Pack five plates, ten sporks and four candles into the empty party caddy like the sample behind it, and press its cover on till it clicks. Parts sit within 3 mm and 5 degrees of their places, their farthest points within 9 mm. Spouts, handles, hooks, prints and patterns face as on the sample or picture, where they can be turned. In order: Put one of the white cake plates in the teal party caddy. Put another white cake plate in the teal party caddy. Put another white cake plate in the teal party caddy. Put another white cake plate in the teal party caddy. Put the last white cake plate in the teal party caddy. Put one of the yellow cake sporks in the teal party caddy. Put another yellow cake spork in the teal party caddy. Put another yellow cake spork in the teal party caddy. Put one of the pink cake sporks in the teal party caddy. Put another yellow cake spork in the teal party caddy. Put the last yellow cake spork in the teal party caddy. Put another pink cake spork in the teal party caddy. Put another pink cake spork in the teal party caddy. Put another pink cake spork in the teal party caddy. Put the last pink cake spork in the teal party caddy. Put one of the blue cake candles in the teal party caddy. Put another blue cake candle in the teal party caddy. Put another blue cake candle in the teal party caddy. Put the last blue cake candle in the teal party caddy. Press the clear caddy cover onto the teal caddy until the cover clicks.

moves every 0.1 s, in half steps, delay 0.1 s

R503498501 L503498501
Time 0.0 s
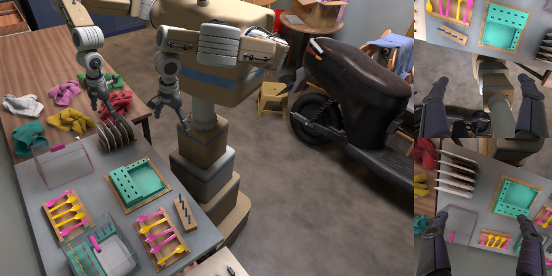C544 R403675464500600500578500437126t500426646i500574647e381581506 L470662438500600500422500563126t500575646i500426647e506572404

R503492501e496508499 L503492501
R503480501e490512501 L503480501e497500492
R503462501e488506502 L503464501e498494488
R503448501e490498501 L503450501e499482490
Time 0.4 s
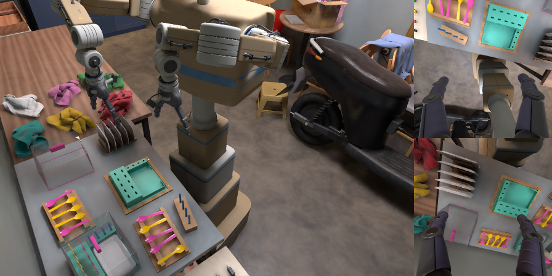C544 R403672464500600500578500437126t500426646i500574647e380582507 L470659438500600500422500563126t500575646i500426647e506571404

R503446501e494490500 L503446501e500474494
R505454502e495488498 L503454501e498474494
R505458502e497484497 L505458502e496474495
R503454501e499476496 L503454501e496472495
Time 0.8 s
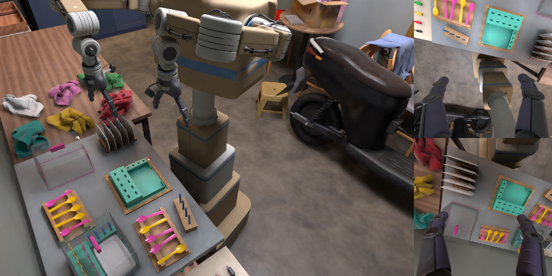C544 R403663464500600500578500437126t500426646i500574647e378580507 L470650438500600500422500563126t500575646i500426647e506567402

R503452501e499466498 L503452501e496472495
R503460501e501464497 L503460501e496478495
R503474501e501472496 L505476502e494490494
R503488501 Le496502495
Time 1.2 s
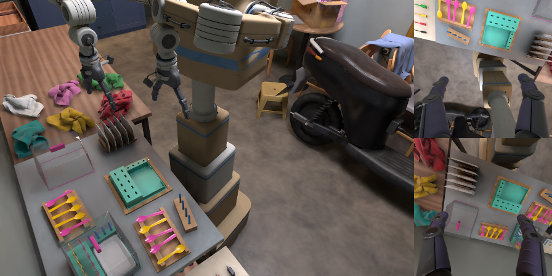C544 R403654464500600500578500437126t500426646i500574647e377573507 L470641438500600500422500563126t500575646i500426647e505560401

L503496501
hold
hold
hold
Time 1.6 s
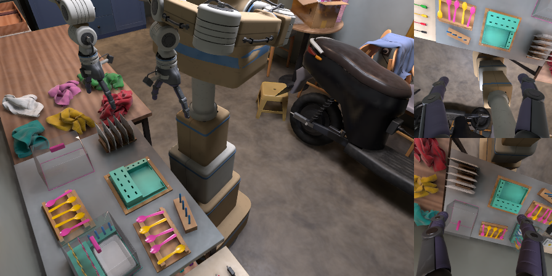C544 R403654464500600500578500437126t500426646i500574647e377572507 L470641438500600500422500563126t500575646i500426647e504561401

B499500503
B497501510
B493503522
B489504534
B485505546
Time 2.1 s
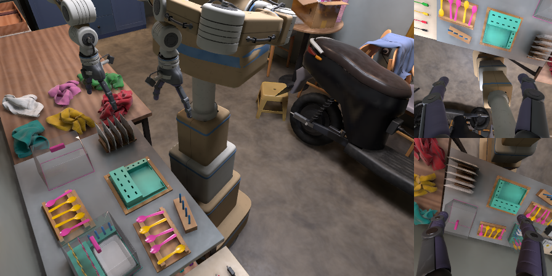C544 R406654461500600500580500440126t500426646i500574647e379572502 L474641438500600500420500560126t500575646i500426647e512561403

B482506556
B479507565
B477507572
B475508578
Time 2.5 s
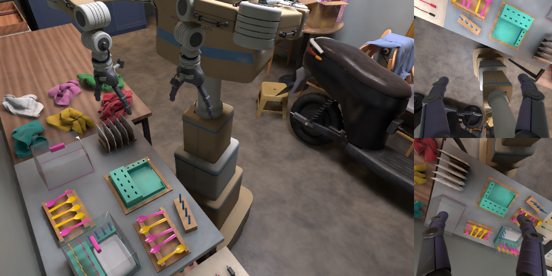C544 R421654451500600500589500454126t500426646i500574647e389572486 L492641440500600500411500546126t500575646i500426647e537561412

B474508580
B473508584
B474508583
B474508580
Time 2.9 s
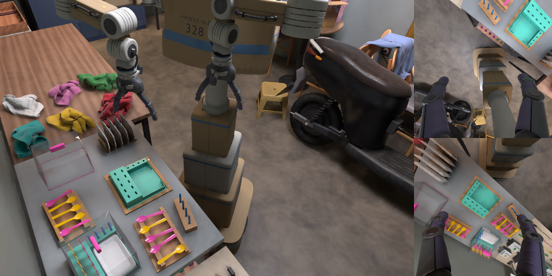C544 R444654442500600500597500476126t500426646i500574647e405572468 L516641447500600500403500524126t500575646i500426647e566561430

B475508576
B477507570
B479507565
B482506556
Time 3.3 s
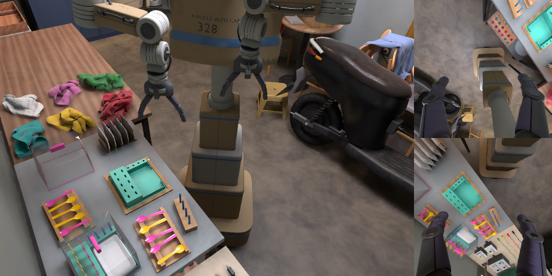C544 R465654438500600500600500495126t500426646i500574647e418572458 L534641457500600500400500505126t500575646i500426647e584561447

B486505544
B490504534
B494502521
hold
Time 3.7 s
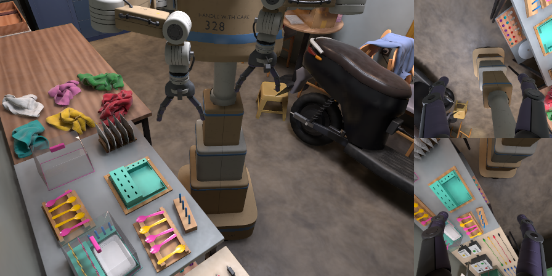C544 R479654438500600500600500508126t500426646i500574647e431572451 L546641466500600500400500492126t500575646i500426647e596561462

hold
hold
R490502508500498500500t500512500i500488500e486494503 B500500500
R476508515501496497500e474488509
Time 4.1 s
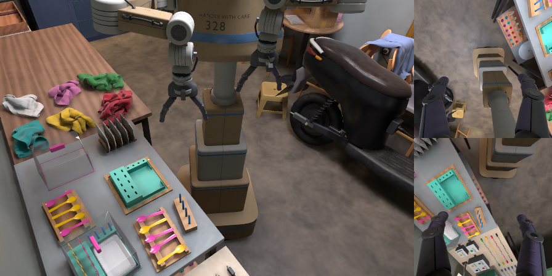C544 R481654437500600500600500510126t500426646i500574647e432572450 L546641466500600500400500490126t500575646i500426647e597561464

R452520526504492494500t500511500i500489500e445486519
R429532534506488492500t500507499i500490499e428488530
R408544541507486489500t500506500i500489500e405506542
R397548545509484488500t500505500i500489500
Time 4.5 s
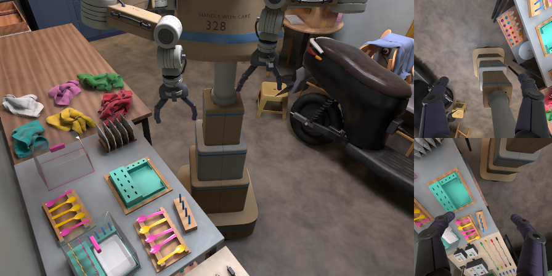C544 R472658442503600503599497515104t500439646i500560647e422570454 L547641467500600500400500490126t500575646i500426647e597561464

R390552550509482488500t500506500i500488500
R390552550509482488500t500507500i500489500
R391552551508484487500t500508500i500489500
R390552550506484487500t500508500i500488500
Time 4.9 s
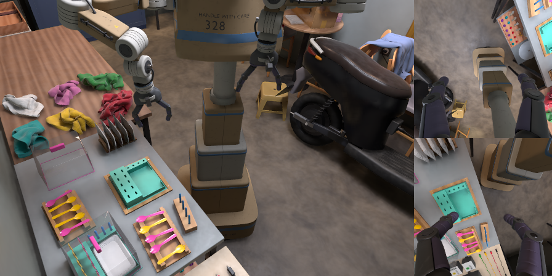C544 R447671452512599510595485527080t500448646i500544647e396578472 L546641467500600500400500490126t500575646i500426647e597561464

R390552550506482487500t500508500i500488500
R391550547506482487500t500508500i500488500
R390552550506482487500t500508500i500488500
R392552549504482488500t500511500i500487500
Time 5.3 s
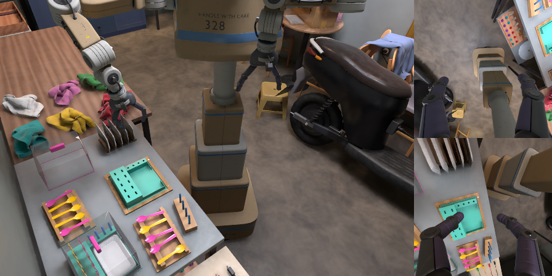C544 R428680461520597516590476536059t500457646i500532647e387583485 L546641467500600500400500490126t500575646i500426647e598561464

R394550548504482488500t500512500i500488500
R392550549504482486500t500512500i500494500
R391552547504482486500t500512500i500496500e503532501
R391550547504484486500t500509500
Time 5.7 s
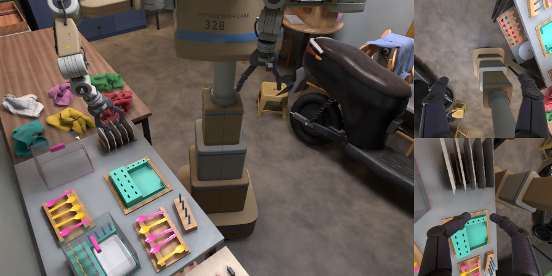C544 R405692471527593523582465545033t500470646i500519647e383586494 L546641467500600500400500490126t500575646i500426647e598561464

R402546546502486489500t500507498i500487496
R415538536500488489500t500505500i500499500
R442526527500490494500t500507498i500491497e524554472
R462516518501492496500t500502501i500505502e524544479
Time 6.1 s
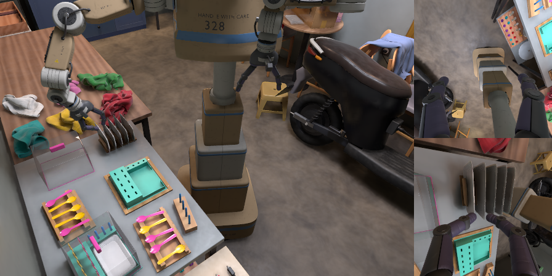C544 R385702480534590528573456552015t500480645i500512645e386595490 L546641467500600500400500490126t500575646i500426647e598561464

R484506510i500504501e514522486
Re509512490
hold
R503496503
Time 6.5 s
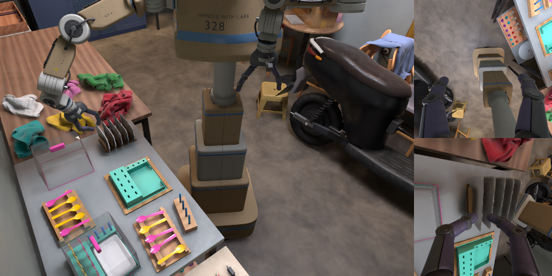C544 R380704482535589529570454554017t500482646i500516647e389600487 L546641466500600500400500490126t500575646i500426647e598561464

R503498503
R504504505501502496500
R503516509501504491500
R505530513500506487500
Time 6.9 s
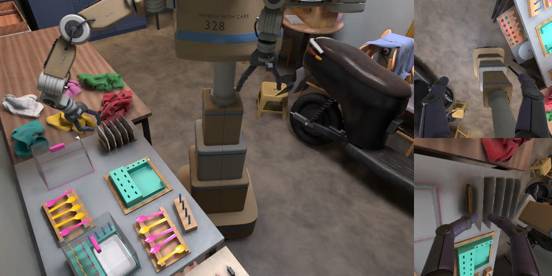C544 R380705482537588529570452553018t500482646i500517647e390604486 L546641467500600500400500490126t500575646i500426647e598561464

R507536519500506483500
R510532518
R514522514500500494500
R512512509
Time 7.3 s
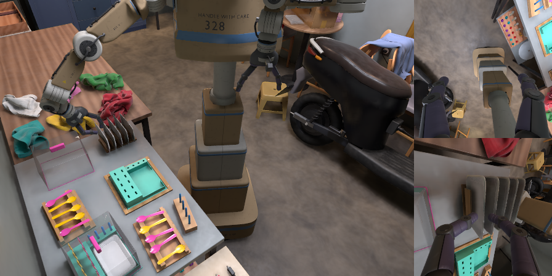C544 R381713484546584529567446551018t500482646i500517647e396617487 L546641467500600500400500490126t500575646i500426647e598561464

R509504507
R506500504
hold
hold
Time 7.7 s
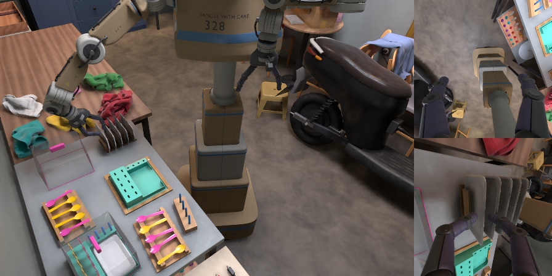C544 R382714485547584529566445551018t500482646i500517647e397618487 L546641467500600500400500490126t500575646i500426647e598561464

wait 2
Rt500506500i500495500
hold
Rt500506500i500495500
Rt500506500i500495500
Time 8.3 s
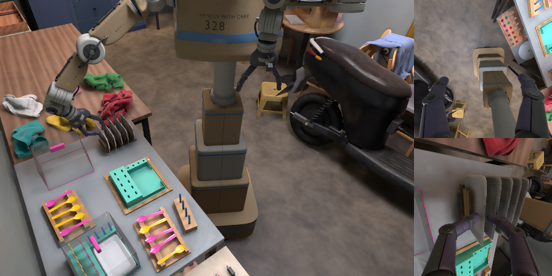C544 R382714485547584529566446551010t500487646i500513647e397617487 L546641467500600500400500490126t500575646i500426647e598561464

Rt500506500i500495500
Rt500506500i500495500
Ri500494500
R503492503t500502499i500496499
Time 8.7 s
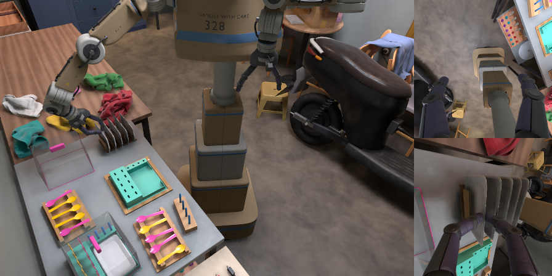C544 R382714485547584529566446551000t500493647i500509647e397617487 L546641467500600500400500490126t500575646i500426647e598561464

R503486503t500505497i500492496
R503474503i500492495
R503460501t500508497i500491496
R506450500499498503500
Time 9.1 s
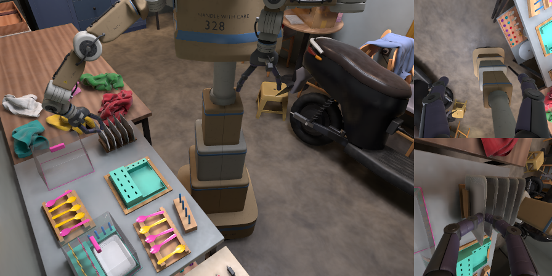C544 R382710485546584528567446551000t500494646i500508646e394612487 L546641466500600500400500490126t500575646i500426647e598561464

R510446499496492506500
R518452491492484513500t500506497i500490496
R527466480488476519500
R540480464482470526500
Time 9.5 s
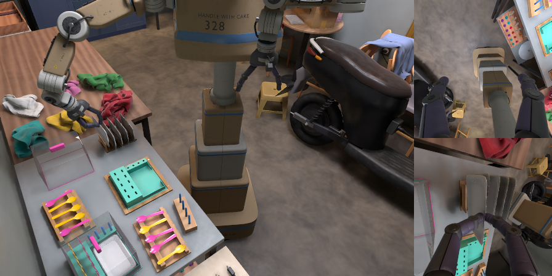C544 R384702483538588528566453559000t500495646i500508647e387599490 L546641467500600500400500490126t500575646i500426647e598561464

R551490448475466530500
R563494433469468532500
R569496427466474529500
R578496421461480529500
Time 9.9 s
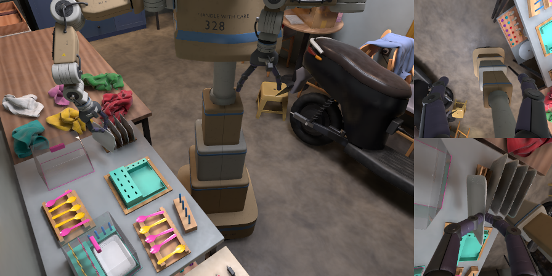C544 R394701471514598516558479579000t500495646i500508647e383591496 L546641467500600500400500490126t500575646i500426647e598561464

R585496421461486527500
R589496422459492527500
R595498422459496527500
R596498430458504525500e553536422
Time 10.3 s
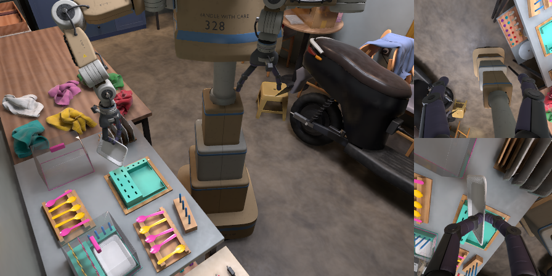C544 R410701454494599489551512585000t500495646i500508647e385593491 L546641467500600500400500490126t500575646i500426647e598561464

R593500439460510525500
R590510449460514525500
R590524460462520524500
R584544474464526525500
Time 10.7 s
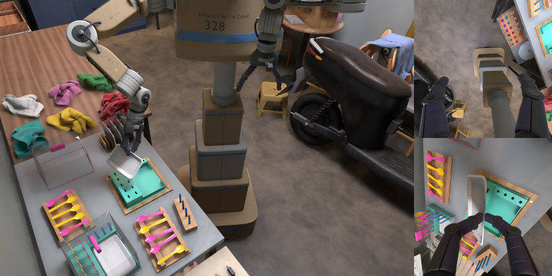C544 R428703441475590465552543574000t500495646i500508647e399602474 L546641466500600500400500490126t500575646i500426647e597561464

R579562489468530524500
R568570506474532522500
R554570519480532520500
R533550522486524515500
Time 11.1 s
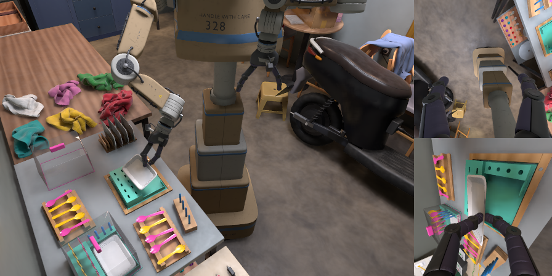C544 R444717438452575455557566549000t500495646i500508647e437629468 L547641466500600500400500490126t500575646i500426647e597561464

R517530517493516511500
R506512511
R500504506
hold
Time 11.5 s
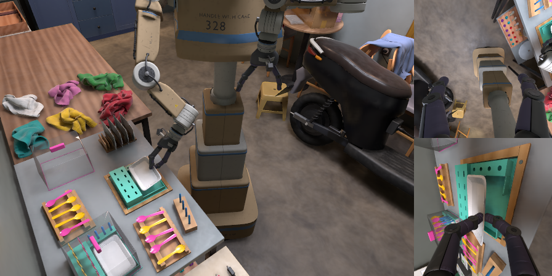C544 R447721440445571456557570543000t500495646i500508647e445634470 L547641467500600500400500490126t500575646i500426647e597561464

hold
hold
hold
R499494504
R499492504
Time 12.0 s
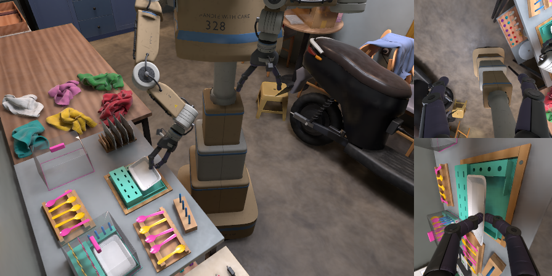C544 R446722440445571456557570543000t500495646i500508647e445634470 L547641467500600500400500490126t500575646i500426647e597561464

hold
hold
hold
R501502504496500501500
R501510502495498504500
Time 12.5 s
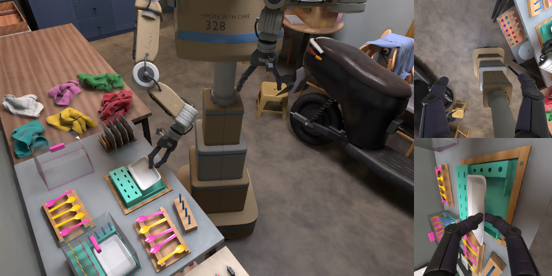C544 R446721441445571456557570543000t500495646i500508647e445634470 L547641467500600500400500490126t500575646i500426647e597561464

R501522502495498504500
R501530502494498502500
R501530502
R498522501
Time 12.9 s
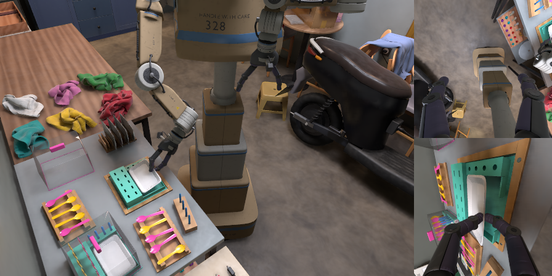C544 R446727440444568453555573540000t500495646i500508647e448635472 L547641467500600500400500490126t500575646i500426647e597561464

R500514500
R500508500
R501502502
hold
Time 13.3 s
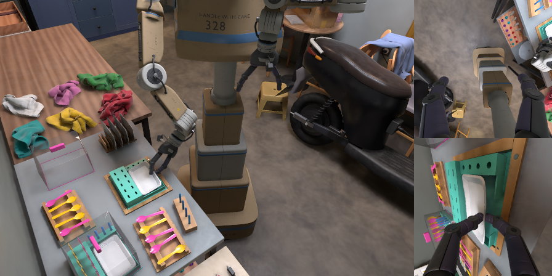C544 R446730440444568453555573540000t500495646i500508647e450636473 L547641467500600500400500490126t500575646i500426647e597561464

hold
hold
Rt500503499i500495498
Rt500501500i500499500
Rt500498500i500502500
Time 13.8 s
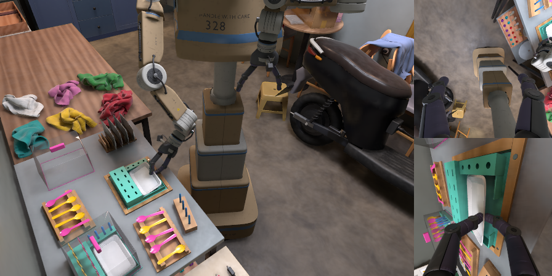C544 R446730440444568453555573540000t500495646i500508647e450636473 L547641467500600500400500490126t500575646i500426647e597561464

Rt500496500i500504500
Rt500496499i500504499
Rt500496500i500503500
Ri500501500
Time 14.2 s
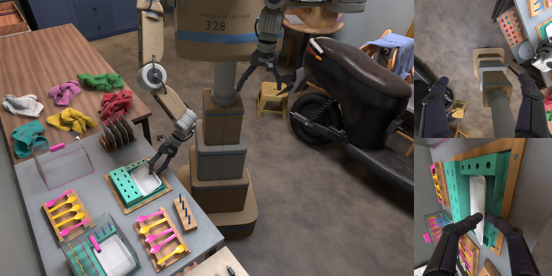C544 R446730440444568453555573540004t500491646i500511647e450636473 L547641467500600500400500490126t500575646i500426647e597561464

Ri500499500
Rt500499500
R499496504
R499496509
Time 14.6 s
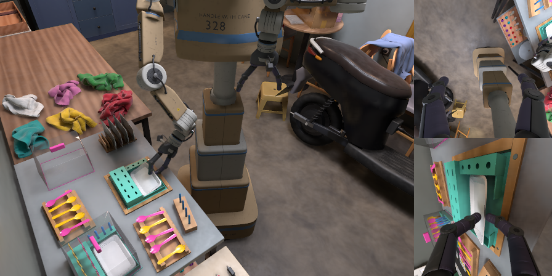C544 R446730440444568453555573540007t500488646i500512647e450636473 L547641467500600500400500490126t500575646i500426647e597561464

R498496513
R498498518
R495498523
R497498527
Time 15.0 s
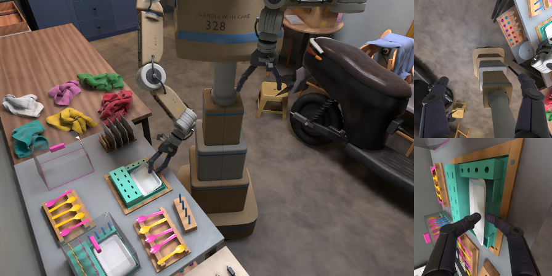C544 R446730442444568453555573540007t500488646i500511647e449637473 L547641467500600500400500490126t500575646i500426647e597561464

R501498527
R507498525
R512496521
R512496517
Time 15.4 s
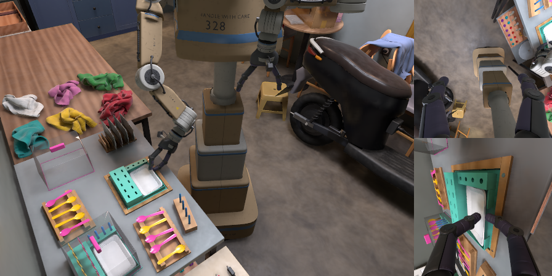C544 R446730447444568453555573540007t500488646i500511647e448638475 L546641467500600500400500490126t500575646i500426647e597561464

R510496511
R506496506
hold
hold
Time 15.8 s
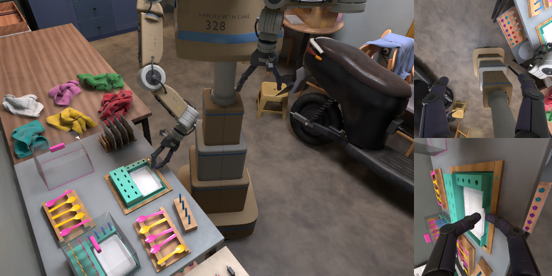C544 R448730449444568453555573540007t500488646i500511647e449639477 L547641467500600500400500490126t500575646i500426647e597561464

hold
R504494505t500494500i500506500
R509490507
R517480511
R525470506497500499500e497508510
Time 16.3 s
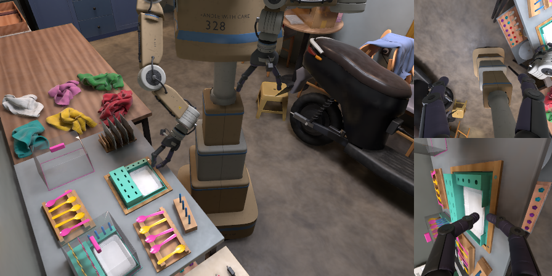C544 R449729450444568453555573540016t500483646i500516647e449640477 L547641467500600500400500490126t500575646i500426647e597561464

R535460485491504493500e490506508
R544458461485506486500e487498498
R549464429480508480500e496478472
R551472405476508475500
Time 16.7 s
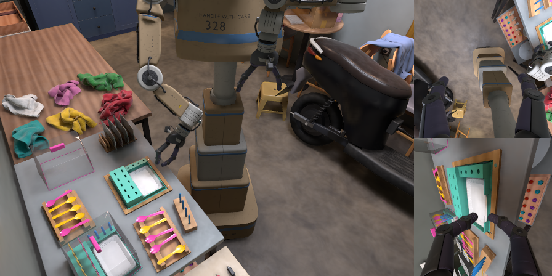C544 R457722445448569450561571534019t500482646i500517647e447639477 L547641467500600500400500490126t500575646i500426647e597561464

R543474389479506471500
R528472382485502469500
R485470391502494470500
R441468413517488471500
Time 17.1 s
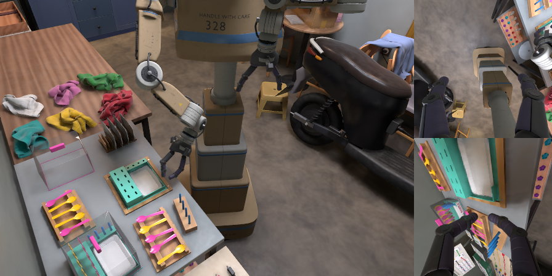C544 R464718425457570443574563523019t500482646i500517647e448631467 L547641466500600500400500490126t500575646i500426647e597561464

R402468458534484477500
R383472505543482483500
R377476542546482486500
R382480563545484488500
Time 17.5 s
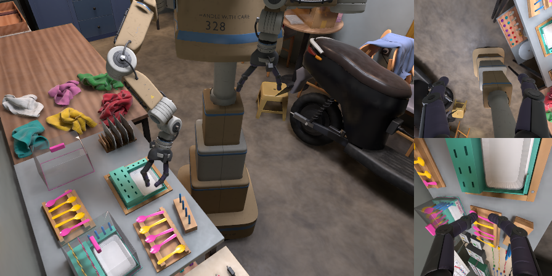C544 R445713415476588458580542543019t500482646i500517647e420611461 L546641466500600500400500490126t500575646i500426647e597561464

R389484576543486489500
R396486584542488487500e422454538
R402486590540490486500
R408486594538490482500
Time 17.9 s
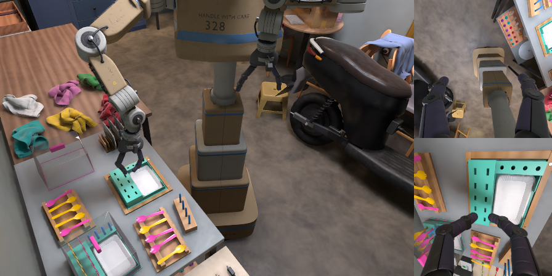C544 R423710431488598484577520560019t500482646i500517647e402601470 L546641467500600500400500490126t500575646i500426647e597561464

R412488599536492481500
R413488603535496479500
R422488604534498477500
R424488610533500473500
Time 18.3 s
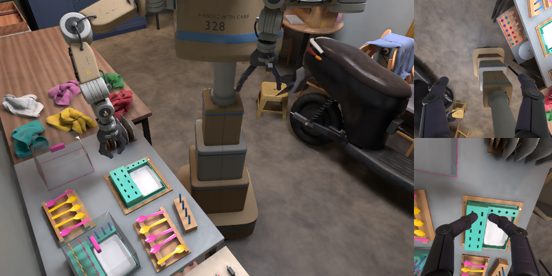C544 R407709448500600505576497565019t500482646i500517647e393597479 L546641467500600500400500490126t500575646i500426647e597561464

R431488610530502470500
R433488611527504467500
R440488606524508466500
R450488592518510468500
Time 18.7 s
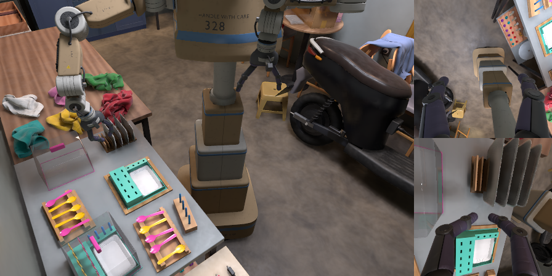C544 R393707471520595525572468561019t500482646i500517647e387596487 L546641467500600500400500490126t500575646i500426647e598561464

R468490565512508474500
R483492542507506483500
R495494521503504490500
hold
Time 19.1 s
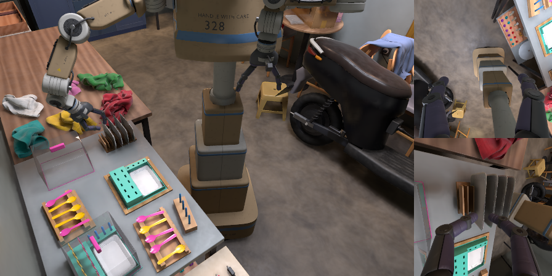C544 R385705485539586532568449553019t500482646i500517647e388601488 L546641467500600500400500490126t500575646i500426647e598561464

hold
hold
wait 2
R505496502
hold
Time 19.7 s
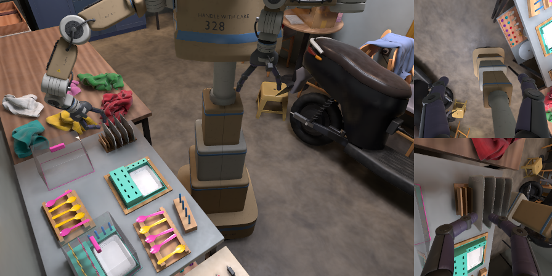C544 R385705486541585532568448552019t500482646i500517647e388602488 L546641467500600500400500490126t500575646i500426647e598561464

R505498502
hold
hold
hold
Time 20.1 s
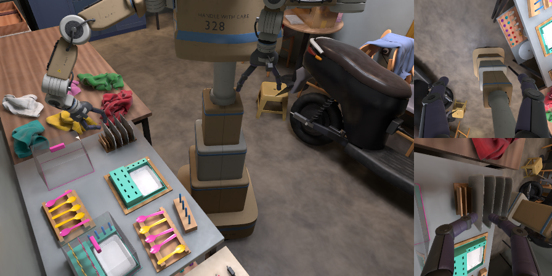C544 R385705486541585532568448552019t500482646i500517647e388602488 L546641467500600500400500490126t500575646i500426647e598561464

R505504507499502498500
R507512513498504494500
R510524518497506491500
R512532521496506489500
R514530521
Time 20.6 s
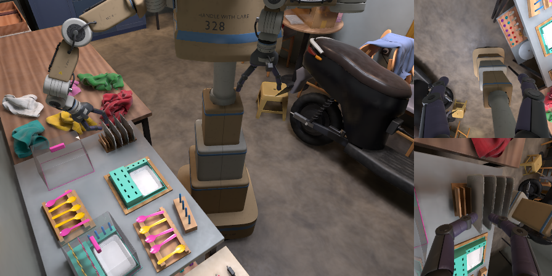C544 R387709488546584530566445551019t500482646i500517647e390607489 L546641467500600500400500490126t500575646i500426647e598561464

R514520514497502497500
R512510509
R508506506
hold
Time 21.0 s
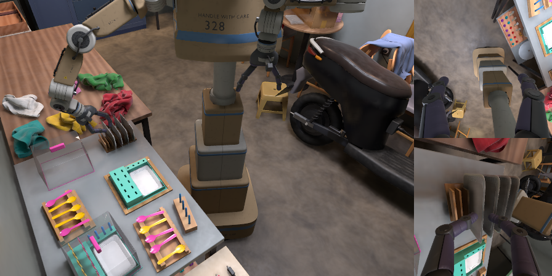C544 R389714490549583528566444551019t500482646i500517647e390610491 L546641467500600500400500490126t500575646i500426647e598561464

R503498501500500500500
hold
hold
hold
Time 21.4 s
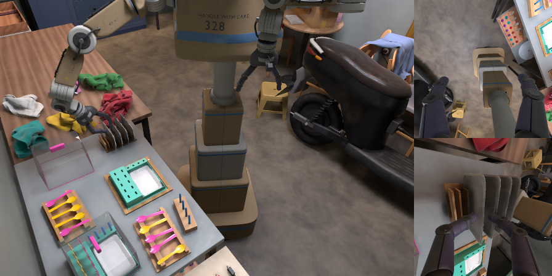C544 R389714490549583528565444551019t500482646i500517647e391611490 L546641467500600500400500490126t500575646i500426647e598561464

R503494503501500502500
R505494502502500506500
R506496500503498508500
R508496499503498509500
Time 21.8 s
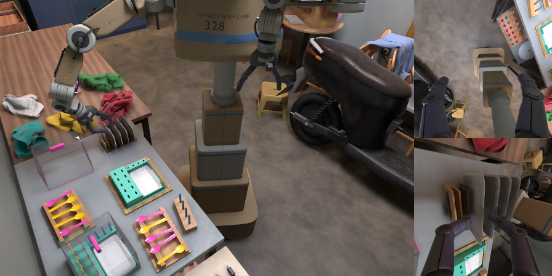C544 R389714490547584529567445550019t500482646i500517647e390610490 L546641467500600500400500490126t500575646i500426647e598561464

R509496497501498510500
R508496499502498512500
R508496499504496511500
R508496497503496509500
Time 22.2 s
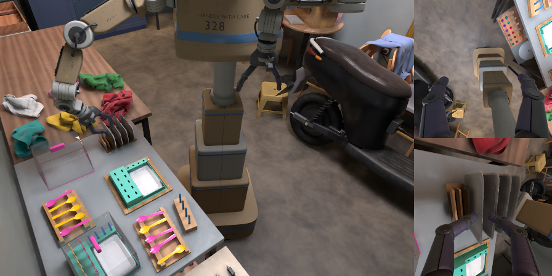C544 R390714489540586531570449550019t500482646i500517647e389607490 L546641467500600500400500490126t500575646i500426647e598561464

R508496497503498508500
R504496501502500506500
R503496503501500504500
R503496503
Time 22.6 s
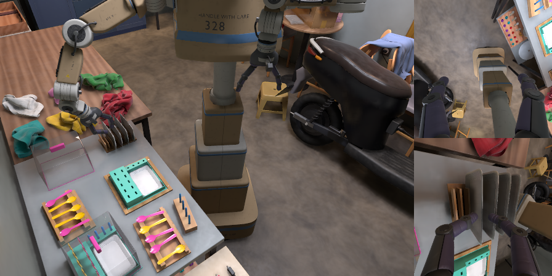C544 R391714488535587534572452550019t500482646i500517647e389605490 L546641466500600500400500490126t500575646i500426647e598561464

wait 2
Rt500505500i500495500
hold
Rt500506500i500495500
Rt500506500i500495500
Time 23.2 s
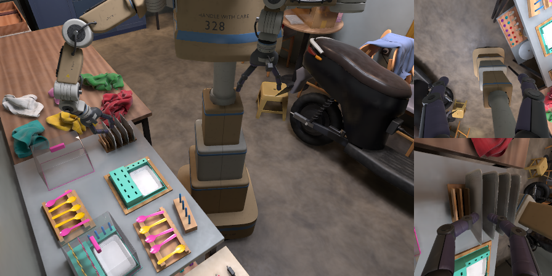C544 R391714488535587534572452550011t500486646i500514647e389605489 L546641467500600500400500490126t500575646i500426647e598561464

Rt500505500i500495500
Rt500505500i500495500
Rt500505500i500494500
Rt500502499i500498499
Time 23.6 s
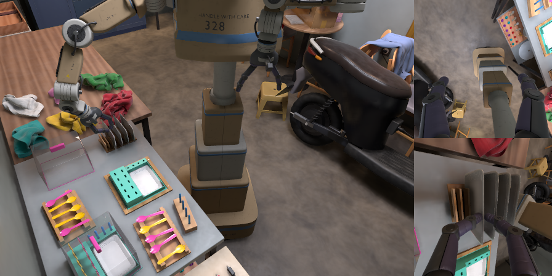C544 R391714488535587534572452550000t500492646i500509647e389605489 L546641467500600500400500490126t500575646i500426647e598561464

R503494503t500504498i500494497
R503492503t500505497i500491496
R503482501t500506497
R503468501
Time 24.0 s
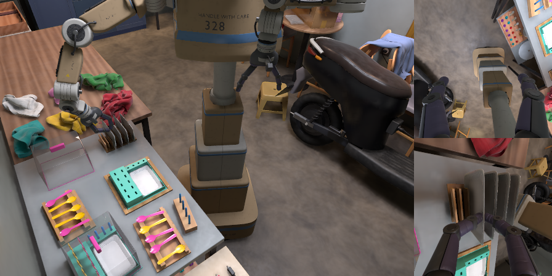C544 R391714488535587534572452550000t500493646i500507646e389605490 L546641467500600500400500490126t500575646i500426647e598561464

R504452499499498503500
R504438494496494506500
R507430478489486512500t500505498
R514430455483476519500
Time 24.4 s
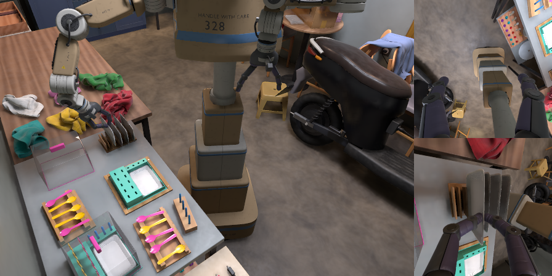C544 R391704487531589533572455553000t500494646i500507647e383594495 L546641467500600500400500490126t500575646i500426647e598561464

R524442430475468526500
R538460410467466533500e499474490
R550476402464470536500
R563488397461476535500
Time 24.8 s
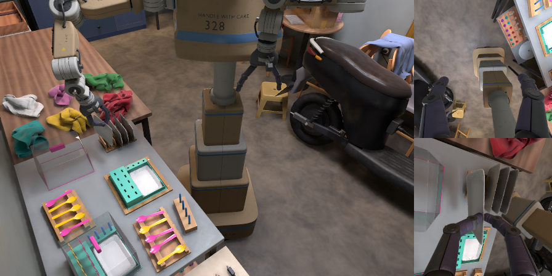C544 R394695474511597522566476572000t500493646i500507646e382589497 L546641467500600500400500490126t500575646i500426647e598561464

R570496405460484531500
R577498411459490529500
R583502417459494529500
R590510424459500529500
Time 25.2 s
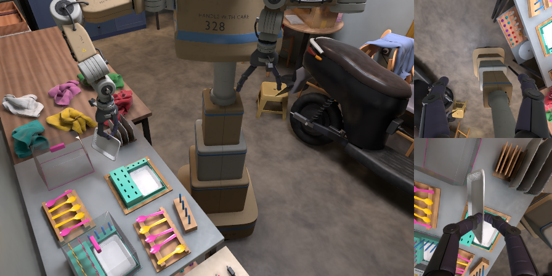C544 R407694453486599495557512581000t500493646i500507646e387590486 L546641466500600500400500490126t500575646i500426647e598561464

R597526432458508530500
R601548443458516530500
R606568458458522532500
R601580481462528530500e717622455
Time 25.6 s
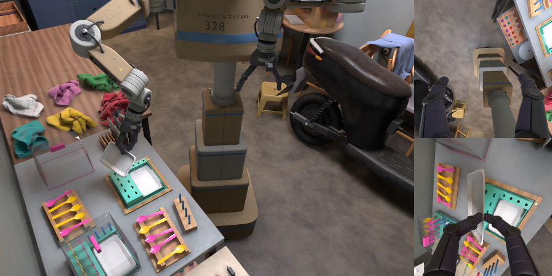C544 R425699437466589469554545571000t500493646i500507646e408603465 L546641466500600500400500490126t500575646i500426647e598561464

R592582503466532529500
R576576522471534525500
R554560534480530520500
R535540532488524513500
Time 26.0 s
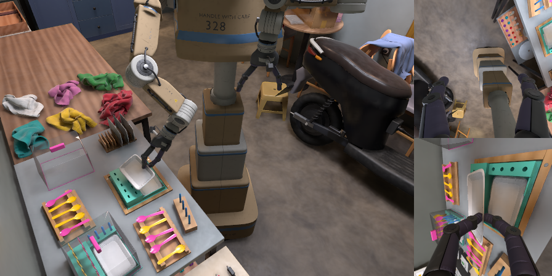C544 R443715435443571460555570546000t500493646i500507646e449626463 L547641466500600500400500490126t500575646i500426647e597561464

R516522522494514506500
R504508511499506503500
hold
hold
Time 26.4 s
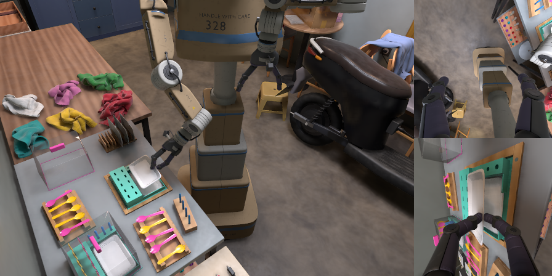C544 R448721439434565463555576535000t500493646i500507646e464633471 L547641467500600500400500490126t500575646i500426647e597561464

hold
hold
hold
R496496501
hold
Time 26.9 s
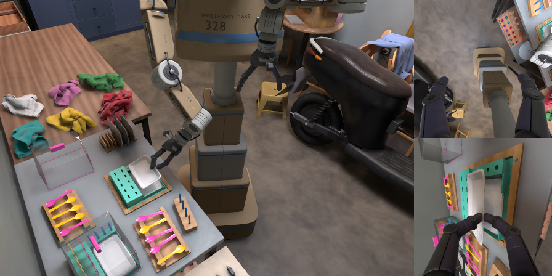C544 R448721440434565463555576536000t500493646i500507646e464633470 L547641467500600500400500490126t500575646i500426647e597561464

hold
R499498503
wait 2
R501500502499498498500
R499506503501496496500
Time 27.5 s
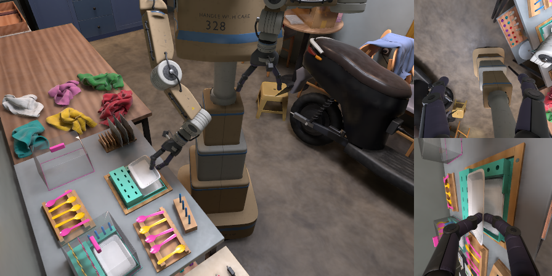C544 R448722439434565463555576536000t500493646i500507646e463633470 L547641467500600500400500490126t500575646i500426647e597561464

R499516503502494495500
R498524501502494495500
R498526501502496495500
R498522501
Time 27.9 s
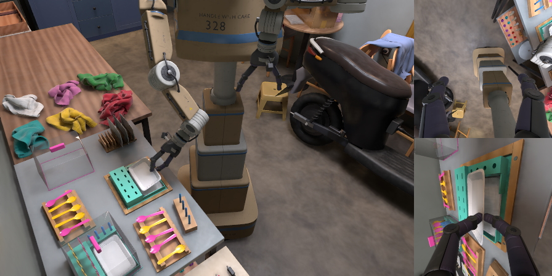C544 R448726439437568462556573539000t500493646i500507646e461634471 L547641467500600500400500490126t500575646i500426647e597561464

R499514503
R501506502
R501502502
hold
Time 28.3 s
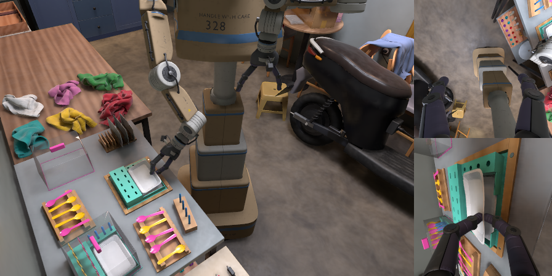C544 R447729439438569462556573539000t500493646i500507646e462634472 L547641467500600500400500490126t500575646i500426647e597561464

hold
hold
hold
R500494500
R500490500499500503500
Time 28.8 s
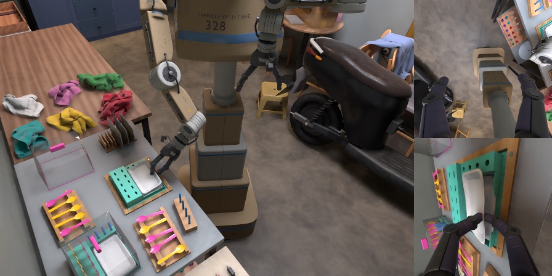C544 R447729439438569462557572539000t500493646i500507646e462634472 L547641467500600500400500490126t500575646i500426647e597561464

R501488497
R503488497
R503488497501502502500
R502490499
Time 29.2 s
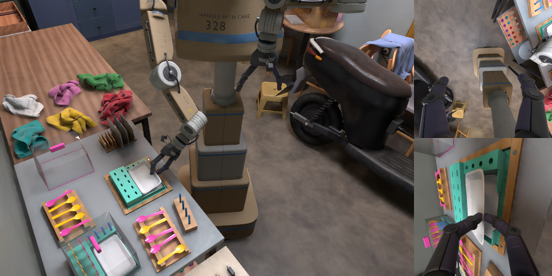C544 R448728438437568462556573539000t500493646i500507646e462634472 L547641467500600500400500490126t500575646i500426647e597561464

R500492500
hold
hold
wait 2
R499500503
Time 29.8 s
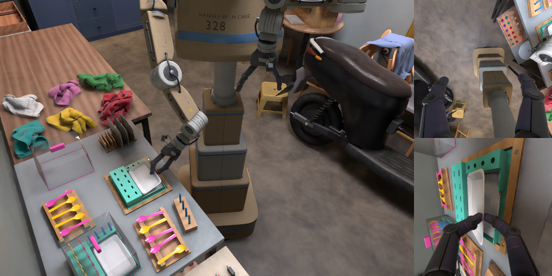C544 R448727438437568463555573539000t500493646i500507646e463634471 L547641467500600500400500490126t500575646i500426647e597561464

R499504503498500501500
R499506503
R501508502
R501508502
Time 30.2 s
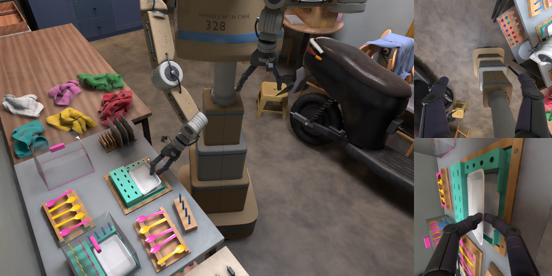C544 R447728438436567462555574538000t500493646i500507646e464634473 L547641467500600500400500490126t500575646i500426647e597561464

R501506502
R499502503
hold
hold
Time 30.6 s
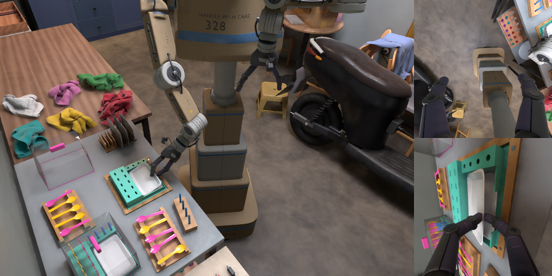C544 R447730437436567462555574538000t500493646i500507646e465635474 L547641467500600500400500490126t500575646i500426647e597561464

hold
Rt500503499i500496498
Rt500499500i500499500
Rt500498500i500502500
Rt500496500i500504500
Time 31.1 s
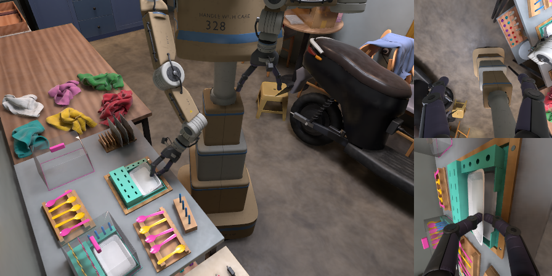C544 R447730437436567462555574538000t500493646i500507647e465635474 L547641467500600500400500490126t500575646i500426647e597561464

hold
hold
Rt500499500
hold
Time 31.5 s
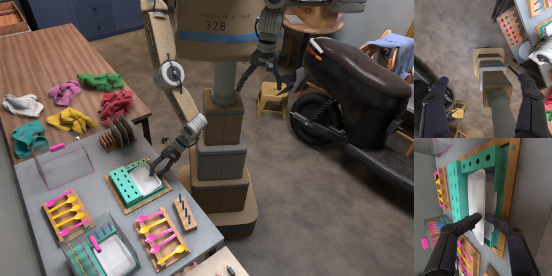C544 R447730437436567462555574538006t500489646i500511647e465635474 L547641467500600500400500490126t500575646i500426647e597561464

hold
R499498504
R499498509
R496496514
R497496520
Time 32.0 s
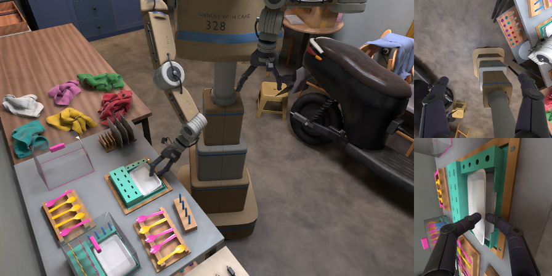C544 R447730438436567462555574538006t500489646i500511647e465636474 L547641467500600500400500490126t500575646i500426647e597561464

R496498525
R499498528
R504498528
R510492528
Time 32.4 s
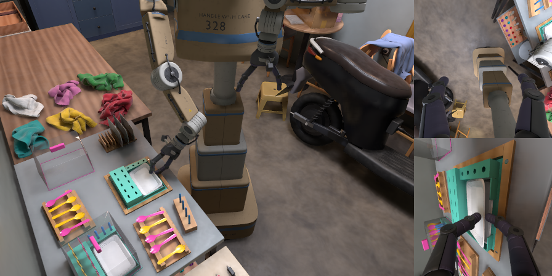C544 R447730442437567462555574538006t500489646i500511647e463636474 L547641467500600500400500490126t500575646i500426647e597561464

R516482528
R512470517499502496500
R499460503501506491500
R474454475501508485500
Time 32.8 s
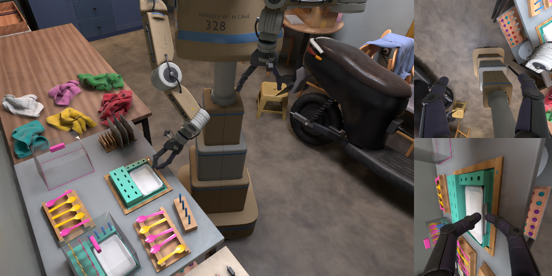C544 R449727447438568462557573538006t500489646i500511647e460635472 L547641467500600500400500490126t500575646i500426647e597561464

R450458450503508478500e404444439
R427464432503506473500e375426440
R411470430504502471500e360416458
R395470437508498469500
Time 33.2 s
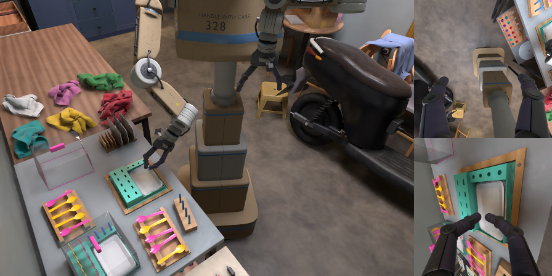C544 R439719436448578466570562536006t500489646i500511647e436622462 L547641466500600500400500490126t500575646i500426647e597561464

R387470455513494470500
R382470485519490470500
R383470516525486468500
R392472549528486467500
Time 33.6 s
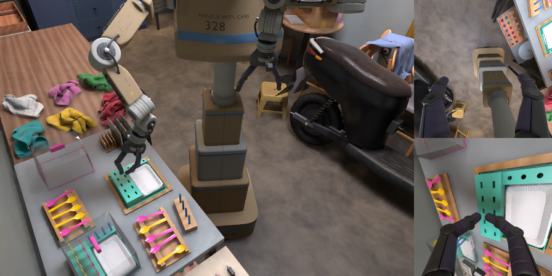C544 R419715429464589472578545543006t500489646i500511647e413608464 L546641466500600500400500490126t500575646i500426647e597561464

R402474575533486467500
R418478593533488467500
R435480604533490467500
R446480612532492465500
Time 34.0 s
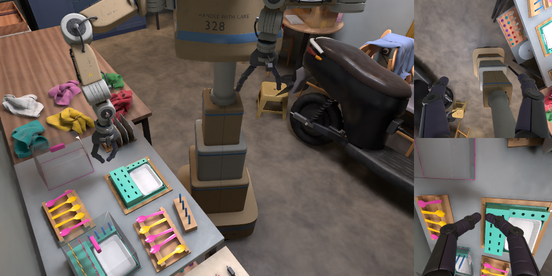C544 R398711445490599493580512558006t500489646i500511647e390595482 L546641467500600500400500490126t500575646i500426647e598561464

R459482617532494465500
R471484621530498466500
R479484626530500464500
R489484619527500463500
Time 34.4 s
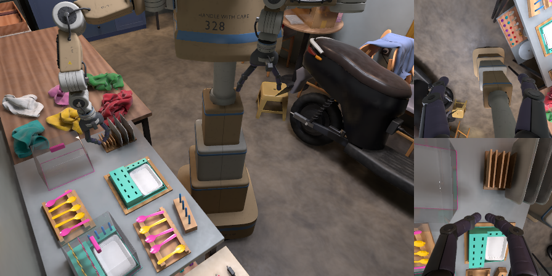C544 R391708466511599512578484561006t500489646i500511647e385593490 L546641467500600500400500490126t500575646i500426647e598561464

R498484601522502467500
R503488580518502474500
R505490556512502481500
R504494530507502489500
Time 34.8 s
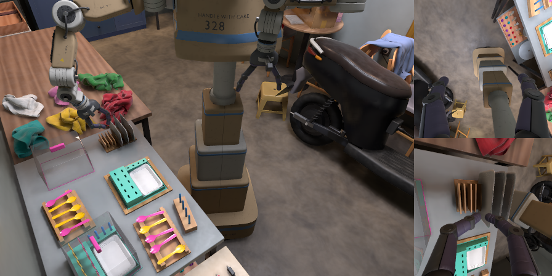C544 R390705489535589528571455554006t500489646i500511647e383594496 L546641467500600500400500490126t500575646i500426647e598561464

R503496514
hold
hold
R503496501
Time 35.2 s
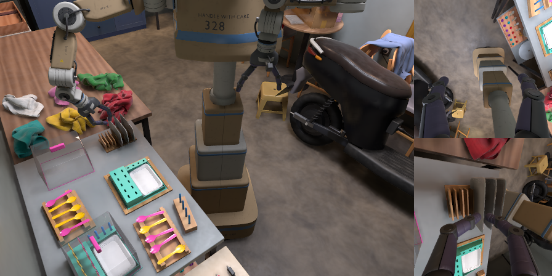C544 R390705491538588529570452553006t500489646i500511647e383594496 L546641467500600500400500490126t500575646i500426647e598561464

R505500502t500494500i500506500
R508508506
R514520510500498500500
R517530513t500498500
R518532515
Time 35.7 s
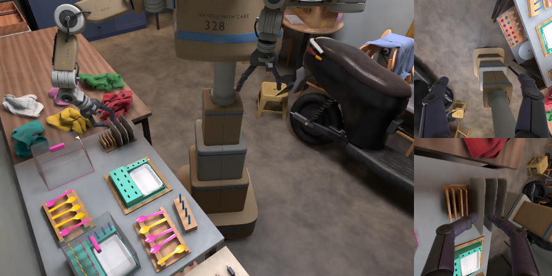C544 R392708492538588530569452553017t500483646i500517647e384596495 L546641467500600500400500490126t500575646i500426647e598561464

R515526514501500502500
R512516509
R508510506
R504504505
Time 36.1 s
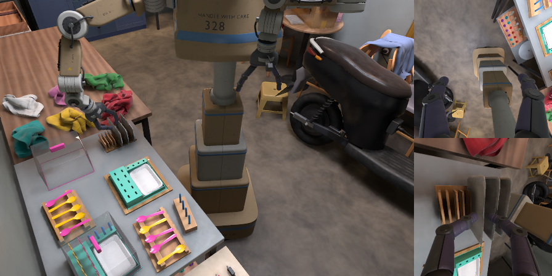C544 R395714494538588530570452553018t500482646i500517647e385599494 L546641467500600500400500490126t500575646i500426647e598561464

hold
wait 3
R503496501
R504496501
hold
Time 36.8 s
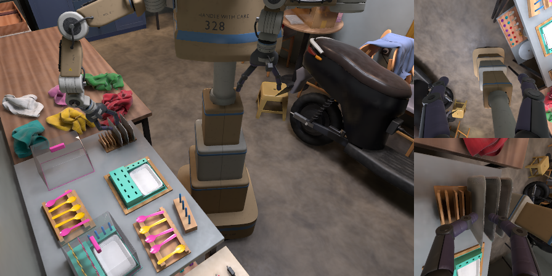C544 R395714494537588530570452553018t500482646i500517647e385600494 L546641467500600500400500490126t500575646i500426647e598561464

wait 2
Rt500505500i500495500
hold
Rt500506500i500495500
Rt500506500i500495500
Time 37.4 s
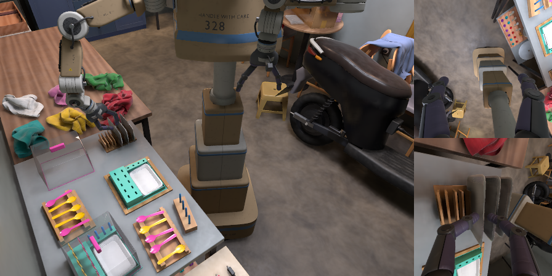C544 R395714494537588530570452553012t500486646i500514647e385600494 L546641467500600500400500490126t500575646i500426647e598561464

Rt500505500i500495500
Rt500505500i500495500
Rt500504500i500494500
Rt500502499i500497499
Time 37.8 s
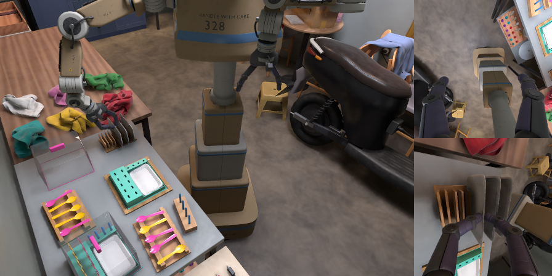C544 R395714494537588530570452553000t500492646i500509647e385600494 L546641467500600500400500490126t500575646i500426647e598561464

Rt500505497i500492496
Rt500505497i500491495
R503494503t500506497
R503490503t500506498i500492497
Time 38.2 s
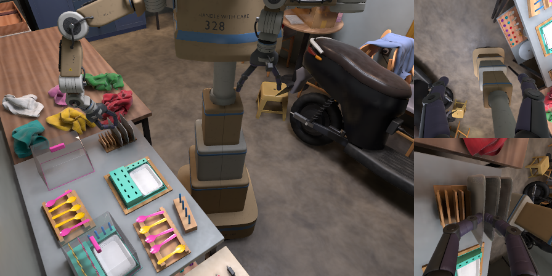C544 R395714494537588530570452553000t500493646i500507646e385600494 L546641467500600500400500490126t500575646i500426647e598561464

R501482502
R501468504
R503454497499498503500
R502446489496496508500
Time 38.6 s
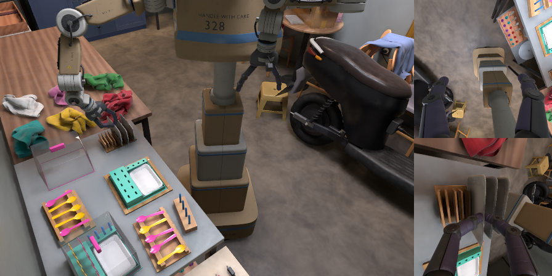C544 R395711494537588530570452553000t500494646i500507647e384597495 L546641467500600500400500490126t500575646i500426647e598561464

R504450469493492517500
R506462445489486529500
R516476420482480538500
R528486401476480545500
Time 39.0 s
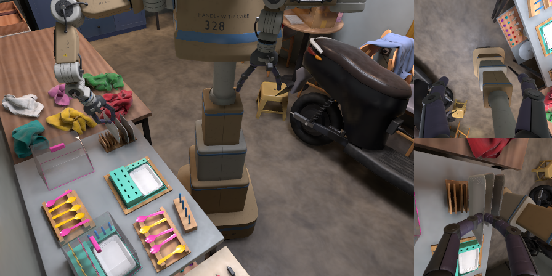C544 R395702486521594526572467561000t500494646i500507647e382590498 L546641467500600500400500490126t500575646i500426647e598561464

R542494392470482547500
R557496393465486546500
R570498403463490541500
R581498410462494537500
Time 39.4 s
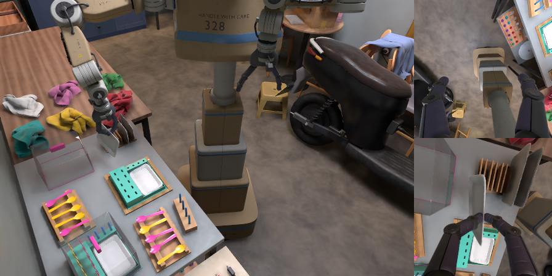C544 R403701463488599506569504573000t500494646i500507647e388593485 L546641466500600500400500490126t500575646i500426647e598561464

R589504422463498534500
R600512428461502533500
R606530441458506532500e654580401
R615550453456510531500e691600422
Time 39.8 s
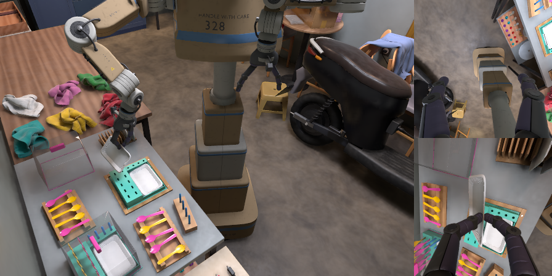C544 R421703446465592481563538568000t500494646i500507647e410605464 L546641466500600500400500490126t500575646i500426647e597561464

R615566470459514527500e712606457
R605572486463514526500e704604502
R580560499471512519500e662584532
R553542507479510514500e606560541
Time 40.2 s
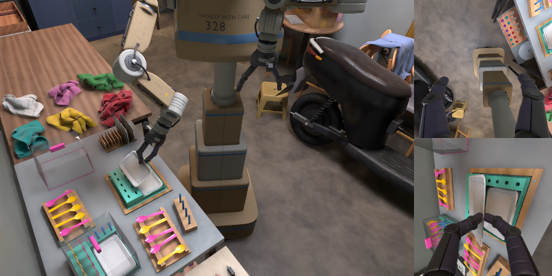C544 R440714439449578463559563551000t500494646i500507647e441620460 L547641466500600500400500490126t500575646i500426647e597561464

R526522508487506507500e555534529
Re519514512
R499500503
hold
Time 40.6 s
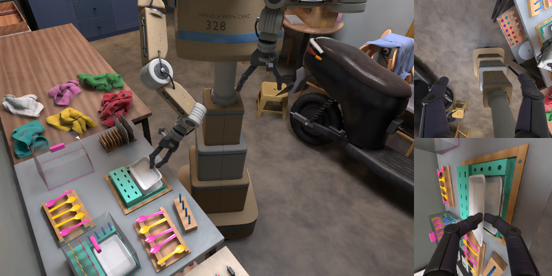C544 R448720440443571458557571541000t500494646i500507647e456629466 L547641467500600500400500490126t500575646i500426647e597561464

hold
hold
hold
R499498503
R497498503
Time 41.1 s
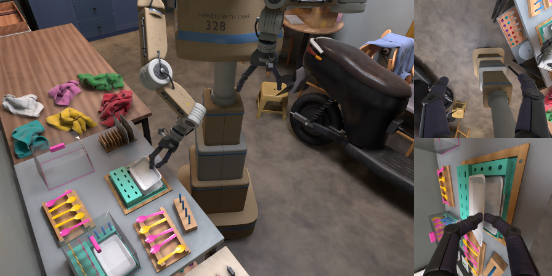C544 R447721440443571458557571542000t500494646i500507647e455629466 L547641467500600500400500490126t500575646i500426647e597561464

hold
hold
hold
R504500505499500503500
R506506506498500505500
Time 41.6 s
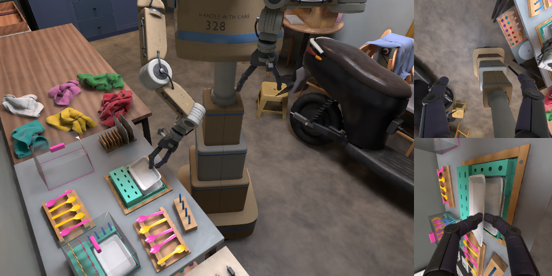C544 R447721440443571458557571542000t500494646i500507647e455629466 L547641467500600500400500490126t500575646i500426647e597561464

R512518511495500510500
R515526512491500512500
R515528512491500512500
R512526511493500511500e541530549
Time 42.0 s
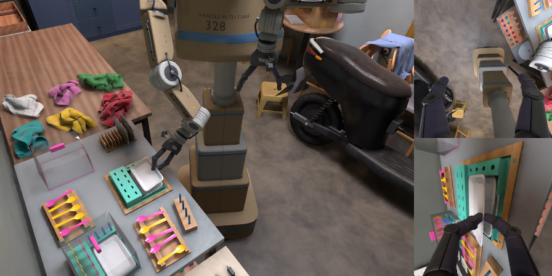C544 R449725441438565456552576538000t500494646i500507647e463633471 L547641467500600500400500490126t500575646i500426647e597561464

R507522508
R497514503497500503500
R495506498
R495502498
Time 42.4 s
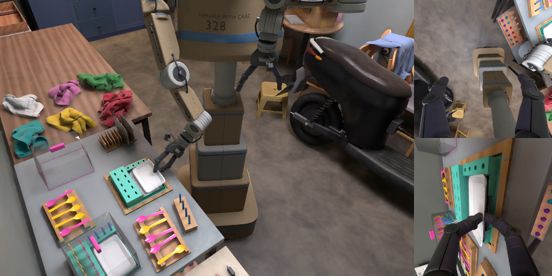C544 R450730442435561454549580536000t500494646i500507647e469638479 L547641467500600500400500490126t500575646i500426647e597561464

R496498499
R496498501
hold
hold
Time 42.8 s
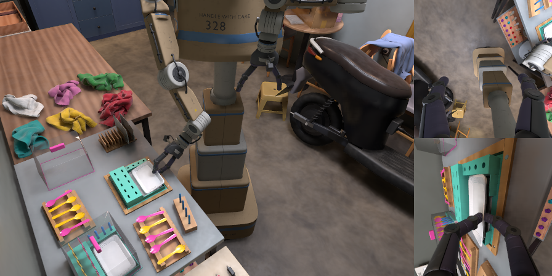C544 R449730441435561454549579536000t500494646i500507647e469638479 L547641467500600500400500490126t500575646i500426647e597561464

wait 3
R499498503
R501500504
hold
R502498506
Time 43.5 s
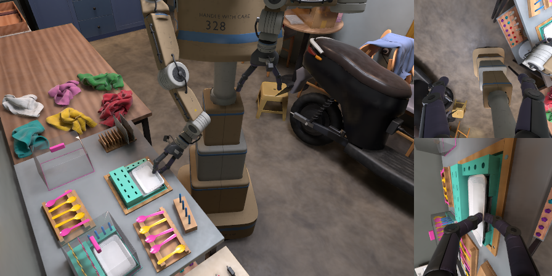C544 R449730442435561454549579536000t500494646i500507647e469638479 L547641467500600500400500490126t500575646i500426647e597561464

R501498504
hold
R501496502
hold
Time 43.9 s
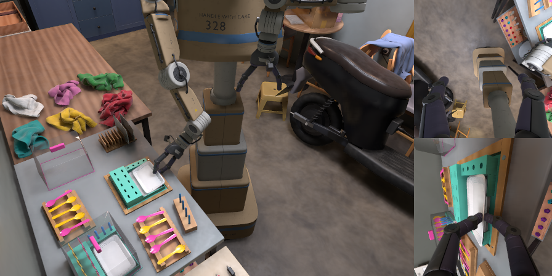C544 R450731442435561454549579536000t500494646i500507647e469639480 L547641467500600500400500490126t500575646i500426647e597561464

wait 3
R498494501
R495492498501500497500
R492490496503500497500
R488492496504500494500
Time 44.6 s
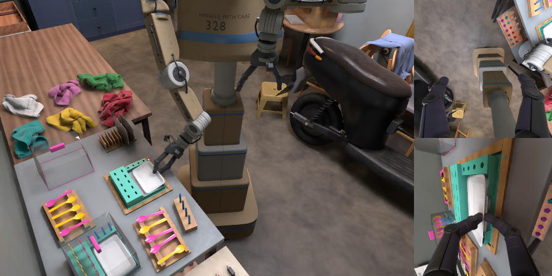C544 R449730441436561454549579537000t500494646i500507647e468638479 L547641467500600500400500490126t500575646i500426647e597561464

R487492494504500494500
R487494494504500494500
R492496494
R495498498501500497500
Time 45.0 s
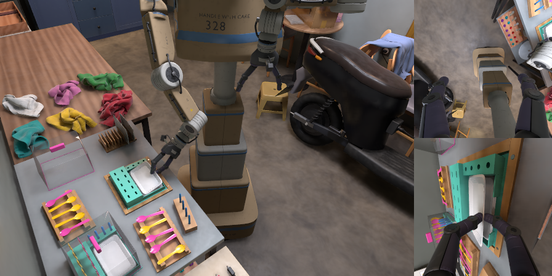C544 R447729440438566456552576539000t500494646i500507647e462636473 L547641466500600500400500490126t500575646i500426647e597561464

hold
R498498501
hold
hold
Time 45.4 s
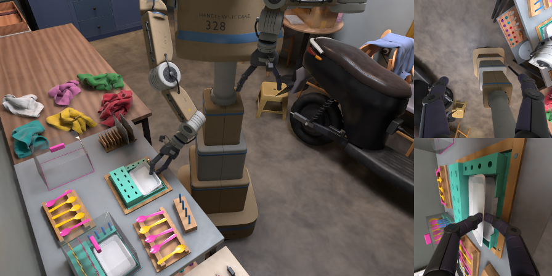C544 R446730439439566457553575539000t500494646i500507647e462635473 L547641467500600500400500490126t500575646i500426647e597561464

hold
Rt500504498i500493497
R499496503t500501499i500498499
R497496503t500499500i500501500
R495496504t500497500i500503500
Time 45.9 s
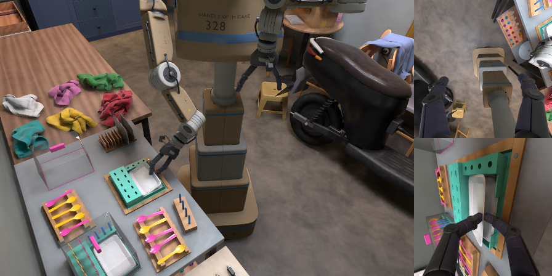C544 R446730439439566457553575539000t500493646i500508647e461635473 L547641467500600500400500490126t500575646i500426647e597561464

R494496506t500496500i500504500
R493496511
R493498517t500497500i500501500
R495498523
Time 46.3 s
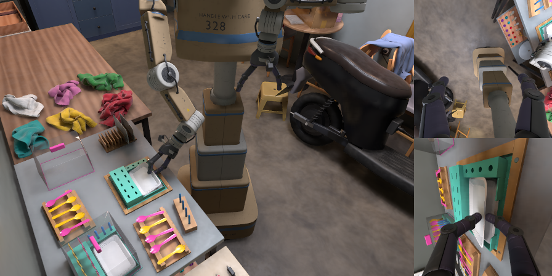C544 R445730441439566457553575539006t500489646i500511647e460635473 L547641467500600500400500490126t500575646i500426647e597561464

R498498524
R502498525
R507500525
R512500523
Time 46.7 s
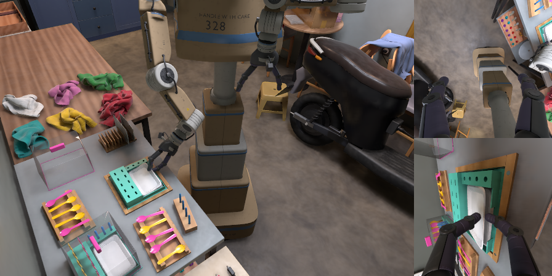C544 R445730445439566456553575539007t500488646i500511647e459636474 L547641467500600500400500490126t500575646i500426647e597561464

R515500518
R513498512
R510498509
R506496506
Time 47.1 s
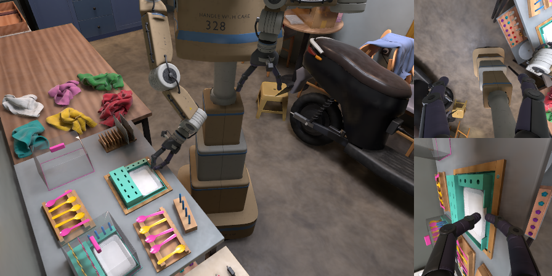C544 R448730448439566457553575539007t500488646i500511647e461638476 L547641467500600500400500490126t500575646i500426647e597561464

hold
hold
hold
R504494505t500494500i500506500
R509490507
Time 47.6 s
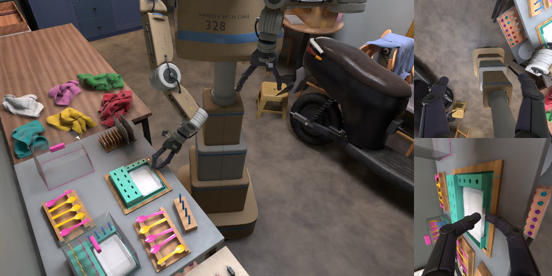C544 R448730449439566457553575539009t500487646i500512647e462638476 L547641467500600500400500490126t500575646i500426647e597561464

R516482509
R524472508499502496500
R533464497495502491500
R546466486490502484500e522472473
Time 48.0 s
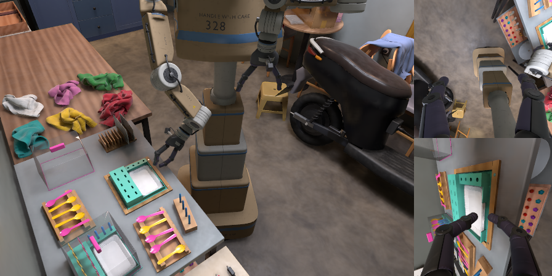C544 R452726450440567456555574539018t500482646i500517647e462637476 L547641467500600500400500490126t500575646i500426647e597561464

R554468466486502478500e537456461
R565468445480502469500e524448455
R569472427480502461500
R572474415480502454500
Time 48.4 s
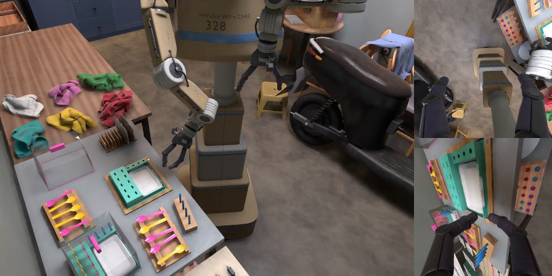C544 R466720438455573448571565529019t500482646i500517647e466628466 L547641467500600500400500490126t500575646i500426647e597561464

R543474419489500451500
R497468437505498449500e375422436
R448464472523494456500e324418452
R412468516534490469500e309430489
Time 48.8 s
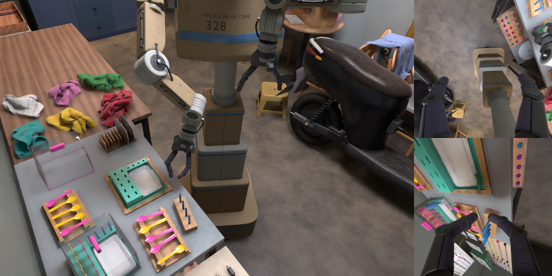C544 R468715426480584450588538529019t500482646i500517647e444614456 L547641466500600500400500490126t500575646i500426647e597561464

R397474549537486478500e321444523
R394476567538486482500e343448543
R400480576537486485500e364460559
R403484579535488485500e382466569
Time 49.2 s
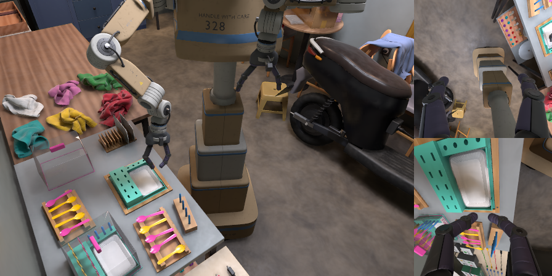C544 R450711436494595469588520543019t500482646i500517647e418606460 L546641467500600500400500490126t500575646i500426647e597561464

R404486583533488486500
R406486587531488487500
R409488592531488485500
R414488592530490483500e438480577
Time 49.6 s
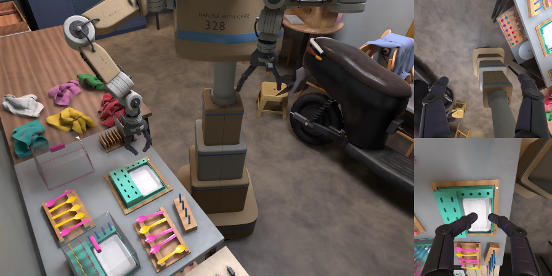C544 R429709456507600494585498553019t500482646i500517647e393597478 L546641467500600500400500490126t500575646i500426647e597561464

R415488594529492481500
R415488596529492479500
R420488596526492478500
R422488598524492477500
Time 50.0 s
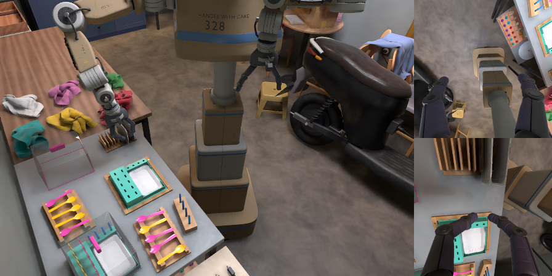C544 R412707476521597514579475555019t500482646i500517647e384593493 L546641467500600500400500490126t500575646i500426647e598561464

R429488593521494476500
R438488582517496477500
R449490567514496480500
R467492546510496486500
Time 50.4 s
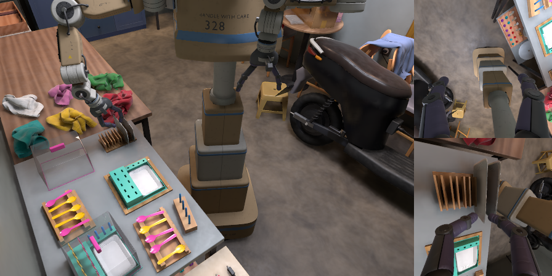C544 R400705491534590526573457554019t500482646i500517647e382592499 L546641467500600500400500490126t500575646i500426647e598561464

R485496524506498492500
R496496512
hold
hold
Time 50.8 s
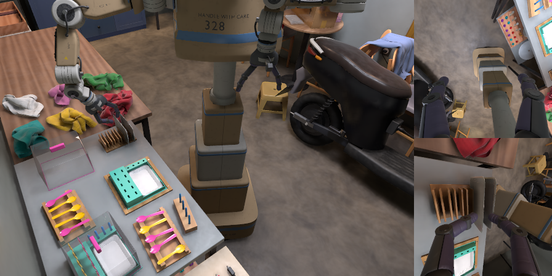C544 R397705496539587529569451553019t500482646i500517647e382592500 L546641467500600500400500490126t500575646i500426647e598561464

hold
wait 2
R504498501
hold
hold
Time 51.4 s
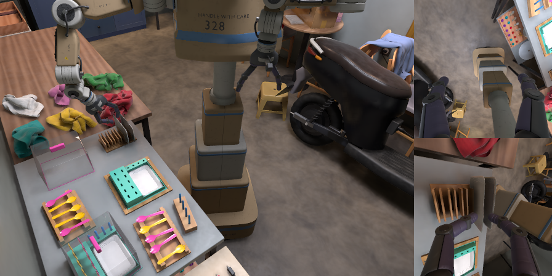C544 R397705496539587529570451553019t500482646i500517647e382593499 L546641467500600500400500490126t500575646i500426647e598561464

hold
R506504506
R510514509
R515526512
R517532513501500502500
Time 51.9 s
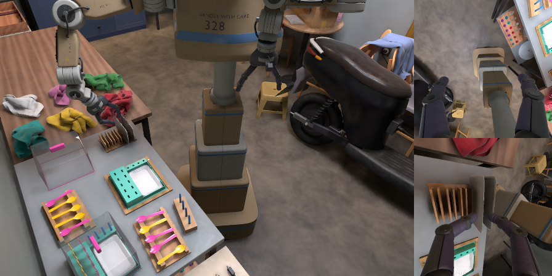C544 R398707496539587529569451553019t500482646i500517647e382593499 L546641467500600500400500490126t500575646i500426647e598561464

R515530514
R513522512
R507512508
R506506504
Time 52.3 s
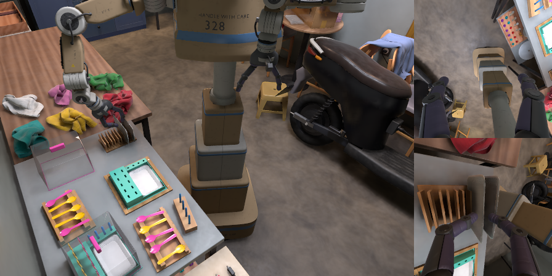C544 R400713498538587530570451553019t500482646i500517647e384598497 L546641466500600500400500490126t500575646i500426647e598561464

hold
R503498503
hold
hold
Rt500505500i500495500
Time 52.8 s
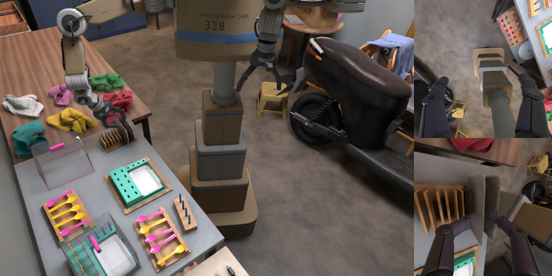C544 R401714499538588530570452553019t500482646i500517647e384598496 L546641467500600500400500490126t500575646i500426647e598561464

hold
Rt500505500i500494500
Rt500505500i500494500
Rt500505500i500494500
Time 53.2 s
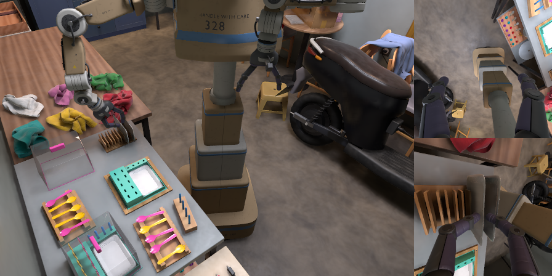C544 R401714499538588530570452553009t500487646i500512647e384598496 L546641467500600500400500490126t500575646i500426647e598561464

Rt500505500i500494500
Rt500505500i500495500
R501494502t500503499i500496498
R501488502t500505497i500491495
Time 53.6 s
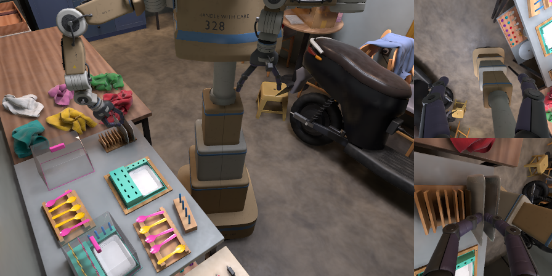C544 R401714499538588530570452553000t500492647i500507648e384598496 L546641467500600500400500490126t500575646i500426647e598561464

R503478501
R503466501500498500500t500506497i500491496
R503454497498496501500t500506498
R502450487495494504500i500492497
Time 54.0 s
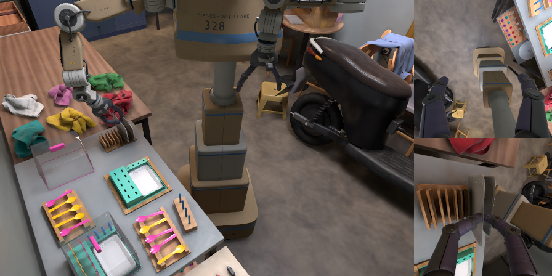C544 R401709499538588530569452553000t500493646i500506646e383596498 L546641467500600500400500490126t500575646i500426647e598561464

R502454465487488511500
R505464443480482516500
R512478419471478521500
R519490404466476525500
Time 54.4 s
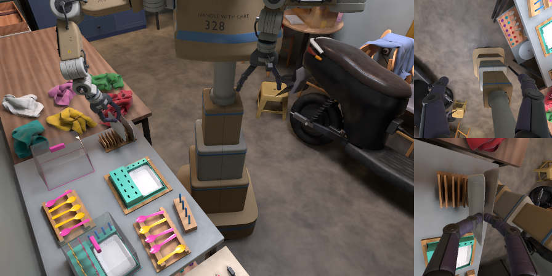C544 R401702490527593523567464564000t500493646i500506647e380589503 L546641467500600500400500490126t500575646i500426647e598561464

R528494394464476525500
R537496394464478523500
R543496400463484522500
R549496400461488522500
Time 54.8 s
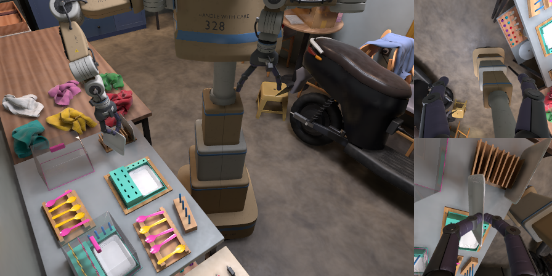C544 R407701464507600499558497581000t500493646i500506647e382590497 L546641466500600500400500490126t500575646i500426647e598561464

R557496403461490522500
R565498407461494522500
R573498413461500522500
R578502419460504525500e564542416
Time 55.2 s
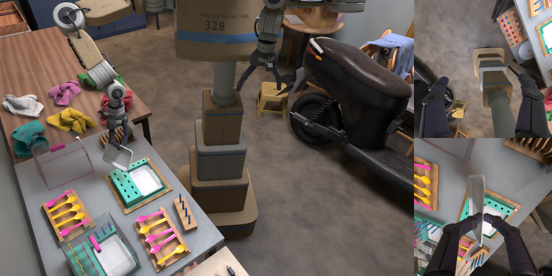C544 R419701444492596473553527580000t500493646i500506647e389596485 L546641467500600500400500490126t500575646i500426647e598561464

R583512430461512527500e588560407
R586526444461520529500
R587544471466530529500
R584560498472536529500
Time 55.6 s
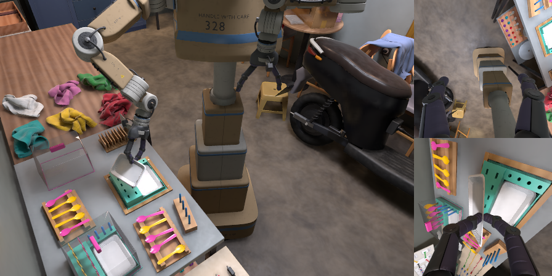C544 R435707431470582452554556563000t500493646i500506647e411613468 L546641466500600500400500490126t500575646i500426647e597561464

R571564526482536526500e654638522
R555564546489536523500e630618549
R532546548496528518500e588576550
R516530539500520513500e554544534
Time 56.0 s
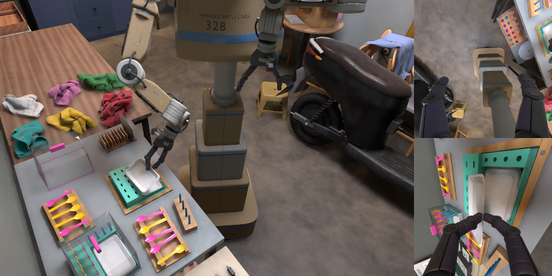C544 R446718436449573454557569545000t500493646i500506647e433633472 L547641467500600500400500490126t500575646i500426647e597561464

R505512521e525518517
hold
R499498504
hold
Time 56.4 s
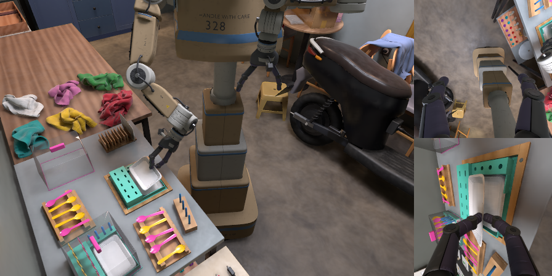C544 R447721440443571458557571542000t500493646i500506647e440639477 L546641466500600500400500490126t500575646i500426647e597561464

hold
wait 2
R499496503
hold
hold
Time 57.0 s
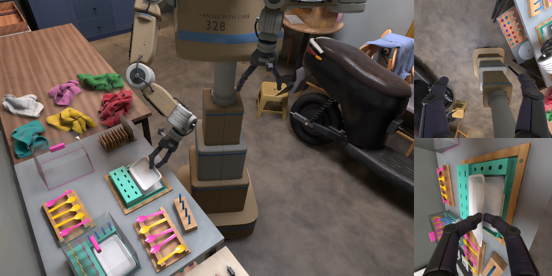C544 R447721440443571458557571542000t500493646i500506647e439639477 L547641467500600500400500490126t500575646i500426647e597561464

hold
R501504502498502505500
R501512502496502508500
R501522502495502510500
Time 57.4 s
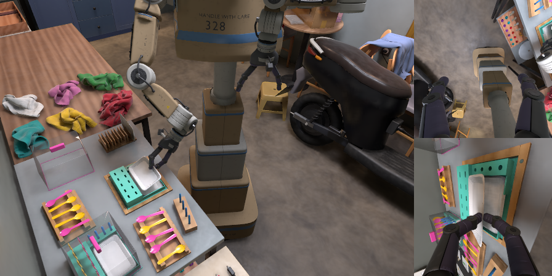C544 R447722440441569457555573541000t500493646i500506647e442639477 L546641467500600500400500490126t500575646i500426647e597561464

R501530502494502508500
R500528500
R499522498
R498514501
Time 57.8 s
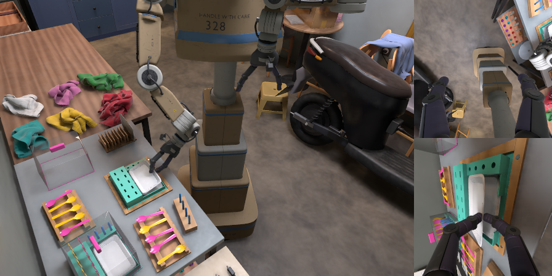C544 R447728439438565456553576538000t500493646i500506647e448639476 L547641467500600500400500490126t500575646i500426647e597561464

R501508502
hold
R501498502
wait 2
R499496503t500503499i500496499
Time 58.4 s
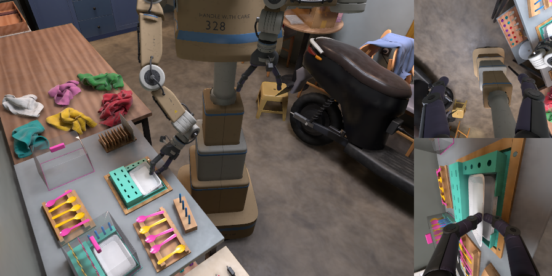C544 R447730439438565456553576538000t500493646i500506647e449639477 L547641467500600500400500490126t500575646i500426647e597561464

Rt500499500i500499500
R496498501t500498500i500502500
R495498504t500496500i500504500
R494496506
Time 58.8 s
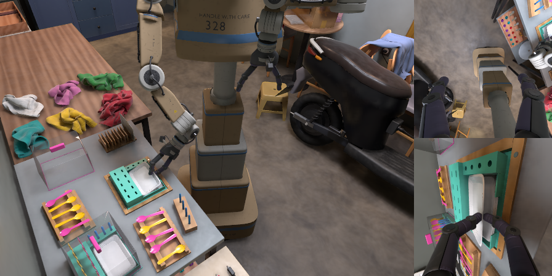C544 R446730439438565456553576538000t500491646i500508647e449639477 L547641467500600500400500490126t500575646i500426647e597561464

R496496512i500503500
R496496518
R495498523
R498498524
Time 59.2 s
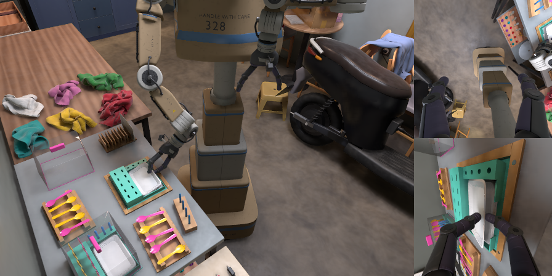C544 R445730442438565456553576538006t500489646i500511647e447640478 L547641467500600500400500490126t500575646i500426647e597561464

R500500525
R509500525
R512500521
R515500518
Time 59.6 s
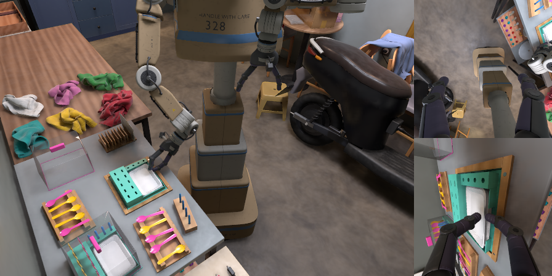C544 R446730446438565456553576538006t500489646i500511647e446642480 L546641467500600500400500490126t500575646i500426647e597561464

R514498514
R512496509
hold
R503496503
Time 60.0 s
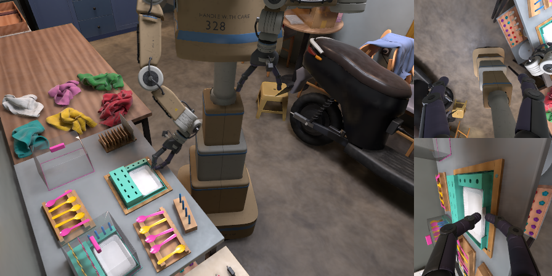C544 R448730448438565456553576538006t500489646i500511647e448642481 L547641467500600500400500490126t500575646i500426647e597561464

hold
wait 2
R504494505t500494500i500506500
R509490507
R511478513502502499500
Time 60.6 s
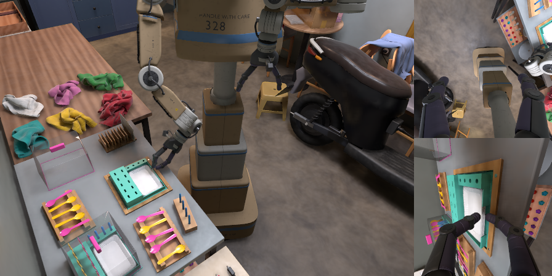C544 R449730449438565456553576538014t500484646i500515647e448643481 L547641467500600500400500490126t500575646i500426647e597561464

R510468516505506496500t500498500
R497460510510514486500
R479458495515522476500e433504526
R461464467518528460500e409490519
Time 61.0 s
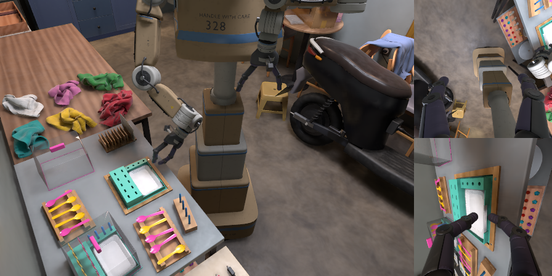C544 R449723450442574467563567538018t500482646i500517647e439644486 L547641467500600500400500490126t500575646i500426647e597561464

R451470439515528446500e396472505
R449472410505518437500e384446484
R450472390493508432500e379428481
R445472386483496434500e384422497
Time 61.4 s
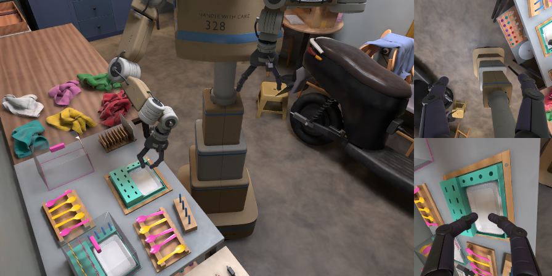C544 R440719434472593478589534531019t500482646i500517647e417635485 L546641466500600500400500490126t500575646i500426647e597561464

R433470394478486438500e400430516
R415468441479474446500
R404464492483466453500
R411468553496466465500
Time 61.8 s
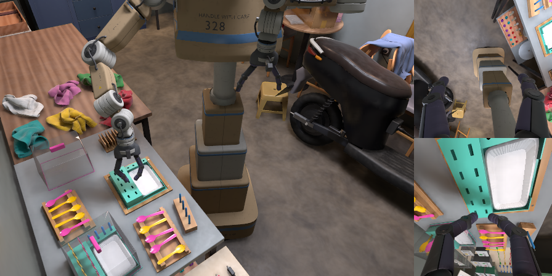C544 R427714420508594466592506539019t500482646i500517647e402625488 L546641466500600500400500490126t500575646i500426647e597561464

R430474597508472476500
R451480619520478484500
R461482629526480489500
R468484632529484492500
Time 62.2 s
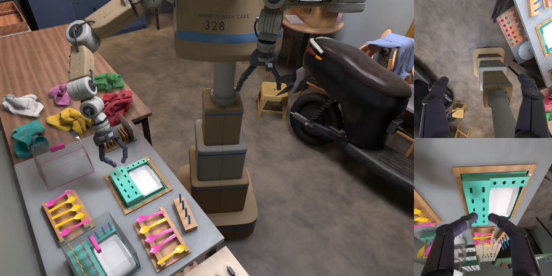C544 R414710439529593477583488555019t500482646i500517647e388613499 L546641467500600500400500490126t500575646i500426647e598561464

R472486635530486494500
R476488636532486495500
R478488635533488497500
R480488634535490496500
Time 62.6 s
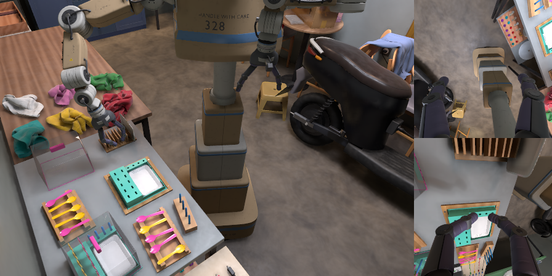C544 R408707466534594499576473559019t500482646i500517647e382603505 L546641467500600500400500490126t500575646i500426647e598561464

R482488629533490497500
R485490620531490498500
R486490605527492497500
R491492575521496499500
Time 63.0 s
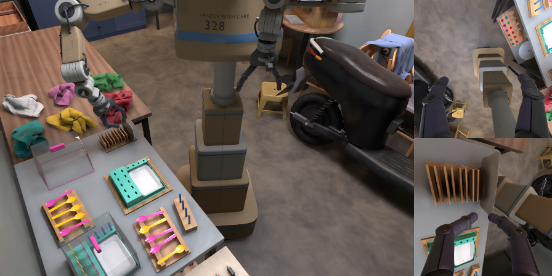C544 R405705492535591522571459557019t500482646i500517647e380596508 L546641467500600500400500490126t500575646i500426647e598561464

R494494549513496500500
R498496524506498500500
hold
hold
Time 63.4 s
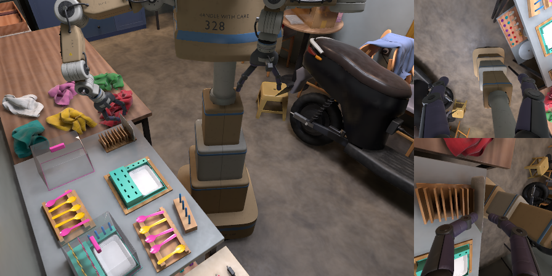C544 R403705500535589529570454554019t500482646i500517647e380595509 L546641467500600500400500490126t500575646i500426647e598561464

hold
hold
R503498503
hold
hold
R503496503
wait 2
R504506505
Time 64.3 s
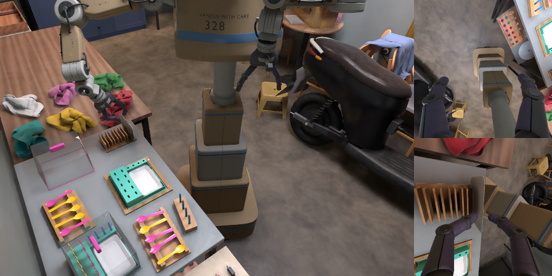C544 R403705500535589529570454554019t500482646i500517647e380595509 L546641467500600500400500490126t500575646i500426647e598561464

R507514508501500497500
R513526512
R516532516501502497500
R516530516
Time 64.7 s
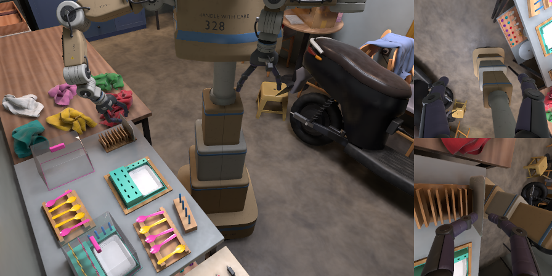C544 R405710502537588530570452554019t500482646i500517647e381600509 L546641467500600500400500490126t500575646i500426647e598561464

R513524512
R507514508500500500500
R506506506
R503500503
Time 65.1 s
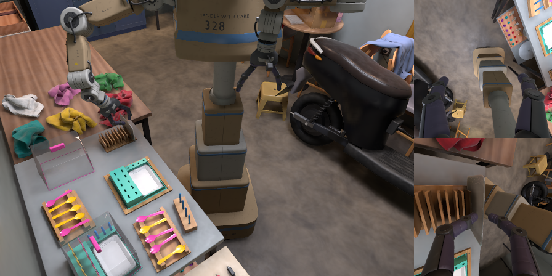C544 R407714503538588530570452553019t500482646i500517647e382604509 L546641467500600500400500490126t500575646i500426647e598561464

hold
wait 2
Rt500505500i500494500
hold
Rt500506500i500494500
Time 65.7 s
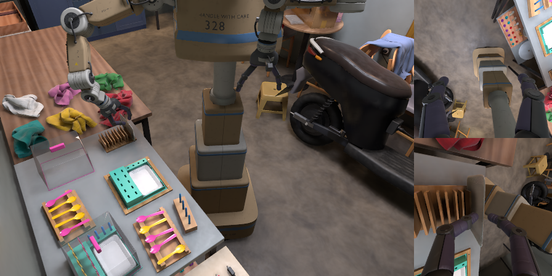C544 R407714504538588530570452553012t500486646i500514647e382604509 L546641467500600500400500490126t500575646i500426647e598561464

Rt500506500i500494500
Rt500505500i500494500
Rt500505500i500494500
Rt500502499i500496498
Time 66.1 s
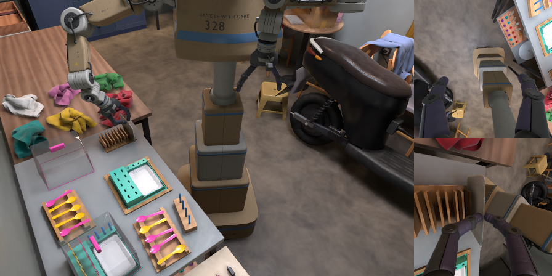C544 R407714504538588530570452553000t500492646i500508647e382604509 L546641467500600500400500490126t500575646i500426647e598561464

R503492501t500505498i500492496
R503482501t500506497i500491495
R501468504
R502456499499500503500i500492497
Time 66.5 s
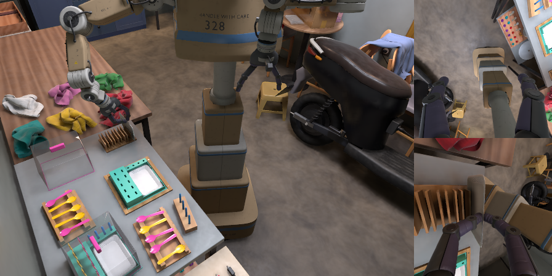C544 R407711503537588530570452553000t500493646i500506646e381601509 L546641467500600500400500490126t500575646i500426647e598561464

R500448489496500506500
R496450470488500513500
R492460448480500520500
R492474422471502527500
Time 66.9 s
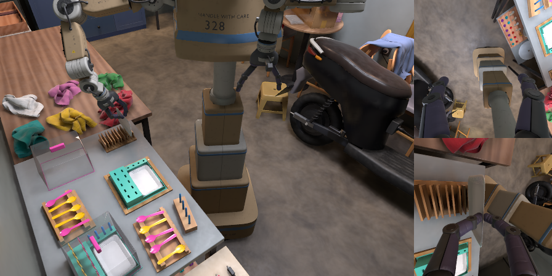C544 R406703499531591525573460556000t500493646i500506647e379593509 L546641467500600500400500490126t500575646i500426647e598561464

R492486399465502534500
R495494389462502537500
R502496387460502537500
R511498388462502537500
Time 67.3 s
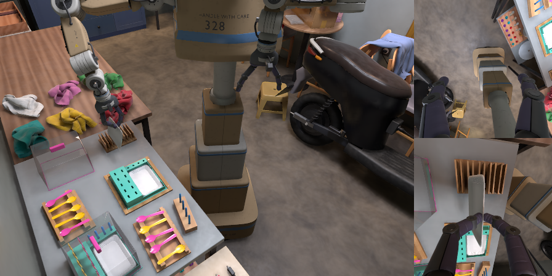C544 R404701478509600502579492561000t500493646i500506647e379590509 L546641466500600500400500490126t500575646i500426647e598561464

R522498388462502537500
R538498391462502537500
R552500397465500538500
R572506409467500539500
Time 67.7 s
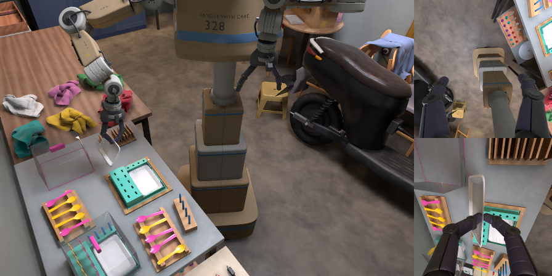C544 R409701451481595474576531556000t500493646i500506647e386609503 L546641467500600500400500490126t500575646i500426647e598561464

R591514421469502539500
R610530444474504539500
R621552470481504536500
R621564493487506534500
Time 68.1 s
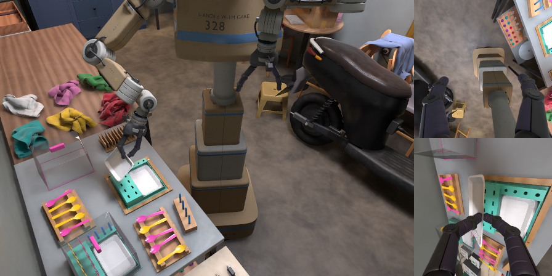C544 R425706438460582460567556548000t500493646i500506647e400627494 L546641466500600500400500490126t500575646i500426647e598561464

R609568508492506531500
R586556516495506523500
R557536516496504514500
R530520513
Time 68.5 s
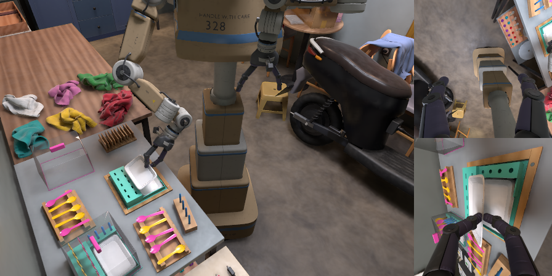C544 R445719439442570458557571541000t500493646i500506647e430640483 L547641466500600500400500490126t500575646i500426647e597561464

R513508508501500502500
hold
hold
hold
R501504502499500503500
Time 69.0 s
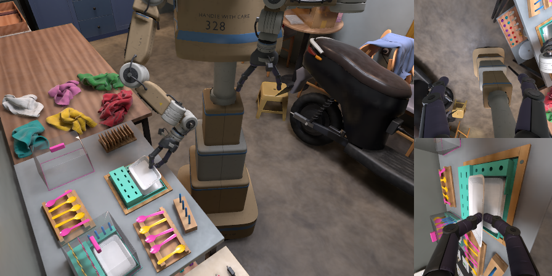C544 R447720440442570458556572541000t500493646i500506647e433641483 L546641467500600500400500490126t500575646i500426647e597561464

R501512502496500506500
R501524502494502508500
R501530502496502508500
R500528500498500505500
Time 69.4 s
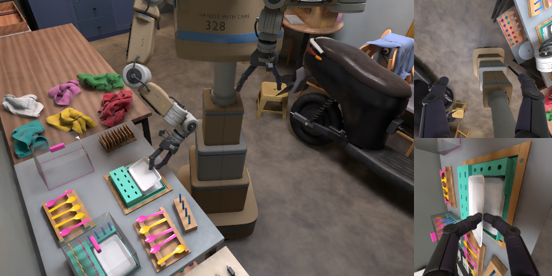C544 R447723440439567457554574539000t500493646i500506647e436641481 L546641467500600500400500490126t500575646i500426647e597561464

R497522499
R498514501
R501508502
hold
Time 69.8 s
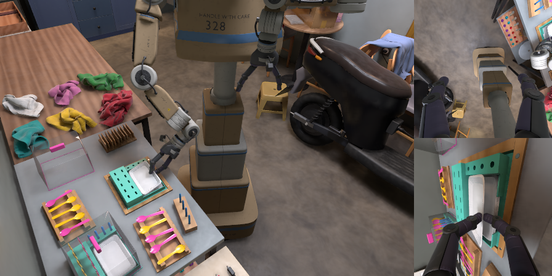C544 R446729439437565456552576539000t500493646i500506647e442642480 L547641467500600500400500490126t500575646i500426647e597561464

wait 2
R499498503t500503499i500496499
Rt500499500i500499500
R497498503t500498500i500502500
R497496503t500496500i500504500
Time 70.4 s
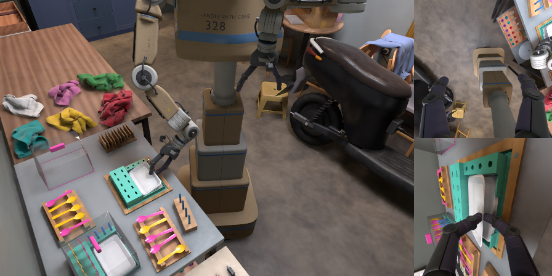C544 R446729439438565456552576539000t500492646i500507647e442642480 L546641467500600500400500490126t500575646i500426647e597561464

R494496506
R493496511i500503500
R496498518
R497498522
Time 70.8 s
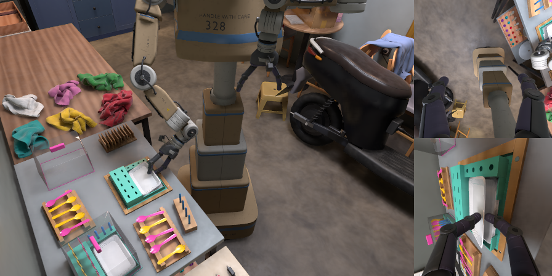C544 R445729441438565456552576539006t500488646i500511647e440642481 L546641467500600500400500490126t500575646i500426647e597561464

R498498524
R500498525
R509500525
R514502521
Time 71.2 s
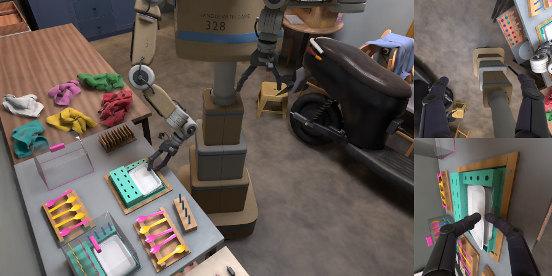C544 R445729445438565456552576539006t500488646i500511647e439642483 L546641467500600500400500490126t500575646i500426647e597561464

R514500516
R513498512
R512496509
R508496506
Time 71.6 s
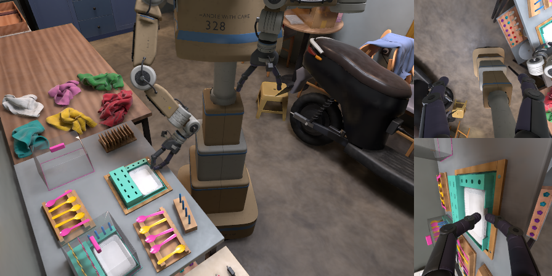C544 R448730448438565456552576539006t500488646i500511647e441644484 L547641467500600500400500490126t500575646i500426647e597561464

hold
hold
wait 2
R504496505t500494500i500506500
R507492508t500493500i500507500
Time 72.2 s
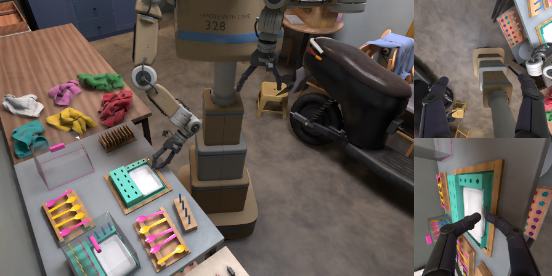C544 R448730448438565456552576539006t500488646i500511647e441644484 L546641467500600500400500490126t500575646i500426647e597561464

R514480510
R516466509500496500500
R516448503502488499500
R514432491501480497500
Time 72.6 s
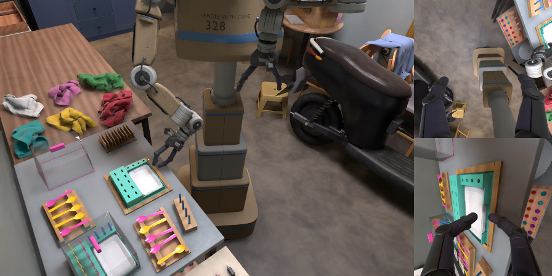C544 R451725450439565455552576540020t500482646i500518647e437644486 L547641467500600500400500490126t500575646i500426647e597561464

R510420473501470497500
R504412458499458498500
R499406449498452501500
R498408448498450501500
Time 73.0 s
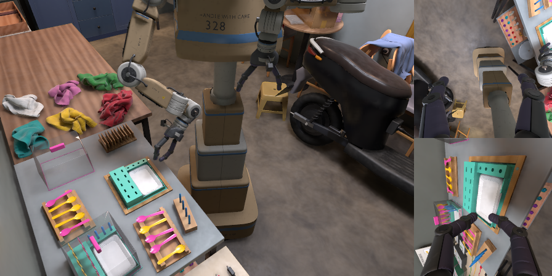C544 R453710443452567443542574552020t500481646i500518647e424638483 L546641467500600500400500490126t500575646i500426647e597561464

R500418451499454503500
R500430458497460503500
R500450470497472503500
R500466483496484501500
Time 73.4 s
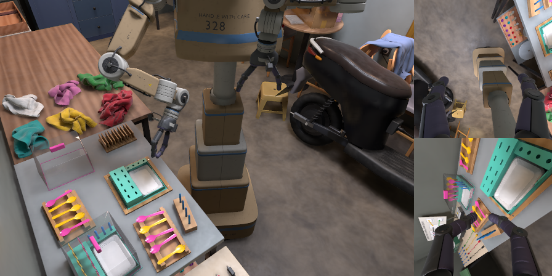C544 R453696434469566431526575561020t500481646i500518647e416629477 L546641466500600500400500490126t500575646i500426647e597561464

R501484496498494501500
hold
hold
R503496501 B501499505
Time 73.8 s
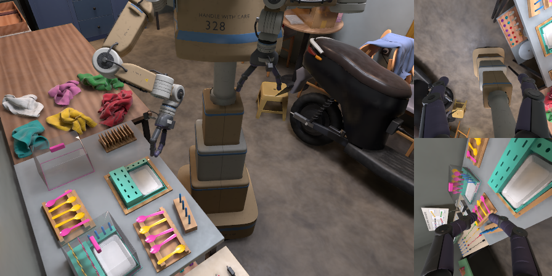C544 R453692432474565429521576562020t500481646i500518647e414624474 L546641467500600500400500490126t500575646i500426647e597561464

B505498519
B510496537
B514494552
B517493561
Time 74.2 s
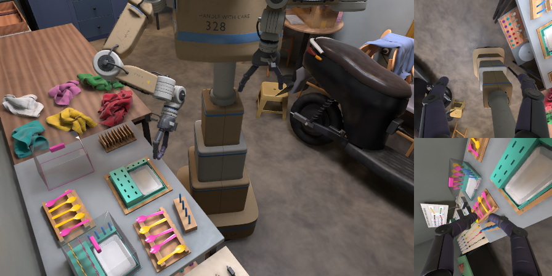C544 R459692425479565427517576563020t500481646i500518647e419624461 L550641466500600500401500483126t500575646i500426647e602561468

B517493562
B515493556
B512495544
B507497526
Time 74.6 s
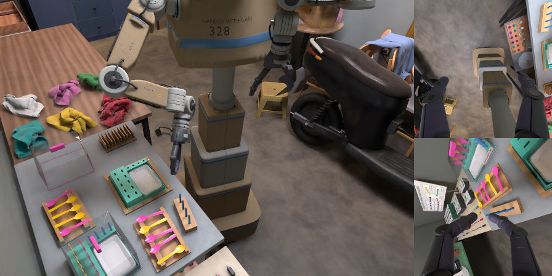C544 R476692409491565425506576565020t500481646i500518647e429625440 L559641464500600500406500467126t500575646i500426647e609561475

B504498514
B504496520
B508493537
B512491553
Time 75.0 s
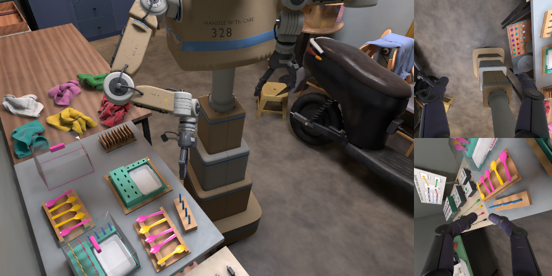C544 R481692406495565424503576565020t500481646i500518647e432625435 L561641465500600500407500462126t500575646i500426647e611561477

B514489561
B515488564
B513490556
B510492544
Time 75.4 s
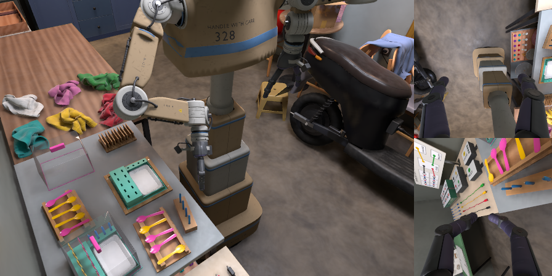C544 R502692393509565425491576564020t500481646i500518647e449625412 L569641466500600500416500446126t500575646i500426647e616561489

B505496524
hold
hold
hold
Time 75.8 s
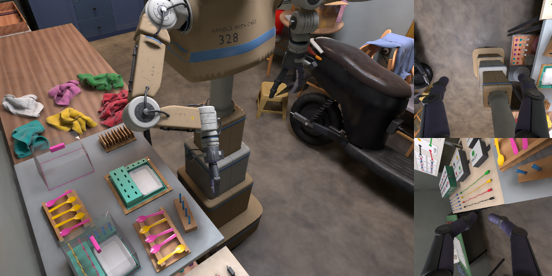C544 R509692390514565425487576564020t500481646i500518647e453625407 L571641467500600500419500441126t500575646i500426647e616561492

hold
R498498501
R489500504501502504500
R475502507505504509500
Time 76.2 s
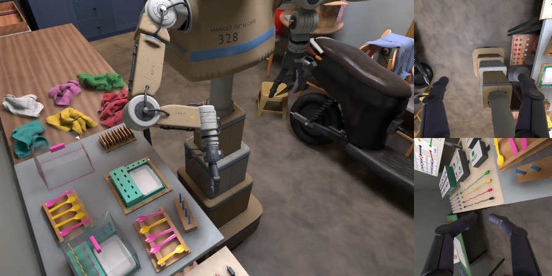C544 R508692390514565425487576564020t500481646i500518647e453625407 L571641467500600500419500441126t500575646i500426647e616561491

R449508512510506518500
R424514512514508527500
R400520516516510533500
R386522519516512534500
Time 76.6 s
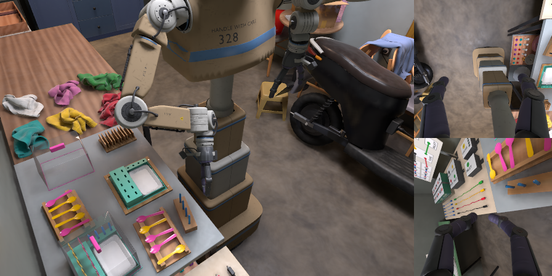C544 R496695392500572431480568571020t500481646i500518647e437631418 L571641467500600500419500441126t500575646i500426647e616561491

R381522523516510534500
R382522525516508533500
R380522526515508531500
R382522525514508529500
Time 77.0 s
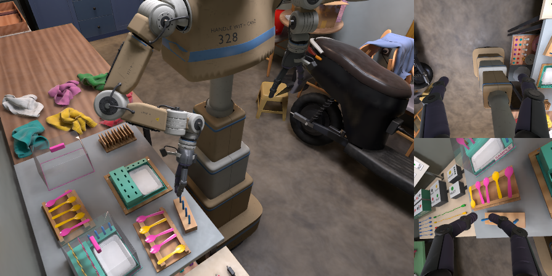C544 R474700396480577440472554579020t500481646i500518647e425633428 L571641467500600500419500441126t500575646i500426647e616561491

R378522526514506529500
R377522525514504527500
R380522521511502524500
R378524522511500524500
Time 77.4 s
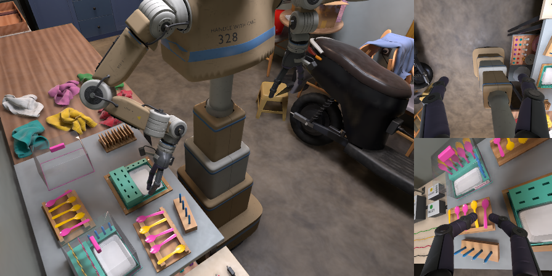C544 R449705401463578449466540585020t500481646i500518647e414628435 L571641467500600500419500441126t500575646i500426647e616561491

R381524519511498524500
R381524517510498522500
R379524513510496522500
R374526511510496522500
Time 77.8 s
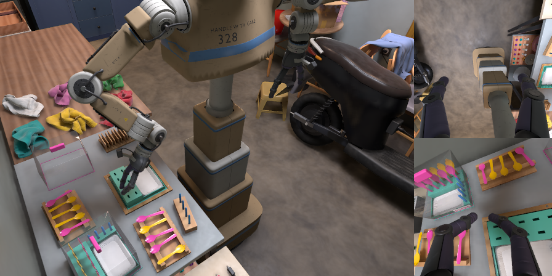C544 R424710404451574454459527587020t500481646i500518647e410618429 L571641467500600500419500441126t500575646i500426647e617561491

R374526509509492520500
R370524506509490520500
R375522500509486520500
R376524497509484520500
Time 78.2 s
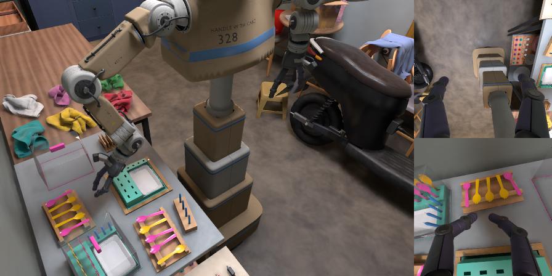C544 R398716405443569455452516586020t500481646i500518647e411612423 L571641467500600500419500441126t500575646i500426647e617561491

R389522493509482520500
R409518490508484516500
R436512493506488511500
R461506497503492508500
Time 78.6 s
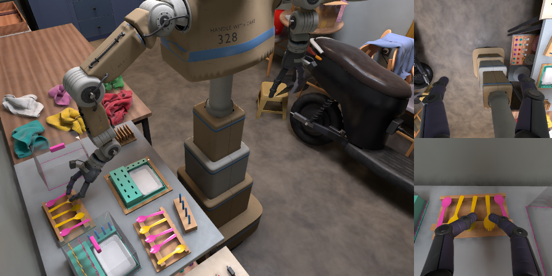C544 R373721402439563452440502580020t500481646i500518647e412617425 L571641467500600500419500441126t500575646i500426647e617561492

R481502500
hold
R501496504
hold
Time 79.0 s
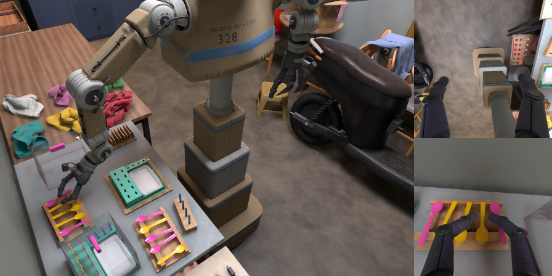C544 R369722402439562451438500578020t500481646i500518647e412618426 L571641467500600500419500441126t500575646i500426647e617561492

hold
R498502501
R496510499
R492522496499500503500
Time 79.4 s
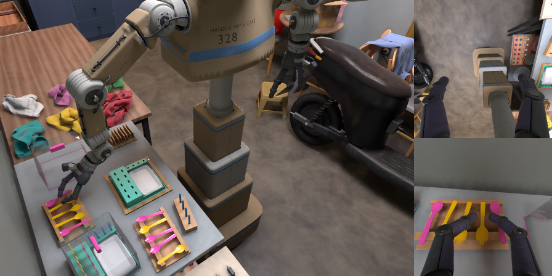C544 R369723402439562451438500578020t500481646i500518647e413619426 L571641467500600500419500441126t500575646i500426647e617561492

R491528493
R492526494
R492520496
R496514499
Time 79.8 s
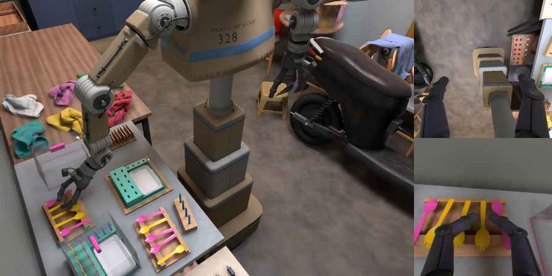C544 R368728400438561451438500578020t500481646i500518647e416625429 L571641467500600500419500441126t500575646i500426647e617561492

R500506500
hold
R501498502
hold
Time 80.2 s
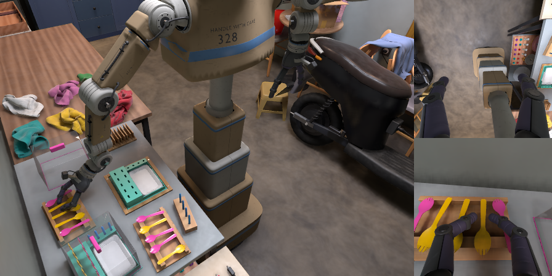C544 R367730400438561451438500578020t500481646i500518647e417628430 L571641467500600500419500441126t500575646i500426647e617561492

hold
hold
hold
Rt500505500i500494500
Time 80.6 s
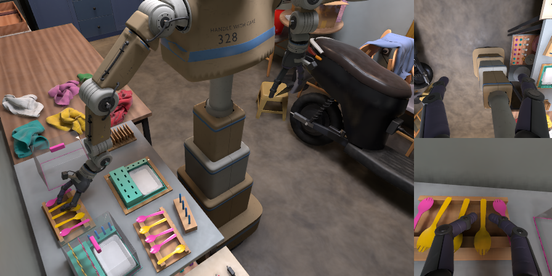C544 R367731400438561451438500578020t500481646i500518647e417628431 L571641467500600500419500441126t500575646i500426647e617561492

hold
Rt500505500i500494500
Rt500505500i500494500
Rt500505500i500494500
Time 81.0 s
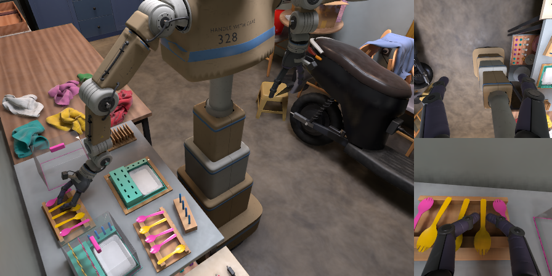C544 R367730400438561451438500578010t500486646i500513647e417628431 L571641467500600500419500441126t500575646i500426647e617561492

Rt500503500i500497500
Rt500503498i500494497
Rt500505497i500490495
hold
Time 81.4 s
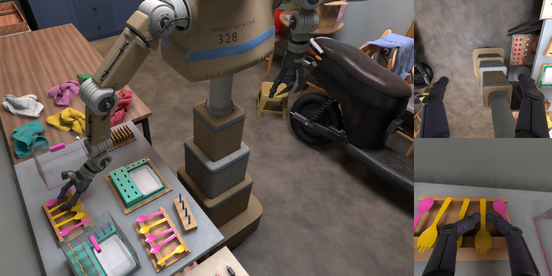C544 R367730400438561451438500578006t500488646i500510647e417628431 L571641467500600500419500441126t500575646i500426647e617561492

R501492504t500507497i500490496
R501486504t500507498
R503476503497502499500
R507466502492506496500
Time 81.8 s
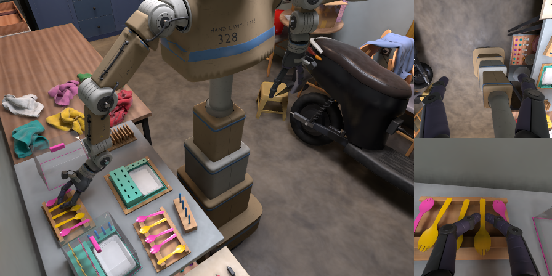C544 R367730400438561451438500578005t500488646i500510647e417627430 L571641467500600500419500441126t500575646i500426647e617561492

R518462504483516487500
R530464506473528478500
R545472512463540467500
R558480513451550458500
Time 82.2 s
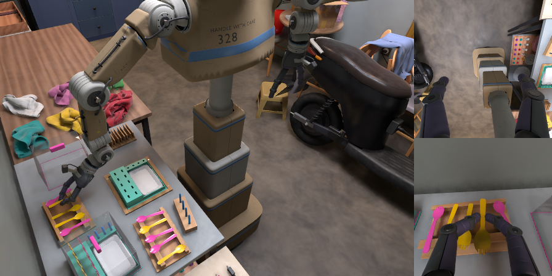C544 R370723400438561451447513584005t500489646i500510647e413619427 L571641467500600500419500441126t500575646i500426647e617561492

R564488513445558454500
R562490512445558454500
R564490513445560454500
R564490513445560454500
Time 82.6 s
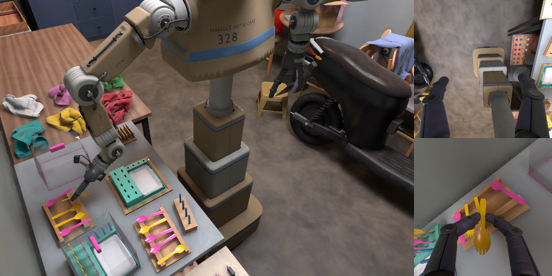C544 R384720403439563453498559581005t500489646i500510647e409616428 L571641467500600500419500441126t500575646i500426647e617561492

R564490513445560454500
R564490513446560455500
R564490513446562455500
R562490514446562455500
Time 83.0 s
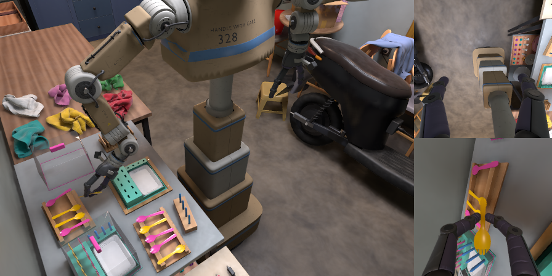C544 R398719405439565454549576543005t500489646i500510647e408618432 L571641467500600500419500441126t500575646i500426647e617561492

R562490514446560455500
R564490513447560457500
R566490513447562457500
R563490511447562457500
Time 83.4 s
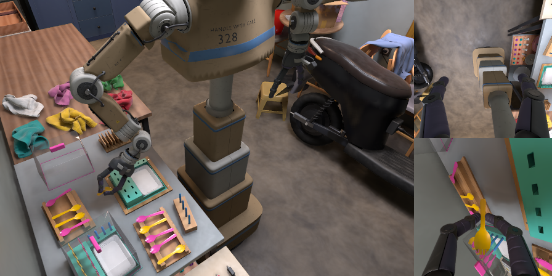C544 R411717407440567456578561487005t500489646i500510647e410623435 L571641467500600500419500441126t500575646i500426647e617561491

R564490513447562457500
R562490514447562459500
R557490512453556464500
R546492509461548469500
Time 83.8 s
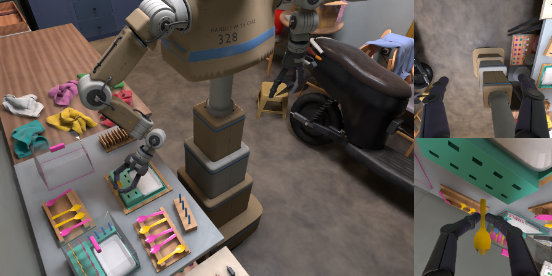C544 R424716409441569457573523436005t500489646i500510647e416627432 L571641467500600500419500441126t500575646i500426647e617561491

R535494509472534476500
R520494508483520487500
R510496505492510494500
hold
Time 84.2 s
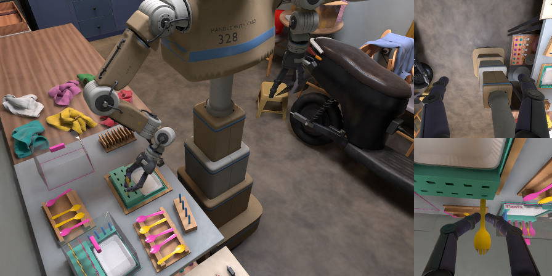C544 R430715410442569458559501419005t500489646i500510647e419629430 L571641467500600500419500441126t500575646i500426647e616561491

hold
hold
R501498502
R501502502497500499500
R501506502
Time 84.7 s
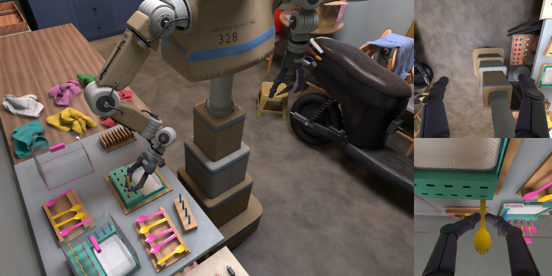C544 R430715410442570458559500419005t500489646i500510647e419629430 L571641467500600500419500441126t500575646i500426647e616561491

R501508502
R499512503501500497500
R499516503
R499518503504500494500
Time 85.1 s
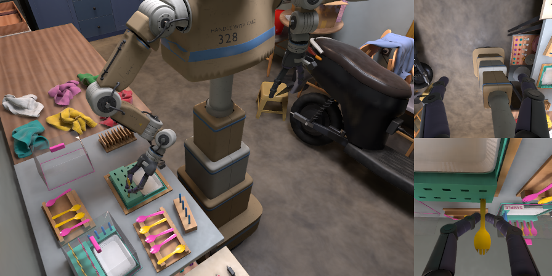C544 R430718410443570458558499419005t500489646i500510647e419631433 L571641467500600500419500441126t500575646i500426647e616561491

R498518501506500492500
R495518498507498489500e482514557
R493518498507498489500
R494512500
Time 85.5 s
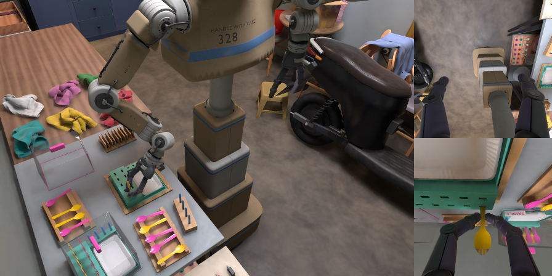C544 R430722409446574461558499419005t500489646i500510647e417633440 L571641467500600500419500441126t500575646i500426647e616561491

R496506501502500495500
R500502500
hold
hold
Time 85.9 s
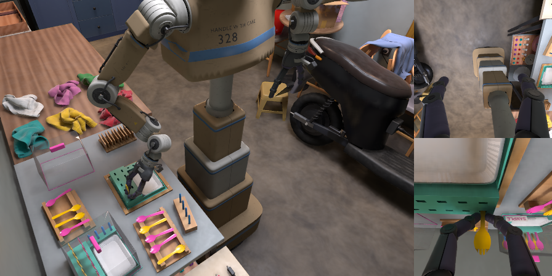C544 R429725409449578463558499419005t500489646i500510647e415634448 L571641467500600500419500441126t500575646i500426647e617561491

hold
Rt500504499i500496499
Rt500501500i500499500
Rt500498500i500502500
Rt500495499i500504499
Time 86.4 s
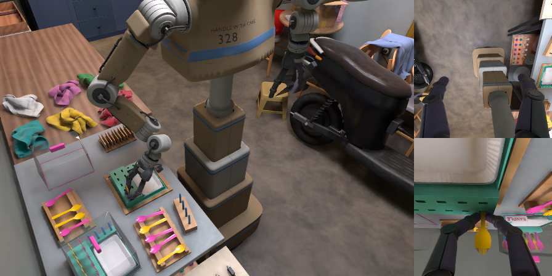C544 R429725409449578463558499419007t500488647i500511648e415634448 L571641467500600500419500441126t500575646i500426647e616561491

Rt500494499i500505499
Rt500496500
Rt500499500
Ri500501500
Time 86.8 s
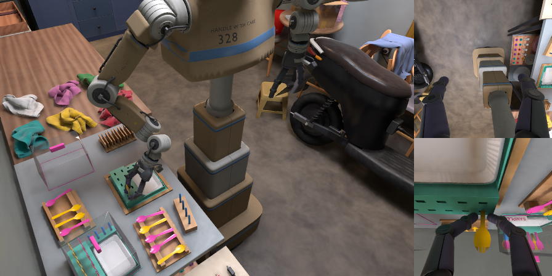C544 R429725409449578463558499419017t500483646i500516647e415634448 L571641467500600500419500441126t500575646i500426647e616561491

R501496504
R504496505
R510494509
R518488515
R524476519
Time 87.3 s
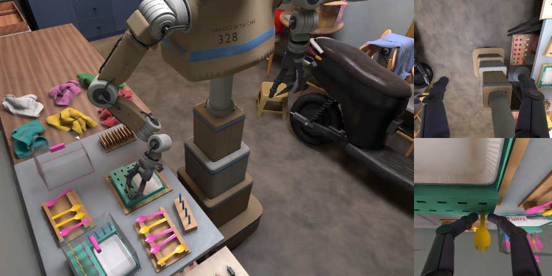C544 R429725410449578463558499419017t500483646i500516647e415634447 L571641467500600500419500441126t500575646i500426647e616561491

R526458518
R523438517
R515416514
R508400510
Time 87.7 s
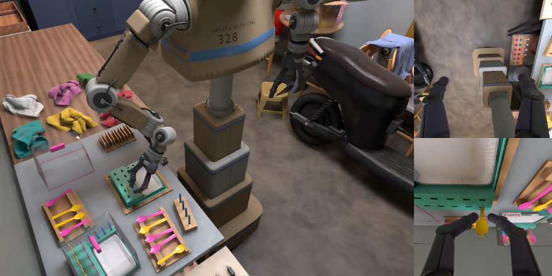C544 R434717413450578462559499419017t500483646i500516647e416630436 L571641467500600500419500441126t500575646i500426647e616561491

R503390508
R500392506
R499406504
R501424504
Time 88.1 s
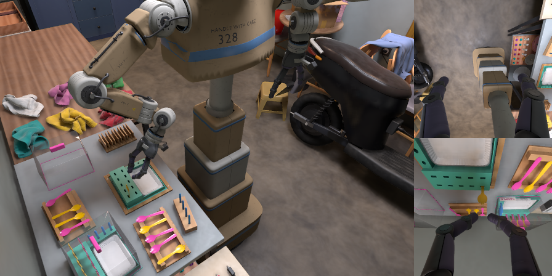C544 R435697414450578462559499419017t500483646i500516647e413615423 L571641467500600500419500441126t500575646i500426647e616561491

R503448503
R503470501
hold
hold
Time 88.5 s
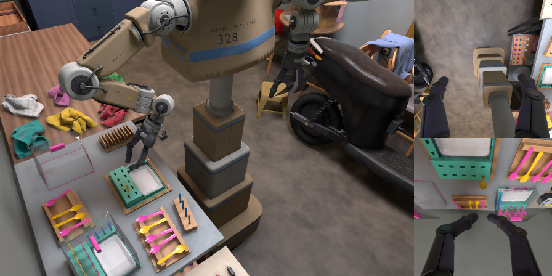C544 R435685414449578463558499419017t500483646i500516647e410608421 L571641467500600500419500441126t500575646i500426647e617561491

hold
hold
R506498500500498500500
R517500494499496496500
R529504487498494494500
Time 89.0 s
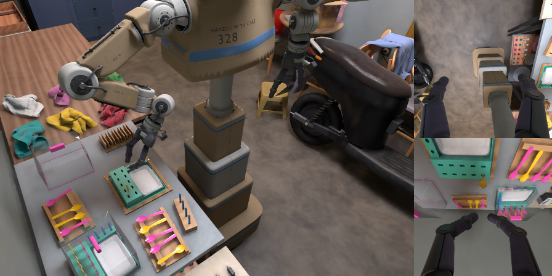C544 R436685413450578462559499419017t500483646i500516647e410609421 L571641467500600500419500441126t500575646i500426647e617561491

R539506480497490492500e505518507
R552506473497488491500e505522507
R559504469493486487500e506524511
R566504460493484486500e508528512
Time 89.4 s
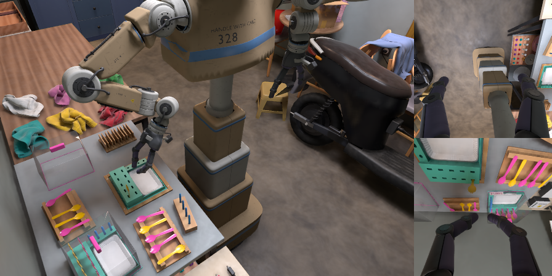C544 R445687408457580458564494423017t500483646i500516647e412613422 L571641467500600500419500441126t500575646i500426647e617561491

R567502455493484486500e508530516
R569498450491484486500e510534518
R565494445491486486500e510536522
R558490441490488489500e509538526
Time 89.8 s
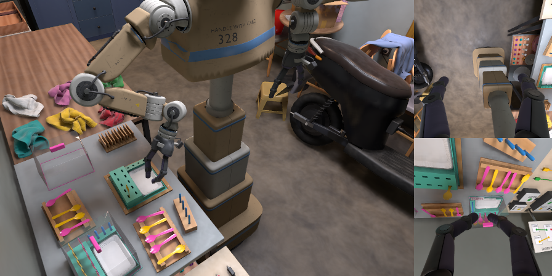C544 R459688397470581449571484431017t500483646i500516647e414620426 L571641467500600500419500441126t500575646i500426647e616561491

R546486437490490489500e507536531
R529486437490492491500e506534534
R510484433492496494500e503534539
R487484434490498497500e503532544
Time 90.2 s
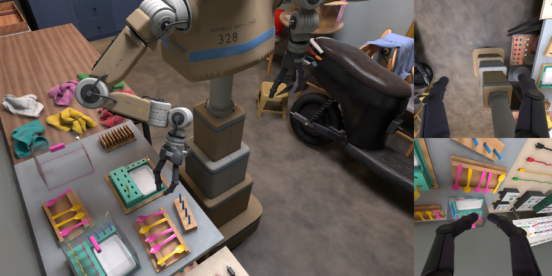C544 R467686384478579443573475437017t500483646i500516647e415628433 L571641467500600500419500441126t500575646i500426647e616561491

R463486439492502501500e500528547
R438490444494506502500
R415492452498508505500
R396496465500510506500
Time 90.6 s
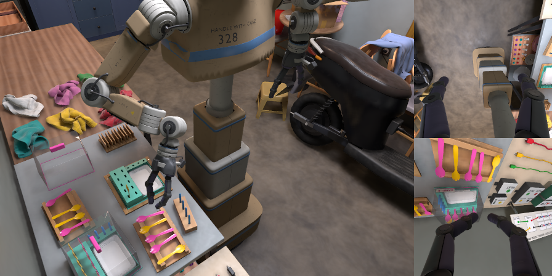C544 R458684371476577441572473436017t500483646i500516647e415633444 L571641467500600500419500441126t500575646i500426647e616561491

R378498480503512509500
R363502496504514511500e492506554
R358502512507516513500e484496546
R352502527508516512500e484494546
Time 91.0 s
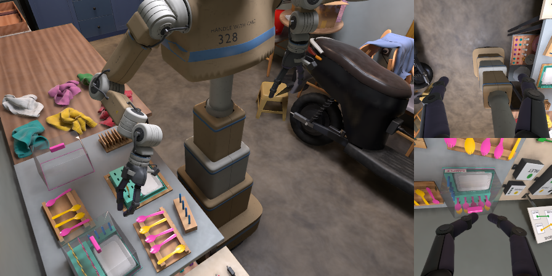C544 R436685367468577445569479430017t500483646i500516647e415636455 L571641467500600500419500441126t500575646i500426647e617561491

R353502541510516511500e489496553
R361500551510514509500
R372496558510514509500
R382494563510514509500
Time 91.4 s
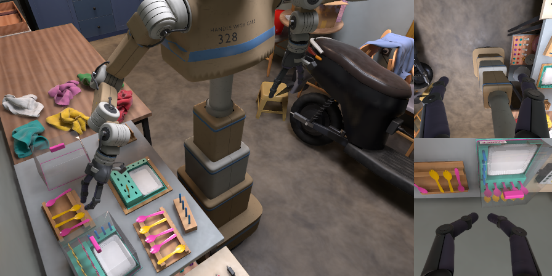C544 R406687375458578454562488423017t500483646i500516647e413636466 L571641467500600500419500441126t500575646i500426647e617561491

R397492562508514510500
R414490558507512508500
R431490552506508506500
R448490540506506504500
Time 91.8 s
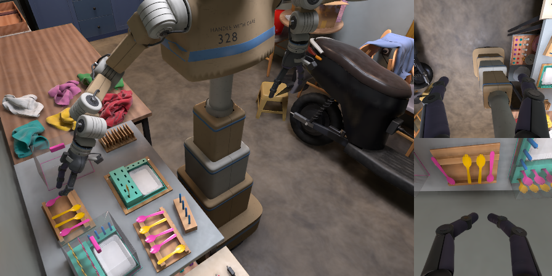C544 R382686389449578464555497417017t500483646i500516647e411633476 L571641467500600500419500441126t500575646i500426647e617561491

R466492529
R484494516501504502500
hold
hold
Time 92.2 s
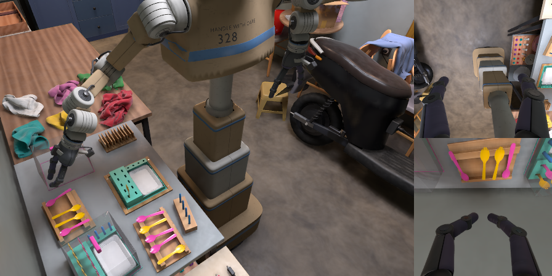C544 R376685393447578467553500415017t500483646i500516647e411632478 L571641467500600500419500441126t500575646i500426647e617561491

hold
hold
R501508502t500499500i500502500
R501524502
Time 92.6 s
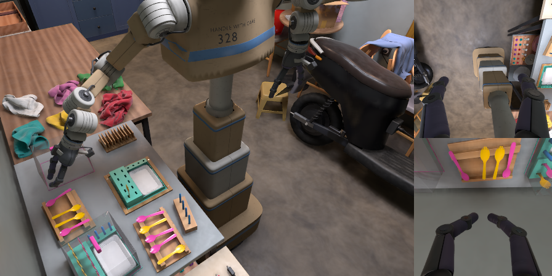C544 R376685393447578467553500415017t500483646i500516647e411632478 L571641467500600500419500441126t500575646i500426647e617561491

R501550502
R501574504t500499500
R499596504
R499608504500498500500
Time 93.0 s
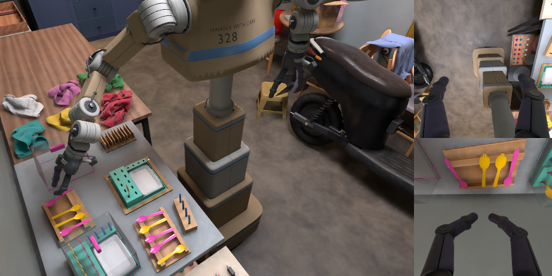C544 R376698393447578468552500415020t500482646i500518647e407629476 L571641467500600500419500441126t500575646i500426647e617561491

R501602504
R503586503
R503560503
R501538504
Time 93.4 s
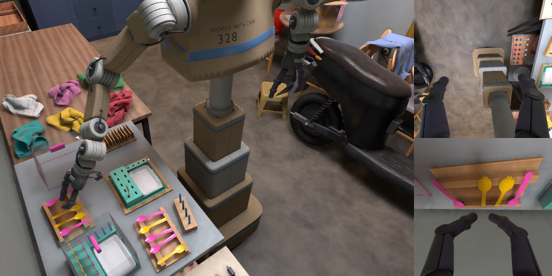C544 R376718393447578467553501415020t500482646i500518647e409632469 L571641467500600500419500441126t500575646i500426647e617561491

R501516502
R501504502
hold
hold
R499502503
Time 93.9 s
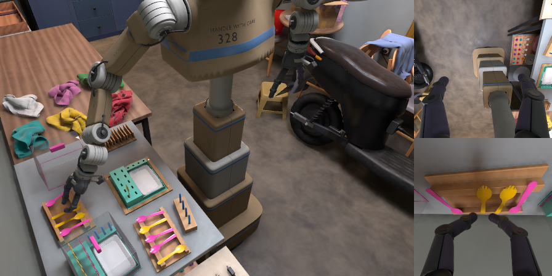C544 R376722393447578467553500415020t500482646i500518647e411634466 L571641467500600500419500441126t500575646i500426647e617561491

R496510501499500498500
R493520498
R492526496501500497500
R492526496
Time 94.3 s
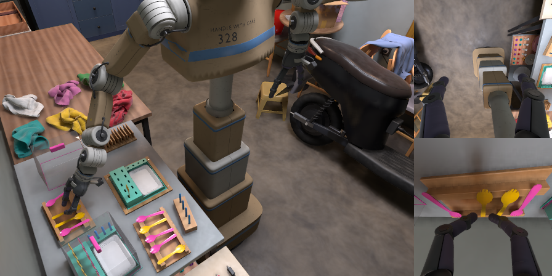C544 R374726393448579467553500415020t500482646i500518647e413635463 L571641467500600500419500441126t500575646i500426647e617561491

R495520498
R497512499
R498504501
R501500502
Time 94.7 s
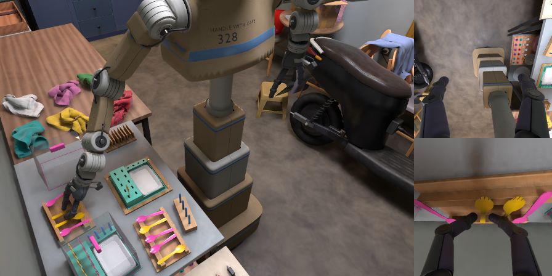C544 R374730391448579467553500415020t500482646i500518647e415637460 L571641467500600500419500441126t500575646i500426647e617561491

hold
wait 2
Rt500505500i500495500
hold
Rt500505500i500495500
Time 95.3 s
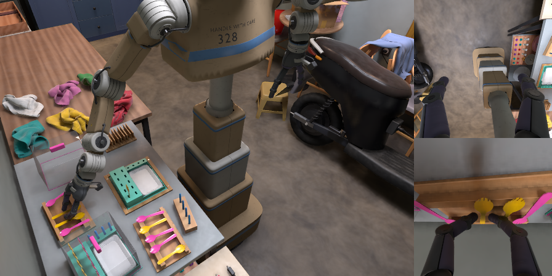C544 R374730392448579468553500415016t500484646i500516647e415637460 L571641467500600500419500441126t500575646i500426647e617561491

Rt500505500i500495500
Rt500505500i500495500
Rt500505500i500495500
Rt500502499i500496498
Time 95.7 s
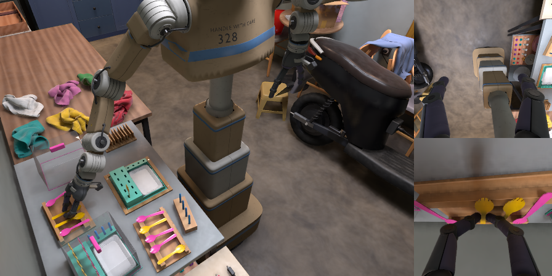C544 R374730392448579468553500415007t500489646i500512647e415637460 L571641467500600500419500441126t500575646i500426647e617561491

Rt500504498i500491496
Rt500505497
R499492503t500507497i500491496
R498480501500498500500
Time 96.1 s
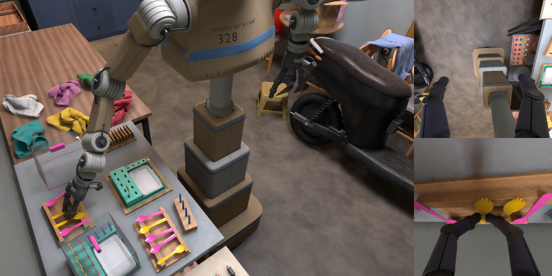C544 R374730392448579468553500415005t500489646i500511647e415637460 L571641467500600500419500441126t500575646i500426647e617561491

R497464497499494503500t500506498
R487444488500486506500
R474426475501474515500
R468418463506460523500
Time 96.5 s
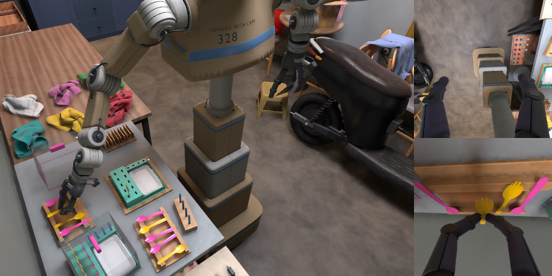C544 R372722390448578464559502419005t500490646i500511647e411634463 L571641467500600500419500441126t500575646i500426647e617561491

R469428460513448529500
R482444468520442533500
R502466487530444536500
R522482507539446537500
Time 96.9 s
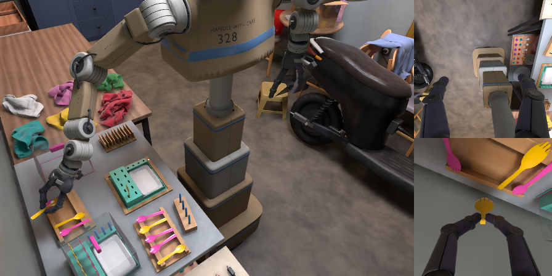C544 R367709382448571453583529452005t500490646i500511647e400620460 L571641467500600500419500441126t500575646i500426647e617561492

R536490523543450538500
R548494538548452538500
R555496548549454538500
R557498554549456536500
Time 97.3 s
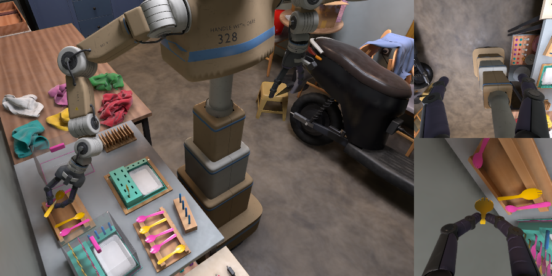C544 R376708388444571458580560496005t500490646i500511647e396613455 L571641467500600500419500441126t500575646i500426647e617561492

R561498559549456538500
R564498560549458538500
R566498559549458538500
R565498558549456536500
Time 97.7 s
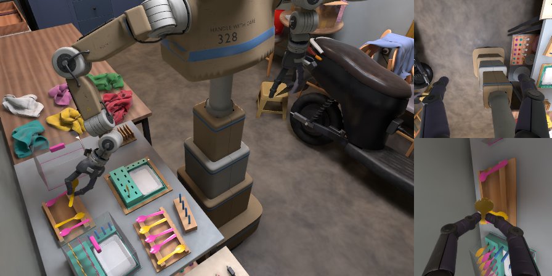C544 R387708399438570464560572536005t500490646i500511647e396610449 L571641467500600500419500441126t500575646i500426647e617561492

R567498557549454538500
R565500551547454536500
R567500546548452538500
R566500542546450539500
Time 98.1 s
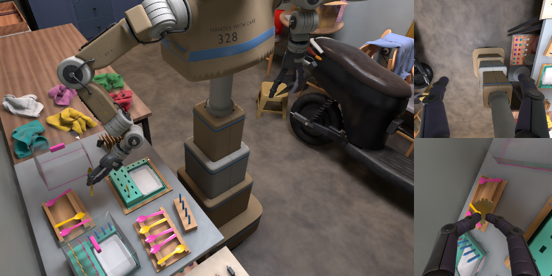C544 R401708411431564465517561577005t500490646i500511647e402616441 L571641467500600500419500441126t500575646i500426647e617561491

R565500539541450538500
R565502532539448539500
R564508526539448539500
R560518521535450539500
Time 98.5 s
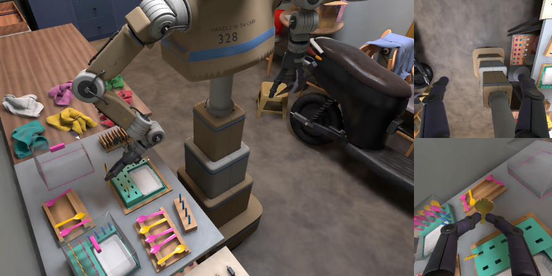C544 R413708416429557457477539589005t500490646i500511647e408624440 L571641467500600500419500441126t500575646i500426647e617561491

R555526517530454536500
R545530512523462528500
R531526508515474518500
R517516505507486508500
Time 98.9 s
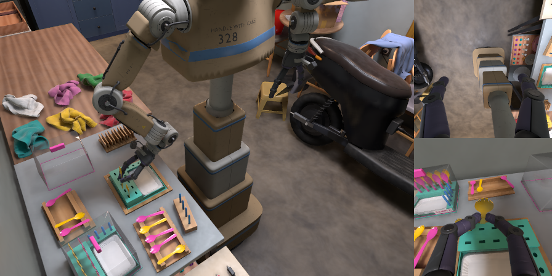C544 R423714418432550446444512582005t500490646i500511647e420635439 L571641467500600500419500441126t500575646i500426647e616561491

hold
R501500502500500500500
hold
hold
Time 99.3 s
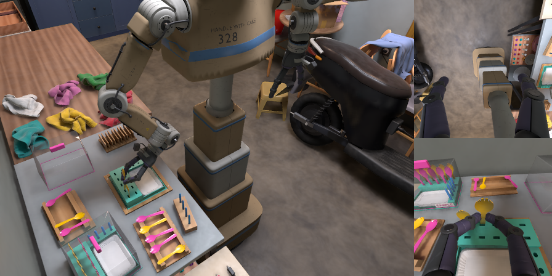C544 R425715418433549445441509580005t500490646i500511647e423637439 L571641467500600500419500441126t500575646i500426647e616561491

R501500502
R501502502500502500500
R501506502
R501508502500502500500
R500512500502502499500
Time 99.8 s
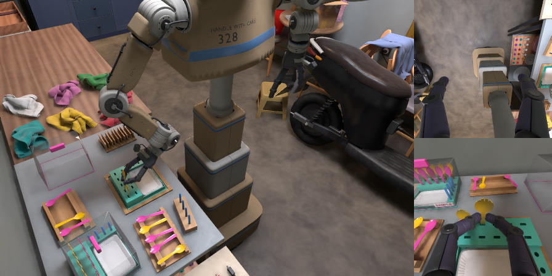C544 R425716418432549445442509581005t500490646i500511647e424638439 L571641467500600500419500441126t500575646i500426647e616561491

R500516500504502499500
R499516498508500497500
R499518496511500496500
R496518495513500495500
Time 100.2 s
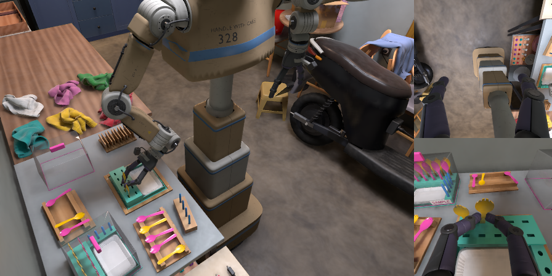C544 R425720418432551447442508581005t500490646i500511647e426639438 L571641467500600500419500441126t500575646i500426647e616561491

R497516497515500495500
R499512496513500495500
R499506498508500497500
R500502500504500499500
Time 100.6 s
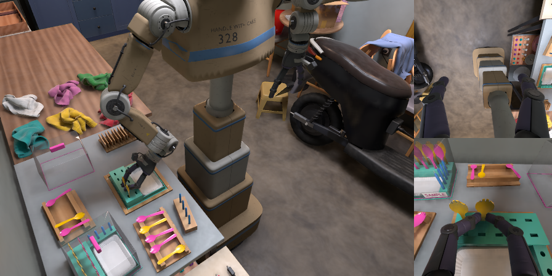C544 R424724416434559453443501582005t500490646i500511647e426638436 L571641467500600500419500441126t500575646i500426647e616561491

hold
hold
hold
hold
R501496502501500502500
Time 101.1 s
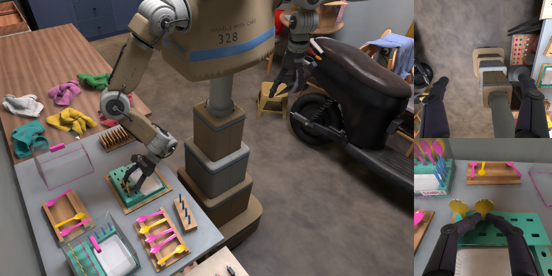C544 R424725416434560454443500582005t500490646i500511647e426637436 L571641467500600500419500441126t500575646i500426647e616561491

hold
R499496504503500503500
hold
hold
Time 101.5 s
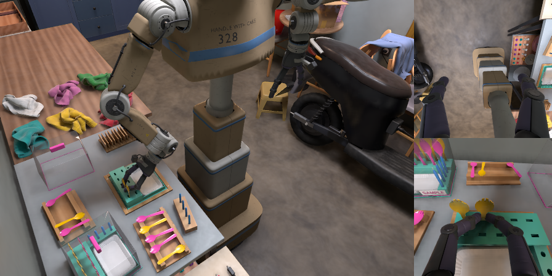C544 R424725416434559454443498582005t500490646i500511647e426638436 L571641467500600500419500441126t500575646i500426647e616561491

R501498502
hold
hold
Rt500507497i500492497
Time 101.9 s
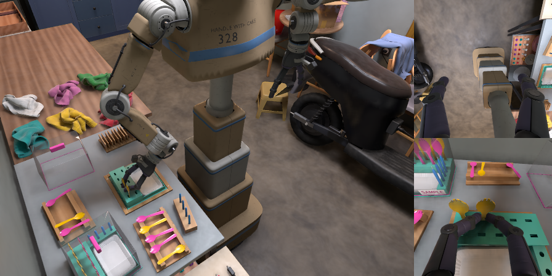C544 R424725417433559455443498582005t500490646i500511647e426638436 L571641467500600500419500441126t500575646i500426647e616561491

Rt500505498i500494498
Rt500502499i500498499
Rt500499500i500501500
Rt500496500i500503500
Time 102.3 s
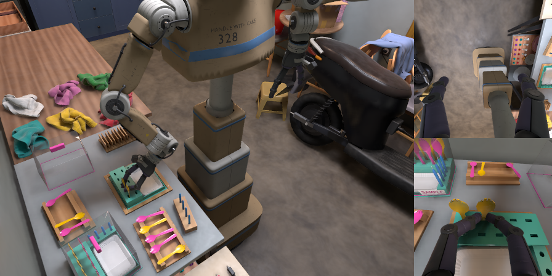C544 R424725417433559455443498582006t500489646i500512647e426638436 L571641467500600500419500441126t500575646i500426647e616561491

Rt500495500i500504500
hold
Rt500497500
hold
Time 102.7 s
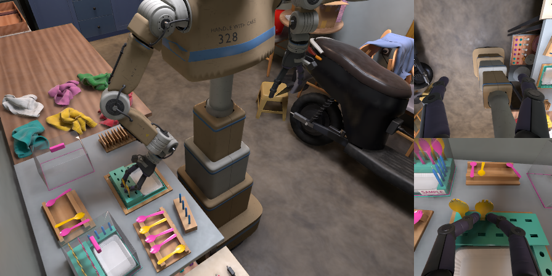C544 R424725417433559455443498582015t500485646i500516647e426638436 L571641467500600500419500441126t500575646i500426647e616561491

hold
R503496503
R506494506
R513490512
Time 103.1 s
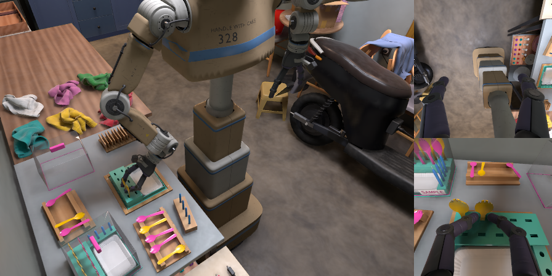C544 R424725416433559455443498582016t500483646i500516647e426638436 L571641467500600500419500441126t500575646i500426647e616561491

R519484519
R524470521
R524452519
R510434511492506494500
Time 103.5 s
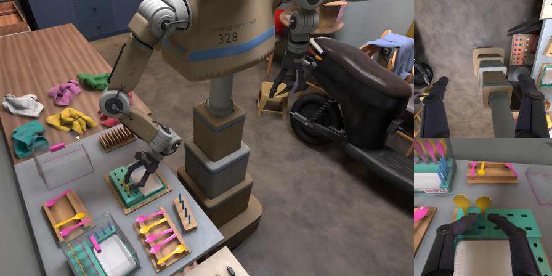C544 R428722419433560455443498582016t500483646i500516647e425639440 L571641467500600500419500441126t500575646i500426647e616561491

R496422499483516487500
R478426487470530477500
R466440476459540468500
R460460470450550460500
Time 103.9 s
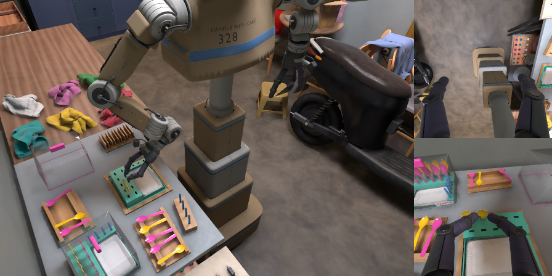C544 R427707419434562456456516588016t500483646i500516647e412630445 L571641468500600500419500441126t500575646i500426647e616561491

R454478465447556457500
R452490466446558455500
R452494466446560455500
R452496466448560455500
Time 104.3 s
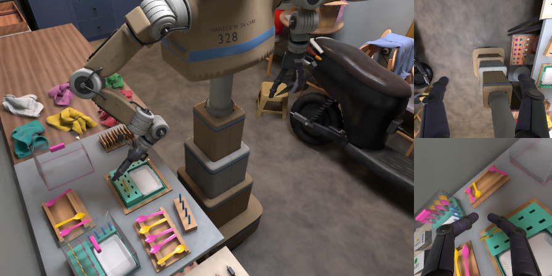C544 R418703412436565458496551586016t500483646i500516647e406622442 L571641467500600500419500441126t500575646i500426647e616561491

R452496466449562457500
R452496466449564457500
R454496467449564459500
R454496467449564459500
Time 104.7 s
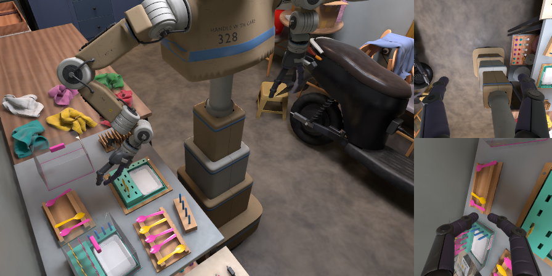C544 R409703405439569461547571553016t500483646i500516647e400613442 L571641467500600500419500441126t500575646i500426647e617561491

R454494467450564460500
R452494466452564462500
R452494466452564462500
R453496468452566462500
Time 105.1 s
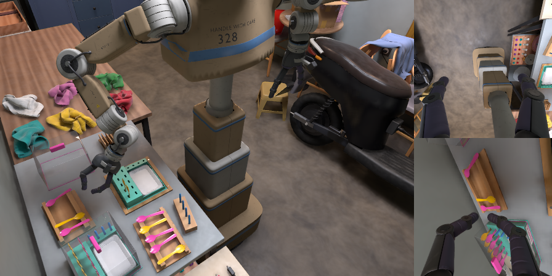C544 R398703396443574464581558491016t500483646i500516647e398617459 L571641467500600500419500441126t500575646i500426647e617561491

R453498468453568464500
R454508467454568465500
R457520469456568465500
R465538474462558471500
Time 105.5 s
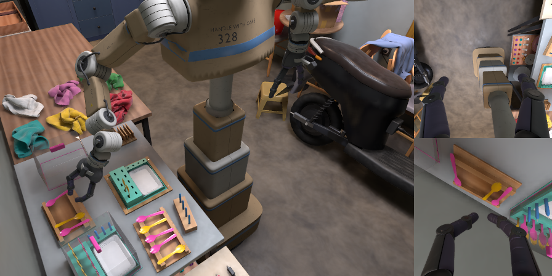C544 R388704389445577467574525438016t500483646i500516647e407630468 L571641468500600500419500441126t500575646i500426647e617561491

R472556480470548475500
R483562487479530484500
R494560494488516491500
R501546497495506498500
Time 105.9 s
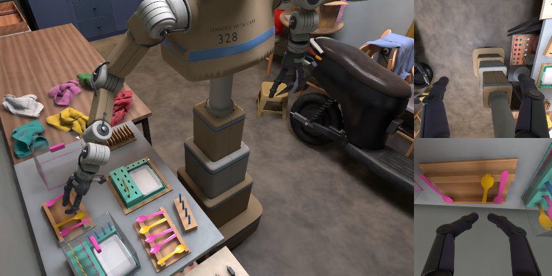C544 R382714386448579468554502416016t500483646i500516647e414636465 L571641467500600500419500441126t500575646i500426647e617561491

R502528499
R503510501
hold
hold
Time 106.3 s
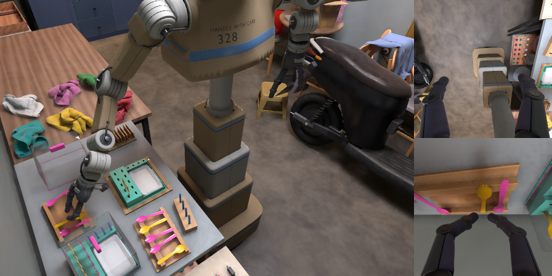C544 R382721385448579468552500414016t500483646i500516647e417638461 L571641467500600500419500441126t500575646i500426647e617561491

hold
hold
hold
R503496501
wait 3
R499504503t500498500i500502500
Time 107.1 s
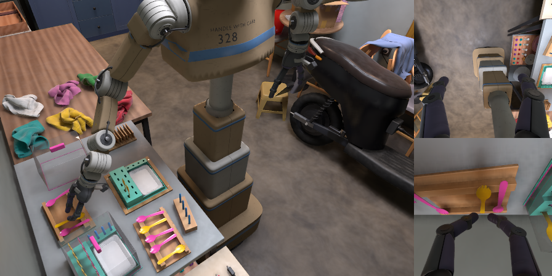C544 R382721385448579468552500415016t500483646i500516647e417638461 L571641467500600500419500441126t500575646i500426647e617561491

R496510501
R493520498
R490528497
R490530497
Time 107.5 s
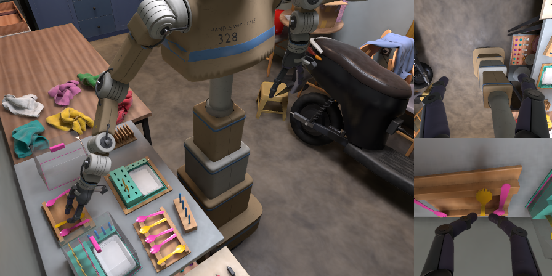C544 R381725384448579468552500415020t500481646i500518647e418639459 L571641467500600500419500441126t500575646i500426647e617561491

R493524498
R496512501
R499504503
hold
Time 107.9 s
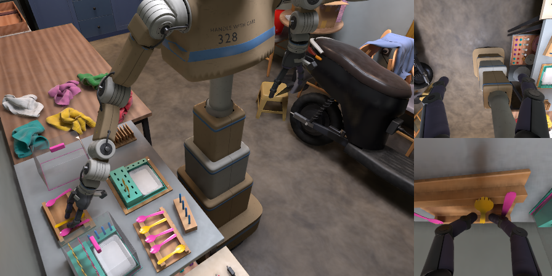C544 R379730383448579468552500415020t500481646i500518647e420640455 L571641467500600500419500441126t500575646i500426647e617561491

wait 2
Rt500505500i500494500
hold
Rt500505500i500494500
Rt500505500i500493500
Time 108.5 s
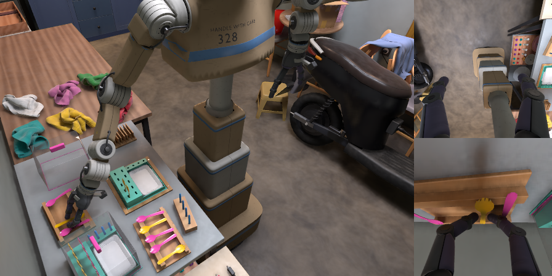C544 R379730383448579468552500415013t500485646i500515647e421640454 L571641467500600500419500441126t500575646i500426647e617561491

Rt500505500i500494500
Rt500503500i500496499
Rt500503498i500494497
Rt500506497i500490495
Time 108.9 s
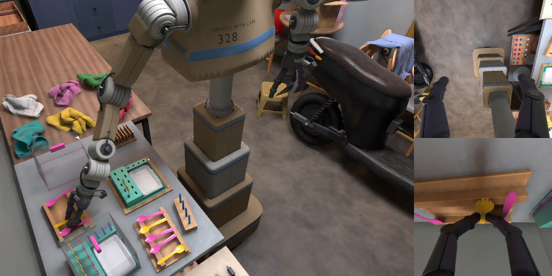C544 R379730383448579468552500415006t500488647i500511648e421640454 L571641467500600500419500441126t500575646i500426647e617561491

R501496502
R501492502t500507497i500490496
R501482502
R501470504503498501500
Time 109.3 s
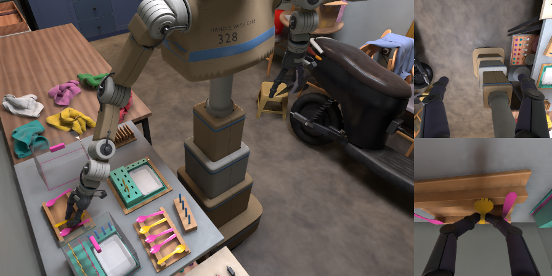C544 R379730383448579468552500415005t500488646i500510647e420640455 L571641467500600500419500441126t500575646i500426647e617561491

R505462507508490506500
R507458508515480514500
R511462513524470521500
R518474521534460530500
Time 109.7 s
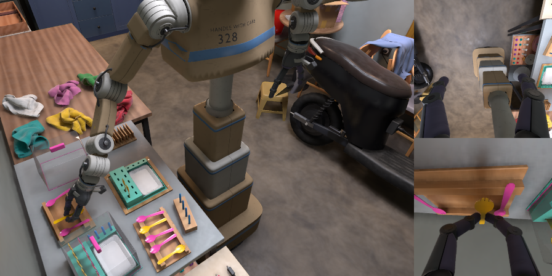C544 R380722384446578469560510420005t500489646i500510647e415637459 L571641468500600500419500441126t500575646i500426647e617561491

R522484532540454535500
R522490545544452535500
R523492558547450536500
R522494567549450536500
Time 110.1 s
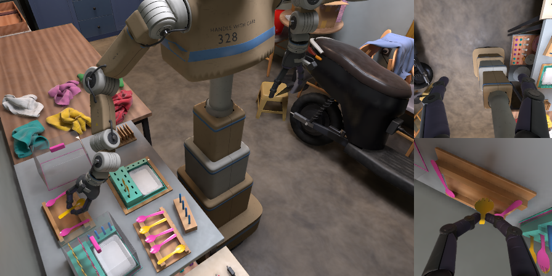C544 R384720390439574472573540445005t500489646i500510647e410632457 L571641467500600500419500441126t500575646i500426647e617561491

R520496576548452534500
R520496580550454533500
R517496585551454535500
R516494588553456534500
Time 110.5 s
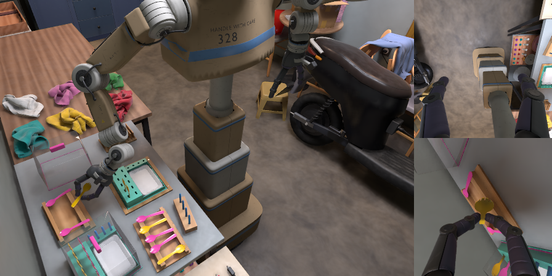C544 R388719406430566473569572496005t500489646i500510647e404624451 L571641467500600500419500441126t500575646i500426647e617561491

R517492585552456533500
R520492580553458530500
R522492575554456532500
R525492565553454530500
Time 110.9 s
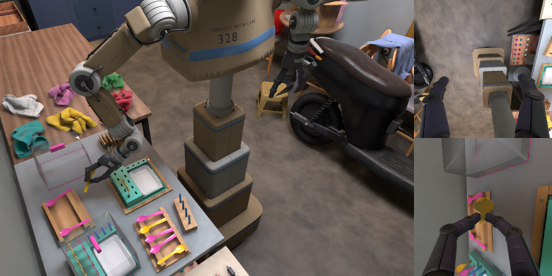C544 R391718421425560473549579538005t500489646i500510647e405623447 L571641467500600500419500441126t500575646i500426647e617561491

R531492553553452530500
R538494542553452530500
R545496526549452529500
R551496512546450528500
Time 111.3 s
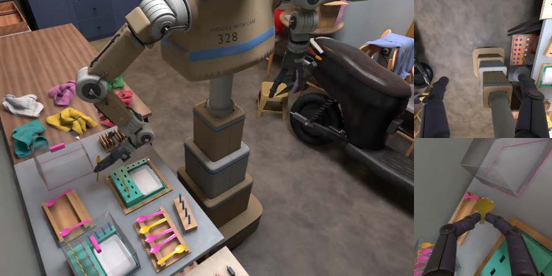C544 R397716432422554468512564576005t500489646i500510647e409626443 L571641467500600500419500441126t500575646i500426647e617561491

R559498498546448528500
R563498486544448529500
R566496477539448526500
R560494472532454525500
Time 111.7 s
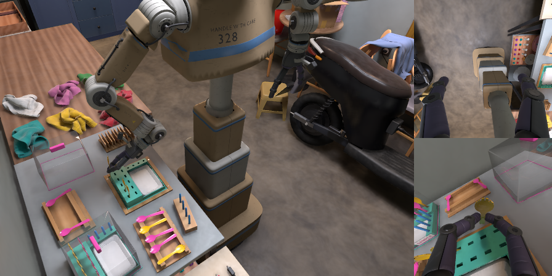C544 R409716431426551456471534589005t500489646i500510647e415632441 L571641467500600500419500441126t500575646i500426647e617561491

R548494474524462521500
R532496482516474516500
R518496490507486508500
hold
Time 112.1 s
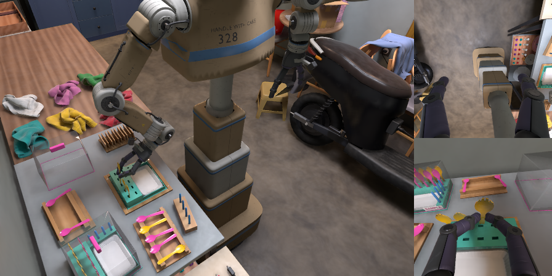C544 R419715425432550446442509581005t500489646i500510647e421636439 L571641467500600500419500441126t500575646i500426647e616561491

R503496501500498500500
R501498502
hold
hold
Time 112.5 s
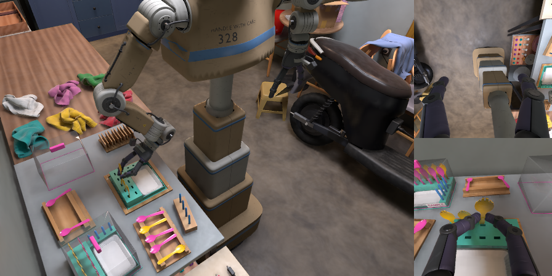C544 R420715425433550445441509580005t500489646i500510647e421636438 L571641467500600500419500441126t500575646i500426647e616561491

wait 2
R499496504
hold
R499498503
R499498503
hold
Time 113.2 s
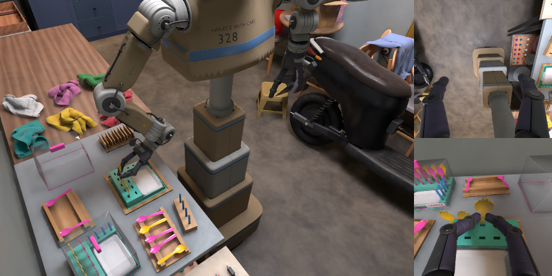C544 R420715425433550445441509580005t500489646i500510647e421636438 L571641467500600500419500441126t500575646i500426647e616561491

hold
R501500502501502502500
R501502502501504502500
R499506503501504502500
R499510503
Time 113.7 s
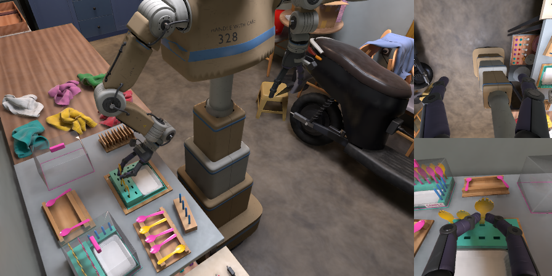C544 R420716425432549446442508581005t500489646i500510647e422636439 L571641467500600500419500441126t500575646i500426647e616561491

R501514502503502501500
R500516500504502501500
R497516499508502497500
R497518497511500494500
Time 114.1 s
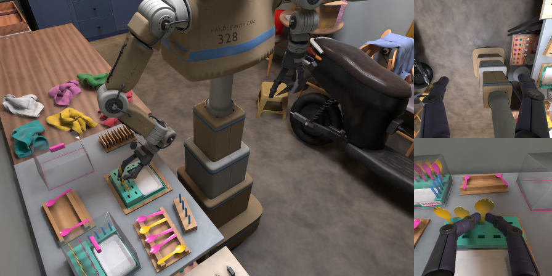C544 R419720425430550449443506582005t500489646i500510647e423638439 L571641467500600500419500441126t500575646i500426647e616561491

R496518495513500495500
R499518496515500495500
R499514498513500495500
R499508498509500497500
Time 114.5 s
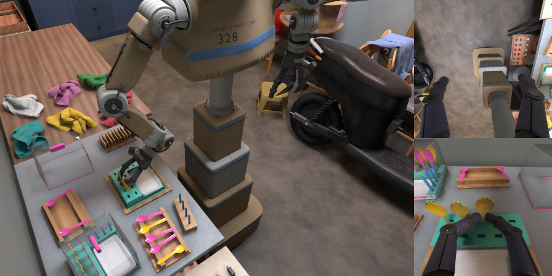C544 R419724424432556453444501583005t500489646i500510647e423637438 L571641467500600500419500441126t500575646i500426647e616561491

hold
hold
hold
R501498502t500503499i500495498
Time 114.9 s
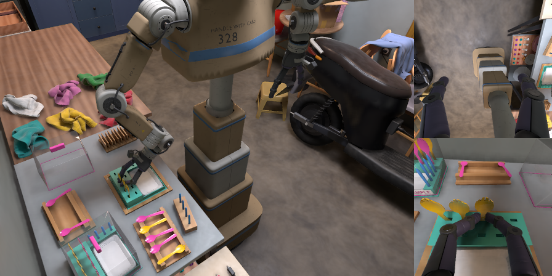C544 R419725423433559455444498583005t500489646i500510647e423636438 L571641467500600500419500441126t500575646i500426647e616561491

Rt500501500i500499500
Rt500498500i500502500
Rt500496500i500504500
Rt500495500i500505500
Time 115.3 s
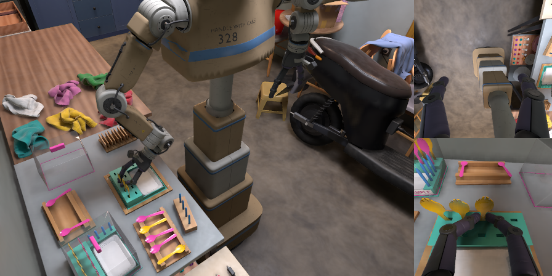C544 R419725423433559455444498583009t500486646i500512647e423636437 L571641467500600500419500441126t500575646i500426647e616561491

Ri500505500
Rt500499500
Ri500501499
R501496504
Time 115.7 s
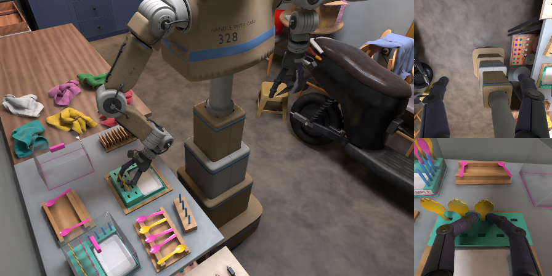C544 R419725423433559455444498583017t500483646i500516647e423636437 L571641467500600500419500441126t500575646i500426647e616561491

R504496505
R510492511
R517488517
R516474528498502501500
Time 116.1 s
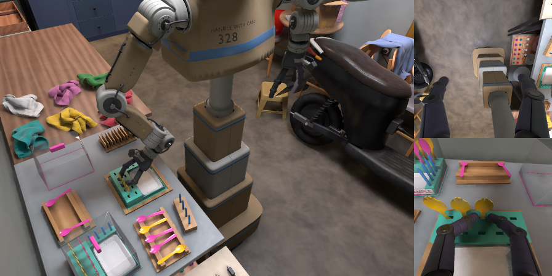C544 R421724425433559455444498583016t500483646i500516646e423637439 L571641467500600500419500441126t500575646i500426647e616561491

R507456542498506501500
R485436558496510499500
R458418572494514500500e435456527
R437406580491518499500
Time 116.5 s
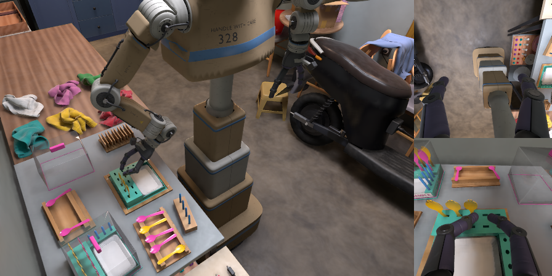C544 R418713435430559458449500586016t500483646i500516646e414632445 L571641468500600500419500441126t500575646i500426647e616561491

R424400586491522499500
R419396588489524500500
R415398590488524502500
R415412590486522503500
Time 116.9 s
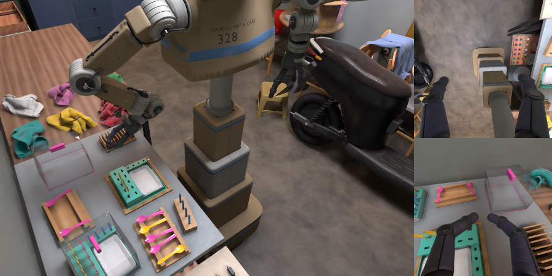C544 R404695450426558465461506592016t500483646i500516646e403621446 L571641467500600500419500441126t500575646i500426647e616561491

R414432588485522501500
R414452586484522502500
R411472585482524502500
R411488585480524503500
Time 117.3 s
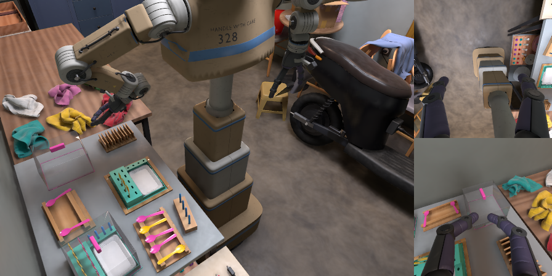C544 R387683467421554470475516595016t500483646i500516646e398611446 L571641467500600500419500441126t500575646i500426647e617561491

R411496585479524501500
R409498583477526500500
R407498580475526500500
R406498576468526501500
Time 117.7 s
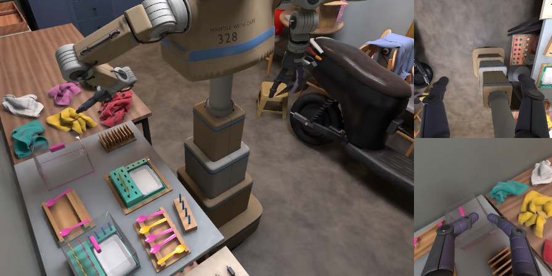C544 R366682486416549476493533594016t500483646i500516646e397612451 L571641467500600500419500441126t500575646i500426647e617561491

R403500573464528500500
R399500568455532499500
R399500557446534498500
R411498542439534496500
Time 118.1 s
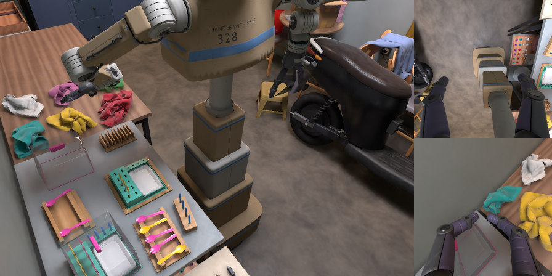C544 R348683497412544479508557582016t500483646i500516646e398616456 L571641467500600500419500441126t500575646i500426647e617561491

R424498525434532494500
R438498505432530492500
R450500486430528493500
R463500473430526493500
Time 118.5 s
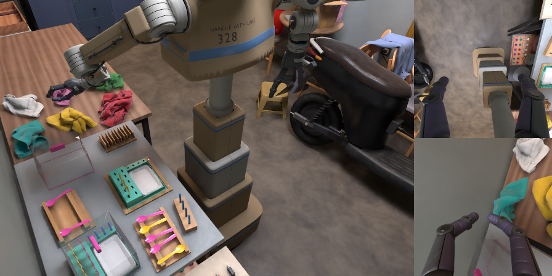C544 R332683500409536479527589538016t500483646i500516646e397616464 L571641468500600500419500441126t500575646i500426647e617561491

R471498459430526493500
R478498449428524494500
R485498440428524496500
R490498436428522496500
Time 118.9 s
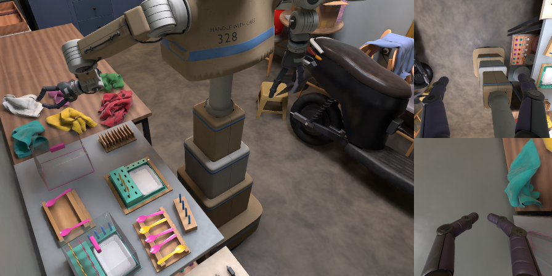C544 R327683490407529479532594485016t500483646i500516646e395612464 L571641468500600500419500441126t500575646i500426647e617561491

R494498428428522496500
R497498427428522496500
R500498423431524497500
R502498421431526497500
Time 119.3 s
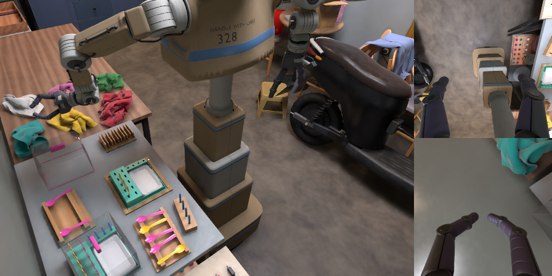C544 R326683477404522481529576442016t500483646i500516646e394609462 L571641468500600500419500441126t500575646i500426647e617561491

R503498418429526498500
R504500422429528498500
R505498424431530497500
R506496428433532496500
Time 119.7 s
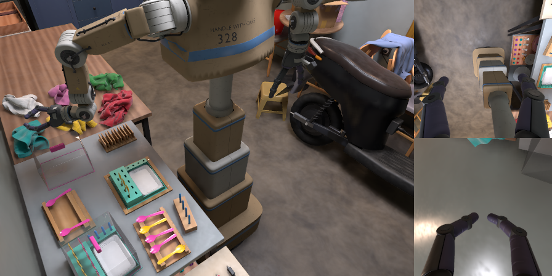C544 R326683458401516494511532406016t500483646i500516646e393606464 L571641467500600500419500441126t500575646i500426647e617561492

R507496430435532496500
R508496433433536496500
R508496438435538496500
R510494444436540493500
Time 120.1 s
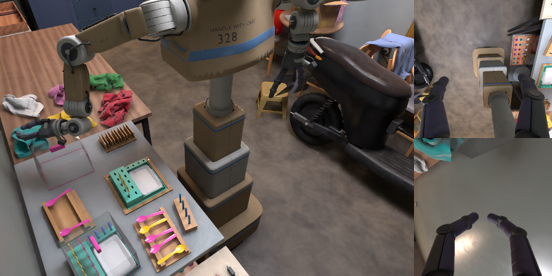C544 R327683446402519509489492401016t500483646i500516646e394609467 L571641467500600500419500441126t500575646i500426647e617561492

R511494447440542492500
R510494462452534491500
R507496483475518496500
hold
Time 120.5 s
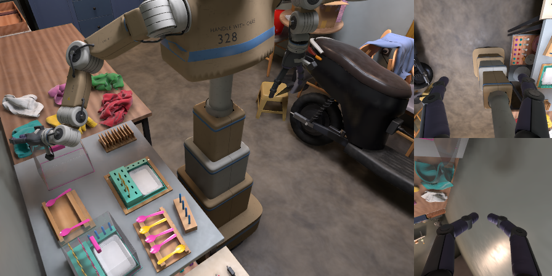C544 R329683437408531525463458417016t500483646i500516646e398617469 L571641467500600500419500441126t500575646i500426647e617561492

hold
R499496503498498501500
R501496502
hold
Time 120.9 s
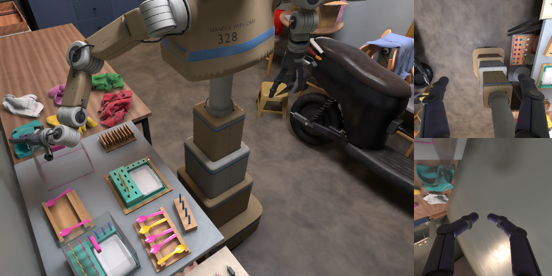C544 R329683437408531524464457417016t500483646i500516646e398617469 L571641467500600500419500441126t500575646i500426647e617561492

hold
hold
R508496487478518493500
R517494471457538486500
R523494464445550481500
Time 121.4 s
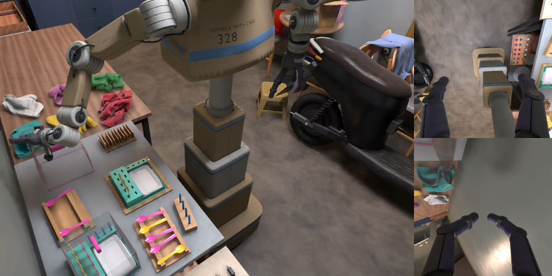C544 R330682436410533526460454421016t500483646i500516646e399618470 L571641468500600500419500441126t500575646i500426647e617561492

R527494467446550481500
R529494468448550478500
R532494470449550476500
R536494470450550473500
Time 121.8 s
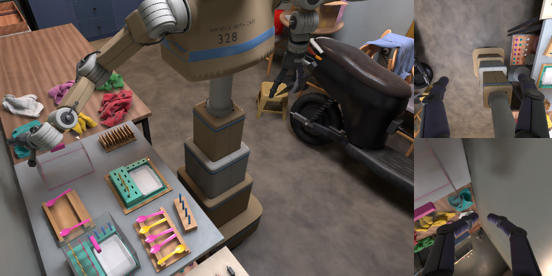C544 R336682429428558538431439461016t500483646i500516646e405628465 L571641467500600500419500441126t500575646i500426647e617561492

R541494471453550470500
R544500469455550469500
R547510466456548467500
R552530462455548463500
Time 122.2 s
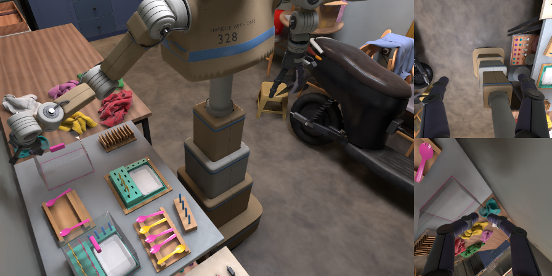C544 R345683421460585533413454515016t500483646i500516646e412634453 L571641467500600500419500441126t500575646i500426647e617561492

R554546462457546462500
R553558464462542465500
R548560468467536467500
R536546477477526476500
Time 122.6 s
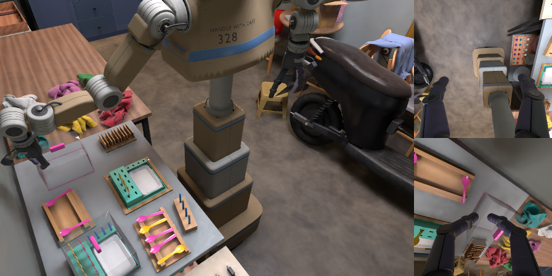C544 R357694412493599514415487551016t500483646i500516646e417634442 L571641467500600500419500441126t500575646i500426647e617561492

R521526486486516486500
R509510497494508494500
hold
R501496504
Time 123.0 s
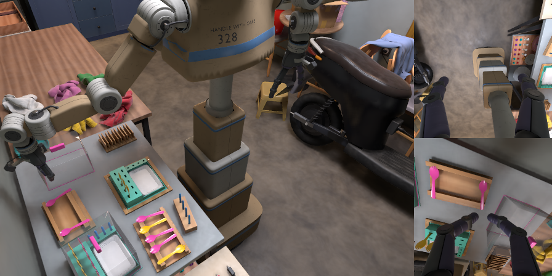C544 R361700409503600505421500561016t500483646i500516646e418633439 L571641467500600500419500441126t500575646i500426647e617561492

hold
R501498504
R501506504e499508498 L501506504e497510497
R501520504e498522494 L499522504e497526497
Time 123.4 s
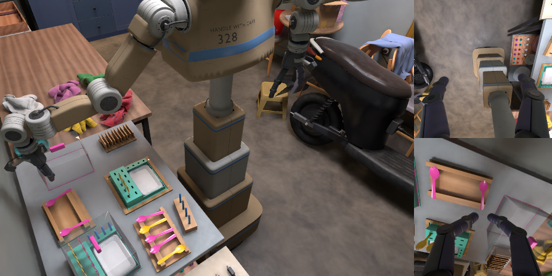C544 R361700409503600505420499561016t500483646i500516646e418634439 L571641467500600500419500441126t500575646i500426647e617561492

R501538502e499534492 L499540504e497542497
R501548502e498538488 L501550504e497550497
R499552503e498538488 L501554502e499552496
R501550504e499540490 L501552504e499552496
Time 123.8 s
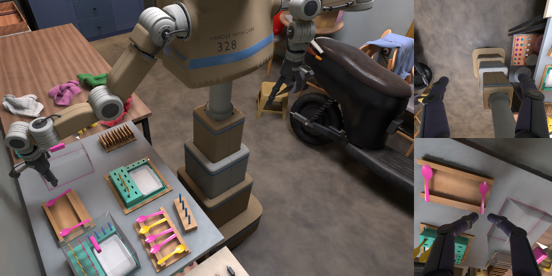C544 R361711409503600505420499560016t500483646i500516646e418642437 L571652467500600500419500441126t500575646i500426647e617571491

R501544504e499540492 L499546504e497548497
R501538504e499540492 L499540504e497544499
R501532502e498540494 L501534502e497540499
R501520502e498532494 L501520502e498528501
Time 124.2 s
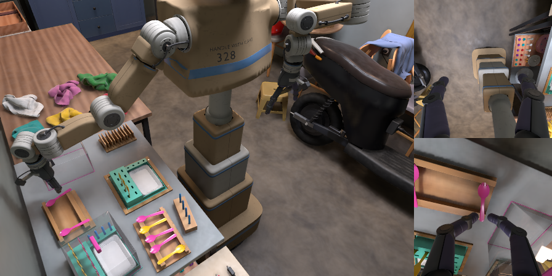C544 R361719409503600505420499561016t500483646i500516646e418649437 L571660468500600500419500441126t500575646i500426647e617579491

Re498512494
hold
hold
hold
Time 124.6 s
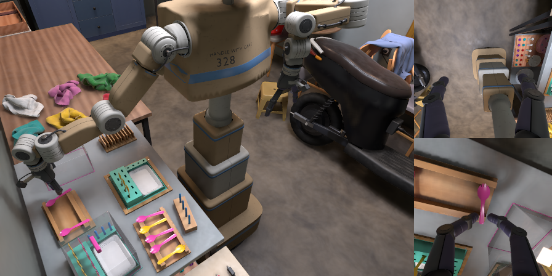C544 R361721409503600505420499560016t500483646i500516646e418653436 L571662467500600500419500441126t500575646i500426647e617582491

hold
R501504502t500498500i500502500
R503512503
R503522503498502501500
R503530503500504500500
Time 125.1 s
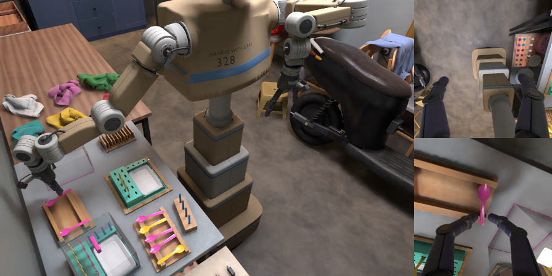C544 R361722409503600505420499561019t500482646i500517646e418652436 L571662467500600500419500441126t500575646i500426647e617582491

R501530504
R501524504500502500500
R501514502
R501504502
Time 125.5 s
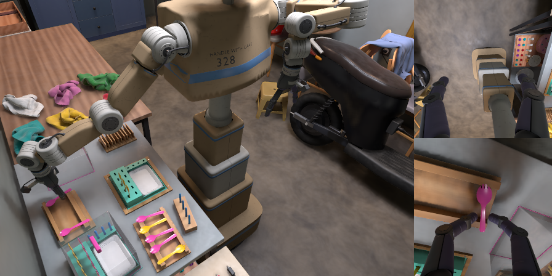C544 R362729409504600505422500562020t500482646i500518646e417651434 L571662467500600500419500441126t500575646i500426647e617582491

R503500503
hold
hold
hold
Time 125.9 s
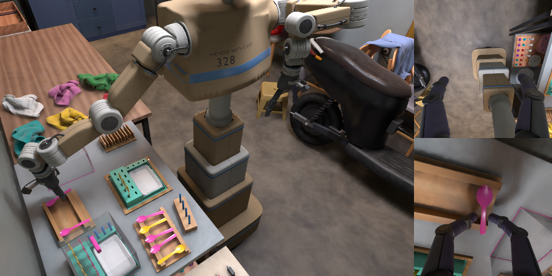C544 R362730409503600505422500562020t500482646i500518646e417651434 L571662467500600500419500441126t500575646i500426647e617582491

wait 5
Rt500506500i500495500
hold
Rt500506500
Rt500506500i500495500
Rt500506500i500495500
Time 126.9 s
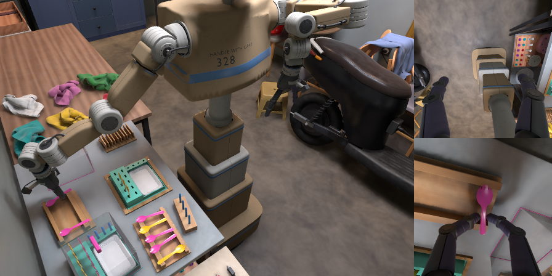C544 R362730409503600505422500562010t500487646i500514646e417651434 L571662467500600500419500441126t500575646i500426647e617582491

Rt500504500i500498500
Rt500503498i500495498
Rt500505497i500491496
R501494502
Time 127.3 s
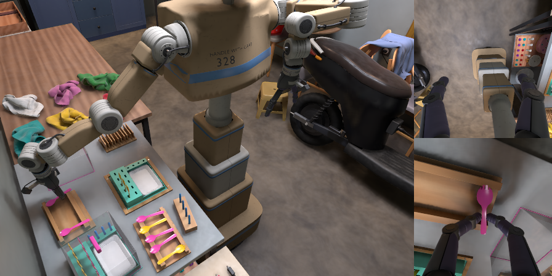C544 R362730409503600505422500562006t500490647i500513647e417651434 L571662467500600500419500441126t500575646i500426647e617582491

R501490502t500507497i500490496
R501480504498502501500
R502468506499502503500
R502452506494510508500
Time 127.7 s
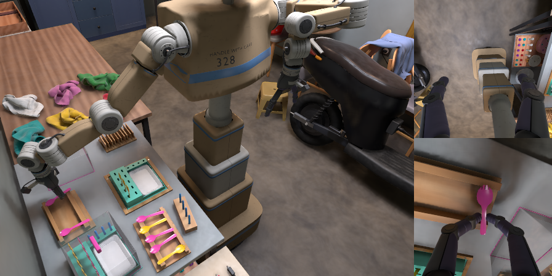C544 R362728409503600504422500563005t500491646i500512647e418652435 L571662467500600500419500441126t500575646i500426647e617582491

R504434505488520515500
R504418505478532523500
R504408505470542528500
R506400506460552531500
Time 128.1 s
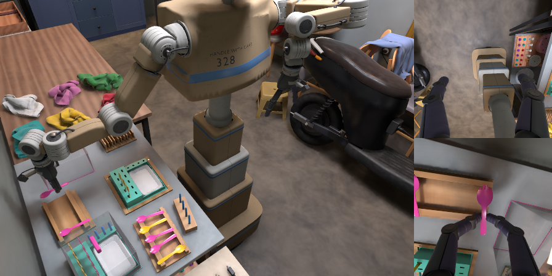C544 R362716409493600497431498572005t500491646i500512647e423659441 L571662467500600500419500441126t500575646i500426647e617582491

R506400506453556529500
R505406507451552528500
R502418506453544523500
R502436506463534515500
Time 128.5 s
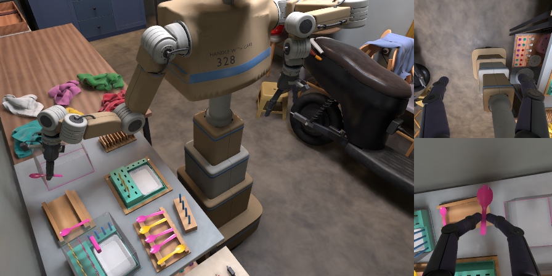C544 R362695409464589471463514592005t500491646i500512647e433668452 L571662468500600500419500441126t500575646i500426647e617582491

R501456504474524509500
R499474503485514505500
hold
R499494504
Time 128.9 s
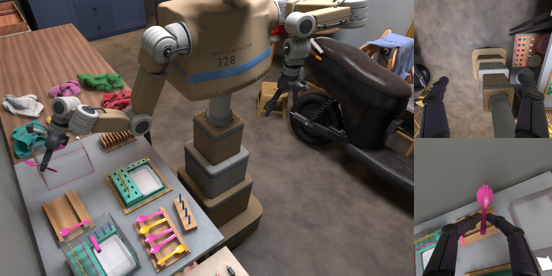C544 R362687409454581463475528593005t500491646i500512647e436669452 L571662467500600500419500441126t500575646i500426647e617582491

hold
hold
B502502499
R501498502 L501498504 B507509493
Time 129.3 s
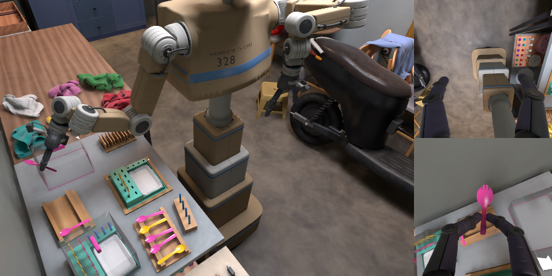C544 R362687409454581463475528593005t500491646i500512647e436669452 L571662467500600500419500441126t500575646i500426647e617582491

B515519485
B524530478
B531539472
B537545466
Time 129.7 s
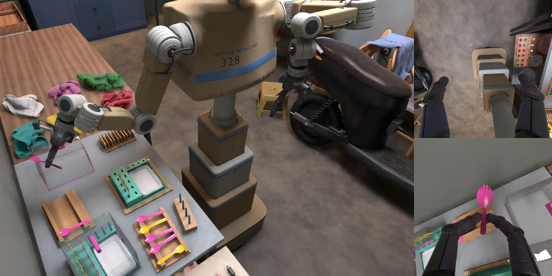C544 R368687416452581466479528594005t500491646i500512647e447669457 L580662465500600500417500445126t500575646i500426647e630582485

B541549462
B543551460
B543552460
B541550462
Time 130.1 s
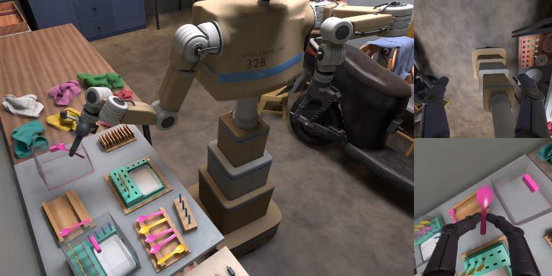C544 R385687430449581471490528596005t500491646i500512647e468669462 L601662455500600500411500454126t500575646i500426647e653582470

B536545467
B532539471
B524530477
B516520485
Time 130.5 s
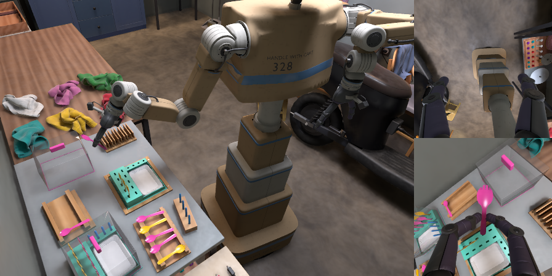C544 R402686440446581476498528596005t500491646i500512647e484669464 L619662446500600500407500462126t500575646i500426647e669582457

B507509493
hold
hold
hold
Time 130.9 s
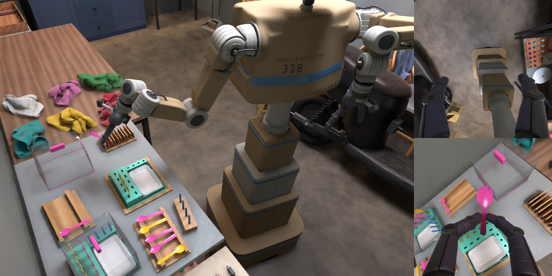C544 R405686443446581477500528596005t500491646i500512647e487669464 L622662444500600500407500464126t500575646i500426647e672582455

hold
hold
hold
hold
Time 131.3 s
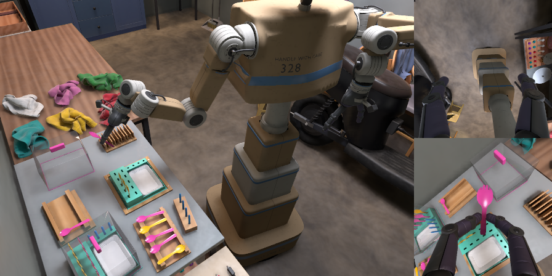C544 R405687443446581477500528596005t500491646i500512647e487669465 L622662444500600500407500464126t500575646i500426647e672582455

hold
R499486503503500501500
R497476499506500504500
R490466491518498509500
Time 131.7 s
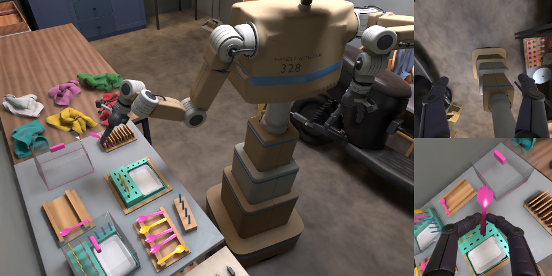C544 R404686442446581477500527596005t500491646i500512647e486669466 L622662444500600500407500464126t500575646i500426647e672582455

R481466477527494516500
R478474449532488531500
R478484419532482542500
R494492398521478548500
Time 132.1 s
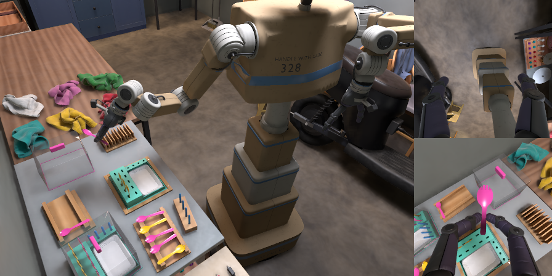C544 R400680437437577489494510599005t500491646i500512647e477664477 L622662444500600500407500464126t500575646i500426647e672582455

R509494387509476548500e542528462
R531496385495474546500e567538468
R550498391486474543500e570536488
R567500413476476540500e568530512
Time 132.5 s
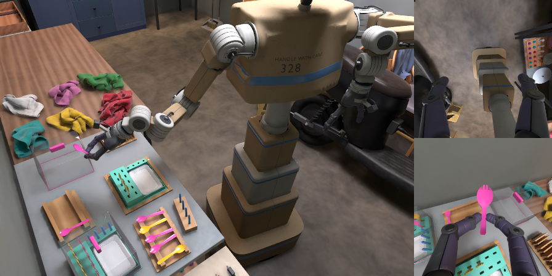C544 R400680415417554484479496598005t500491646i500512647e482667472 L622662444500600500407500464126t500575646i500426647e672582455

R577500437472476540500
R581506478473480537500
R584516510473482537500
R581534543477480538500
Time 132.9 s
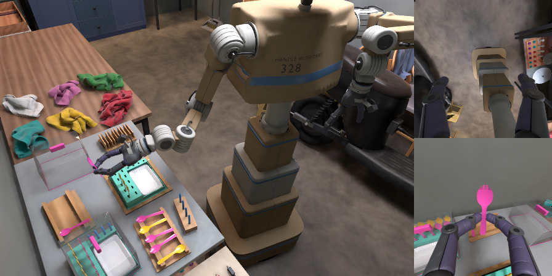C544 R414680401410526465464503593005t500491646i500512647e495672478 L622662444500600500407500464126t500575646i500426647e672582455

R580554563482478538500e547488590
R573574563487476534500e538488565
R564586554493478528500e533496528
R544592535498484520500t500506498i500490496
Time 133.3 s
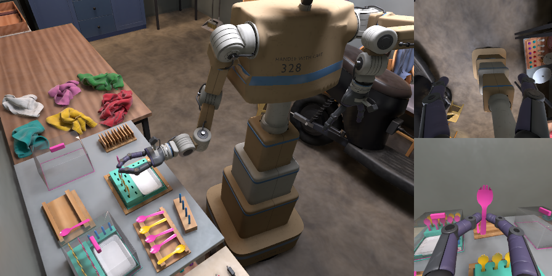C544 R430690410413499450450505586005t500491646i500512647e505670494 L622662444500600500407500464126t500575646i500426647e671582455

R523590517500490511500
R509584507
R503572503
R501550504
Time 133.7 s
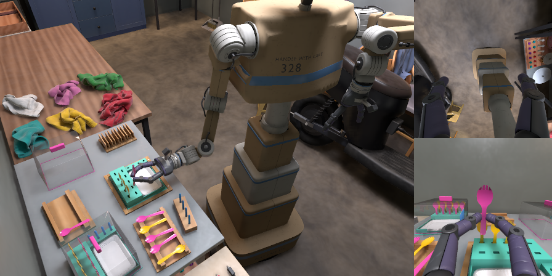C544 R437710415419490443442501582005t500491646i500512647e511674484 L622662444500600500407500464126t500575646i500426647e671582455

R501530504
R499514504
hold
hold
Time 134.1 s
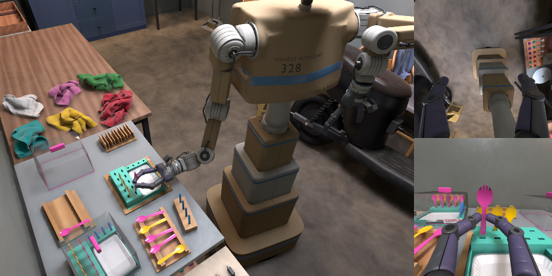C544 R437717415418490443443501582005t500491646i500512647e511675479 L622662444500600500407500464126t500575646i500426647e671582455

hold
R503498501500498500500
R503502501
R501506502500498500500
R501508502
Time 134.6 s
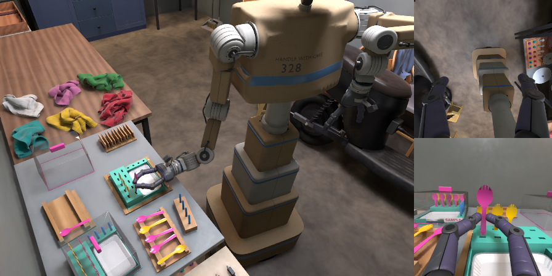C544 R437717415419490442442501581005t500491646i500512647e511675478 L622662444500600500407500464126t500575646i500426647e671582455

R501512502
R501514502501500497500
R498516501502500495500
R496518501506500492500
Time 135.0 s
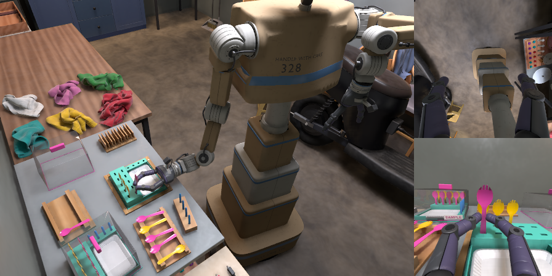C544 R437720414419492442442501581005t500491646i500512647e511675475 L622662444500600500407500464126t500575646i500426647e671582455

R496518499507500491500
R496514499507500491500
R497512499506500492500
R500506500504500492500
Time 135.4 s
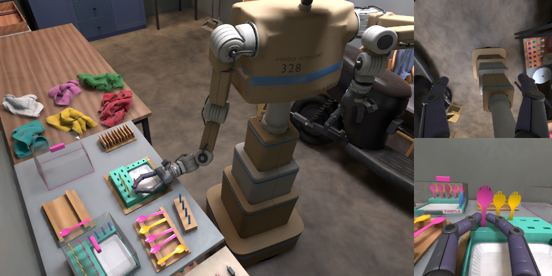C544 R436724414419498442442500581005t500491646i500512647e510675476 L622662444500600500407500464126t500575646i500426647e671582455

R501502502
hold
hold
hold
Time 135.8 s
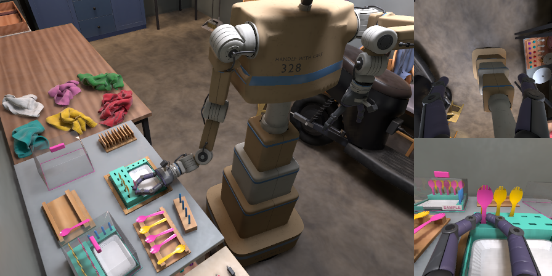C544 R435726414419502442442501581005t500491646i500512647e510675478 L622662444500600500407500464126t500575646i500426647e671582455

Rt500503499i500495498
Rt500500501i500499500
Rt500498500i500502500
Rt500496500i500504500
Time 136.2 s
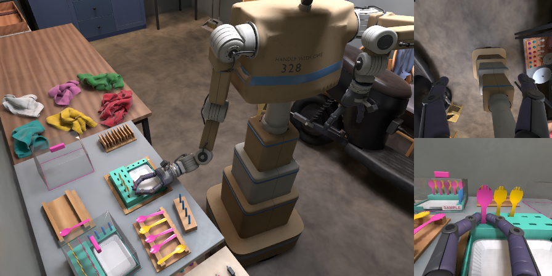C544 R435726414419502442442501581006t500490647i500512647e510675478 L622662444500600500407500464126t500575646i500426647e671582455

Rt500496499i500505500
Rt500495500
Rt500497499i500501500
hold
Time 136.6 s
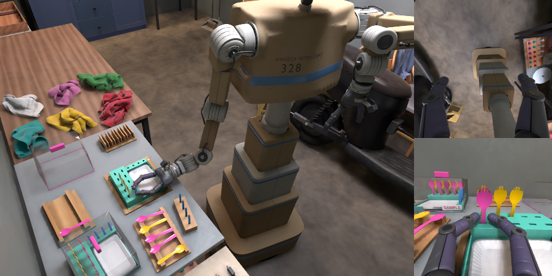C544 R435726414419502442442501581015t500485647i500517647e510675478 L622662444500600500407500464126t500575646i500426647e671582455

R503496503
R504496505
R510492509502500499500
R520486514
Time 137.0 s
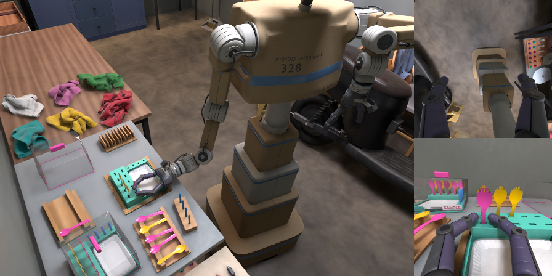C544 R436726414419502442442501581017t500484646i500517647e510675478 L622662444500600500407500464126t500575646i500426647e671582455

R528476513508500504500
R532460506520498508500
R535450490538496512500e485484565
R535446473557494518500
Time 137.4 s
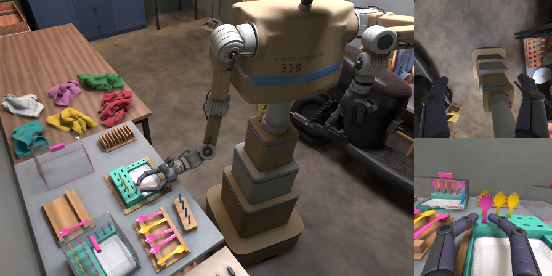C544 R440721416419505442442494581017t500484646i500517647e512673487 L622662444500600500407500464126t500575646i500426647e671582455

R535456456574490523500
R532474446581486524500
R532486442583480526500
R532490440586476527500
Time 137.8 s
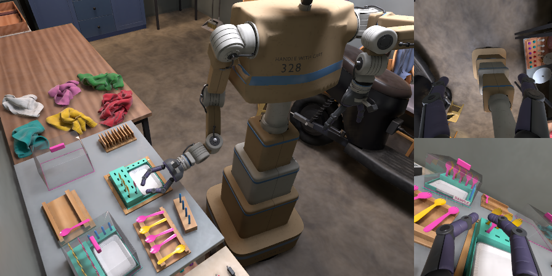C544 R447714408421521443441451564017t500484646i500517647e506671494 L622662444500600500407500464126t500575646i500426647e671582455

R530492441583472526500
R530492441583468524500e474508444
R531494442579462521500
R532494440581458520500
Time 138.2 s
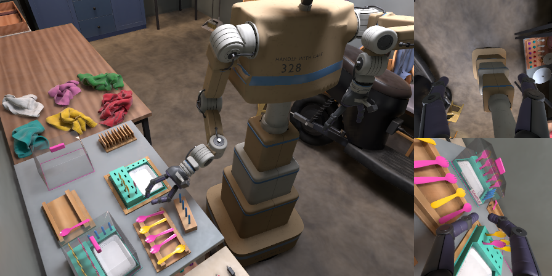C544 R454713395426540447446417512017t500484646i500517647e502672485 L622662444500600500407500464126t500575646i500426647e671582455

R531494442579456519500
R531494442576452518500
R530494441574448516500
R530494441571444515500
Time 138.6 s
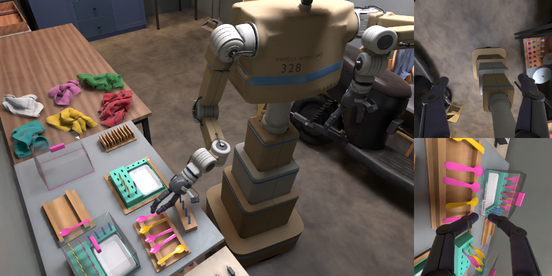C544 R461713381436561454467424444017t500483646i500517647e497673466 L622662444500600500407500464126t500575646i500426647e671582455

R530494441568440512500e467478414
R530494441567436510500
R528496441565434509500
R531502442562432508500
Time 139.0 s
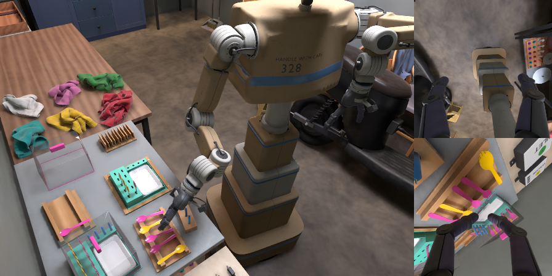C544 R466713370446574461500453411017t500484646i500517647e493669453 L622662444500600500407500464126t500575646i500426647e671582455

R530512447556432503500
R528522452547438500500
R523526462535450498500
R517522475523464498500 L501498504
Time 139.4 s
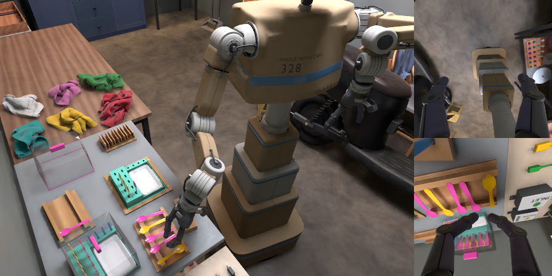C544 R472717359458586472543491410017t500484646i500517647e495666441 L622662444500600500407500464126t500575646i500426647e672582455

R511514488512480498500
hold
R503498501499498498500
R501496504
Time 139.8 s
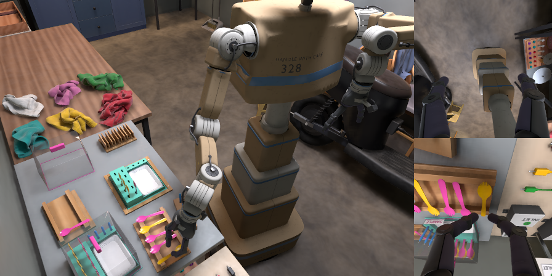C544 R474721355463590475558501418017t500484646i500517647e499665437 L622662444500600500407500464126t500575646i500426647e672582455

hold
hold
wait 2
R499496503
hold
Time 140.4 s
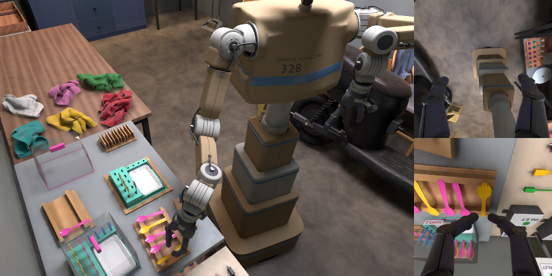C544 R474721355464590475558500419017t500484646i500517647e499665437 L622662444500600500407500464126t500575646i500426647e672582455

hold
hold
R499502503t500498500i500501500
R499510503
R496522499
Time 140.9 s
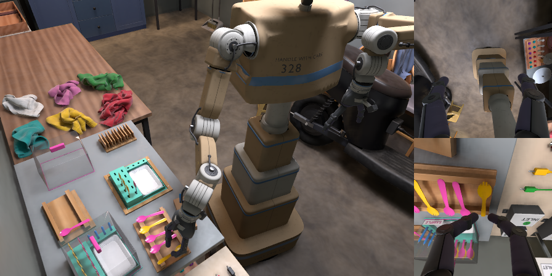C544 R474722355464590475558500419018t500483646i500517647e499665437 L622662444500600500407500464126t500575646i500426647e672582455

R495530498498498501500
R495530498
R498524501
R499514503499500498500
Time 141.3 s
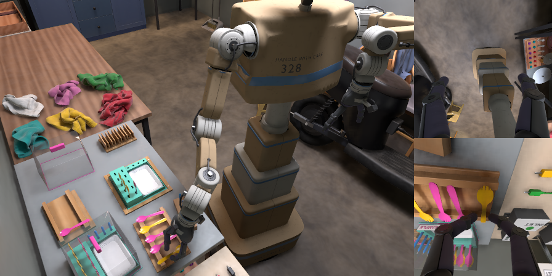C544 R473727354464590474559500419020t500482646i500517647e501665436 L622662444500600500407500464126t500575646i500426647e672582455

R501506502
R501500502
hold
hold
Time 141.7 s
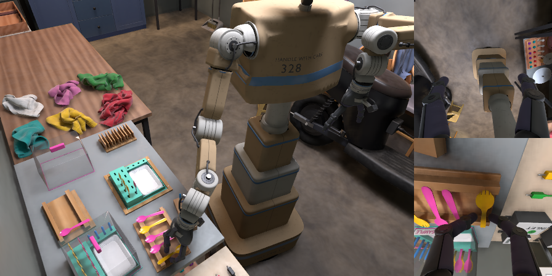C544 R472730354465590474559499419020t500482646i500517647e501664435 L622662444500600500407500464126t500575646i500426647e672582455

Rt500505500i500494500
hold
Rt500505500
Rt500505500i500494500
Rt500505500i500494500
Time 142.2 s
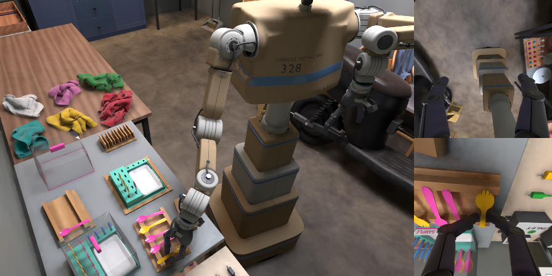C544 R472730354465590474559499419010t500486646i500512647e501664435 L622662444500600500407500464126t500575646i500426647e672582455

Rt500501500i500498499
Rt500503498i500494497
Rt500505497i500491495
R501494504
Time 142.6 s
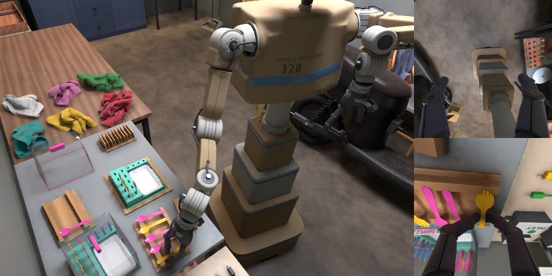C544 R472730354465590474559500419006t500488646i500510647e501664435 L622662444500600500407500464126t500575646i500426647e672582455

R501490504t500506498
R501480504i500492497
R501464502
R501444502
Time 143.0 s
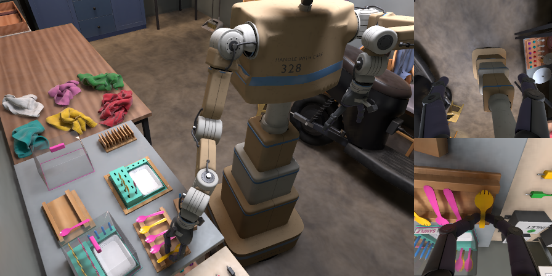C544 R472729354465590474559499419005t500488646i500510646e501665436 L622662444500600500407500464126t500575646i500426647e672582455

R501424502
R501408502
R501400502
R501394502
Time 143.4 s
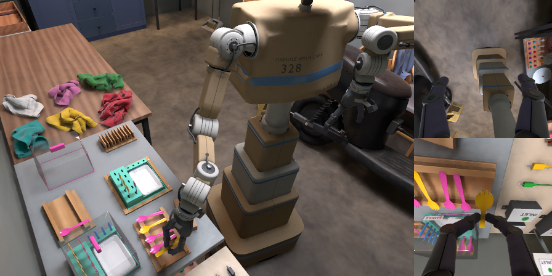C544 R473715354465590474559499419005t500489646i500510647e497664437 L622662444500600500407500464126t500575646i500426647e672582455

R500392500496502501500
R499394490487506500500
R498396475477512500500
R497404461461520499500
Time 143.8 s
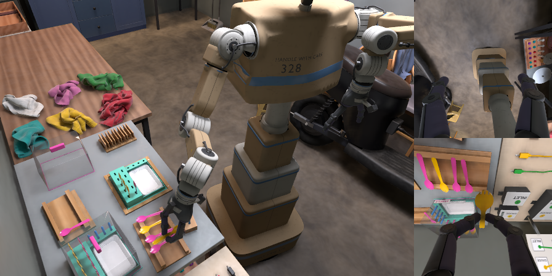C544 R472692352464588469557495418005t500489646i500510647e488659433 L622662444500600500407500464126t500575646i500426647e672582455

R495418451446528498500
R490444455437532497500
R485466463430536495500e497510516
R482484479432536492500
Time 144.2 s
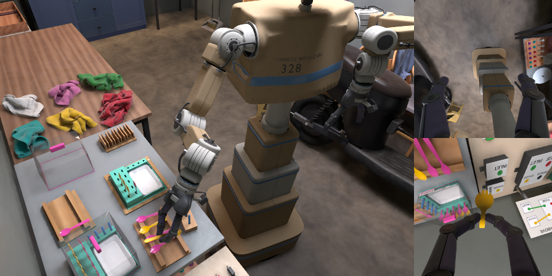C544 R471678343458575449542467416005t500489646i500510647e485657433 L622662444500600500407500464126t500575646i500426647e672582455

R479492495431536491500
R475486509433536490500
R472472523432536488500
R468452535431536486500
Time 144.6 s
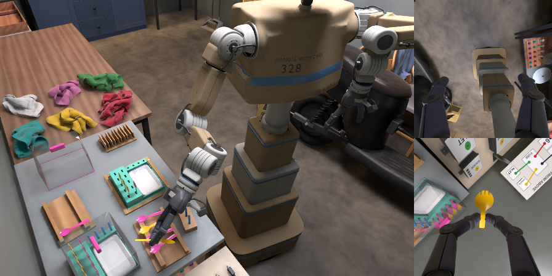C544 R465674340445546430515423438005t500489646i500510647e488663441 L622662444500600500407500464126t500575646i500426647e672582455

R464436549433536485500
R462426560433534485500
R459422570432534482500e537524532
R456430579432532482500e554530538
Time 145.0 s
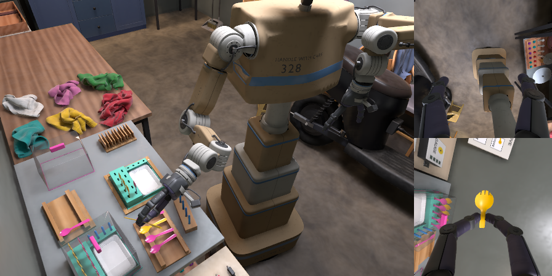C544 R458663348433522429497404473005t500489646i500510647e489666446 L622662444500600500407500464126t500575646i500426647e672582455

R455440588432532482500e560530543
R453452595429530480500e545524548
R453462595428526481500e524516551
R452480593430518482500
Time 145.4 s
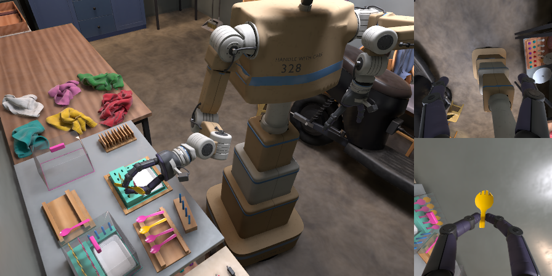C544 R449650365420501439482404523005t500489646i500510647e499672456 L622662444500600500407500464126t500575646i500426647e672582455

R452498587432512482500
R457516575438504482500
R459536563445496481500
R462554554453490481500
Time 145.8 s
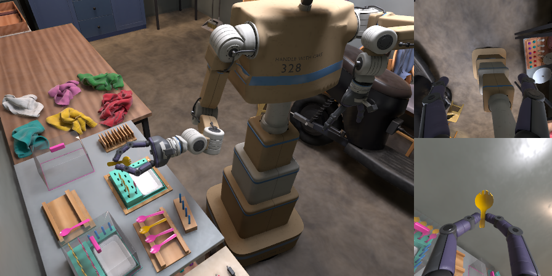C544 R439649383415486450474428565005t500489646i500510647e498673469 L622662444500600500407500464126t500575646i500426647e671582455

R462572548462486477500
R461584546468482471500
R459590551475482464500
R459578563481482458500e469468581
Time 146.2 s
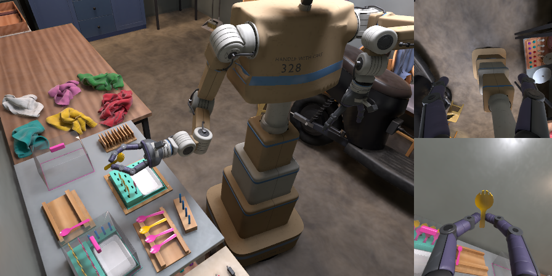C544 R430666394418486445455458578005t500489646i500510647e494670488 L622662444500600500407500464126t500575646i500426647e672582455

R459550576483486453500e463454592
R458530591486490448500e462438603
R459524606489496445500e466424608
R465532610492502448500e475420598
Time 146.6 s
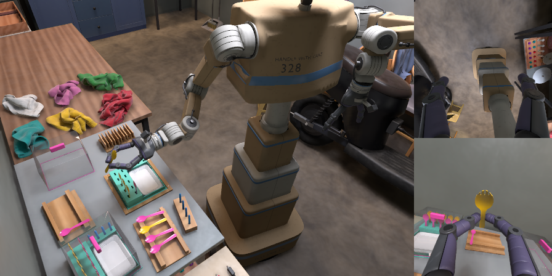C544 R422676407421504439439481577005t500489646i500510647e488662503 L622662444500600500407500464126t500575646i500426647e672582455

R471550604494506453500
R480570586496508463500
R487580558496506476500
R493588534499504485500
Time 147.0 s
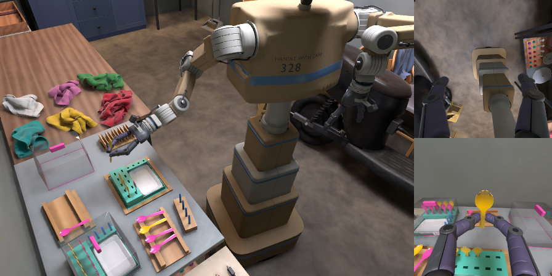C544 R416690429425528440440506579005t500489646i500510647e486649519 L622662444500600500407500464126t500575646i500426647e672582455

R499590515
R502570506499500498500
R503532501
R503506501
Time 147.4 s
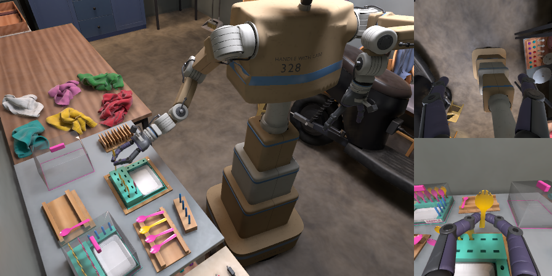C544 R415706431425530441440510580005t500489646i500510647e489654515 L622662444500600500407500464126t500575646i500426647e672582455

hold
hold
R501524502e495508487
R501548502
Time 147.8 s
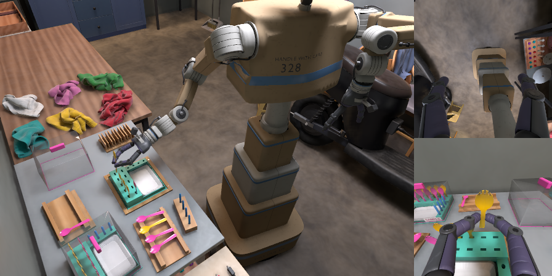C544 R415708431425531441441510580005t500489646i500510647e488655514 L622662444500600500407500464126t500575646i500426647e672582455

R501548502
R501530504
R501512504
hold
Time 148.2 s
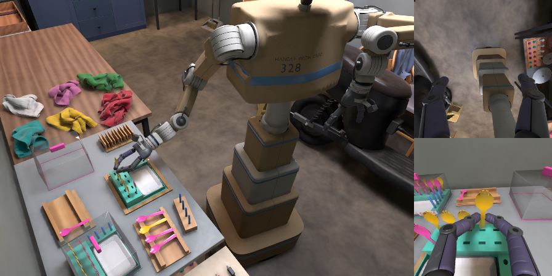C544 R415716431425530441441510580005t500489646i500510647e489658510 L622662444500600500407500464126t500575646i500426647e672582455

hold
hold
R501500502501502502500
R501502502
R501506502501502504500
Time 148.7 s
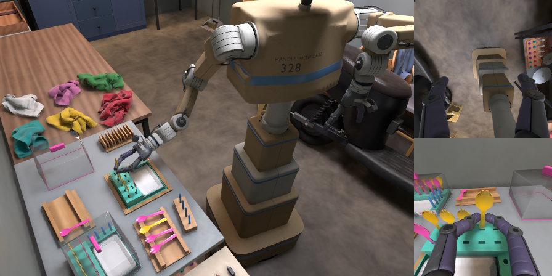C544 R415717431425530442441509580005t500489646i500510647e490659509 L622662444500600500407500464126t500575646i500426647e672582455

R499510503499502504500
R499514503501502502500
R500514500504502501500
R499516498508500497500
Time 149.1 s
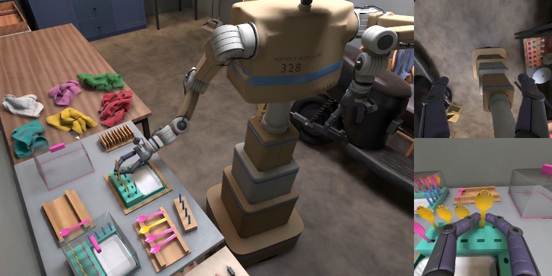C544 R414719431424529443442507581005t500489646i500510647e490661507 L622662444500600500407500464126t500575646i500426647e672582455

R499518496511500496500
R497520497513500495500
R499518496515500495500
R499512496513500495500
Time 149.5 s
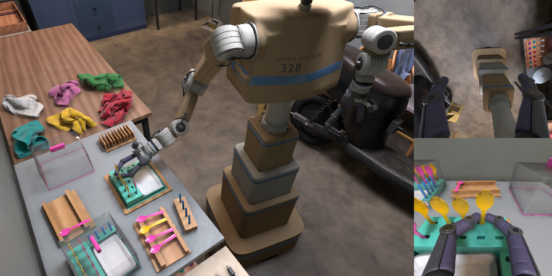C544 R414724430424536445442502581005t500489646i500510647e489661505 L622662444500600500407500464126t500575646i500426647e672582455

R501508497509500497500
hold
hold
R501496502
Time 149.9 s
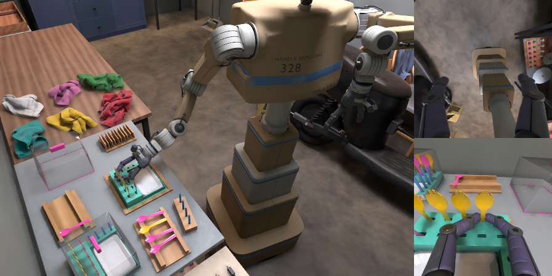C544 R414726430425540447442499581005t500489646i500510647e488661504 L622662444500600500407500464126t500575646i500426647e672582455

hold
Rt500505498i500494498
Rt500502499i500498499
Rt500499500i500501500
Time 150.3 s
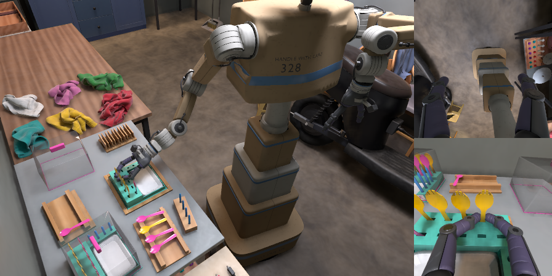C544 R414726430425540447442499581006t500489646i500511647e488661504 L622662444500600500407500464126t500575646i500426647e672582455

Rt500496500i500503500
Rt500495500i500504500
hold
Rt500499500i500503500
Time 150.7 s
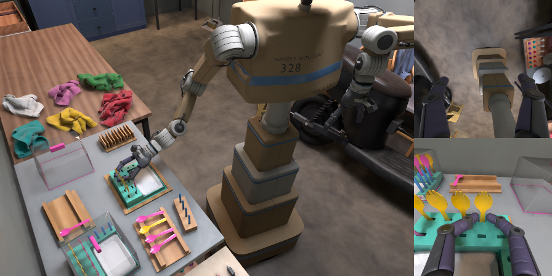C544 R414726430425540447442499581014t500484646i500514647e488661504 L622662444500600500407500464126t500575646i500426647e672582455

hold
hold
R504496505
R506496506t500499500
R515490512
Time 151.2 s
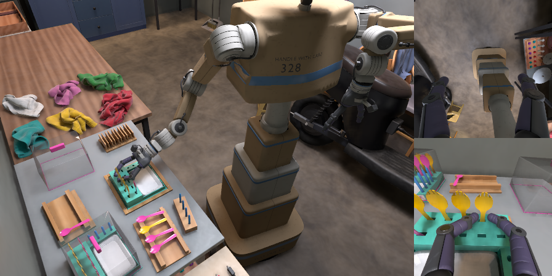C544 R414726430425540447442499581015t500484646i500516647e488661504 L622662444500600500407500464126t500575646i500426647e672582455

R521484518
R524468521
R524450519
R517430511498502501500e500470542
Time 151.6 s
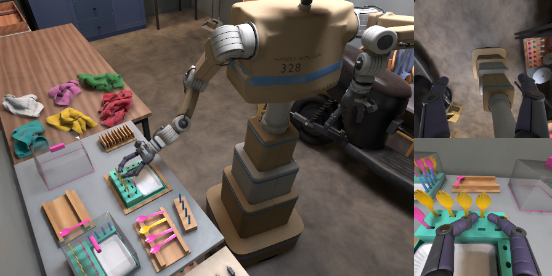C544 R419720433425541447442499582016t500483646i500516647e491658511 L622662444500600500407500464126t500575646i500426647e672582455

R508416499498504501500e491470535
R498406475493510498500e488484513
R487408452490516495500e486504484
R481420424491524486500e477530442
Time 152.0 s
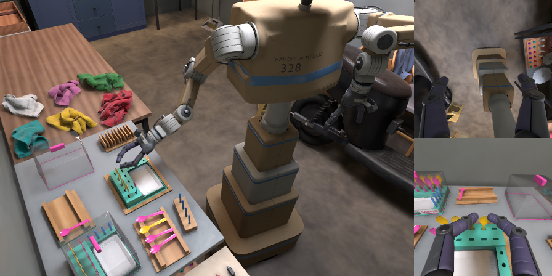C544 R419702429423540451448503585016t500483646i500516647e488655514 L622662444500600500407500464126t500575646i500426647e672582455

R482438402494528477500e467548401
R499458390504526463500e459548372
R517474388514520450500
R539484395522510443500
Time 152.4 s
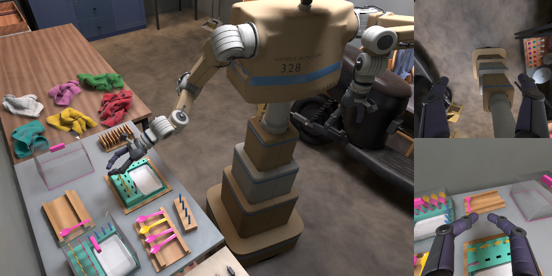C544 R418694407427559465465512593016t500483646i500516647e481664490 L622662444500600500407500464126t500575646i500426647e672582455

R555490404528502441500
R571492420532492440500
R583494428535486437500
R589504441535480437500
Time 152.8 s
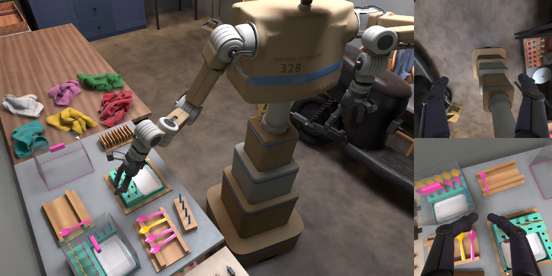C544 R429694391454586478466507594016t500483646i500516647e482667465 L622662444500600500407500464126t500575646i500426647e672582455

R593514450536474439500
R588534467531472444500
R577552479529474451500
R556570491521480465500
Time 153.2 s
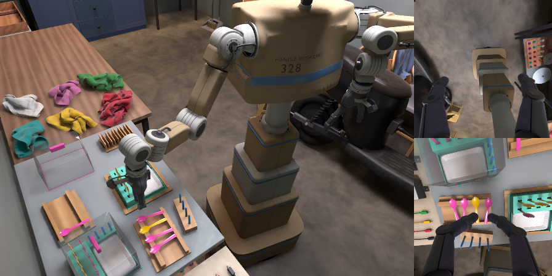C544 R450701382499600499450501587016t500483646i500516647e487660437 L622662444500600500407500464126t500575646i500426647e672582455

R539580497515484476500
R522576501506492487500
R510566503
R501544504
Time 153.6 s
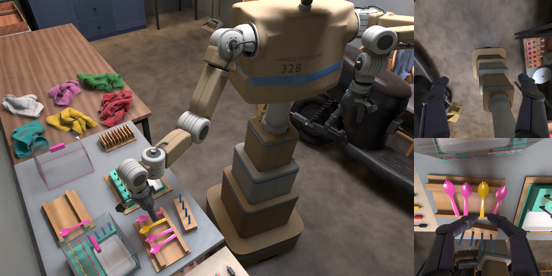C544 R455715381511599506444501583016t500483646i500516647e489658432 L622662444500600500407500464126t500575646i500426647e672582455

R501526504498500501500
R501510504
hold
hold
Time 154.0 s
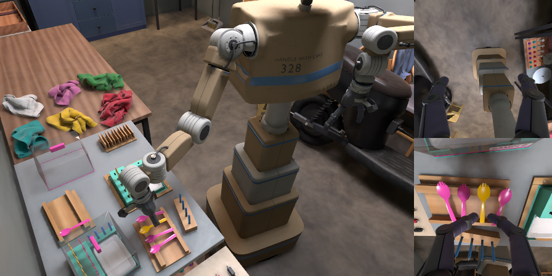C544 R455721381511599506444501583016t500483646i500516647e490659432 L622662444500600500407500464126t500575646i500426647e672582455

hold
R501502502t500499500i500502500
R501510504
R503522503502502499500t500499500
R505530502
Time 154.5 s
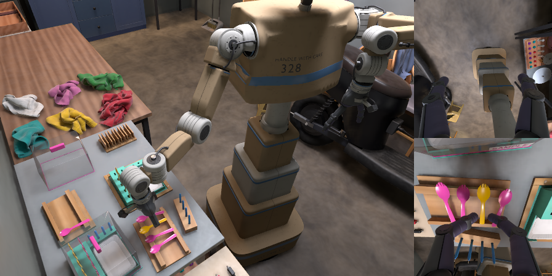C544 R455723381511599506444501583019t500482646i500517647e490658432 L622662444500600500407500464126t500575646i500426647e672582455

R503528501
R503522503501500502500
R503512503
R503504503
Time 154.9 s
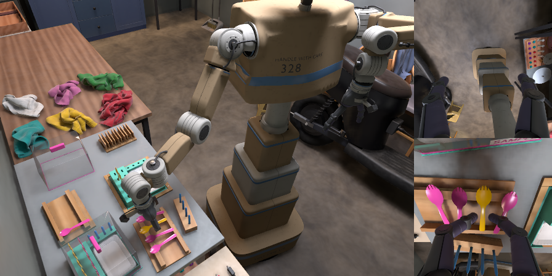C544 R456729381511599507445500583019t500482646i500518647e490657430 L622662444500600500407500464126t500575646i500426647e672582455

hold
R501498504
hold
hold
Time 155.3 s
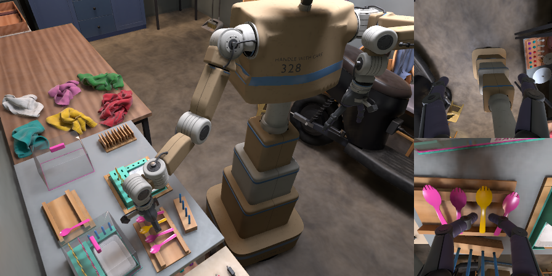C544 R456730381510599507445500583019t500482646i500518647e490657430 L622662444500600500407500464126t500575646i500426647e672582455

Rt500505500i500494500
hold
Ri500494500
Rt500505500i500494499
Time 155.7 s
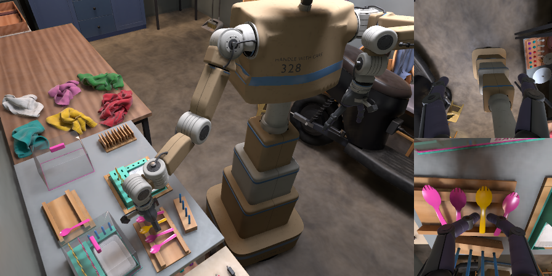C544 R456730381510599507445500583010t500487646i500513647e490657430 L622662444500600500407500464126t500575646i500426647e672582455

Rt500505500i500494499
Rt500501500i500499500
Rt500502498i500494497
Rt500504497i500491496
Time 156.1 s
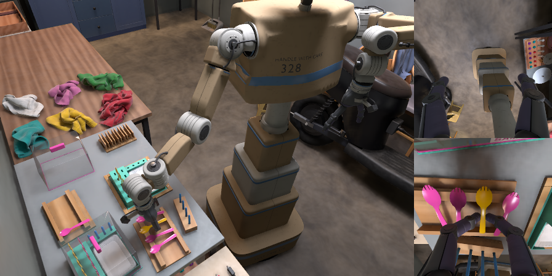C544 R456730381510599507445500583007t500488646i500511647e490657430 L622662444500600500407500464126t500575646i500426647e672582455

hold
R501492504t500506498
R501486504
R503474503
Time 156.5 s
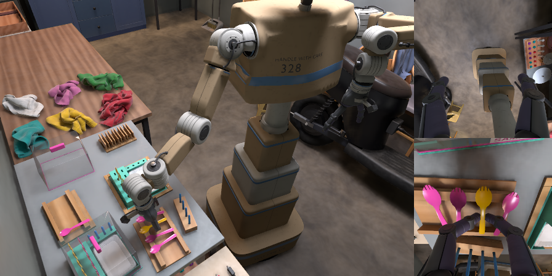C544 R456729381510599507445500584005t500488645i500510646e490657430 L622662444500600500407500464126t500575646i500426647e672582455

R503458501
R501438504
R499420503
R496406501500502500500
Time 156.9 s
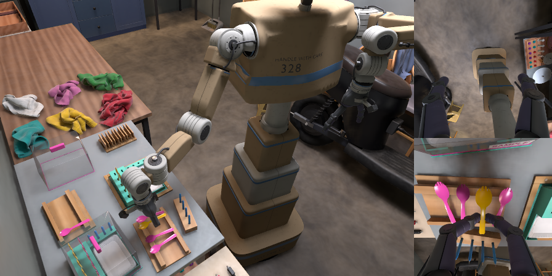C544 R456720381510599507445500583005t500489646i500510646e490658432 L622662444500600500407500464126t500575646i500426647e672582455

R491400499498504505500
R474398492493510515500
R452400483487516528500
R428412477478524540500
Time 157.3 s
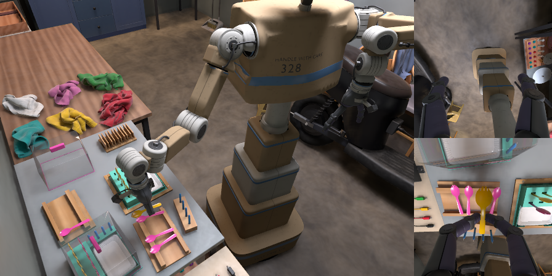C544 R450698379500600501450499587005t500489646i500510646e486657433 L622662444500600500407500464126t500575646i500426647e672582455

R410430473471528549500
R403458477464528555500
R404476481461526556500
R410492492457522558500
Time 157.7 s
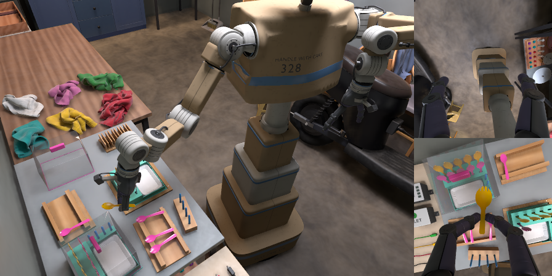C544 R430689373463591483468505594005t500489646i500510646e479658440 L622662444500600500407500464126t500575646i500426647e672582455

R413498505453518559500e480526588
R425504527454512561500e479526609
R438504545455504558500e483518614
R454504574459498559500
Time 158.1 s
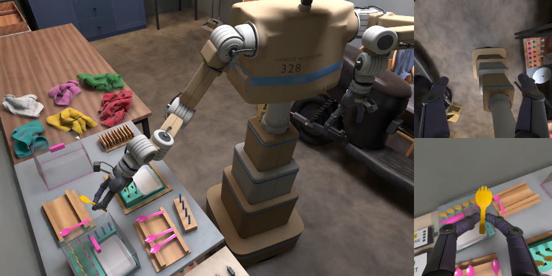C544 R413688376429560463471522593005t500489646i500510646e475663460 L622662444500600500407500464126t500575646i500426647e672582455

R466502597464494555500
R479502616475492549500e513502625
R488502623483490542500e514490618
R496502627490490538500e517482613
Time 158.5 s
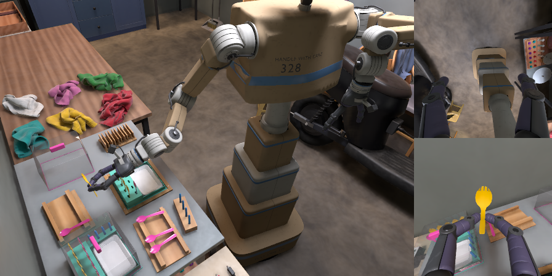C544 R408688396417526450457527586005t500489646i500510646e477663486 L622662444500600500407500464126t500575646i500426647e672582455

R498502626495492534500e522478598
R502510625500492530500e524476587
R504522624501492527500e529476575
R506540619504492524500
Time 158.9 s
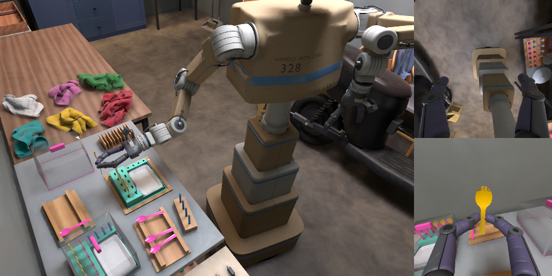C544 R408690420417508445447519583005t500489646i500510646e482658505 L622662444500600500407500464126t500575646i500426647e672582455

R508556605504492522500
R507572578503494516500
R506582553503496509500
R504578528
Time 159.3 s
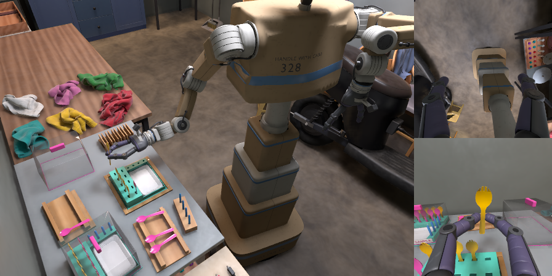C544 R410702436419500441441511580005t500489646i500510646e487659507 L622662444500600500407500464126t500575646i500426647e672582455

R502568512501500502500
R499546504
R501528504
R501512504
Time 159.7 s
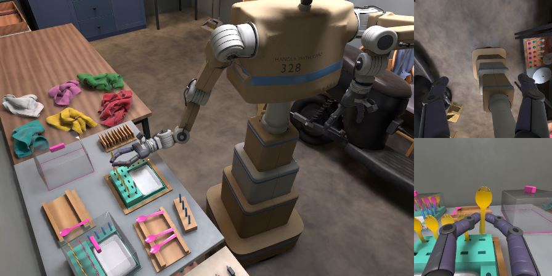C544 R410715438420499441441509580005t500489646i500510646e492668494 L622662444500600500407500464126t500575646i500426647e672582455

hold
hold
R501500502500502500500
R501504502
R501506502498502501500
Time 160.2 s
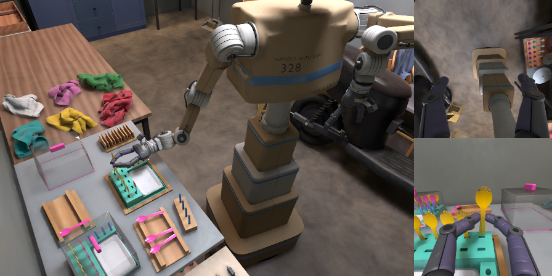C544 R410716438419499441441509580005t500489646i500510646e493668493 L622662444500600500407500464126t500575646i500426647e672582455

R500508500498502501500
R500512500500502500500
R502516499504502499500
R501518497508500497500e504504492
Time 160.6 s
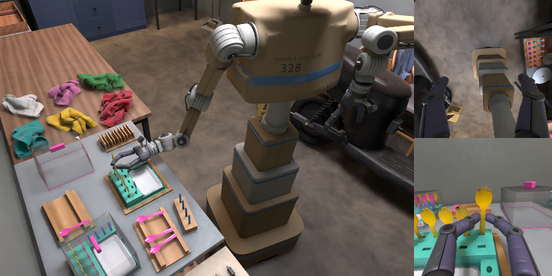C544 R410719438418499442442509581005t500489646i500510646e494670487 L622662444500600500407500464126t500575646i500426647e672582455

R497518499512500498500
R497516497513500495500
R499516496515500495500
R499512496513500495500
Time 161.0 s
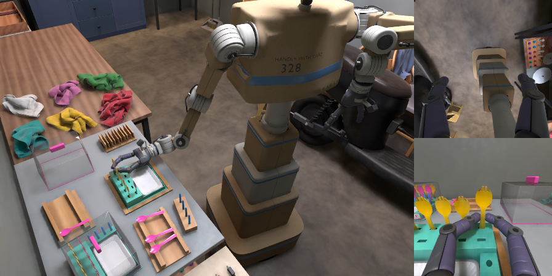C544 R409723437418505442443505582005t500489646i500510646e493670487 L622662444500600500407500464126t500575646i500426647e672582455

R499506498510500499500
R500502500
hold
hold
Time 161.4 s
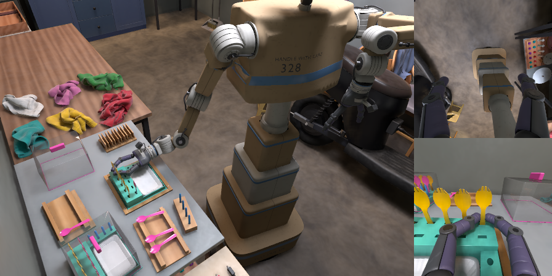C544 R409725436418510443443500582005t500489646i500510646e492669489 L622662444500600500407500464126t500575646i500426647e672582455

hold
Rt500503499i500496499
Rt500501500i500499500
Rt500498500i500502500
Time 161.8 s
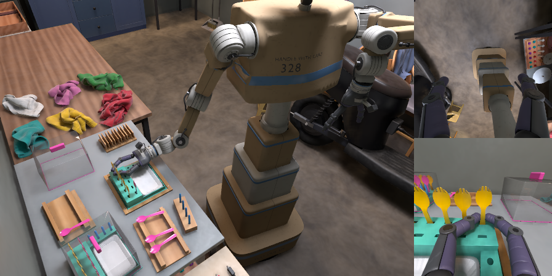C544 R409725436419510443443500582006t500488646i500510647e492669489 L622662444500600500407500464126t500575646i500426647e672582455

Rt500496500i500504500
hold
Ri500503500
Ri500502500
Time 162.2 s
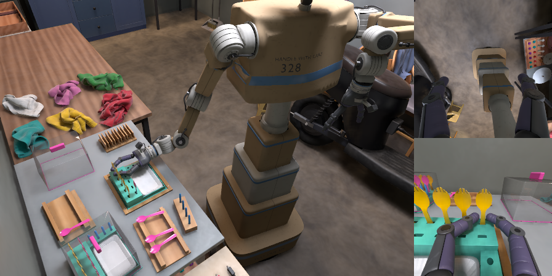C544 R409725436419510443443500582013t500485646i500514647e492669489 L622662444500600500407500464126t500575646i500426647e672582455

hold
R503496503t500499500i500501500
R506496504
R510494509
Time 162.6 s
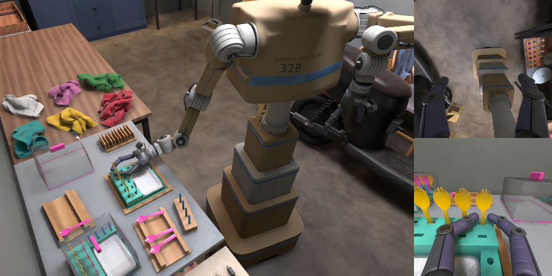C544 R410725437418510443443500582015t500484646i500515647e493669489 L622662444500600500407500464126t500575646i500426647e672582455

R515490514
R521478516
R524464519
R521442518
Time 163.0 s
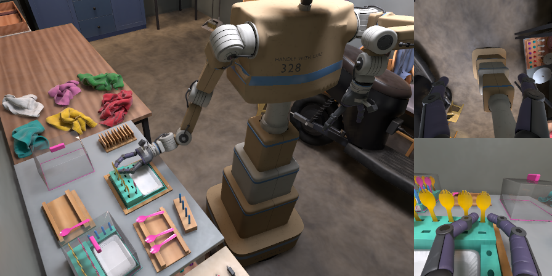C544 R413723439418510443443500582016t500483646i500516647e494668494 L622662444500600500407500464126t500575646i500426647e672582455

R518424515
R512406511
R506396506e479442571
R503398501e476444557
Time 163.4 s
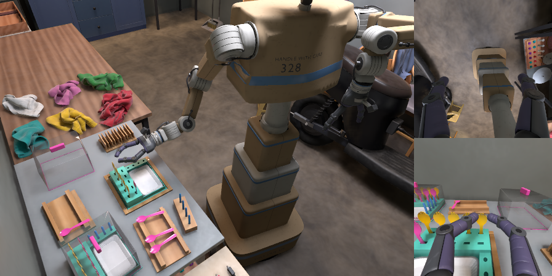C544 R416704441418511443443500582016t500483646i500516647e492657514 L622662444500600500407500464126t500575646i500426647e672582455

R502410499e481454543
R502430499e488466532
R501452502498500501500
R501472502
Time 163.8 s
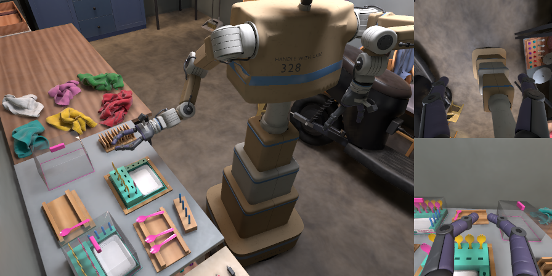C544 R416690441418511443443500582016t500483646i500516647e489649521 L622662444500600500407500464126t500575646i500426647e672582455

R501486502
hold
hold
hold
hold
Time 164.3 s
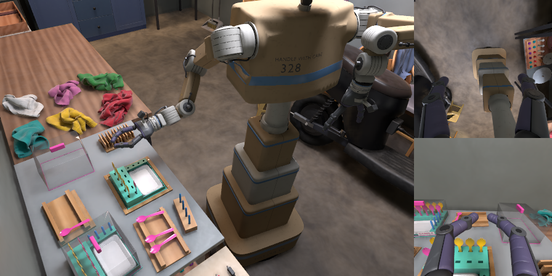C544 R416689441418510443443500582016t500483646i500516647e489648521 L622662444500600500407500464126t500575646i500426647e672582455

hold
R503498503
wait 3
B502501497
B508503490
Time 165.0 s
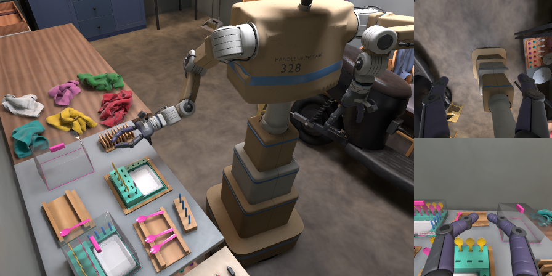C544 R416689441418510443443500582016t500483646i500516647e490648521 L622662444500600500407500464126t500575646i500426647e672582455

B517506478
B527509466
B534512456
B541514447
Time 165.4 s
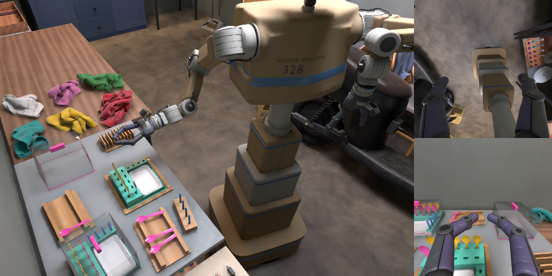C544 R417689447415510449449500586016t500483646i500516647e498648521 L623662435500600500404500471126t500575646i500426647e674582439

B547516438
B551517434
B553517432
B554517431
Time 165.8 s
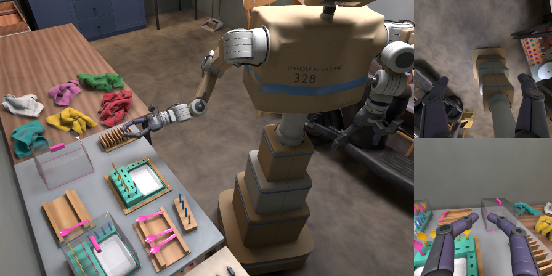C544 R422689458408510462462500593016t500483646i500516647e511648520 L623662416500600500401500486126t500575646i500426647e675582415

B551516435
B547515440
B543514445
B536512453
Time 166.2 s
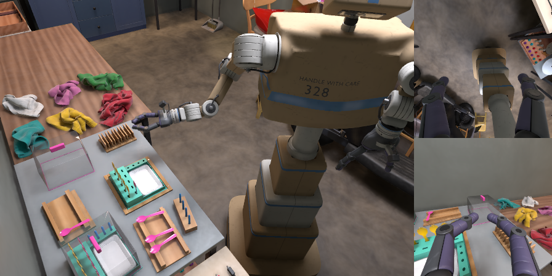C544 R430689469403510480480500598016t500483646i500516647e529648514 L620662391500600500400500504126t500575646i500426647e670582381

R501498502 B527510465
B518507476
B509503488
hold
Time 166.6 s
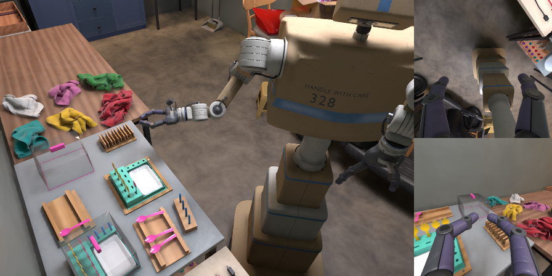C544 R436689476401510491491500600016t500483646i500516647e539648510 L616662376500600500401500516126t500575646i500426647e664582361

hold
hold
hold
hold
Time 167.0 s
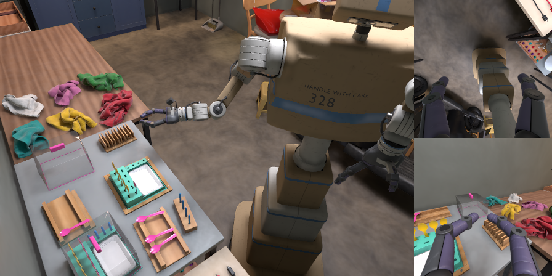C544 R435689477401510492492500600016t500483646i500516647e539648509 L615662377500600500401500516126t500575646i500426647e664582361

hold
hold
hold
hold
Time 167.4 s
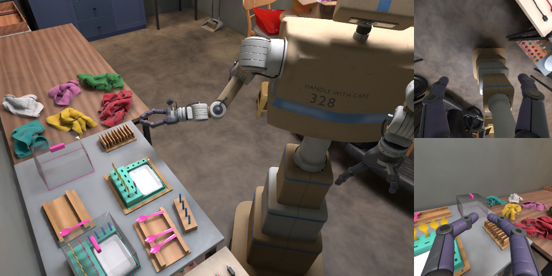C544 R435689477401510492492500600016t500483646i500516647e539648509 L615662376500600500401500516126t500575646i500426647e664582361

hold
R500500489500502494500t500498500i500502500
R497506473500504483500
R493514443499504468500
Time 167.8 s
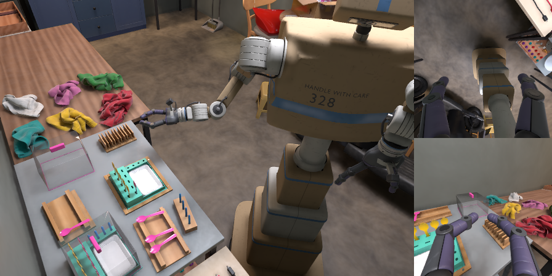C544 R435690475401513492492500600017t500483646i500516647e539649509 L615662376500600500401500516126t500575646i500426647e664582361

R496520417500504458500
R503524395502502451500e448526474
R512524379505500447500e434538458
R519524374507496447500e428544441
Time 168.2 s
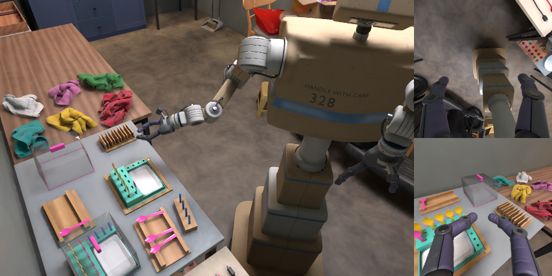C544 R434695457409542495495502600020t500481646i500517647e532652506 L615662376500600500401500516126t500575646i500426647e664582361

R525524372507494449500e428548424
R530524375509492452500e429544413
R536524375507490455500e438542403
R539524378508486457500e457544392
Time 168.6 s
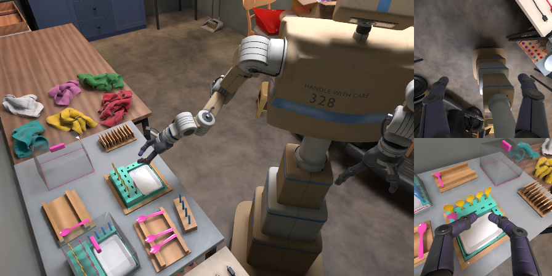C544 R440703428431572494489498599020t500481646i500517647e514663487 L615662376500600500401500516126t500575646i500426647e664582361

R543522376510484456500e477546375
R546522378511482458500
R547522381509480459500
R551526380511476458500
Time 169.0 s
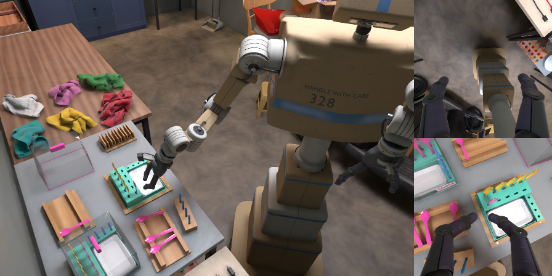C544 R448708406452588493479496598020t500481646i500517647e510668469 L615662376500600500401500516126t500575646i500426647e664582361

R551526382511472460500
R551528382512468462500
R555530385514466461500
R551528397514464463500
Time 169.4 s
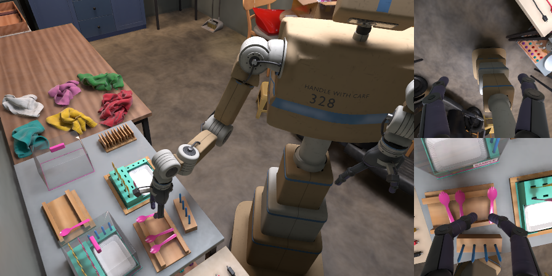C544 R459715382480598496458496591020t500481646i500517647e510670441 L615662376500600500401500516126t500575646i500426647e664582361

R545526412511464466500
R534520439508470476500
R522512467505480485500
R511504488502490493500
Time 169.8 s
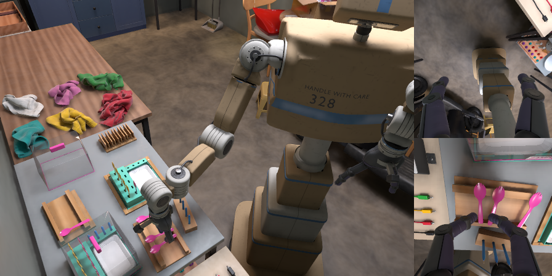C544 R467720366501600503438499578020t500481646i500517647e509661418 L615662376500600500401500516126t500575646i500426647e664582361

hold
hold
hold
hold
R501502504
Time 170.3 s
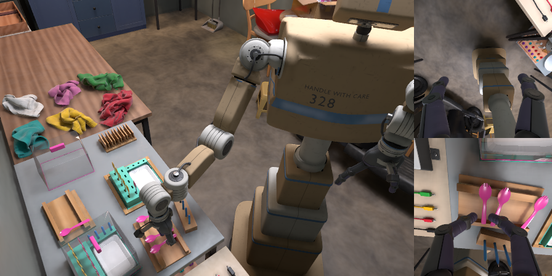C544 R468721364503600503436500577020t500481646i500517647e509659416 L615662376500600500401500516126t500575646i500426647e664582361

R501510504
R501522504
R501530504
R501528504
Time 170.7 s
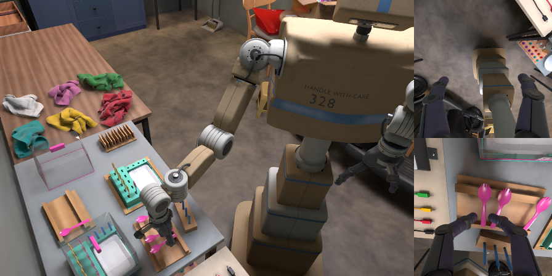C544 R467724365503600503436500577020t500481646i500517647e509659415 L615662376500600500401500516126t500575646i500426647e664582361

R501522504
R501512502
R503504501498498501500
hold
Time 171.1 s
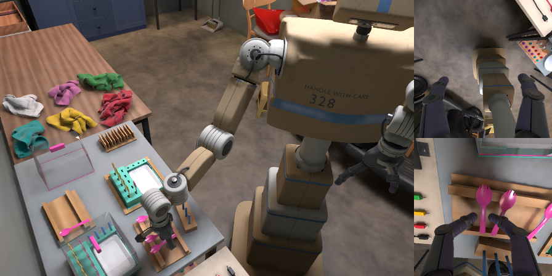C544 R467729365503600503436500577020t500481646i500517647e509658415 L615662376500600500401500516126t500575646i500426647e664582361

R503498503
hold
hold
hold
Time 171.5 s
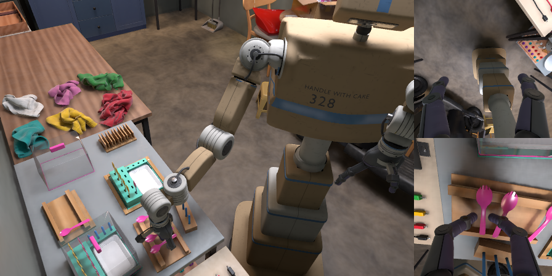C544 R467730365503600502435500576020t500481646i500517647e509658415 L615662376500600500401500516126t500575646i500426647e664582361

Rt500505500i500495500
hold
Rt500505500i500495500
Rt500505500i500494500
Rt500505500i500494500
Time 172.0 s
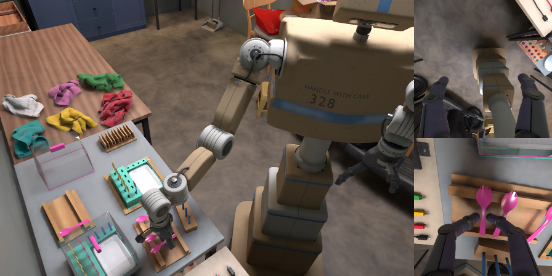C544 R467730365503600502435500576009t500487646i500512647e509658415 L615662376500600500401500516126t500575646i500426647e664582361

Rt500505500i500494500
Rt500502499i500495498
Rt500505497i500491495
hold
R503492503t500508497i500490496
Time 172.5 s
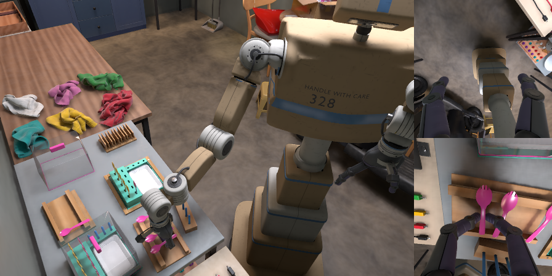C544 R467730365503600502435500576006t500488646i500510647e509658415 L615662376500600500401500516126t500575646i500426647e664582361

R503486503
R503472503
R503454501
R503434501
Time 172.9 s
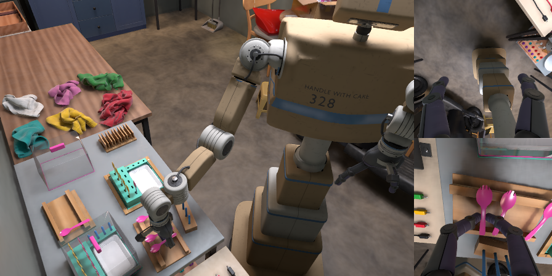C544 R467728365503600502435500576005t500489646i500511647e509659415 L615662376500600500401500516126t500575646i500426647e664582361

R501416502501502502500
R498404501497502503500
R491398499494504506500
R479398495486508515500
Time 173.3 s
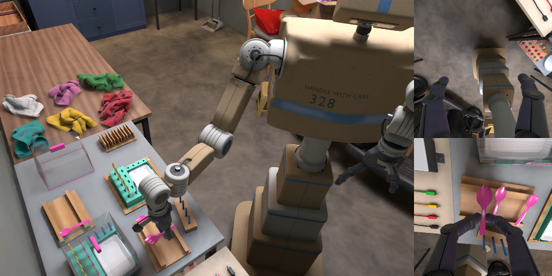C544 R467710365501600500436500577005t500490646i500511647e507660418 L615662376500600500401500516126t500575646i500426647e664582361

R464402494479512524500
R446418498468518537500
R434438504463522545500
R427462515459524553500
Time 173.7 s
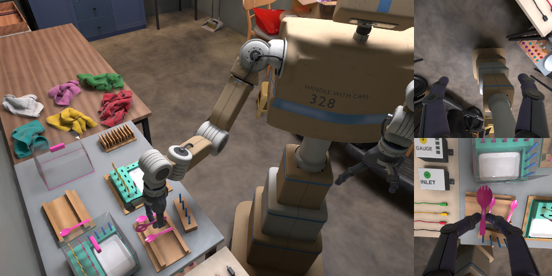C544 R459693363485598488442502581005t500490646i500511647e505661422 L615662376500600500401500516126t500575646i500426647e664582361

R428484530460522555500
R432496547462520554500
R434500564461520556500e517528626
R439502579461518558500e523518636
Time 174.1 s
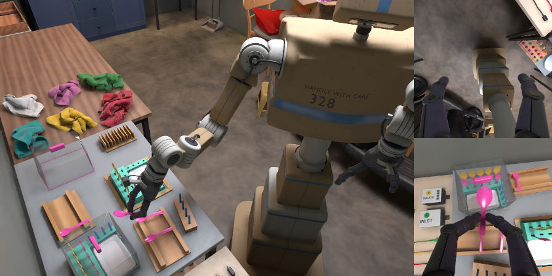C544 R444689368449580468454506588005t500490646i500511647e506667440 L615662376500600500401500516126t500575646i500426647e664582361

R446504593464514560500e532510633
R459504606468508560500e544502624
R469506615468504560500e548492617
R482510623471498557500e546482607
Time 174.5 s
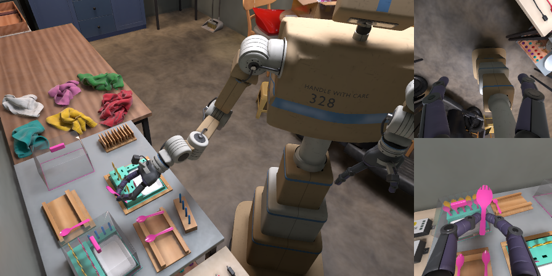C544 R432689385420544458459511590005t500490646i500511647e512670466 L615662377500600500401500516126t500575646i500426647e664582361

R494520625474492554500e540478588
R503538622478486546500
R509558614484482538500
R511578592488484526500
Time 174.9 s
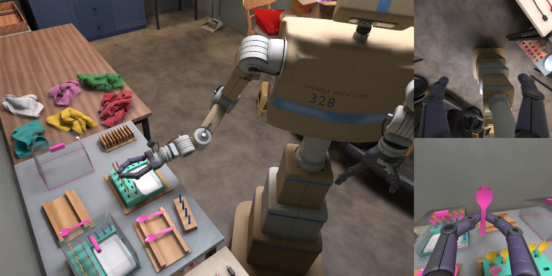C544 R429692409414505450450512586005t500490646i500511647e520666485 L615662377500600500401500516126t500575646i500426647e664582361

R512586564493488515500
R509582533496494508500
R505568513
R503552503500500500500
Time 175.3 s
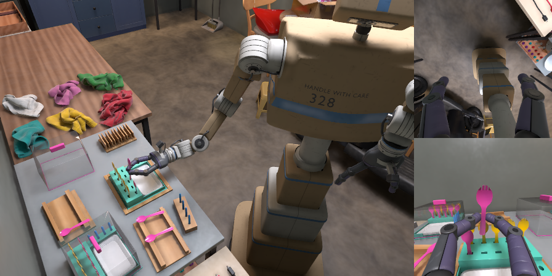C544 R431710422419490442441510580005t500490646i500511647e521670475 L615662376500600500401500516126t500575646i500426647e664582361

R503532501
hold
hold
hold
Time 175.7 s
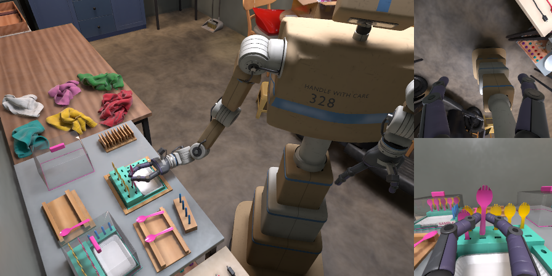C544 R431716422419490442441510580005t500490646i500511647e520671469 L615662376500600500401500516126t500575646i500426647e664582361

R503498501
hold
hold
R501498502
R503502501500502500500
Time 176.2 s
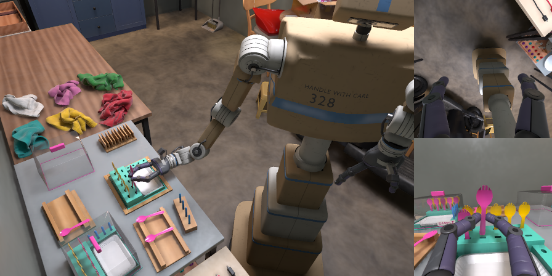C544 R431716422419490442441510580005t500490646i500511647e520671469 L615662376500600500401500516126t500575646i500426647e664582361

R503506501
R503508501500504500500
R500510500503502501500
R502514499504502501500
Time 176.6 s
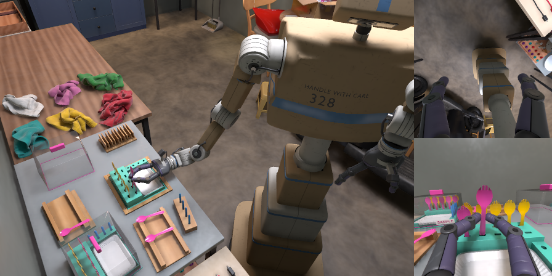C544 R431719422418491444443509582005t500490646i500511647e519672466 L615662376500600500401500516126t500575646i500426647e664582361

R499516496508500497500
R499518496511500496500
R499516496513500495500
R499514496513500495500
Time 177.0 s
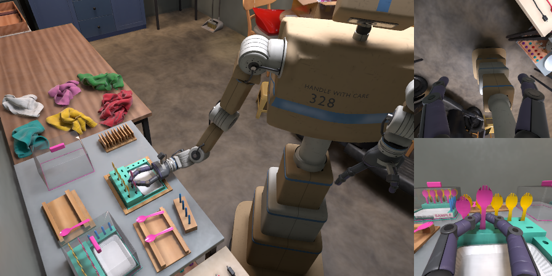C544 R431723421418496443443505582005t500490646i500511647e518672464 L615662376500600500401500516126t500575646i500426647e664582361

R501510497513500495500
R501506497510500499500
hold
hold
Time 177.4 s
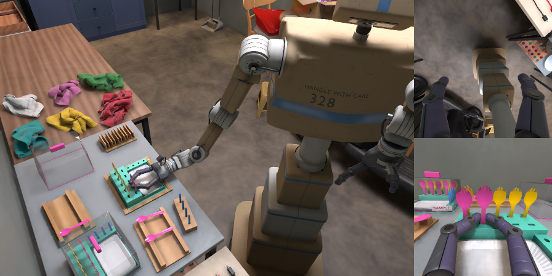C544 R430725421418502443443500582005t500490646i500511647e518672466 L615662376500600500401500516126t500575646i500426647e664582361

hold
Rt500504499i500492497
Rt500501499i500497499
Rt500499500i500501500
Rt500497500i500503500
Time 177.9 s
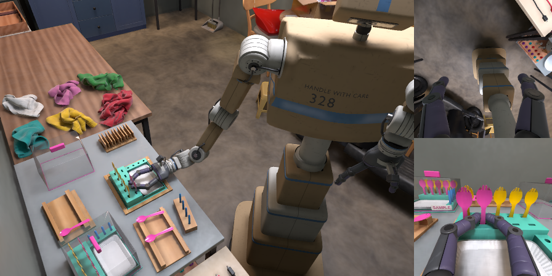C544 R430725421418502443443500582006t500489646i500511647e517672465 L615662376500600500401500516126t500575646i500426647e664582361

Rt500495500i500505500
Rt500495500i500505500
Rt500497500i500503500
hold
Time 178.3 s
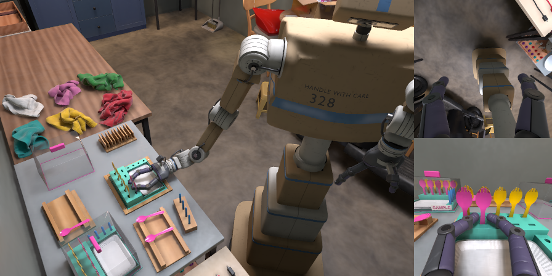C544 R430725421418502443443500582015t500484646i500515647e517672465 L615662376500600500401500516126t500575646i500426647e664582361

hold
R506496504
R509494507
R517488511
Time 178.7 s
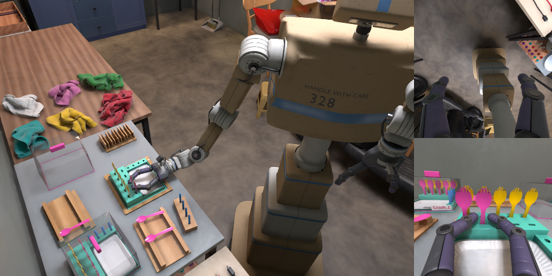C544 R430725421418502443443500582017t500483646i500516647e518672466 L615662376500600500401500516126t500575646i500426647e664582361

R522480515
R526464520
R526446518500500500500
R515424512501502497500e512468587
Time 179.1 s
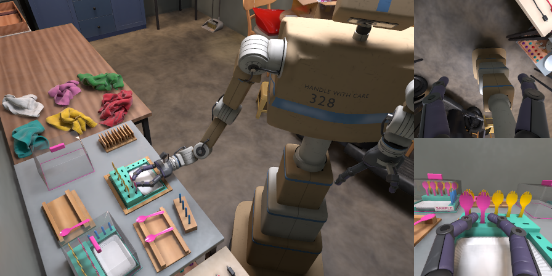C544 R435721424418502443443500582017t500483646i500516647e524669479 L615662376500600500401500516126t500575646i500426647e664582361

R503408501501506496500e500460585
R484402484502512487500
R470404470505520477500
R462416452510526462500
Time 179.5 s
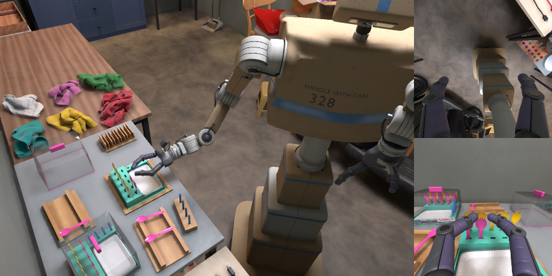C544 R433703423414510449449502586017t500483646i500516647e522662493 L615662377500600500401500516126t500575646i500426647e664582361

R466440440513528453500
R477460430517526447500
R492478424518522443500
R510488420519518440500
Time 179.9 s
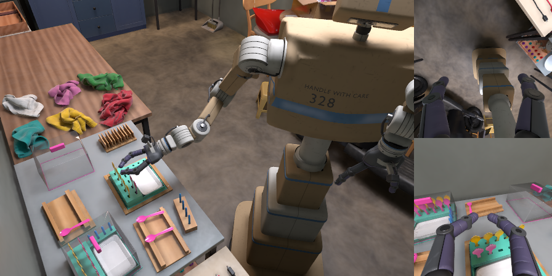C544 R427694413414537465465507593017t500483646i500516647e515663487 L615662376500600500401500516126t500575646i500426647e664582361

R524492417521512440500
R537494419523506439500
R552492418524500436500
R565492420524494436500
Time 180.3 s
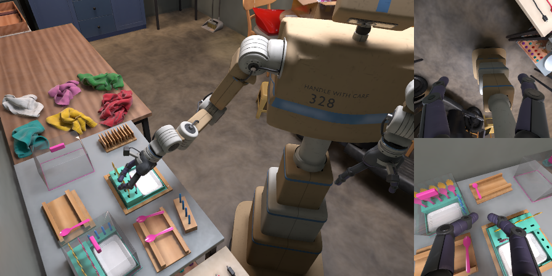C544 R432693394438577482477504597017t500483646i500516647e504668455 L615662376500600500401500516126t500575646i500426647e664582361

R571494424522488437500
R576502433521484440500
R580512440522480441500
R579530453523478445500
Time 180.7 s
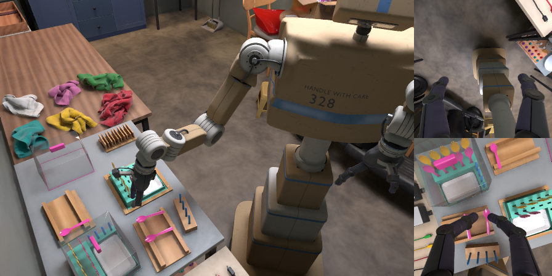C544 R445694380472596491471501596017t500483646i500516647e502664434 L615662376500600500401500516126t500575646i500426647e664582361

R571550466519476453500
R557570480514480463500
R539580490510486475500
R523578498504494488500
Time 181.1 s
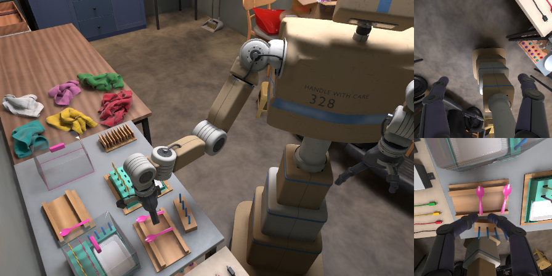C544 R460705372506600504456500590017t500483646i500516647e503658419 L615662376500600500401500516126t500575646i500426647e664582361

R511568500501498496500
R503546503
R501528504
R501510504
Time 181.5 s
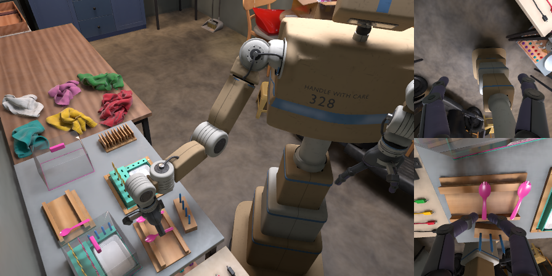C544 R463719372513599506453500588017t500483646i500516647e504657416 L615662376500600500401500516126t500575646i500426647e664582361

hold
R503496501
hold
R503498501t500499500i500502500
R503502503
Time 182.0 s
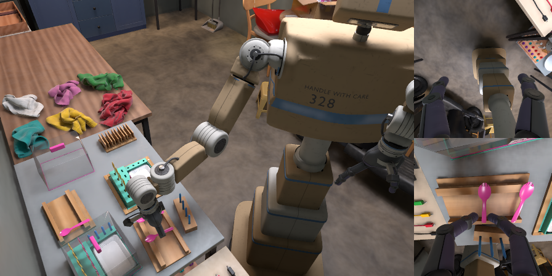C544 R462721372512599506453500588017t500483646i500516647e504657416 L615662376500600500401500516126t500575646i500426647e664582361

R503510503501498502500
R504522505501496502500
R504530505499496503500i500500499
R505528507
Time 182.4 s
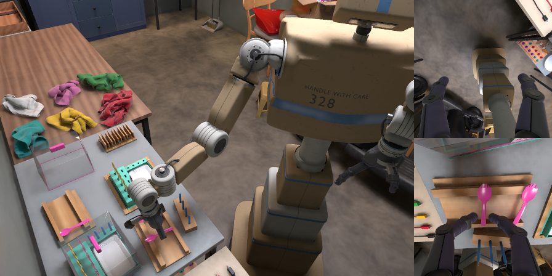C544 R463725372511599507452500588020t500482646i500518647e504657416 L615662376500600500401500516126t500575646i500426647e664582361

R504522505498498501500
R503512503
R503504501
R503500501501500502500
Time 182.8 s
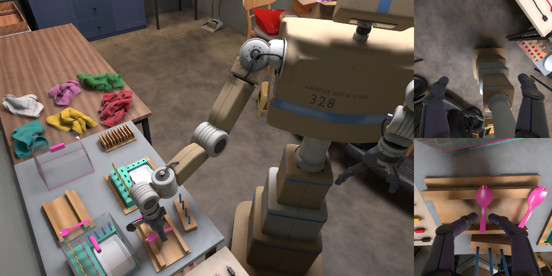C544 R463729373511599506451500587019t500482646i500518646e504657416 L615662376500600500401500516126t500575646i500426647e664582361

hold
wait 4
R503494503
hold
hold
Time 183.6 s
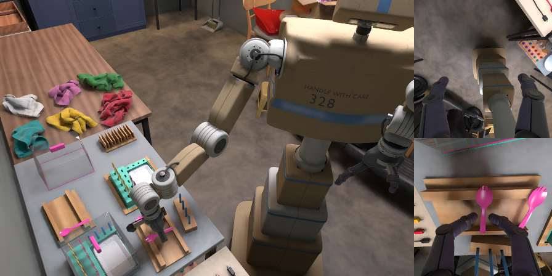C544 R463730373510599506451500587019t500482646i500518646e504657416 L615662376500600500401500516126t500575646i500426647e664582361

hold
Rt500506499i500496500
hold
Rt500506500i500496500
Rt500504500i500495500
Rt500504500
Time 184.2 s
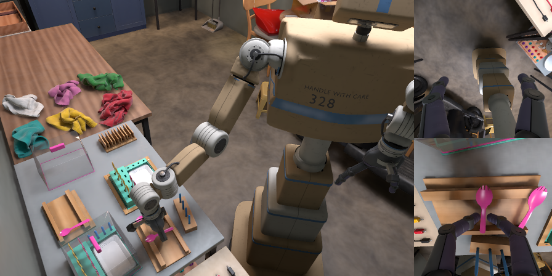C544 R463730373510599506451500587010t500488646i500514646e504657416 L615662376500600500401500516126t500575646i500426647e664582361

Rt500505500i500495500
Rt500502499i500497498
Rt500505497i500492496
R503494503
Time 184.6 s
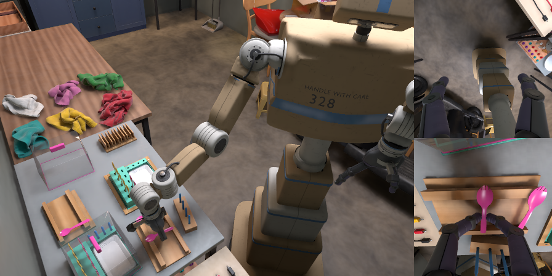C544 R463730373510599506451500587006t500490646i500513647e504657416 L615662376500600500401500516126t500575646i500426647e664582361

R503490503t500506498i500491497
R503480503
R503464503
R503444503
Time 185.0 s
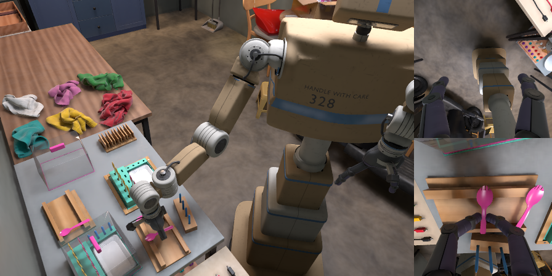C544 R463726373510599506451500587005t500490646i500512646e505658417 L615662376500600500401500516126t500575646i500426647e664582361

R503426503
R501410502498500501500
R496400499497500503500
R486398496491502510500
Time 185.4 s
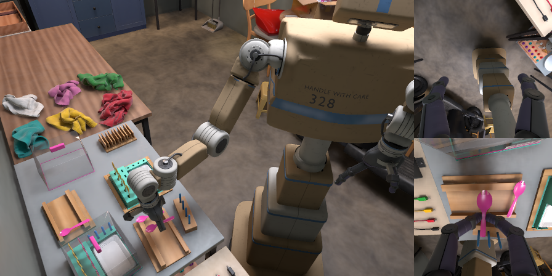C544 R462710373509600505451500587005t500491646i500512646e504659419 L615662376500600500401500516126t500575646i500426647e664582361

R473396490481506519500
R459410491473510531500e503508514
R446426496466512542500
R436450506460514548500
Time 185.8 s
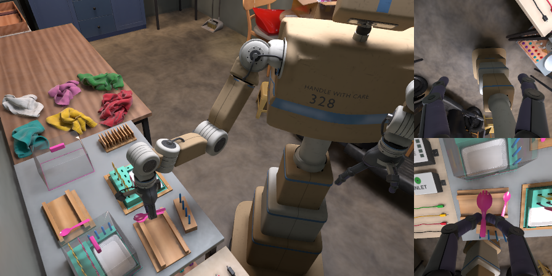C544 R455693370493599490454505589005t500491646i500512646e504659421 L615662376500600500401500516126t500575646i500426647e664582361

R430474518459514553500
R430492536460516555500
R430498553461514558500
R436500571464514560500
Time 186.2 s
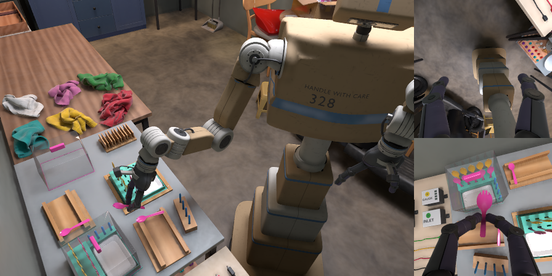C544 R440688374457584467460515590005t500491646i500512646e510667433 L615662376500600500401500516126t500575646i500426647e664582361

R444502588466512561500e593534575
R450504605469510562500e591524582
R459504617471506563500e578514595
R474506619476500559500
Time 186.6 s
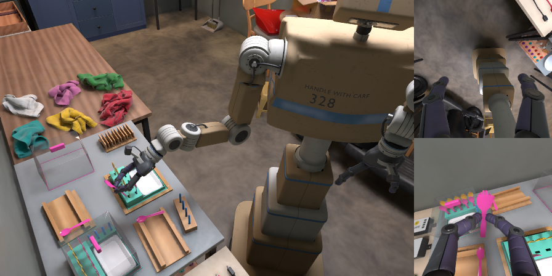C544 R427688395423545455459518589005t500491646i500511646e531675454 L615662376500600500401500516126t500575646i500426647e664582361

R487516624479494554500
R497530622481490549500
R506550619484488544500
R511568602489488534500
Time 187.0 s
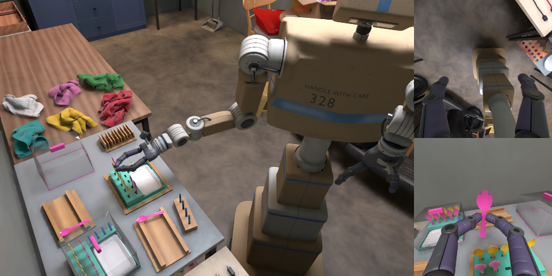C544 R425692416416514448450514585005t500491646i500511646e536674468 L615662377500600500401500516126t500575646i500426647e664582361

R510582577493490524500
R508582546495492515500
R505576521
R503560508
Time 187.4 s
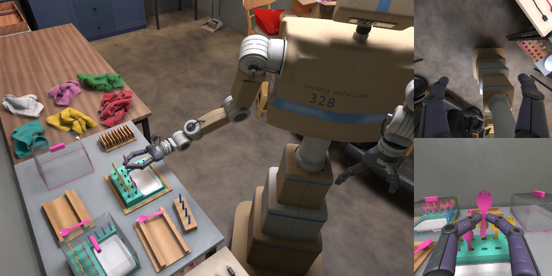C544 R426708429419499442442510581005t500491646i500511646e531671476 L615662376500600500401500516126t500575646i500426647e664582361

R503540503
R503520501
hold
hold
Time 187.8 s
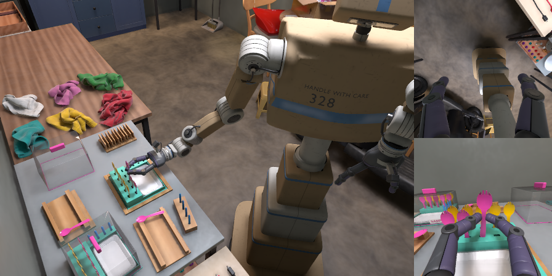C544 R426716430419498442442510581005t500491646i500511646e524671473 L615662376500600500401500516126t500575646i500426647e664582361

R503498501
hold
R503496501501500502500
hold
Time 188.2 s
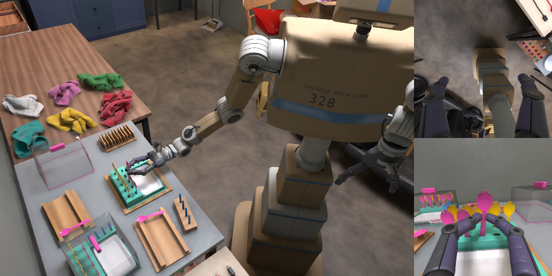C544 R426716430419499442442510581005t500491646i500512646e524671473 L615662376500600500401500516126t500575646i500426647e664582361

R503496501499500503500
R503496501497500503500
R503496501497500503500
R503498501
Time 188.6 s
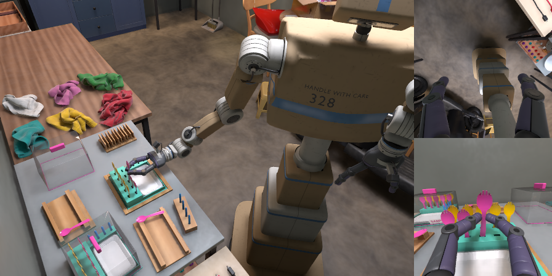C544 R427716430419496442442510581005t500491646i500512646e523671472 L615662376500600500401500516126t500575646i500426647e664582361

R503504501501500502500
R502508499
R500512500504500501500
R499516498510500499500
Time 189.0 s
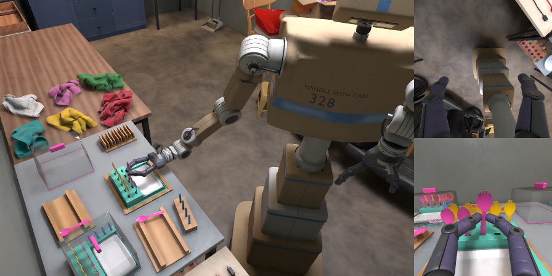C544 R427718429419497442442509581005t500491646i500512646e520671471 L615662376500600500401500516126t500575646i500426647e664582361

R499518496513500495500
R500516494513500495500
R500514494513500495500
R501508496511500496500
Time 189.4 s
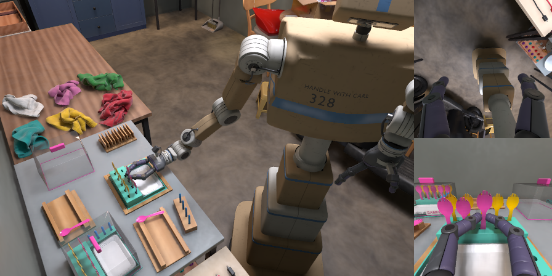C544 R426722428419503442442503581005t500491646i500512646e520671471 L615662376500600500401500516126t500575646i500426647e664582361

R502504499508500497500
hold
hold
hold
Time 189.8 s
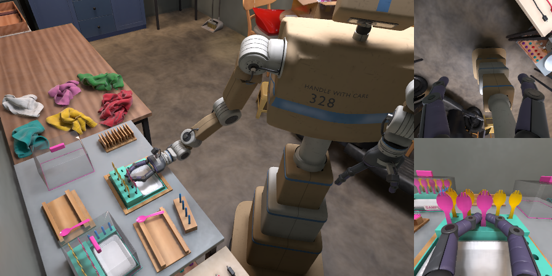C544 R426723428419507442442501581005t500491646i500512646e521671471 L615662376500600500401500516126t500575646i500426647e664582361

Rt500503499i500496499
Rt500501500i500499500
Rt500498500i500502500
Rt500496500i500504500
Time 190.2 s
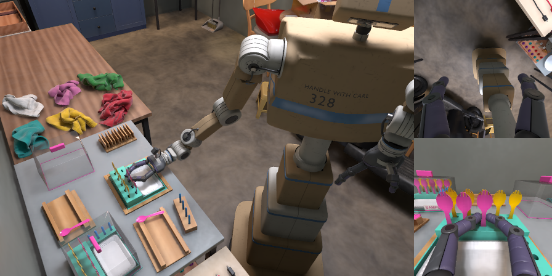C544 R426723428419507442442501581007t500490647i500513647e521671471 L615662376500600500401500516126t500575646i500426647e664582361

Rt500496500i500504500
Rt500495500i500503500
Ri500501500
hold
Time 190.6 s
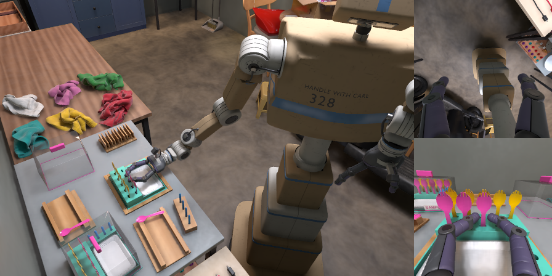C544 R426723428419507442442501581015t500485646i500516647e521671471 L615662376500600500401500516126t500575646i500426647e664582361

hold
R505494502
R511492507
R517490513
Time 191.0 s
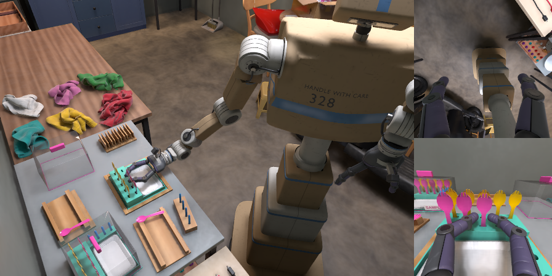C544 R426723428419507442442501581016t500483646i500516647e521671471 L615662376500600500401500516126t500575646i500426647e664582361

R523480517
R526464518
R523444517
R517424513
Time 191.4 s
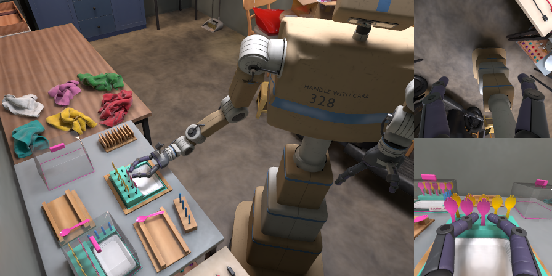C544 R431718431419508442442501581016t500483646i500516647e528671475 L615662376500600500401500516126t500575646i500426647e664582361

R512408509
R508398504
R504398501
R501412502
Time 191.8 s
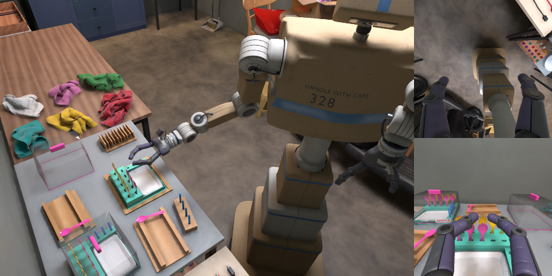C544 R432698432419508442442501582016t500483646i500516647e541669482 L615662376500600500401500516126t500575646i500426647e664582361

R501430502499500503500
R503454501
R503472501
hold
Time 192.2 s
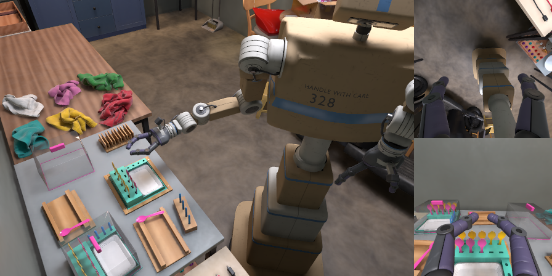C544 R432688432419507442442501582016t500483646i500516647e543668484 L615662376500600500401500516126t500575646i500426647e664582361

hold
hold
R503496501
B499500501
B491498510
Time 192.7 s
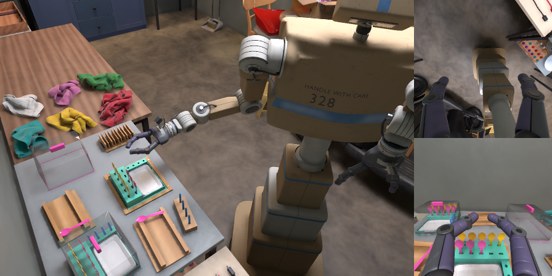C544 R432687432419507442442501582016t500483646i500516647e543668485 L615662376500600500401500516126t500575646i500426647e664582361

B477495526
B462491543
B450489555
B445487560
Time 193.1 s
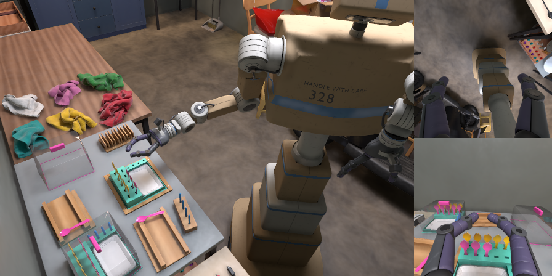C544 R433687428424507436435500576016t500483646i500516647e540668489 L621662388500600500400500507126t500575646i500426647e669582374

B446487560
B455490550
B468493536
B484497517
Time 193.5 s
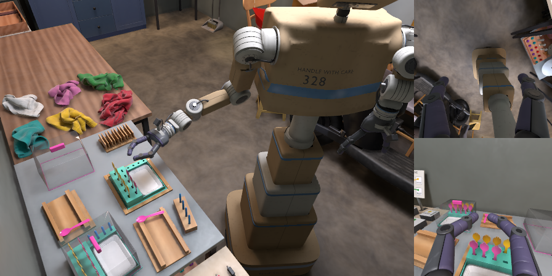C544 R436687424435507424424501565016t500483646i500516647e532668499 L627661413500600500400500492126t500575646i500426647e678582406

hold
hold
hold
hold
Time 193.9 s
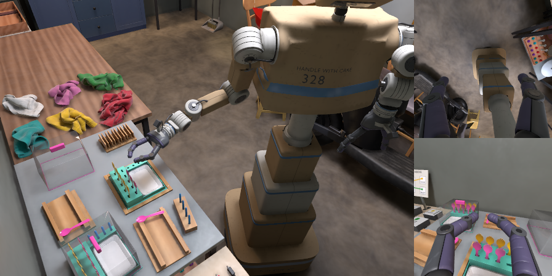C544 R437687421436507423423500564016t500483646i500516647e530668501 L628662414500600500401500490126t500575646i500426647e679582413

hold
hold
hold
hold
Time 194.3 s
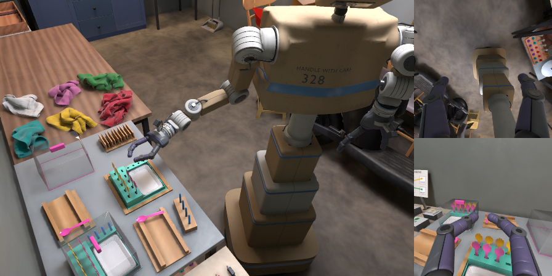C544 R437687422436507423423501564016t500483646i500516647e530668501 L628662415500600500400500490126t500575646i500426647e679582413

R496500495502502495500t500498500i500502500
R486506486506506487500
R475514464511510477500
R471522447518514466500
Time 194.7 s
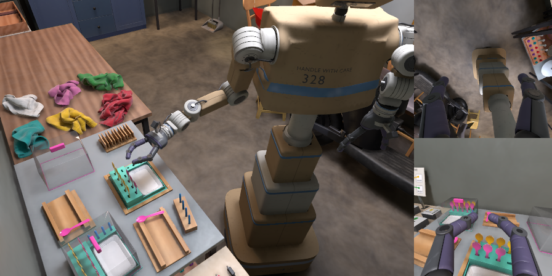C544 R434690418434516426426504567020t500482646i500518647e528669498 L628662415500600500401500490126t500575646i500426647e679582412

R473530429526518455500
R479536418532518446500
R494538417537516442500
R509540423541514441500
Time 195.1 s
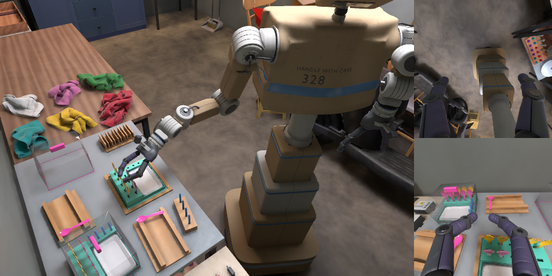C544 R429698402439552441437514577020t500482646i500518647e515672482 L628662415500600500401500490126t500575646i500426647e679582412

R522540435543514442500
R531538444544512444500
R540538456544510444500
R547540466544508444500
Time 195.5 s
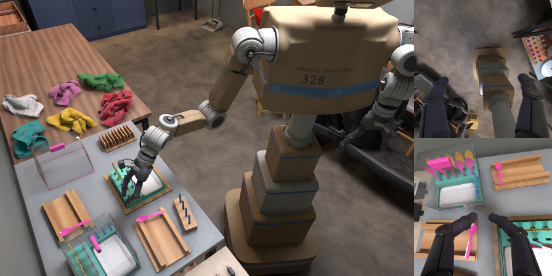C544 R435708390462586466450512586020t500481646i500518647e503668457 L628662415500600500401500490126t500575646i500426647e679582412

R555540481544508444500
R557538493543508447500
R554536502538506451500
R544530510532506459500
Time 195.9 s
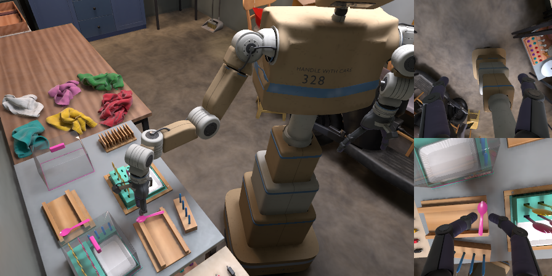C544 R445716388493599491457505590020t500481646i500518647e498661441 L628662415500600500401500490126t500575646i500426647e679582412

R534520511522504471500
R523510511513504483500
R513502508506502492500
hold
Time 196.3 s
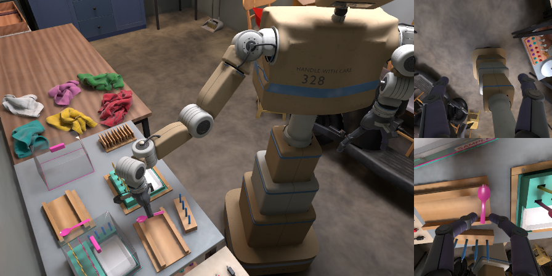C544 R451721390512599506460500592020t500481646i500518647e491652433 L628662415500600500401500490126t500575646i500426647e679582413

hold
hold
R503504503
R505510502
R505522502
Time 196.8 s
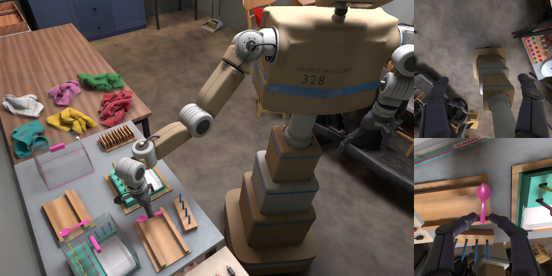C544 R452722390512599506460500592020t500481646i500518647e491652433 L628662415500600500401500490126t500575646i500426647e679582412

R506530504
R504528505498498501500
R503522503
R503512503
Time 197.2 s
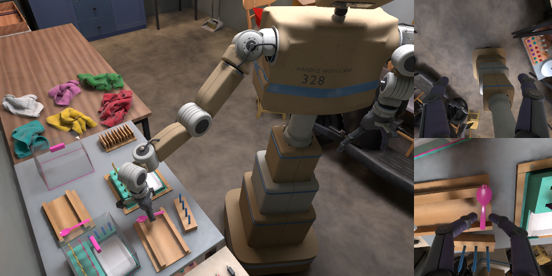C544 R452729390512599505459500591020t500481646i500518647e490651433 L628662415500600500400500490126t500575646i500426647e679582412

R505504502
R503498503
hold
hold
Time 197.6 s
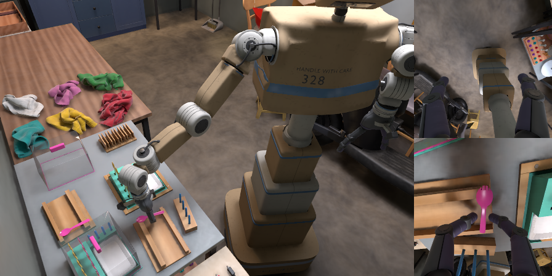C544 R452730390512599505459500591020t500481646i500518647e490650433 L628662415500600500400500490126t500575646i500426647e679582412

hold
Rt500506500i500495500
hold
Rt500506500i500494500
Rt500506500i500494500
Rt500506500i500494500
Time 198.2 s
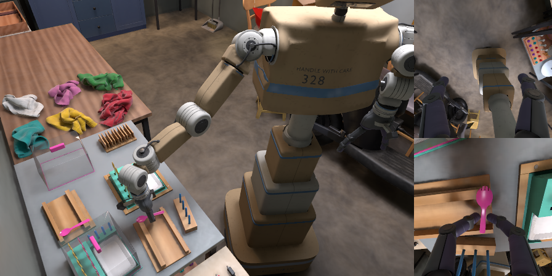C544 R452730390512599505459500591010t500487646i500514647e490650433 L628662415500600500401500490126t500575646i500426647e679582412

Rt500502499i500498499
Rt500504498i500493497
Rt500505497i500490495
R503494503t500506497
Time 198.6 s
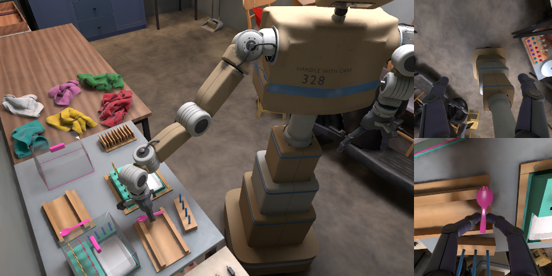C544 R452730390512599505459500591006t500489647i500512647e490650433 L628662415500600500401500490126t500575646i500426647e679582413

R503490503t500506497
R505480502i500491497
R505464502
R503444503
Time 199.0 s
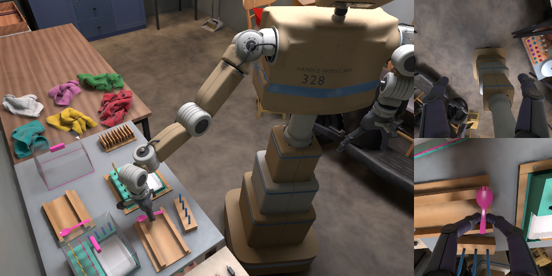C544 R452728390512599505459500591005t500490646i500511647e491652434 L628662415500600500400500490126t500575646i500426647e679582413

R501424504
R503408501498500501500
R502398499497500503500
R496396495488502508500
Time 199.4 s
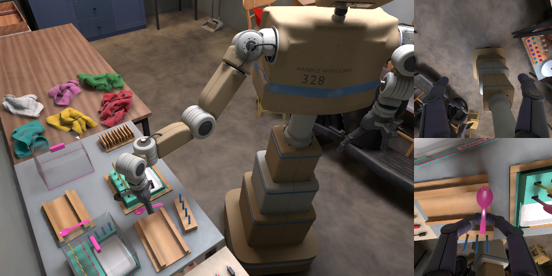C544 R452712390511599504459501591005t500490646i500511647e496654432 L628662415500600500401500490126t500575646i500426647e679582413

R489396487478502514500e524498477
R476408487466502525500e530506483
R464426494457504534500
R454450508451504543500
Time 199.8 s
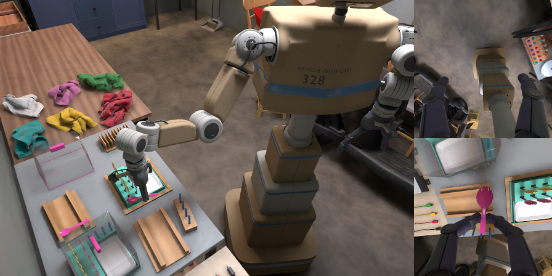C544 R449695387500599490460510591005t500490646i500511647e500655429 L628662415500600500401500490126t500575646i500426647e679582412

R445472526452504549500
R441490544453504553500
R439498562454506557500
R440502581458506562500e561550572
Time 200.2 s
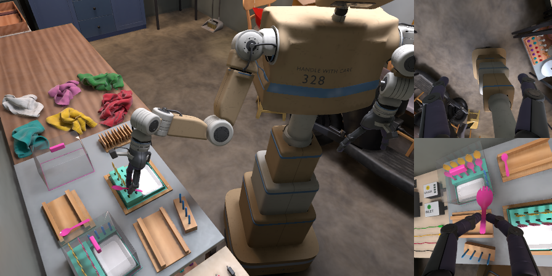C544 R435688392465582455456528585005t500490646i500511647e515666437 L628662415500600500401500490126t500575646i500426647e679582412

R443502597461508565500e556546586
R450506611465506568500e559540596
R461510618471506568500e554528587
R474528619477506566500
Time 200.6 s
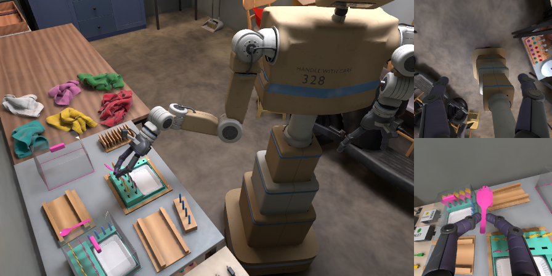C544 R425689408437550441448528580005t500490646i500511647e523672450 L628662415500600500401500490126t500575646i500426647e679582412

R488550615480506564500
R498570601484506557500
R504584577490506544500
R505582549495506527500
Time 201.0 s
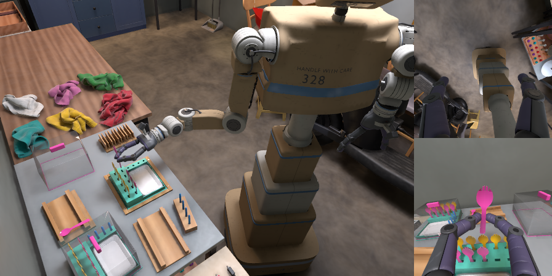C544 R421697430421511439441515579005t500490646i500511647e528675466 L628662415500600500400500490126t500575646i500426647e679582412

R504578524
R503560508499500504500
R503542503
R503522503
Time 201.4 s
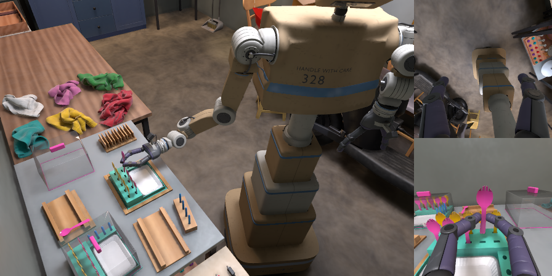C544 R421713436419499441441509580005t500490646i500511647e517674476 L628662415500600500400500490126t500575646i500426647e679582412

R503508501499500498500
hold
hold
hold
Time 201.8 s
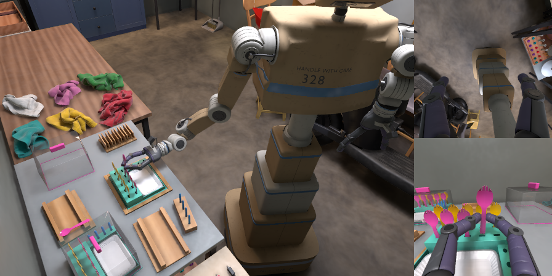C544 R421716436419499441441509580005t500490646i500511647e514673477 L628662415500600500400500490126t500575646i500426647e679582412

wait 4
R502498499500502500500
R502500499500504500500
R502504499500504500500
R503508501500504500500
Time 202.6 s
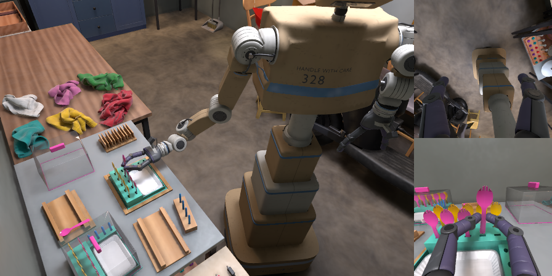C544 R421717436419499442442509581005t500490646i500511647e514673476 L628662415500600500400500490126t500575646i500426647e679582412

R502512499
R502514499504500501500
R499516498508500499500
R499516498511500496500
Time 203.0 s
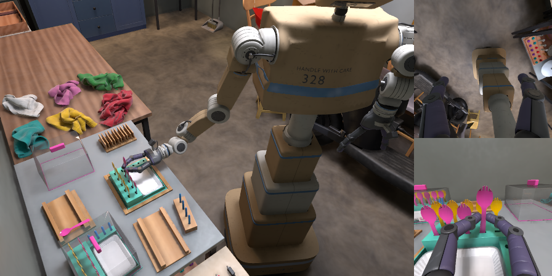C544 R421720435418500443443508582005t500490646i500511647e512672476 L628662415500600500401500490126t500575646i500426647e679582412

R499516496513500493500
R501516496513500495500
R501512496514500497500
R501506497510500499500t500505499i500490496
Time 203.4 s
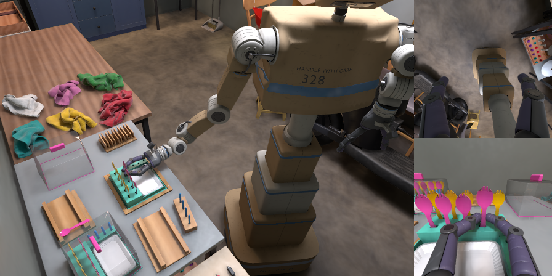C544 R421724434418508443443502582005t500490646i500511647e513673475 L628662415500600500400500490126t500575646i500426647e679582412

hold
R501498502
hold
hold
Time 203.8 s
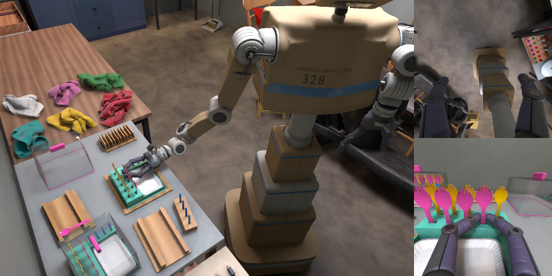C544 R421725434418510444443500582005t500489647i500511647e514673474 L628662415500600500401500490126t500575646i500426647e679582412

hold
hold
R501498502499498498500
hold
R501498504498496501500
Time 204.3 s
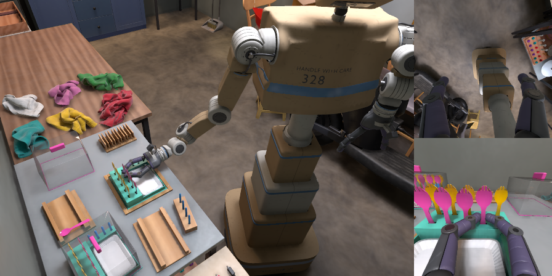C544 R421725434419511443443500582005t500489647i500511647e513673475 L628662415500600500400500490126t500575646i500426647e679582412

hold
R501496504498498501500
R501496502497498499500
hold
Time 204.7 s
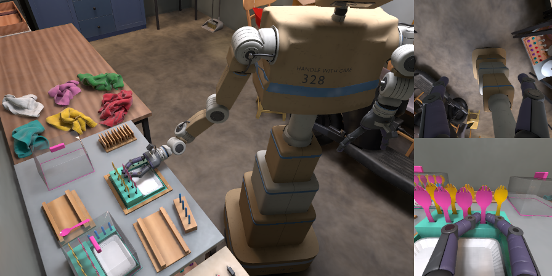C544 R421725434419510442441501581005t500489647i500511647e511672476 L628662415500600500400500490126t500575646i500426647e679582412

Rt500506497i500491496
R503496501
hold
hold
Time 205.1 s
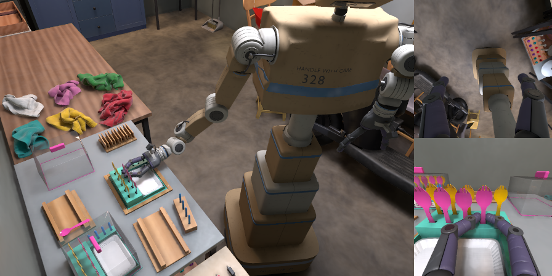C544 R421725434420510441441502581005t500490646i500511647e510672476 L628662415500600500401500490126t500575646i500426647e679582412

Rt500505498i500493497
Rt500502499i500498499
Rt500499500i500501500
Rt500496500i500503500
Rt500495500i500505500
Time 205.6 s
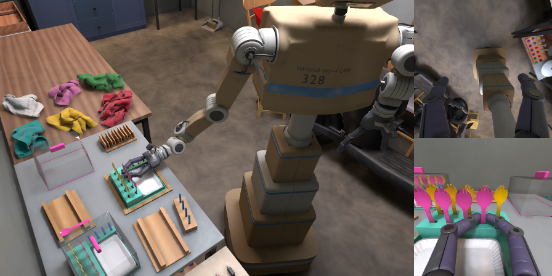C544 R421725434420510441441502581008t500488646i500512647e511672476 L628662415500600500401500490126t500575646i500426647e679582412

Ri500504500
Rt500497500i500502500
hold
hold
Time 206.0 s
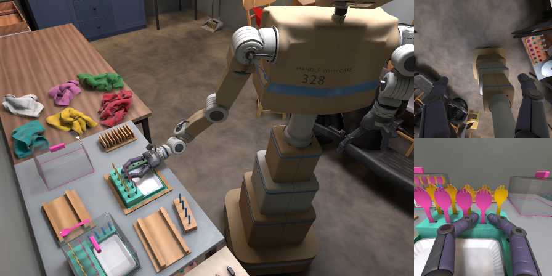C544 R421725434420510441441502581016t500484646i500516647e511672476 L628662415500600500400500490126t500575646i500426647e679582412

R503496503
R506496506
R514492510
R520484514
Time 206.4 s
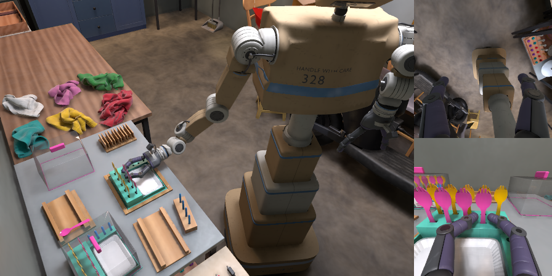C544 R421725434420510441441502581017t500483646i500516647e513672476 L628662415500600500400500490126t500575646i500426647e679582412

R523470517
R523454517
R521432516
R517414513e567508474
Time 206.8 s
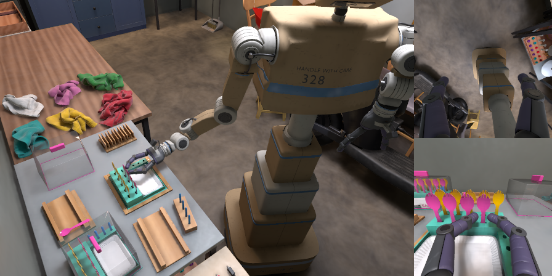C544 R425720437420510441441502581017t500483646i500516647e522674476 L628662415500600500400500490126t500575646i500426647e679582412

R511400507
R503398503
R501402502
R501418502
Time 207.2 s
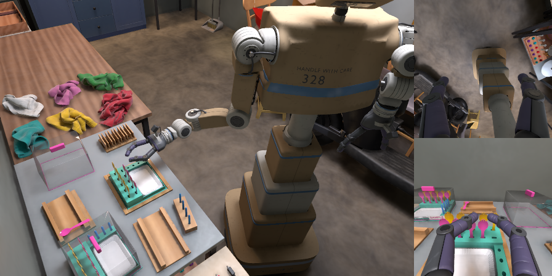C544 R427702438420511441441502581017t500483646i500516647e534675471 L628662415500600500400500490126t500575646i500426647e679582412

R501442502
R501462502
R501480502
hold
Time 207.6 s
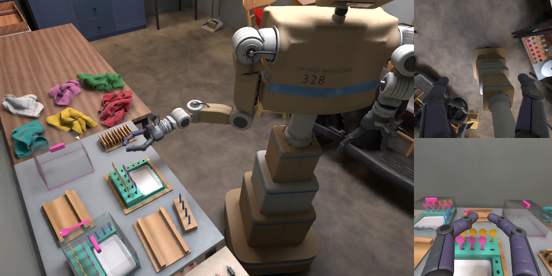C544 R427690439420511441441502581017t500483646i500516647e536675470 L628662415500600500400500490126t500575646i500426647e679582412

hold
hold
B499498502
B496494507
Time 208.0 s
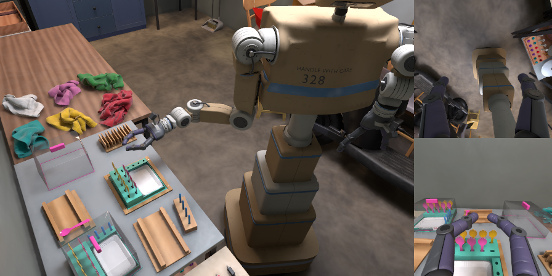C544 R427689438420510441441502581017t500483646i500516647e536675470 L628662415500600500401500490126t500575646i500426647e679582412

B492487514
B487480522
B483473530
B479467537
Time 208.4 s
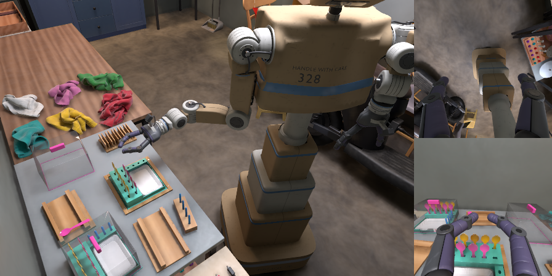C544 R422689432423510437436501577017t500483646i500516647e529675470 L624662421500600500401500484126t500575646i500426647e675582421

B477462543
B474457547
B472454551
B472452553
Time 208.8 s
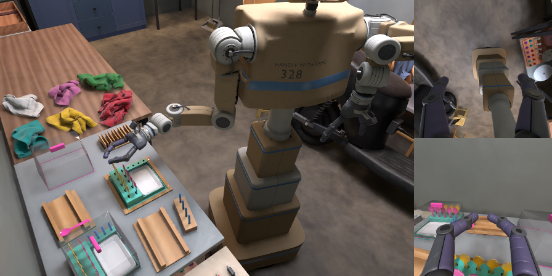C544 R412689418432510427427502568017t500483646i500516647e513675469 L613662432500600500404500472126t500575646i500426647e664582439

B470449556
B471450555
L501498502 B470451555
B472453552
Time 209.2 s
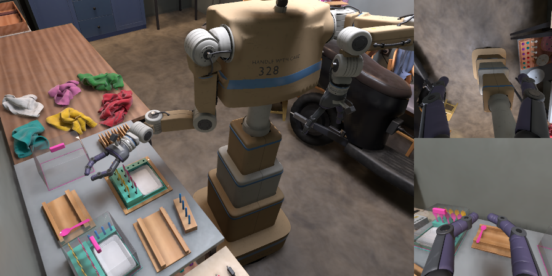C544 R403689400443510418418502557017t500483646i500516647e499675466 L601662443500600500409500458126t500575646i500426647e652582454

B474457547
B476460544
B479466538
B483472531
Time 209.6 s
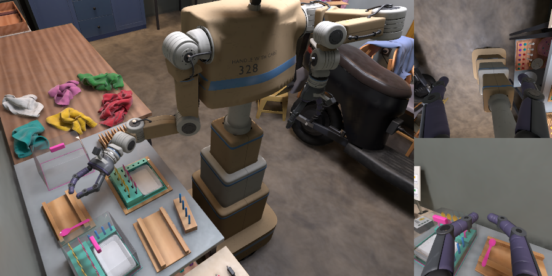C544 R397689383454510412411502546017t500483646i500516647e483675460 L587662451500600500415500447126t500575646i500426647e636582470

B487478524
B491485517
B495493508
hold
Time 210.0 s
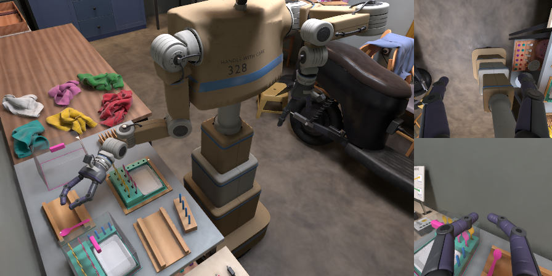C544 R395689374460510409408502540017t500483646i500516647e474675456 L580662454500600500419500441126t500575646i500426647e626582478

hold
hold
hold
R488498496505502496500t500499500i500502500
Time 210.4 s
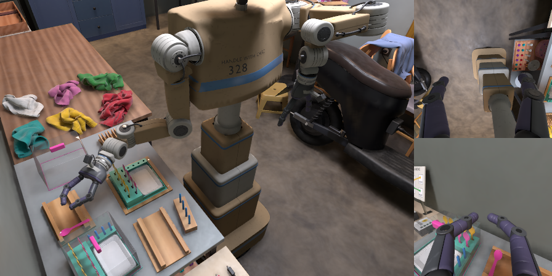C544 R395689374460510409408502540017t500483646i500516647e474675456 L581662454500600500419500441126t500575646i500426647e626582478

R478496487509504490500
R461492469520510480500 L501498504
R449492457534514469500
R447492451545514459500
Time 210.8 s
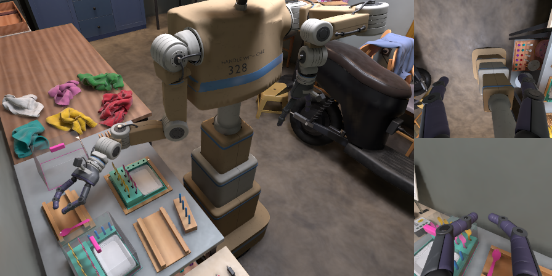C544 R388689368458528414412507546019t500482646i500518647e468675449 L581662454500600500419500441126t500575646i500426647e626582478

R453496457551514452500
R466508470557516450500e401466412
R481524488562516453500
R496546506562514455500
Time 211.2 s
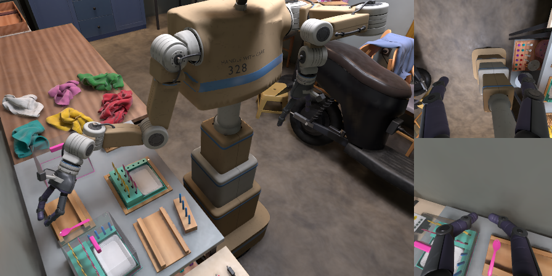C544 R381692362464564432420516557019t500482646i500518647e453672438 L580662454500600500419500441126t500575646i500426647e626582478

R505564521562514455500
R515578537560514455500
R520580550561516457500
R522574556557516463500
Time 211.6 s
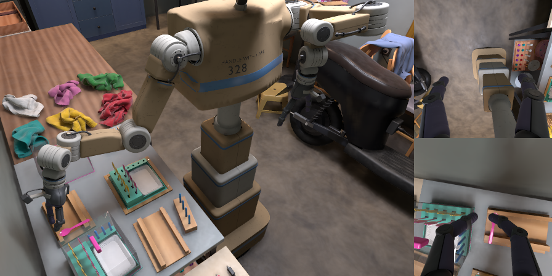C544 R383707367485594469431512571019t500482646i500518647e440663425 L581662454500600500419500441126t500575646i500426647e626582478

R521566554549516470500
R515548543537512478500
R511528530522508486500
R506510517
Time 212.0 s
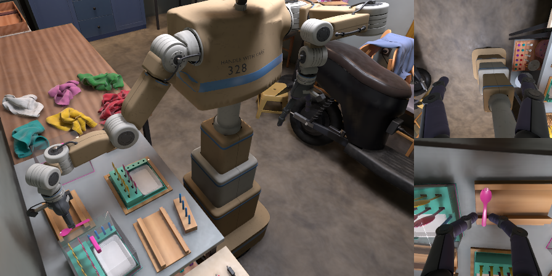C544 R386720377503600501440501580019t500482646i500518647e431656423 L581662454500600500419500442126t500575646i500426647e626582478

hold
R501496502500500500500
hold
R501496502
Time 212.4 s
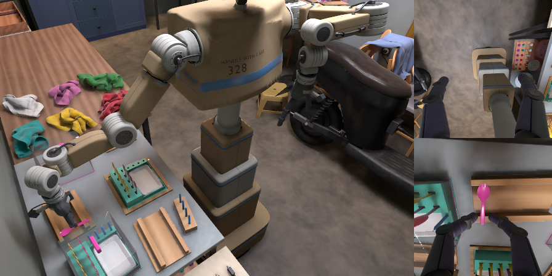C544 R387721378505600503440501580019t500482646i500518647e430655422 L581662454500600500419500441126t500575646i500426647e626582478

hold
R503502503
R501510502500500500500
R501524504
R501530502502500499500
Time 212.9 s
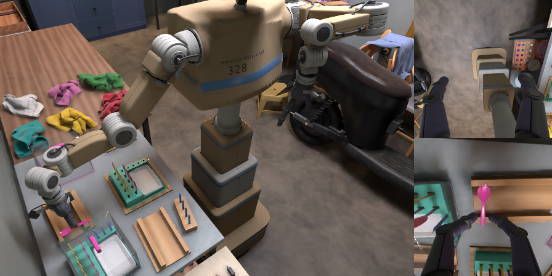C544 R387722378505600503440500580019t500482646i500518647e429654422 L581662454500600500419500441126t500575646i500426647e626582478

R503530503
R501522504
R501514504e490490497
R501506504
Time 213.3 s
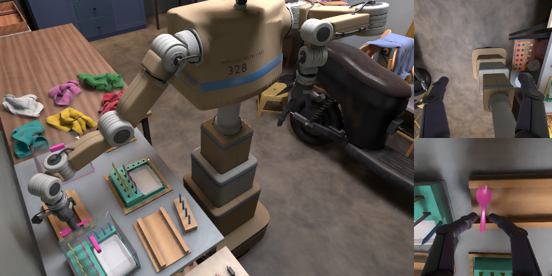C544 R387729378506600504440500580019t500482646i500518647e427652422 L581662454500600500419500441126t500575646i500426647e626582478

R501500504
hold
hold
hold
R501496504498498501500
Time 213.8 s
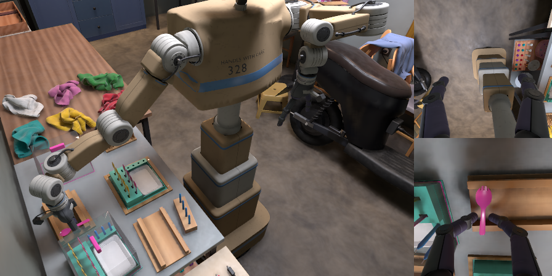C544 R387730378506600504440500580019t500482646i500518647e427652422 L581662454500600500419500441126t500575646i500426647e626582478

hold
hold
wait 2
Rt500506500i500494500
R501494504
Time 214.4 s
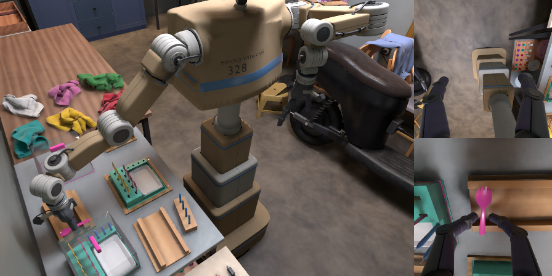C544 R387730378505600504440500580018t500483647i500517647e427652422 L581662454500600500419500441126t500575646i500426647e626582478

Rt500506500
Rt500506500i500494500
Rt500506500i500494500
Rt500502499i500497499
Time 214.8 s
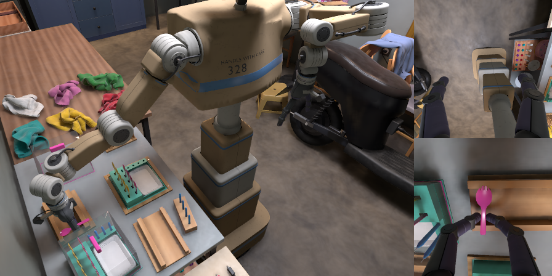C544 R387730378505600504440500580007t500489647i500512647e427652422 L581662454500600500419500441126t500575646i500426647e626582478

Rt500504497i500492496
Rt500505497i500490495
Rt500508497i500490496
R503494503
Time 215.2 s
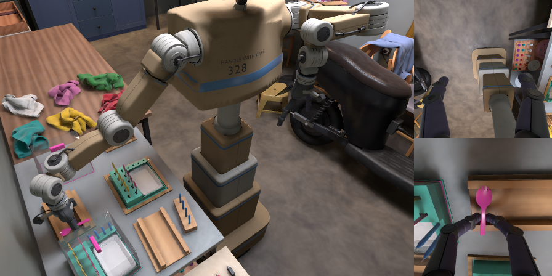C544 R387730378505600504440500580005t500489646i500511647e427652422 L581662454500600500419500441126t500575646i500426647e626582478

R503488503
R501478504498500501500t500507497
R501464502497500503500
R503444501494500508500
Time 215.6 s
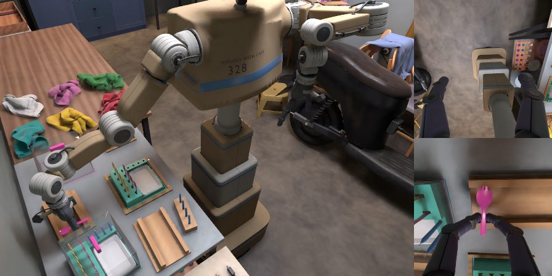C544 R387727378505600503440500580005t500490646i500511647e428653423 L581662454500600500419500441126t500575646i500426647e626582478

R505426502488500515500
R504410505483500525500
R505402507479500535500
R506394506474500541500
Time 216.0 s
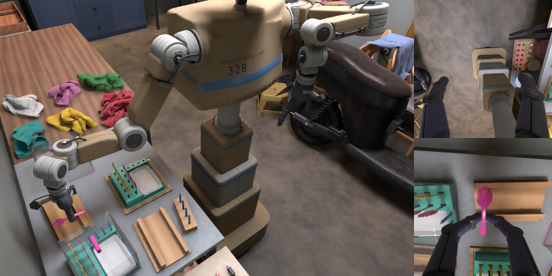C544 R387709378487599491440499580005t500490646i500511647e442663424 L581662454500600500419500441126t500575646i500426647e626582478

R506398506474500541500e564526501
R504406505477500538500e549518502
R501424504482500532500e532514508
R501444502487500522500e520510510
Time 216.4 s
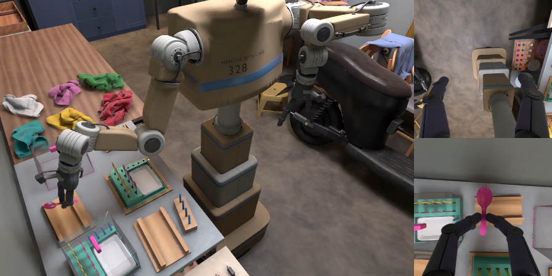C544 R388691378461589476441496580005t500490646i500511647e453668425 L581662454500600500419500441126t500575646i500426647e626582478

R503464501490500514500e511506507
R501480502e504502505
Re499500504
hold
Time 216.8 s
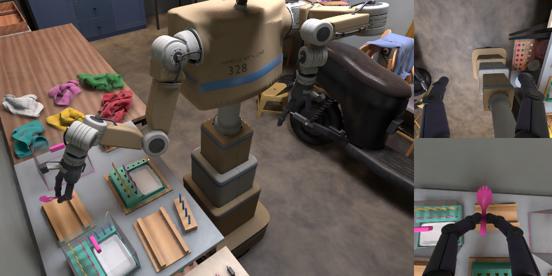C544 R388686378456585472441496581005t500490646i500511647e455668426 L581662454500600500419500441126t500575646i500426647e626582478

R501498504
hold
B500503493
B502509479
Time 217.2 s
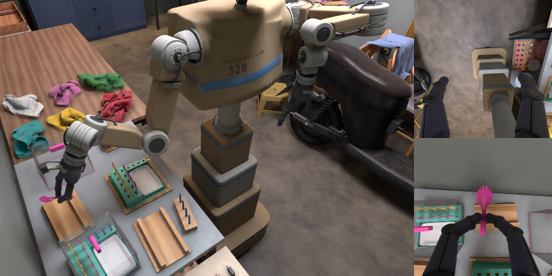C544 R388687378456586472441496581005t500490646i500511647e455668426 L581662454500600500419500442126t500575646i500426647e626582478

B503517463
B505523450
B506528439
B507532430
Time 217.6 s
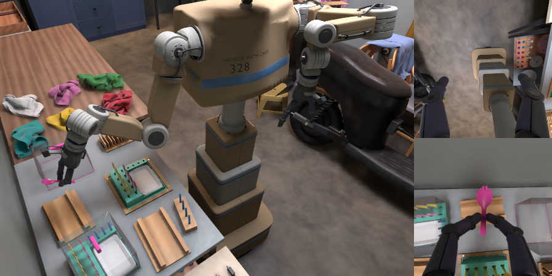C544 R381687402453586479453496588005t500490646i500511647e454668440 L583662451500600500412500453126t500575646i500426647e631582468

B507534426
B508535423
B508535424
B507533427
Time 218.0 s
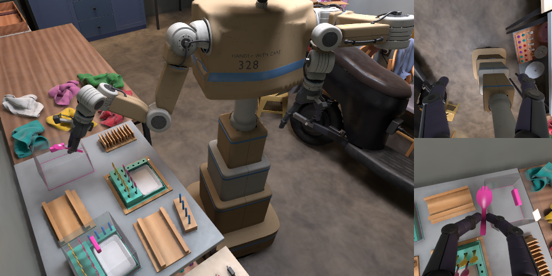C544 R377687435450586488470496595005t500490646i500511647e456668456 L584662445500600500404500471126t500575646i500426647e635582455

B506529436
B505523448
B504518461
B502511476
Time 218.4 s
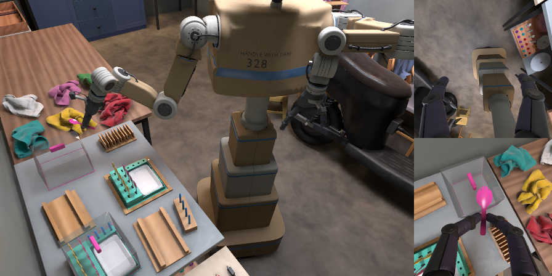C544 R380686468448585497488496599005t500490646i500511647e461668477 L585662440500600500401500489126t500575646i500426647e636582438

hold
hold
hold
hold
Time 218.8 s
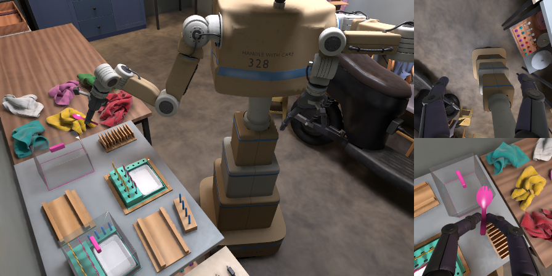C544 R380687471448586498490496599005t500490646i500511647e462668479 L585662439500600500400500490126t500575646i500426647e636582437

hold
R502486499
R494476496497498503500
R480468480491496505500
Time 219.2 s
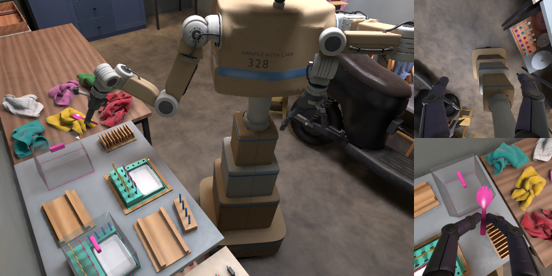C544 R380685470448585498489496599005t500490646i500511647e462668478 L585662439500600500400500490126t500575646i500426647e636582437

R465466461488494508500
R447468440482492515500
R436478427478492521500
R429488415471492525500
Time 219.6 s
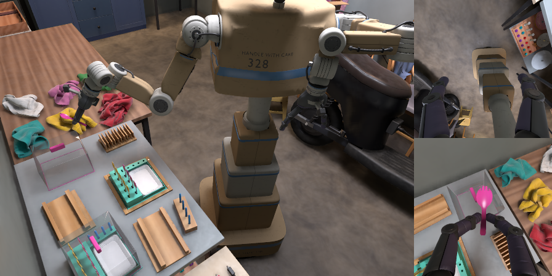C544 R371680460442581488485504599005t500490646i500511647e457666477 L585662439500600500400500490126t500575646i500426647e636582437

R431496414470492528500e459486617
R440500426472494533500e467480611
R452502447475498537500
R472502474476502540500
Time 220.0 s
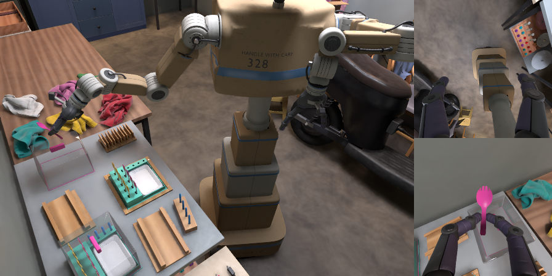C544 R357679443429564472479518596005t500490646i500511647e448663497 L585662439500600500400500490126t500575646i500426647e637582437

R492500496479504542500
R521500518484504544500
R551500529488502545500
R582502533490498544500
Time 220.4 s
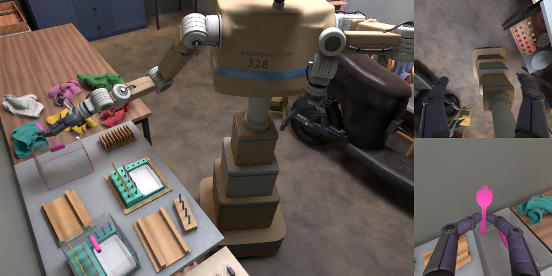C544 R358679443412535467474524594005t500490646i500511647e454663513 L585662439500600500400500490126t500575646i500426647e637582437

R606502530493494541500e591524548
R621500523494492536500e596520542
R625500513494488532500
R624506503497486529500t500506498i500489496
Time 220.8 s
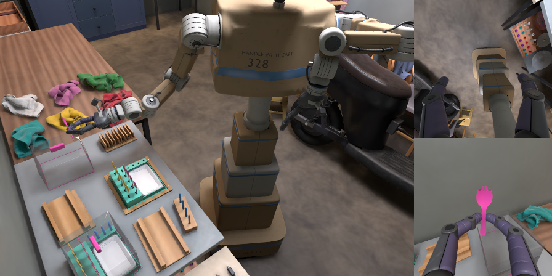C544 R377679447409514462465521591005t500490646i500511647e468666521 L585662439500600500400500490126t500575646i500426647e636582437

R624514496499484526500
R622532491498482524500
R619552488497482520500e560500506
R602572487498484518500e539506490
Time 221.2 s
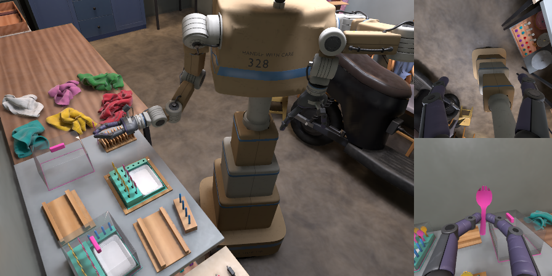C544 R405686445413496450450514585005t500490647i500511647e488667526 L585662439500600500400500490126t500575646i500426647e636582437

R581584490498486513500e529512473
R552590492499490509500
R528588496499494504500
R513582500
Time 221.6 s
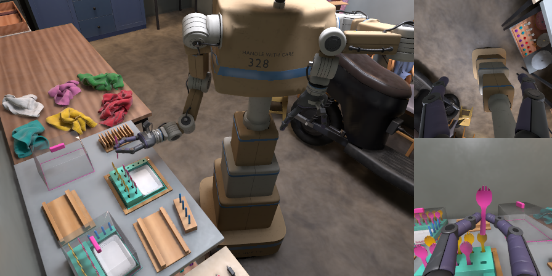C544 R416703443418490444443511581005t500490647i500511647e493671518 L585662439500600500400500490126t500575646i500426647e636582437

R505572502
R501550504
R501530502
hold
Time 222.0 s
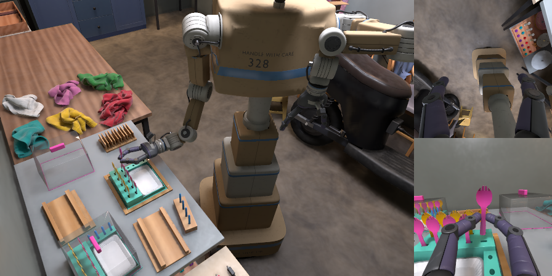C544 R417715443418489443443511581005t500490647i500511647e493673510 L585662439500600500400500490126t500575646i500426647e636582437

R501502502
hold
hold
R501498504
R501502504502498499500
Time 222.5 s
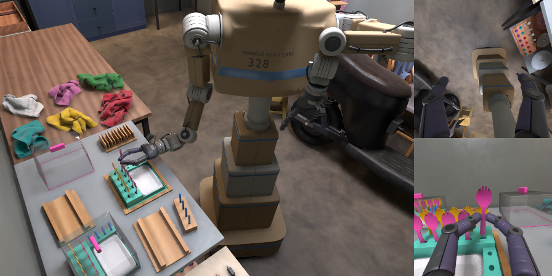C544 R417716443418490444443511581005t500490647i500511647e493674508 L585662439500600500400500490126t500575646i500426647e636582437

R501506504502496499500
R501508504
R501512502
R500514500504500499500
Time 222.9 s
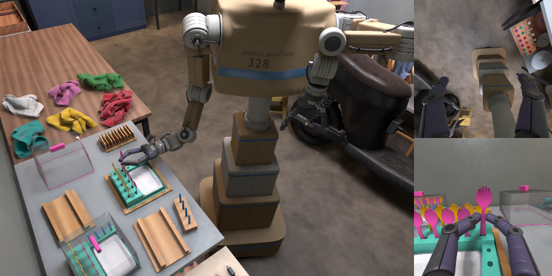C544 R417718443419490442441510580005t500490647i500511647e493674507 L585662439500600500400500490126t500575646i500426647e636582437

R499518498508500497500
R499524496511500496500
R499530496514500493500
R497518492515500495500
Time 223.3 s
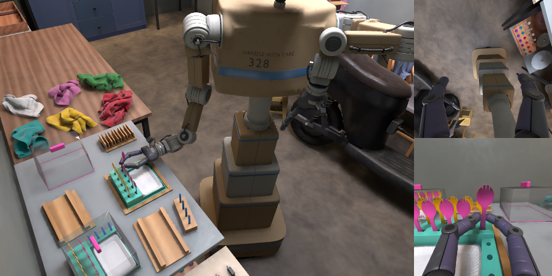C544 R417722442419495442441507581005t500490647i500511647e492674506 L585662439500600500400500490126t500575646i500426647e636582437

R501512497513500495500
R502506499509500497500
R503502501506500498500
hold
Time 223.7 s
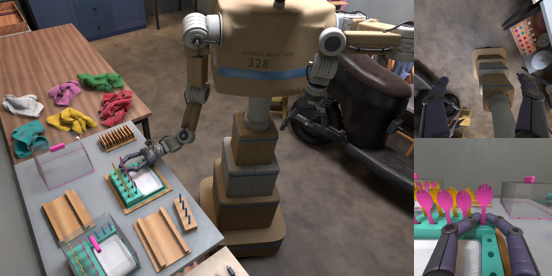C544 R416725441419502442442502581005t500489647i500511647e491674507 L585662439500600500400500490126t500575646i500426647e636582437

hold
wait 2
R503498503502500499500
R503500503503500497500
R503500501503500497500
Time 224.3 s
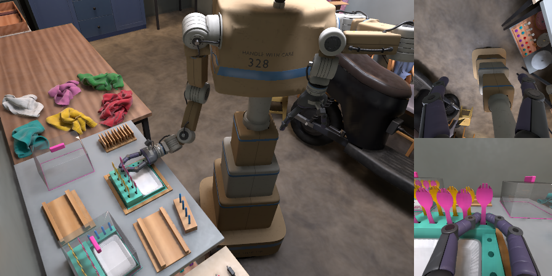C544 R416725441419503442442501581005t500489647i500511647e491674508 L585662439500600500400500490126t500575646i500426647e636582437

R501500502503498497500
R501500502503498497500
R501498502503500497500
R503498501
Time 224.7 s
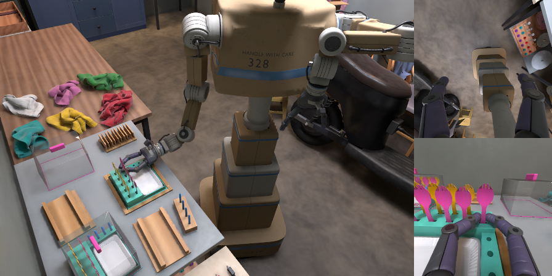C544 R416726441419506441441500581005t500489647i500511647e490673509 L585662439500600500400500490126t500575646i500426647e636582437

hold
hold
hold
hold
R501494504
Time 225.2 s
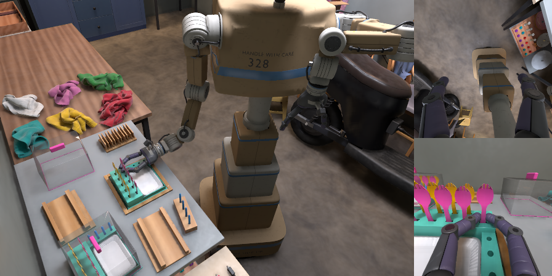C544 R416726441419508442441500581005t500489647i500511647e490673510 L585662439500600500400500490126t500575646i500426647e636582437

R503492503
R503490503
R503490501
R503488503
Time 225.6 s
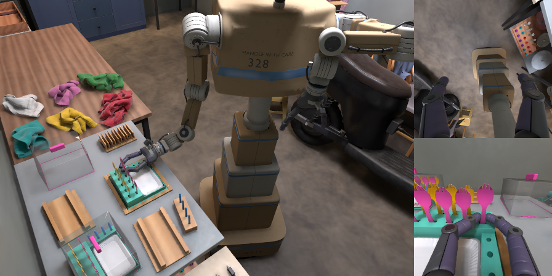C544 R416725441419508442441500581005t500489647i500511647e490673511 L585662439500600500400500490126t500575646i500426647e636582437

R503488503
R503490503
R503492501
hold
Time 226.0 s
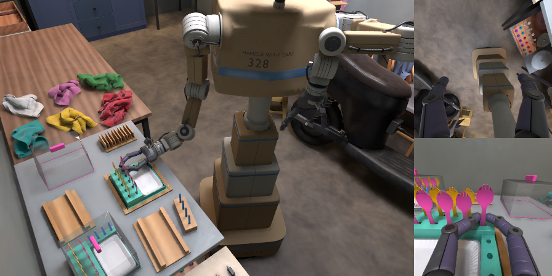C544 R417723441419508442441500581005t500489647i500511647e491673512 L585662439500600500400500490126t500575646i500426647e636582437

hold
hold
R501494504
hold
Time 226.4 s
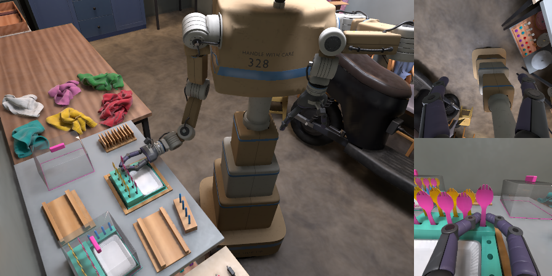C544 R417723441419508442441500581005t500489647i500511647e491673512 L585662439500600500400500490126t500575646i500426647e636582437

R503490503
R504488501
R505484502
R503482503
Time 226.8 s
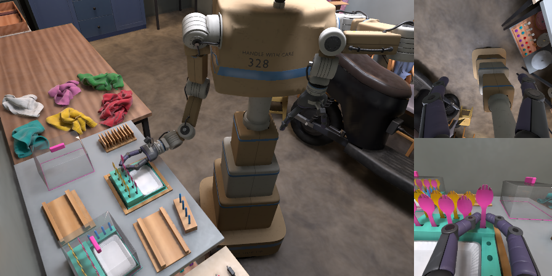C544 R417722441419508442441500581005t500490647i500511647e491672514 L585662439500600500400500490126t500575646i500426647e636582437

R503482503
R505482502
R505484502
R503486503e493498509
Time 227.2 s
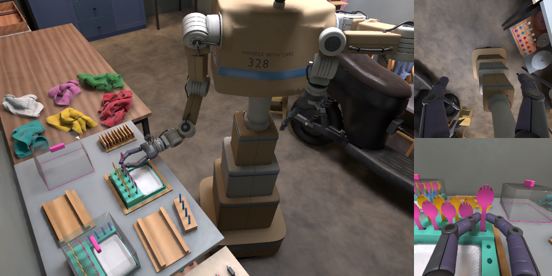C544 R418719441419508442441500581005t500490647i500511647e491671516 L585662439500600500400500490126t500575646i500426647e636582437

R501488504
R501490502
hold
hold
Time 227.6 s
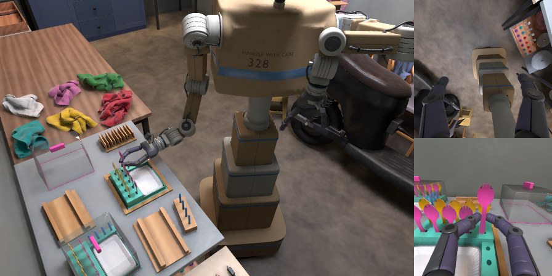C544 R418717441419508442441500581005t500490647i500511647e490671518 L585662439500600500400500490126t500575646i500426647e636582437

hold
R501498502498500501500
hold
R501498504497502503500
R501498504495504504500
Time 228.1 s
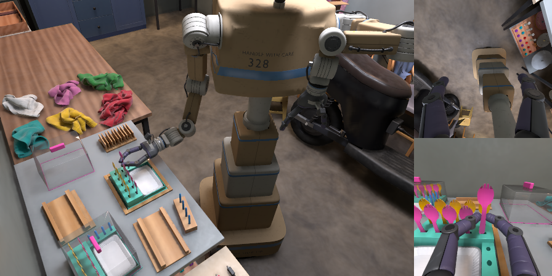C544 R418717441419507442441501581005t500490647i500511647e490671518 L585662439500600500400500490126t500575646i500426647e636582437

R501498504493504505500
R499498504491504503500
R499498504491506505500
R499498503491506505500
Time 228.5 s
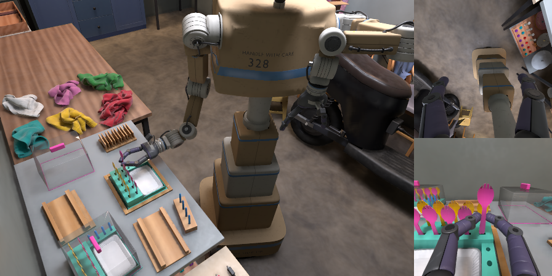C544 R417717442417501444444503583005t500490647i500511647e492673513 L585662439500600500400500490126t500575646i500426647e636582437

R501498502491504505500
R501498504492504503500
R501498504494502502500
hold
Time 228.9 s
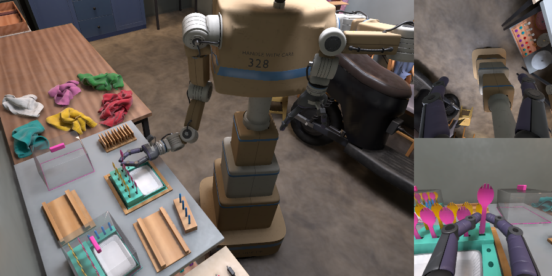C544 R417717442416496446446506584005t500490647i500511647e494674509 L585662439500600500400500490126t500575646i500426647e636582437

Rt500507497i500491496
hold
hold
hold
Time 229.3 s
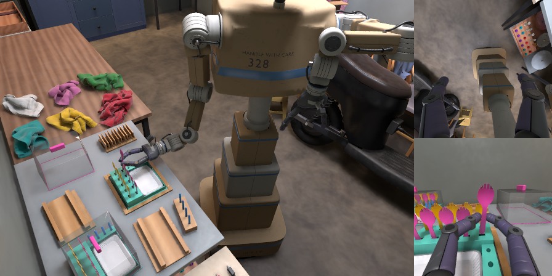C544 R417717442416495446446506584005t500490647i500511647e494674508 L585662439500600500400500490126t500575646i500426647e636582437

R501498502
hold
R498500501499500503500
R498502501
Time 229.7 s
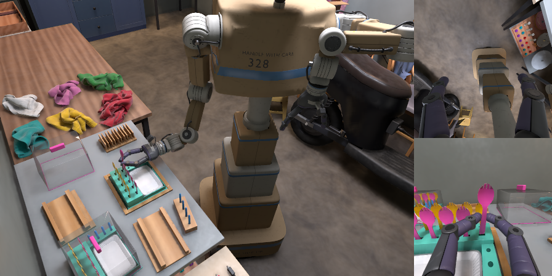C544 R417718442416495446446506584005t500490646i500511647e494674508 L585662439500600500400500490126t500575646i500426647e636582437

R500502500
R501504502
R501506502
R500508500502502499500
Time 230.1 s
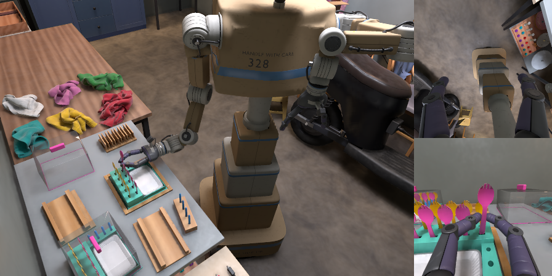C544 R417719442416494446446506584005t500490646i500511647e493674506 L585662439500600500400500490126t500575646i500426647e636582437

R500508500
R500506500503500501500
R500504500
R501500502502500499500
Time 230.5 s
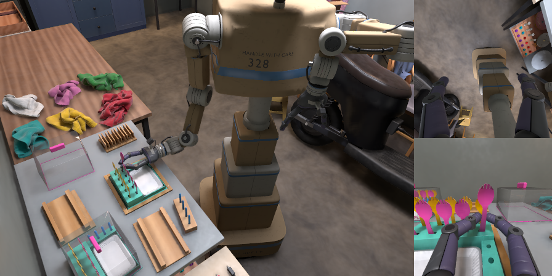C544 R416721442416495447446505584005t500490646i500511647e493674503 L585662439500600500400500490126t500575646i500426647e636582437

hold
hold
hold
R503498501
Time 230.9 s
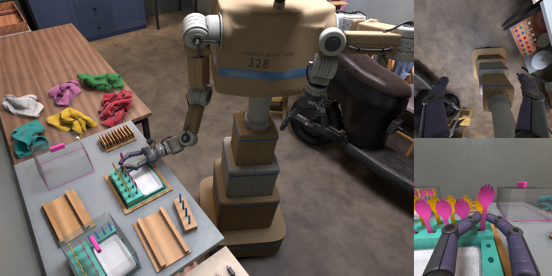C544 R416721442415496447447504584005t500490646i500511647e493674504 L585662439500600500400500490126t500575646i500426647e636582437

R503500501502500499500
R500502500506500498500
R500502500509500497500
R502504499509498495500
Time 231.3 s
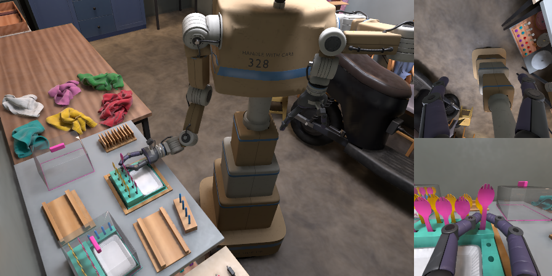C544 R416722442415498447447503585005t500490647i500511647e493674504 L585662439500600500400500490126t500575646i500426647e636582437

R502504499509498495500
R500506500509500495500
R500508500509500497500
R502508499508500497500
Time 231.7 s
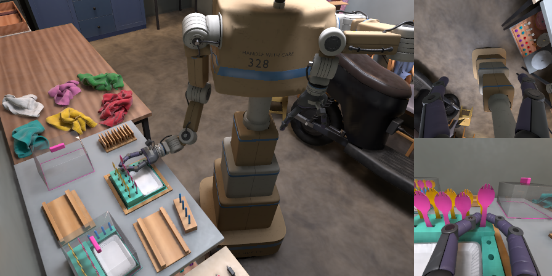C544 R416724441416505446446499584005t500490647i500511647e492674507 L585662439500600500400500490126t500575646i500426647e636582437

R502508499508500497500
R502506499506500498500
R500502500504500501500
hold
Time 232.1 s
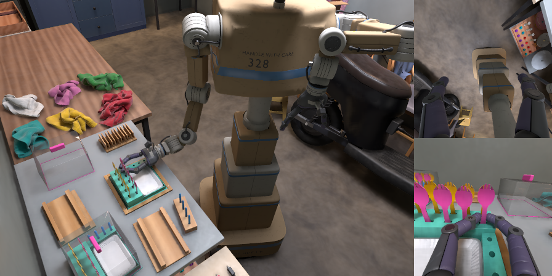C544 R416726441416508447446496584005t500490647i500511647e492674507 L585662439500600500400500490126t500575646i500426647e636582437

hold
hold
R501498504500494500500t500503498i500495498
R501498504500488500500t500499500i500499500
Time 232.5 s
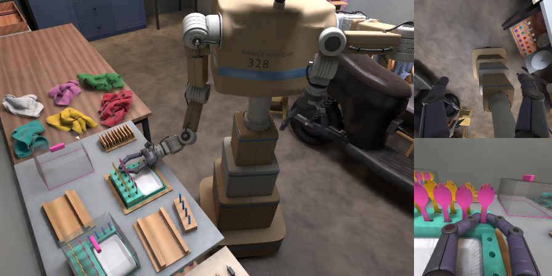C544 R416726440416508447446495584005t500490647i500511647e491674507 L585662439500600500400500490126t500575646i500426647e636582437

R502496506500490500500t500498500i500502500
R505496507500492500500t500496500i500504500
R509496507t500496500i500505500
R512496511t500496500i500503500
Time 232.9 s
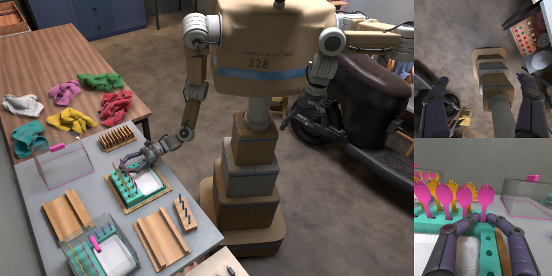C544 R416726441420508441440495580011t500486647i500514647e489673510 L585662439500600500400500490126t500575646i500426647e636582437

R518492515t500498500i500501500
R523490517
R524484519
R521480518t500501499
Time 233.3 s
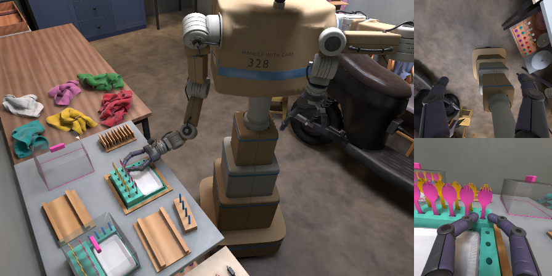C544 R421724444420509441440495580016t500484647i500516647e492672515 L585662439500600500400500490126t500575646i500426647e636582437

R517482513
R512486509
R506490504
hold
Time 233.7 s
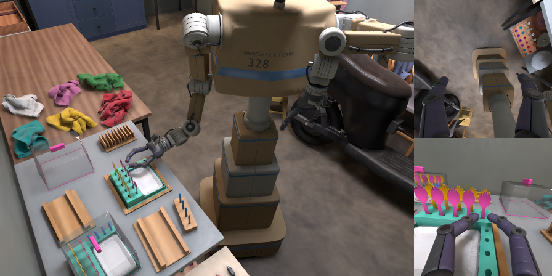C544 R423722446420508441440495580015t500485646i500516647e494671518 L585662439500600500400500490126t500575646i500426647e636582437

Ri500499499
hold
R503496501t500497500i500502499
R506488494500498500500i500503500
R512476479499494498500
R523454456499490498500
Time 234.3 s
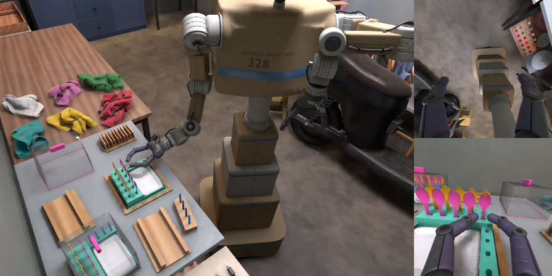C544 R424721445420508441440495580018t500483646i500517646e494671519 L585662439500600500400500490126t500575646i500426647e636582437

R532434434499484498500e482492521
R543426417499480498500e476494515
R551428405499476498500
R558444401497472499500
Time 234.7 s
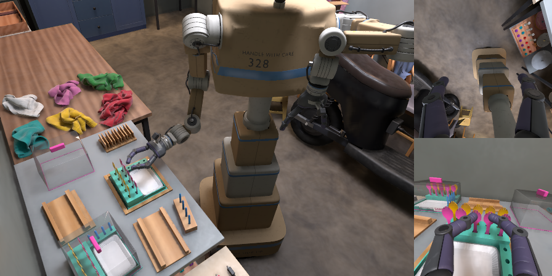C544 R430710432426510433432496574020t500482646i500518646e491669523 L585662439500600500400500490126t500575646i500426647e636582437

R559466403498472501500
R563482403499472503500
R567492408499472504500
R572496411499470504500
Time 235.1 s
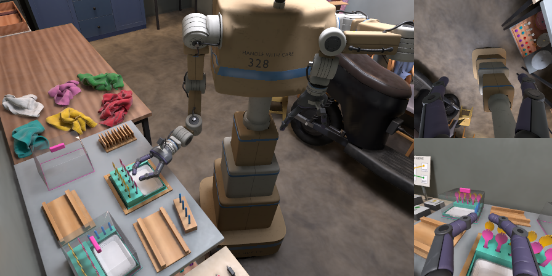C544 R442703412440509421420496560020t500482646i500518646e488671517 L585662439500600500400500490126t500575646i500426647e636582437

R574498414499468504500
R577498418500468506500
R579498419499468509500e481510445
R585496421500468511500e482508443
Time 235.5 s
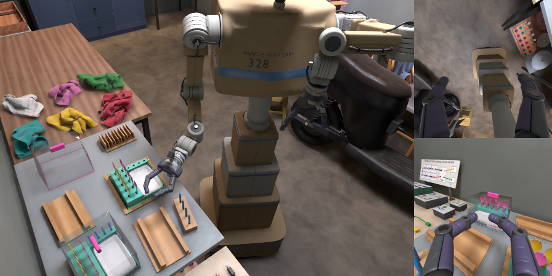C544 R457703393458507410409493542020t500482646i500518646e485674508 L585662439500600500400500490126t500575646i500426647e636582437

R585496428500468511500
R590494432498466513500
R594488437497464516500
R597480444498464518500
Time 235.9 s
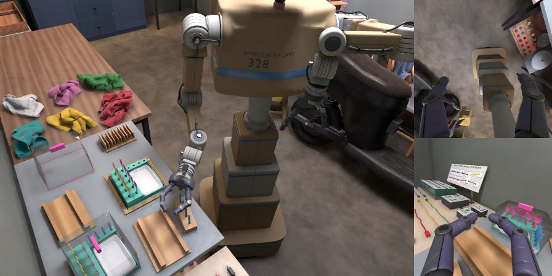C544 R475702377479503402403485521020t500482646i500518646e483675496 L585662439500600500400500490126t500575646i500426647e636582437

R597472451498464520500
R599466456497464522500
R599462463496464525500
R601458468495462527500
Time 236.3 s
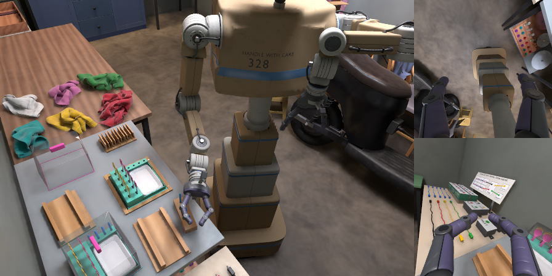C544 R499697364506500400405470494020t500482646i500518646e480674484 L585662439500600500400500490126t500575646i500426647e636582437

R603456474494460530500
R607458483493460534500e471484447
R607460492493458539500
R606464500490454544500
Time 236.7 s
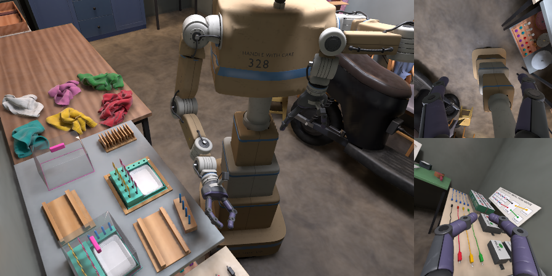C544 R518690359530500405416452474020t500482646i500518646e477672477 L585662439500600500400500490126t500575646i500426647e636582437

R607468509488452549500
R598480518486452551500
R588488526484452557500
R568500531484452557500
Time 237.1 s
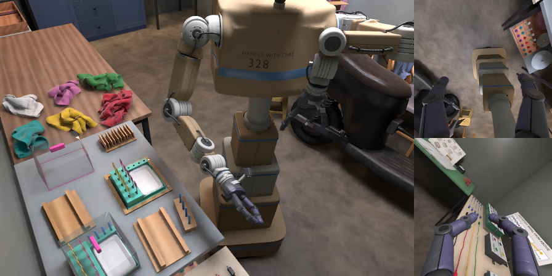C544 R540684361557508418449426457020t500482646i500518646e471668466 L585662439500600500400500490126t500575646i500426647e636582437

R553508534485454558500
R535516539483454559500
R518524538483456559500
R498532537482456562500
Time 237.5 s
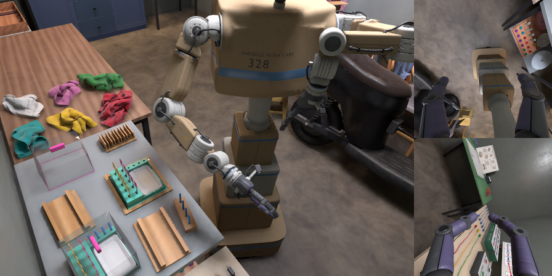C544 R552687368573526437497409458020t500482646i500518646e465660455 L585662439500600500400500490126t500575646i500426647e636582437

R483536536483458559500
R463538534483460561500
R447538531486460562500
R428532525486460562500
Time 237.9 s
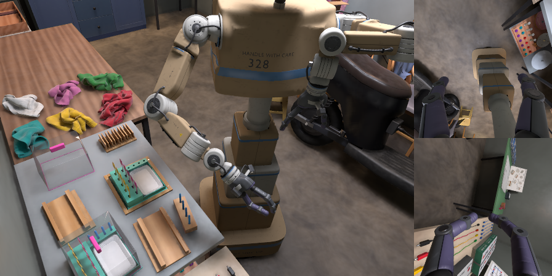C544 R547697376571555456551417479020t500482646i500518646e458648446 L585662439500600500400500490126t500575646i500426647e636582437

R413522524489460563500
R402510522490462561500e473432467
R394502518492464560500
R388496514494466555500
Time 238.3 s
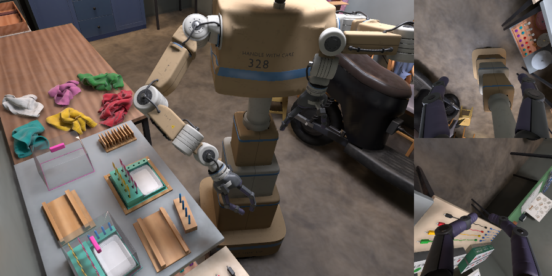C544 R528702381553578467584446504020t500482646i500518646e451636441 L585662439500600500400500490126t500575646i500426647e636582437

R388496514497468552500
R388500514498472549500
R390508512500474547500
R400518512501478540500
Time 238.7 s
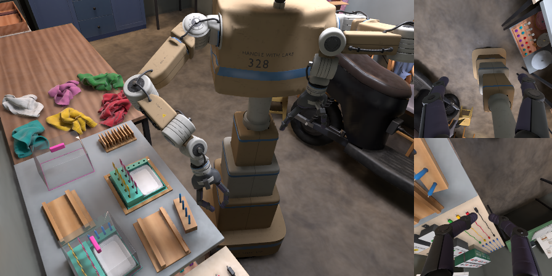C544 R507703383531591473594475522020t500482646i500518646e448629439 L585662439500600500400500490126t500575646i500426647e636582437

R417526510503484533500
R452518509503492520500
R484504503
hold
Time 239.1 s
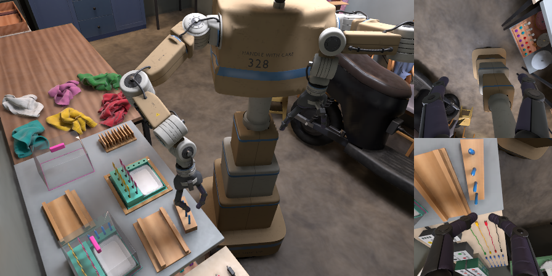C544 R489707385513597477594496534020t500482646i500518646e446626439 L585662439500600500400500490126t500575646i500426647e636582437

hold
hold
R491506503499498504500
R480512505500496506500
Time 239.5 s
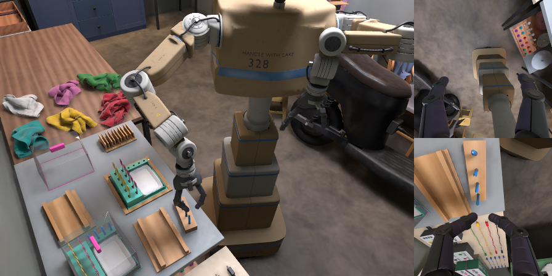C544 R489707385512597477594496534020t500482646i500518646e446626439 L585662439500600500400500490126t500575646i500426647e636582437

R485510505499496504500
R495502504499498503500
hold
hold
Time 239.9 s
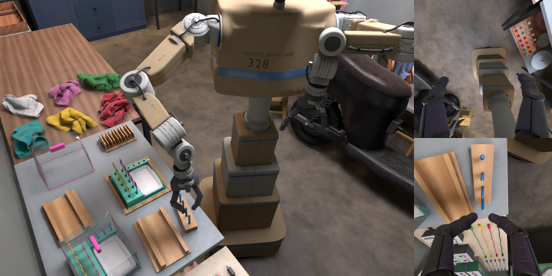C544 R486710385510597477593499536020t500482646i500518646e446626440 L585662439500600500400500490126t500575646i500426647e636582437

R503502501
R503510501
R503522501
R502532499498500501500
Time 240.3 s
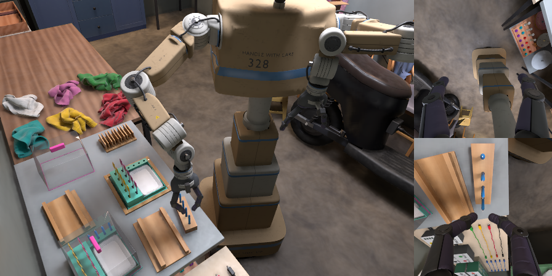C544 R486711385510597477593499536020t500482646i500518646e446627440 L585662439500600500400500490126t500575646i500426647e636582437

R501534497
R502530499497500499500
R503522501
R503516501
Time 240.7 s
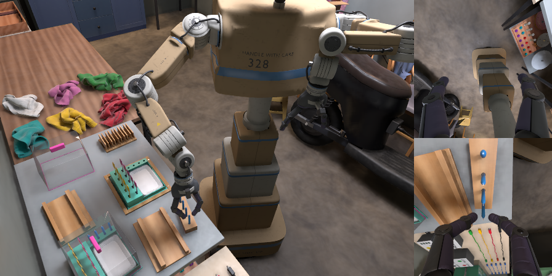C544 R486719384510597476593499536020t500482646i500518646e448631440 L585662439500600500400500490126t500575646i500426647e636582437

R503510501
R503504501
hold
hold
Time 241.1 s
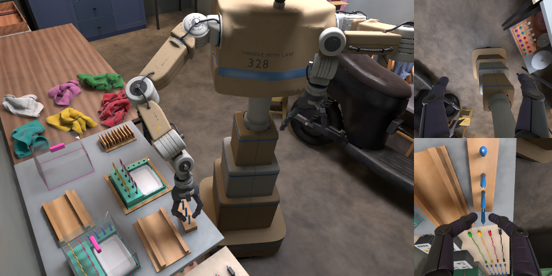C544 R487721384510597476593499536020t500482646i500518646e449632440 L585662439500600500400500490126t500575646i500426647e636582437

hold
Rt500505500i500495500
hold
hold
Rt500505500i500495500
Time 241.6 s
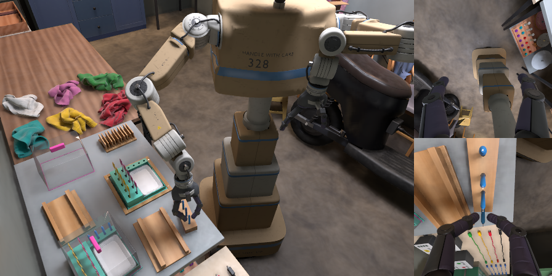C544 R487721384510597476593499536012t500486646i500514646e449632440 L585662439500600500400500490126t500575646i500426647e636582437

Ri500495500
Rt500504500
Ri500498500
Rt500503499i500495498
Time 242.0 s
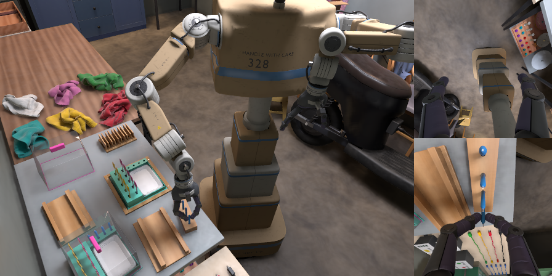C544 R487721384510597476593499536005t500489646i500511647e449632440 L585662439500600500400500490126t500575646i500426647e636582437

Rt500506497i500490495
hold
R501494504t500507497i500490496
R501492504
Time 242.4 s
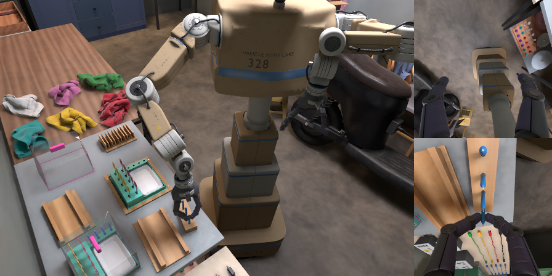C544 R487721384510597476593499536003t500490646i500510646e449632440 L585662439500600500400500490126t500575646i500426647e636582437

R501484502
R503476501
R498466507500502500500
R489462517500504500500
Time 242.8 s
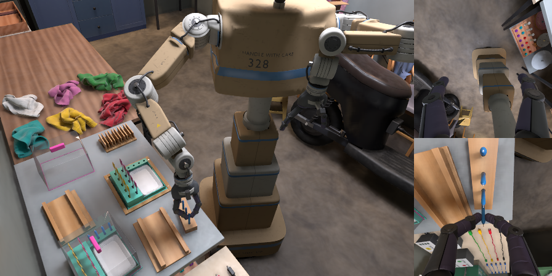C544 R486718384510597476593499536003t500491646i500510646e448631440 L585662439500600500400500490126t500575646i500426647e636582437

R469466532500510500500
R450478550500518500500
R431488569500524500500
R418496580500528500500
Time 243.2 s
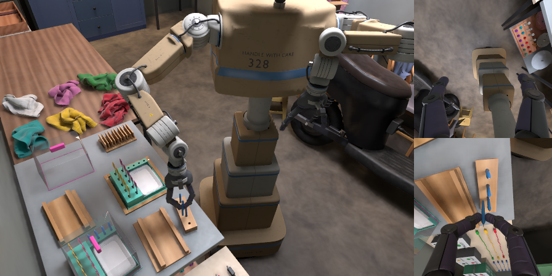C544 R477713393507596474597499525003t500491646i500510646e437627449 L585662439500600500400500490126t500575646i500426647e636582437

R409500590502530499500
R409500590502530499500
R407500590500532500500
R408500588500532500500
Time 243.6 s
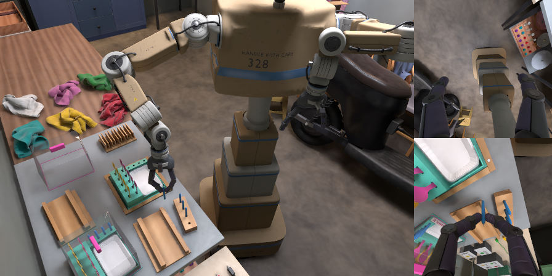C544 R460713409502597474600499506003t500491646i500510646e427622461 L585662439500600500400500490126t500575646i500426647e636582437

R407500590500532500500
R411500589502530499500
R409502590502530499500
R406502588500530500500
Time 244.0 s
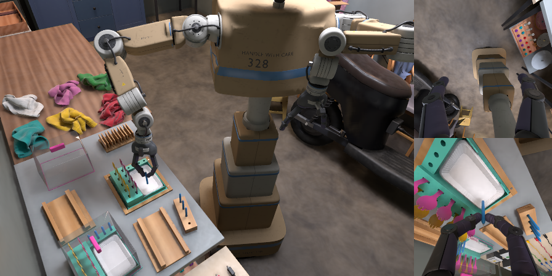C544 R441714427497597475599499483003t500491646i500510646e419611477 L585662439500600500400500490126t500575646i500426647e636582437

R411500585500530500500
R421498577500528500500
R440498559500520500500e497476529
R460498542498514501500e499486522
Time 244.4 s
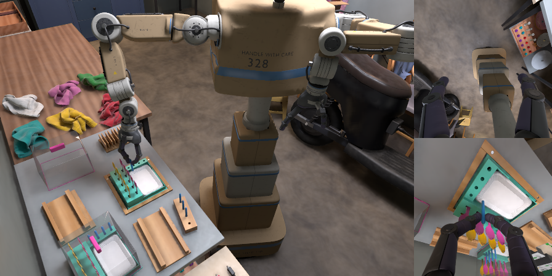C544 R422715444491597476593499463003t500491646i500510646e417598488 L585662439500600500400500490126t500575646i500426647e637582437

R480498522498508501500
hold
R499498504
hold
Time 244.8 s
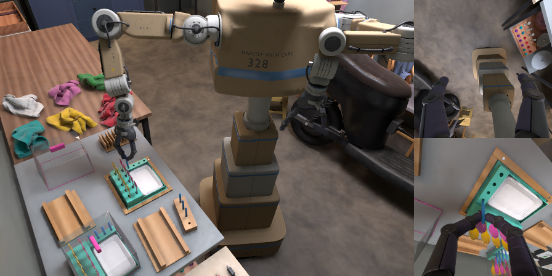C544 R419715447490597476591499459003t500491646i500510646e417597489 L585662439500600500400500490126t500575646i500426647e637582437

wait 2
R501498502
R501502502497500499500
R501506504
R501506504497500499500
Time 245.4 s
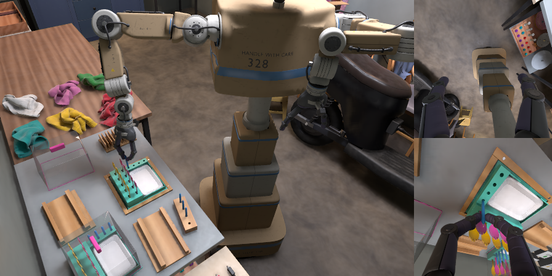C544 R419715447491596475591498459003t500491646i500510646e417597489 L585662439500600500400500490126t500575646i500426647e637582437

R501504502497500499500
R501504502
hold
hold
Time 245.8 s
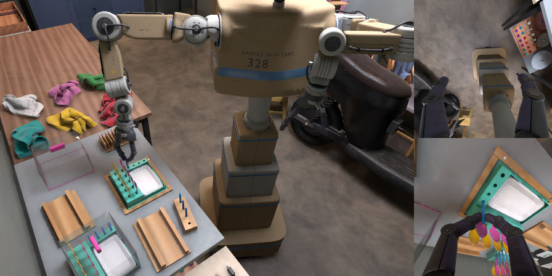C544 R419717447492596474591497459003t500491646i500510646e416599489 L585662439500600500400500490126t500575646i500426647e637582437

hold
R503500501
R503506501
R503514503
R501518504
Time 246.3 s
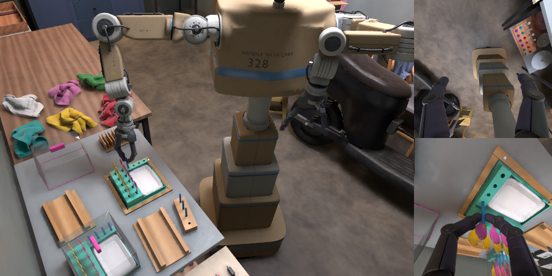C544 R419718447492596474591497459003t500491646i500510646e416599488 L585662439500600500400500490126t500575646i500426647e637582437

R501516502
R503510501
hold
hold
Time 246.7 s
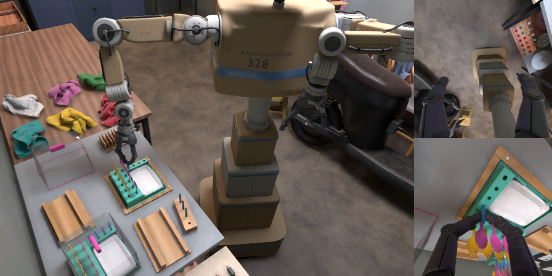C544 R419722447492596474591497459003t500491646i500510646e417602487 L585662439500600500400500490126t500575646i500426647e637582437

R501498502
R501498502
Rt500504498i500493497
Rt500502499i500497499
Rt500499500i500501500
Rt500497500i500503500
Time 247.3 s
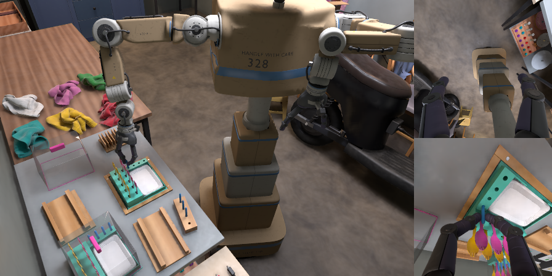C544 R419722447492596474591497459004t500490646i500510646e417602487 L585662439500600500400500490126t500575646i500426647e637582437

Rt500496500i500505500
hold
Rt500497500
hold
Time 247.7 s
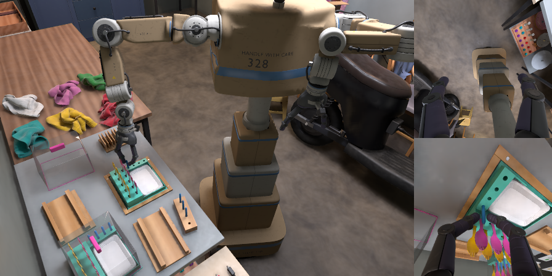C544 R419722447492596474591497459014t500485646i500515647e417602487 L585662439500600500400500490126t500575646i500426647e637582437

Rt500498500
R503492501
R503486501
R501472504
R504462501
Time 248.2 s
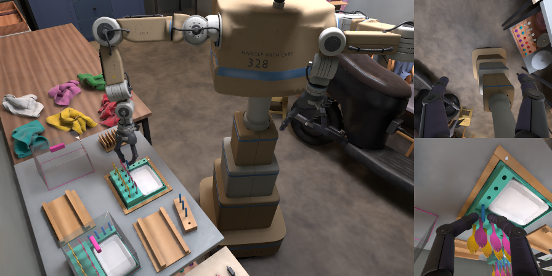C544 R419721447492596474591497459015t500484646i500516647e417602487 L585662439500600500400500490126t500575646i500426647e637582437

R516454492500494500500
R532452482502488499500
R558460465503478501500
R579474449503470501500
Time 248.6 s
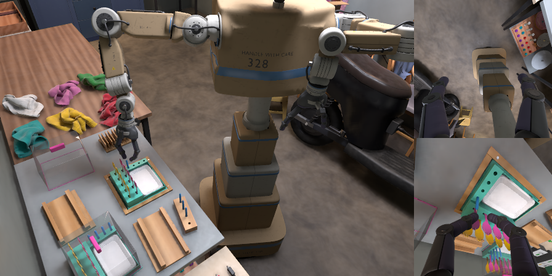C544 R425711443493596474594498467016t500484646i500516647e417596489 L585662439500600500400500490126t500575646i500426647e637582437

R597486438503462501500
R603492432502460499500
R608496428502458499500
R610496427500456500500
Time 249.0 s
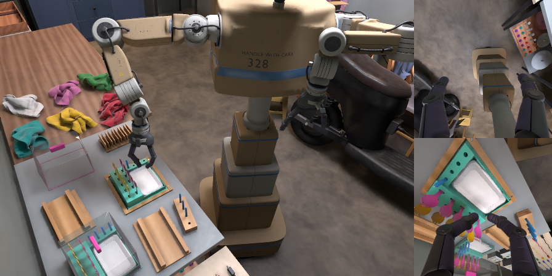C544 R445710429500597475600498494016t500484646i500516647e418607480 L585662439500600500400500490126t500575646i500426647e636582437

R612494426498456501500
R607494430498458501500
R600496435498462501500
R584496445498468501500
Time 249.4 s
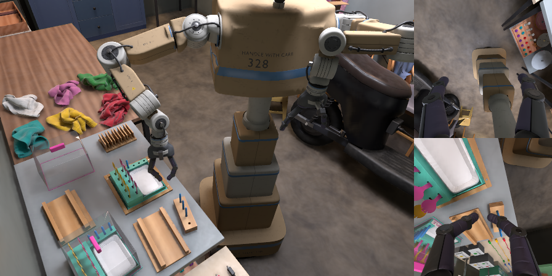C544 R465709415507597475598498521016t500484646i500516647e422618469 L585662439500600500400500490126t500575646i500426647e636582437

R561496462498476501500
R539496478498486501500
R520496491500494500500
R508498499500498500500
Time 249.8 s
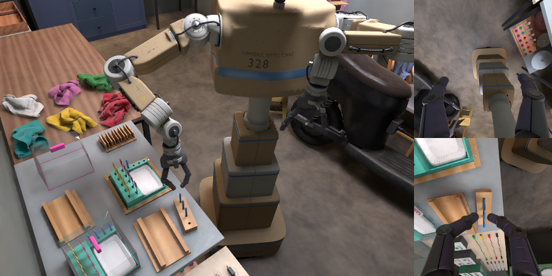C544 R476709408510596476594499535016t500484646i500516647e430625458 L585662439500600500400500490126t500575646i500426647e636582437

hold
hold
R503502501t500498500i500502500
R504510499501500502500
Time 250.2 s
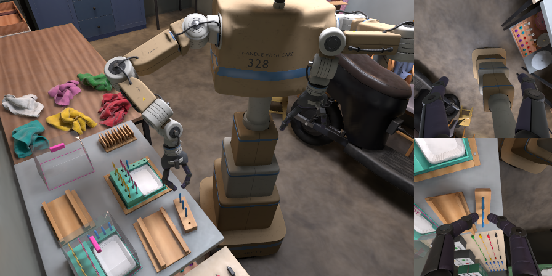C544 R476709408511596476593499536016t500484646i500516647e430625457 L585662439500600500400500490126t500575646i500426647e636582437

R504522494
R506532492e514514486
R506536492
R506530494499500503500
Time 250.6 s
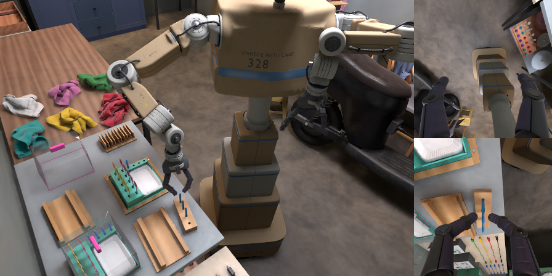C544 R477715406510597476593499536019t500482646i500517647e432627456 L585662439500600500400500490126t500575646i500426647e636582437

R504522499
R503516501
R502508499
R503504501
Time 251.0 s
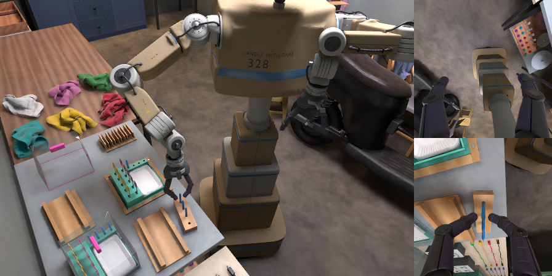C544 R477721405509597476593500536019t500482646i500517647e434630455 L585662439500600500400500490126t500575646i500426647e636582437

hold
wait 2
R503496501
hold
R502496499502500499500
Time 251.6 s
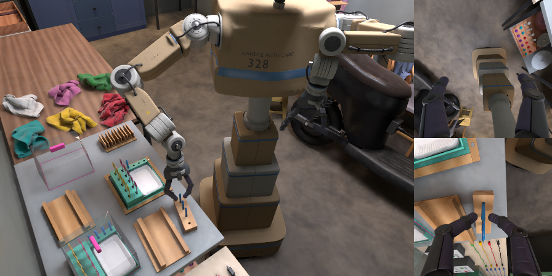C544 R477721405509597476593500536019t500482646i500517647e434630455 L585662439500600500400500490126t500575646i500426647e636582437

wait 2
R503498501
hold
R503496501
hold
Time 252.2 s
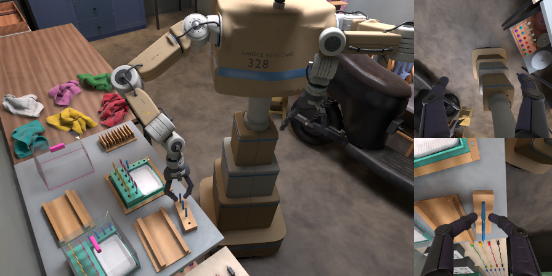C544 R478721404509597477593500536019t500482646i500517647e434630454 L585662439500600500400500490126t500575646i500426647e636582437

hold
Rt500505500i500495500
hold
Ri500495500
Rt500505500i500495500
Ri500495500
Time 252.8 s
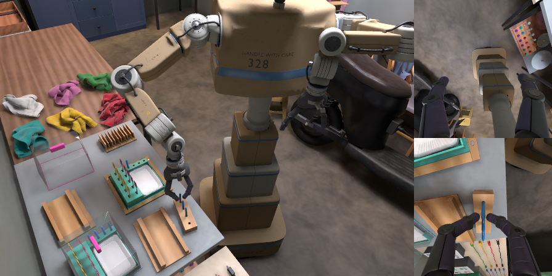C544 R478721404509597477593500536011t500486646i500513647e434630454 L585662439500600500400500490126t500575646i500426647e636582437

Rt500505500i500495500
Rt500505500i500495500
Rt500505500i500495500
Rt500501500i500497499
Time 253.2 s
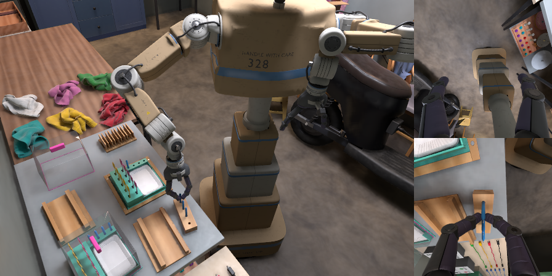C544 R478721404509597477593500536000t500492646i500508647e434630454 L585662439500600500400500490126t500575646i500426647e636582437

R501494502t500504498i500492496
R501490502t500502498i500495497
R503478501t500504498i500495498
R499468504500502500500t500503499i500496499
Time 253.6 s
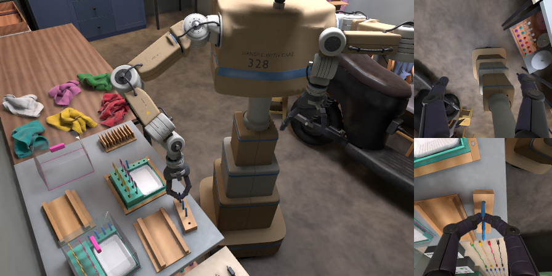C544 R477720404509597477593500536000t500493645i500505646e434630454 L585662439500600500400500490126t500575646i500426647e636582437

R490464514500506500500t500504499i500495498
R476466528500512500500i500493497
R450474545500520500500t500505498i500492497
R427484564500530500500t500506497i500491496
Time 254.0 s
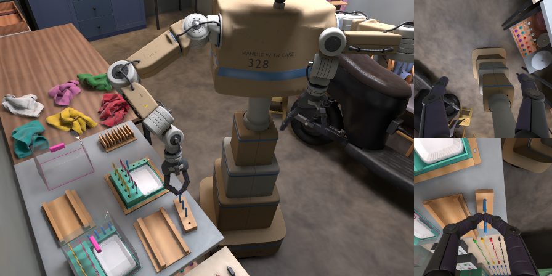C544 R475714406508597476595500532000t500493646i500506646e431626456 L585662439500600500400500490126t500575646i500426647e636582437

R412494580500538500500t500507497i500490496
R407500586500540500500t500503499i500495498
R404502587500542500500i500496498
R402502588500542500500
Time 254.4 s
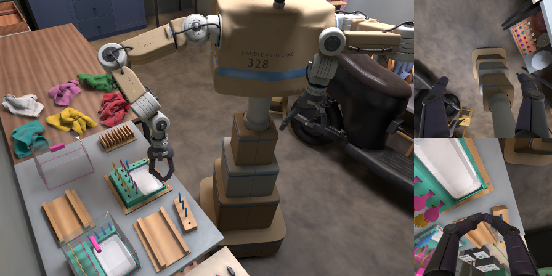C544 R458713421502597475600500508000t500493646i500505646e421617471 L585662439500600500400500490126t500575646i500426647e636582437

R402502588500542500500t500503498
R401502590500542500500
R412502580498538501500
R419500571498534501500
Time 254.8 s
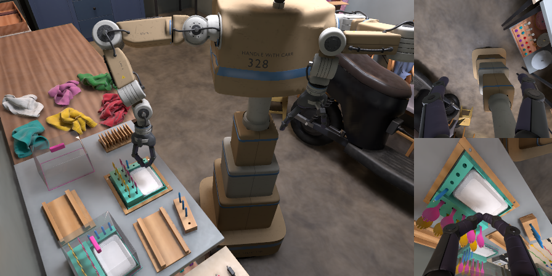C544 R435714441494597476597500474000t500493646i500506646e417600486 L585662439500600500400500490126t500575646i500426647e636582437

R442500552500524500500i500496498
R465498534500516500500t500502499
R486498515
hold
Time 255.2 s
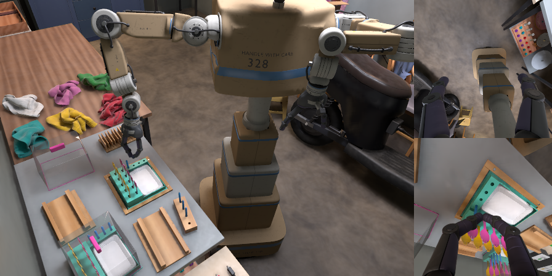C544 R424715450490597477591499459000t500492646i500506646e417596488 L585662439500600500400500490126t500575646i500426647e637582437

hold
Ri500497499
R503496501
R503492501t500499499i500501499
R506488498t500492500i500508500
R520482484500494500500t500489500i500513500
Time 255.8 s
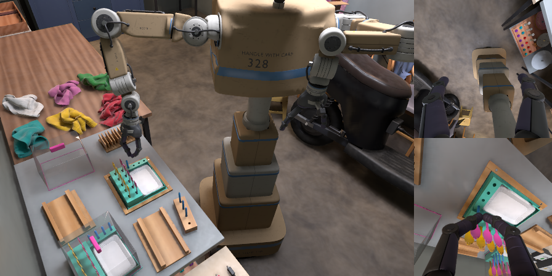C544 R424714450490597477591500459000t500491645i500506646e417595489 L585662439500600500400500490126t500575646i500426647e637582437

R535480468500486500500t500490501i500512501
R556484448500478500500
R573488432502472499500t500498500
R585492421503468501500i500501500
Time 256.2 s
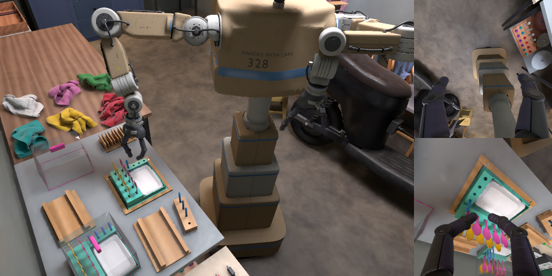C544 R430711444492597476595499467021t500481646i500518646e417597487 L585662439500600500400500490126t500575646i500426647e637582437

R589494415503466501500t500501500
R593494414500466500500i500499500
R593494414500466500500e527572427
R593494414500466500500e538566416
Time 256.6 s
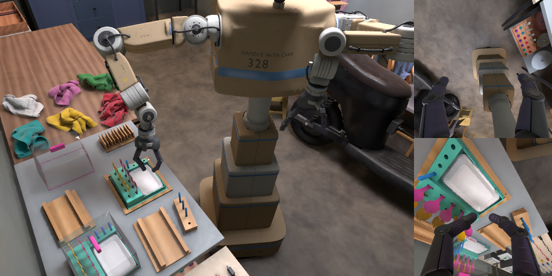C544 R448711427498597476600500490021t500481646i500519646e419611477 L585662439500600500400500490126t500575646i500426647e636582437

R592494412498466501500e548558413
R593496414498466501500
R591496415498466501500
R582494426498470501500
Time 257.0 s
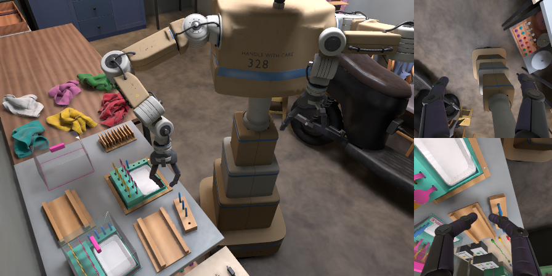C544 R469710406505597476598500518020t500482646i500518646e431625456 L585662439500600500400500490126t500575646i500426647e636582437

R573494436496472501500
R549496457496482501500
R530496472498488501500
R515496488
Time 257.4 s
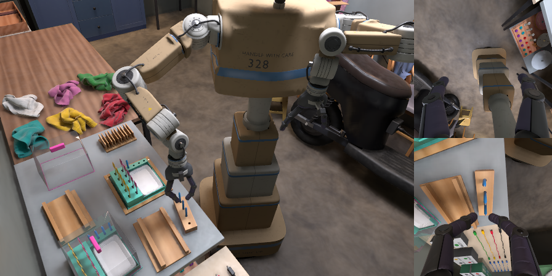C544 R481710394508597476594500533020t500482646i500518646e438628448 L585662439500600500400500490126t500575646i500426647e636582437

hold
hold
hold
R501502502
R503510501
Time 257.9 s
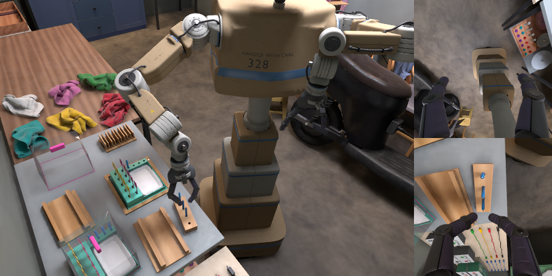C544 R483710393509597476593500535020t500482646i500518646e440629446 L585662439500600500400500490126t500575646i500426647e636582437

R504522499
R503532497
R503534497
R504530499
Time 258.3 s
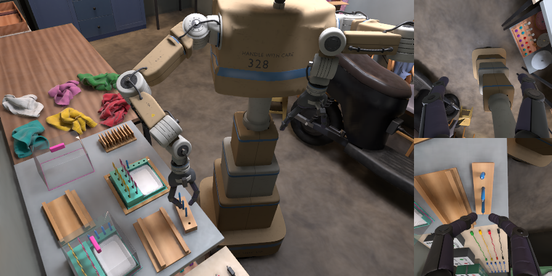C544 R483716392509597476594500535020t500482646i500518646e442632446 L585662439500600500400500490126t500575646i500426647e636582437

R504522501
R503516501
R501508502
R501504502
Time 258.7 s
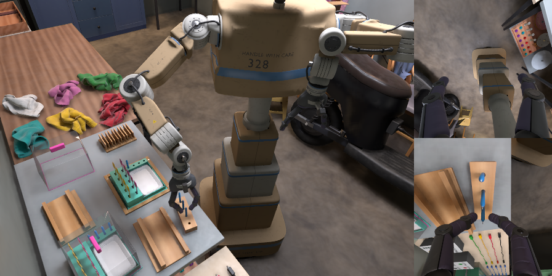C544 R483721391509597476594500535020t500482646i500518646e443634446 L585662439500600500400500490126t500575646i500426647e636582437

hold
hold
hold
Rt500505500i500495500
hold
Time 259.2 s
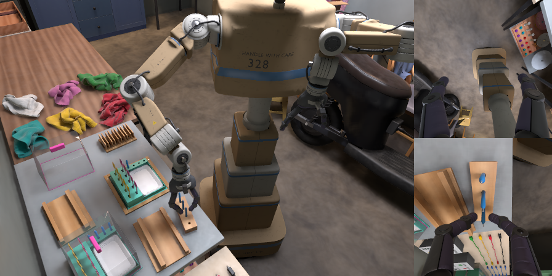C544 R483721391509597476594500535020t500482646i500518646e443634446 L585662439500600500400500490126t500575646i500426647e636582437

Rt500505500i500495500
Rt500505500i500495500
Rt500505500i500495500
Rt500505500i500495500
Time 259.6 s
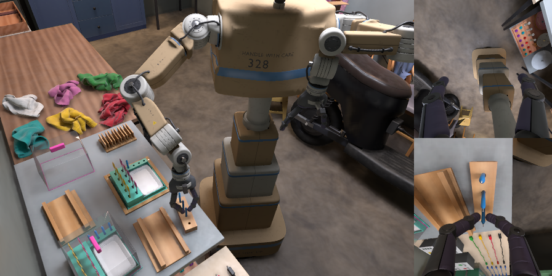C544 R483721391509597476594500535007t500488646i500512647e443634446 L585662439500600500400500490126t500575646i500426647e636582437

Rt500501500i500499500
Rt500503498i500494497
Rt500506497i500489495
hold
R503494503t500507497
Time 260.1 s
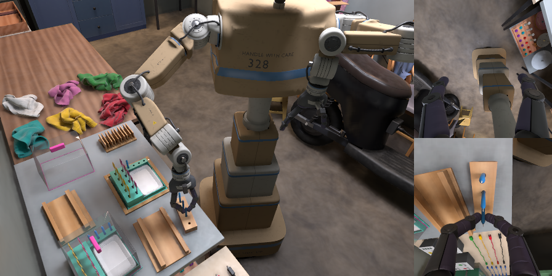C544 R483721391509597476594500535004t500490646i500510646e443634446 L585662439500600500400500490126t500575646i500426647e636582437

R503492503i500491496
R501484502
R501472502
R494464508499502498500
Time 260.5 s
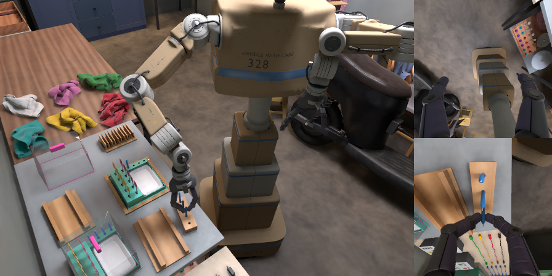C544 R483720391509597476594500535003t500490646i500510646e443634446 L585662439500600500400500490126t500575646i500426647e636582437

R485462518500506500500
R467470537500512500500
R446480557500522500500
R426490577500528500500
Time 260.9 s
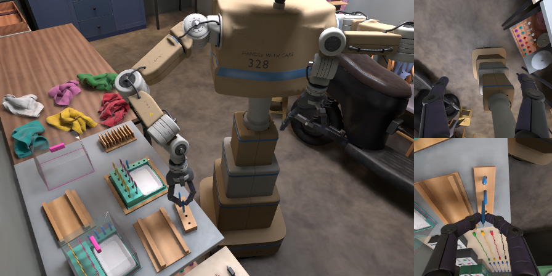C544 R480713394508596475595500531003t500490646i500510646e438630449 L585662439500600500400500490126t500575646i500426647e636582437

R415496590500532500500
R409500596500536500500
R409502596502536499500
R407502597502536499500
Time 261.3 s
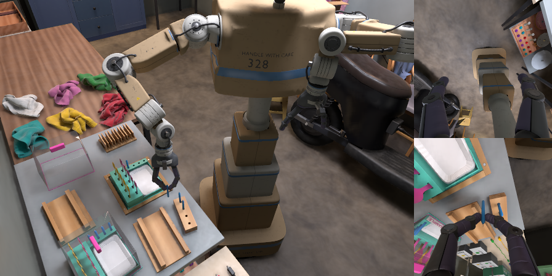C544 R463713411502596473600500509003t500490646i500510646e425623465 L585662439500600500400500490126t500575646i500426647e636582437

R410502593500536500500
R407502597500536500500
R407500597500536500500
R411500591500534500500
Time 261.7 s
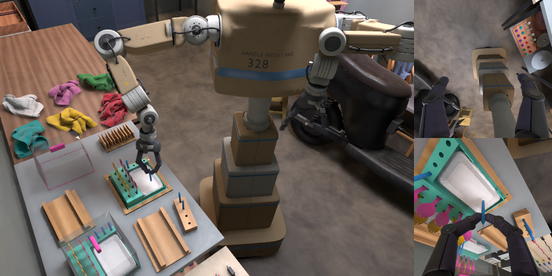C544 R444714431495597474599500483003t500490646i500510646e418609480 L585662439500600500400500490126t500575646i500426647e636582437

R421500581500530500500
R438500564500524500500
R458498544500516500500
R477498525500510500500
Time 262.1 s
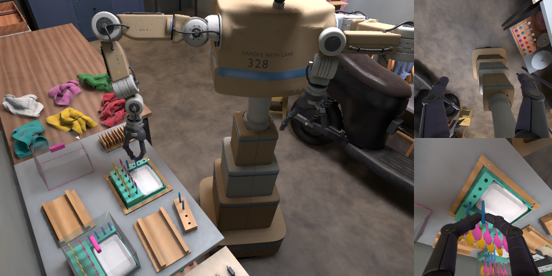C544 R427715447490597476593500463003t500490646i500510646e417597487 L585662439500600500400500490126t500575646i500426647e637582437

hold
hold
hold
hold
R503500501
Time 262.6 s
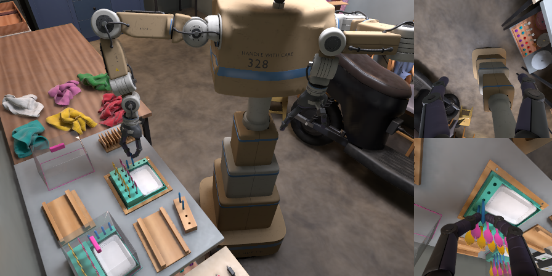C544 R424715450489597477591500458003t500490646i500510646e417596487 L585662439500600500400500490126t500575646i500426647e637582437

R503502501497500499500
R501506502
R501508504497500499500
R501506502
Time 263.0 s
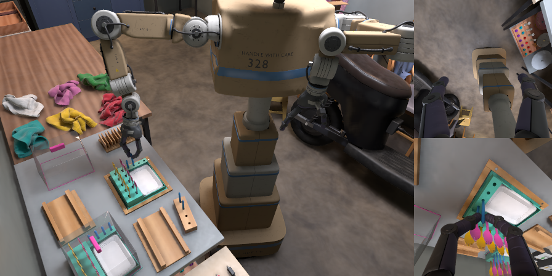C544 R424716450490596476591499458003t500490646i500510646e417596487 L585662439500600500400500490126t500575646i500426647e637582437

R503504501
hold
hold
hold
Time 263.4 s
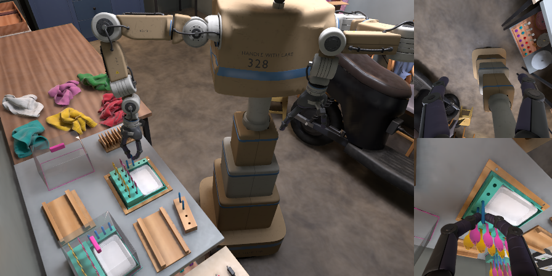C544 R424717450490596475591499459003t500490646i500510646e417598487 L585662439500600500400500490126t500575646i500426647e637582437

R501500504
R501506504
R501514502
R503518501
R503516501
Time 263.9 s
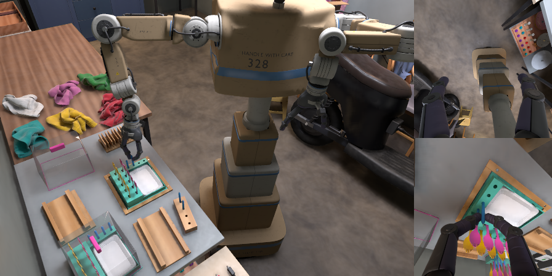C544 R424720450490596475591499459003t500490646i500510646e417600486 L585662439500600500400500490126t500575646i500426647e637582437

R501510504
R501504504
hold
hold
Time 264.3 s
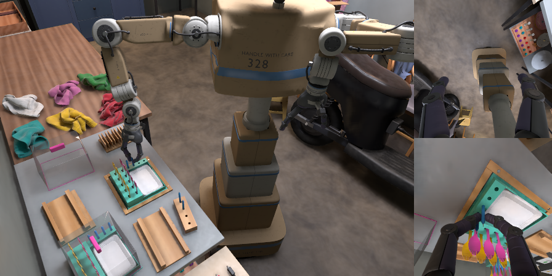C544 R424722450490596475591499459003t500490646i500510646e417602486 L585662439500600500400500490126t500575646i500426647e637582437

hold
Rt500503499i500496499
Rt500501500i500499500
Rt500498500i500502500
Rt500496500i500504500
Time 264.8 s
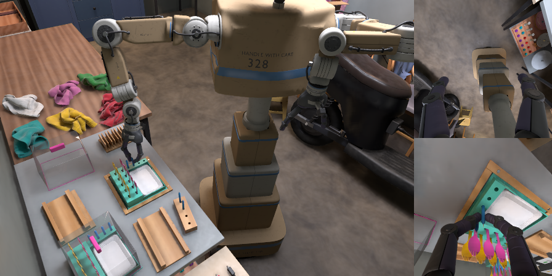C544 R424722450490596475591499459004t500490646i500511647e417602486 L585662439500600500400500490126t500575646i500426647e637582437

Rt500495500i500504500
Ri500503500
Ri500502500
Rt500499500
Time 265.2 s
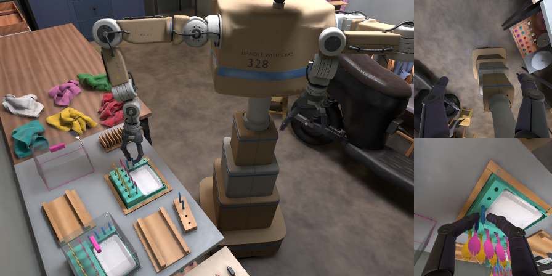C544 R424722450490596475591499459013t500485646i500514647e417602486 L585662439500600500400500490126t500575646i500426647e636582437

R501494502i500501500
R501490502
R503482501
R503470501
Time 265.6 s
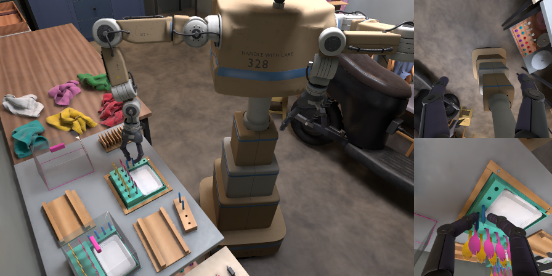C544 R424721450490596475591499459015t500484646i500515647e417601486 L585662439500600500400500490126t500575646i500426647e637582437

R506460498500498500500
R514454491500494500500e500472517
R529456475501488497500
R547464454501480497500
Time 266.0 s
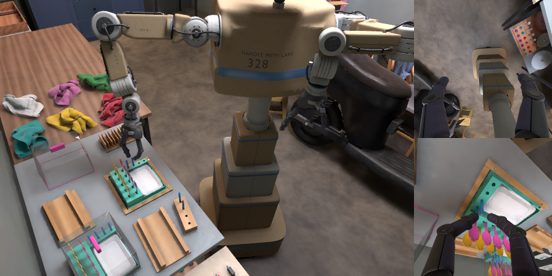C544 R425714449491596475592499461015t500484646i500515647e417595489 L585662439500600500400500490126t500575646i500426647e636582437

R566478436501472497500
R579488423502466499500
R585494417500464500500
R588496418500464500500
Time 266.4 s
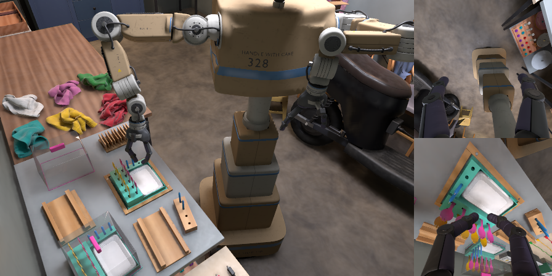C544 R439710435497597475598498481015t500484646i500515647e417604482 L585662439500600500400500490126t500575646i500426647e636582437

R592496419498464501500
R594496418499464503500
R595496422499464503500
R598496423499462503500
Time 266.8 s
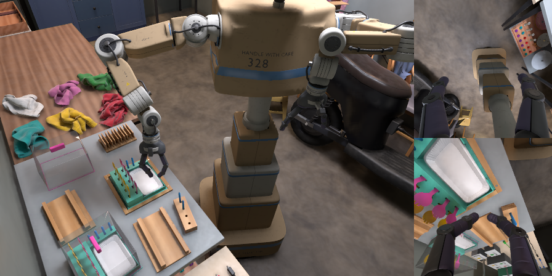C544 R455710419503597474600498503015t500484646i500515647e421615473 L585662439500600500400500490126t500575646i500426647e636582437

R592496431499464503500
R583496441499468503500
R564496458499476503500
R544496474498484501500
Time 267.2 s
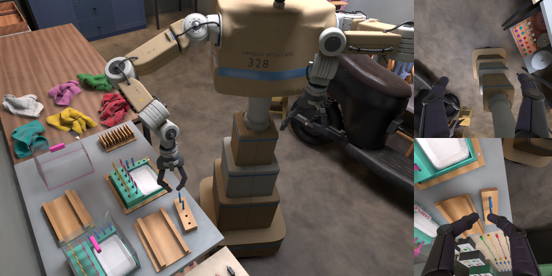C544 R474710404508597475596499528015t500484646i500515647e431627457 L585662439500600500400500490126t500575646i500426647e636582437

R523496488498490501500
R509496497
hold
hold
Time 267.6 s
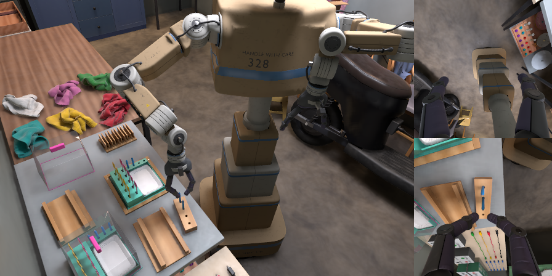C544 R480710400510596475593500536015t500484646i500515647e435629453 L585662439500600500400500490126t500575646i500426647e636582437

hold
R503502501t500497500i500502500
R502510499
R503522497t500498500i500502500
R503532497
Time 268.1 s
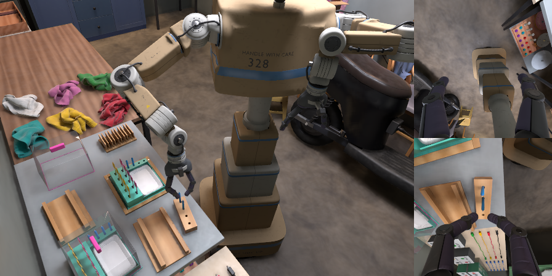C544 R480712400510596475593500536019t500482646i500517647e435630453 L585662439500600500400500490126t500575646i500426647e636582437

R503534497
R502530499
R503522501500500500500
R503514501
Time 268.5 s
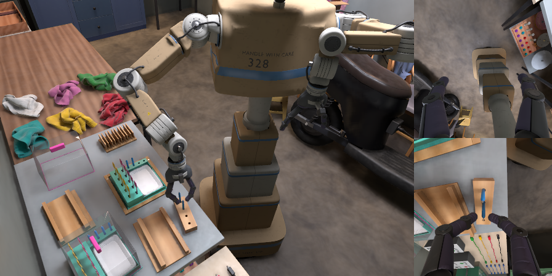C544 R480719399510596475593500536020t500482646i500518647e437633453 L585662439500600500400500490126t500575646i500426647e636582437

R503508501
R503504501
hold
hold
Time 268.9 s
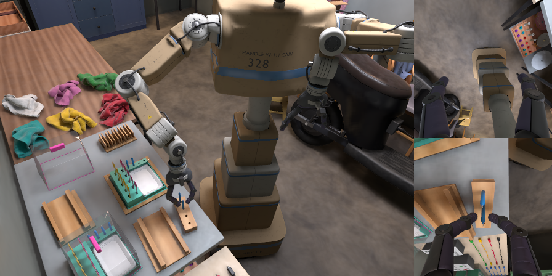C544 R480721399510596475593500536020t500482646i500518647e438634452 L585662439500600500400500490126t500575646i500426647e636582437

hold
Rt500505500i500495500
hold
Rt500505500i500495500
Rt500505500i500495500
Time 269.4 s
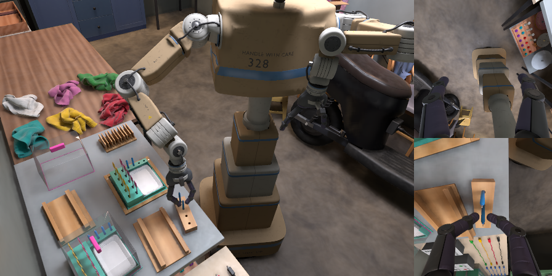C544 R480721399510596475593500536012t500486646i500514647e438634452 L585662439500600500400500490126t500575646i500426647e636582437

Rt500505500i500495500
Rt500505500i500495500
Rt500501499i500498499
Rt500504498i500493497
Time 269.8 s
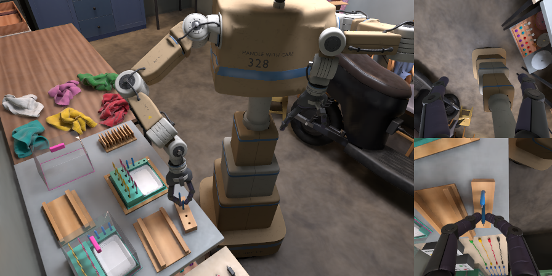C544 R480721399510596475593500536005t500490647i500511647e438634452 L585662439500600500400500490126t500575646i500426647e636582437

Rt500506497i500489495
hold
R501496504t500507497
R501492504
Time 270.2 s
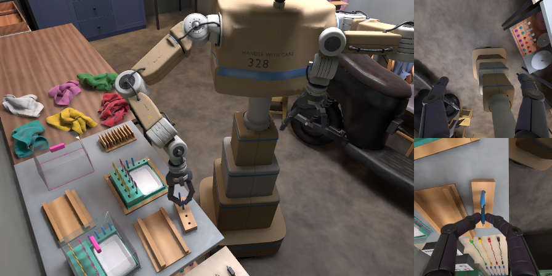C544 R480721399510596475593500536003t500490646i500509646e438634452 L585662439500600500400500490126t500575646i500426647e636582437

R501486502
R501476502
R498468507500502500500
R490464514500506500500
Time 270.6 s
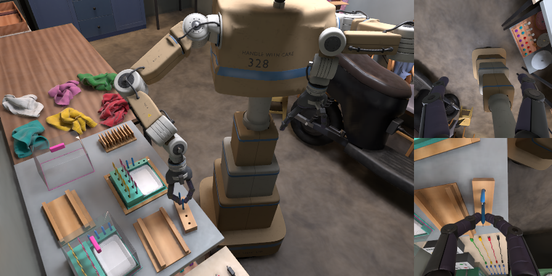C544 R480717399510596475593500536003t500490646i500509647e437632453 L585662439500600500400500490126t500575646i500426647e636582437

R477468530500512500500
R458474549500518500500
R441486568500526500500
R428496583500534500500
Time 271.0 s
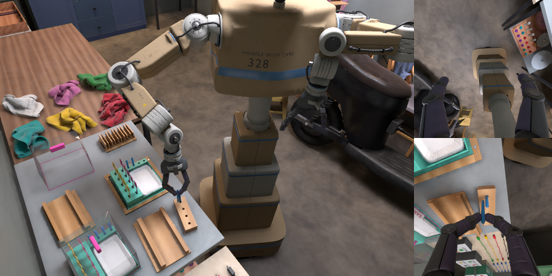C544 R473713406507596474596500526003t500490646i500509647e432629457 L585662439500600500400500490126t500575646i500426647e636582437

R421500589502536499500
R416500593502536499500
R418502593500536500500
R418502593500538500500
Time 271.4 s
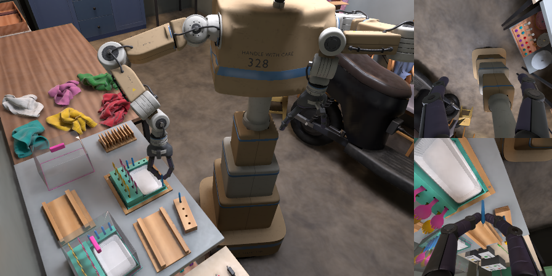C544 R455713426500596474600500498003t500490646i500509647e420615475 L585662439500600500400500490126t500575646i500426647e636582437

R417502595500538500500
R415500594500538500500
R421500588500534500500
R432500577500530500500
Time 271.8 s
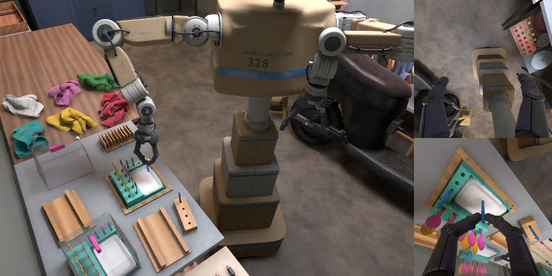C544 R437714445493597475596500472003t500490646i500509647e417600485 L585662439500600500400500490126t500575646i500426647e636582437

R449500559500524500500e499472522
R465498538498516501500e500484513
R482498521498510501500e500492506
R494498513
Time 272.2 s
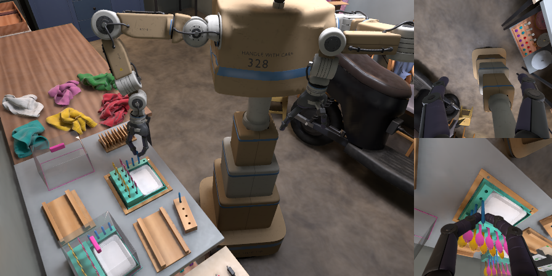C544 R429715454489596476591500459003t500490646i500509647e417595487 L585662439500600500400500490126t500575646i500426647e637582437

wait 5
R503498503
hold
hold
hold
R501500502499500498500
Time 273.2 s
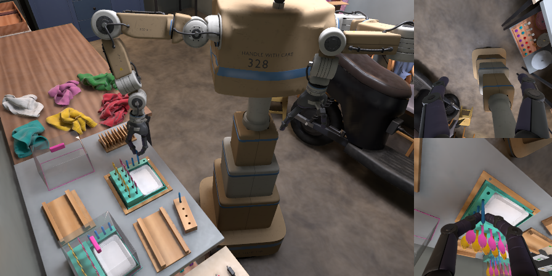C544 R429715454489596476591500459003t500490646i500509647e417596487 L585662439500600500400500490126t500575646i500426647e636582437

R501502502497500497500
R501506502497500497500
R503508501
R501506502
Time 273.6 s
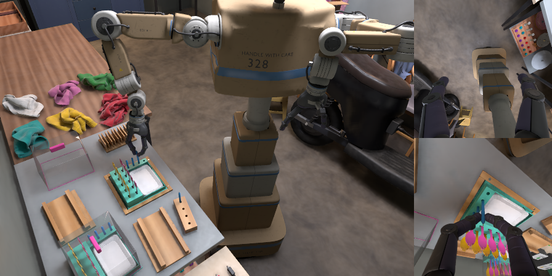C544 R429717454491596475591498459003t500490646i500509647e417597487 L585662439500600500400500490126t500575646i500426647e636582437

R501502502
R501500502
hold
hold
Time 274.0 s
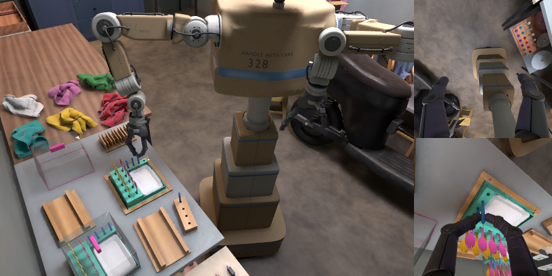C544 R429717454491596474591498459003t500490646i500509647e417598487 L585662439500600500400500490126t500575646i500426647e637582437

hold
R503502503
R503506503
R503512501
R501516502
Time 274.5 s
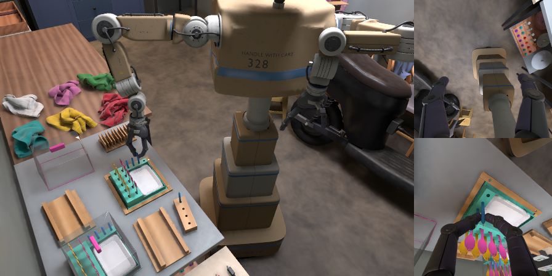C544 R429719454491596475591498459003t500490646i500509647e417599487 L585662439500600500400500490126t500575646i500426647e637582437

R501516502
R503510503
R501504502
hold
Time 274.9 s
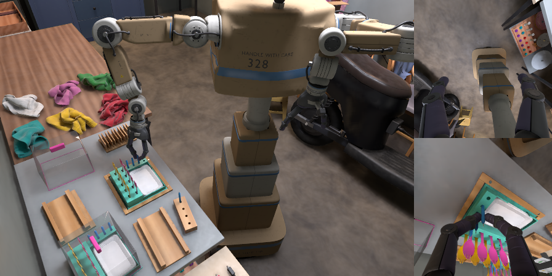C544 R429722454491596474591498459003t500490646i500509647e417602486 L585662439500600500400500490126t500575646i500426647e636582437

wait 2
Rt500503499i500495498
Rt500499500i500499500
Rt500498500i500502500
Rt500496500i500504500
Rt500496500i500505500
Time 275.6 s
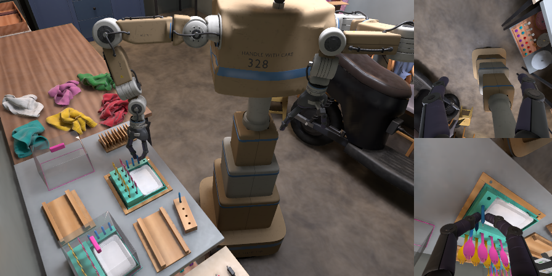C544 R429722454491596474591498459005t500489646i500510647e417602486 L585662439500600500400500490126t500575646i500426647e637582437

hold
Rt500498500
hold
R503494503
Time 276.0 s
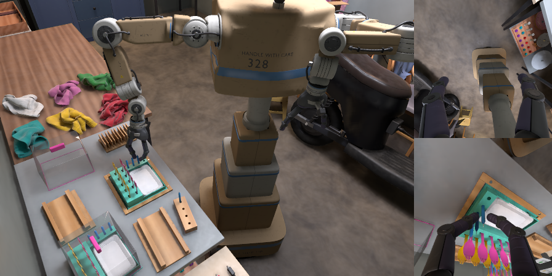C544 R429722454491596475591498459014t500485646i500515647e417602486 L585662439500600500400500490126t500575646i500426647e636582437

R503490503
R501482502
R501470502
R508460497500498500500
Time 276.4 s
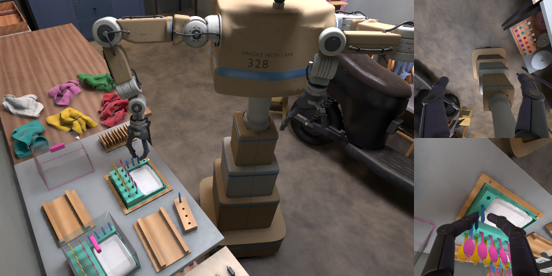C544 R429720454491596475591498459015t500484646i500515647e417599487 L585662439500600500400500490126t500575646i500426647e636582437

R518452490500492500500
R535456473500484500500
R555466453502474499500
R570478435502466499500
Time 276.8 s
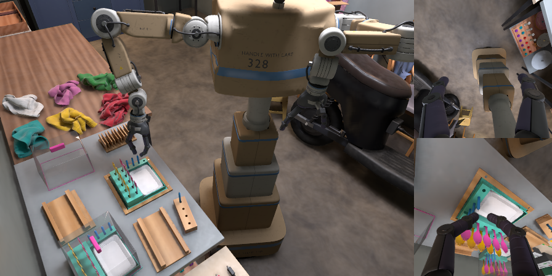C544 R432712451492596474593498464015t500484646i500515647e417595488 L585662439500600500400500490126t500575646i500426647e637582437

R583488424502460499500
R590496417501458502500
R591498415501458502500
R589496415500456500500
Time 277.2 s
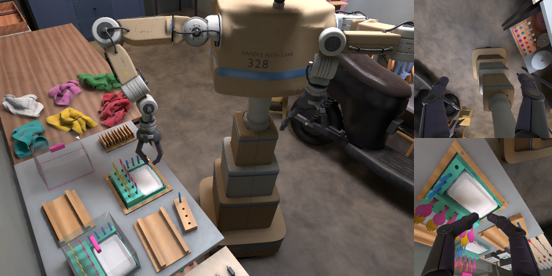C544 R448710435499597474600498490015t500484646i500515647e417605482 L585662439500600500400500490126t500575646i500426647e636582437

R591496417500456500500
R585496423498460501500e543568425
R579496430498464501500e544552427
R560496447498472501500
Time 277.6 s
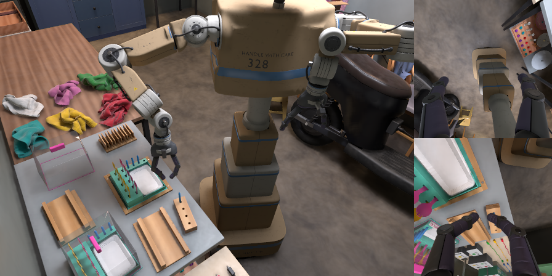C544 R466710418507596475598498521015t500484646i500515647e423622469 L585662439500600500400500490126t500575646i500426647e636582437

R541498466498480501500
R521496482498490501500
R509496495498496501500
hold
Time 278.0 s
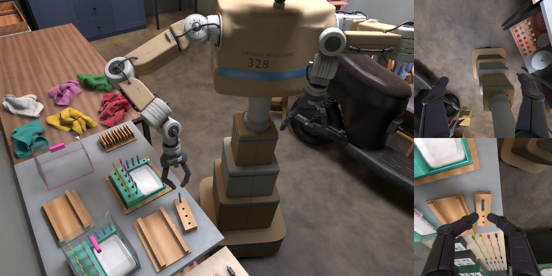C544 R476710409511596475593499536015t500484646i500515647e429627460 L585662439500600500400500490126t500575646i500426647e636582437

hold
hold
hold
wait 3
R501502502498500501500t500497500i500503500
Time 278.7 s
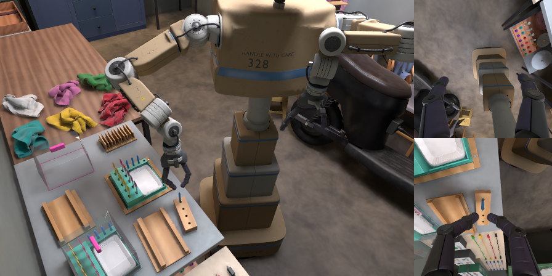C544 R476710409511596475593499536015t500484646i500515647e429627460 L585662439500600500400500490126t500575646i500426647e636582437

R500510500496500499500
R504524499492500496500t500498500
R504532499490500495500
R502532499490500497500
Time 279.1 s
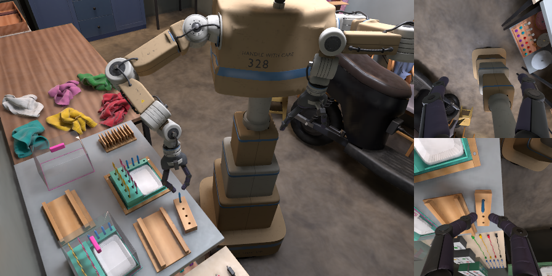C544 R476714408512595472593499536020t500482646i500518647e429628462 L585662439500600500400500490126t500575646i500426647e636582437

R502528499491500499500
R504522499
R504516501
R503508501
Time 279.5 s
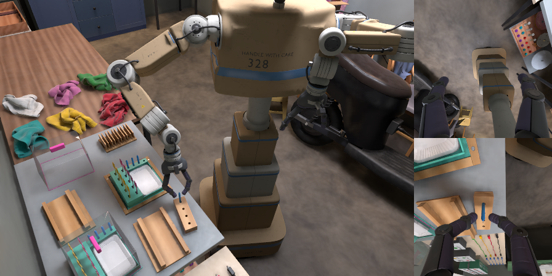C544 R476720407513594467593499536020t500482646i500518647e429631464 L585662439500600500400500490126t500575646i500426647e636582437

R503504501
hold
hold
hold
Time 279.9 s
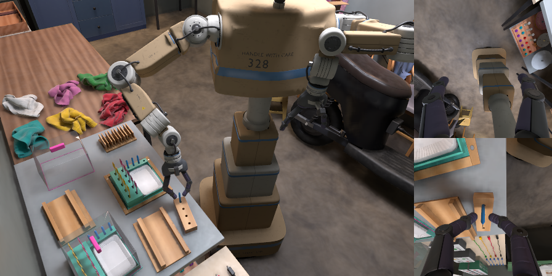C544 R476721407513594467593499536020t500482646i500518647e429632464 L585662439500600500400500490126t500575646i500426647e636582437

Rt500505500i500494500
hold
Rt500505500i500494500
Rt500505500i500494500
Rt500505500i500494500
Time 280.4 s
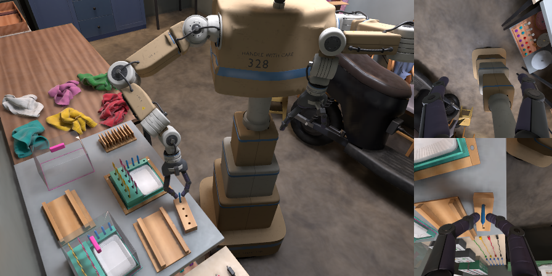C544 R476721407513594467593499536009t500487646i500512647e429632464 L585662439500600500400500490126t500575646i500426647e636582437

Rt500505500i500494500
Rt500502499i500496498
Rt500505497i500491495
Rt500507496i500489494
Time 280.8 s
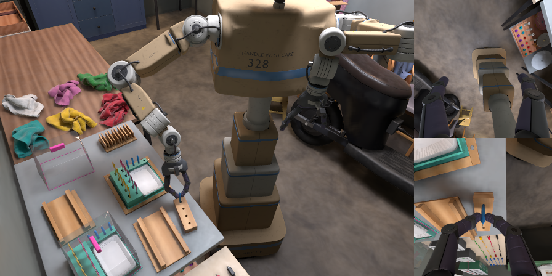C544 R476721407513594467593499536004t500489646i500509647e429632464 L585662439500600500400500490126t500575646i500426647e636582437

Rt500507497
R501496504i500490496
R501492504
R501484504
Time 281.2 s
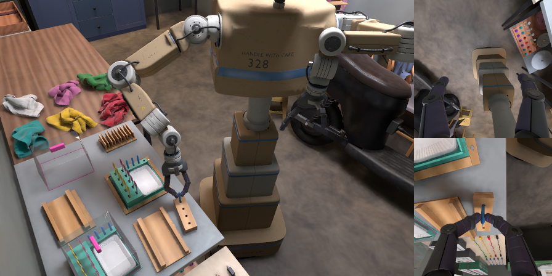C544 R476721407513594467593499536003t500490646i500509647e429632464 L585662439500600500400500490126t500575646i500426647e636582437

R501474504
R494468508500502500500
R488466519500506500500
R475470537502514499500
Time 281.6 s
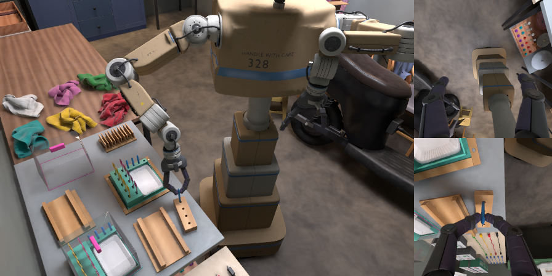C544 R475715409513593467594499534003t500490646i500509647e427628465 L585662439500600500400500490126t500575646i500426647e636582437

R457478558503524501500
R441488574505532502500
R430496589505540502500
R420500598506544500500
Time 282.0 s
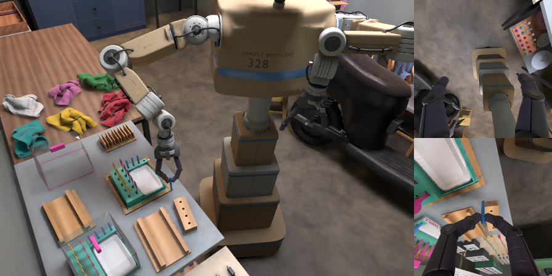C544 R465713420506594467598500517003t500490646i500509647e422622472 L585662439500600500400500490126t500575646i500426647e636582437

R417502600506546500500
R420502596506544500500
R422502596506544500500
R425502593504542501500
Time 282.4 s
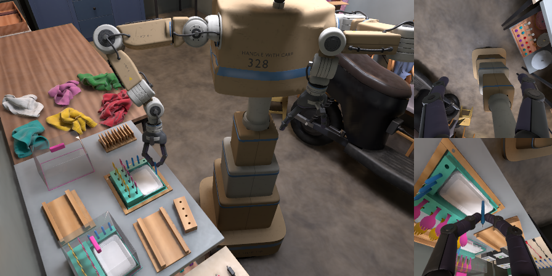C544 R446714443495596472598500481003t500490646i500509647e417604483 L585662439500600500400500490126t500575646i500426647e636582437

R432502584504536501500
R447500566504528499500
R465500544502520499500
R482498526500512500500
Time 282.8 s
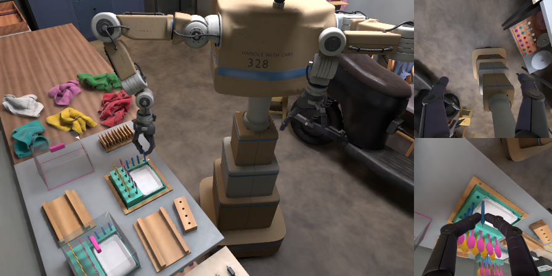C544 R435715455490597476593500462003t500490646i500509647e417597486 L585662439500600500400500490126t500575646i500426647e636582437

hold
hold
hold
hold
R503500503
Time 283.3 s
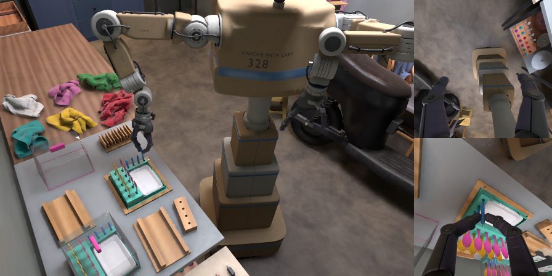C544 R434715457489597476591500459003t500490646i500509647e417596486 L585662439500600500400500490126t500575646i500426647e636582437

R501504504498500501500
R501506504
R501506504498500501500
R503506501
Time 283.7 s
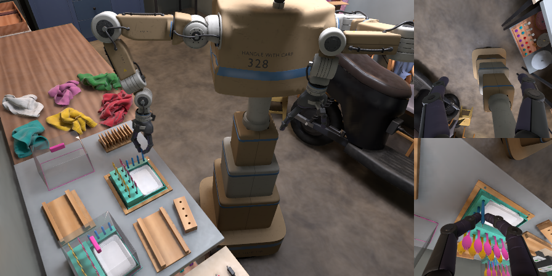C544 R434716457489596475591500459003t500490646i500509647e417597486 L585662439500600500400500490126t500575646i500426647e636582437

R503504503
hold
hold
R501498502
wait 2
R503500501
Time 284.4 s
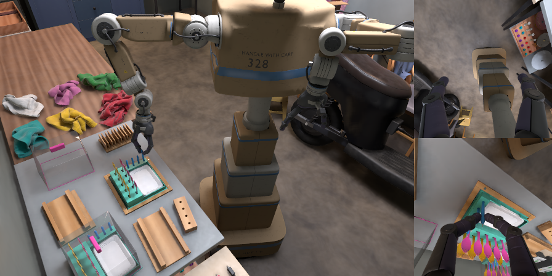C544 R434717458489596475591500459003t500490646i500509647e417598486 L585662439500600500400500490126t500575646i500426647e636582437

R503506501
R501514502
R501518504
R503516503
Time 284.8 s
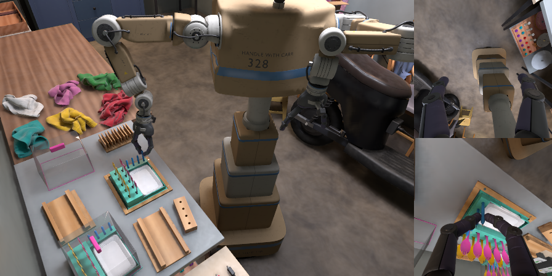C544 R434719457489596475591500459003t500490646i500509647e417600485 L585662439500600500400500490126t500575646i500426647e636582437

R501510502
R501504502
hold
hold
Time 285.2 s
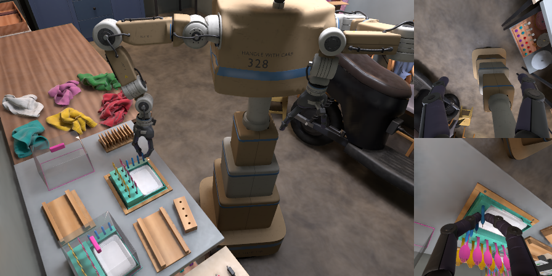C544 R434722457489596475591500459003t500490646i500509647e417603485 L585662439500600500400500490126t500575646i500426647e636582437

hold
Rt500504498i500495498
Rt500501500i500499500
Rt500498500i500502500
Rt500495500i500504500
Rt500494500i500506500
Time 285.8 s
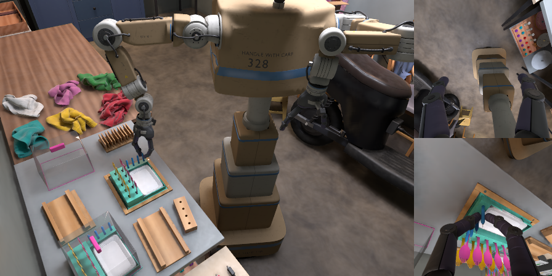C544 R434722457489596475591500459006t500488646i500511647e417603485 L585662439500600500400500490126t500575646i500426647e636582437

Ri500505500
Rt500498500
Ri500501500
R503494503
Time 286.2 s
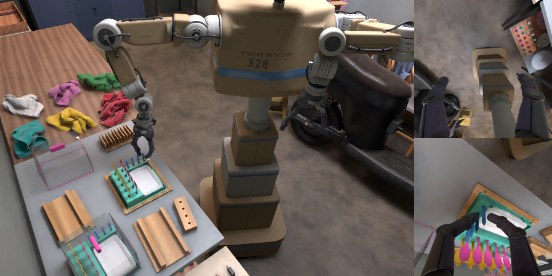C544 R434722457489596475591500459016t500483646i500516647e417603485 L585662439500600500400500490126t500575646i500426647e636582437

R503490503
R501480504
R501466502
R492452501
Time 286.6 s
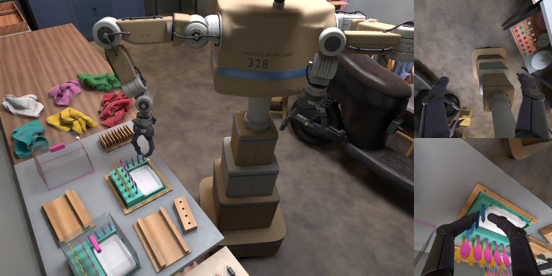C544 R434720458489596475591500459016t500483646i500516647e417602485 L585662439500600500400500490126t500575646i500426647e636582437

R477442500500504500500
R449440499498510501500e507430514
R418444497498516501500e510434518
R396448494498522501500e511442519
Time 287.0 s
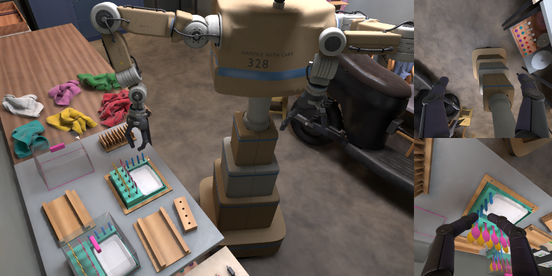C544 R424708457487596475588500453016t500483646i500516647e418586488 L585662439500600500400500490126t500575646i500426647e636582437

R384452495501524502500
R377454493499524503500
R376454491499524503500
R376454491497526503500
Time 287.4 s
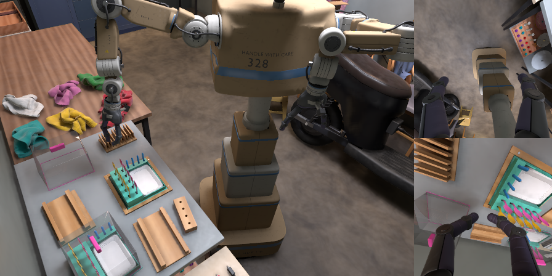C544 R402700455483596477581500441016t500483646i500516647e420580490 L585662439500600500400500490126t500575646i500426647e636582437

R377454493497526503500
R375454494497526503500
R374454492498524505500
R380456492498524505500
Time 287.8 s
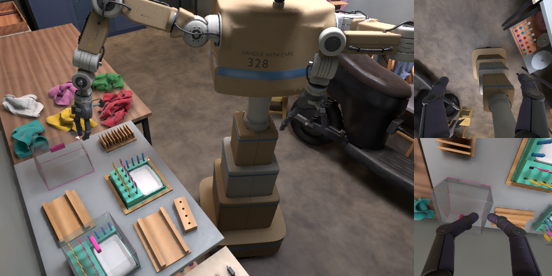C544 R376691454478595479568500427016t500483646i500516647e420579490 L585662439500600500400500490126t500575646i500426647e637582437

R394460493498522505500
R414466497497518503500
R442476499499512503500
R471486502499506503500
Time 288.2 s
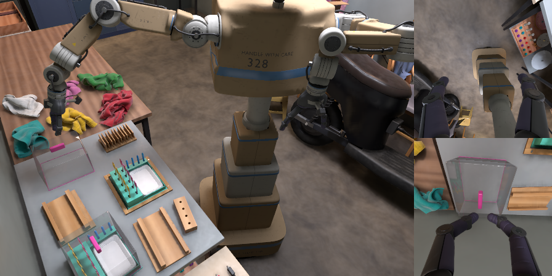C544 R355684452473594481558500418016t500483646i500516647e418585488 L585662439500600500400500490126t500575646i500426647e637582437

R490492501
hold
hold
hold
hold
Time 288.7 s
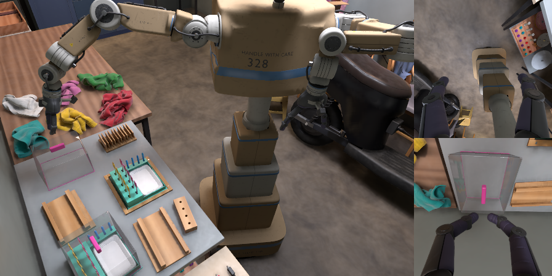C544 R352683452472594481556500417016t500483646i500516647e418587487 L585662439500600500400500490126t500575646i500426647e637582437

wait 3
R503500503e499510498 L501502504e496504499
R503514503e499526503 L501516504e496518499
R503532503e498544505 L503532503e496534499
R503544503e497556503 L503546501e495546498
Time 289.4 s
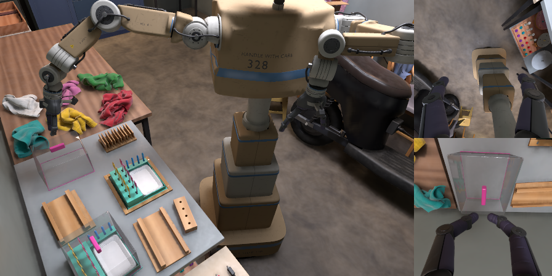C544 R352686452472594481556500417016t500483646i500516647e418589487 L585664439500600500400500490126t500575646i500426647e637584437

R503546503e496558501 L503548501e495548498
R503542503e498554501 L501544504e495544498
R503532503e499546503 L501534504e496538501
R503514503e501530502 Le496522501
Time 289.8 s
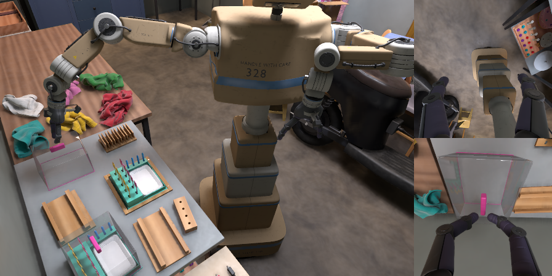C544 R353696452472594481557500418016t500483646i500516647e418601488 L585675439500600500400500490126t500575646i500426647e636595436

Re500516500 L503502503
hold
hold
hold
R501506502t500492500i500508500
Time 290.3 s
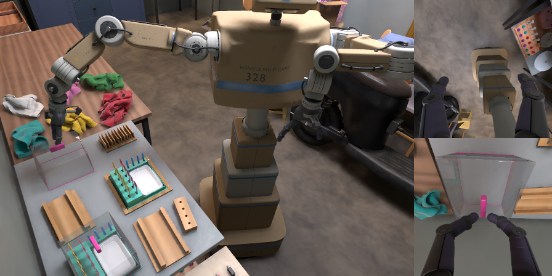C544 R353697452472594481556500417016t500483646i500516647e418603489 L585675439500600500400500490126t500575646i500426647e637596437

R501514502
R498524501499500503500
R497528499
R500528500
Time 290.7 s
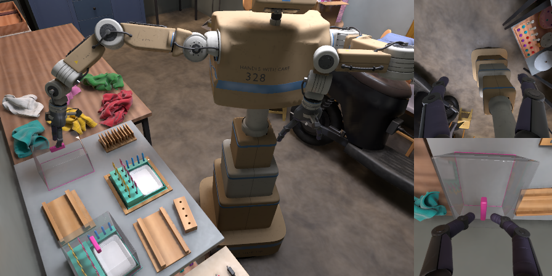C544 R352700452472594481556500417030t500476646i500523647e417605488 L585675439500600500400500490126t500575646i500426647e637596437

R501520502
R501512502
R501506502
hold
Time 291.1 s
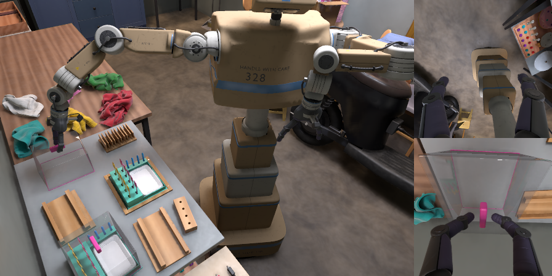C544 R351705451471594481556500417032t500475646i500524647e417610486 L585675439500600500400500490126t500575646i500426647e637596437

hold
hold
Rt500505500i500494500
hold
Rt500505500i500494500
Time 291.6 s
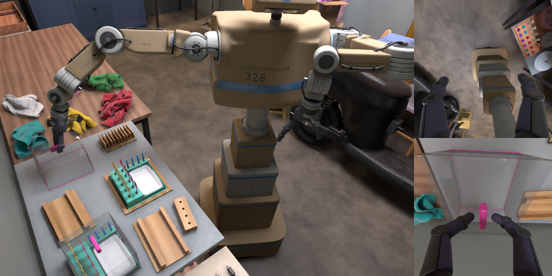C544 R351706451471594481556500417027t500478646i500522647e417610486 L585675439500600500400500490126t500575646i500426647e637596437

Rt500505500i500494500
Rt500505500i500494500
Rt500505500i500494500
Rt500505500i500494499
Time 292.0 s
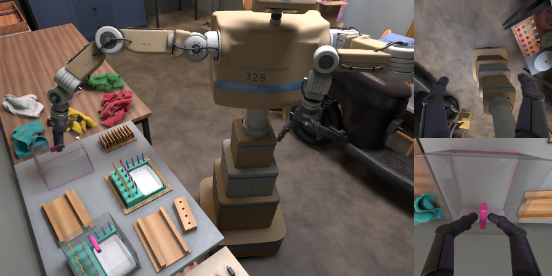C544 R351706451471594481556500417014t500484646i500515647e417610486 L585675439500600500400500490126t500575646i500426647e637596437

Rt500505500i500498499
Rt500501500i500497499
Rt500506497i500488495
Rt500511494i500479490
Rt500516492i500475487
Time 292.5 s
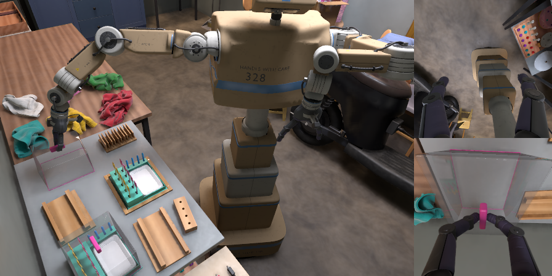C544 R351706451471594481556500417008t500487646i500512646e417610486 L585675439500600500400500490126t500575646i500426647e637596437

R503494503i500476488
R503490503
R503478503
R507464502500498500500
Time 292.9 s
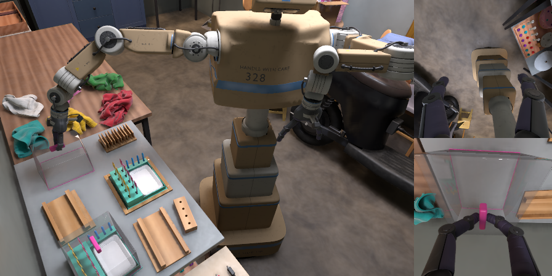C544 R351704451471594481556500417007t500488645i500511646e417609487 L585675439500600500400500490126t500575646i500426647e637596437

R519444500500490500500
R538422495500478500500
R564406490500464500500
R591400482499448498500
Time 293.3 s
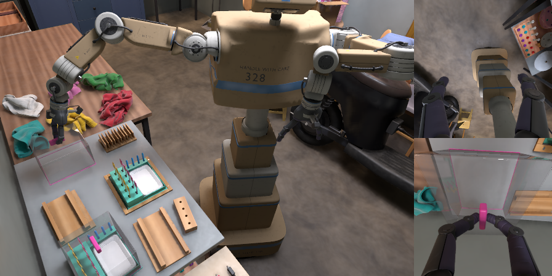C544 R358691449473594477567501426007t500488645i500511646e419595492 L585675439500600500400500490126t500575646i500426647e637596437

R611406478499436498500
R618422475499432498500
R618446475499432498500
R618468473501430497500
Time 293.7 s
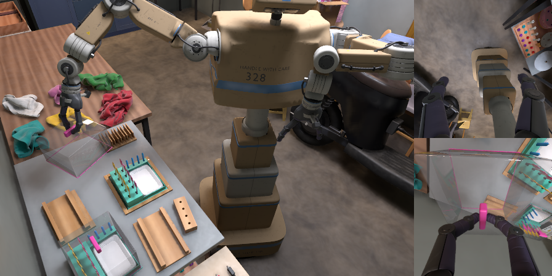C544 R381675444486594468593501463007t500488645i500511646e428578499 L585676439500600500400500490126t500575646i500426647e637596437

R620486474501430497500
R622494472499428498500
R622496474499428498500
R620496474499430498500
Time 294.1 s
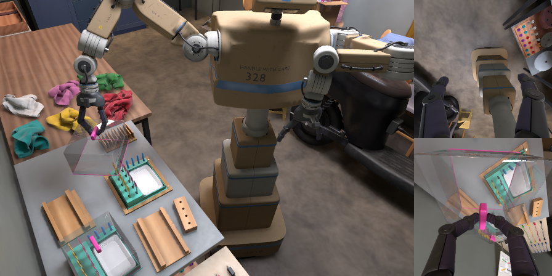C544 R406674438503594466599501512007t500488645i500511646e432572499 L585676439500600500400500490126t500575646i500426647e636596437

R614496474499434498500
R606498475499438498500
R581498482501452497500
R556496491501468497500
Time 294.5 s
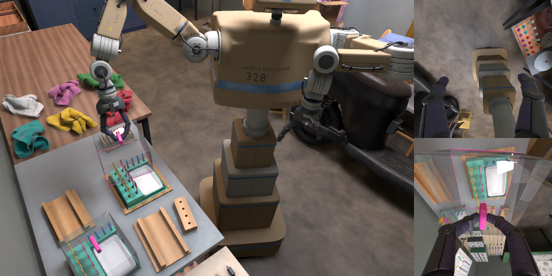C544 R427674433517594471586500552007t500488645i500511646e433570494 L585676439500600500400500490126t500575646i500426647e636596437

R532496495500482500500e502496482
Re502496489
hold
hold
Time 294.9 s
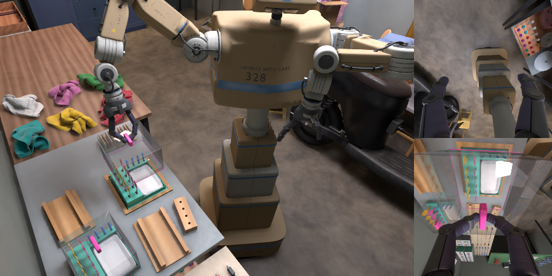C544 R431674432519594473581500559007t500488645i500511646e434569492 L585675439500600500400500490126t500575646i500426647e636596437

hold
hold
R503504503
R503512503499500498500
R503528503
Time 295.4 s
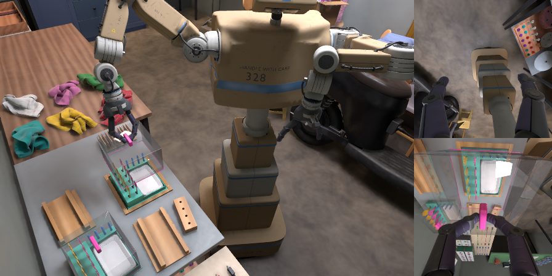C544 R431674432520594472581500558007t500488645i500511646e433569492 L585675439500600500400500490126t500575646i500426647e636596437

R501542504
R503554503
R503556503
R503554503
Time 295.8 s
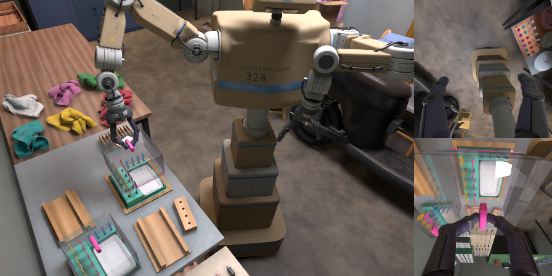C544 R431683432521594472581499559007t500488645i500511646e429575490 L585675439500600500400500490126t500575646i500426647e636596437

R501550504i500477489
R501542504
R501534504
R503526501
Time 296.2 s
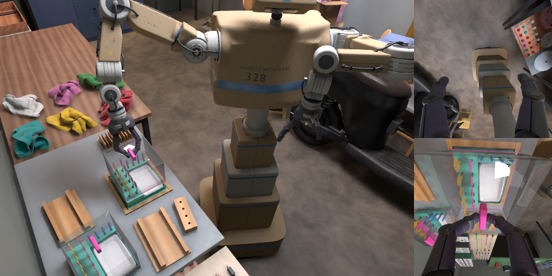C544 R431695432521594472581499559007t500488645i500511646e424584486 L585675439500600500400500490126t500575646i500426647e636596437

R503522501
R503520503
R501520504
R501516504
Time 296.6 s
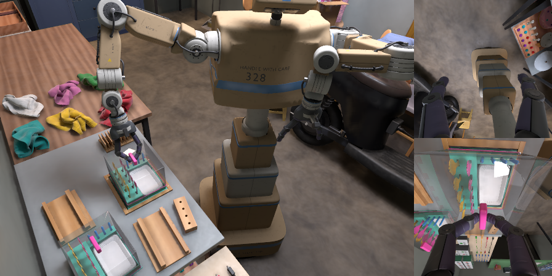C544 R431700432521594472581499558007t500488645i500511646e423587485 L585675439500600500400500490126t500575646i500426647e636596437

R501512502
R501508502
R503506501
R503504503
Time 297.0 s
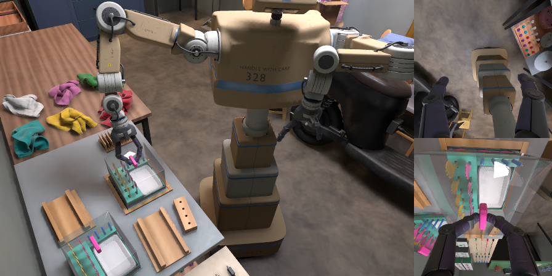C544 R431703432521594472581499558007t500488645i500511646e421591484 L585675439500600500400500490126t500575646i500426647e636596437

R501504504
R501502504
hold
R503498503
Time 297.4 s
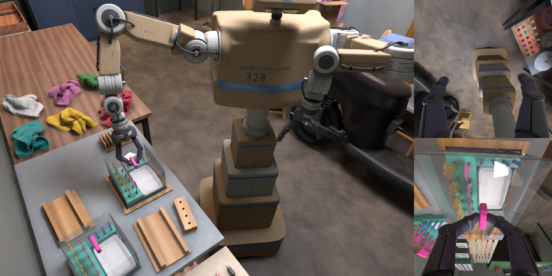C544 R431705432520594472581500558007t500487645i500511646e421592484 L585675439500600500400500490126t500575646i500426647e636596437

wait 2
R503500501
R503504501
R503508503
R503512503
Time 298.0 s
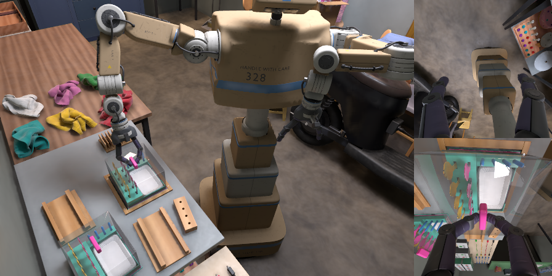C544 R431705432520594472581500558007t500488645i500511646e421592484 L585675439500600500400500490126t500575646i500426647e636596437

R503516503
R501520504
R503522503 L500498500
R503526503
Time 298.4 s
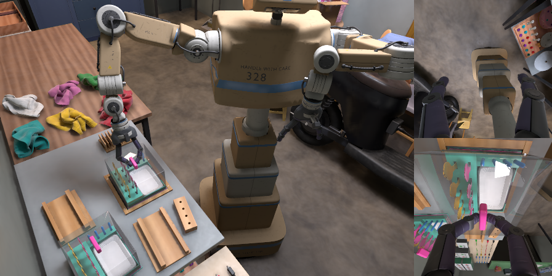C544 R431705432520594471581500559007t500488645i500511646e421593484 L585675440500600500400500490126t500575646i500426647e636596436

R503528503
R503530503
hold
R498500501500500500500
hold
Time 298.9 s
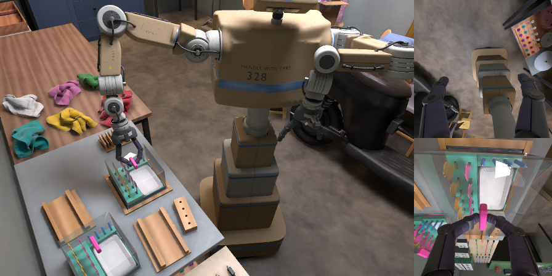C544 R431706432520594471581501558007t500488644i500511645e420593484 L586676440500600500400500490126t500575646i500426647e636596436

hold
hold
hold
hold
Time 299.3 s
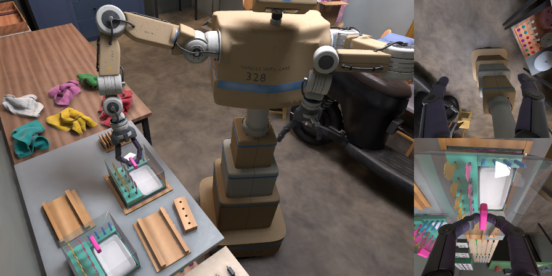C544 R431705432520594471581500559007t500488645i500512646e421593484 L585675439500600500400500490126t500575646i500426647e636596437

R501498502
hold
R501498502
R503496503
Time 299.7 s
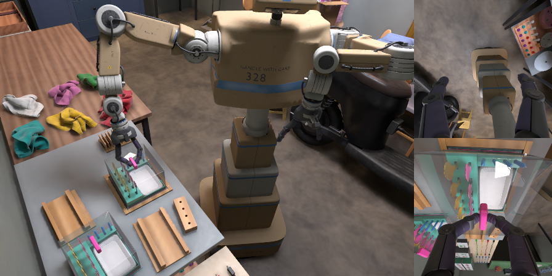C544 R431705432520594471581500559007t500488645i500512646e421592484 L585675439500600500400500490126t500575646i500426647e636596437

R506496504
R508496506499500503500
R511494507498500505500
R513492508496500506500
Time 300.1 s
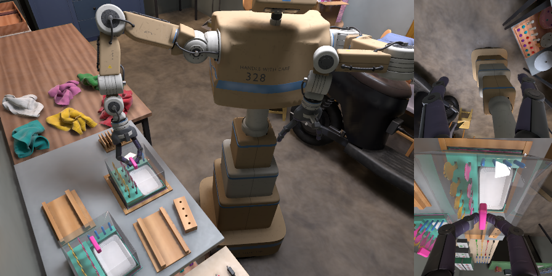C544 R431705432518594471581502558007t500487645i500511646e421591484 L585675439500600500400500490126t500575646i500426647e636596437

R512492509498500505500
R508494506
R506496504498500501500
R505498502
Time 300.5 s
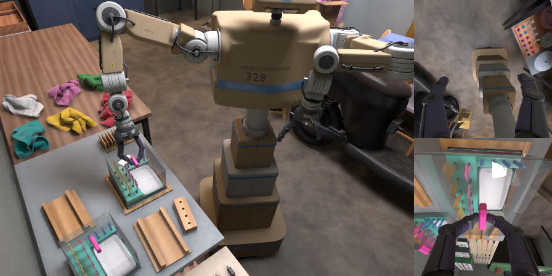C544 R432704433516594470581505558007t500487645i500511646e422590485 L585675439500600500400500490126t500575646i500426647e637596437

hold
hold
R503498501
R503498501502498499500
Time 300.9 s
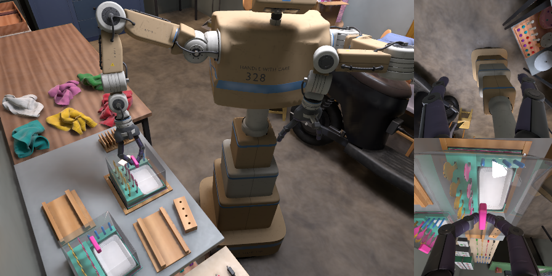C544 R432704433516594469581505558007t500487645i500511646e422590485 L585675439500600500400500490126t500575646i500426647e637596437

R500500500503498497500
R499502498
R497502499502500495500
R499502498502500495500
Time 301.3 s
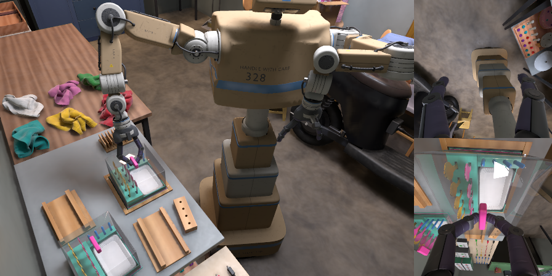C544 R431705432518594471581502559007t500487645i500511646e421591484 L585675439500600500400500490126t500575646i500426647e637596437

R500500500
R500500500501500497500
hold
R503498501
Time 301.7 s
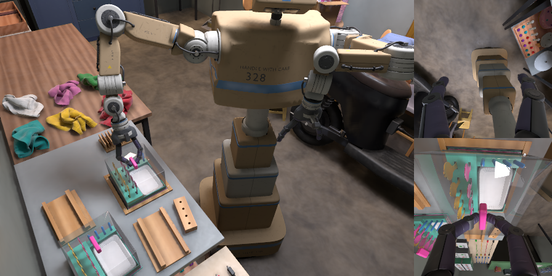C544 R431705432520594472581500559007t500487645i500511646e421592484 L585675439500600500400500490126t500575646i500426647e637596437

hold
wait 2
Rt500510496i500485494
Rt500502499i500496499
Rt500498500i500501500
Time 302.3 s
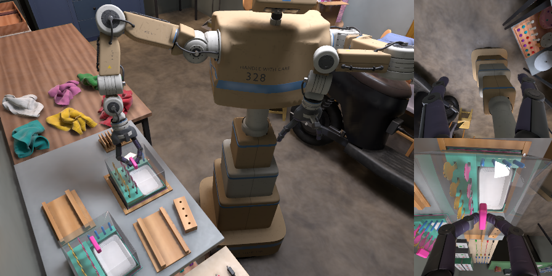C544 R431705432520594472581500559008t500487646i500511646e421592484 L585675439500600500400500490126t500575646i500426647e636596437

Rt500497500i500503500
Rt500495500i500507500
Rt500494500i500508500
Rt500493500i500508500
Rt500494501i500507501
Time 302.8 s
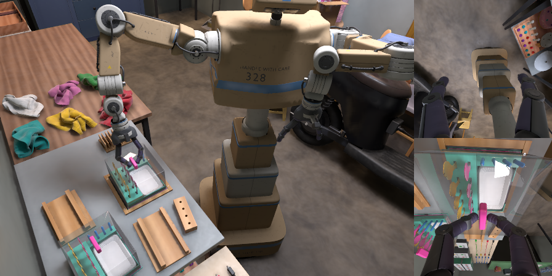C544 R431705432520594472581500559020t500481645i500517646e421592484 L585676439500600500400500490126t500575646i500426647e636596437

R501496504i500506501
R501490504i500502500
R501484502t500505498i500491497
R501470502t500512496i500481494
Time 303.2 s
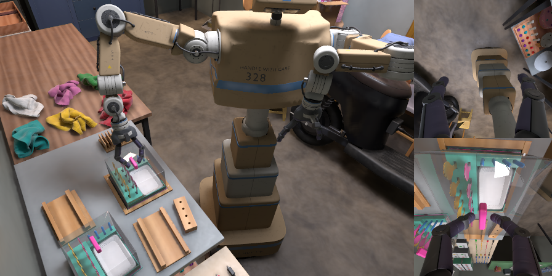C544 R431704432520594472581500559029t500477646i500522646e421591484 L585675439500600500400500490126t500575646i500426647e636596437

R504458501t500501500i500500501
R509444495t500501501i500500501
R516436484t500496502i500509503
R523432470
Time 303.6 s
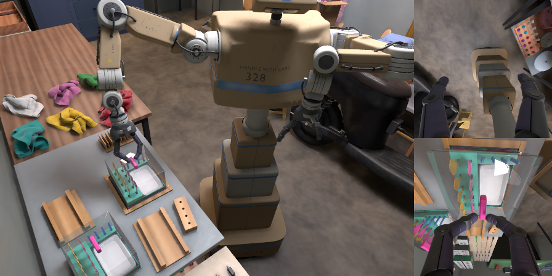C544 R431698431520594472581500559017t500482645i500515645e423586486 L585675439500600500400500490126t500575646i500426647e636596437

R531432461
R534440458
R532452463
R523468475
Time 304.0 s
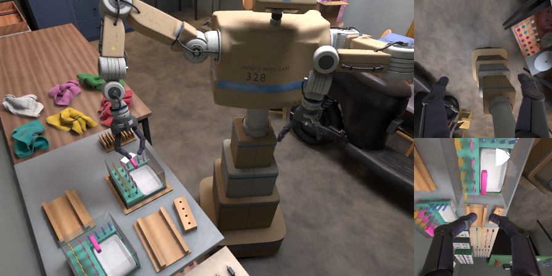C544 R437685424520594472581500559022t500481646i500519646e427579485 L585676439500600500400500490126t500575646i500426647e636596437

R514480486
R507488495
hold
hold
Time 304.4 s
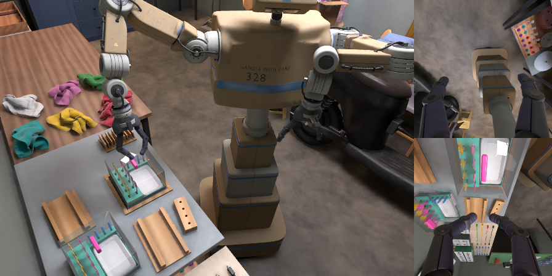C544 R440680420520594472581500559022t500481646i500519646e428578484 L585675439500600500400500490126t500575646i500426647e636596437

hold
hold
hold
hold
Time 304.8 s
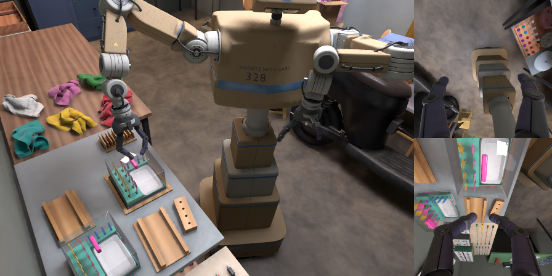C544 R440680420520594472581500559022t500481646i500519646e428578484 L585675439500600500400500490126t500575646i500426647e636596437

hold
hold
hold
hold
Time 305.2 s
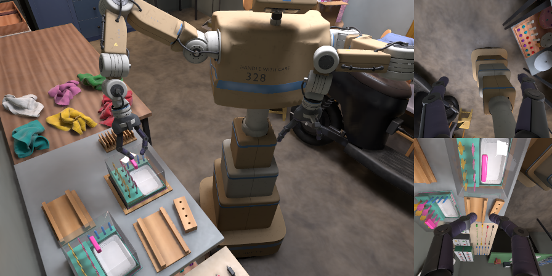C544 R440680420520594472581500559022t500481646i500519646e428578484 L585675439500600500400500490126t500575646i500426647e636596437

done
